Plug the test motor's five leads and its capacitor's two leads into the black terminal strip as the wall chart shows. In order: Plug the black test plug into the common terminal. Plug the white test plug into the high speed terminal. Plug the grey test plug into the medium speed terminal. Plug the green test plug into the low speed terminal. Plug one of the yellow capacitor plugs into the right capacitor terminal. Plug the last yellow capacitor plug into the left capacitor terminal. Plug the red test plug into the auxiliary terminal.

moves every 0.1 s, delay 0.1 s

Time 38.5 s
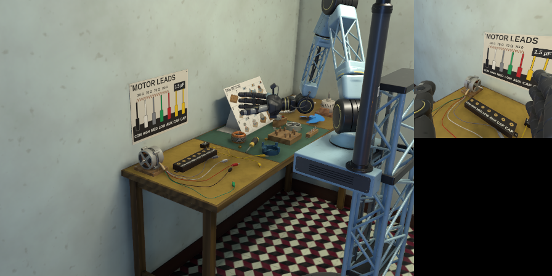C521 R542646747400507501501498600152t500408676i530590678m500590678r470590678e634529733

hold
Ri500503499r500503499
Ri500513494r500513494
Ri500520490r500520490
Ri500528483r500528483
Ri500521485r500521485
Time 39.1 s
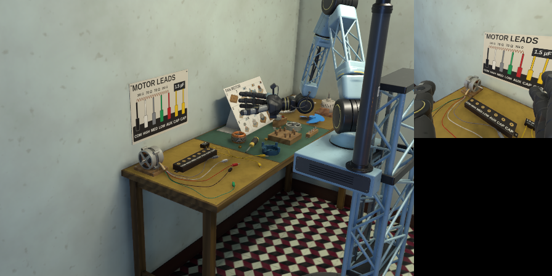C521 R542646747400507501501498600152t500408676i530611668m500590678r470611668e634529733

Ri500511491r500511491
Ri500505496r500505496
hold
Ri500507494r500507494
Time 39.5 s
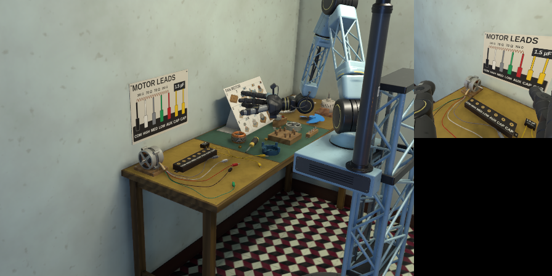C521 R542646747400507501501498600152t500407676i530619662m500590678r470619662e634529733

R499501498500499500500t500504500m500497500
R498502495499498499500t500507500m500493500
R496504489498495498500t500510500m500490500
R494505483497493497500t500510499m500490499
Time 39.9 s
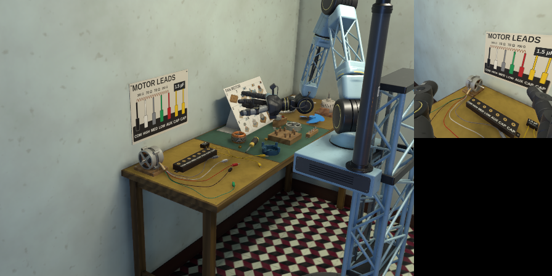C521 R541647745400508497497500600145t500414676i530624657m500583679r470624657e633529733

R493509477496490495500t500510499m500490499
R492511471495487494500t500508500m500490500
R493513466495485492500t500506500m500490500
R494516463495484490500t500506500m500489500
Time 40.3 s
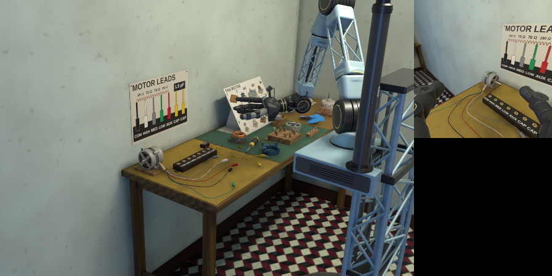C521 R538652733403515480481507598122t500425676i530625657m500570678r470625657e630529732

R497517463495483489500t500507500m500489500
R499517463495483489500t500508500m500489500
R502518465496484488500t500508499m500489500
R504518466497484487500t500508499m500488500
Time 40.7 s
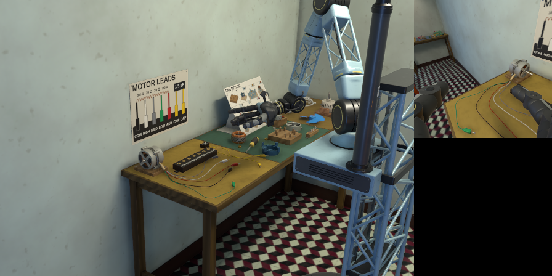C521 R538659717414527457461518590100t500433676i530625657m500556678r470625657e623529731

R506518469498484487500t500508499m500488497
R509519471499485486500t500509500m500488492
R511519474500485486500t500509500m500489487
R513519476501485485500t500510500m500490485
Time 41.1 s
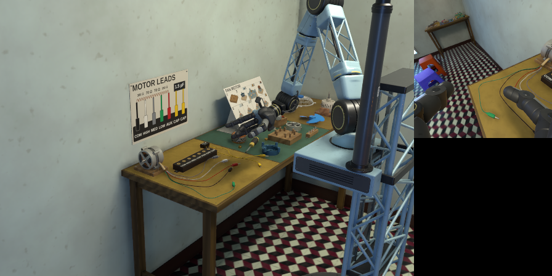C521 R542667705432541440447529580075t500442676i530625657m500540670r470625657e616528729

R514519479502486485500t500510500m500491490
R515519482503486485500t500510495m500490495
R517519485504486485500t500511490m500490499
R517519489505487485500t500511485m500489499
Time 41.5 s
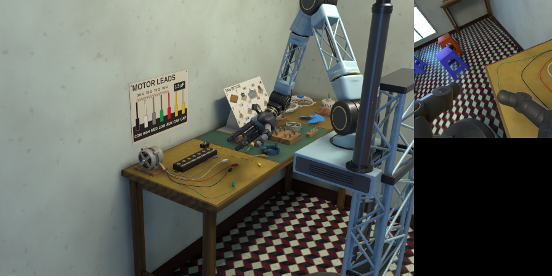C521 R549676697455555430440539570050t500455672i530625657m500528660r470625657e608528725

R517518492507487485500t500510486m500495500
R518517495508487485500t500510491m500496500
R517516499510488485500t500508496
R516516503511488486500t500507500m500498500
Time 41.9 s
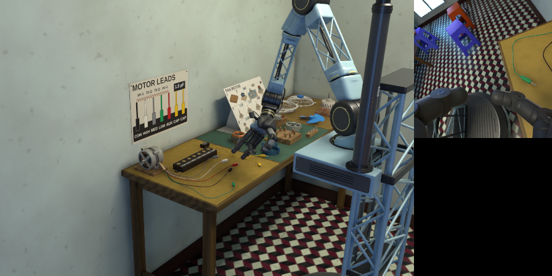C521 R557683695480569431437545563031t500468657i530625657m500522660r470625657e600526719

R514515507512488487500t500505501
R512514510512489488500t500506501
R510512514513489488500t500505500
R508511516515489489500t500505500
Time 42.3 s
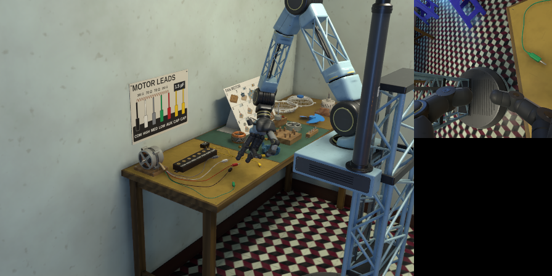C521 R563689700503581442435546561023t500474658i530625657m500521660r470625657e591526711

R504510519516489491500t500501499i500499500m500497499r500499500
R501508521517490492500t500502498i500497503m500493497r500497503
R497505524517490493500t500499500i500501499m500500501r500501499
R493503524518490495500t500501500m500503501
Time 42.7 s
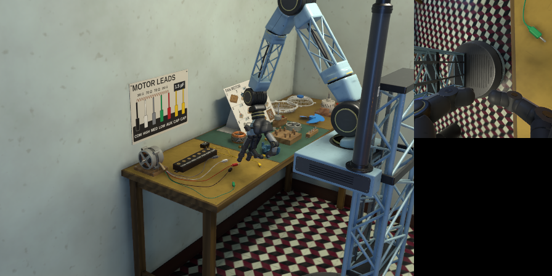C521 R564693709520591463432540561017t500476657i530623658m500517658r470623658e583525701

R488502525518490496500t500501501
R484500526519490498500
R478498526519490499500
R474495525519489501500
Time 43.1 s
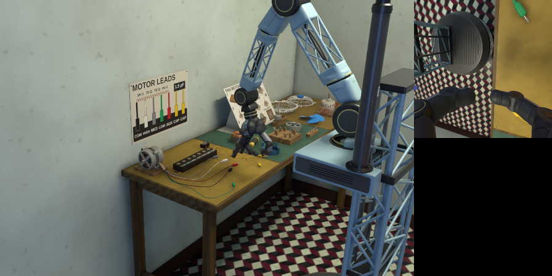C521 R558693721526596490425527560020t500477658i530625657m500521660r470625657e576524690

R469493523518489503500
R464490521517489504500
R461489517516489505500
R459488513515490506500
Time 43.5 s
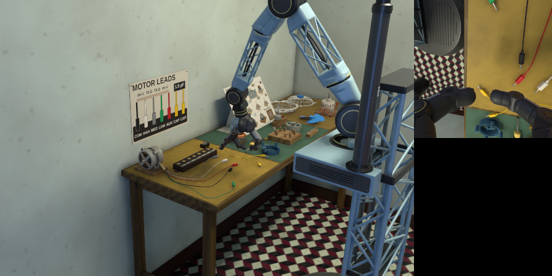C521 R544690730521597516415510552020t500477658i530625657m500521660r470625657e570524677

R462488509513491507500
R468489505510492506500
R476492503507494505500
R484495501505496503500
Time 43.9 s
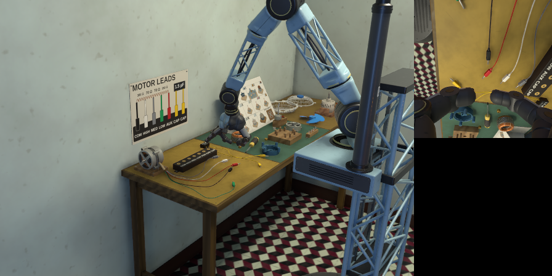C521 R530685733510594531410496543020t500477658i530625657m500521660r470625657e568524667

R491497500503498502500
hold
hold
R500501501
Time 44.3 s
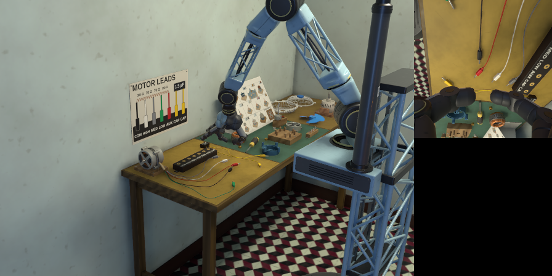C521 R528685734508594534409493541020t500477658i530625657m500521660r470625657e567524664

R500506500
R500513501
R501525501
R501534501
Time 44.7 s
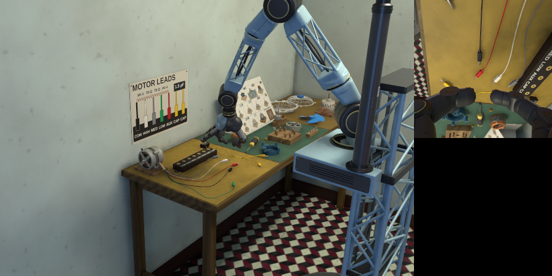C521 R528690734508594534409493541020t500477658i530625657m500521660r470625657e563527665

R501539500500501500500
R500537500
R501529500
R501519500
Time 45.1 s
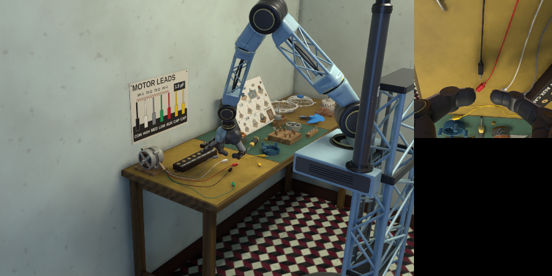C521 R528705734509594534409494542020t500477658i530625657m500521660r470625657e551538666

R501509500
hold
hold
R500499500
hold
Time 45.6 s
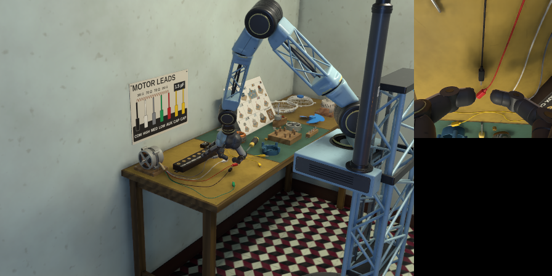C521 R528707734508594534409493542020t500477658i530625657m500521660r470625657e549539666

hold
R500507501
R501516502
R501525503500499500500
R502528503
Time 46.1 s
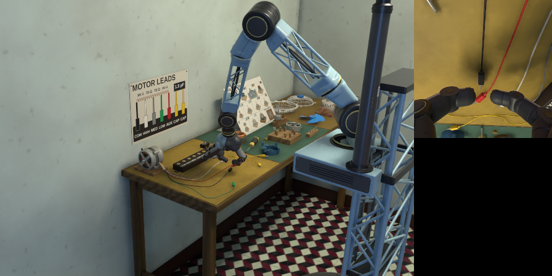C521 R528713735508594534409493541020t500477658i530625657m500521660r470625657e545544667

R501523502
R501515501500499500500
R500506500
hold
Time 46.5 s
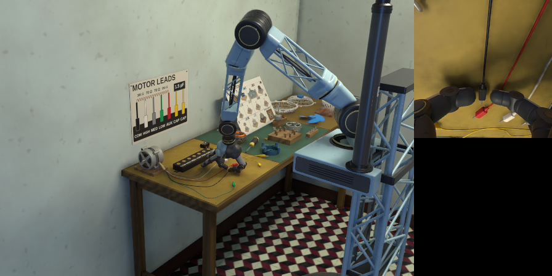C521 R528720735508594534409493540020t500477658i530625657m500521660r470625657e541550668

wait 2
R500501500
R500502500
R500503500
R500500500
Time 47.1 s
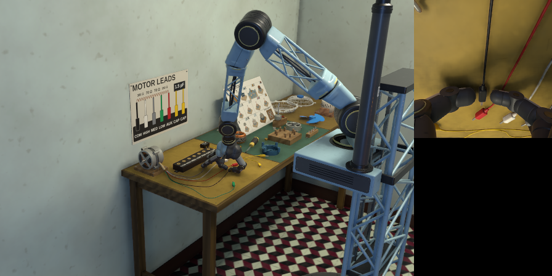C521 R528720735508594534409493540020t500477658i530625657m500521660r470625657e540550668

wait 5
Rt500501500
R500499499t500504500m500496500
R500499498t500505500m500495500
R500499498m500495500
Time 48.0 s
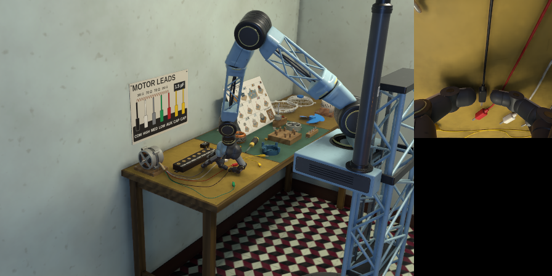C521 R528720735508594534409493540017t500479658i530625657m500519660r470625657e540550668

Rt500504500m500495500
Rt500503500m500495500
Rt500499500m500499500
Rt500503497i500497503m500492495r500497503
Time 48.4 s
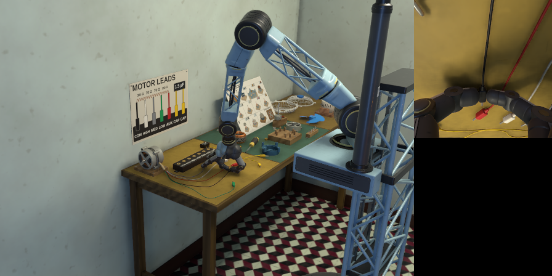C521 R528720734508594534409493540009t500483658i530625657m500515661r470625657e540550668

Rt500509494i500493506m500483489r500493506
Rt500514491i500493506m500477485r500493506
R500499500i500492506m500479487r500492506
R500497500t500515492i500492506m500478486r500492506
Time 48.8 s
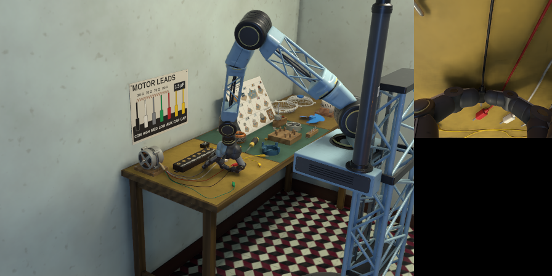C521 R528720734508594534409493540006t500483657i530619662m500512659r470618663e541549668

R500495500i500492506r500492506
R501489500500500500500i500492506m500477486r500492505
R501483500t500515491i500492505r500492505
R500481500i500492505m500476485r500492505
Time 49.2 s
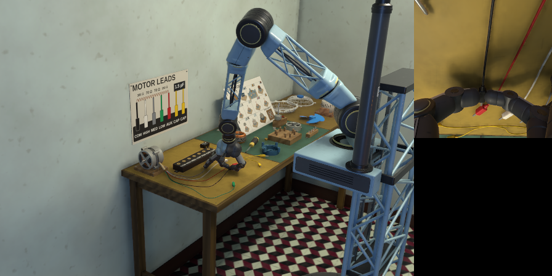C521 R528715734508594534409493540005t500484657i530610669m500512659r470607670e543546667

R500485500i500492505r500492505
R500491500i500492504
hold
hold
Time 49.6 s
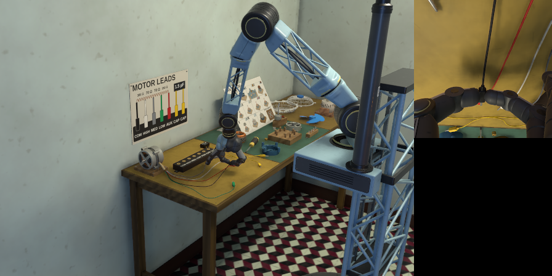C521 R528711734508594534409493540005t500484657i530600674m500512659r470600675e547542667

Ri500496502
hold
R498498500499501501500
R496495501497501503500
R493491502494502506500
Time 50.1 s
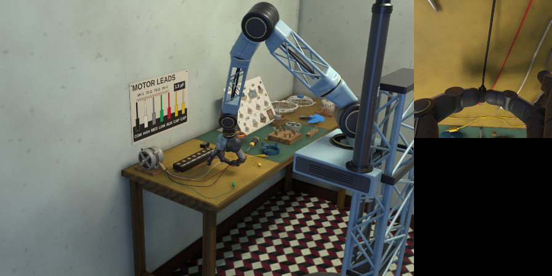C521 R528711734507594533409493541005t500484657i530596676m500512659r470600675e548541669

R490489503491503508500e527483541
R487489503490504508500e529484544
R487491502490503508500e529487544
R486491502490503508500e529490543
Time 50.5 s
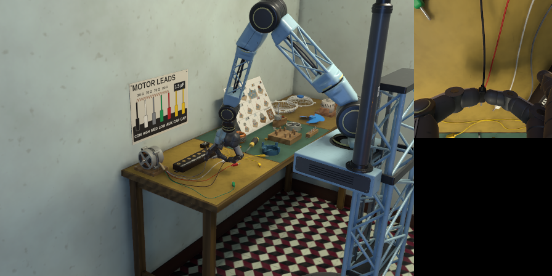C521 R523707735499598522412489546005t500484657i530596676m500512659r470600675e559535685

R486491503490503509500e529492543
R486492503490503509500
R486493502490504509500
R485494502490504509500e528501541
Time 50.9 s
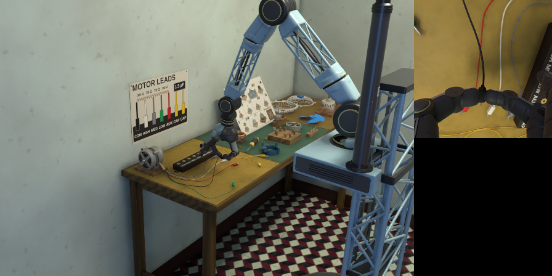C521 R517704735488599510415485551005t500484657i530596676m500512659r470600675e569533701

R484494502490503509500e527503540
R484494502490503509500e528506541
R483494503489504509500e529508543
R482494503488504510500e530512545
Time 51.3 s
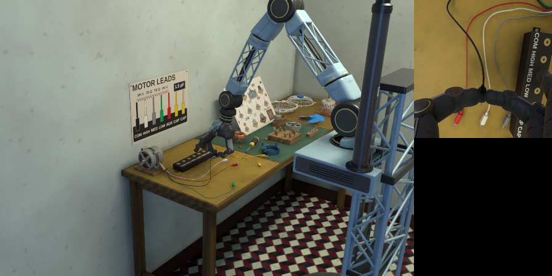C521 R510702735477597498420482557005t500484657i530596676m500512659r470600675e579535715

R481494503487504511500e531515547
R480494503487504512500e533520549
R478495503486505513500e534525551
R477496503486505513500
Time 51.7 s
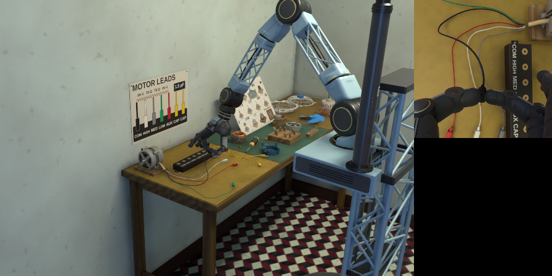C521 R502699736463591484426481565005t500484657i530596676m500512659r470600675e591541733

R476495504485505514500
R476496503485505514500
R476496504485506514500
R476497502485506514500
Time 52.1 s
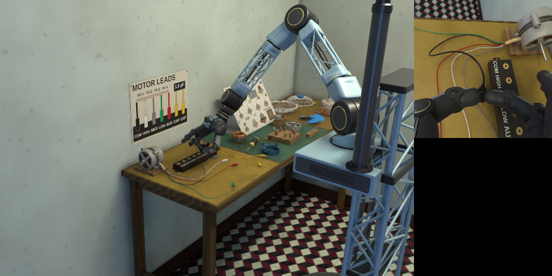C521 R493698737448581472433483572005t500484657i530596676m500512659r470600675e601552748

R476498503485505514500
R476500503485505514500e529563540
R475502503485505514500e524563534
R475504501485506514500e520567530
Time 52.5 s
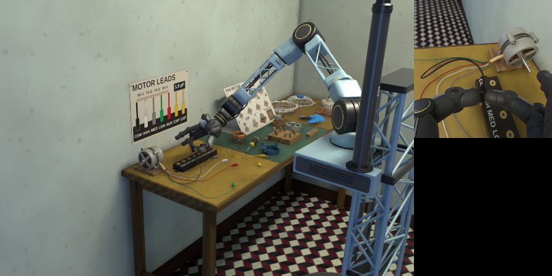C521 R481696737431560460443487581005t500484657i530596676m500512659r470600675e615579768

R476505501486506513500
R478508502487505512500
R481509501489504510500
R487509500492503507500
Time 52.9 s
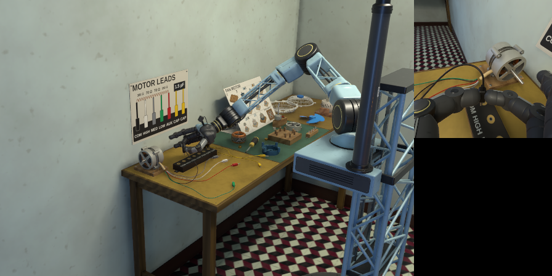C521 R471698738420540456450494586005t500484657i530596676m500512659r470600675e620605776

R492506499495502505500
R496503499
hold
hold
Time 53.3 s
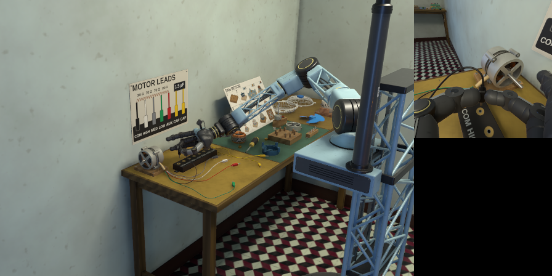C521 R468700738417533456452497588005t500484657i530596676m500512659r470600675e621613778

hold
hold
R500501500
R500503500
R501505500
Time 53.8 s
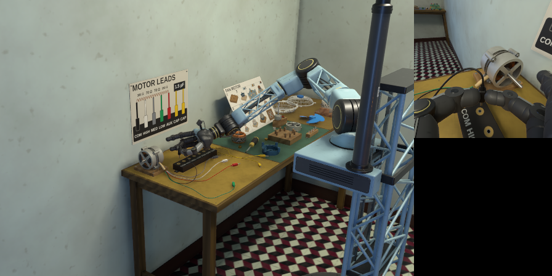C521 R468700738417533456452497588005t500484657i530596676m500512659r470600675e621614778

R501506500
R501506500
R500506499
R500506499
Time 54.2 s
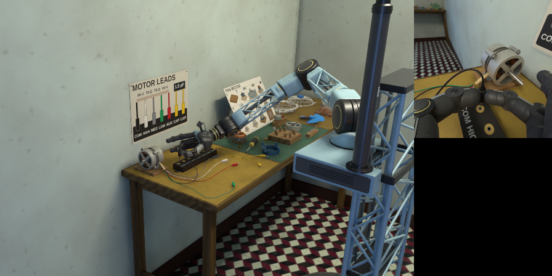C521 R468703738417533456452497588005t500484657i530596676m500512659r470600675e622616778

R501506500
R501506500
R499505499
R497505499
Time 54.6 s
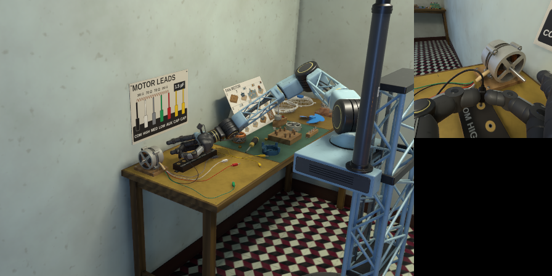C521 R468705738417533456452497588005t500484657i530596676m500512659r470600675e621618778

R498505499
R499505499
R500504500
R500504500
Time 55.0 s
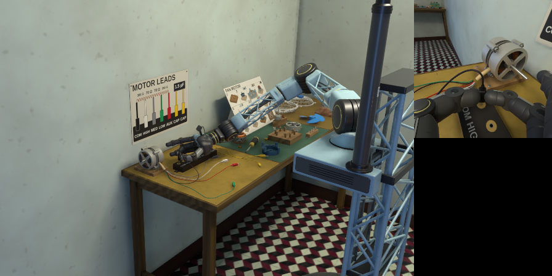C521 R468707737417533456452497588005t500484657i530596676m500512659r470600675e621620778

R500500500
hold
hold
hold
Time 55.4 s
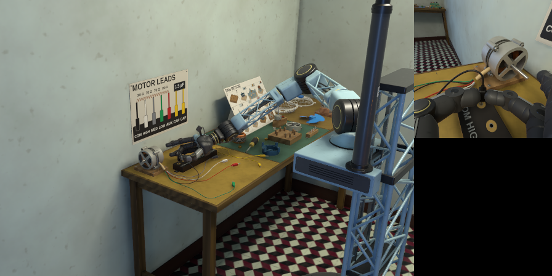C521 R468707737417533456452497588005t500484657i530596676m500512660r470600675e621620778

hold
hold
R500501500
R500503500
hold
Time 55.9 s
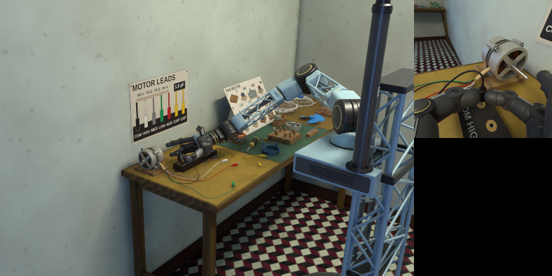C521 R468708737417533456452497588005t500484657i530596676m500512660r470600675e621620778

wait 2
R500500500
R500502500
R500504500
R500505500
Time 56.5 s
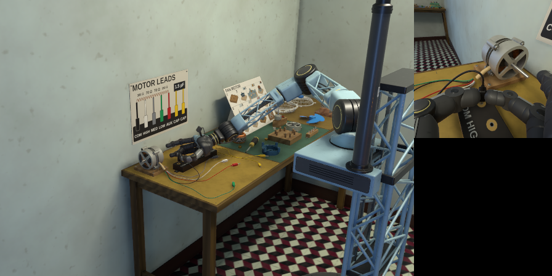C521 R468708737417533456452497588005t500484657i530596676m500512660r470600675e621621778

R500505500
R500499500
hold
hold
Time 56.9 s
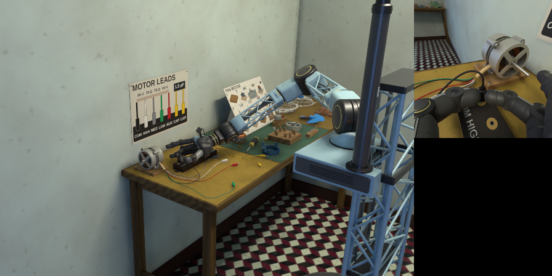C521 R467709737417533456452497588005t500484657i530596676m500512660r470600675e620622778

hold
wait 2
R501500500
R501502500
hold
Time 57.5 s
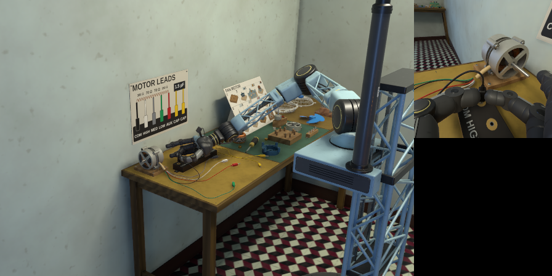C521 R468709737417533456452497588005t500484657i530596676m500512660r470600675e621622778

hold
R500503500
R500504500
hold
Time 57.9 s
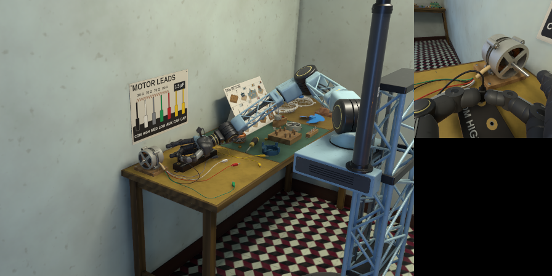C521 R467709737417533456452497588005t500484657i530596676m500512660r470600675e620622778

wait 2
R500503500
R500504500
R500505500
R500506500
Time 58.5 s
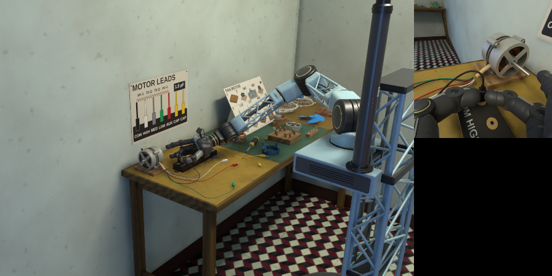C521 R467710737417533456452497588005t500484657i530596676m500512660r470600675e620623778

R500507500
R500508500
hold
hold
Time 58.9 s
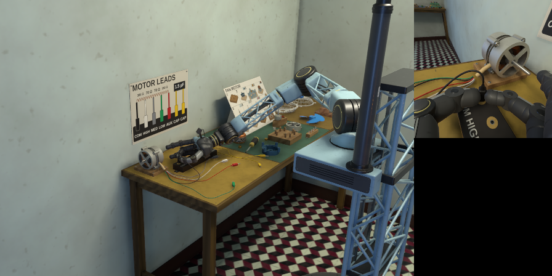C521 R467710737417532456452497588005t500484657i530596676m500512660r470600675e620623778

hold
R500508500
R500509500
hold
hold
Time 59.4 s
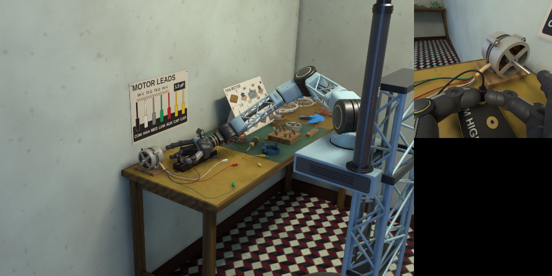C521 R467710737417533456452497588005t500484657i530596676m500512660r470600675e620623778

Rt500512493i500499500m500480488
R500505500t500505498m500492496
R500504500501501500500t500499500i500501500m500499500
R499502499i500501500m500501500
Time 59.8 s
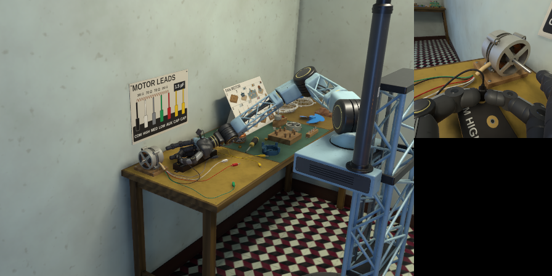C521 R467711737416533456452496588006t500483658i530595676m500513660r470600675e620624778

R497499498501500501500t500499500
R496496497502500501500t500499500m500501500
R496494497502500501500t500497500m500503500
R496493498t500502499i500528481m500497498r500525483
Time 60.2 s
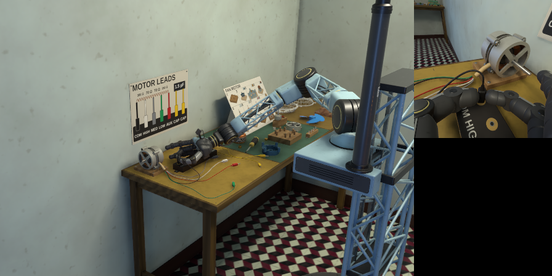C521 R466710737416533457453494588009t500482657i530596676m500514660r470600675e621625779

R497497499501500501500t500509496i500523485m500486493r500519487
Rt500515493i500511493m500478487r500508494
Rt500516492i500492505m500477486r500493505
Rt500512494i500492505m500482490
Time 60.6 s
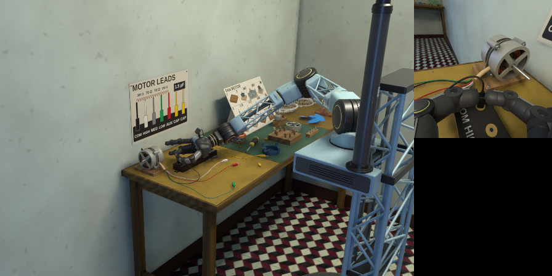C521 R465709736416533457453493588006t500483657i530615664m500512659r470615664e621625779

R500498500i500492505r500492505
R500497500t500513492i500492505m500480487r500492505
R500496500t500515491i500493504m500477485r500492505
Ri500492504r500492505
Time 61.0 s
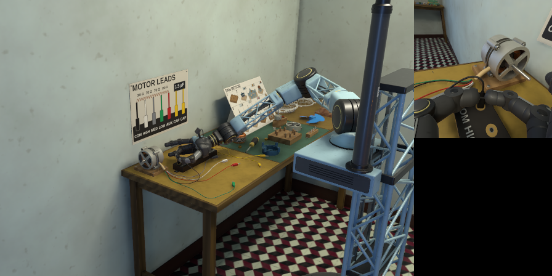C521 R465709736416533457453493588006t500483657i530603672m500512659r470604672e621625779

Ri500492504r500494503
Rm500478486r500497501
R500500500
R500502500i500498501r500498501
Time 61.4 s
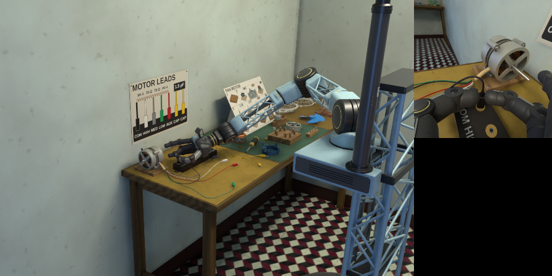C521 R465709736416532457453493588006t500483657i530596675m500512659r470598675e621625779

R500504500r500497501
R500507500
R500509500
R500510501
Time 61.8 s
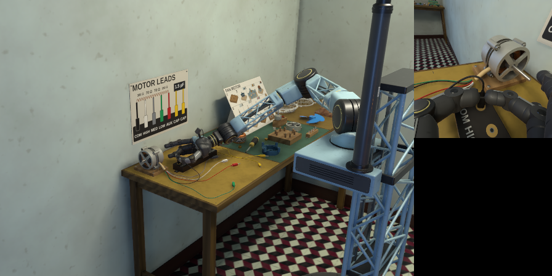C521 R466709736416532457453493588006t500483657i530595676m500513659r470595676e621626779

R500509501
hold
hold
R500505500
R500502500
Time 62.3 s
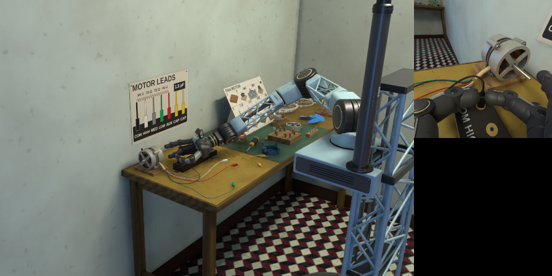C521 R466710736416533457453493588006t500483657i530595676m500513659r470595676e621625779

R500500500
R500498500
hold
R500498500
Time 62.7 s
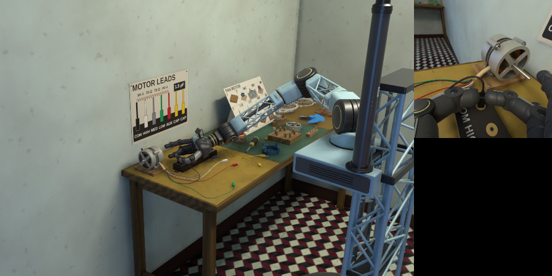C521 R466709736416533457453493588006t500483657i530595676m500513659r470595676e621625779

hold
R500498500
hold
hold
R500500500
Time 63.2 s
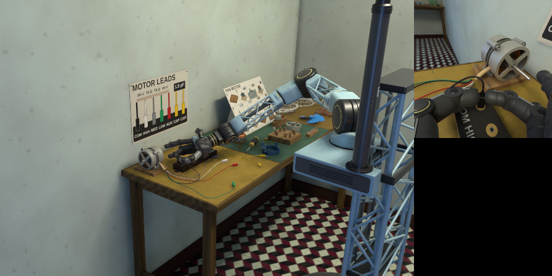C521 R466709736416533457453493588006t500483657i530595676m500512659r470595676e621625779

R500502500
R500504500
R500506500
R500508500
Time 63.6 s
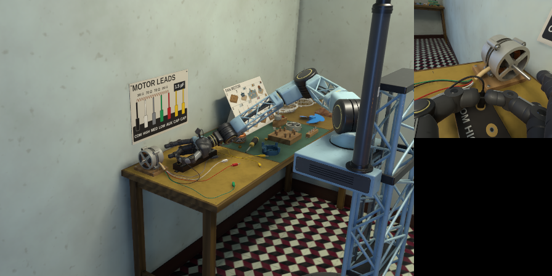C521 R466709736416532457453493588006t500483657i530595676m500513659r470595676e621626779

R500509500
hold
R500508500t500512494m500482490
R500504500t500504498m500493497
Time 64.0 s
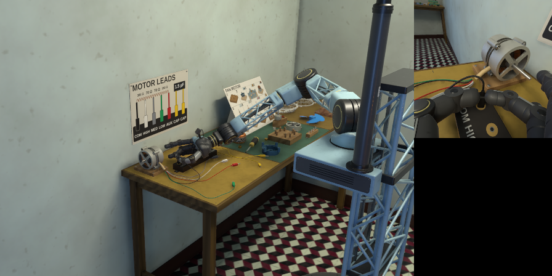C521 R466710736416532457453493588006t500483657i530595676m500513659r470595676e621626779

R500501500t500499500m500499500
R500500500m500501500
Rt500499500
Rt500499500
R501500500t500497500m500502500
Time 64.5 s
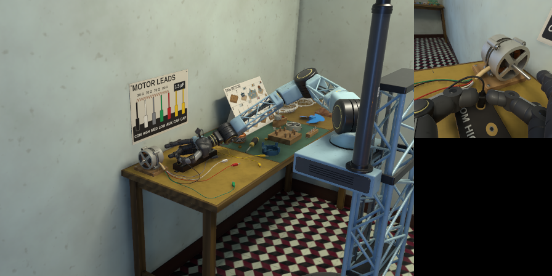C521 R466709736416533457453493588010t500481657i530595676m500515659r470595676e621625779

Rt500494500i500510495m500506500r500510495
Ri500517491m500507500r500519489
Rt500498500i500517490m500505500r500520488
Ri500516489m500501501r500518488
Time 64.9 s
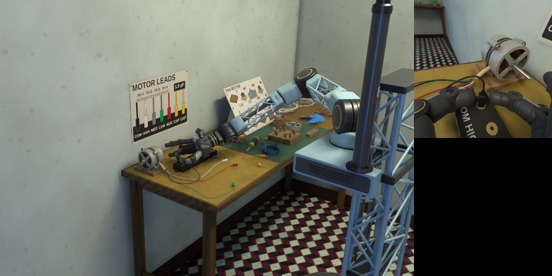C521 R466709736416533457453493588021t500476657i530609668m500521659r470611667e621625779

Ri500513490r500511492
R503498502i500510493r500508494
R506496503500500499500i500507495
R512492506501501496500r500503497
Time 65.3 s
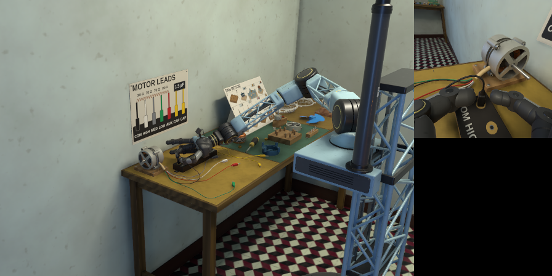C521 R467709737416533458453493588020t500477657i530624658m500520660r470624658e622624779

R516489507502502492500
R519489508504504488500
R520490508505504486500i500501499e497439491
R520492508505505484500e491436486
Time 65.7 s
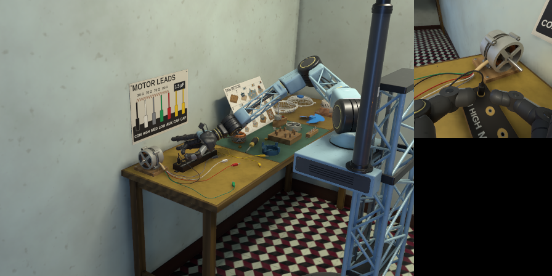C521 R475705741420547464457495590020t500477657i530624658m500520660r470624657e624605777

R520493508505505484500e484433481
R520495507505505484500e478432475
R520496508505505484500e473433470
R520498507505505484500e467435465
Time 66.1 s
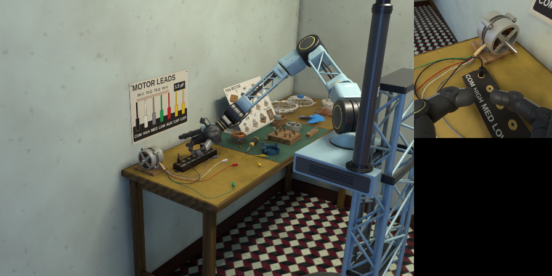C521 R484703745429566473463498593020t500477657i530623658m500520660r470624657e617580768

R520498507505505484500e462437459
R519498508505505483500e458441454
R519499508505504483500e456447450
R519500508505504483500e455454448
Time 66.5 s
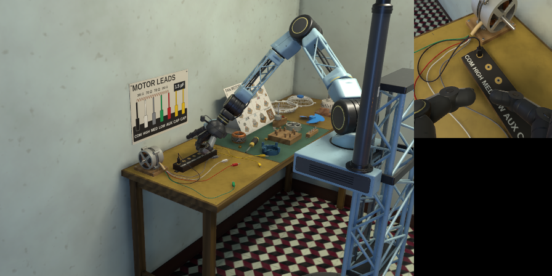C521 R492703748444581483470500595020t500477657i530623658m500520660r470624657e603557752

R519501507505505484500e455461448
R519501507505505484500e457468449
R518501507505505484500e458475451
R518502507505504484500e459482453
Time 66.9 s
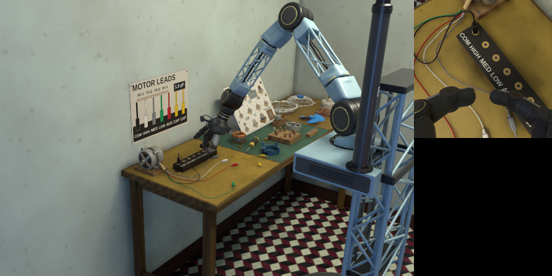C521 R501703752461592492477499597020t500477657i530623658m500520660r470624657e588544734

R518503507505504484500e461487456
R520505508505505483500e462492459
R521506509506506481500e462497462
R522507509506506480500e463502465
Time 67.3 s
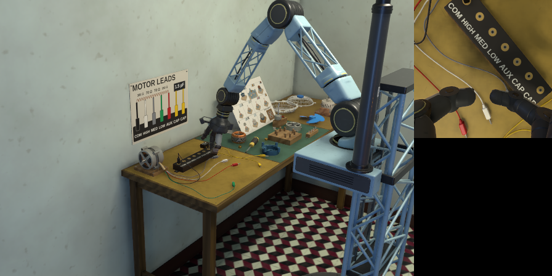C521 R510705756483598500484497599020t500477657i530623658m500520660r470624657e574541719

R522508509506506480500e461508466
R521511509506506481500e459513467
R519515508506505481500e458519470
R516516506505504484500
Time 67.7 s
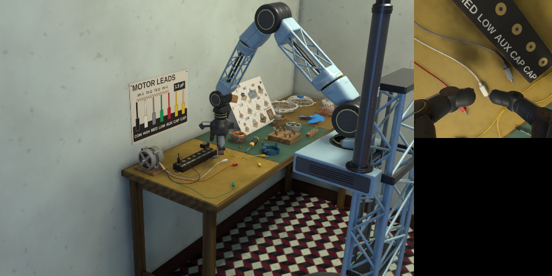C521 R519708760508599508492493599020t500477657i530623658m500520660r470624657e560545708

R511514505504503488500
R507509503503502493500
R503505501502500496500
hold
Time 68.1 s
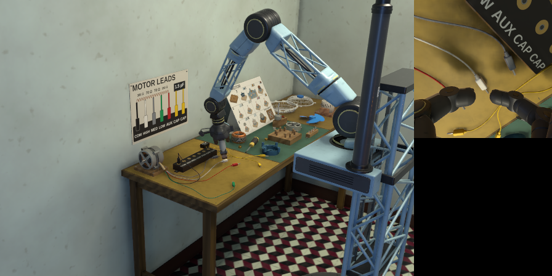C521 R522712761520597511494490599020t500477657i530623658m500520660r470625657e552550704

hold
R501506499t500499501m500502500
R501512499t500498501m500503500
R500516499
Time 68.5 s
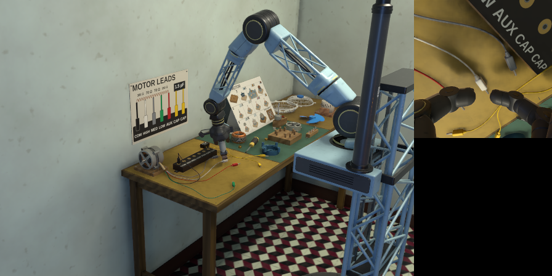C521 R523714761520597512494489599022t500476658i530623658m500522660r470625657e551552704

R500516500t500502500m500497500
R500512499t500506500m500495500
R500508500m500495500
R500503500m500495500
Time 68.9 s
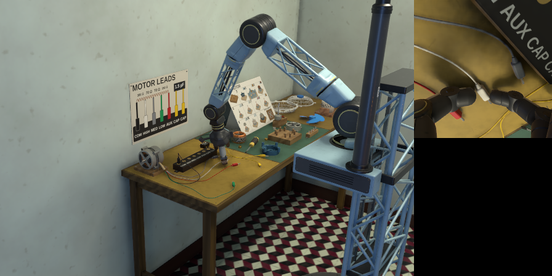C521 R523719761520597512494489599017t500479658i530623658m500519660r470624657e549555705

Rt500498500m500495500
Rt500500499i500501499m500495498r500499501
R500500500t500507496i500498502m500487492r500495504
Rt500513492i500494505m500481487r500493506
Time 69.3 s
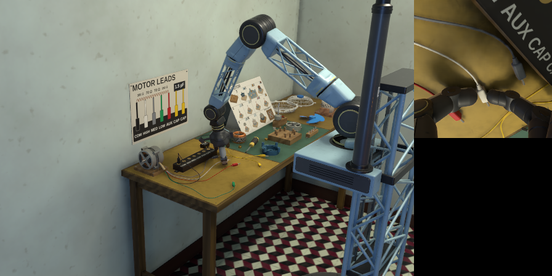C521 R523720761520597512494489599009t500481657i530622659m500513659r470623658e548556705

Rt500514492i500491507m500481488r500492506
Rt500515492i500490507m500481490r500492506
Rt500515492i500491507r500492506
Rt500515492i500492506m500479488r500492505
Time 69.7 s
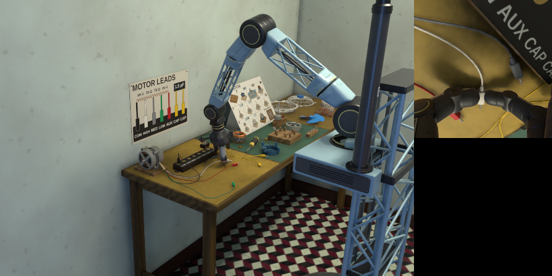C521 R522719762520597512494489599005t500483657i530616665m500512659r470613665e549555705

Rr500492505
R500501498i500494504r500492505
R500498498i500494504m500478486r500492505
R500491498i500494504r500492504
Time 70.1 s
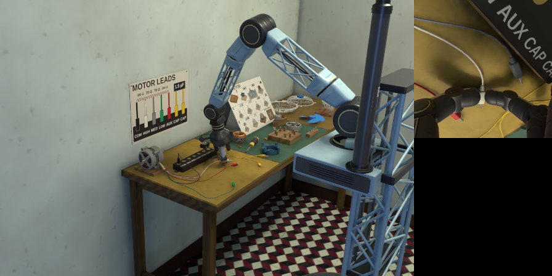C521 R522719761520597512494489599005t500484657i530613667m500512659r470604672e549555705

R500483498t500515491i500493505r500491504
R500481499i500493504r500493503
R501484500
R500491501i500499500
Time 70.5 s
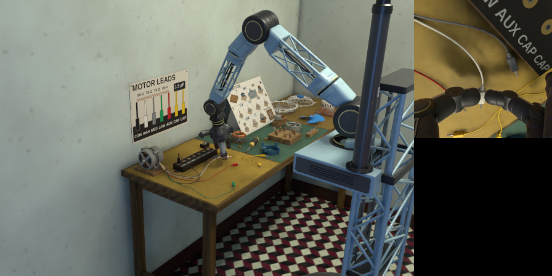C521 R522712761520597512494489599005t500484658i530604672m500512659r470595676e552550703

Ri500496502
R500500500i500495503
hold
hold
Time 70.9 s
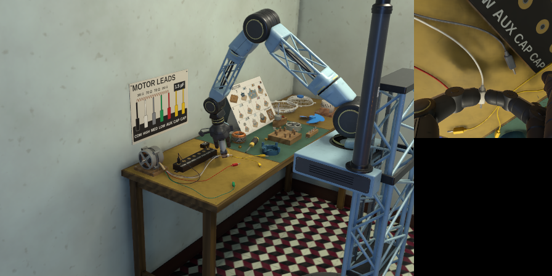C521 R522711761520597512494489599005t500484658i530600674m500512660r470595676e552550703

R499498500499499502500
R498495499498498504500
R496491499497497508500
R493489498495496511500
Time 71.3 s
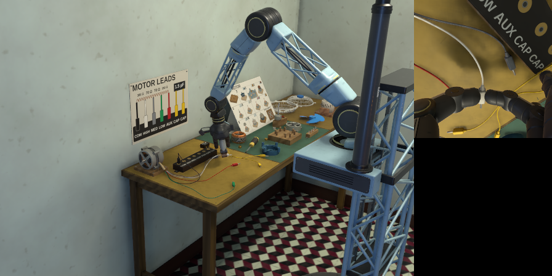C521 R521710761514598510492491599005t500484658i530599675m500512660r470595676e556547705

R489488497493495514500
R486487496492494516500e536485527
R484488496492494517500e535489526
R482489495492494518500e535493528
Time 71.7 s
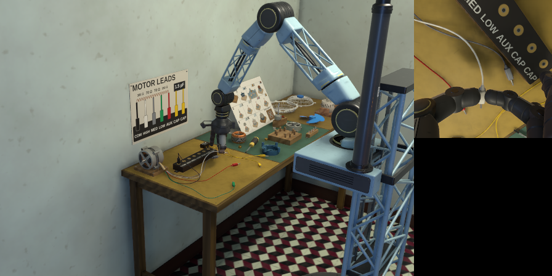C521 R515705758493600500484498599005t500484658i530599675m500512660r470595676e569541715

R483491496492494518500e536497533
R483491496492494518500e537501536
R482492496492494518500e537506539
R482493495492493518500e536511539
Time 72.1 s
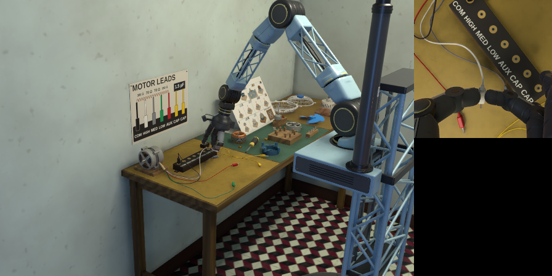C521 R507702756470595488475504597005t500484658i530599675m500512660r470595676e583542727

R481494496492493518500e535516540
R481495495491494518500e534521541
R481495495491494518500e536527544
R481495495492494519500e539533547
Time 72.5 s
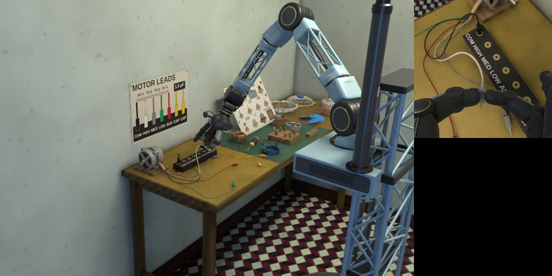C521 R499699753451583475464507593005t500484658i530599675m500512660r470595676e595549742

R481496496492494519500e539540547
R480497495491494519500
R480498495491494518500
R480499495491494518500
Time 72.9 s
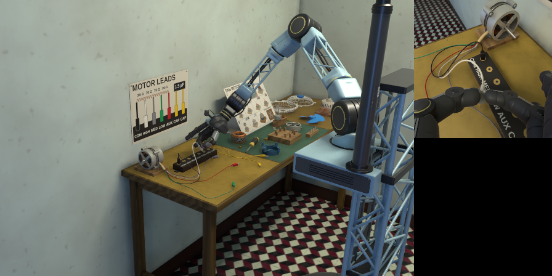C521 R490698750435566461454507589005t500484658i530599675m500512660r470595676e608565759

R479500496492494519500
R479502495492494519500
R479503495492494518500
R480505495492494518500
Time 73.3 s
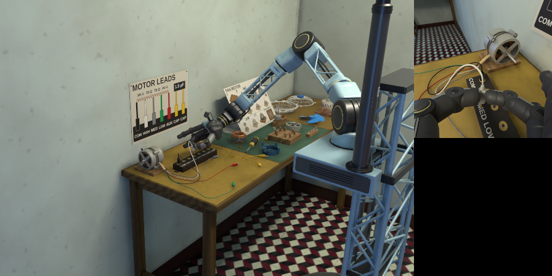C521 R482698748426544449445504583005t500484658i530599675m500512660r470595676e615587771

R481508496492494516500
R484510497493495514500
R488508496495497510500
R492507497497499507500
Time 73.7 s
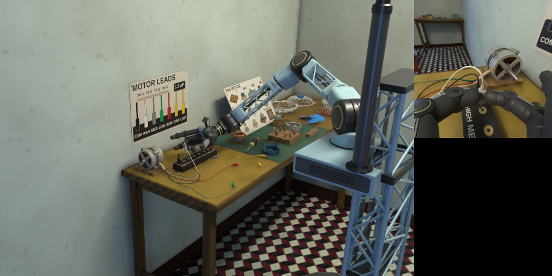C521 R475701746424524440438500578005t500484658i530599675m500512660r470595676e614609776

hold
R499502500499500501500
hold
hold
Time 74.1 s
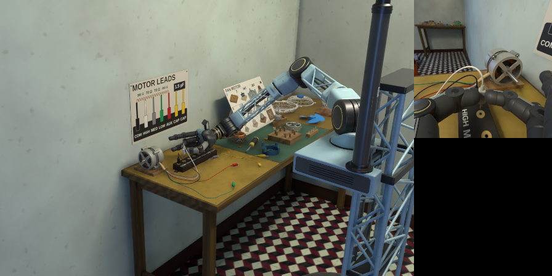C521 R474701746424521439438500578005t500484658i530599675m500512660r470595676e614612777

hold
R501502500t500515490m500478487
R501504501
R501505502
R502505501
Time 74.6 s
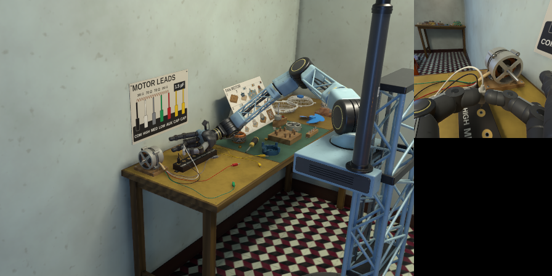C521 R474703746423521439438500578005t500484658i530599675m500512660r470595676e614613777

R502505501
R500505500
R498505499
R497505498
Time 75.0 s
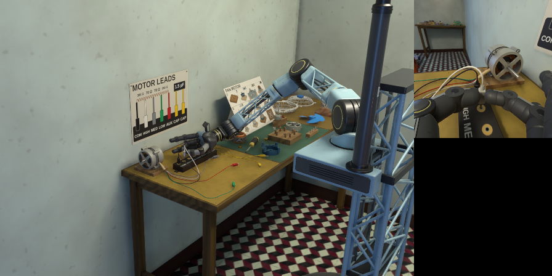C521 R474705746423521439438500578005t500484658i530599675m500512660r470595676e614615777

R498505499
R499504500
R500504500
R501504500
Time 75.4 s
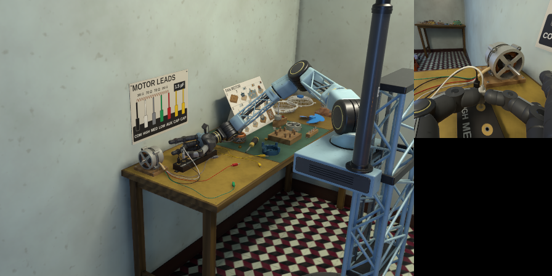C521 R473707746423521439438500578005t500484658i530599675m500512660r470595676e613617777

R501505500
R500500500
hold
hold
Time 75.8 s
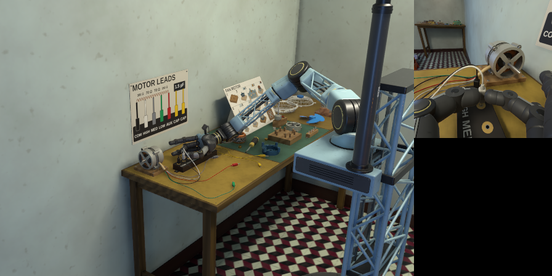C521 R474707746423521439438500578005t500484658i530599675m500512661r470595676e613617777

hold
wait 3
R500502499
R500503499
hold
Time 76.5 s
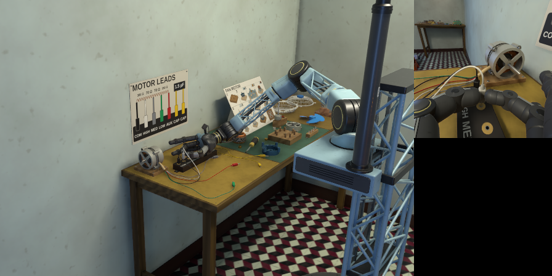C521 R474707746423521439438500578005t500485658i530599675m500513661r470595676e613617777

R500502500
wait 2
R500503500
R500504500
R500505500
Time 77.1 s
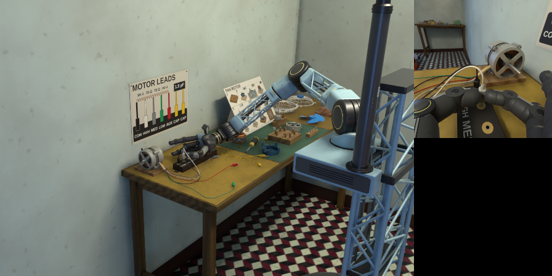C521 R474707746423521439438500578005t500485658i530599675m500513661r470595676e613618777

hold
hold
hold
R499501499501500500500t500508495m500488493
R499501499502500500500t500500501m500499500
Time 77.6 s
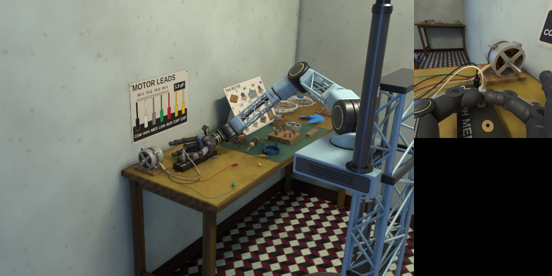C521 R474708746423521439438500578005t500485658i530599675m500513661r470595676e613618777

R499501498502500499500t500499500m500501500
R498501498503500499500t500499500
R497499497505500499500t500498500m500502500
R497498497506500498500t500498500i500502499m500502500r500502499
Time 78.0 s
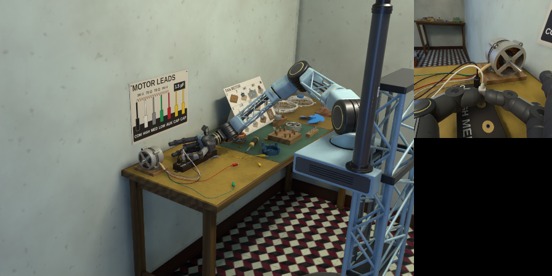C521 R473709745424524440438498578006t500484658i530599675m500513660r470595676e612616777

R497498496506500498500t500494500i500503498m500506500r500504498
R497498496505500498500t500502499i500524483m500496498r500529482
R498500498t500505498i500520486m500493497r500525485
R499501500501500499500i500513491m500491497r500515490
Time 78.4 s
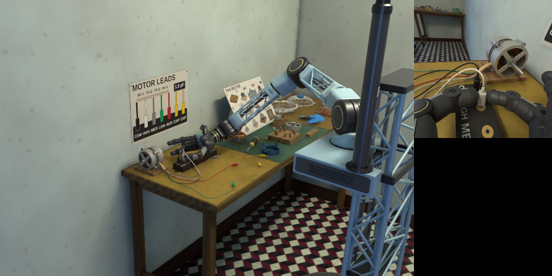C521 R472708744424530442438494578012t500481658i530606671m500516660r470603672e611612776

Rt500505498i500500499r500500499
R500500500t500505498i500496503m500492497r500496503
R500499500t500506498i500495503m500491496r500496503
R500497500i500496503
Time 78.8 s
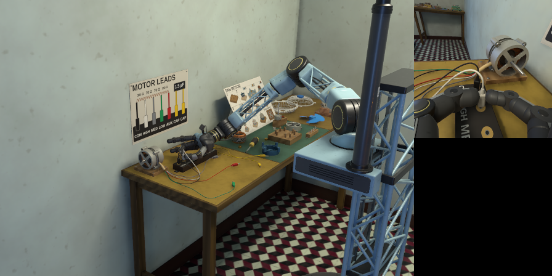C521 R472708744424531442438493578007t500483658i530616664m500514660r470616663e610611776

Rt500507497i500496503m500490495r500496503
R500496500
R500497500t500507496i500497502m500488494r500496503
R500499500
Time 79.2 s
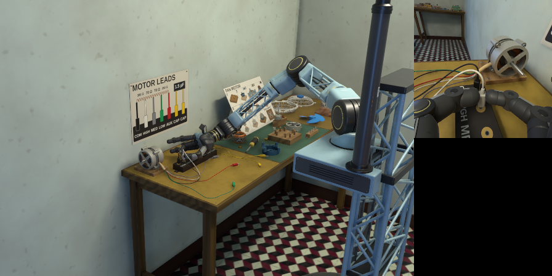C521 R472708744424531442438493578007t500483658i530612667m500514660r470612666e611610776

R500502500t500508496i500497502m500487493r500497502
R500504500
R500506500t500509495i500497502m500486492r500497502
R500507500
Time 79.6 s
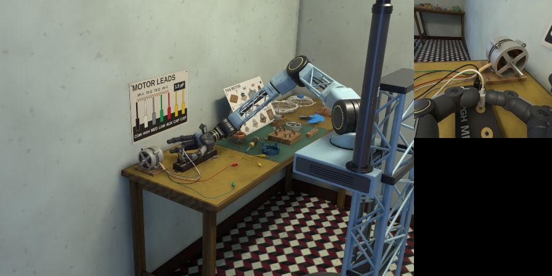C521 R472708744424531442438493578007t500483658i530609669m500513660r470609669e610611776

R500507500t500510495i500497502m500484492r500497502
R500509500
R500510500t500511494i500497502m500483491r500497501
R500511500
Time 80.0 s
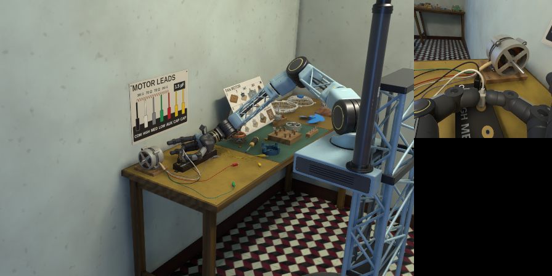C521 R472709744424531442438493578006t500483657i530606670m500513659r470606670e610612776

R499510500i500497502m500482490r500497501
hold
Rt500512493i500497501m500481489r500498502
hold
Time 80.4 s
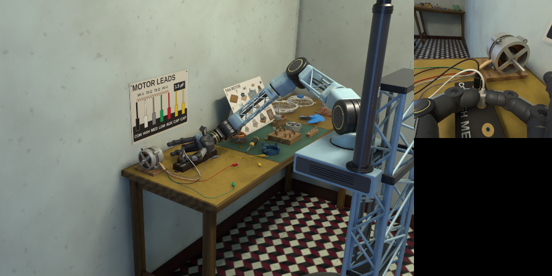C521 R472710744425531442438493578006t500484657i530603672m500513659r470603672e610613776

Rt500513493i500497501m500479488r500497502
R500508499
R500509499t500514492i500497502m500478487r500497501
Rr500497501
R500509499t500515492i500497502m500477486r500497501
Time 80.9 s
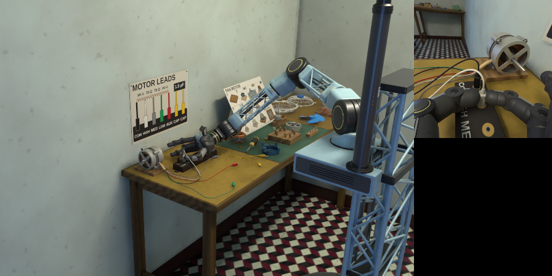C521 R472710744425531442438493578006t500484657i530599674m500513659r470599674e610613776

hold
Rt500515491i500497501m500476485r500498501
hold
R500505499
R500502499
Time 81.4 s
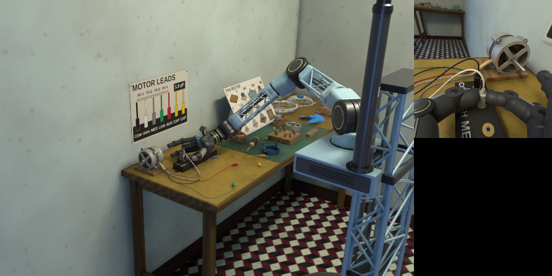C521 R472710744425531442438494578006t500484657i530595676m500513659r470596675e610612776

R500500499
R500498499
R500497499r500499501
hold
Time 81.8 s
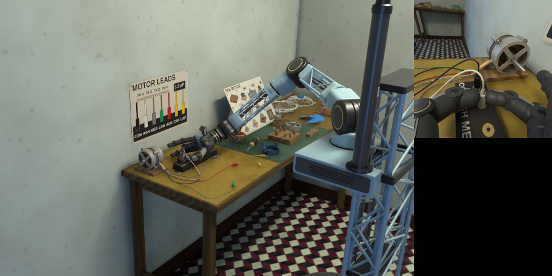C521 R472710744425531442438494578006t500484657i530595676m500513659r470596676e611612776

R500497500
hold
hold
R500499500t500508496m500487494
R500500500t500500499m500499500
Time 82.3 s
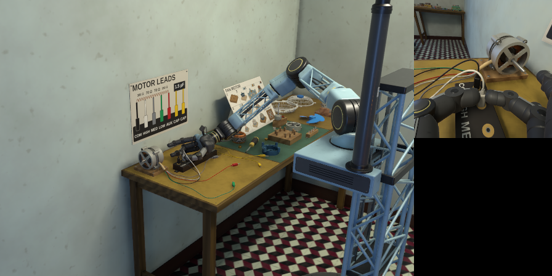C521 R472710744424531442438494578006t500484657i530595676m500513659r470595676e611612776

R501501500t500499500m500499500
Rm500500499
Rt500499500m500500499
R501500500m500500499
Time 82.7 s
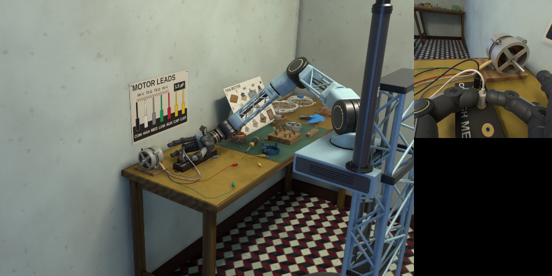C521 R472710744424530442438493578009t500482658i530595676m500515660r470595676e611612776

Rt500495500i500502499m500504500r500502499
Rt500494500i500515492m500506500r500516491
Rt500495500i500517491m500506500r500520488
Rt500498500i500516490m500503500r500519488
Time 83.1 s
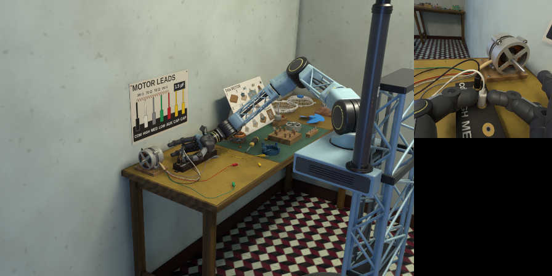C521 R472710744424531442438493578018t500478658i530603672m500519660r470603672e611612776

Ri500515489r500514490
R503498502t500501500i500513490m500499500r500511492
R505496504501501500500r500507494
R510493507501504498500i500505496
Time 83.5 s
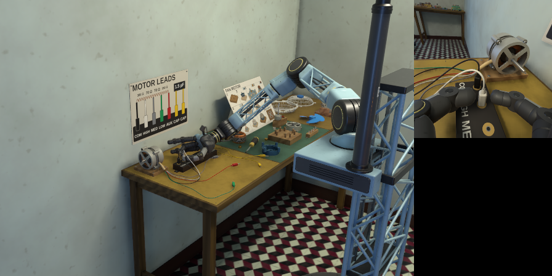C521 R473709745424531442438493578021t500477657i530621659m500521660r470622659e612611776

R513490509500507495500r500502498
R515488510500510492500
R516489511501513490500
R517491510501515489500
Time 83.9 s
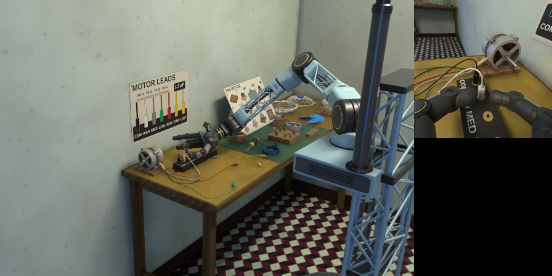C521 R478706749421537451447497585020t500477658i530624657m500520660r470625657e620602776

R518493511501516489500t500498500m500502500
R518495511501516488500t500494500m500506500
R518496511501515488500t500491500m500509500
R518496511501515488500t500489500m500511500
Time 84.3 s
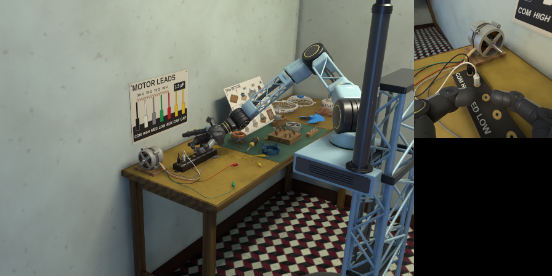C521 R485703754419551471468503595026t500474658i530624657m500524660r470625657e631593775

R518497511501516488500
R518497511502516489500t500495501
R517498511502515489500t500498500
R517500512501515488500e516503501
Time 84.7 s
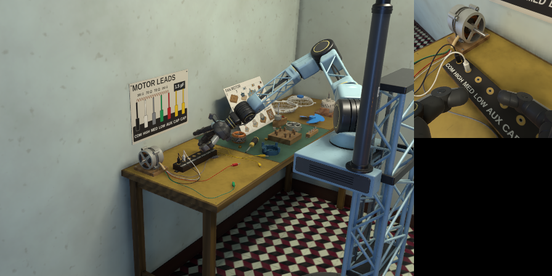C521 R493702759424564490491504599044t500465658i530624657m500533660r470625657e641592775

R516500511501516488500e509500500
R517502510501516488500e503496499
R516502511501516489500
R515502511501515488500
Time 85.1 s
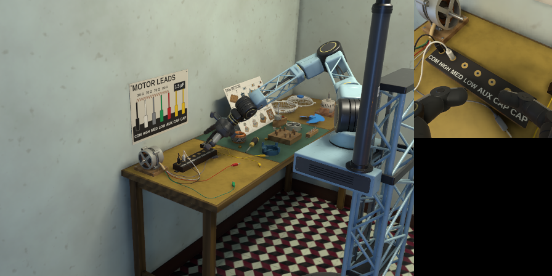C521 R500703764435576507514503599045t500465657i530624657m500533660r470625657e643592775

R515504511501516488500
R515505511502516488500e481486495
R514508510502516488500
R513510509501515488500
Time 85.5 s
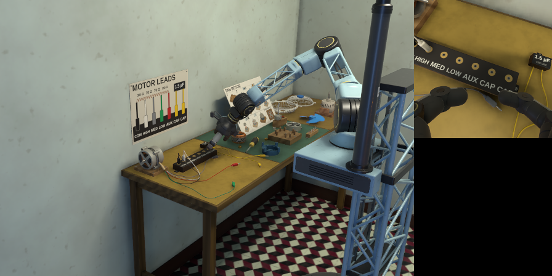C521 R507705769451585522536497593045t500465657i530624657m500533660r470625657e637586773

R510512508501514489500
R507512506501511492500
R504510503501507494500
R501506501
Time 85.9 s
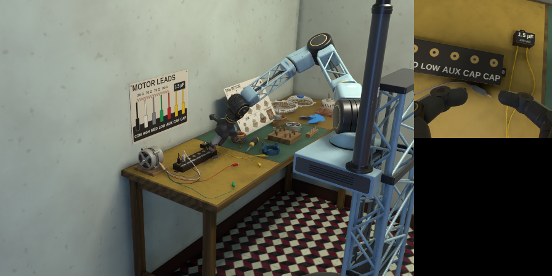C521 R512709773467590530552491585045t500465657i530624657m500533660r470625657e629584772

R499502500500501499500
R500500500
hold
R500500500t500504500m500499500
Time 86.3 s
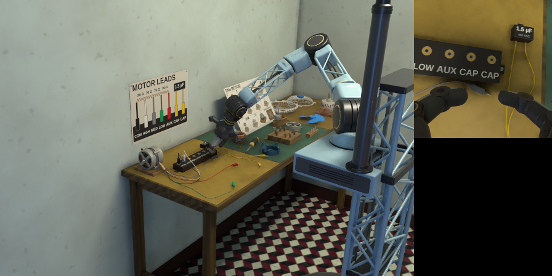C521 R512710773469590531553490584045t500465657i530624657m500533660r470625657e628584772

R500502500499497498500m500495500
R501505501497494496500i500499501m500497499r500499501
R501507501495491494500i500501500m500499500r500500501
R502509501493488493500t500499500
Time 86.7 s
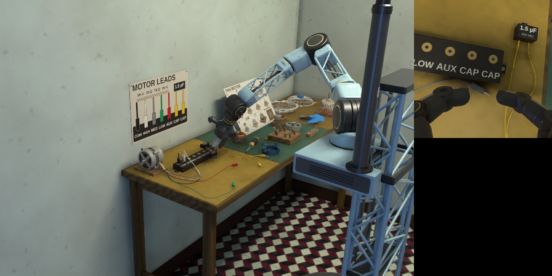C521 R512712773472593525546490588038t500469657i530625657m500530659r470625657e627584771

R502510501493488493500t500501500i500499501m500497500r500498502
R502511500494489494500t500500501i500499500m500499501r500499500
R501511500497493496500t500501500m500498500
R501510500499497498500t500504499i500499501m500495498r500499501
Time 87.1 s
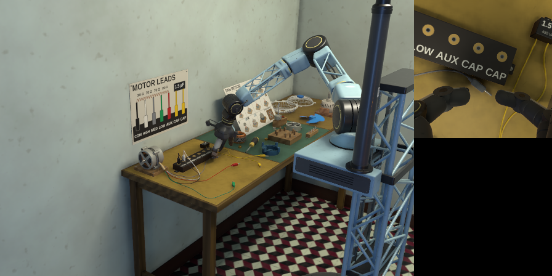C521 R513717773477596514532494595037t500469658i530621660m500529660r470621660e626587773

R500509500t500501500i500503497m500499500r500503497
R500507500i500504497m500501501r500504497
Ri500505496r500505496
hold
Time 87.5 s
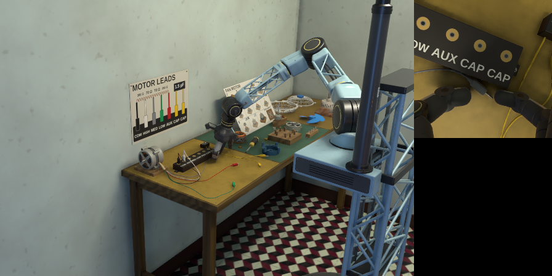C521 R513720773477596514531494595034t500470658i530623659m500528660r470623659e625589773

Rt500499500i500502498r500502498
Rt500503500m500496500
Rt500505500m500495500
R500500500m500495500
Rt500504500m500495500
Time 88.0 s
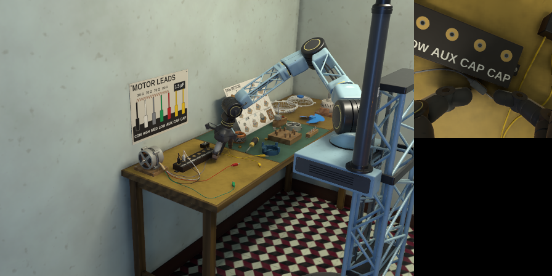C521 R513720773477596514531494595027t500473658i530623659m500524660r470622659e625589773

Rm500495500
Rt500503500m500495500
Rt500503500m500495500
Rt500504500m500495500
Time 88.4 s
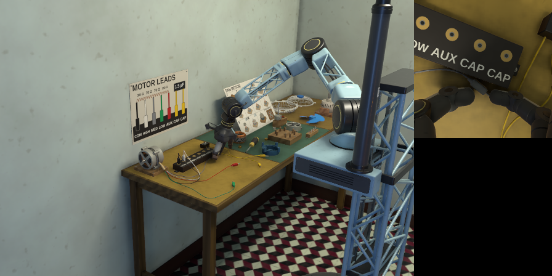C521 R513720773477596514531494595019t500476658i530623659m500518660r470622659e625589773

Rt500504500m500495500
Rt500504500m500495500
Rt500504500m500495500
Rt500504500m500495500
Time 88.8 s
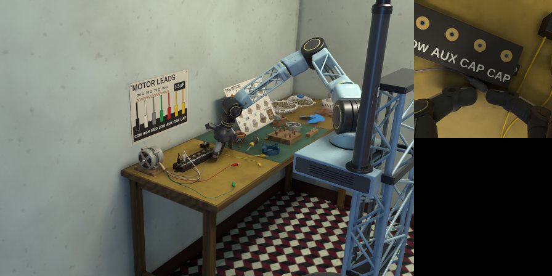C521 R513720773477596514531494595009t500480659i530623659m500513660r470622659e625589773

Rt500505500m500495500
Rt500505499m500495500
Rt500505499
Rt500505499
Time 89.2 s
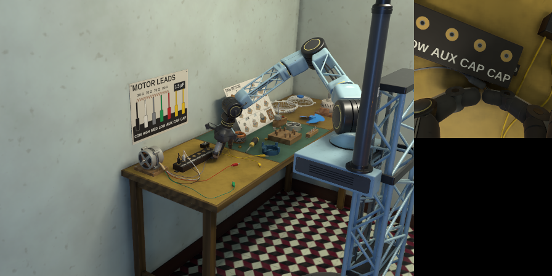C521 R513720773477596514531494595000t500485658i530623659m500507661r470622659e625589773

Rt500505500
Rt500505499
Rt500502498i500501499m500496497r500501499
Rt500504497i500498502m500492495r500498502
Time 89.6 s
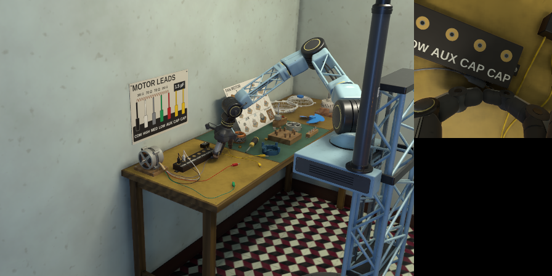C521 R513720773477596514531494595000t500488659i530622659m500508661r470622659e625589773

Rt500505496i500494505m500489493r500494505
Ri500491507r500491507
Ri500491507r500491507
Ri500494504r500494504
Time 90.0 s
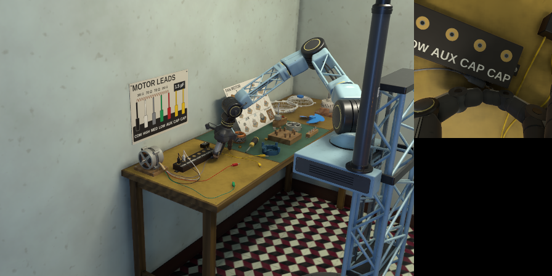C521 R513720773477596514531494595000t500489657i530612668m500507660r470612668e625589773

R500500499i500497502m500489495r500497502
hold
R500500498501500500500i500496502r500495503
R500500498
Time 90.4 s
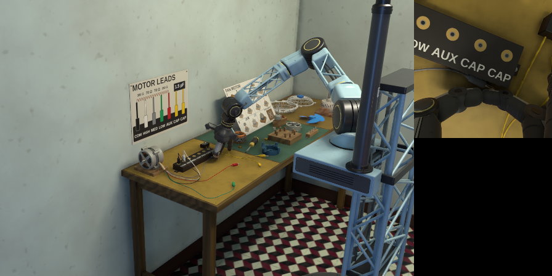C521 R513720773477596514531493595000t500488658i530608670m500506660r470610669e624589773

R500500497502500499500i500496502m500490494r500495503e498500500
R501501497i500495503r500495503e497500500
R502501496502500499500i500494503r500495503e497498499
R503500496502500499500r500495503
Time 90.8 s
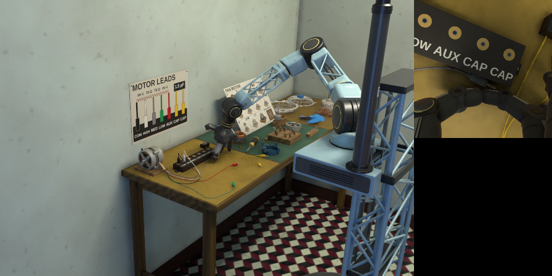C521 R514720772478596517531490595000t500488658i530602674m500506660r470606671e623588773

R504500496502500499500
R504499497502500499500i500497501
R505499497502500500500i500497501r500497501
R505499497502500500500i500497501
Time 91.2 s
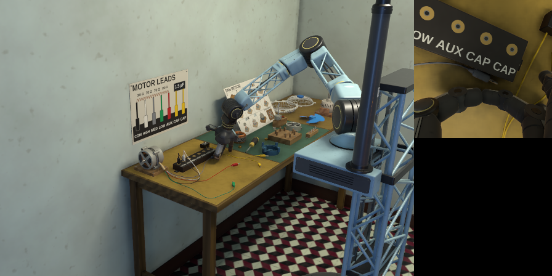C521 R515720770479596520531487594000t500488658i530597676m500506660r470602674e622586772

R506500497502500499500i500498501r500498501
R506500496502498498500r500496502
R509500494501496498500t500504498i500495502m500493496r500494503
R513499493501494498500t500500499i500498501m500499498r500496502
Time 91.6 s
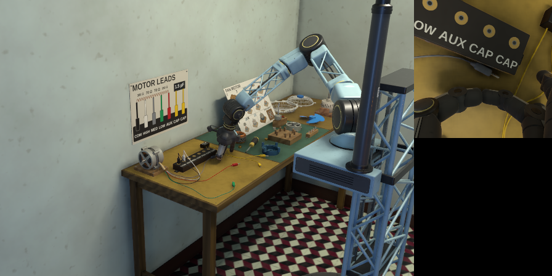C521 R518720769481596522528484595000t500488658i530594677m500506660r470598675e623584771

R516499492501493498500i500506497r500503498
R516499491501492497500t500500499i500512494r500508495
R514500492500493497500i500513493r500510494
R511500494500495498500i500510495m500498499r500509495e506498500
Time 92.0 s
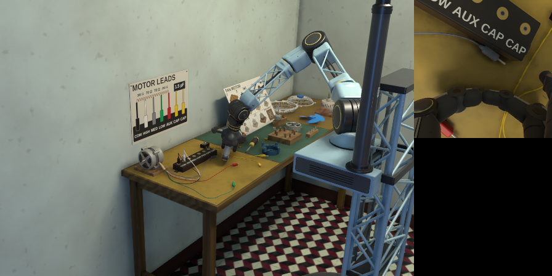C521 R525719765482596521517482597000t500487657i530603672m500507660r470603672e625581770

R507500496500497499500t500499499i500507496m500500499r500507496
Rt500495500i500510493m500507500r500510493
Rt500490501i500514489m500514501r500514490
Rt500489501i500514489m500514501r500515489
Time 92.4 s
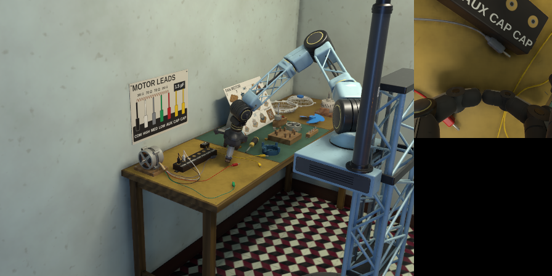C521 R526719764482596521514482597007t500483657i530615664m500513660r470615665e627580770

Rt500492500i500509493r500509493
Rt500496500i500505496r500504496
Rt500499500
hold
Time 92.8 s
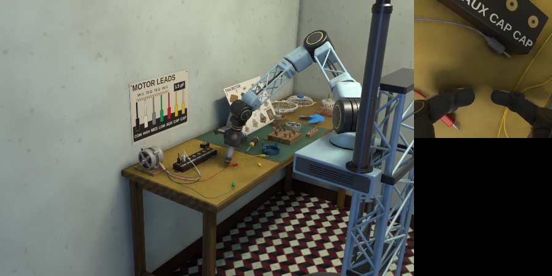C521 R526719764482596521515482597023t500475657i530624657m500522660r470624657e627580770

Rm500499500
Rt500501500
R500498500500499498500
R499495500498499494500
R497491500497499489500
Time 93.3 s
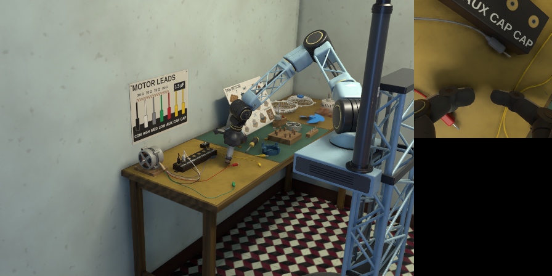C521 R526718764485597520513482598022t500476658i530625657m500521660r470624657e625580770

R495489500495499485500
R494489500495498482500
R494492500495498481500
R494493499495497480500
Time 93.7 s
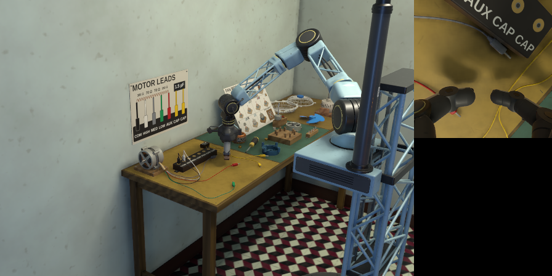C521 R525714765507599513508486599022t500476658i530625657m500521660r470624657e613579768

R494494499495497480500
R495495499496497482500
R496496499497498486500
R498497500499499491500
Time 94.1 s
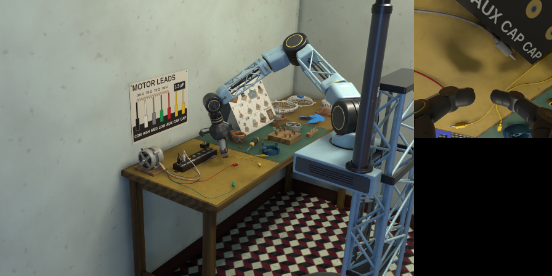C521 R523712764531595508501491600022t500476658i530625657m500521660r470624657e599584766

R499498500500499495500
R500500500
hold
hold
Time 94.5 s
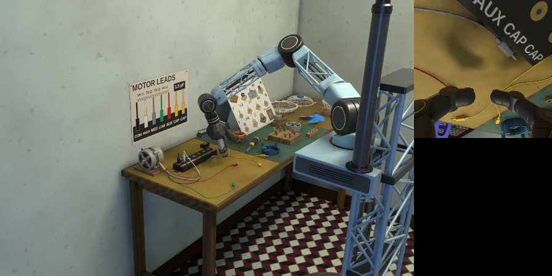C521 R523712765535593508500491600022t500476658i530625657m500521660r470624657e596585765

hold
R498500502500503503500t500498500m500502500
R495501504501506506500t500495500m500506500
R492501506502509510500t500494500
R488502506503510512500
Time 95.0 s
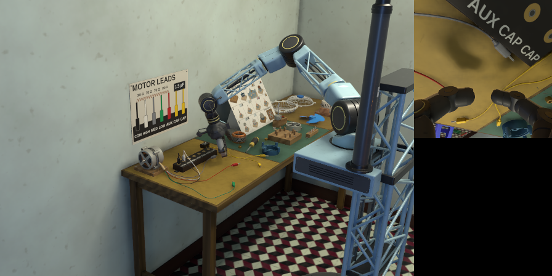C521 R522712766530595507506490599028t500474658i530625657m500525660r470624657e599584766

R487502507504512513500
R487502508505512513500
R488502508505512513500e514496503
R488502507506512513500e512496502
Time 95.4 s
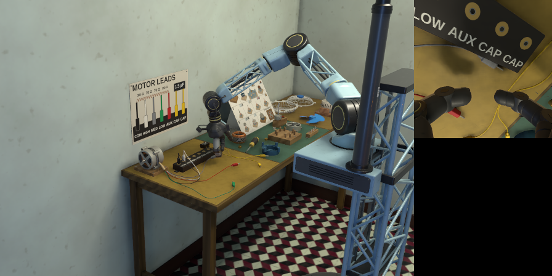C521 R516713769514599510524487596033t500470657i530625657m500527660r470624657e604583767

R488503507506512513500
R487503507507511512500
R490502505506509510500
R492502504505506507500
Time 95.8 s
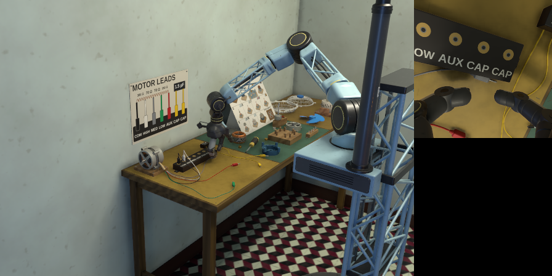C521 R510714772499599517542485589033t500470657i530625657m500527660r470624657e606580766

R497501502503503504500
hold
hold
R500502500499503500500
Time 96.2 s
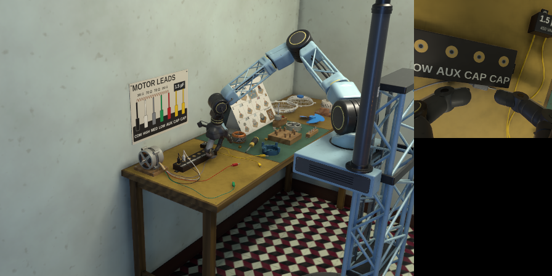C521 R509715772495598520547484587033t500470657i530625657m500527660r470624657e606579766

R499506499499505500500
R499509499499507501500
R499510499499506501500
R500508500499504500500
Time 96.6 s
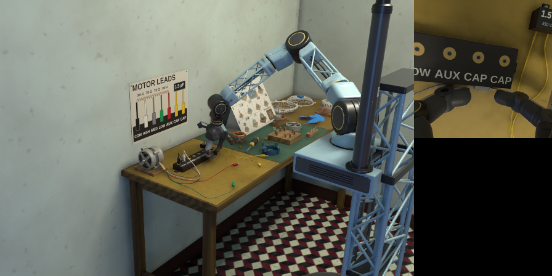C521 R509717772496598519553486583033t500470657i530625657m500527660r470624657e604582766

R501506500
R502503501
R502501502
R504500505
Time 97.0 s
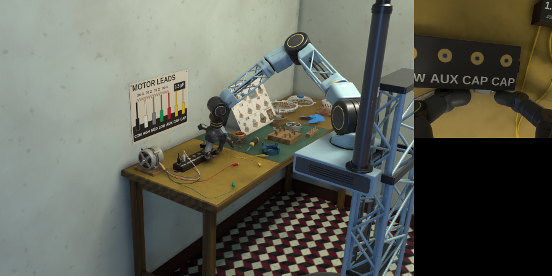C521 R509719772496598519555486582033t500470657i530625657m500527660r470624657e604583767

R505500507
R507500509t500500501
R507500510501500500500
R507500511
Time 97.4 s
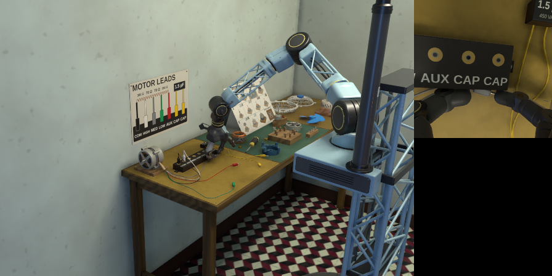C521 R511719775496598519555486582034t500470658i530625657m500527660r470624657e607582767

R508500512501499500500
R508500513500497500500
R508500513501496500500
R506500512501495499500
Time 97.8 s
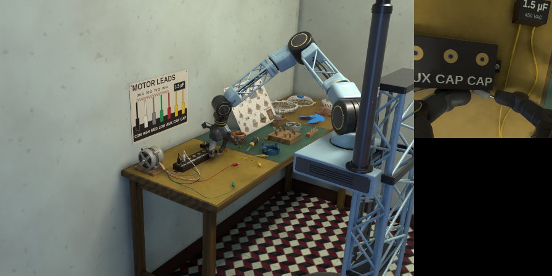C521 R515719780496598520553486584034t500470658i530625657m500527660r470624657e610582768

R505500511501494499500
R505500511501493500500
R506500512501493500500
R505500509500495500500
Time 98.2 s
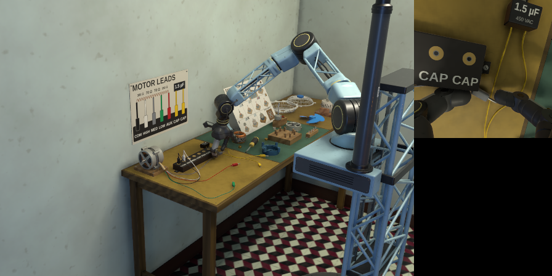C521 R517719785494598521545484588034t500470658i530625657m500527660r470624657e614582769

R503501506500497500500
hold
hold
hold
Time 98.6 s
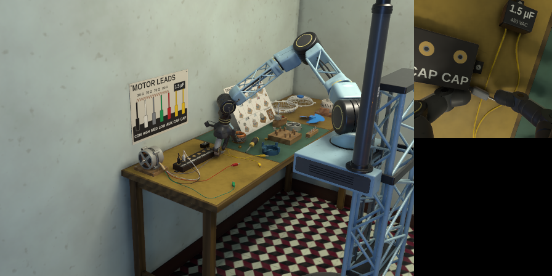C521 R518719787494598520541484590034t500470658i530625657m500527660r470624657e615583769

hold
R500498501500499499500
R500496500500498499500
R500491499500494497500
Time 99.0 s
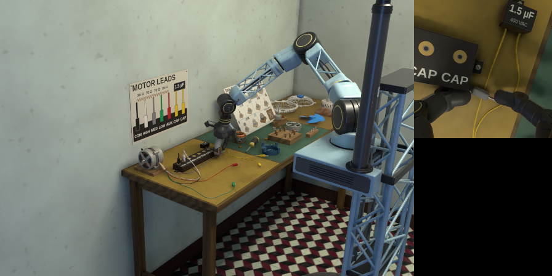C521 R518719787494598520540484590034t500470658i530625657m500527660r470624657e615582769

R501488498499489495500t500502500m500498500
R500488498498485494500t500505500m500495500
R500491498498483493500m500495500
R499494498499482493500t500504500m500495500
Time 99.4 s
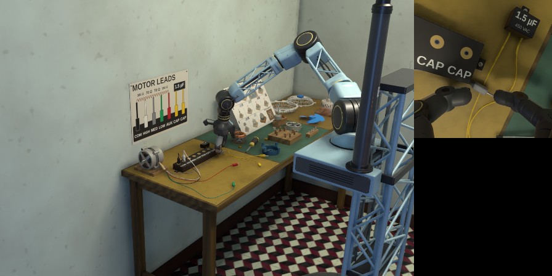C521 R518714786498598518523483596028t500473658i530625657m500524660r470624657e615581769

R498497498499482492500t500503500
R498498499499482492500t500499499m500498499
R497499499499482492500t500501498i500497503m500495498r500498502
R498499498500482493500t500502500i500501500m500499500r500501500
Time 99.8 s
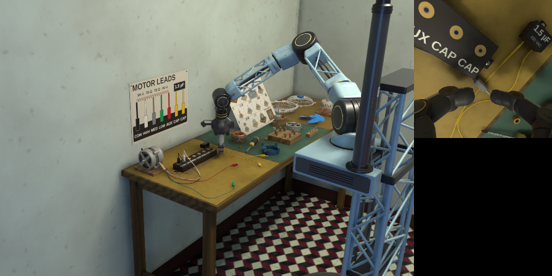C521 R518713786504598517496483598022t500475658i530625657m500521660r470624657e611583769

R498499498501482493500t500501500i500499501m500498500r500500501
R498498498502482493500t500502501i500501499m500502501r500501500
R498498498502482492500t500501500
R498499498503482493500i500503497
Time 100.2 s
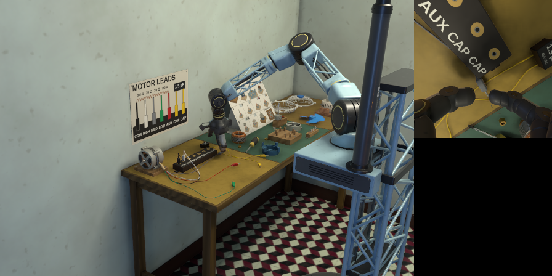C521 R517712785509597520468484593019t500477658i530622659m500519660r470624657e607583767

R499499499503483493500
R499499498503486495500
R499499499502491496500
R500500500501496498500
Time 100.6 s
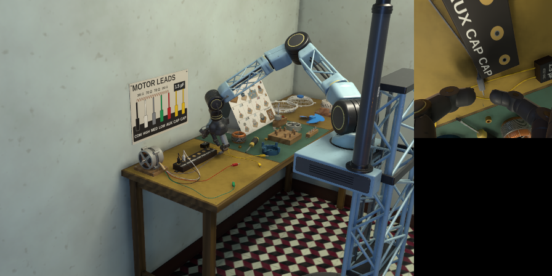C521 R516712785513596526447484583020t500477658i530622659m500520660r470625657e603582766

hold
hold
hold
R500502500501497499500
R500505500502493497500e496505501
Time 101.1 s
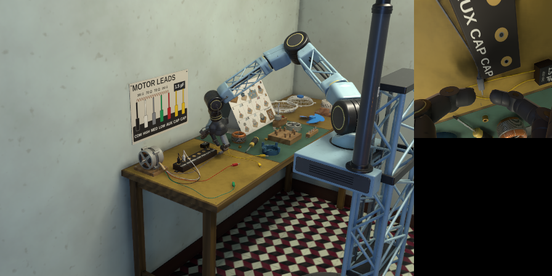C521 R516712785513595527445484582020t500477658i530622659m500520660r470625657e603582766

R500509499503489495500e492506500
R501511500503487494500
R501512500503490495500
R501512500502494497500t500502500i500503498m500498500
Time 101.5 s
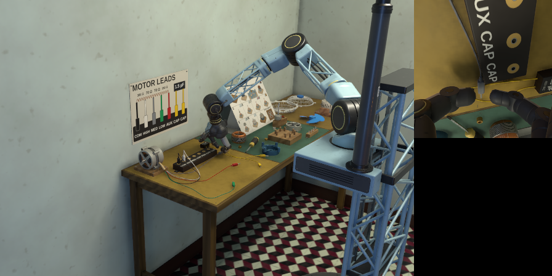C521 R517716785515593533432486572020t500477658i530622659m500520660r470625657e599584766

R500510500t500505500m500495500
R500507500
R500504500t500504500m500495500
Rt500504500m500495500
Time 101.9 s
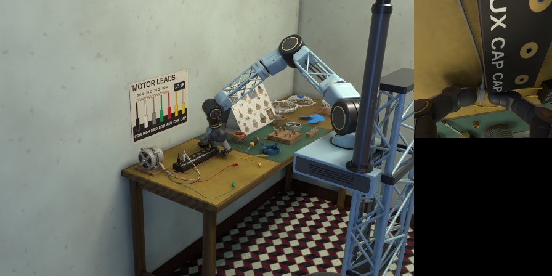C521 R517719785516592535429486569012t500481658i530624657m500516660r470625657e598586766

Rm500495500
R500499500t500499500m500499500
Rt500501498i500498502m500496497r500498502
Ri500496504r500495504
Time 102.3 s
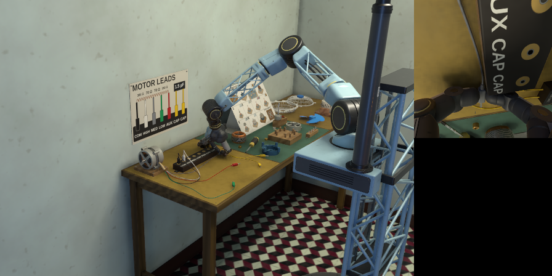C521 R517720785516592535429486569008t500482658i530624657m500513661r470625657e598586766

Rt500504498i500494505m500495497r500495505
Ri500496504m500496499r500496504
R500498500r500496503
R500495500t500504498i500497502m500495498r500499501
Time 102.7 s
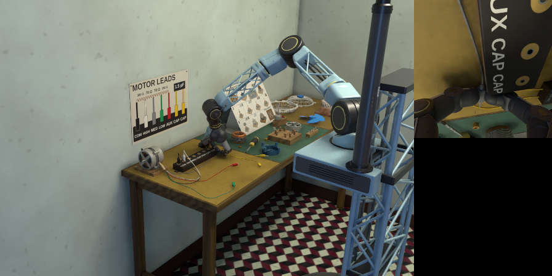C521 R517719785516592535429486569006t500483658i530619662m500512659r470620661e598586766

R500489500t500504498i500498501m500494497
R500483500t500505498i500498502m500493497r500503497
R500481500i500496503m500492496r500501499
R500484500t500506497m500491496
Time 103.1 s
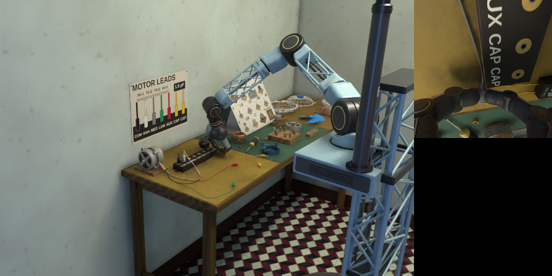C521 R517714785516592535429486569006t500483658i530617663m500512660r470618663e599582765

R500491499i500498501m500490495r500496503
Rt500507496i500498501m500489494
Rt500508496i500497502m500488494r500495503
Ri500496503r500496503
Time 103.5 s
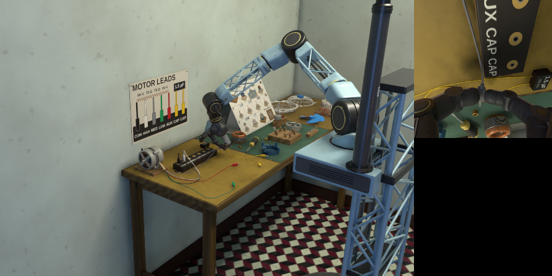C521 R517711785516592535429486569005t500483658i530613666m500512660r470615665e600580764

Rt500509495i500496502m500487493r500495503
R500498500499501501500
R499496500497502503500t500510494i500498501m500485491r500496502
R498494499494503506500i500498501r500497502
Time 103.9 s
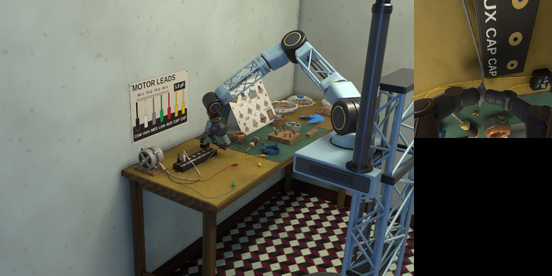C521 R516711785515593534430486570005t500483658i530608669m500512660r470609669e601580765

R497492497491505508500
R495490496488506511500t500511493i500497502m500483490r500497502
R494489495487507513500
R493490494487507514500t500512493i500497502m500482489r500497502
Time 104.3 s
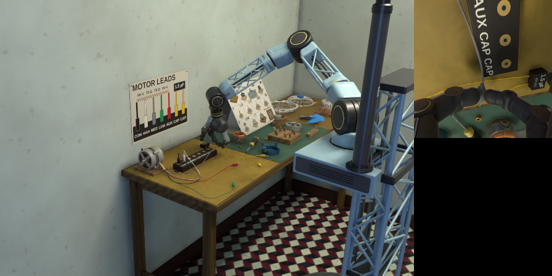C521 R514707783505598520437488577005t500483658i530606670m500512660r470606671e612581768

R492492493487507515500
R492493493488508515500t500513492i500497502m500481488r500497502
R493493493488508515500
R492494492489508516500t500514491i500497502m500480487r500498501
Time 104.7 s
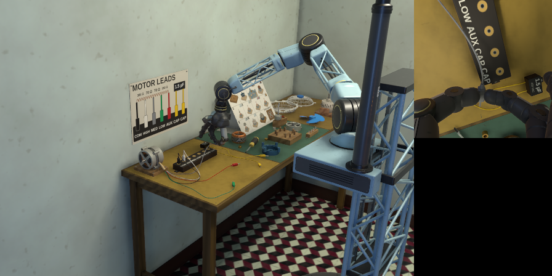C521 R511704780487599504448490585005t500483658i530603672m500512660r470603673e626586772

R492495492490508516500
R492495492490508517500t500515491i500497501m500478486r500498501
R492495492491508517500
R492496492491508517500t500516490i500497501m500477485r500497501
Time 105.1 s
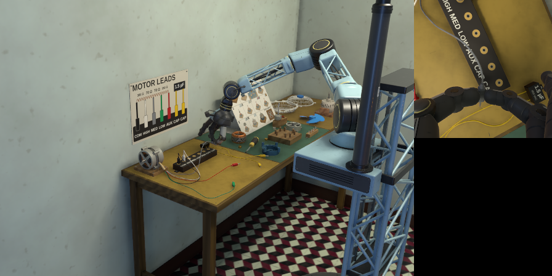C521 R507702776465593493460492591005t500483659i530599674m500512660r470601674e639593775

R491497491492508517500
R492498491492508517500t500516489i500497501m500476484r500496501
R492498491493509518500
R492498491494509518500i500498501r500497501
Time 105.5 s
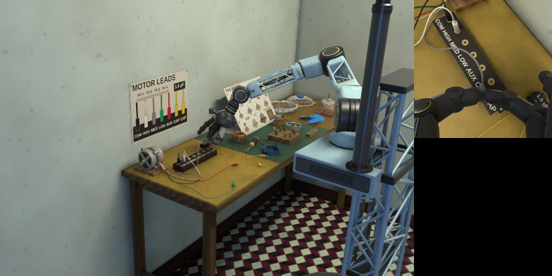C521 R503700772443581488472494596005t500484659i530596675m500512660r470597675e651602777

R491499491495509517500e518511500
R493500493496507514500e510506500
R495500494497505511500e503497499
R496499496498504509500e500493499
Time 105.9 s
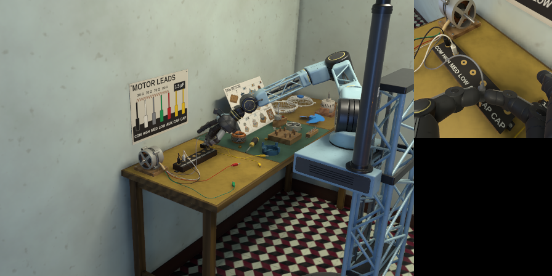C521 R499699769426566491484496599005t500484659i530595676m500512660r470595676e655603776

R496500495498503508500e506511501
R497500495499503507500e516535503
R498501496499504507500e526556503
R497499496499504508500e526563500
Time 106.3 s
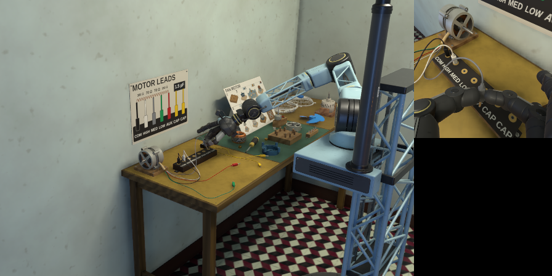C521 R498699767419558493489497599005t500484659i530595676m500512660r470595676e660614777

R496500497499504508500
R496500497499504508500e519558495
R496499496499504508500e516555493
R495501495499504509500e515563489
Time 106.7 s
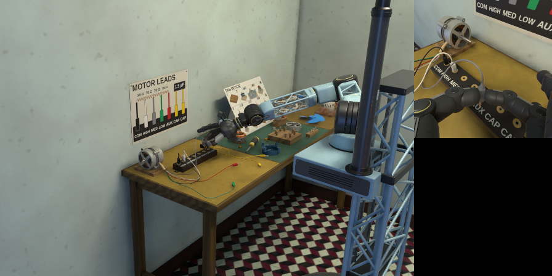C521 R496698765412548497495498600005t500484659i530595676m500512660r470595676e668637776

R494503494498504511500e514571485
R493500494499503512500e510565483
R491500491499500512500e504549486
R488500490499496511500e497527493
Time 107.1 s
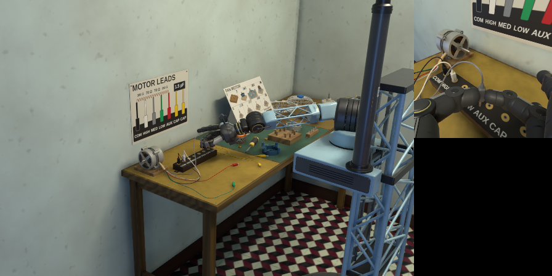C521 R493698763406535500499499600005t500484659i530595676m500512660r470595676e672662770

R488501491500492508500
R489500493500489505500
R490499494500487503500
R491500496501487501500
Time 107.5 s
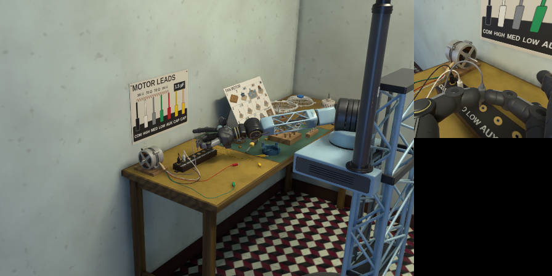C521 R488698759404525488487499599005t500484659i530595676m500512660r470595676e665650775

R491500496501487501500e464439514
R490501496501486501500e460449511
R488503495500483501500
R487504495501482500500e447459504
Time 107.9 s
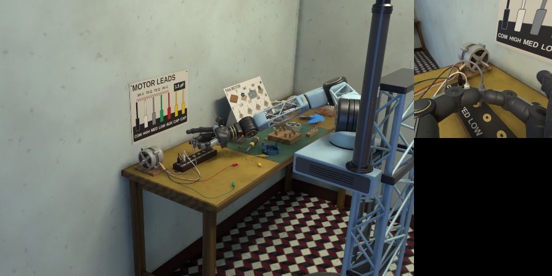C521 R485699757408524469468498595005t500484659i530595676m500512660r470595676e648627779

R487504495501483500500e450473501
R490506496501486501500e460484499
R493507497500490501500e472493498
R496502498500494500500e484497499
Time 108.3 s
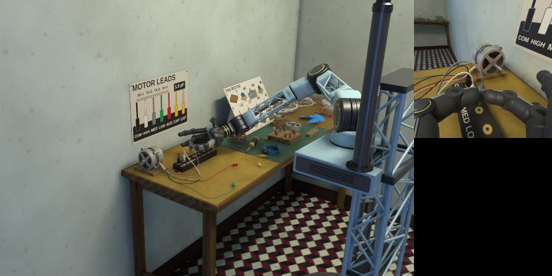C521 R480701754417523449447497585005t500484659i530595676m500512660r470595676e632619779

R499501499e495501500
Re497498500
hold
hold
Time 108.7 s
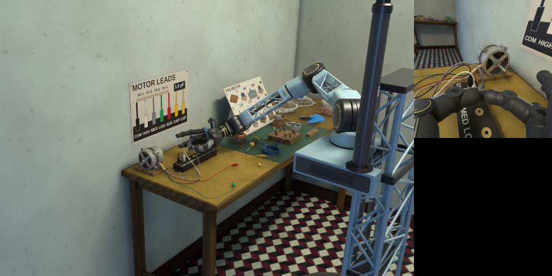C521 R480702754419524446444497583005t500484659i530595676m500512660r470595676e630619779

hold
R500501500
R501503500
R502505501
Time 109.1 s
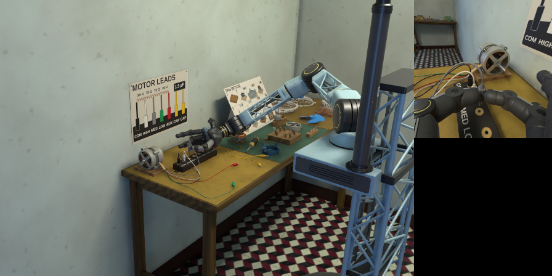C521 R480702754419524446444497583005t500484659i530595676m500512660r470595676e630619779

R502506501
R501506500
R500506500
R499505499
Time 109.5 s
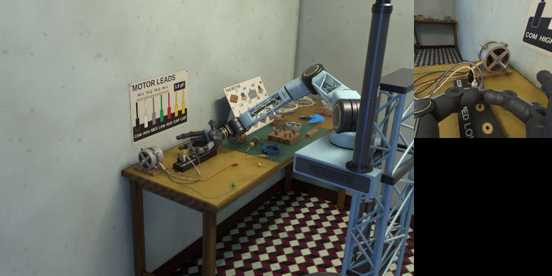C521 R480705754419523446444497583005t500484659i530595676m500512660r470595676e630621779

R498505499
R498505498
R499504499
R500504499
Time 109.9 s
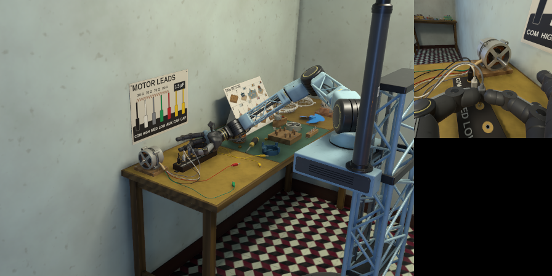C521 R480707754419524446444497583005t500484659i530595676m500512660r470595676e629623779

R500504500
R500505500
R500499500
hold
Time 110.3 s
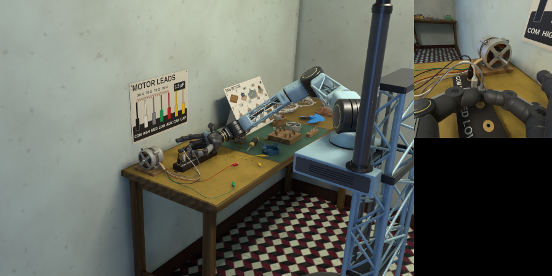C521 R480708754419523446444497583005t500484659i530595676m500512660r470595676e629624779

hold
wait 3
R500501500
R500502500
hold
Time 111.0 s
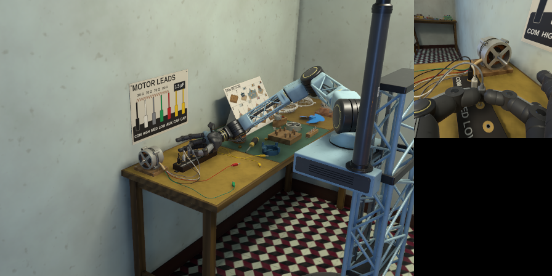C521 R480707754419524446444497583005t500484659i530595676m500512660r470595676e629624779

R500501500
hold
hold
R500502500
R500503500
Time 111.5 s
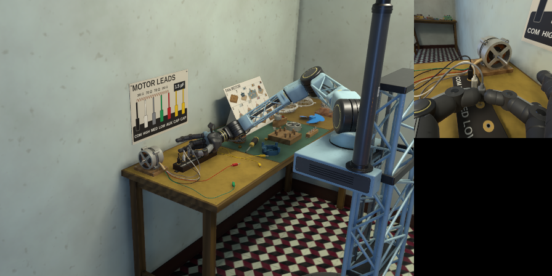C521 R479708754419523446444497583005t500484659i530595676m500512660r470595676e629624779

R500504500
R500500500
hold
hold
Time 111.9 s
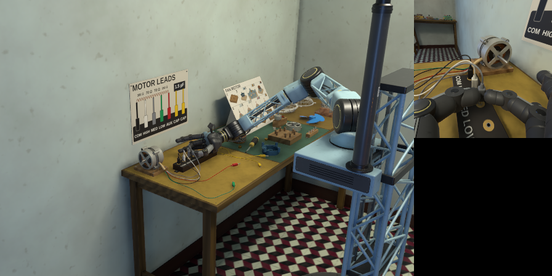C521 R479708754419524446444497583005t500484659i530595676m500512660r470595676e629624779

hold
hold
hold
R500501500
R500502500
R500503500
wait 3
R500503500t500517488i500499501m500477485
R500504500
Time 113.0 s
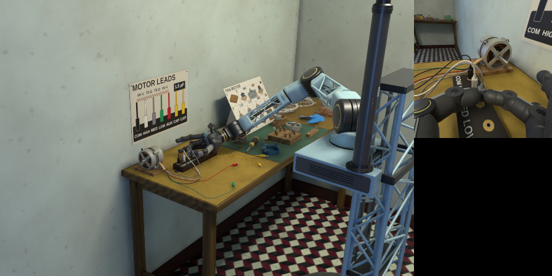C521 R480708754419523446444497583005t500484659i530595676m500512660r470595676e629624779

hold
R500504500
hold
R500502500
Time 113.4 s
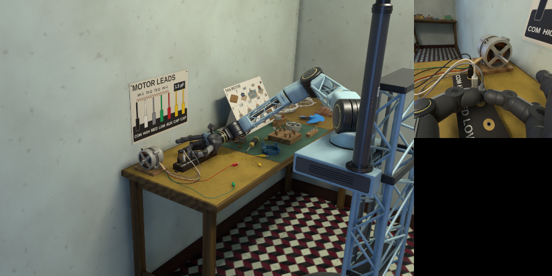C521 R480709754419523446444497583005t500484659i530594677m500512660r470595676e629625779

hold
hold
R500501500501500500500t500513491m500482489
R499501500t500504497m500493497
R499501499501500499500t500499500m500500501
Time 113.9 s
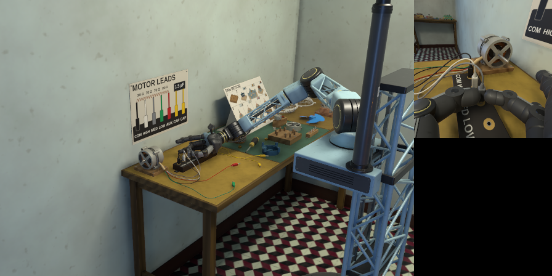C521 R479709754419524447444496583005t500484659i530594677m500512661r470595676e629625779

R498501498502500499500m500501500
R497499497503500498500t500498500
R495497496504500498500m500502499
R495497496504500498500t500496500i500502499m500504500r500502499
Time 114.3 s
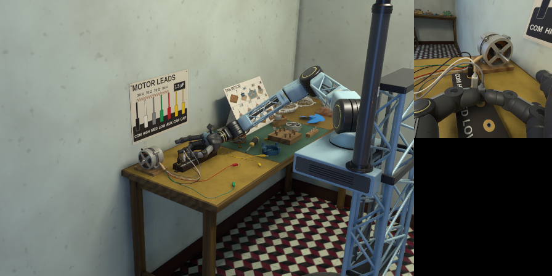C521 R478709753419528448444494583007t500482658i530594677m500513660r470595676e627622779

R496498496503501498500t500503499i500530481m500496498r500529482
Rt500505498i500527483m500493498r500526484
R499500499501500499500i500517489m500492497r500517489
Rt500505498i500503497m500492497r500501499
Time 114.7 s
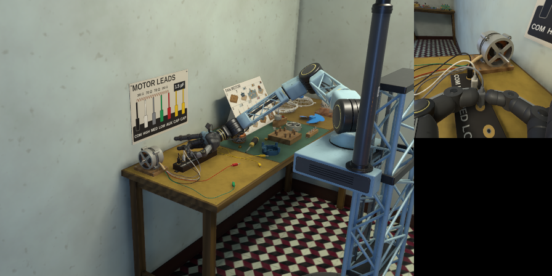C521 R478709752420531449445493583008t500482658i530618663m500513660r470619661e626619779

R499500499t500506497i500501499r500496503
R499499499i500501499m500491496r500495504
R499497499t500507497i500501499r500496503
R499496499m500490495r500496503
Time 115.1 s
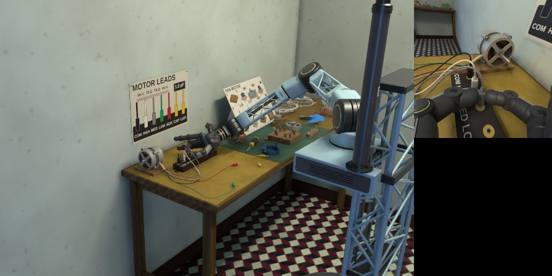C521 R478708752420531449444493583007t500482658i530616665m500513660r470615665e626619779

hold
Rt500508496i500502498m500489495r500497502
hold
R499499499t500509495i500502498m500487494r500497502
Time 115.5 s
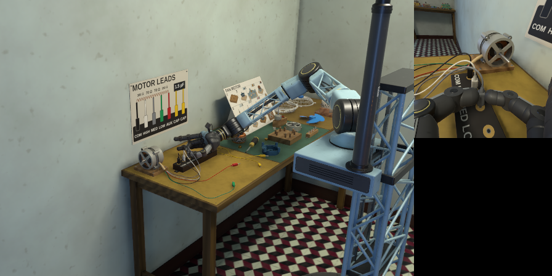C521 R478708752420531449444493583007t500482659i530612667m500513660r470612667e626619779

R499501499
R499503499t500510494i500504497m500486493r500497502
R499505499
R499506499t500511494i500504497m500485492r500497502
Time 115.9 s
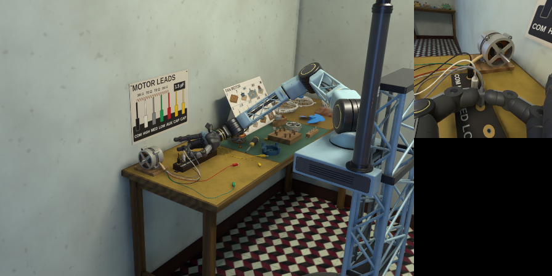C521 R478709752420531449444493583006t500483658i530611668m500512659r470609669e626619779

R498508499
R498510499t500511494i500502499m500484492r500496502
R499511500m500483491
R499511500t500512493i500501499m500482491r500497502
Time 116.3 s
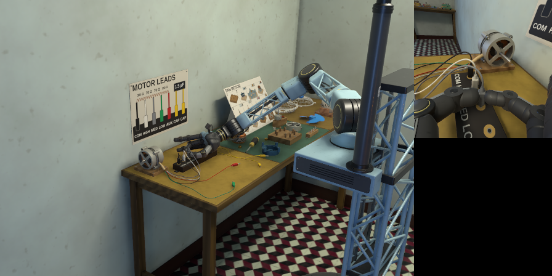C521 R478709752420531449444493583006t500483658i530613667m500512658r470605671e626620779

hold
Rt500513493i500498501m500481490r500497502
Ri500496503
Rt500514492i500495503m500480489r500497501
hold
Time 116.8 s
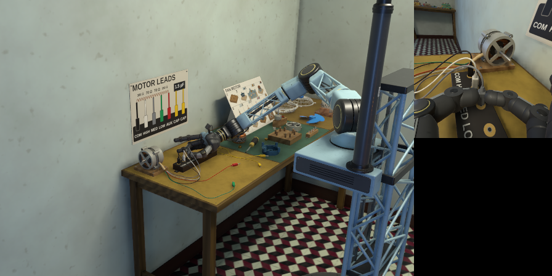C521 R478710752420531449444493583006t500483658i530610669m500512658r470602673e626620779

Rt500515492m500478488r500497501
R499510500t500515491i500496502
Ri500495503m500477487r500497502
Rt500516491i500494503
Ri500495503m500476486r500497502
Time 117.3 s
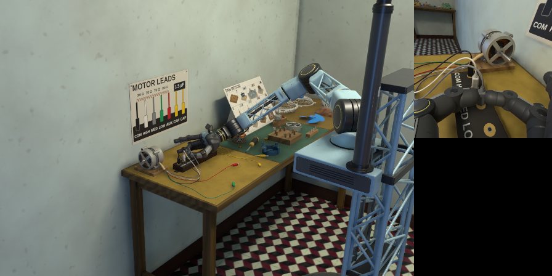C521 R478710752420531449444493583006t500483658i530602673m500512658r470598675e626620779

hold
Rt500516490i500496502r500498501
hold
hold
R500510500
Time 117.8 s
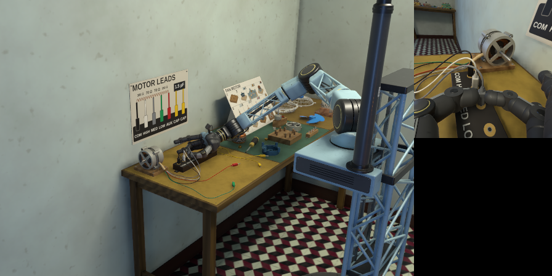C521 R478710752420531449444493583006t500483658i530597676m500512658r470595676e626620779

Ri500498500r500499500
hold
hold
hold
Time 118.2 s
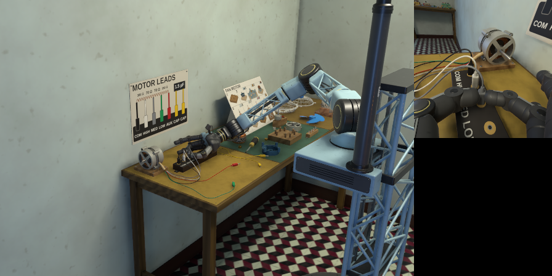C521 R478711752420531449444493583006t500483658i530595676m500512658r470594676e626620779

hold
hold
R500508500
R500509500
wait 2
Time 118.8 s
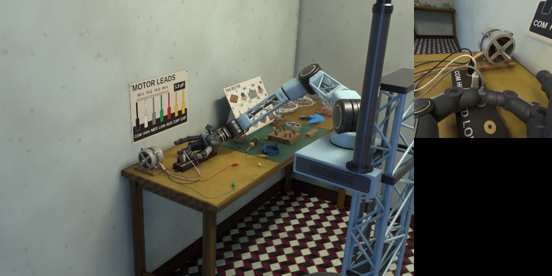C521 R478711752420531449444493583006t500483658i530595676m500512658r470594676e626621779

R500505500
R500501500
R500499500
R499498500
R499497500
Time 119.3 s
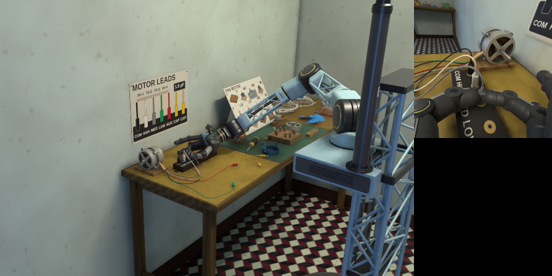C521 R478710752420531449444493583006t500483658i530595676m500512659r470594676e626620779

hold
hold
hold
R500499499t500509495m500487493
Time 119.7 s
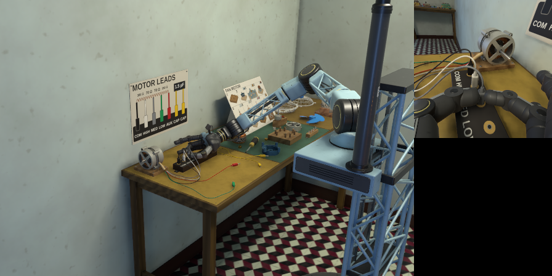C521 R478710752420531449444493583006t500483658i530595676m500512659r470594676e626620779

R500500499t500500499m500499500
Rt500499500m500500501
R500500500t500499500m500500499
Rt500499500m500500499
R501500500i500502499m500501500r500502499
Rt500495499i500504498m500505500r500504498
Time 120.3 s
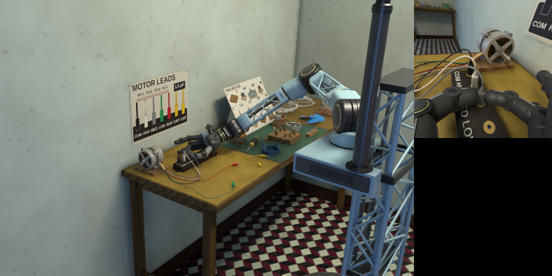C521 R478710753420531449444493583010t500481658i530595676m500514659r470595676e626620779

Rt500494499i500516492m500507500r500515492
R500500500t500496500i500520488m500507501r500520488
Rt500499500i500516490m500503501r500519488
Rt500501500i500514490r500515489
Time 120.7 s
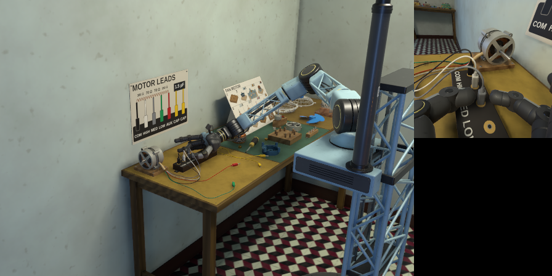C521 R478710753420531449444493583021t500476658i530614665m500521660r470613666e626620779

R503498502i500509493
R506496503i500507494r500507495
R512492503503498498500
R517489501507497497500
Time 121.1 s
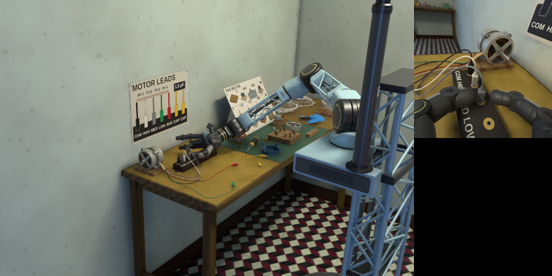C521 R481709754420532449444492582020t500477658i530623658m500521660r470624657e628617779

R520485497511495495500
R523486492514493493500
R523488487515492491500i500501500
R522490483516492491500
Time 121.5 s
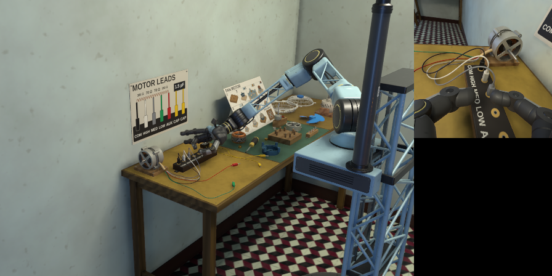C521 R490704751428548450436483575020t500477658i530625657m500521660r470625657e628596776

R521492480516492491500
R520494478517492491500
R520496477517492491500
R519496476516492491500
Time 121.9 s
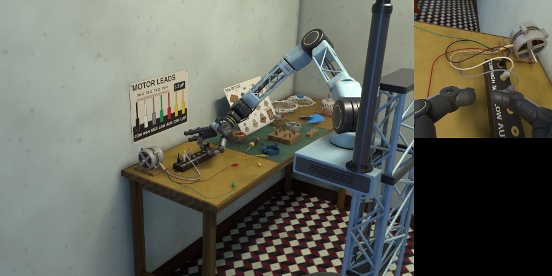C521 R499701743440567456427475563020t500477658i530625657m500521660r470624657e622573767

R519497475516493491500
R517498474516492491500
R517500473516492490500
R517501474516492490500
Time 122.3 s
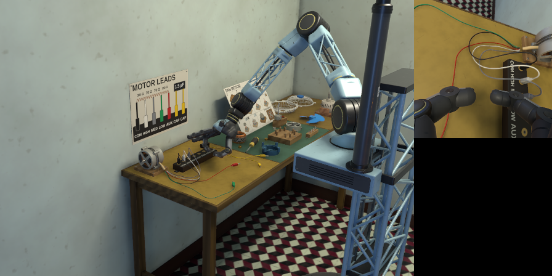C521 R506701734451580466419472551020t500477658i530625657m500521660r470624657e615558757

R516501474516493491500
R515501476515494492500
R512502479513494493500
R510502481511495493500
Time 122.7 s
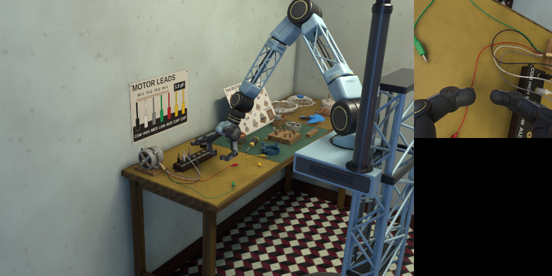C521 R514702724464591482411472535020t500477658i530625657m500521660r470624657e597539734

R510502483510495494500
R509502484509495494500
R508502486509496495500
R507503486508497495500
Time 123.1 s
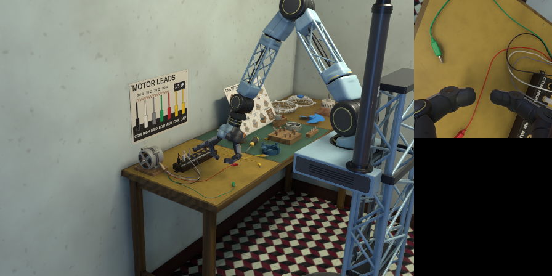C521 R518702718471595492407474526020t500477658i530625657m500521660r470624657e586532717

R507503487508497496500
R508503487508497496500
R507502488507497496500
R506502488507497496500
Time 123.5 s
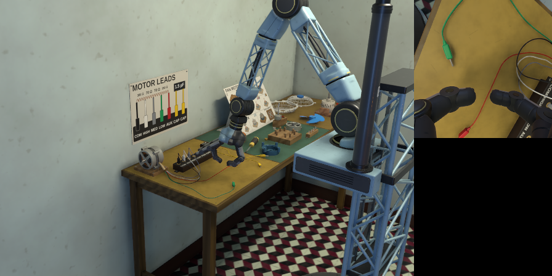C521 R521703713476597501405477519020t500477658i530625657m500521660r470624657e577528702

R506503489507497496500
R506503489507497496500
R506503489507497496500
R506503489507497496500
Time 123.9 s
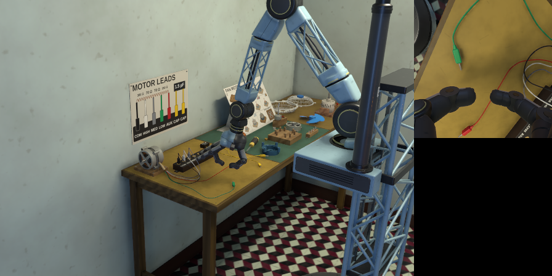C521 R523705709481598509403480513020t500477658i530625657m500521660r470624657e569527687

R506503489506497496500
R506504489506497496500
R506504490507497496500
R506504489507497497500
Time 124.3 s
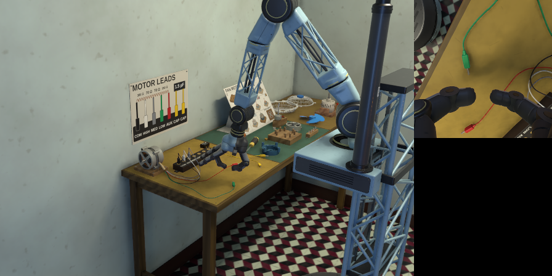C521 R526706705485598516402484507020t500477658i530625657m500521660r470624657e563528671

R506505488507497497500
R506507489507497496500
R506508489508497496500
R506509488508497496500
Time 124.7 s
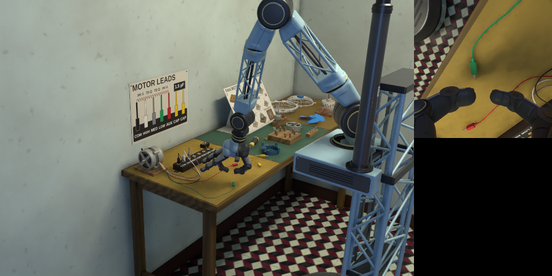C521 R528708700489596525401488502020t500477658i530625657m500521660r470624657e556532653

R506509489507497496500
R506510490507497497500
R504508492505498498500
R502504496503499499500
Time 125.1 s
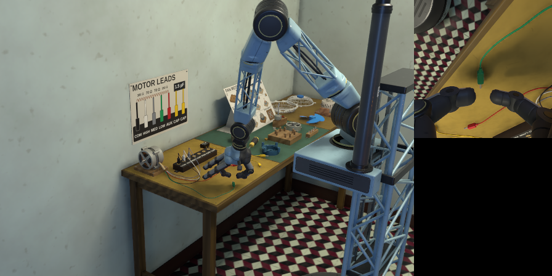C521 R530712696492594533400492497020t500477658i530625657m500521660r470624657e551539636

hold
hold
hold
R500506499500499500500
R500512499
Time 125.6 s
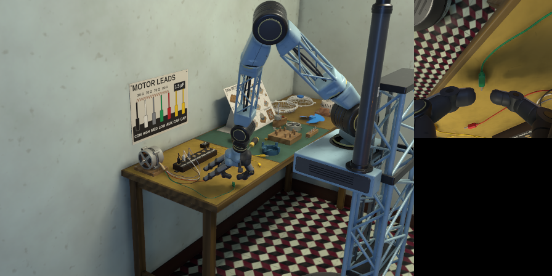C521 R530712696492594534400493497020t500477658i530625657m500521660r470624657e550540635

R500517499500498500500
R500517499t500502500m500498500
R500512499t500505500m500495500
R500507499m500495500
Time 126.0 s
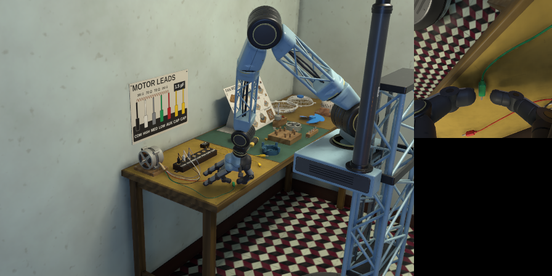C521 R530719696491594534400493494018t500478658i530625657m500520660r470624657e545545636

R501503500t500504500m500495500
Rt500503500m500495500
Rt500503500m500495500
Rt500499500m500499500
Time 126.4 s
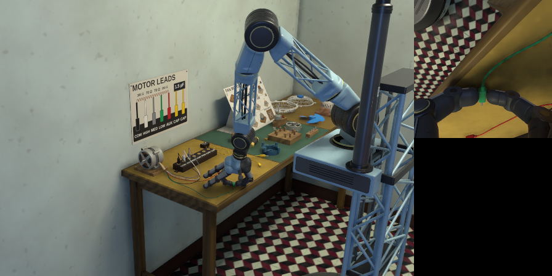C521 R530720696491594534400493494008t500482658i530625657m500514661r470624657e545546637

R500500500t500504497i500497502m500491495r500498502
Rt500510493i500494505m500482488r500494505
Rt500514491i500493506m500477484r500493506
R500499500i500492506m500479486r500492506
R500497500t500515492i500492506m500477486r500492506
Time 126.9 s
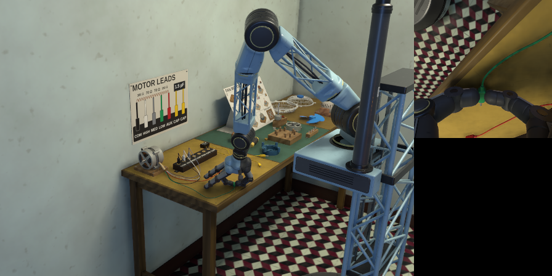C521 R530720696491594534400493494005t500483657i530619662m500512659r470619662e545546637

R500495500i500492506r500492506
R500489500t500515491i500492505r500492505
R500483500i500492505m500477485r500492505
R500481500i500492505r500492505
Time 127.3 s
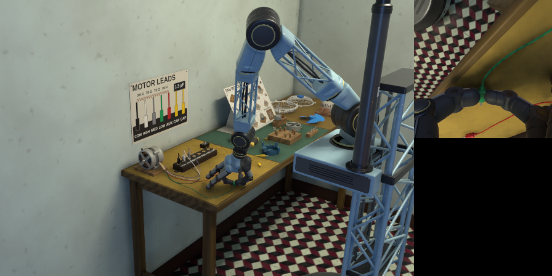C521 R530717695491594534400493494005t500483658i530608669m500512660r470609669e548542636

R500484500i500492505r500492505
R500491501i500492504
hold
hold
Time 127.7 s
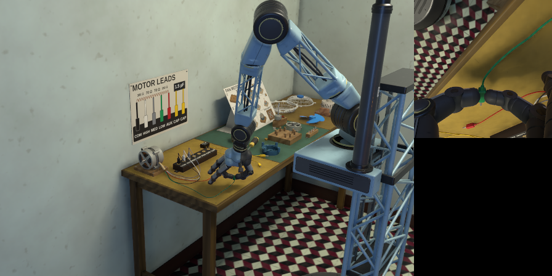C521 R530711696491594534400493495005t500483658i530599675m500512660r470600674e552539634

Ri500497501
hold
R499498502498500500500
R497496504496501501500
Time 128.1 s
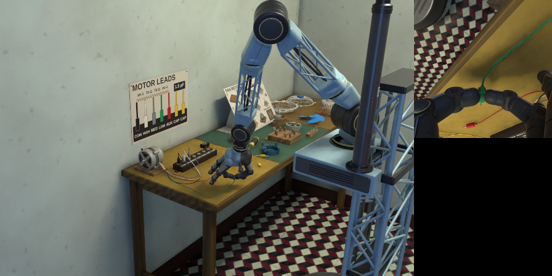C521 R530711696491594534400493494005t500483658i530595676m500512660r470600675e552538636

R496494508495503503500
R495492511493504504500
R494492511492504504500
R494493512492504504500
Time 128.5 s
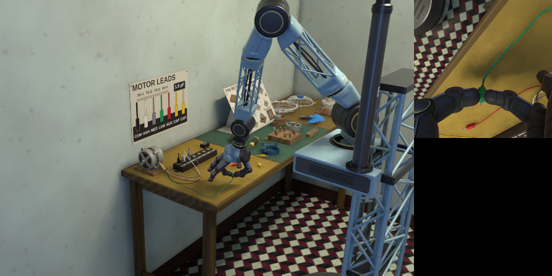C521 R528709699489596527401489499005t500483658i530595676m500512660r470600675e556532652

R494494511493504503500
R494494510493504503500
R494495511493504503500
R494495512493503504500
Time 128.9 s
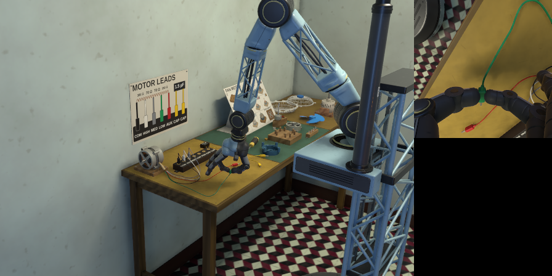C521 R526707703486597518401485506005t500483658i530595676m500512660r470600675e561529669

R494495511493503504500
R494496511493504504500
R494496511493504504500
R494496511493503504500
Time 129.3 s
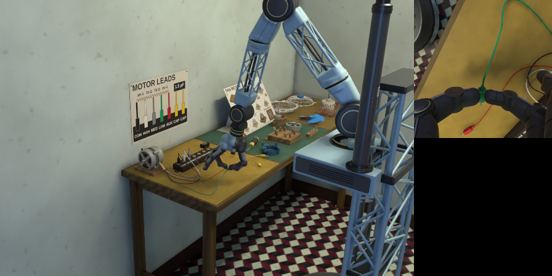C521 R523705707482598510403480513005t500483658i530595676m500512660r470600675e568528686

R494496511493503504500
R493496512493504504500
R493497512492504503500
R493497512492504504500
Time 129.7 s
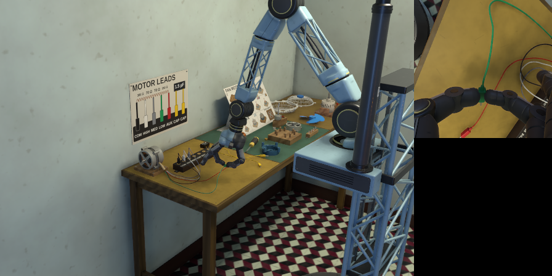C521 R520703711477597502405477520005t500483658i530595676m500512660r470600675e576528701

R493497513492504504500e521507538
R493497514492504505500e522508538
R491496515491505505500
R492497516490505505500
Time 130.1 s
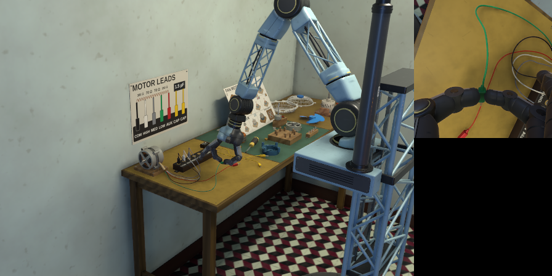C521 R517702716471596493407474528005t500483658i530595676m500512660r470600675e585531716

R490496519489506506500e528516543
R489496521488506507500e529519543
R487496524486507508500e529522544
R486497525485508508500e531527547
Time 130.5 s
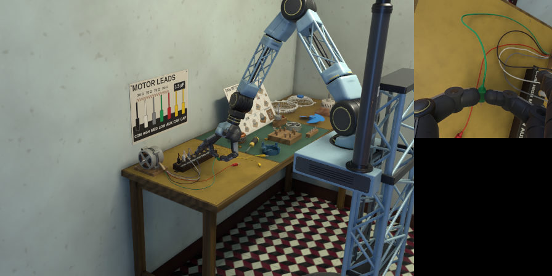C521 R513701724463591481412473540005t500483658i530595676m500512660r470600675e595538732

R484497527484509509500e533531547
R484497527484509509500e533535546
R484497527484509509500e532537543
R485498526484509509500e530538540
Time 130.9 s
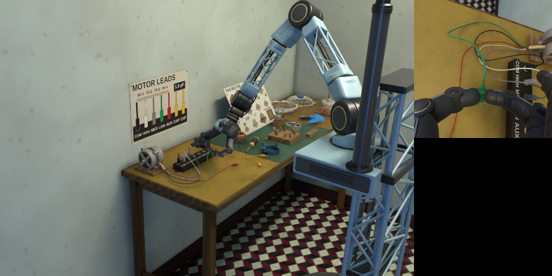C521 R506699734450581468421474556005t500483658i530595676m500512660r470600675e607550749

R485499526484509509500
R484500525484508509500
R484501525484508509500
R483501525484509509500
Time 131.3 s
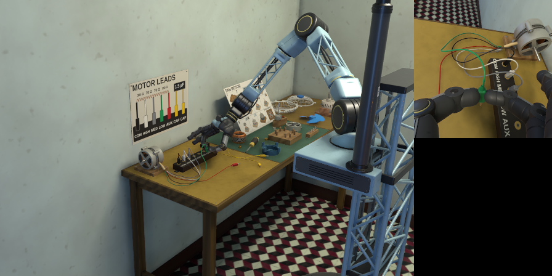C521 R499698745437566458432479570005t500483658i530595676m500512660r470600675e616566762

R484502525484509509500
R483504524484509509500
R482506523485509509500
R483508521487508508500
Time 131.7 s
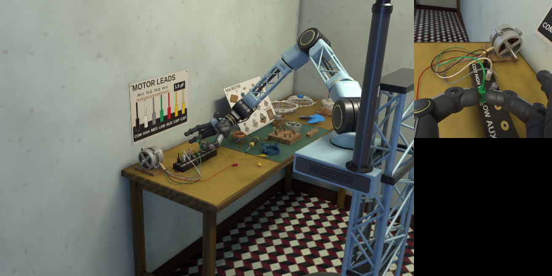C521 R491699755425548454443489582005t500483658i530595676m500512660r470600675e622585771

R485509516489507507500
R489508511492505505500
R492506506495504503500
R496503502
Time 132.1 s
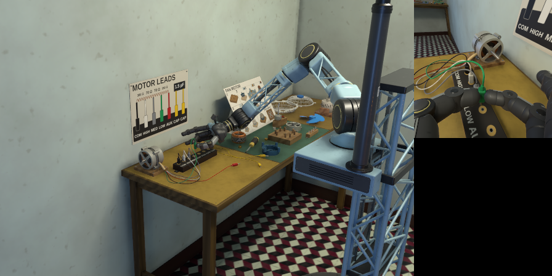C521 R485701761418535454450497587005t500483658i530595676m500512660r470600675e624598776

hold
hold
R501500500
hold
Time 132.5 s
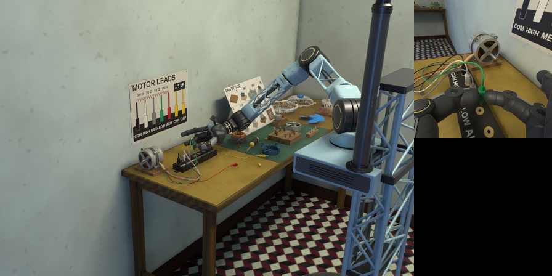C521 R485702761417534455452497588005t500483658i530595676m500512660r470600675e624599776

R501502500
R502504501
R502506501
R502506501
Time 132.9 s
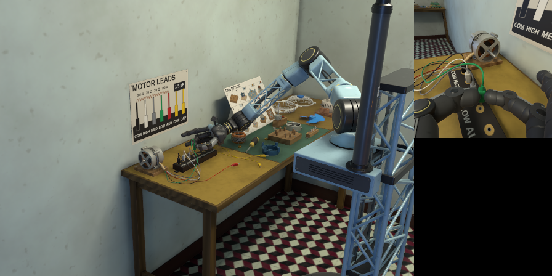C521 R485703762417534455452497588005t500483658i530595676m500512660r470600675e624600776

R501506500
R500505499
R498505498
R498505499
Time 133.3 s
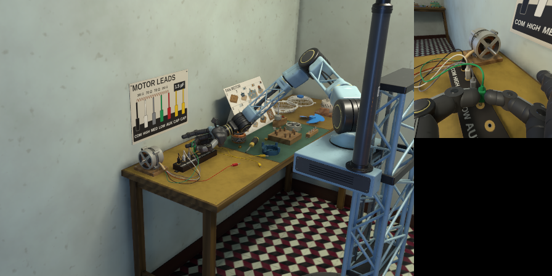C521 R485706761417534455452497588005t500483658i530595676m500512660r470600675e624602777

R499505500
R500504500
R501504500
R501505500
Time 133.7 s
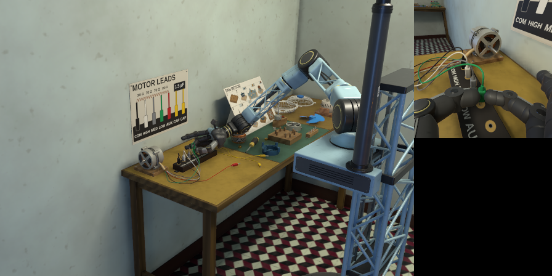C521 R485707761417534455452497587005t500483658i530595676m500512660r470600675e624604777

R501505501
R500506500
R500499500
hold
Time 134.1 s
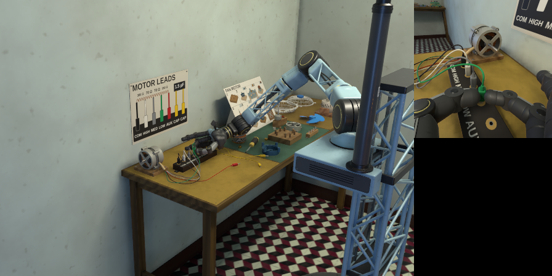C521 R485709761417534455452497588005t500483657i530595676m500512660r470600675e624605777

hold
hold
hold
hold
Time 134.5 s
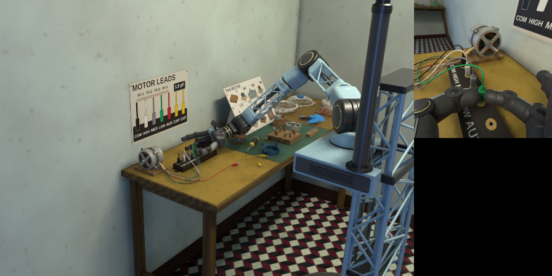C521 R485708761417534455452498588005t500483658i530595676m500512660r470600675e624604777

R500500500
R500504500
hold
hold
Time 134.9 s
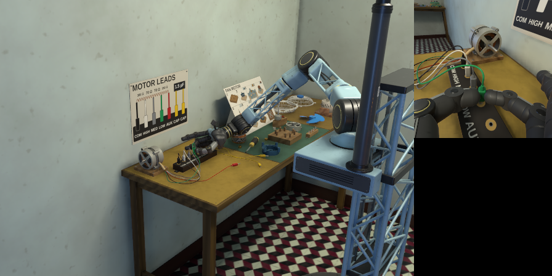C521 R485708761417534455452497588005t500483658i530595676m500512660r470600675e624604777

hold
R500503500
R500504500
hold
R500505500
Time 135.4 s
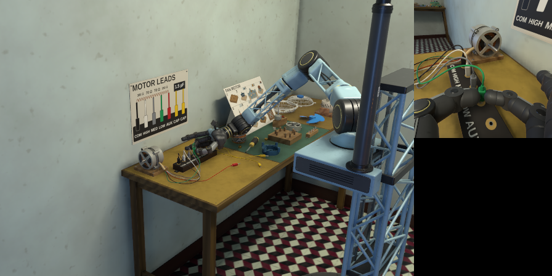C521 R485708761417534455452497588005t500483657i530595676m500512660r470600675e624605777

hold
hold
hold
hold
R499501500t500512493m500481489
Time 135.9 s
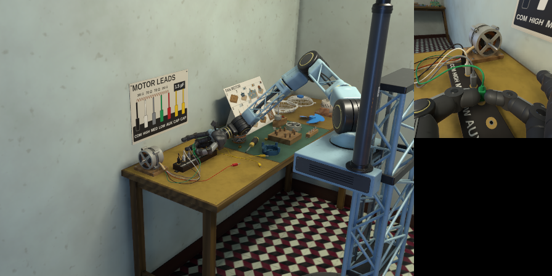C521 R485709761417534455452497587005t500483658i530595676m500512660r470600675e624605777

R499501499t500505497m500492496
Rt500499500m500499500
R498501499501500501500m500501500
R497500498502500501500t500499500
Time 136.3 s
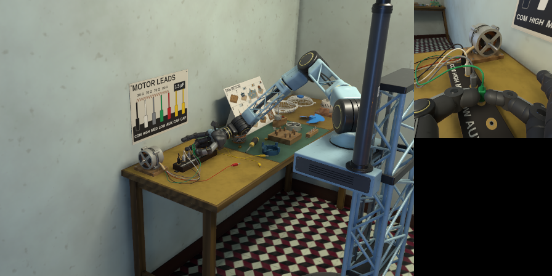C521 R485709761417534455452497588007t500482658i530595676m500513660r470600675e624605777

R497499497502500501500t500499500m500501500
R497499497502500501500t500497500m500502500
R497499497502500501500t500503499i500529481m500496498r500525483
R498499498501500501500t500509496i500524486m500486493r500519487
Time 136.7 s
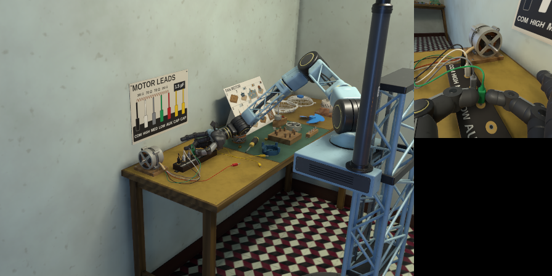C521 R484709760417534456452494587010t500481658i530596676m500514660r470600674e624606777

R499500499t500515493i500511493m500478487r500508494
R499500499t500516491i500492505m500476485r500492505
Ri500492506r500492505
R499498499i500492505r500492505
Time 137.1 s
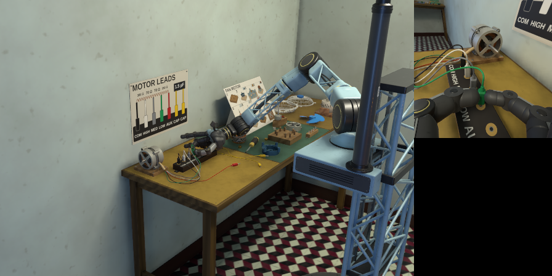C521 R484709760416533456452493587006t500483657i530611667m500512659r470611667e625607777

R499497499i500492505r500492505
R499496499i500492505r500492505
Ri500492504r500492504
R499496499i500493503r500492504
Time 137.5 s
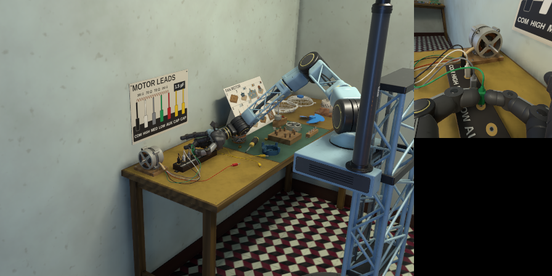C521 R484709760416534457452493587005t500483657i530602673m500512659r470602673e625606777

hold
R499498499i500497502r500496502
R499500499
R499503499
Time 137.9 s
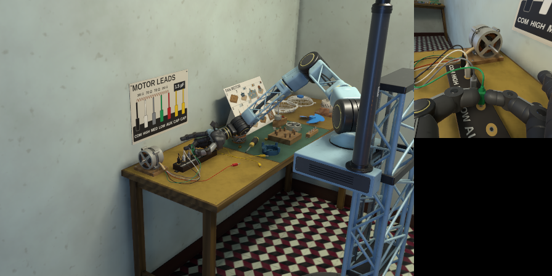C521 R484709760416533457452493587005t500483657i530596676m500512659r470595676e625606777

R499505500
R499506500
R499508500
R499510499
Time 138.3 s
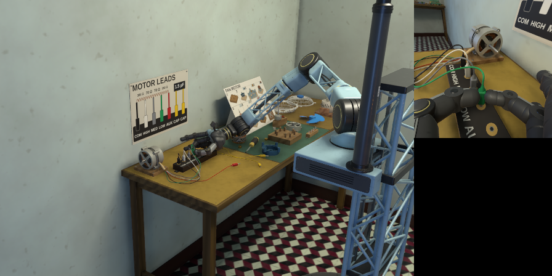C521 R484709760416533456452493587005t500483657i530595677m500512659r470595676e625607778

R498511499
hold
R498510500
hold
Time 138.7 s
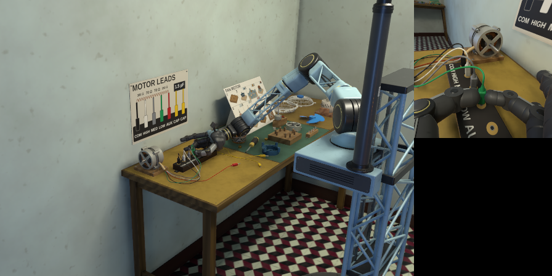C521 R484710760416533456452493587006t500483657i530595677m500512659r470595676e624608778

hold
R499510499
hold
R500510500
hold
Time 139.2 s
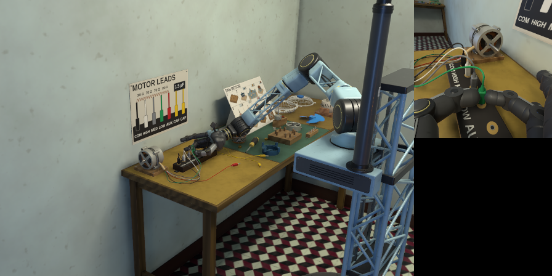C521 R484710760416533456452493587006t500483657i530595677m500512659r470595676e624608778

hold
R499509499
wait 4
R500509500
hold
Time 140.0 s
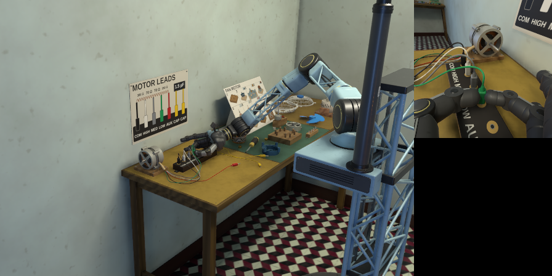C521 R484710760416533456452493587006t500483657i530595677m500512659r470595676e625608778

hold
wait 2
R500504499t500508496m500487493
R500500499t500499500m500499500
R499499499m500500501
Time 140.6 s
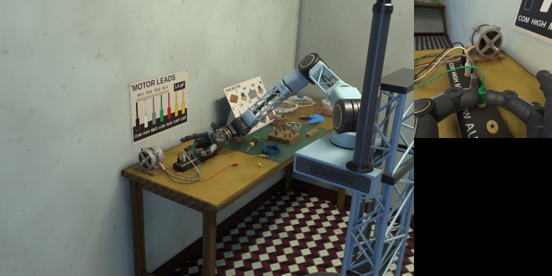C521 R484710760416534457452493587006t500483657i530595677m500513659r470595676e625607778

Rt500499500m500500499
R499499499502500497500t500499500m500500499
R499498499503500493500t500499500
R499496498505501488500t500495500i500502499m500504500r500502499
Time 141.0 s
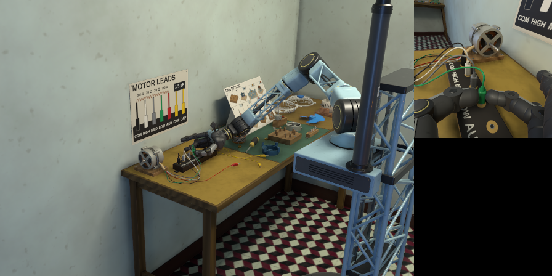C521 R484709760417537457452493587010t500482657i530595677m500514659r470595676e623603777

R499496499507501485500t500493500i500515491m500507500r500515492
R499495498509501484500t500495500i500517490m500507500r500517491
R499496499509501483500t500499501i500516490m500504501r500516490
R499495499508501483500i500515489m500501501r500515489
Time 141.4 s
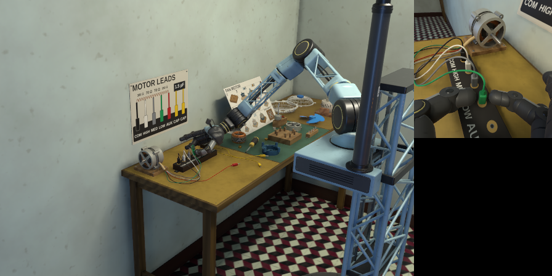C521 R484709760425553462452494587020t500476657i530606670m500520659r470606670e614588771

R499495499508500483500i500513490r500513490
R499496498509500482500t500501500m500499500
R498496499509501482500i500505496r500505496e450459454
R498495498509501483500e454466454
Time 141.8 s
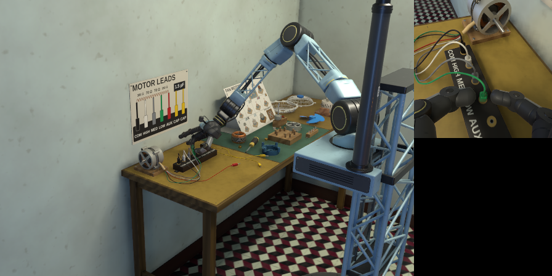C521 R484707760442576471452496587021t500477658i530623658m500521660r470623658e591564752

R499496499509500483500e455473454
R498496499508500483500e454478452
R497496498508500483500e456483453
R498497499508500483500e458488454
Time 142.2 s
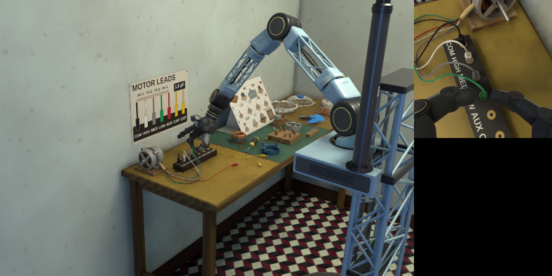C521 R484705760460590481452497588020t500477658i530624657m500521660r470624657e574555734

R499498499509500483500t500501500m500499500e462493458
R499499499507500487500t500505500m500495500
R499500499505500491500
Rm500495500
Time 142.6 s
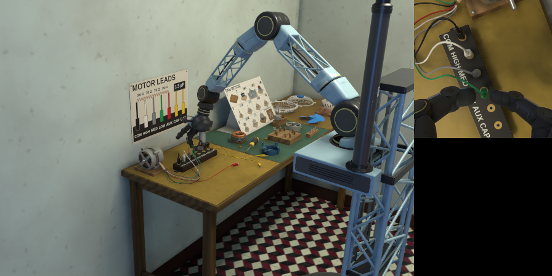C521 R484704760478597490452498587015t500479658i530624657m500518660r470624657e563553721

Rt500504500m500495500
Rm500495500
Rt500504500m500495500
R500501500t500504500m500495500
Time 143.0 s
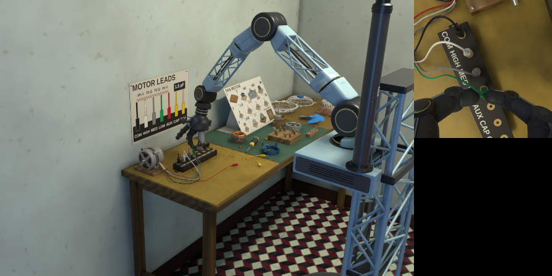C521 R484704760481598492452498587006t500484658i530624657m500513660r470624657e561553720

Rt500504500m500499500
Rt500505500
Rt500505499
hold
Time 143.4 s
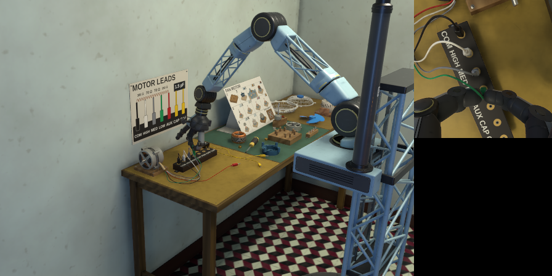C521 R484705760481598492451498587000t500488658i530624657m500512660r470624657e561553720

Rt500505500
hold
Rt500502498m500495498
Rt500505496i500497503m500488494r500497503
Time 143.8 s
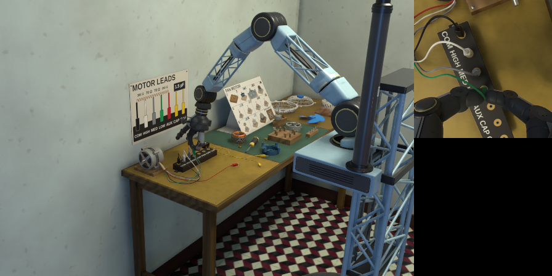C521 R484705760481598492451498587000t500491659i530624657m500513661r470624657e561553720

Rt500501496i500498502m500492495r500498502
Rt500494499i500499500m500501498r500499500
Rt500488500i500501498m500507500r500501498
Rt500488500i500504496m500509500r500504496
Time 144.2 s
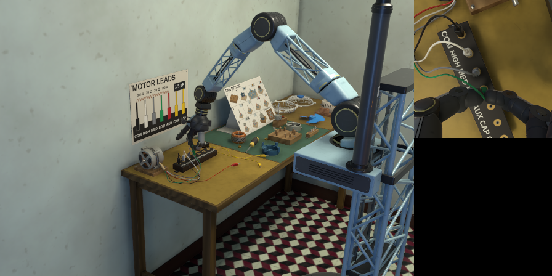C521 R484705760481598492451498587001t500487657i530621661m500512659r470620661e561553720

Ri500503497m500508501r500503497
Rt500496500m500504500
Rm500501500
Ri500503497r500503497
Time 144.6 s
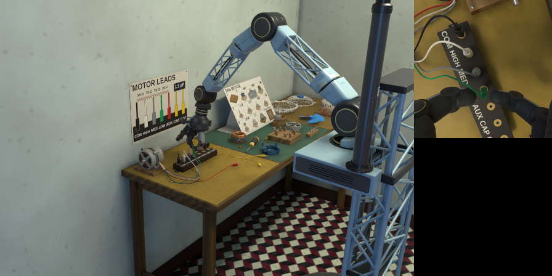C521 R484705760481598492451498587020t500477658i530618663m500521660r470617663e561553720

Ri500506494r500503497
Rr500503497
R502500501
R504499502t500502500m500499500r500509493
R504499502t500505500m500495500
R503500502
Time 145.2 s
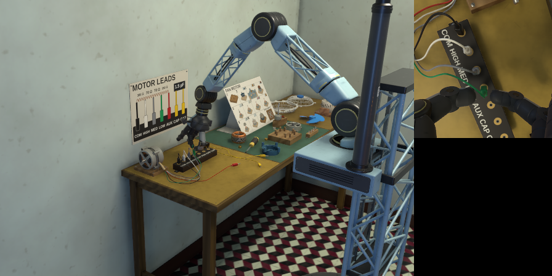C521 R485705761481598492451498587017t500479658i530619662m500519660r470620661e562553721

R502501501t500504500m500495500
Rt500503500m500495500
Rt500503500m500495500
Rt500504500m500495500
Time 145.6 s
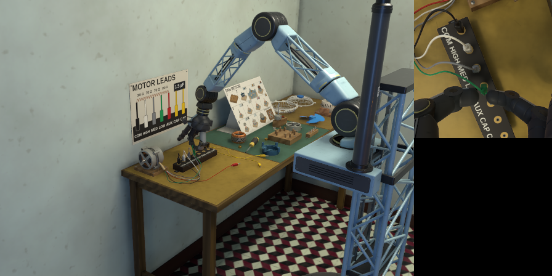C521 R486705761481598492451498587007t500483658i530619662m500513660r470623658e562553721

Rt500504500m500495500
Rt500504500m500495500
Rt500504500m500501500
Rt500505500
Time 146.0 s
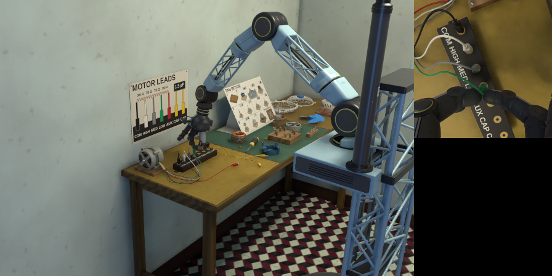C521 R486705761481598492452498587000t500487658i530619662m500510661r470623658e562553721

Rt500505499
Rt500505500
Rt500505500
Rt500502498m500495498r500501499
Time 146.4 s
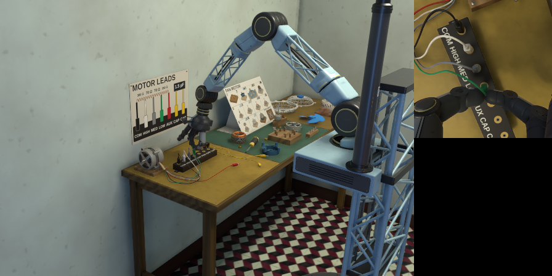C521 R486705761481598492451498587000t500491659i530619662m500513661r470623658e562552721

Rt500507494i500503498m500485492r500498502
R500503500t500512490i500499501m500476485r500494505
R500505500t500515489i500495504m500474483r500491507
R500507500i500492506r500491507
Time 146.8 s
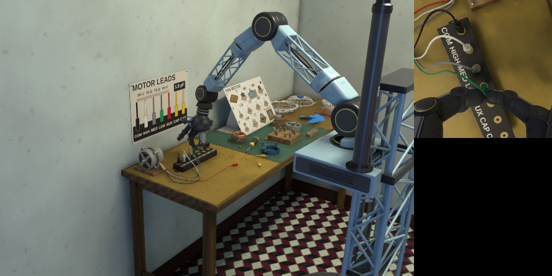C521 R486705761481598492451498587000t500491658i530618663m500513660r470616664e562553721

R501509500i500492506r500494504
R501511500i500494504r500497502
R501513499i500494504
R500514499
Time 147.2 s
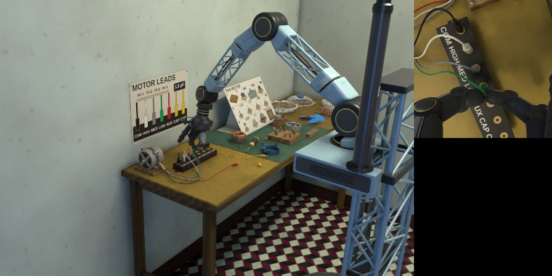C521 R486706761480598492451497587000t500491658i530609669m500513660r470606672e562553721

R500514499i500495503
R500514499
R500516499
Ri500496502r500502498
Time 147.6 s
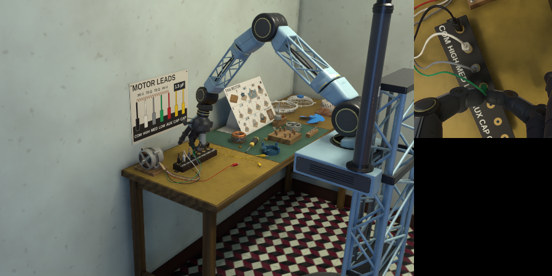C521 R486707761480598492452497587000t500490657i530605672m500513659r470606672e562554722

hold
hold
R500512499i500496502
R500509499
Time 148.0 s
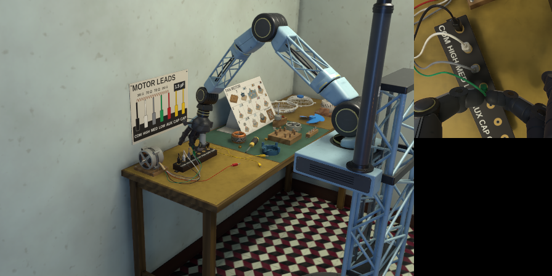C521 R486707761480598492452497587000t500490657i530601674m500513659r470602674e562554722

R500506498
R500503498t500515491m500474485r500506497
R500501498t500509493i500506497m500481489r500509494
R500499499t500498498i500515491m500495496r500514490
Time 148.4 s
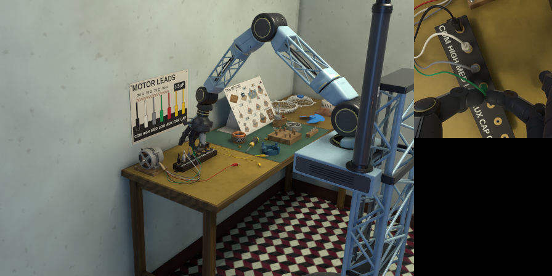C521 R486706762481598492452498587000t500490658i530600674m500513660r470606672e562554722

R500498498t500490500i500516490m500505500r500518486
Rt500489500i500520485m500507500r500515488
Rt500490501i500512490m500508501
R500501500t500495501i500509493m500504501
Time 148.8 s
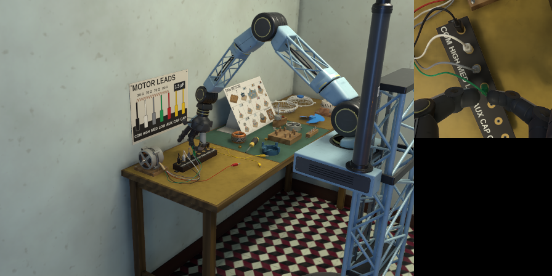C521 R486706761481598492451498587012t500482657i530619662m500517660r470623659e562553721

R500503501m500501500
R500504501t500504500m500498500
R500505500t500507500m500495500
R500505500t500506500m500495500
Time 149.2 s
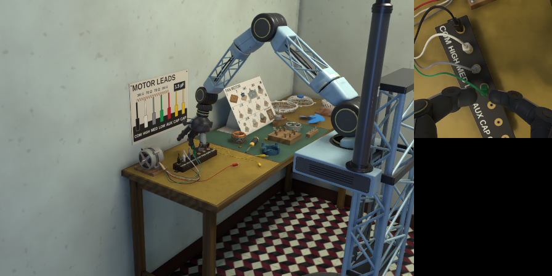C521 R486707761481598492451498587012t500482658i530625657m500517660r470625657e561554722

Rt500504500m500495500
Rt500503500m500500499
R501501499t500503500
Rt500504500
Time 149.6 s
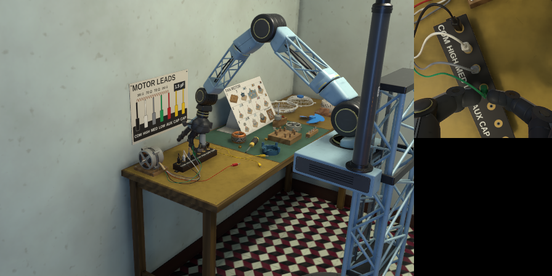C521 R486708761481598492451498587007t500486658i530625657m500517660r470625657e561555722

R501501500t500504500
R500502500t500504500
Rt500502498i500498502m500494498r500498501
Ri500495504m500493497r500496503
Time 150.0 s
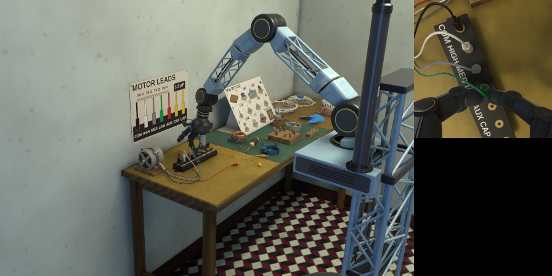C521 R486708761481598492451498587006t500489658i530625657m500518660r470624658e561555722

Ri500495504r500494505
Rt500503497i500495504r500495504
Ri500494504m500493497r500495504
R501500500t500504497i500494505m500492497r500494504
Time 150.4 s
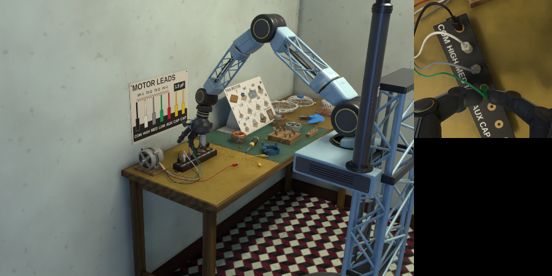C521 R486708761481598492451498587006t500488658i530618662m500517659r470618663e561555722

R501498500
Rt500505497i500496503m500491496r500496503
R500498500m500490495r500497503
R500498500t500506496m500489494r500497503
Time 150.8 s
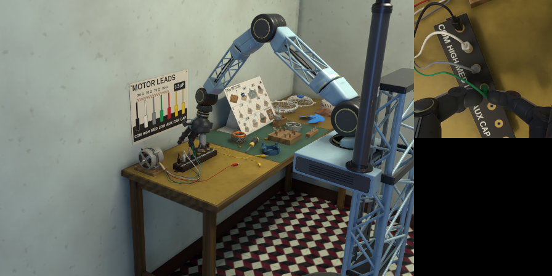C521 R486708761481598492451498587005t500488658i530612667m500516660r470613666e561554722

Rt500507496i500497501m500488494r500497502
Ri500497502m500487494
Rt500508495i500497502m500487493
Rt500509494m500486492r500497501
Rt500510494i500497502m500485491r500497502
R500498500
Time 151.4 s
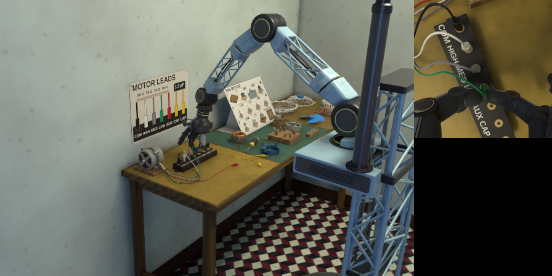C521 R486708761481598492451498587005t500488658i530608670m500516660r470607669e561554722

R500494500i500497502m500483490r500498502
R500491500t500511493m500482490r500497502
R501490499t500512492i500497501m500482489r500497502
R501494499t500511493i500497501m500484491
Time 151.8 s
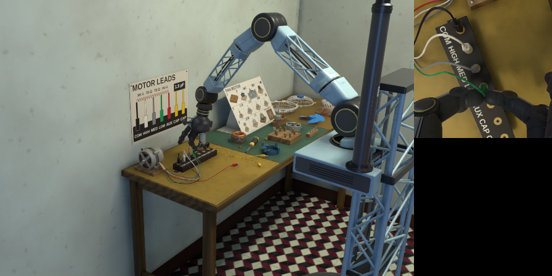C521 R486706761481598492451498587000t500491657i530604672m500510658r470605671e562553721

R500495500t500511493i500498501r500498501
Ri500499501m500484491
R500499500t500512492i500498501m500483489r500498501
R500501500t500513491m500481488r500497501
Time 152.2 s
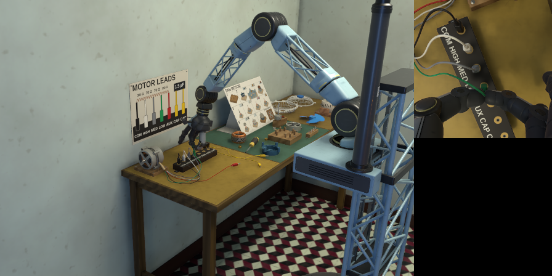C521 R486705761481598492451498587000t500492658i530602673m500510659r470603673e562553721

R501502500i500497501
Rt500514491i500498501m500480487r500497501
Ri500498501r500497501
Ri500498502m500479486
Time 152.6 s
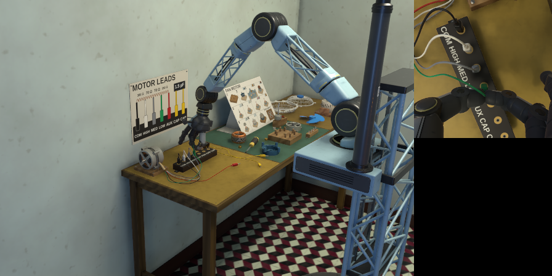C521 R486705761481598492451498587000t500492657i530599675m500510659r470598674e562553721

R500501500i500498501r500498501
Rt500507494i500505497m500486491r500506497
R500500500t500495499i500516490m500499498r500518490
Rt500486500i500521487m500509501r500523486
Rt500486500i500520486m500511501r500519487
R501497499t500488501m500512502r500511491
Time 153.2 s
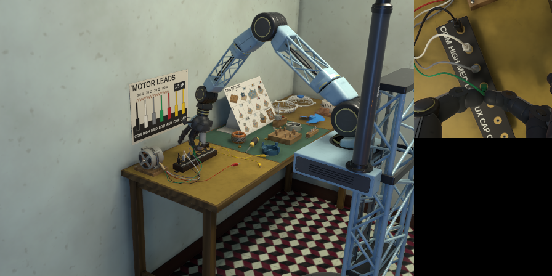C521 R486706761481598492451498587006t500485657i530615665m500514659r470617664e562553721

R501496500t500503501i500507494m500499501
Rt500507500
R500498500t500508500
Rt500505500m500495500
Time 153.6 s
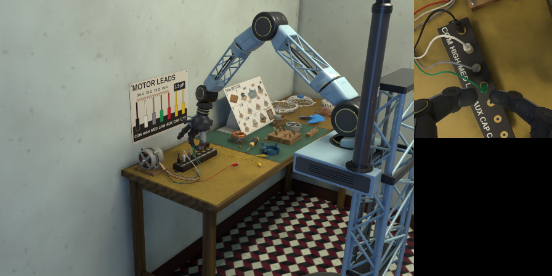C521 R486704761481598492451498587010t500483658i530624657m500517660r470621660e562552721

Rt500503500m500495500
Rt500503500m500495500
Rt500503500m500495500
Rt500504500m500495500
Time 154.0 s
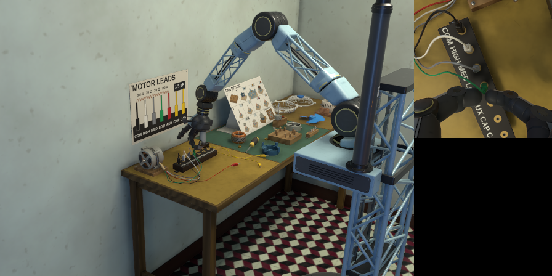C521 R486704761481598492451498587002t500487658i530625657m500512660r470621660e562552721

Rt500504500m500494500
Rt500505499m500494499
Rt500505499m500498499
Rt500503499
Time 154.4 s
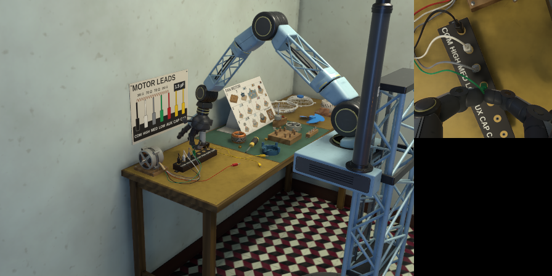C521 R486704761481598492451498587000t500491659i530625657m500510662r470621660e562552721

Rt500506495i500497503m500488493r500502498
Rt500511492i500493506m500479487r500498501
Rt500515489i500493506m500473481r500494504
Ri500492506r500493505
Ri500492506r500495504
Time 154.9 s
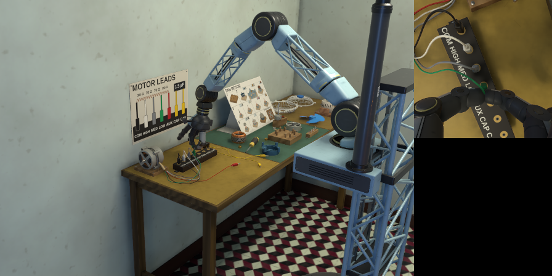C521 R486704761481598492451498587000t500491658i530618662m500509661r470613667e562552721

Ri500492506r500498501
Ri500492505
Ri500492505r500500499
Ri500492505
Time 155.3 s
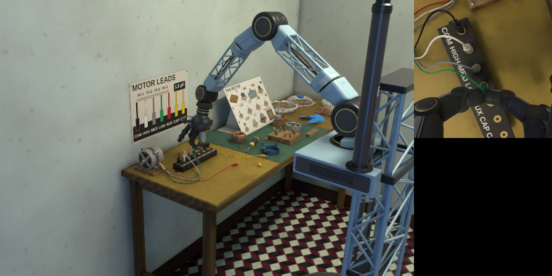C521 R486704761481598492451498587000t500491658i530608669m500509661r470605672e562552721

Rt500514489i500493504r500506496
R500500500t500508492i500501499m500482487r500510494
R499501500t500496497i500514491m500498495r500517488
R498501501t500488500i500520486m500509499r500512491
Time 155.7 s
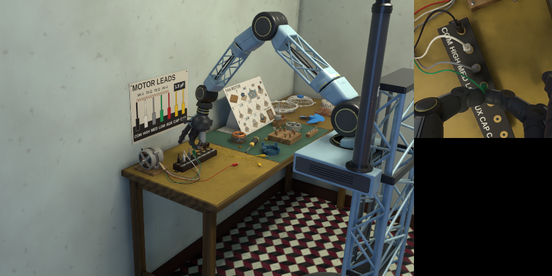C521 R486704761481598492451498587000t500491658i530604672m500509660r470609670e562553721

R497502501t500487501m500512500r500513489
R498504501t500488501i500510492m500512501r500507494
R498508501t500495501m500505501r500506494
R499510501t500499500
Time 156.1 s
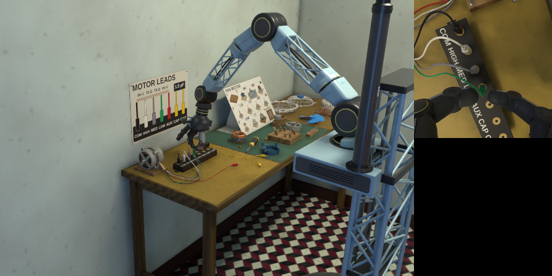C521 R485706762481598492451498587019t500478658i530623658m500520660r470623659e561554722

R499510500m500499500
R500509500m500499500
R500508500t500503500m500498500r500501500
R501506500t500505500m500495500
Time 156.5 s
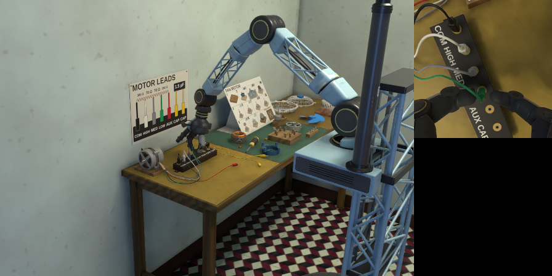C521 R484710762481598492451498587018t500478658i530625657m500520660r470624657e560557723

R500504500
Rt500504500m500495500
Rt500498500m500495500
Rt500498500m500499500
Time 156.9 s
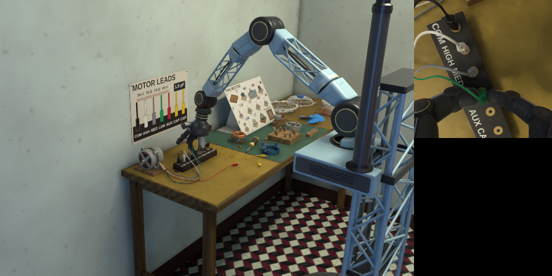C521 R484711762481598492451498587009t500482658i530625657m500515660r470625657e560557723

Rt500504497i500498502m500492495r500498502
Rt500511494i500495505m500483489r500494505
Rt500515491i500491507m500478485r500491508
R501500500t500514493i500491507r500492507
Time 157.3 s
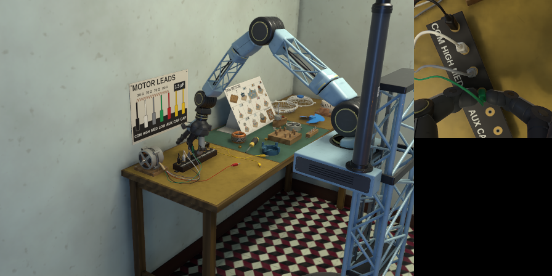C521 R484712762481598492451498587006t500483656i530621660m500513659r470621660e560558723

Rt500514493i500492506m500478487r500492506
Ri500492505r500492506
Ri500492505m500477486r500494504
Ri500492505
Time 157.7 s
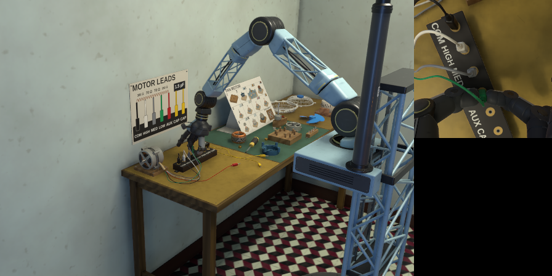C521 R484712762481598492451498587006t500484657i530612667m500513659r470610669e560557723

Ri500492505
Ri500492505
R500499500
R500498500
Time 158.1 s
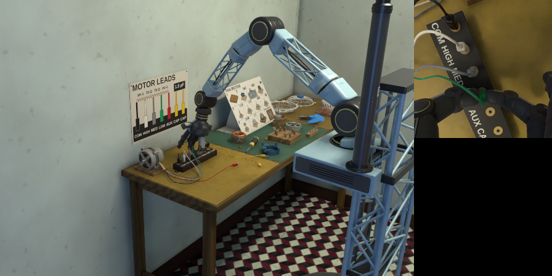C521 R484711762481598492451498587006t500484657i530601674m500513659r470604673e560557723

R500497500
R500496500
hold
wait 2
R500499500
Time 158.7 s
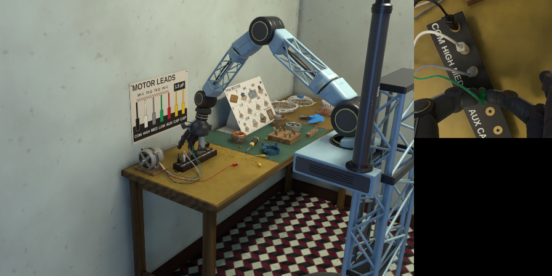C521 R484711762481598492451498587006t500484657i530599675m500513660r470604673e560557723

R500502500
R500504500
R501506500
R501506500
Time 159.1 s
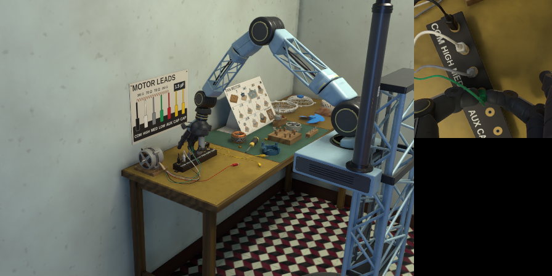C521 R484712762481598492451498587006t500484657i530599675m500513659r470604673e560558723

Rt500510495m500482490r500503498
R501503500t500504498m500493497r500501499
R501501499t500499500m500499500r500501500
R501500499m500501500
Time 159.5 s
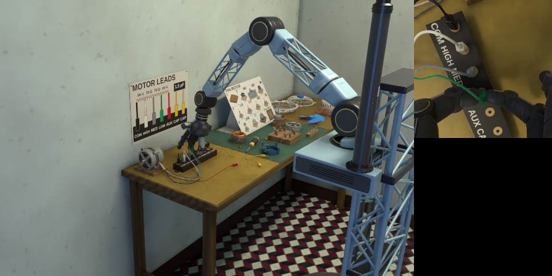C521 R484711762481598492451498587007t500483657i530599675m500513660r470602674e560557723

Rt500499500
R501501500t500499500r500501500
Rt500497500i500503498m500503500r500502499
R501500501t500494501i500511494m500507500r500508495
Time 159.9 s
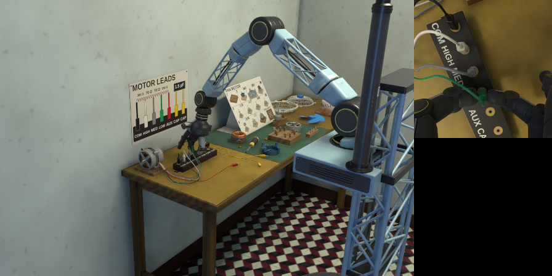C521 R485711762481598492451498587011t500481657i530599675m500515660r470605672e560557723

Rt500494501i500515490m500507500r500513491
Rt500497500i500514491m500504500r500509493
Rt500500501m500501500r500512490
Rt500501500i500507494r500510492
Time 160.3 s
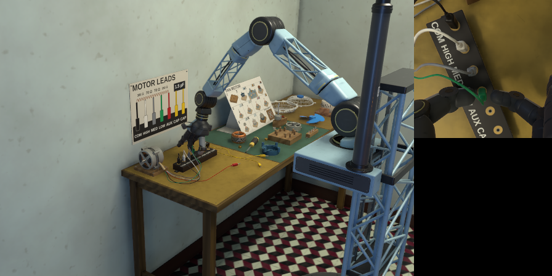C521 R485712762481598492451498587021t500476657i530614666m500521660r470613667e560557723

R503498501i500505496m500499500
R506496503i500505496r500509493
R515493506501501499500i500506495
R524491507502501497500i500505496r500503497
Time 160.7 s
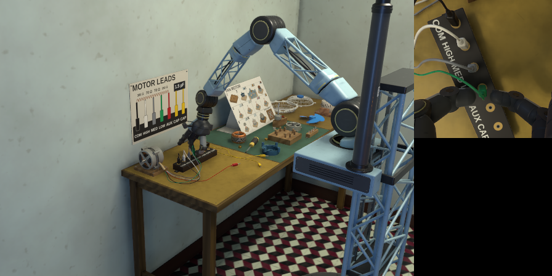C521 R488710763481598492452498588020t500477657i530619662m500520660r470623659e562556723

R536492508504501495500i500505496
R545494509506501493500i500505496
R551497509507501492500i500504496r500504497
R553497509507501492500
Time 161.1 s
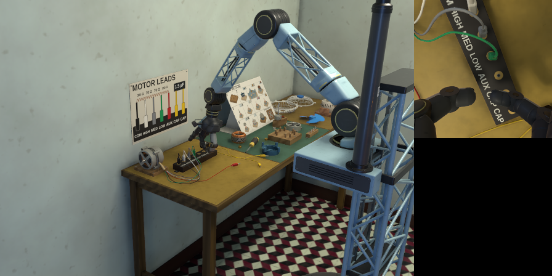C521 R505708767489599500453495588020t500477658i530623659m500520660r470622659e564548718

R553497509507501491500r500502498
R553498510507501491500
R553499510507501491500
R553500510508501491500
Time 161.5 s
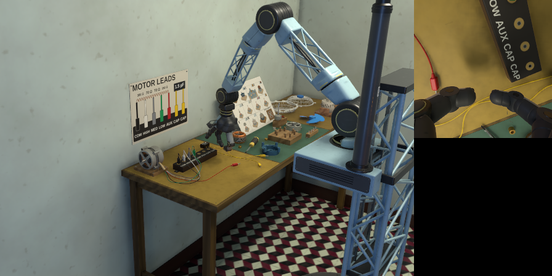C521 R524707770499600508453492588020t500477658i530624657m500520660r470625657e565544713

R554500509508502490500
R553501509508502490500
R553503510508501491500
R553505510507501491500
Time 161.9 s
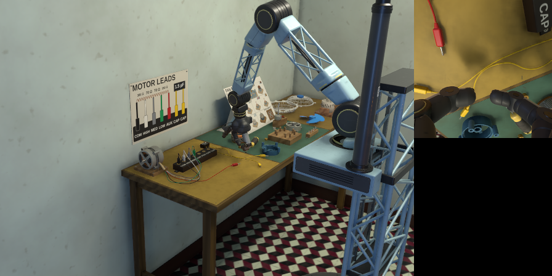C521 R549707775512597520454488588020t500477658i530624657m500520660r470625657e562541705

R551508508507501491500
R545511508507501492500
R533512506505501494500
R521510504504501496500
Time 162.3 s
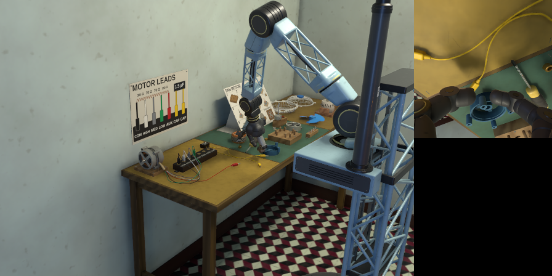C521 R567710778521594527454485588020t500477658i530624657m500520660r470625657e556545703

R511506502
hold
R501500501500500499500
R500500500
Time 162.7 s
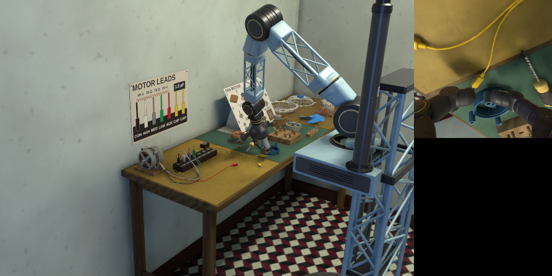C521 R570712779523593529454484588020t500477658i530624657m500520660r470625657e554547702

hold
hold
hold
R501506499500497501500t500497500m500504500
R502511497500495503500
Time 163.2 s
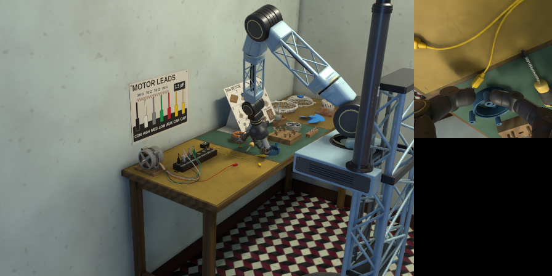C521 R570712778523593529454484587020t500477658i530624657m500520660r470625657e554548702

R503515497500495503500
R502515498499497502500t500503500m500498500
R501513499499498501500t500506500m500495500
R501509500
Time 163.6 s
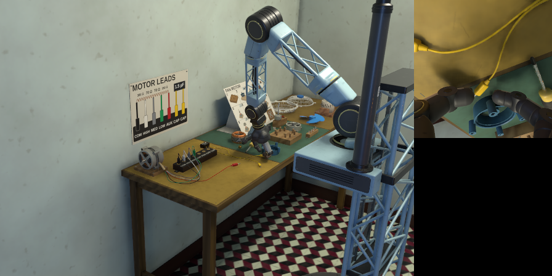C521 R571718777519594529449484585023t500476658i530624657m500523660r470625657e554550707

Rt500504500m500495500
Rt500503500m500500501
Rt500500499m500496499
Rt500505496i500495505m500487493r500494505
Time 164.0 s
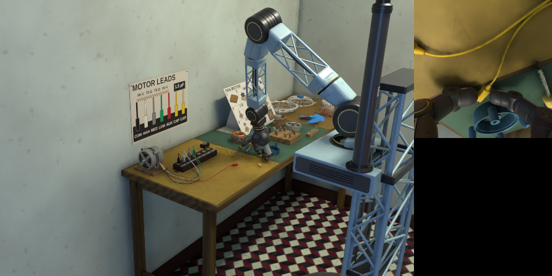C521 R571720777518594529449484584015t500481658i530624657m500519660r470625657e554551708

Rt500511493i500493506m500479488r500493506
Rt500513493i500493506m500480489r500493506
Rt500509496i500492506m500488495r500492506
Rt500506498i500492506m500493498r500492506
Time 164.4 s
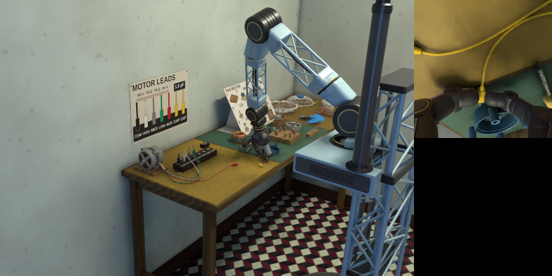C521 R571719777518594529449484584006t500482657i530618663m500512657r470618663e554550708

Rt500508496i500492506m500490495r500492506
Rt500509495i500492505m500487493r500492505
Rt500510494i500492505m500485491r500492505
Rt500512493i500493504m500483490r500494504
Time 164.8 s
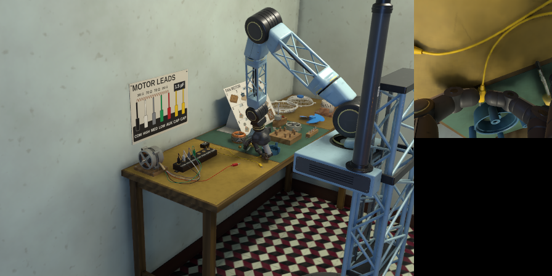C521 R571719777518594529449484584006t500483657i530608670m500513658r470607670e554550708

R500499500t500513492i500493504m500480488r500494504
R500496500r500496502
R500490501t500514492i500495502m500480489r500499500
R500483500t500511494i500495502m500485493r500499500
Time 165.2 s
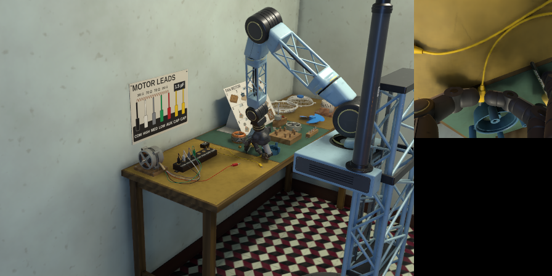C521 R571718777518594529449484584006t500483657i530601674m500512658r470601674e555549707

R500481500t500508496i500495502m500491496r500496502
R500484500i500495502
R500491500
Rt500507496i500498501
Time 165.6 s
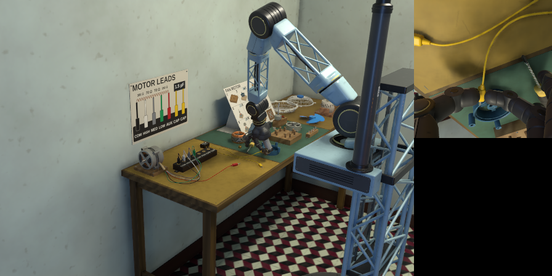C521 R571712777518594529449483584005t500483658i530594676m500512659r470598676e558544704

hold
hold
R499498500501502502500i500501499r500500499
R498495500501503504500
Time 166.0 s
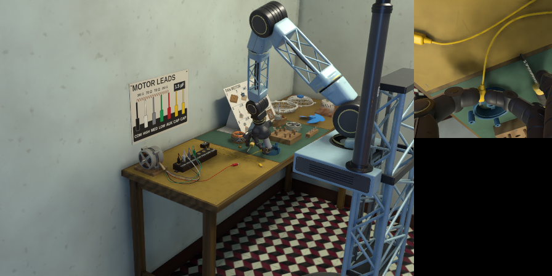C521 R571711777518594530450483585005t500483658i530593677m500512659r470597676e558544704

R495490499502505507500r500499500
R492487498503508510500
R487484496504510513500
R485484496505511514500
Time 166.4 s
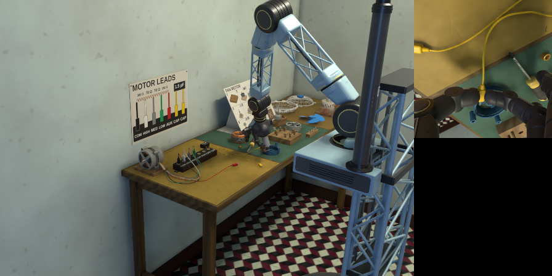C521 R567706776508594532462473588005t500483658i530594676m500512659r470596676e565538703

R484484496505512515500
R481486496505512515500t500508495m500489494r500499500
R481487496505511516500t500507496m500490495r500498501
R480488496505511516500t500508496m500489494r500499500
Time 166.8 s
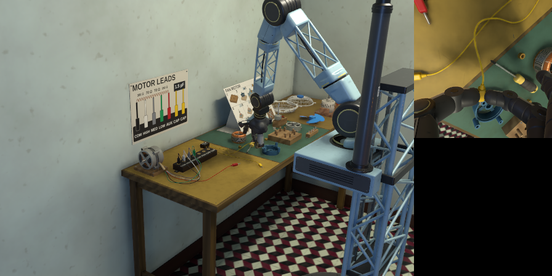C521 R559700775494592539484460590005t500483658i530594676m500512659r470595676e572532702

R480489497505512515500
R479490497505512515500t500509494m500487492
R478492497505511515500t500511493m500484490
R479492498505511516500t500512492m500482489
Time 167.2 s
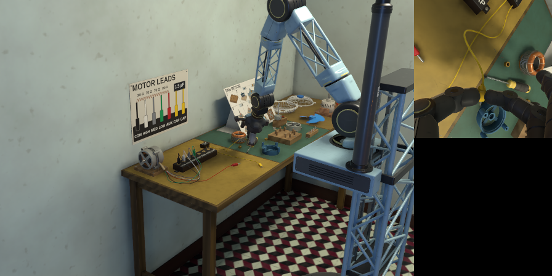C521 R551697774484587547506454588005t500483658i530594676m500512659r470594676e575529701

R478493498505511516500t500509494i500498501m500487492r500498501
R477494498505512516500t500508495m500489494
R477495499505512515500t500509494i500499501m500487492r500499501
R477496500505512515500t500508495m500489494
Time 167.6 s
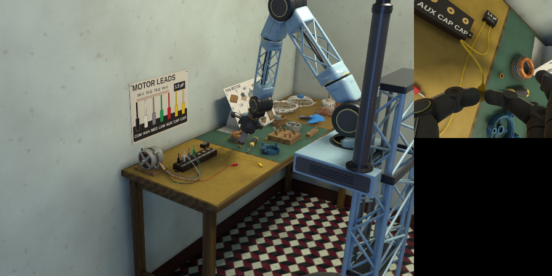C521 R541693773474577557534452581005t500483658i530593677m500512659r470593677e575530702

R476497500506511516500t500509494i500501500m500487492r500501500
R476499500506511516500t500511493m500484490
R476500501505511515500t500512492m500482488
R476501502505512515500t500514491m500480487
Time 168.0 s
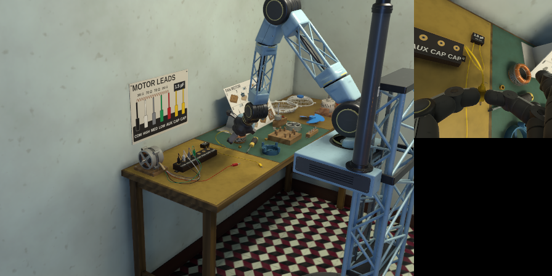C521 R530692774468566568557456570005t500483658i530594677m500512659r470594677e569535704

R477502503506512515500t500515490m500478485
R477504503506512515500
R477505505506511515500t500517490m500477485
R477507505505511516500
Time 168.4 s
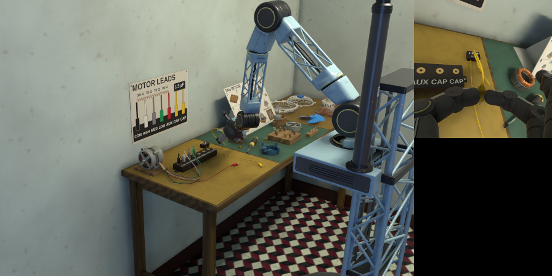C521 R521693776468554578576466555005t500483658i530594677m500512659r470594677e560543706

R478508507505512516500
R478509507506512515500
R479511508506512515500t500515490m500478486
R480512508506511515500m500477485
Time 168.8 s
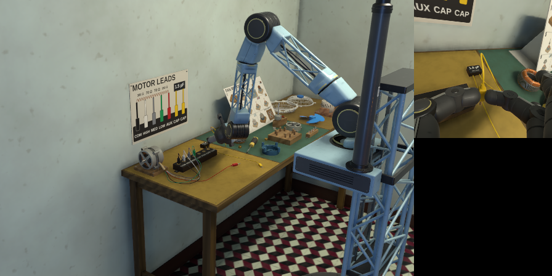C521 R511697779472541587590481539005t500484659i530594677m500512659r470594677e551555709

R482512509505510514500t500516489m500476484
R484511508505509511500t500515490m500478486e480529501
R487509507503507508500t500512492i500498500m500482489r500499500e485523499
R491507504502504505500t500509494i500497501m500487493r500497501
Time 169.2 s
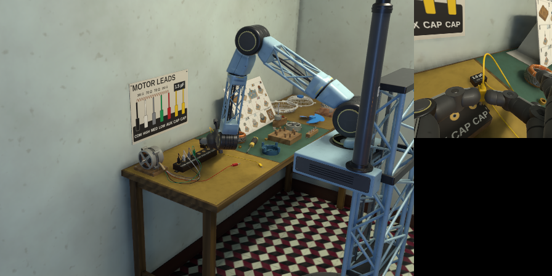C521 R504701783477531592597494525005t500484659i530593677m500512659r470594677e543567710

R496503503501502503500t500508495i500499500m500488494r500499500
Ri500501500r500501500
Ri500502499r500502499
hold
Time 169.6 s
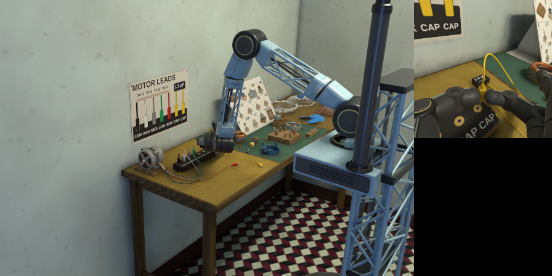C521 R503702784478530593597497524005t500484659i530593677m500512660r470594677e542569710

R500500500
R499502499
R498504498
R498505497
R498505497
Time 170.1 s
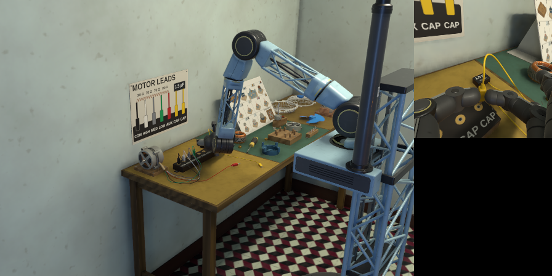C521 R503703783478530593597497524005t500484659i530594676m500512660r470594676e541570710

R499505500
R499505502
R500505503
R500504501
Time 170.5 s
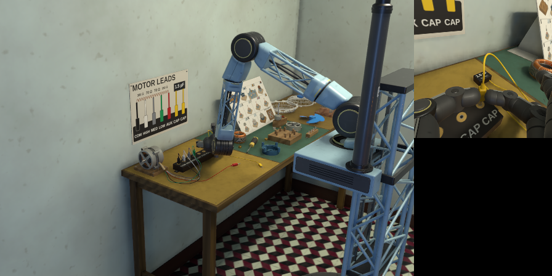C521 R502705784478530593597497524005t500484659i530594676m500512660r470594676e540572710

R500504500
R500504500
R500505500
R500505500
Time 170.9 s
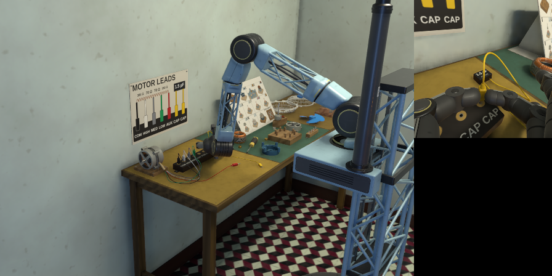C521 R502707784478529593597497524005t500484658i530594676m500512660r470594676e540574711

R500506500t500509495i500501500m500486492r500501500
R501506500t500510494m500484490
R501505500t500512493m500482488
R501505501t500513492m500479486
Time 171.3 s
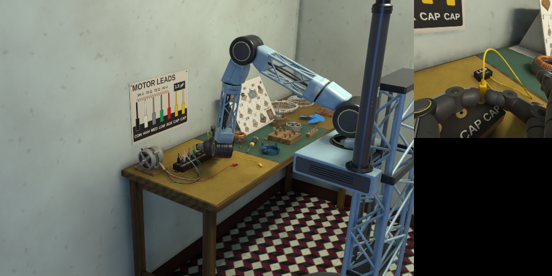C521 R502709783478529593597497524005t500484658i530595676m500512660r470595676e539576711

R501506501t500515490m500477484
R501506501t500516490m500476483
R500498500
Rt500516489
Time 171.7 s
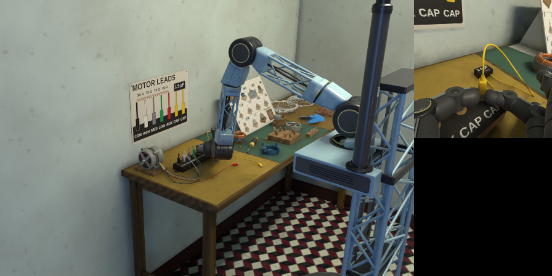C521 R502710783478530593597497524004t500484659i530595676m500511659r470595676e539577711

Rt500517488
Rt500518486m500486493
Rt500518488m500486495
hold
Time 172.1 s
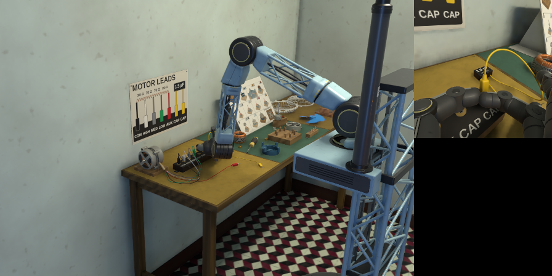C521 R502709784478530593597497524000t500486659i530595676m500504653r470595676e539576711

R501500501t500517489m500484493
R501502501m500483492
R501503500t500517488m500483491
Rt500514490i500493503m500487494r500494502
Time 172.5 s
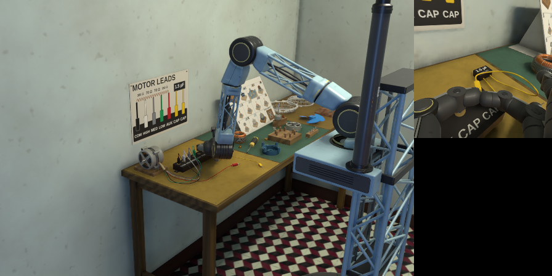C521 R502710784478530593597497524000t500486659i530595676m500504655r470595676e539577712

Rt500511493i500491504m500492498r500491504
Rt500507495i500491503m500498501r500491503
Rt500503497i500493502m500504503r500492503
Rt500503497i500506497m500504503r500505498
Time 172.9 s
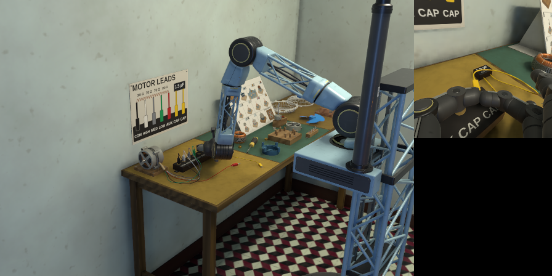C521 R502710784478530593597497524000t500486660i530585680m500505656r470585680e539577712

R500499500t500502497i500512495m500504503r500512495
R500499499t500498498i500517493m500506502r500517492
R501498497t500492500i500523488m500511502r500522488
R501495496496499499500t500489500i500523486m500513501r500528482
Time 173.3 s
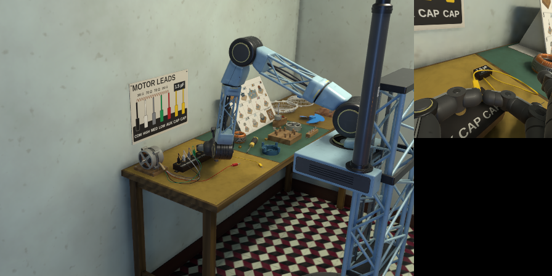C521 R502710783478530593597497524004t500485657i530603672m500512659r470602672e539576711

R500493497492499497500i500519487m500510501r500521486
R501490499488499496500t500495500i500513490m500505501r500512491
R501490500485499495500i500508493r500505496
R500489500484498495500
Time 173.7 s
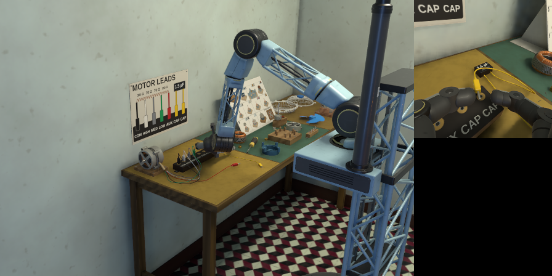C521 R503707782479544587597495526022t500476657i530623659m500522660r470623658e546565712

R500490500484498495500t500500501m500499500
R500492500487498496500t500501500
R500494500491499497500
R500497499495499498500t500501500
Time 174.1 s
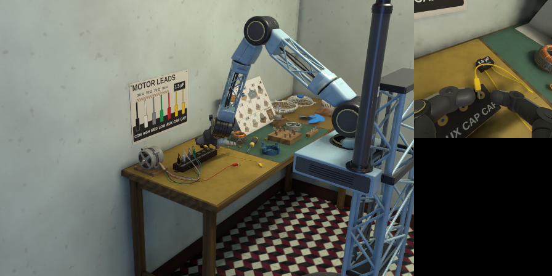C521 R503704782480560578596495528021t500477658i530624657m500521660r470625657e554555713

hold
hold
R500500501499500500500
R499499501497500499500
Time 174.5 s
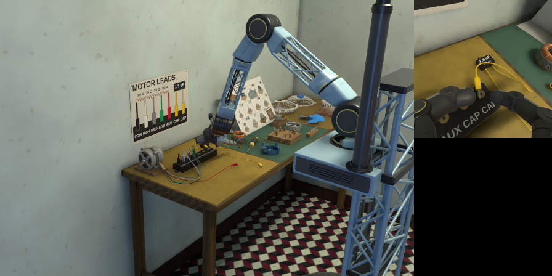C521 R503704782480562576595495529020t500477658i530625656m500521660r470625657e555554713

R499498502494500498500
R499496504489500495500
R498494506486499493500
R497494505485498494500
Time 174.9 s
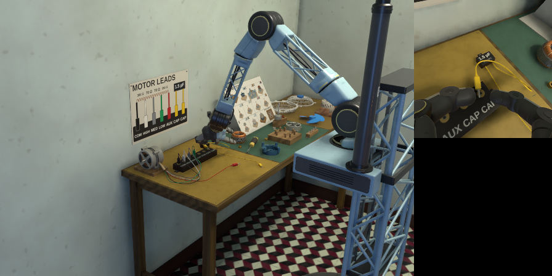C521 R503703783484572567595492530020t500477658i530625656m500521660r470625657e559549713

R496496504487499495500
R497496504488499495500
R497497504488499495500e517498518
R498497505488499495500e524501530
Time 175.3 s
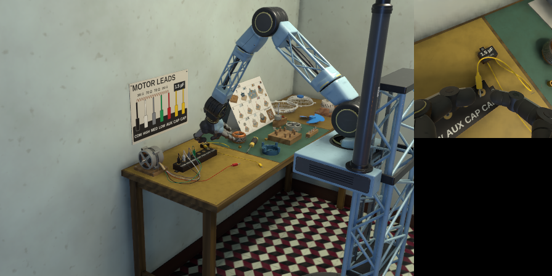C521 R501701784489584554594491533020t500477658i530625656m500521660r470625657e563547715

R499497505488499495500
R498497504487499495500
R497498504485498495500
R497498507484498494500
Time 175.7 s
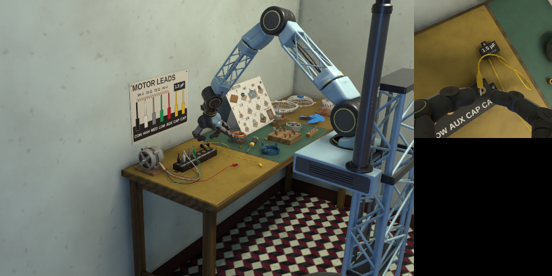C521 R500700786495592538593490536020t500477658i530625656m500521660r470625657e574550730

R496499508482498493500
R496500507481498493500
R497502507480498493500
R497504506480498492500
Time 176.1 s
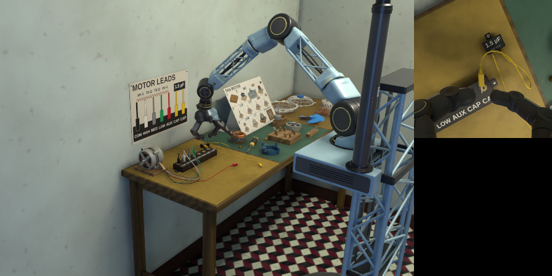C521 R499700788504599514591491540020t500477658i530625656m500521660r470625657e582563746

R497506505480498492500
R497508505481498492500
R499508505482498492500
R499508503482498492500
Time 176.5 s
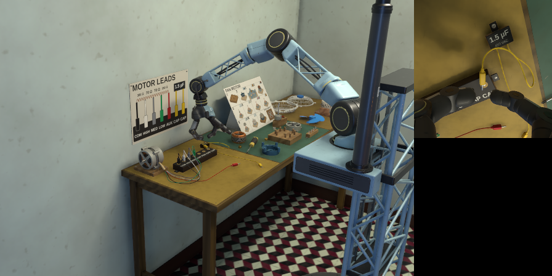C521 R498703790515598487589492545020t500477658i530625656m500521660r470625657e580582756

R499507501486499494500e490544511
R501506501491499496500e495533509
R502503500495500498500
hold
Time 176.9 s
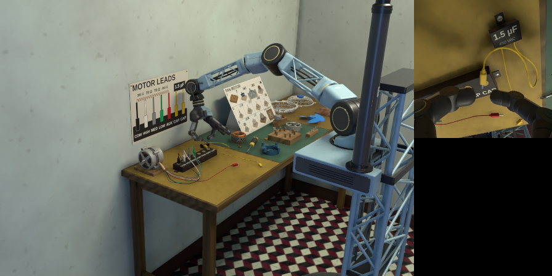C521 R498705790521594473588494547020t500477658i530625656m500521660r470625657e578595760

hold
hold
R499507504500498500500
R499514506500497501500
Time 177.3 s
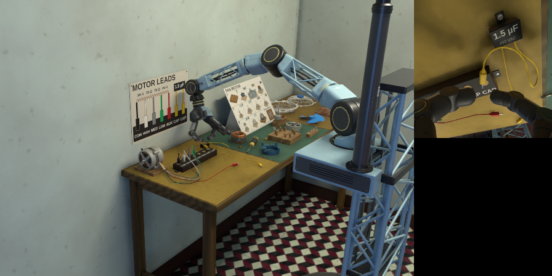C521 R498706790522594473588494548020t500477658i530625656m500521660r470625657e577597760

R499518505
R500515503t500501500m500498500
R500512501t500505500m500495500
R500509500m500495500
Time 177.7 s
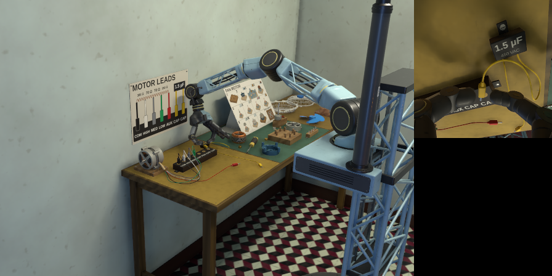C521 R497712792522594473587494549017t500478658i530625656m500519660r470625657e576602760

R500505500m500495500
Rt500504500m500495500
R500500500m500495500
Rt500499500m500499500
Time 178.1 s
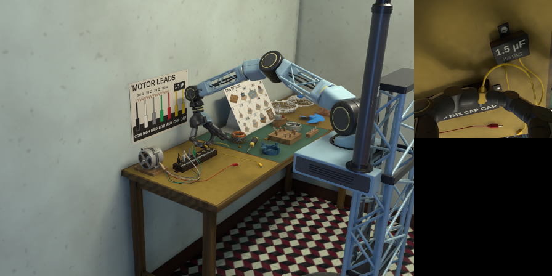C521 R497713792522594473587494549008t500482658i530625656m500514661r470625657e576602761

Rt500504497i500498502m500491495r500498502
Rt500510493i500496504m500483489r500495505
Rt500515490i500493506m500477484r500491507
Ri500492506m500479486r500491507
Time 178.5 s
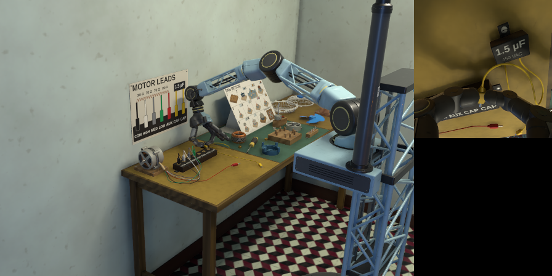C521 R498713792522594473587494549005t500483657i530621660m500512659r470619662e576602761

R500498500t500515491i500492506m500477485r500492506
R500495500i500492506r500492505
R500488500i500492505r500492505
R500483500i500492505r500492505
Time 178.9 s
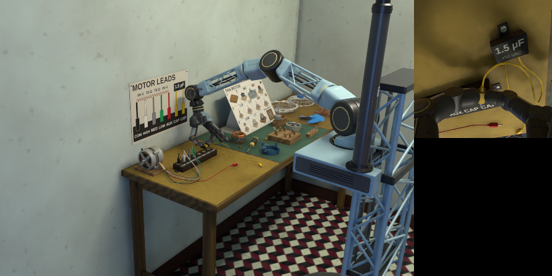C521 R498712792521594473587494549005t500483657i530612666m500512659r470610668e576602761

R500481500i500492505r500492505
R500484500i500492505r500492505
R500490500i500492504r500493504
Ri500491504
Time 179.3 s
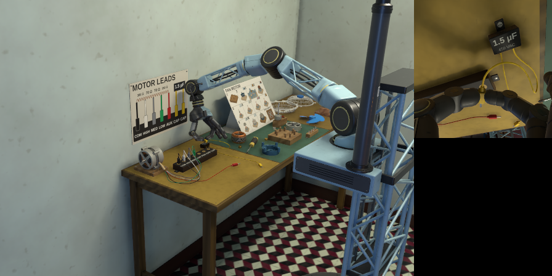C521 R497705792521594473587494549005t500483657i530601673m500512659r470600674e577597760

hold
hold
R500499499502500501500
R501498499504500502500
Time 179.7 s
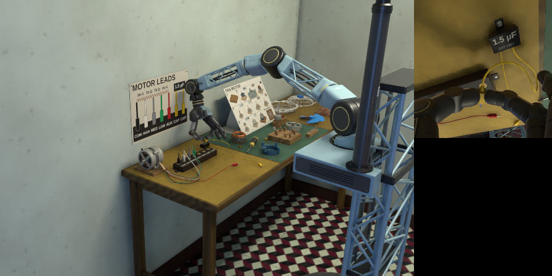C521 R497705792521594474587494549005t500483657i530595675m500512659r470598675e578597760

R501495498508500503500
R501494498513501505500
R502492496516502506500
R503491496518502507500
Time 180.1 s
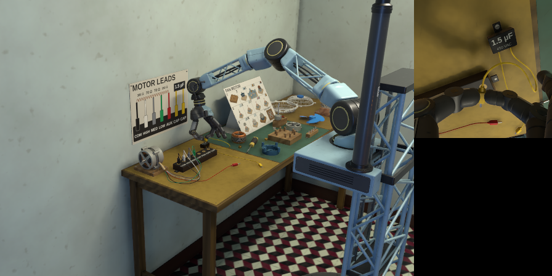C521 R498703791515598489588492547005t500483657i530595675m500512660r470598675e583584758

R502491495519502508500
R502492494519501508500e504451475
R503493494519502507500e497454470
R503494494520502507500
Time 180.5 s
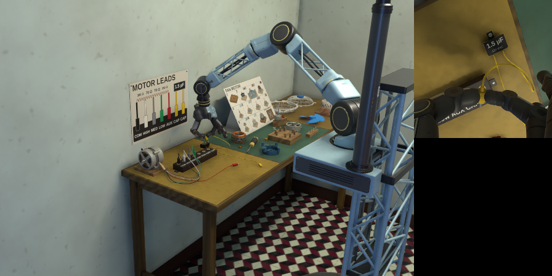C521 R499700790504599515590490543005t500483657i530595675m500512660r470598675e585564749

R503494493520502507500
R504494493519502507500
R504495494518502507500
R503496495517501506500
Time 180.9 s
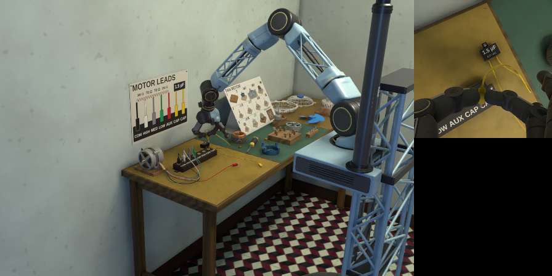C521 R500698788494591541592489537005t500483657i530595675m500512660r470598675e578550733

R503496494516501506500
R503497494515501505500
R503498495515502505500
R503499496516502505500e483501482
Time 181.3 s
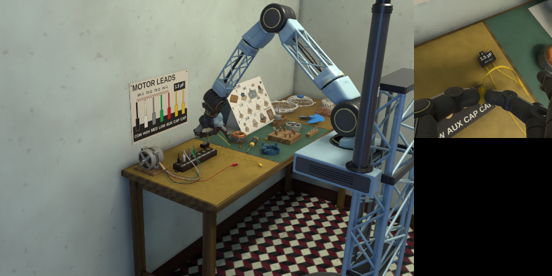C521 R501696786488580558593489534005t500483657i530595675m500512660r470598675e568545718

R503500494516502506500
R503502494517502507500
R502504496519502508500
R501506497520502508500
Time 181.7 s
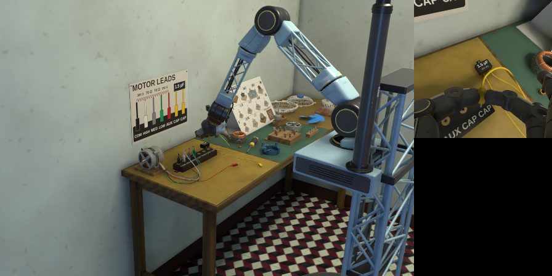C521 R502696784483563576595491530005t500483657i530595675m500512660r470598675e562549715

R501509499520502508500
R499509500519502507500
R499510501517502506500
R499508502514502505500
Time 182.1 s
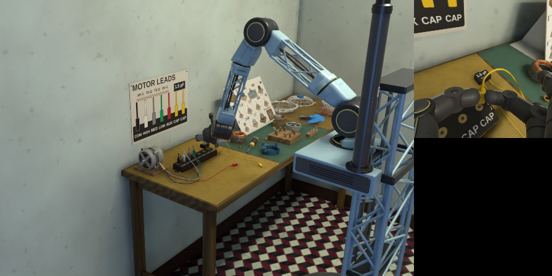C521 R502699784479540589596493526005t500483657i530595675m500512660r470598675e551561715

R500506501510501504500
R500503501506500502500
hold
R501500501501501500500
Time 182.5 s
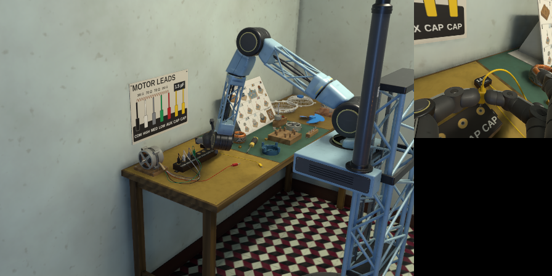C521 R502700784478531593597495525005t500483657i530595675m500512660r470598675e546568715

hold
hold
R500501500
R500503499
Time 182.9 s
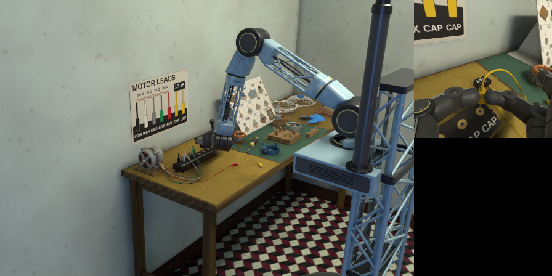C521 R502700784479531593597495524005t500483657i530595675m500512660r470598675e546568715

R500505498
R501506498
R501505499
R500505500
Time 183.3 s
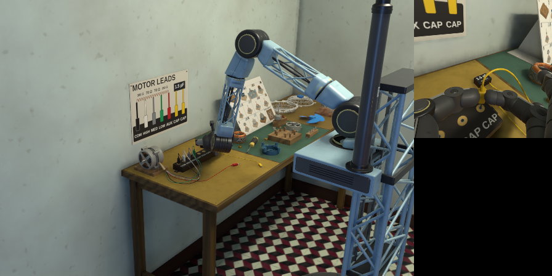C521 R502703784479531593597494524005t500483657i530595675m500512660r470598675e545570715

R500505501
R500506502
R500505502
R500505501
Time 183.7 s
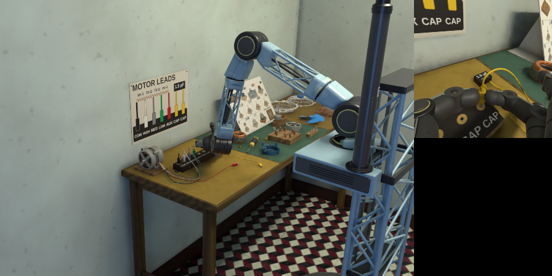C521 R502705784479531593597494524005t500483657i530595675m500512660r470598675e544572716

R500504500
R500504500
R500504500
R500505500
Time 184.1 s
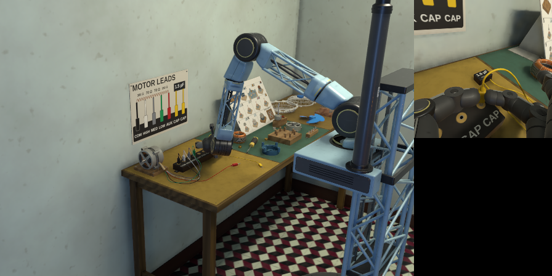C521 R502706784479531593597495524005t500483657i530595675m500512660r470598675e543573716

R500506500
R500499500
hold
hold
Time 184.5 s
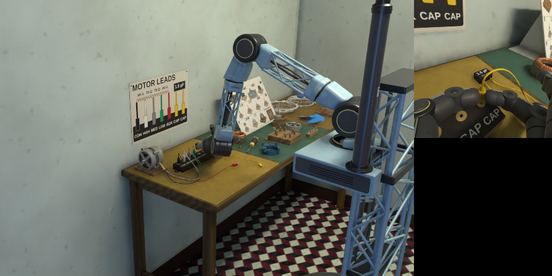C521 R502707784479531593597494524005t500483657i530595675m500512660r470598675e543574716

Rt500516491i500499501m500476484r500499500
hold
hold
R500500500m500475484r500498501
R500501500
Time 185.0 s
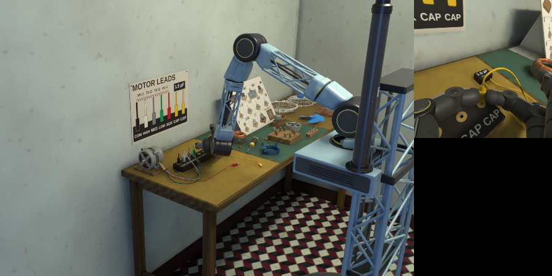C521 R501707784479531593597494524005t500484658i530594676m500512660r470596676e543574716

hold
R500502500
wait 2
R500503500
hold
R500503500
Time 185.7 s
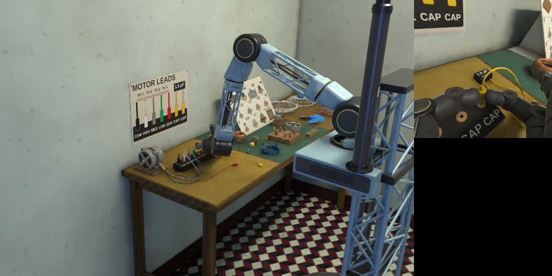C521 R501707784479531593597494524005t500484658i530594676m500512660r470595677e543574716

hold
hold
Rt500514491i500503499m500477485r500503498
R500502501t500507495i500514493m500488492r500514492
Rt500499499i500521487m500501498r500520489
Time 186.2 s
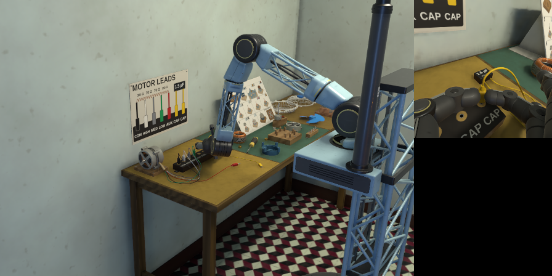C521 R501707784479531593597494524005t500484658i530599675m500512660r470599674e543574717

R500502502t500496500i500524484m500506500r500521487
R500501503500500499500t500496501i500518487m500506501r500516489
R500500504t500496501m500506501r500507494
R500499504t500498500i500504496m500502500r500506495
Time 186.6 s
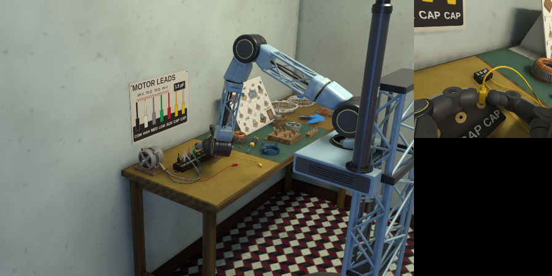C521 R501708785479531593597494524014t500480658i530623658m500518660r470620661e543575717

R500499503t500503500m500498500r500504496
R500500502500500499500t500506500i500501499m500495500
Rm500495500
Rt500501500m500495500
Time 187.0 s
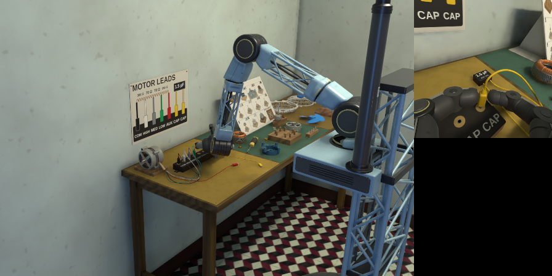C521 R501707786479531593597493524009t500483658i530625657m500516660r470624657e543574717

Rt500501498i500499501m500495497r500500501
R501499500t500507495i500493506m500486491r500496504
R500497500t500513492i500493506m500479486r500493506
Rt500514492i500492506m500478486r500493506
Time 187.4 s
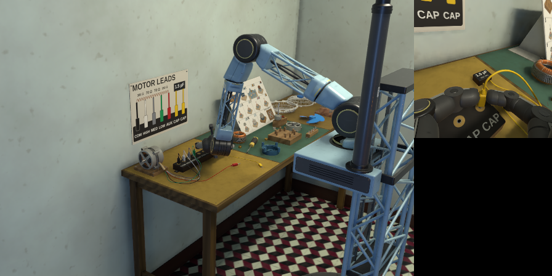C521 R501707786479531593597493524007t500483657i530620661m500513659r470621660e543574717

R500497500t500515492i500492506m500478487r500492506
Ri500492506r500492506
Rt500515491i500492505r500492506
R501500500i500492505m500478486r500492505
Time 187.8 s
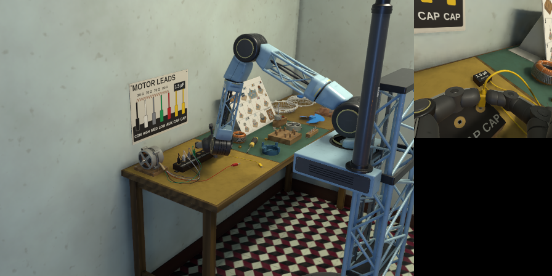C521 R501707786479531593597493524006t500484657i530611668m500513659r470612667e543574717

R501503500i500492505r500492505
R501505500t500516491i500492505m500476485r500493504
R501507500i500492505r500493504
R501508500
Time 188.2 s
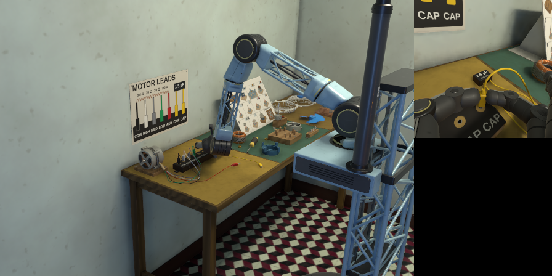C521 R501708786479531593597493524006t500484657i530601674m500513659r470603673e543575717

R502508500i500496502r500495502
R502509499
R501510500r500496501
R501510500i500499500r500496502
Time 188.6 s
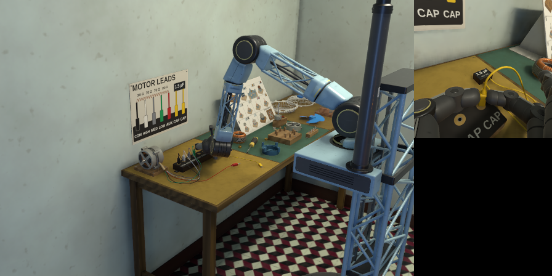C521 R501709786479530593597493524006t500484657i530597676m500513659r470597675e543576717

hold
Ri500498500
hold
hold
R501507500
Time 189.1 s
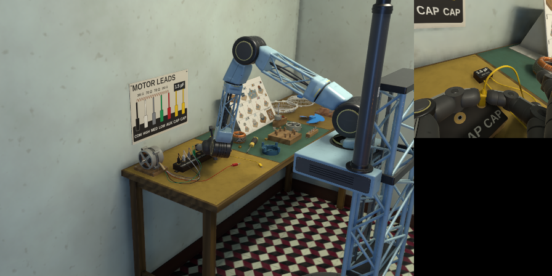C521 R501710786479531593597493524006t500484657i530594676m500513659r470594677e542577718

R501508500
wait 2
R501504500
R501501500
R500499500
R500498500
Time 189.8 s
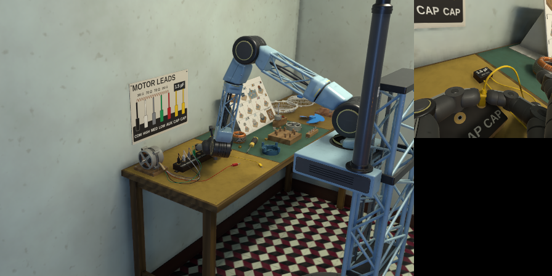C521 R501710786479531593597493524006t500484657i530594676m500513659r470594677e543576717

R500497500
hold
R500497500
hold
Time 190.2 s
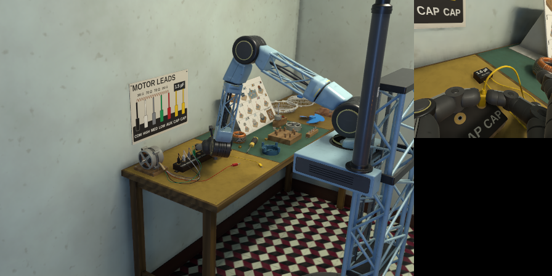C521 R501709786479531593597493524006t500484658i530594676m500513660r470594677e543576717

hold
R501499500t500514492i500503499m500478487r500503498
R501501500t500506496i500515493m500489493r500515492
Rt500496500i500518490m500502499r500524485
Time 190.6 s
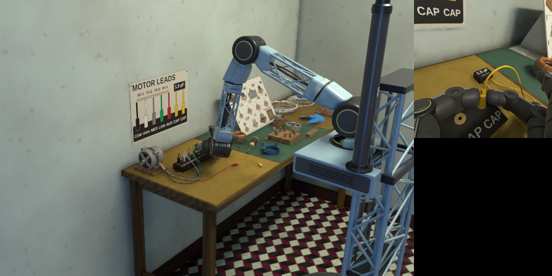C521 R501709786479531593597493524006t500484658i530599674m500514660r470599674e542576717

Rt500493501i500521487m500507500r500521486
R500501499t500493501i500516489m500508501r500515489
R500500498t500494501i500512490r500509493
Rt500498500m500502501
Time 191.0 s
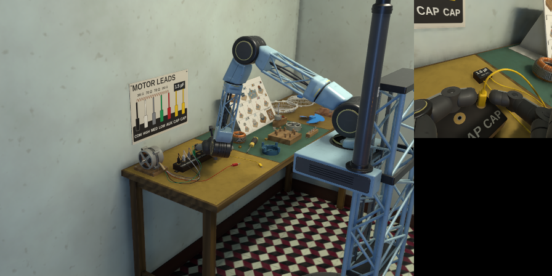C521 R501710786479531593597493524020t500477658i530621660m500521660r470622659e542576717

Rr500503498
Rm500499500
hold
hold
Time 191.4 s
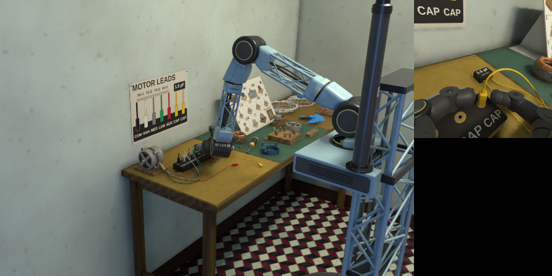C521 R501709786479531593597493524021t500477658i530624657m500521660r470625657e542576717

R501497499
R502493497499500500500
R504484494496500499500
R507478492493500498500
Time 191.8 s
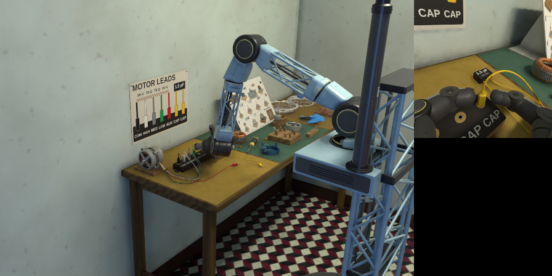C521 R502707784479533592597493524020t500477658i530625657m500521660r470625657e544572717

R511473490488501497500
R516473488484501496500
R520474486481501496500
R525478485481501495500
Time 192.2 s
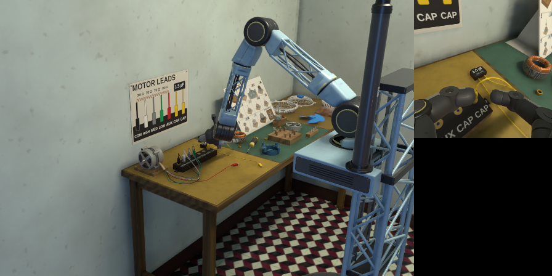C521 R508696779483551584597493524020t500477658i530625657m500521660r470625657e558552715

R527483484480501495500
R529486484480501495500
R530489485480501495500
R530492485481501495500
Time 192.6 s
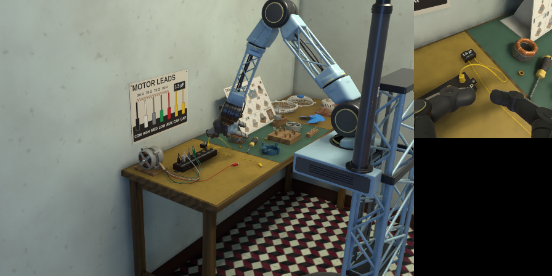C521 R520691772488573568597493525020t500477658i530625657m500521660r470625657e574535711

R529496486481501495500
R530498486481501495500
R528500487482500495500
R526501488484500495500
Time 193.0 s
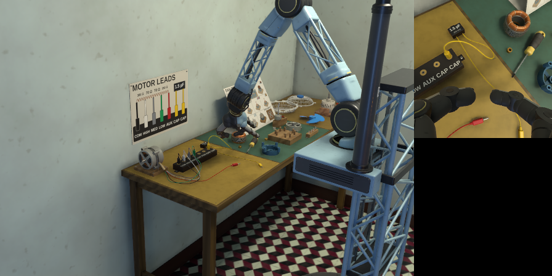C521 R533690766494588548596493526020t500477658i530625657m500521660r470625657e585527709

R524503489484501496500
R524504490485501496500e528498519
R523505490485501496500e527501522
R523506490485500496500e528504527
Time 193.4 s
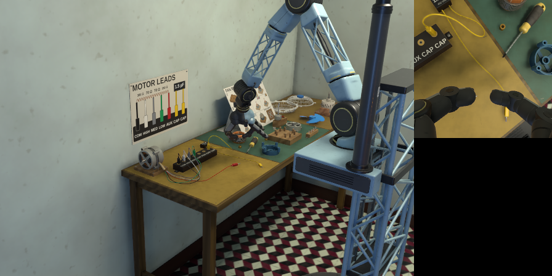C521 R542691761499595530596493526020t500477658i530625657m500521660r470625657e596526714

R523508490485500496500e531508532
R524509491484501496500e532512534
R525512490483501496500
R527515489481501495500
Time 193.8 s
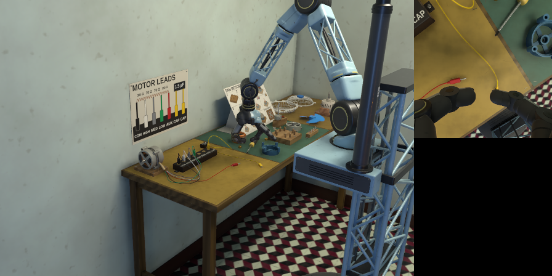C521 R552694756505599509596493527020t500477658i530625657m500521660r470625657e608529727

R527520489480501495500
R524523491480501495500
R520527492481501495500
R516529494483501495500
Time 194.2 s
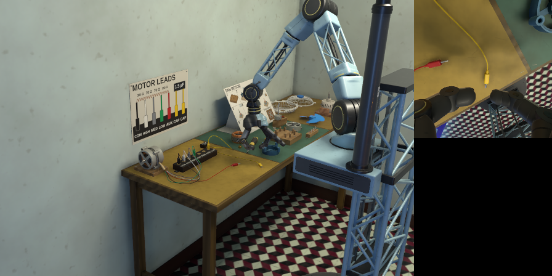C521 R562704752512598483596493527020t500477658i530625657m500521660r470625657e618542744

R511526496486500496500
R506520498491500498500e509530526
R503511499496500499500
hold
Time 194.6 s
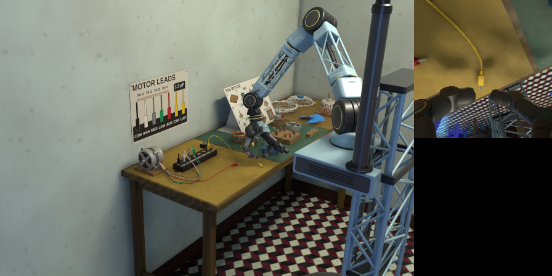C521 R566712750516594469596493528020t500477658i530625657m500521660r470625657e622554755

R500500500500500500500
hold
hold
R499506500
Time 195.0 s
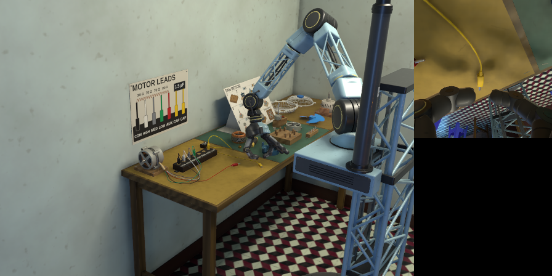C521 R566712750516594469596493528020t500477658i530625657m500521660r470625657e622555755

R499512500
R499517500
R499518499t500501500m500498500
R499515499t500505500m500495500
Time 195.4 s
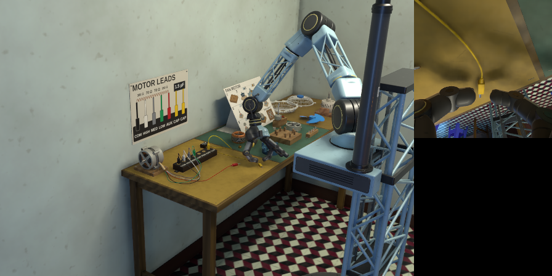C521 R565718750516594469596493528020t500477658i530625657m500520660r470625657e620559758

R500509500m500495500
R500504500t500505500m500495500
R500501500t500504500m500495500
R500500500t500503500m500495500
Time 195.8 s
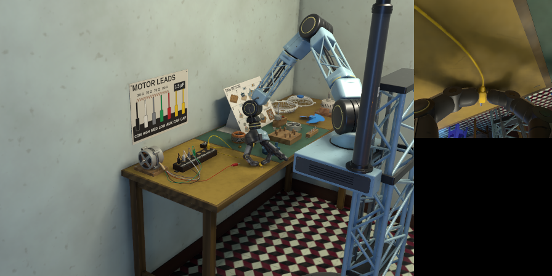C521 R565721750516594469596493528009t500482658i530625657m500515661r470625657e619561759

Rt500500499i500499501m500496498
Rt500506495i500496504m500487491r500497503
R500500500t500512491i500493506m500479485r500493506
Rt500514491i500492506m500478485r500491508
R500499500t500514492i500492506m500477486r500492506
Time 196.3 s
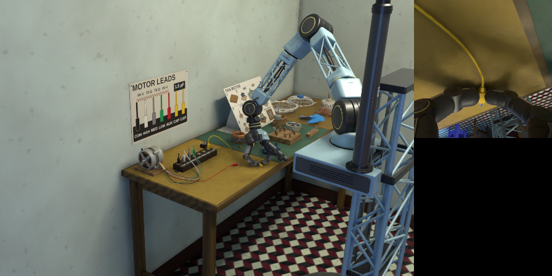C521 R565721750516594469596493528006t500483657i530620661m500512659r470620661e619561759

R500498500i500492506r500492506
R500496500t500514492i500492506r500494505
R500490500i500492505
R500483500i500492505r500499500
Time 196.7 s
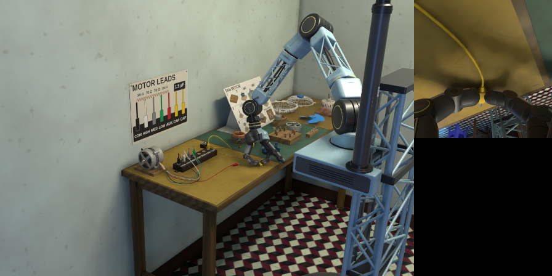C521 R565720750516594469596493528005t500483657i530614665m500512659r470609670e619560759

R500481499i500492505r500498501
R500484499i500492505r500495503
R500490500i500492505r500494503
R500496500i500492504
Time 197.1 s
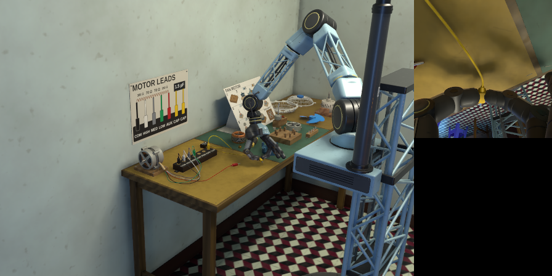C521 R565713750516594470596493528005t500483657i530603672m500512659r470605672e622555756

Rr500496502
Rr500495502
Ri500497501r500495502
hold
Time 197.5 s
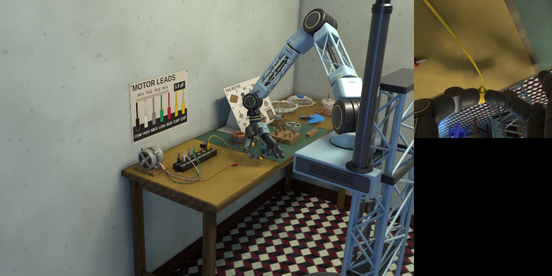C521 R565712750516594469596493528005t500483657i530596676m500512659r470599675e622555756

R499499500r500497501
R497497501502501500500
R493494502506502500500
R487490503510503501500
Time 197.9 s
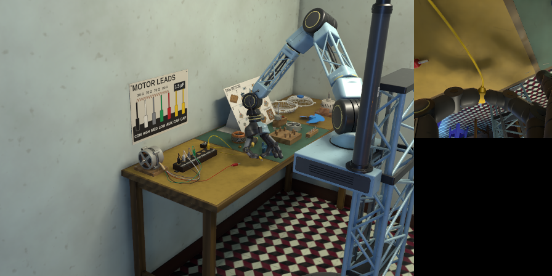C521 R564711751515595472596492526005t500483657i530594676m500512659r470595676e620553754

R480487505514503501500
R475487507517503501500e466471466
R472488507518504501500e460473462
R470489508519504501500e463479466
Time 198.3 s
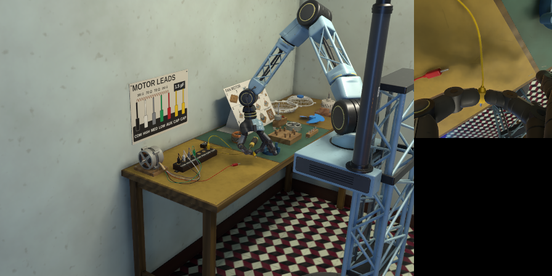C521 R554706754513599493598489519005t500483657i530594676m500512659r470595676e608542742

R470490509519504501500e469486473
R470491509519504501500e472492479
R469492509519504501500e473496483
R469493509519504501500e471500485
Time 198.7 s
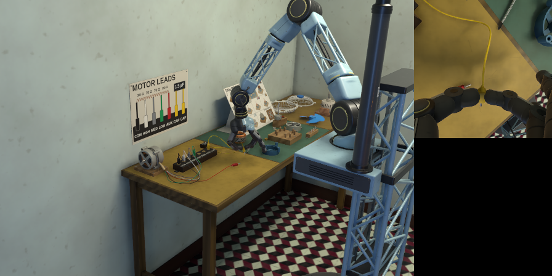C521 R542702758512598518599487510005t500483657i530594676m500512659r470595676e597539733

R469495510519504502500e466501481
R469496510520504502500e460503476
R469495509520504501500
R468496509520504501500
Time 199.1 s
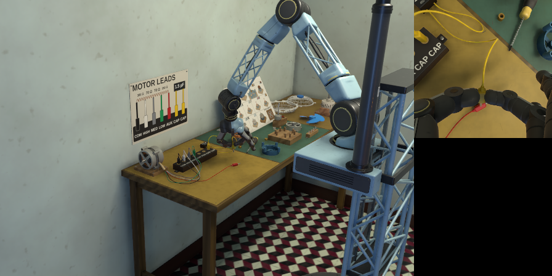C521 R529700763511590542599487501005t500483657i530594676m500512659r470595676e582540725

R468496511519504501500
R469498511519504501500
R469499511520504501500
R469500511520504501500
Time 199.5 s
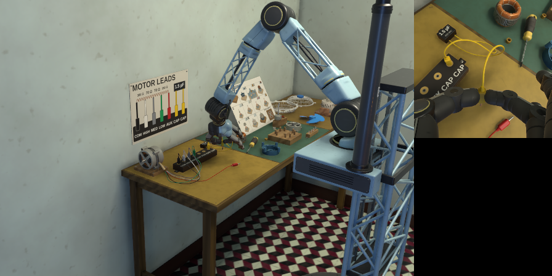C521 R516698768512577563599490492005t500483657i530594676m500512659r470595676e566546717

R470501512520504501500
R470504513520504501500
R472506513519504501500
R475509513517504501500
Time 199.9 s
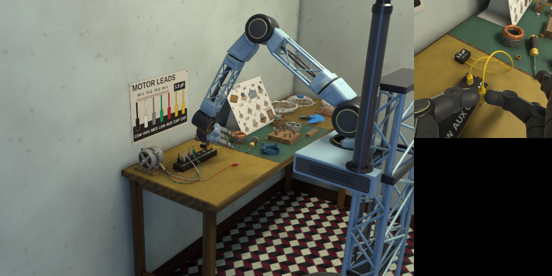C521 R503699774516558580599495484005t500483657i530594676m500512659r470595676e550559711

R480509512514503501500
R486508509510502500500
R493506506506501500500
R498503503
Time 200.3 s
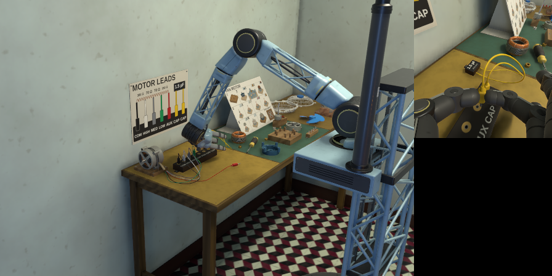C521 R497701778518546587598498480005t500483657i530594676m500512659r470595676e541570709

R500501501
hold
hold
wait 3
R500501500
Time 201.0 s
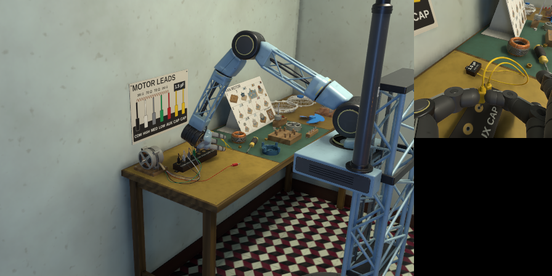C521 R497702778518546587598499481005t500483657i530594676m500512659r470595676e541570709

R499504500
R498506500
R498506500
R499505500
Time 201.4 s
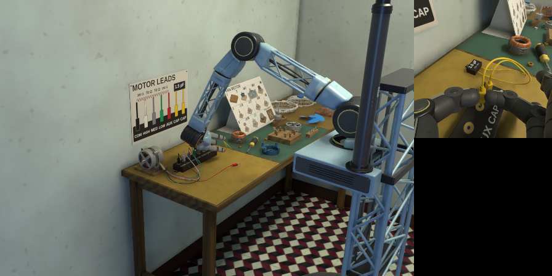C521 R496704778518546587598498481005t500483657i530594676m500512659r470595676e540572709

R500505501
R500505502
R500504502
R501503501
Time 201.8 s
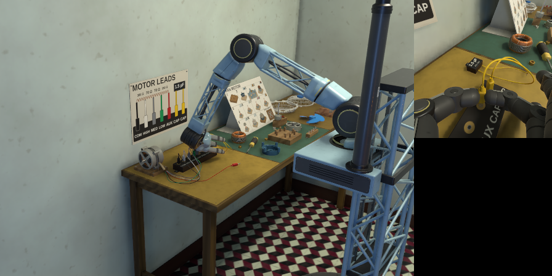C521 R496706778518546587598499481005t500483657i530594676m500512659r470595676e539574710

R501503499
R500503498
R500503498
R500503498
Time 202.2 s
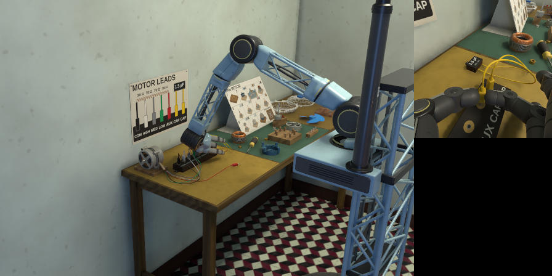C521 R496707778518545587598499481005t500483657i530594676m500512659r470595676e539574710

R500503498t500515492m500476485
R500499500
hold
hold
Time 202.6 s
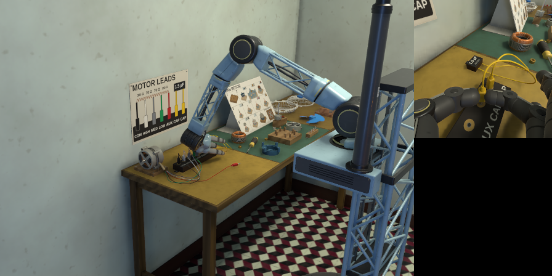C521 R496707778518546587598499481005t500483657i530594676m500512660r470595676e539574710

hold
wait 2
R500502500
R500503500
Rt500516491m500475484
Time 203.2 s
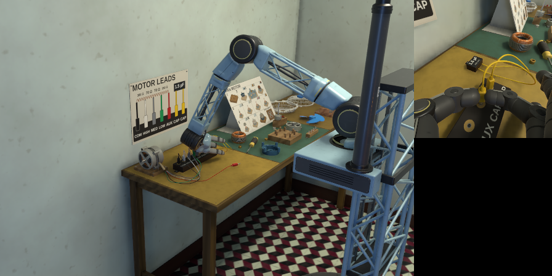C521 R496707778518546587598499481005t500483657i530594676m500512660r470595676e539575710

hold
hold
R500502499
hold
R500503499
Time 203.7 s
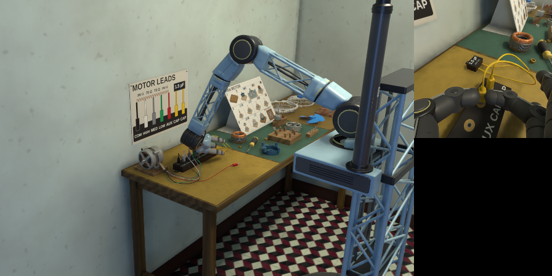C521 R496707778518545587598499481005t500484658i530594676m500512660r470595676e539575710

R500503498
hold
hold
hold
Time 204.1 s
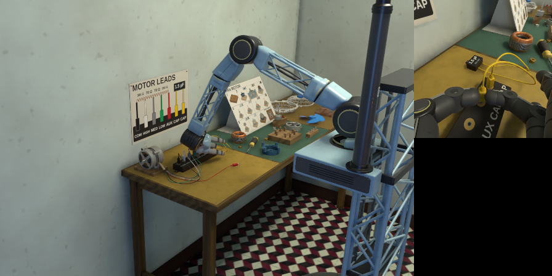C521 R496707778518545587598499481005t500484658i530594676m500512660r470595676e538575709

R500503499
R500504499
R500505499
R500505499
hold
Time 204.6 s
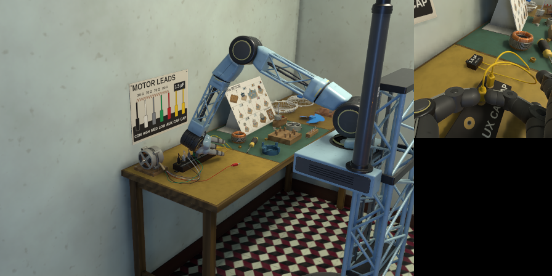C521 R496708777518546587598499481005t500484658i530594676m500512660r470595676e538576710

hold
R500501500498500500500i500501500
R500501501497500499500t500511493i500508496m500482488r500508497
R501501501497500499500t500503498i500517491m500495496r500517491
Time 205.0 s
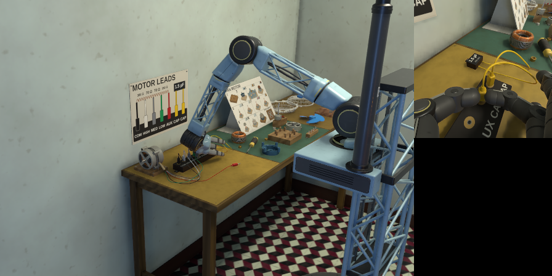C521 R496708777518547586598498481005t500484658i530596676m500512660r470597675e539575710

R501500501497500499500t500497500i500522487m500505500r500522487
R500499502495500499500t500496500i500521485m500506500
R500498503492500499500t500496500i500515489m500506500r500514489
R500497503491501499500
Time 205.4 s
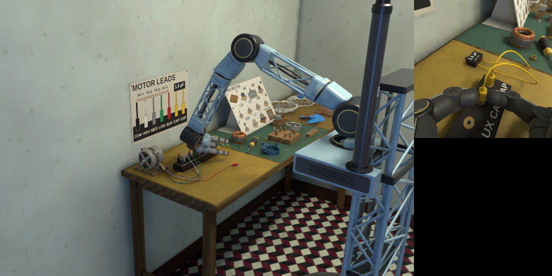C521 R496708778519553583598495481014t500480658i530621660m500518660r470619662e541573713

R500496503492500499500t500503500m500498500r500506495
R500499502495500500500t500506500m500495500
hold
Rt500504500m500495500
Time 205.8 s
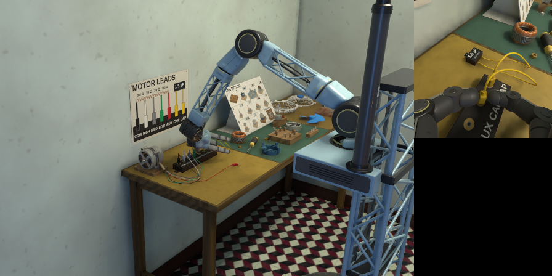C521 R496708779519559578598493481009t500483658i530625657m500516660r470625657e545570715

Rt500501499i500499501m500495498r500499501
R501499500t500507495i500495505m500486491r500496503
R501497500t500512491i500493506m500478485r500492506
R500496500t500514491i500492507m500477485r500492506
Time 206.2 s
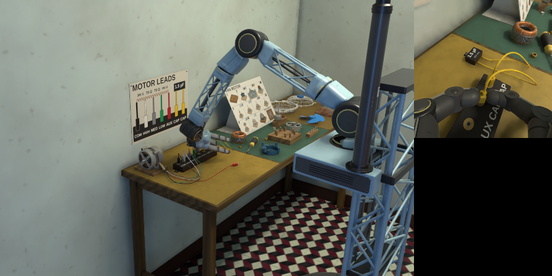C521 R496708779519559578598493481007t500484657i530620661m500514659r470620661e545570715

Rt500515491i500491507m500477486r500492506
Ri500493505r500492506
Ri500494504r500492505
R501501500i500495503r500492505
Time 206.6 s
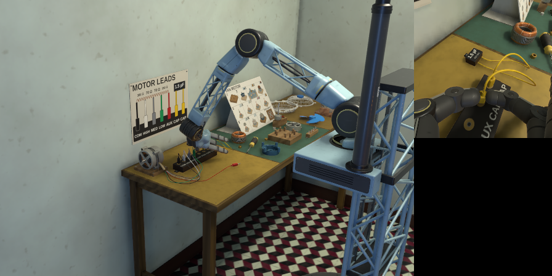C521 R496707779519559578598493481006t500484658i530610669m500513659r470611668e545570715

R501503500i500495503r500492505
R500505500i500494503r500492505
R500507500i500494503r500492505
R501508500i500495503r500493504
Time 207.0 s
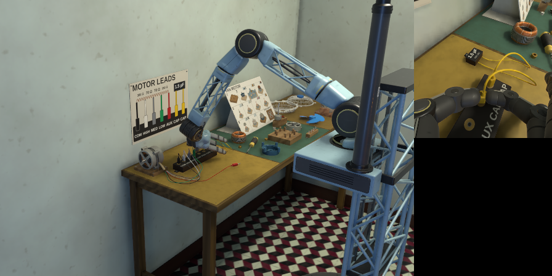C521 R496708779519559579598494481006t500484657i530603672m500513659r470601674e544571715

R501509499i500494503
R501510499
R501511500
Ri500497501
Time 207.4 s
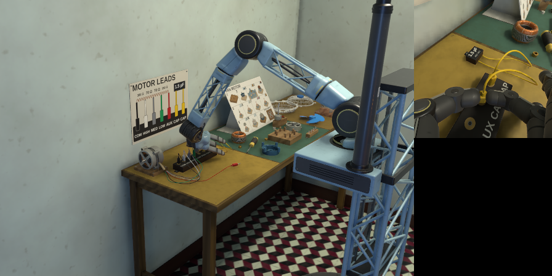C521 R495709779519559579598494481006t500484657i530598675m500513659r470597676e544572716

R502510500
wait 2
R501507500
R501508500
R501509500
hold
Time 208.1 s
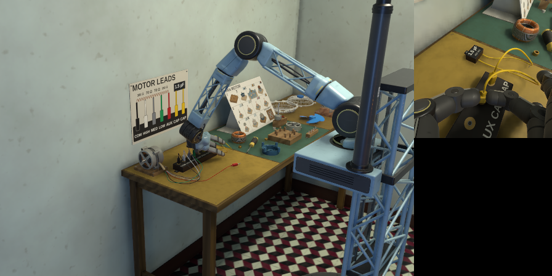C521 R495710779519559579598494481006t500484657i530595676m500514659r470597676e544572716

hold
R501505500
R501502500
R501500500
R501498501
R501498501
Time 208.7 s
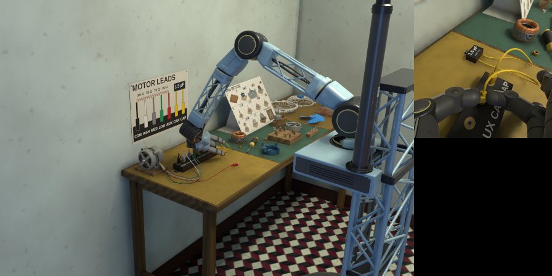C521 R496709779519559578598493481006t500484657i530595676m500513659r470597676e544572716

R500498500
R500498500
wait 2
R500499500t500508496m500488494
R500501500t500500499m500499500
Rt500499500m500500501
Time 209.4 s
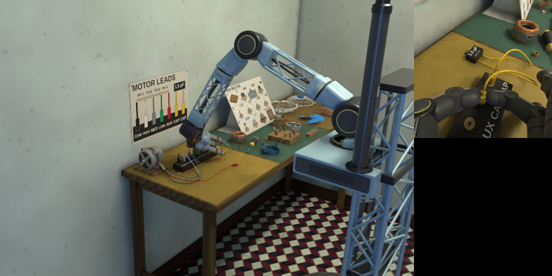C521 R496709779519559579598493481006t500484657i530595676m500514660r470597676e544572716

Rt500499500m500500499
Rt500499500
R500500499t500499500m500500499
Rt500495500i500502499m500504500r500502499
Rt500494500i500515492m500506500r500514492
Ri500517491r500520487
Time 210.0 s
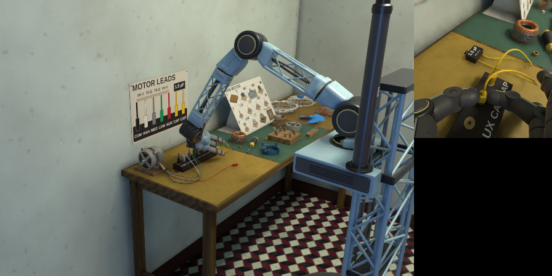C521 R496709778519559578598493481014t500480657i530596675m500517659r470598675e544572715

Rt500498500i500516490m500502500r500520486
Ri500515489m500500501r500515489
R500497499i500512490r500509493
R501492497i500509493r500505496
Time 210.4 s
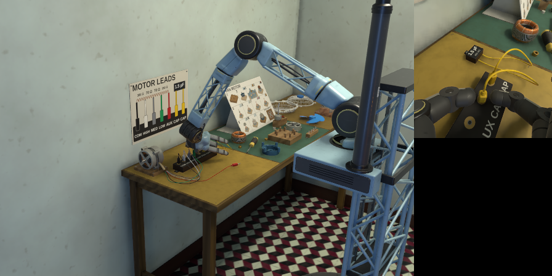C521 R495709778519559578598493481020t500477657i530618663m500521660r470622660e544571715

R502482493500499499500i500505496
R505475489499498498500r500503497
R507472487497494496500r500502498
R510475488495491494500r500502498
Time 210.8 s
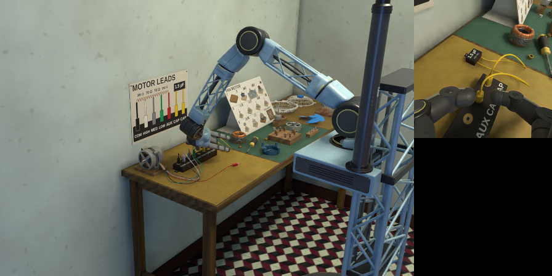C521 R497702775519559578598491483020t500477657i530625657m500520660r470623659e548563713

R511480490494488492500r500503497
R511486492493486490500
R510489492493485490500
R511490492493486490500
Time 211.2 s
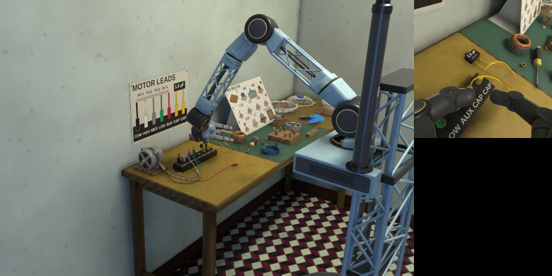C521 R501694771512564576598478503020t500477657i530625657m500520660r470622659e556552712

R511492492492486490500
R512493492492486490500
R513494493492485490500
R513495491492485490500
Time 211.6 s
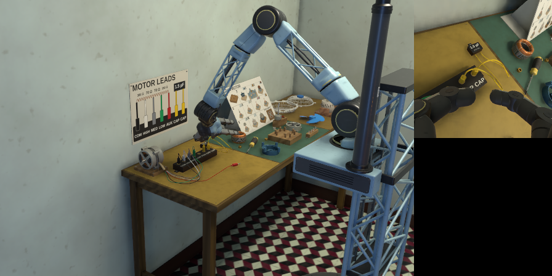C521 R506691767507570571591466525020t500477657i530625657m500520660r470622659e564544712

R513496492493486490500
R513497492493486490500
R513499492492486490500
R514499492492485490500
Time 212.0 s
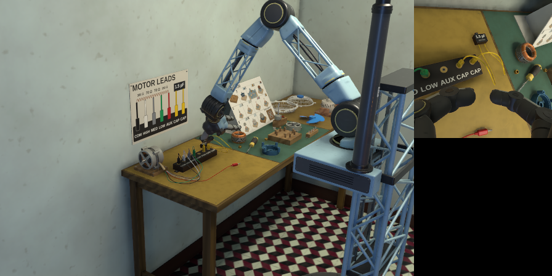C521 R510690764503576565579458545020t500477657i530625657m500520660r470622659e569540713

R514500493492485490500
R514501492492486490500
R513502493493486490500
R513503492493485490500
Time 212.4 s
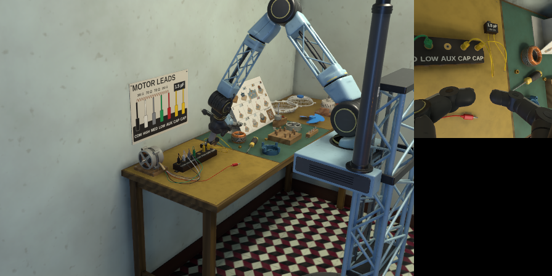C521 R516690760502582557561454564020t500477657i530625657m500520660r470622659e576536714

R513505493492485490500
R513505493492486490500
R512506493492486490500
R512506493492486490500
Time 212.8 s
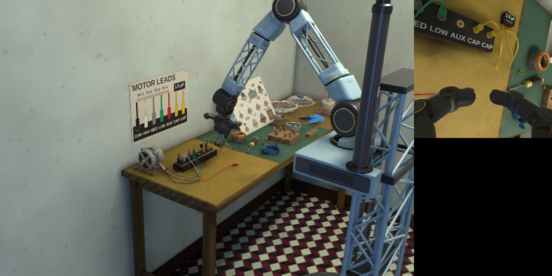C521 R522692756503588548536454581020t500477657i530625657m500520660r470622659e582534717

R512508494492486490500
R511509494493485490500
R510510494493485490500
R510510495492485490500
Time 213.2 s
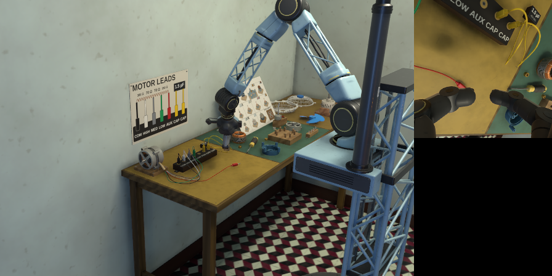C521 R527696754507591540511460591020t500477657i530625657m500520660r470622659e585536722

R509511496492486490500
R508512496492486490500
R507513495493486490500
R507514497493485490500
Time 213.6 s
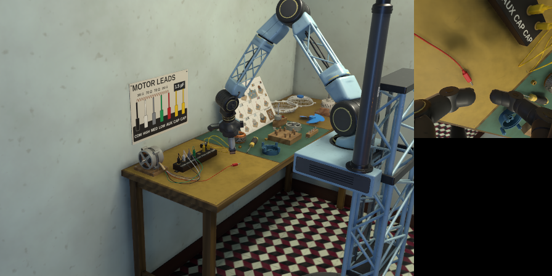C521 R531701751513594532486470594020t500477657i530625657m500520660r470622659e586541729

R505515497492485490500
R504515498492486490500
R503516498493486491500
R503516498494487491500
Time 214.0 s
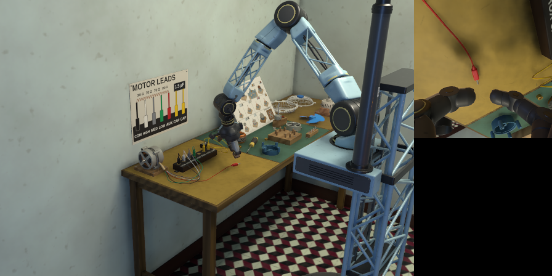C521 R533707750521594525463484591020t500477657i530625657m500520660r470622659e585549736

R501514499496490493500
R500510500497494495500
R500505500498497498500
hold
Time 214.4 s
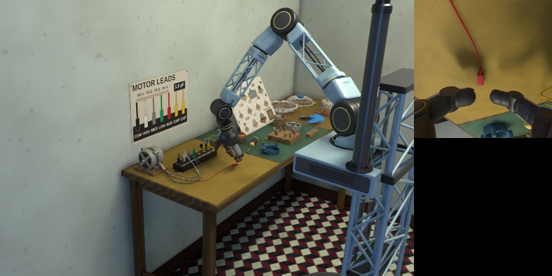C521 R533712750527594523450493586020t500477657i530625657m500520660r470622659e583554740

hold
hold
R500506499501499500500
R500512499
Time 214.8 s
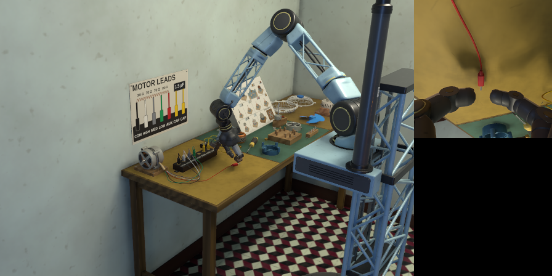C521 R533713750526594523450493586020t500477657i530625657m500520660r470622659e583554740

R499517498500498500500
R499518499500498500500t500502501m500498500r500502498
R501514499t500505501m500495500
R500508499m500495500
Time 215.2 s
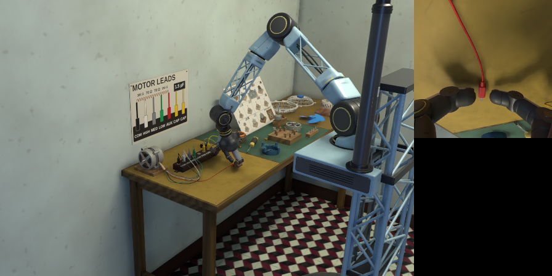C521 R533720750526594524448493585017t500478658i530625657m500519660r470621660e579559742

R500503499t500505500m500495500r500503497
Rt500504500m500495500
Rt500504500m500495500
Rt500502498i500499501m500495497
Rt500509494i500496504m500485491r500500499
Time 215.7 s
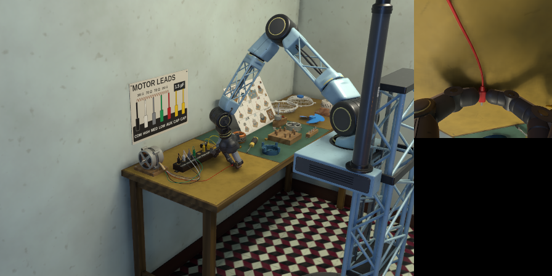C521 R533720749526594524448493585008t500483659i530625657m500514661r470621661e579560742

Rt500514491i500493506m500476485r500497503
Rt500515491i500491507m500475484r500494505
R500499500i500491507r500494505
R500498500t500516490i500493506r500493505
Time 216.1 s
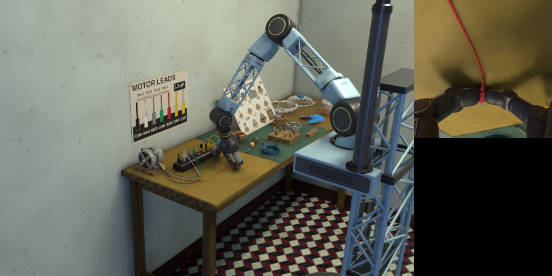C521 R533720749526594524448493585005t500483658i530616664m500512660r470616665e579559742

R501496500i500494505r500494504
R501490500m500475484r500496503e504491496
R501483500i500495503r500495503
R500481500
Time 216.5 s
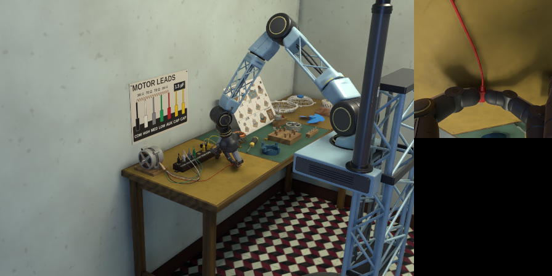C521 R533717749526594524448493585005t500484658i530609670m500512660r470609669e580556740

R500484500r500498501
R500491500r500497501
R500496500
Rr500496502
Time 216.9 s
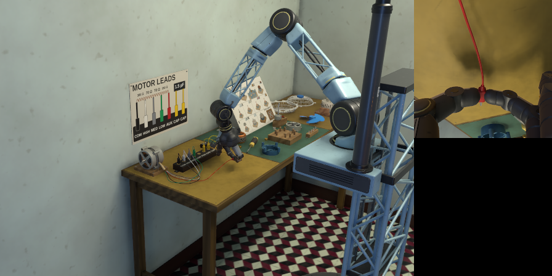C521 R533712749526594524448493585005t500484658i530602674m500512660r470604672e582553739

Rr500494503
hold
R500498500499500502500
R501496500497501504500r500497501
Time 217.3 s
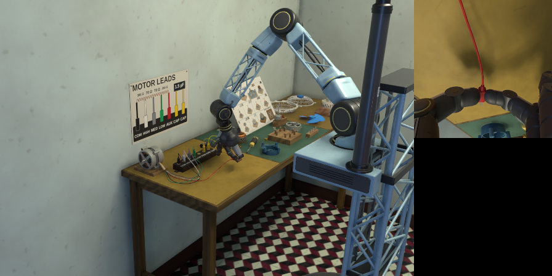C521 R533712749525594523448493585005t500484658i530602674m500512660r470598675e583553739

R503492499495503507500
R504488499493504510500r500497501
R505485499492505514500
R505483500491506516500
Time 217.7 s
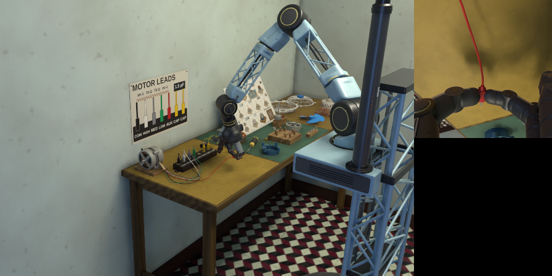C521 R534707749513598514453493588005t500484658i530602674m500512660r470595676e595548741

R504483500490507517500
R502482500491507518500
R501482501491506518500
R500483501492506518500
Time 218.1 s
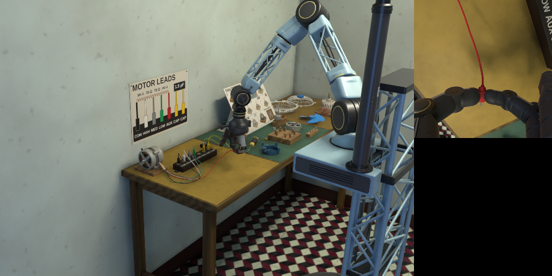C521 R535700748490599502462494593005t500484658i530602674m500512660r470594676e615543744

R499484502492506518500
R497485502492507519500e548504510
R495485503493507519500e547508511
R494486504493507519500e545513513
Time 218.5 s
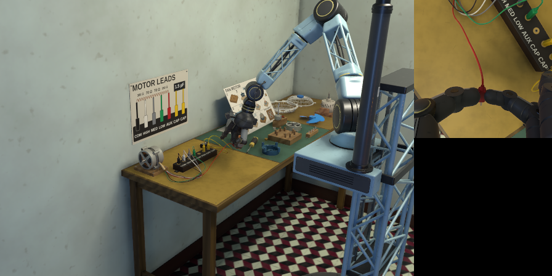C521 R533694748465594494472495596005t500484658i530602674m500512660r470594676e634543748

R492488504494507519500e544517514
R491489505495506519500e540520514
R490491504495506519500e534522514
R490492505495507519500
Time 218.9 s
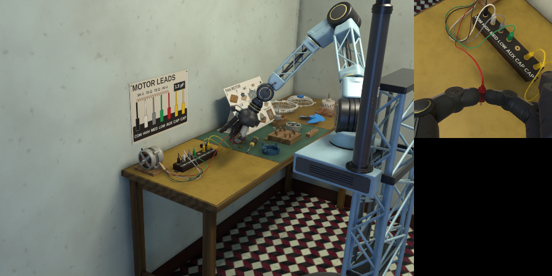C521 R529689750442581492482497598005t500484658i530602674m500512660r470594676e649550753

R489493506496507519500
R488495506497507520500
R487496505497507520500
R487498506498507519500
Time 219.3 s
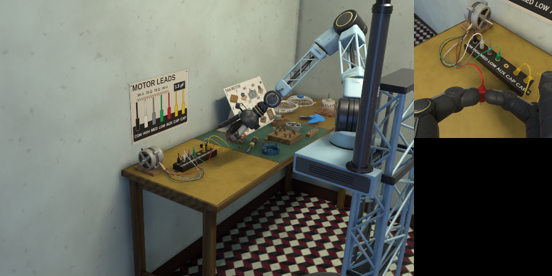C521 R523686752422562495492498600005t500484658i530602674m500512660r470594676e657559758

R487499506499507519500
R486500506499507519500
R484501507499504518500
R484502509499500516500
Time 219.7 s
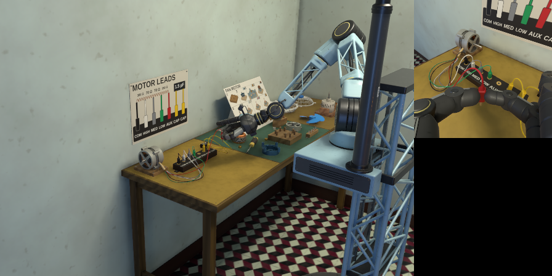C521 R517685755408540501501499600005t500484658i530602674m500512660r470594676e658573766

R484502508499495511500
R486502507499492507500
R487501507500490505500
R490502508500491502500e514536507
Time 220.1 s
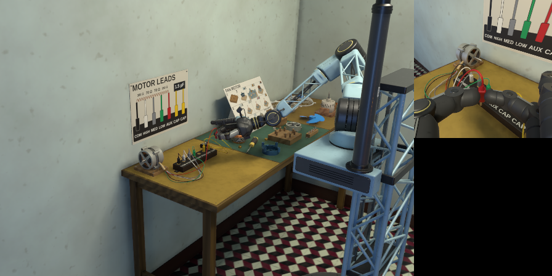C521 R510686757404528491491500600005t500484658i530602674m500512660r470594676e667596772

R493503508501492500500e494506503
R492502505501492500500e477483501
R492502504501491500500e469477500
R490502506501488499500
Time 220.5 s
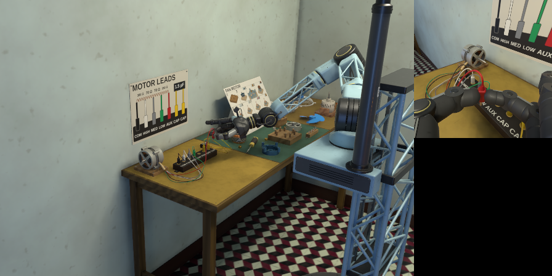C521 R507687759406528480479499598005t500484658i530602674m500512660r470594676e661594773

R487504507501484499500
R484506508501482499500
R484508508501481499500
R483511510502481498500
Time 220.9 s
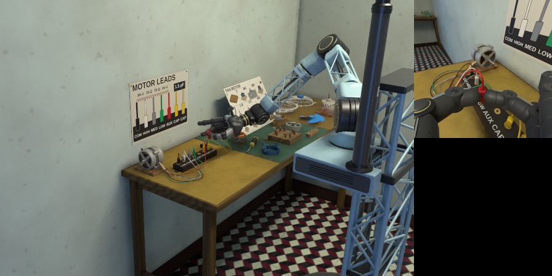C521 R502689762414529458455498590005t500484658i530602674m500512660r470594676e638584772

R480517511502483498500
R478521512501487499500
R479524513501491500500
R482522511
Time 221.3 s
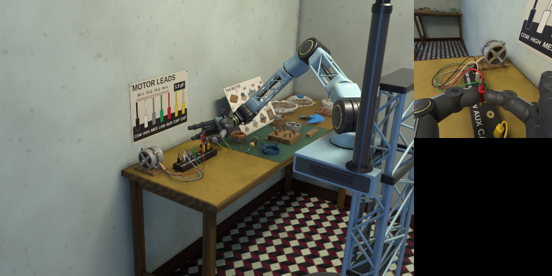C521 R494697767425532442438498578005t500484658i530602674m500512660r470594676e619592773

R488518507500499500500
R494510504
hold
R499500500
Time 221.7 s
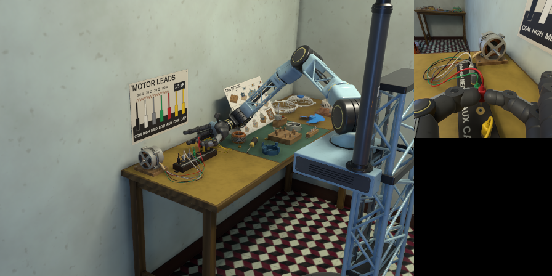C521 R491702769426532441437498578005t500484658i530602674m500512660r470594676e615598774

hold
hold
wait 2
R500501500
R501503500
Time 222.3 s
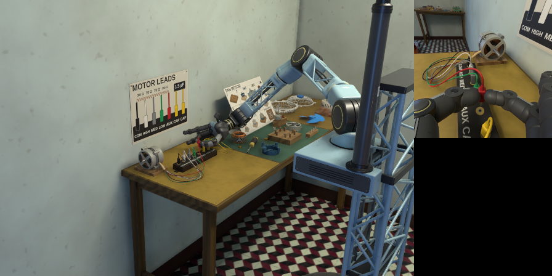C521 R491702769426532441437498578005t500484658i530602674m500512660r470594676e615598774

R502505501
R502505502
R502505502
R501505500
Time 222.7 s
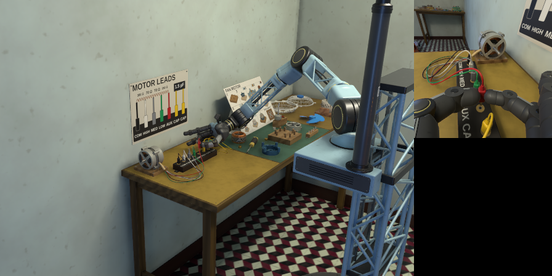C521 R491704770426532441437498578005t500484658i530602674m500512660r470594676e615600775

R500506499
R499506498
R498505498
R499504499
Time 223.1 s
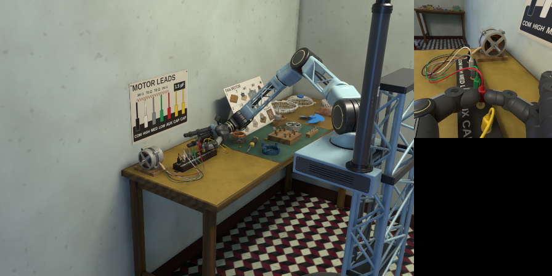C521 R491707769426532441437498578005t500484658i530602674m500512660r470594676e614601775

R500504500
R500504500
R500505500
R500505500
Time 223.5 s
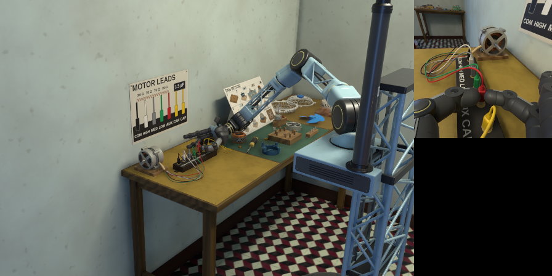C521 R491708769426532441437498578005t500484658i530602674m500512660r470594676e614603775

R500500500
hold
hold
hold
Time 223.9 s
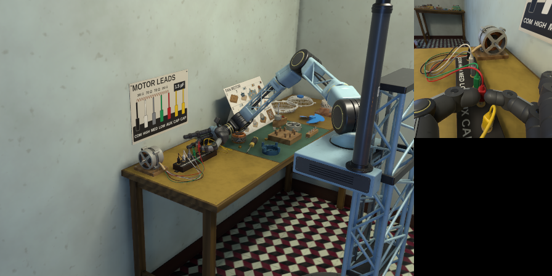C521 R491708769426532441437498578005t500484658i530602674m500512660r470594676e614603775

hold
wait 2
R500502500
R500503500
hold
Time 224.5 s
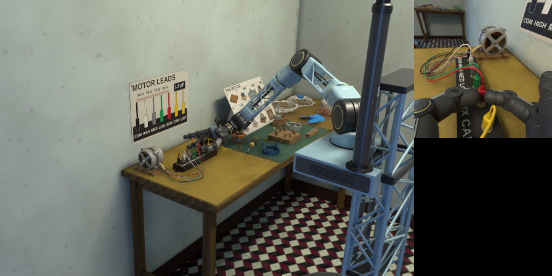C521 R491708769426532441437498578005t500484658i530602674m500512660r470594676e614603775

hold
R500502500
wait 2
R500503500
R500504500
R500505500
R500505500
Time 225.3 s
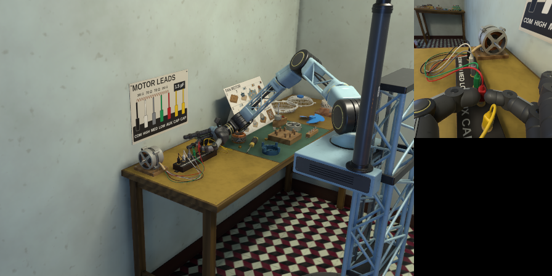C521 R491709769426532441437498578005t500484658i530602674m500512660r470594676e614604775

hold
hold
R499501500501500500500t500516490i500506497r500501500
Rt500512493i500509494m500482488r500508496
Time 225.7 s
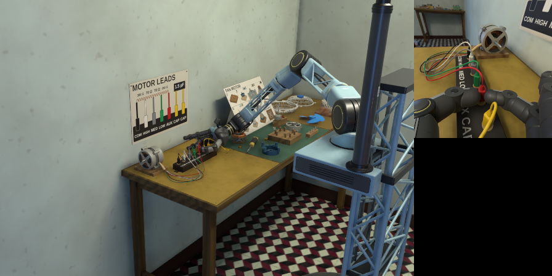C521 R491709769426532441437497578005t500484658i530603674m500512660r470595676e614604775

R499501499t500503497i500514490m500495496r500519489
R498500499501500501500t500497500i500518486m500505500r500522487
R497499498t500496500m500506500r500519487
R497498497502500502500t500496500i500509492m500506500r500514489
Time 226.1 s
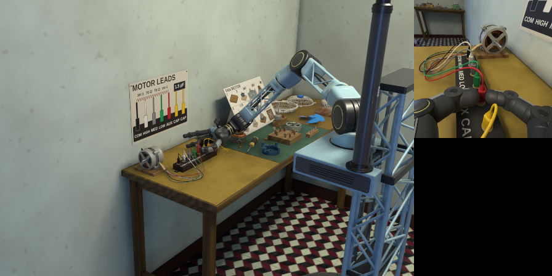C521 R490709769426532442437496578011t500481658i530621660m500516660r470617664e614604775

R497497497502500502500
R498497497502500501500t500503500m500498500
Rt500506500m500495500
hold
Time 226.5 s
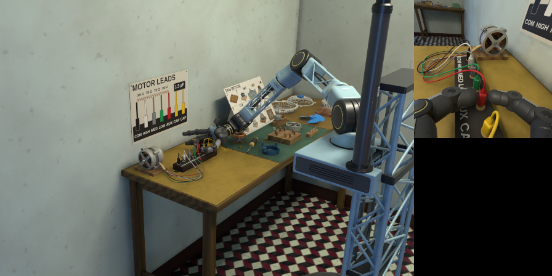C521 R490708768425532442437493578013t500481658i530624657m500517660r470625657e614603775

Rt500505500m500499500
Rt500505497i500497503m500491495r500497503
R500499500t500510493i500495505m500482489r500493506
R500497500t500514490i500493506m500474484
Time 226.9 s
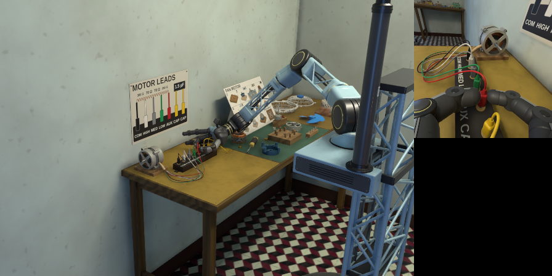C521 R490708768425532442437493578007t500484658i530623659m500515659r470622659e614603775

R499496500i500492506m500476485r500492506
R499496501t500515491i500492506r500492506
Ri500492506r500492506
Ri500492505r500492505
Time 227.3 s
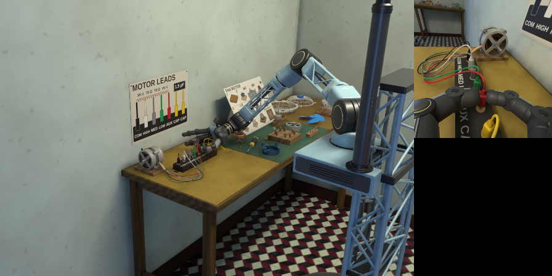C521 R489708768425532442437493578006t500484658i530613666m500514659r470613667e614602775

R500501500i500492505r500492505
R500503500i500492505r500492505
R500505500i500492505r500492505
R500507501i500492504r500493504
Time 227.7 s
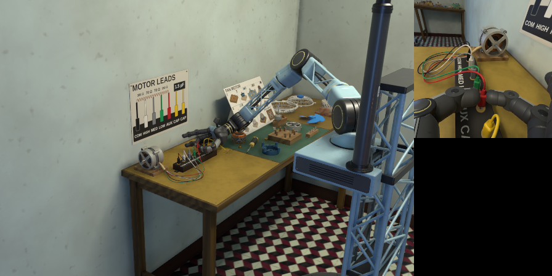C521 R490708768425532442437493578006t500484658i530603673m500514659r470603673e614603775

R500508501
R500508501
R500509500i500496501m500476486r500498501
R500510500
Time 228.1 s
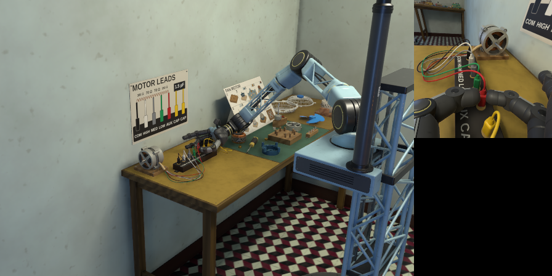C521 R490709768425532442437493578006t500484658i530597675m500514659r470599675e614604775

R500510500
hold
hold
hold
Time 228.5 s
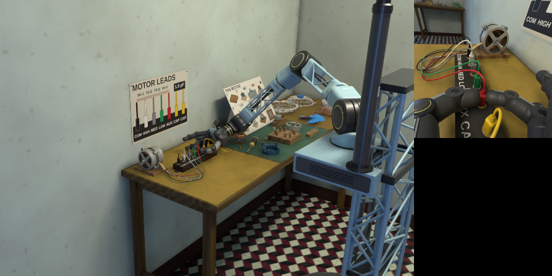C521 R490710768425532442437493578006t500484658i530594676m500514659r470598676e614605775

R500507500
R501508500
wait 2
R501504500
R501501499
R500499499
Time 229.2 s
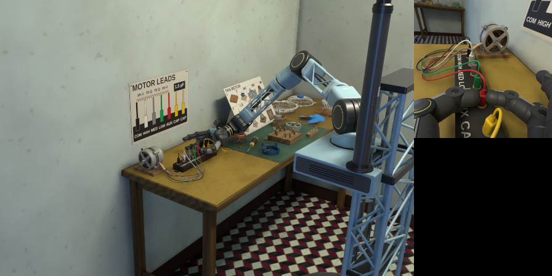C521 R490710768425533442437493578006t500484658i530594676m500514659r470598676e614604775

R500498499
hold
R500497500
hold
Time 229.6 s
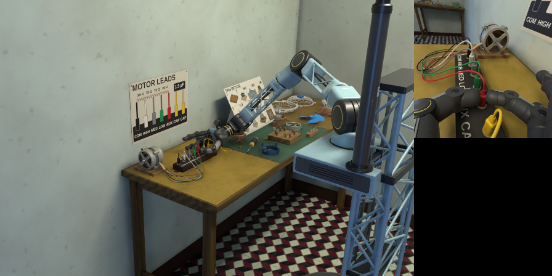C521 R490710768425533442437493578006t500485658i530594676m500514659r470598676e615604775

hold
R501499500i500501500m500476485
R501501500t500510493i500508497m500483489r500507496
Rt500501498i500520489m500496497r500519488
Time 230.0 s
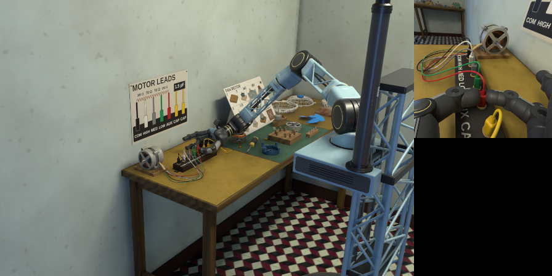C521 R490710768425532442437493578006t500484658i530595676m500514660r470598675e615604775

Rt500494500i500522487m500506500r500519488
Rt500493501i500519487m500507501r500516489
R501500500t500493501i500513490m500507501r500512490
R501500501t500496500
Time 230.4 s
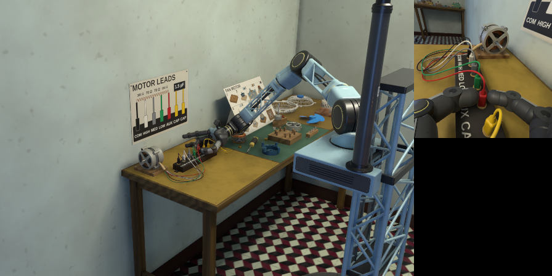C521 R490710768425532442437493578016t500479658i530619662m500519660r470619662e615604775

Rt500499500i500504496m500501500
hold
hold
R501498500t500499500m500501500
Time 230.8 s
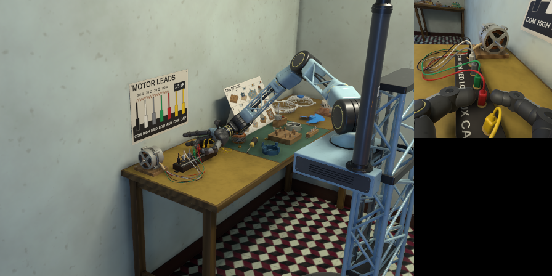C521 R490710768425532442437493578021t500477658i530624657m500521660r470625657e615604775

R502494501t500495500m500504500
R505487501501500499500t500493500m500507500
R508480501502500496500
R512472500504500493500t500496500
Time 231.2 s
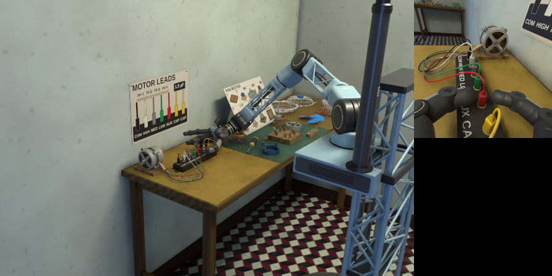C521 R491707768425534443437493578030t500473658i530624657m500526660r470625657e616598774

R517466498505500490500
R522464495506500488500e510439480
R526465491507500487500e516441478
R528467488507500487500e513441474
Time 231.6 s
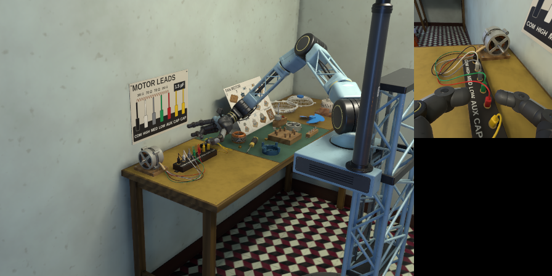C521 R499694767431548447437496578035t500470658i530624657m500528660r470625657e620575767

R528469486506500488500
R526473487505499491500
R524478488504499493500
R518485492
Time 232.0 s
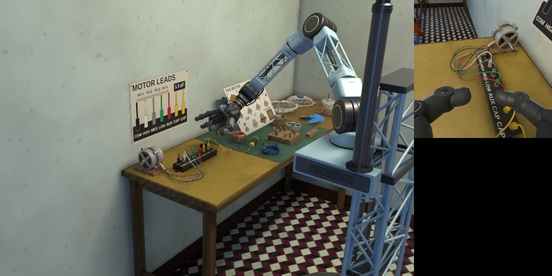C521 R511682762438562452438499578035t500470658i530624657m500528660r470625657e624554755

R511491494
R505497497
hold
hold
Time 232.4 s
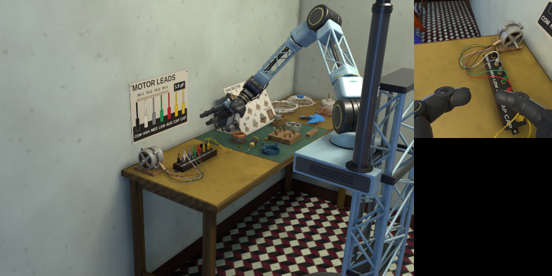C521 R515679760440564452437499578035t500470658i530624657m500528660r470625657e625550753

R500500500
hold
hold
hold
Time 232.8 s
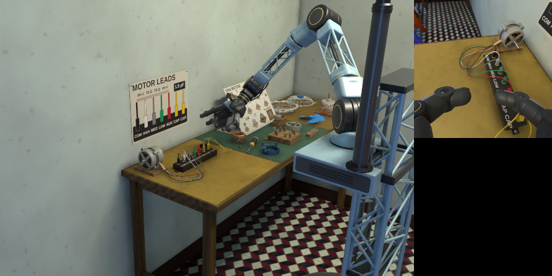C521 R515679760440564452437500578035t500470658i530624657m500528660r470625657e625550753

hold
hold
hold
hold
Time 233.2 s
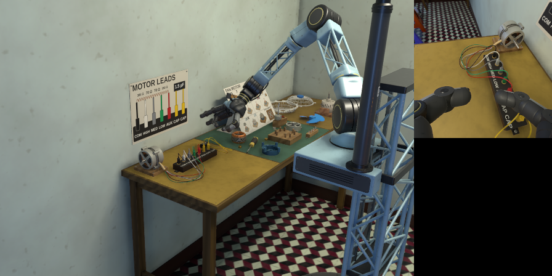C521 R515679760440564452437500578035t500470658i530624657m500528660r470625657e625550753

hold
hold
hold
hold
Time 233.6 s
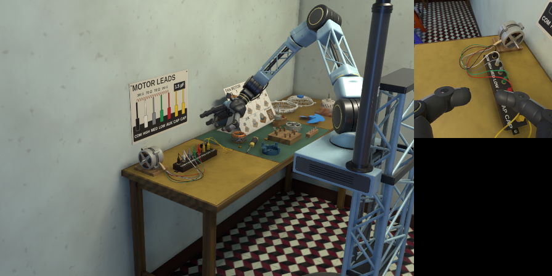C521 R515679760440564452437500578035t500470658i530624657m500528660r470625657e625550753

done
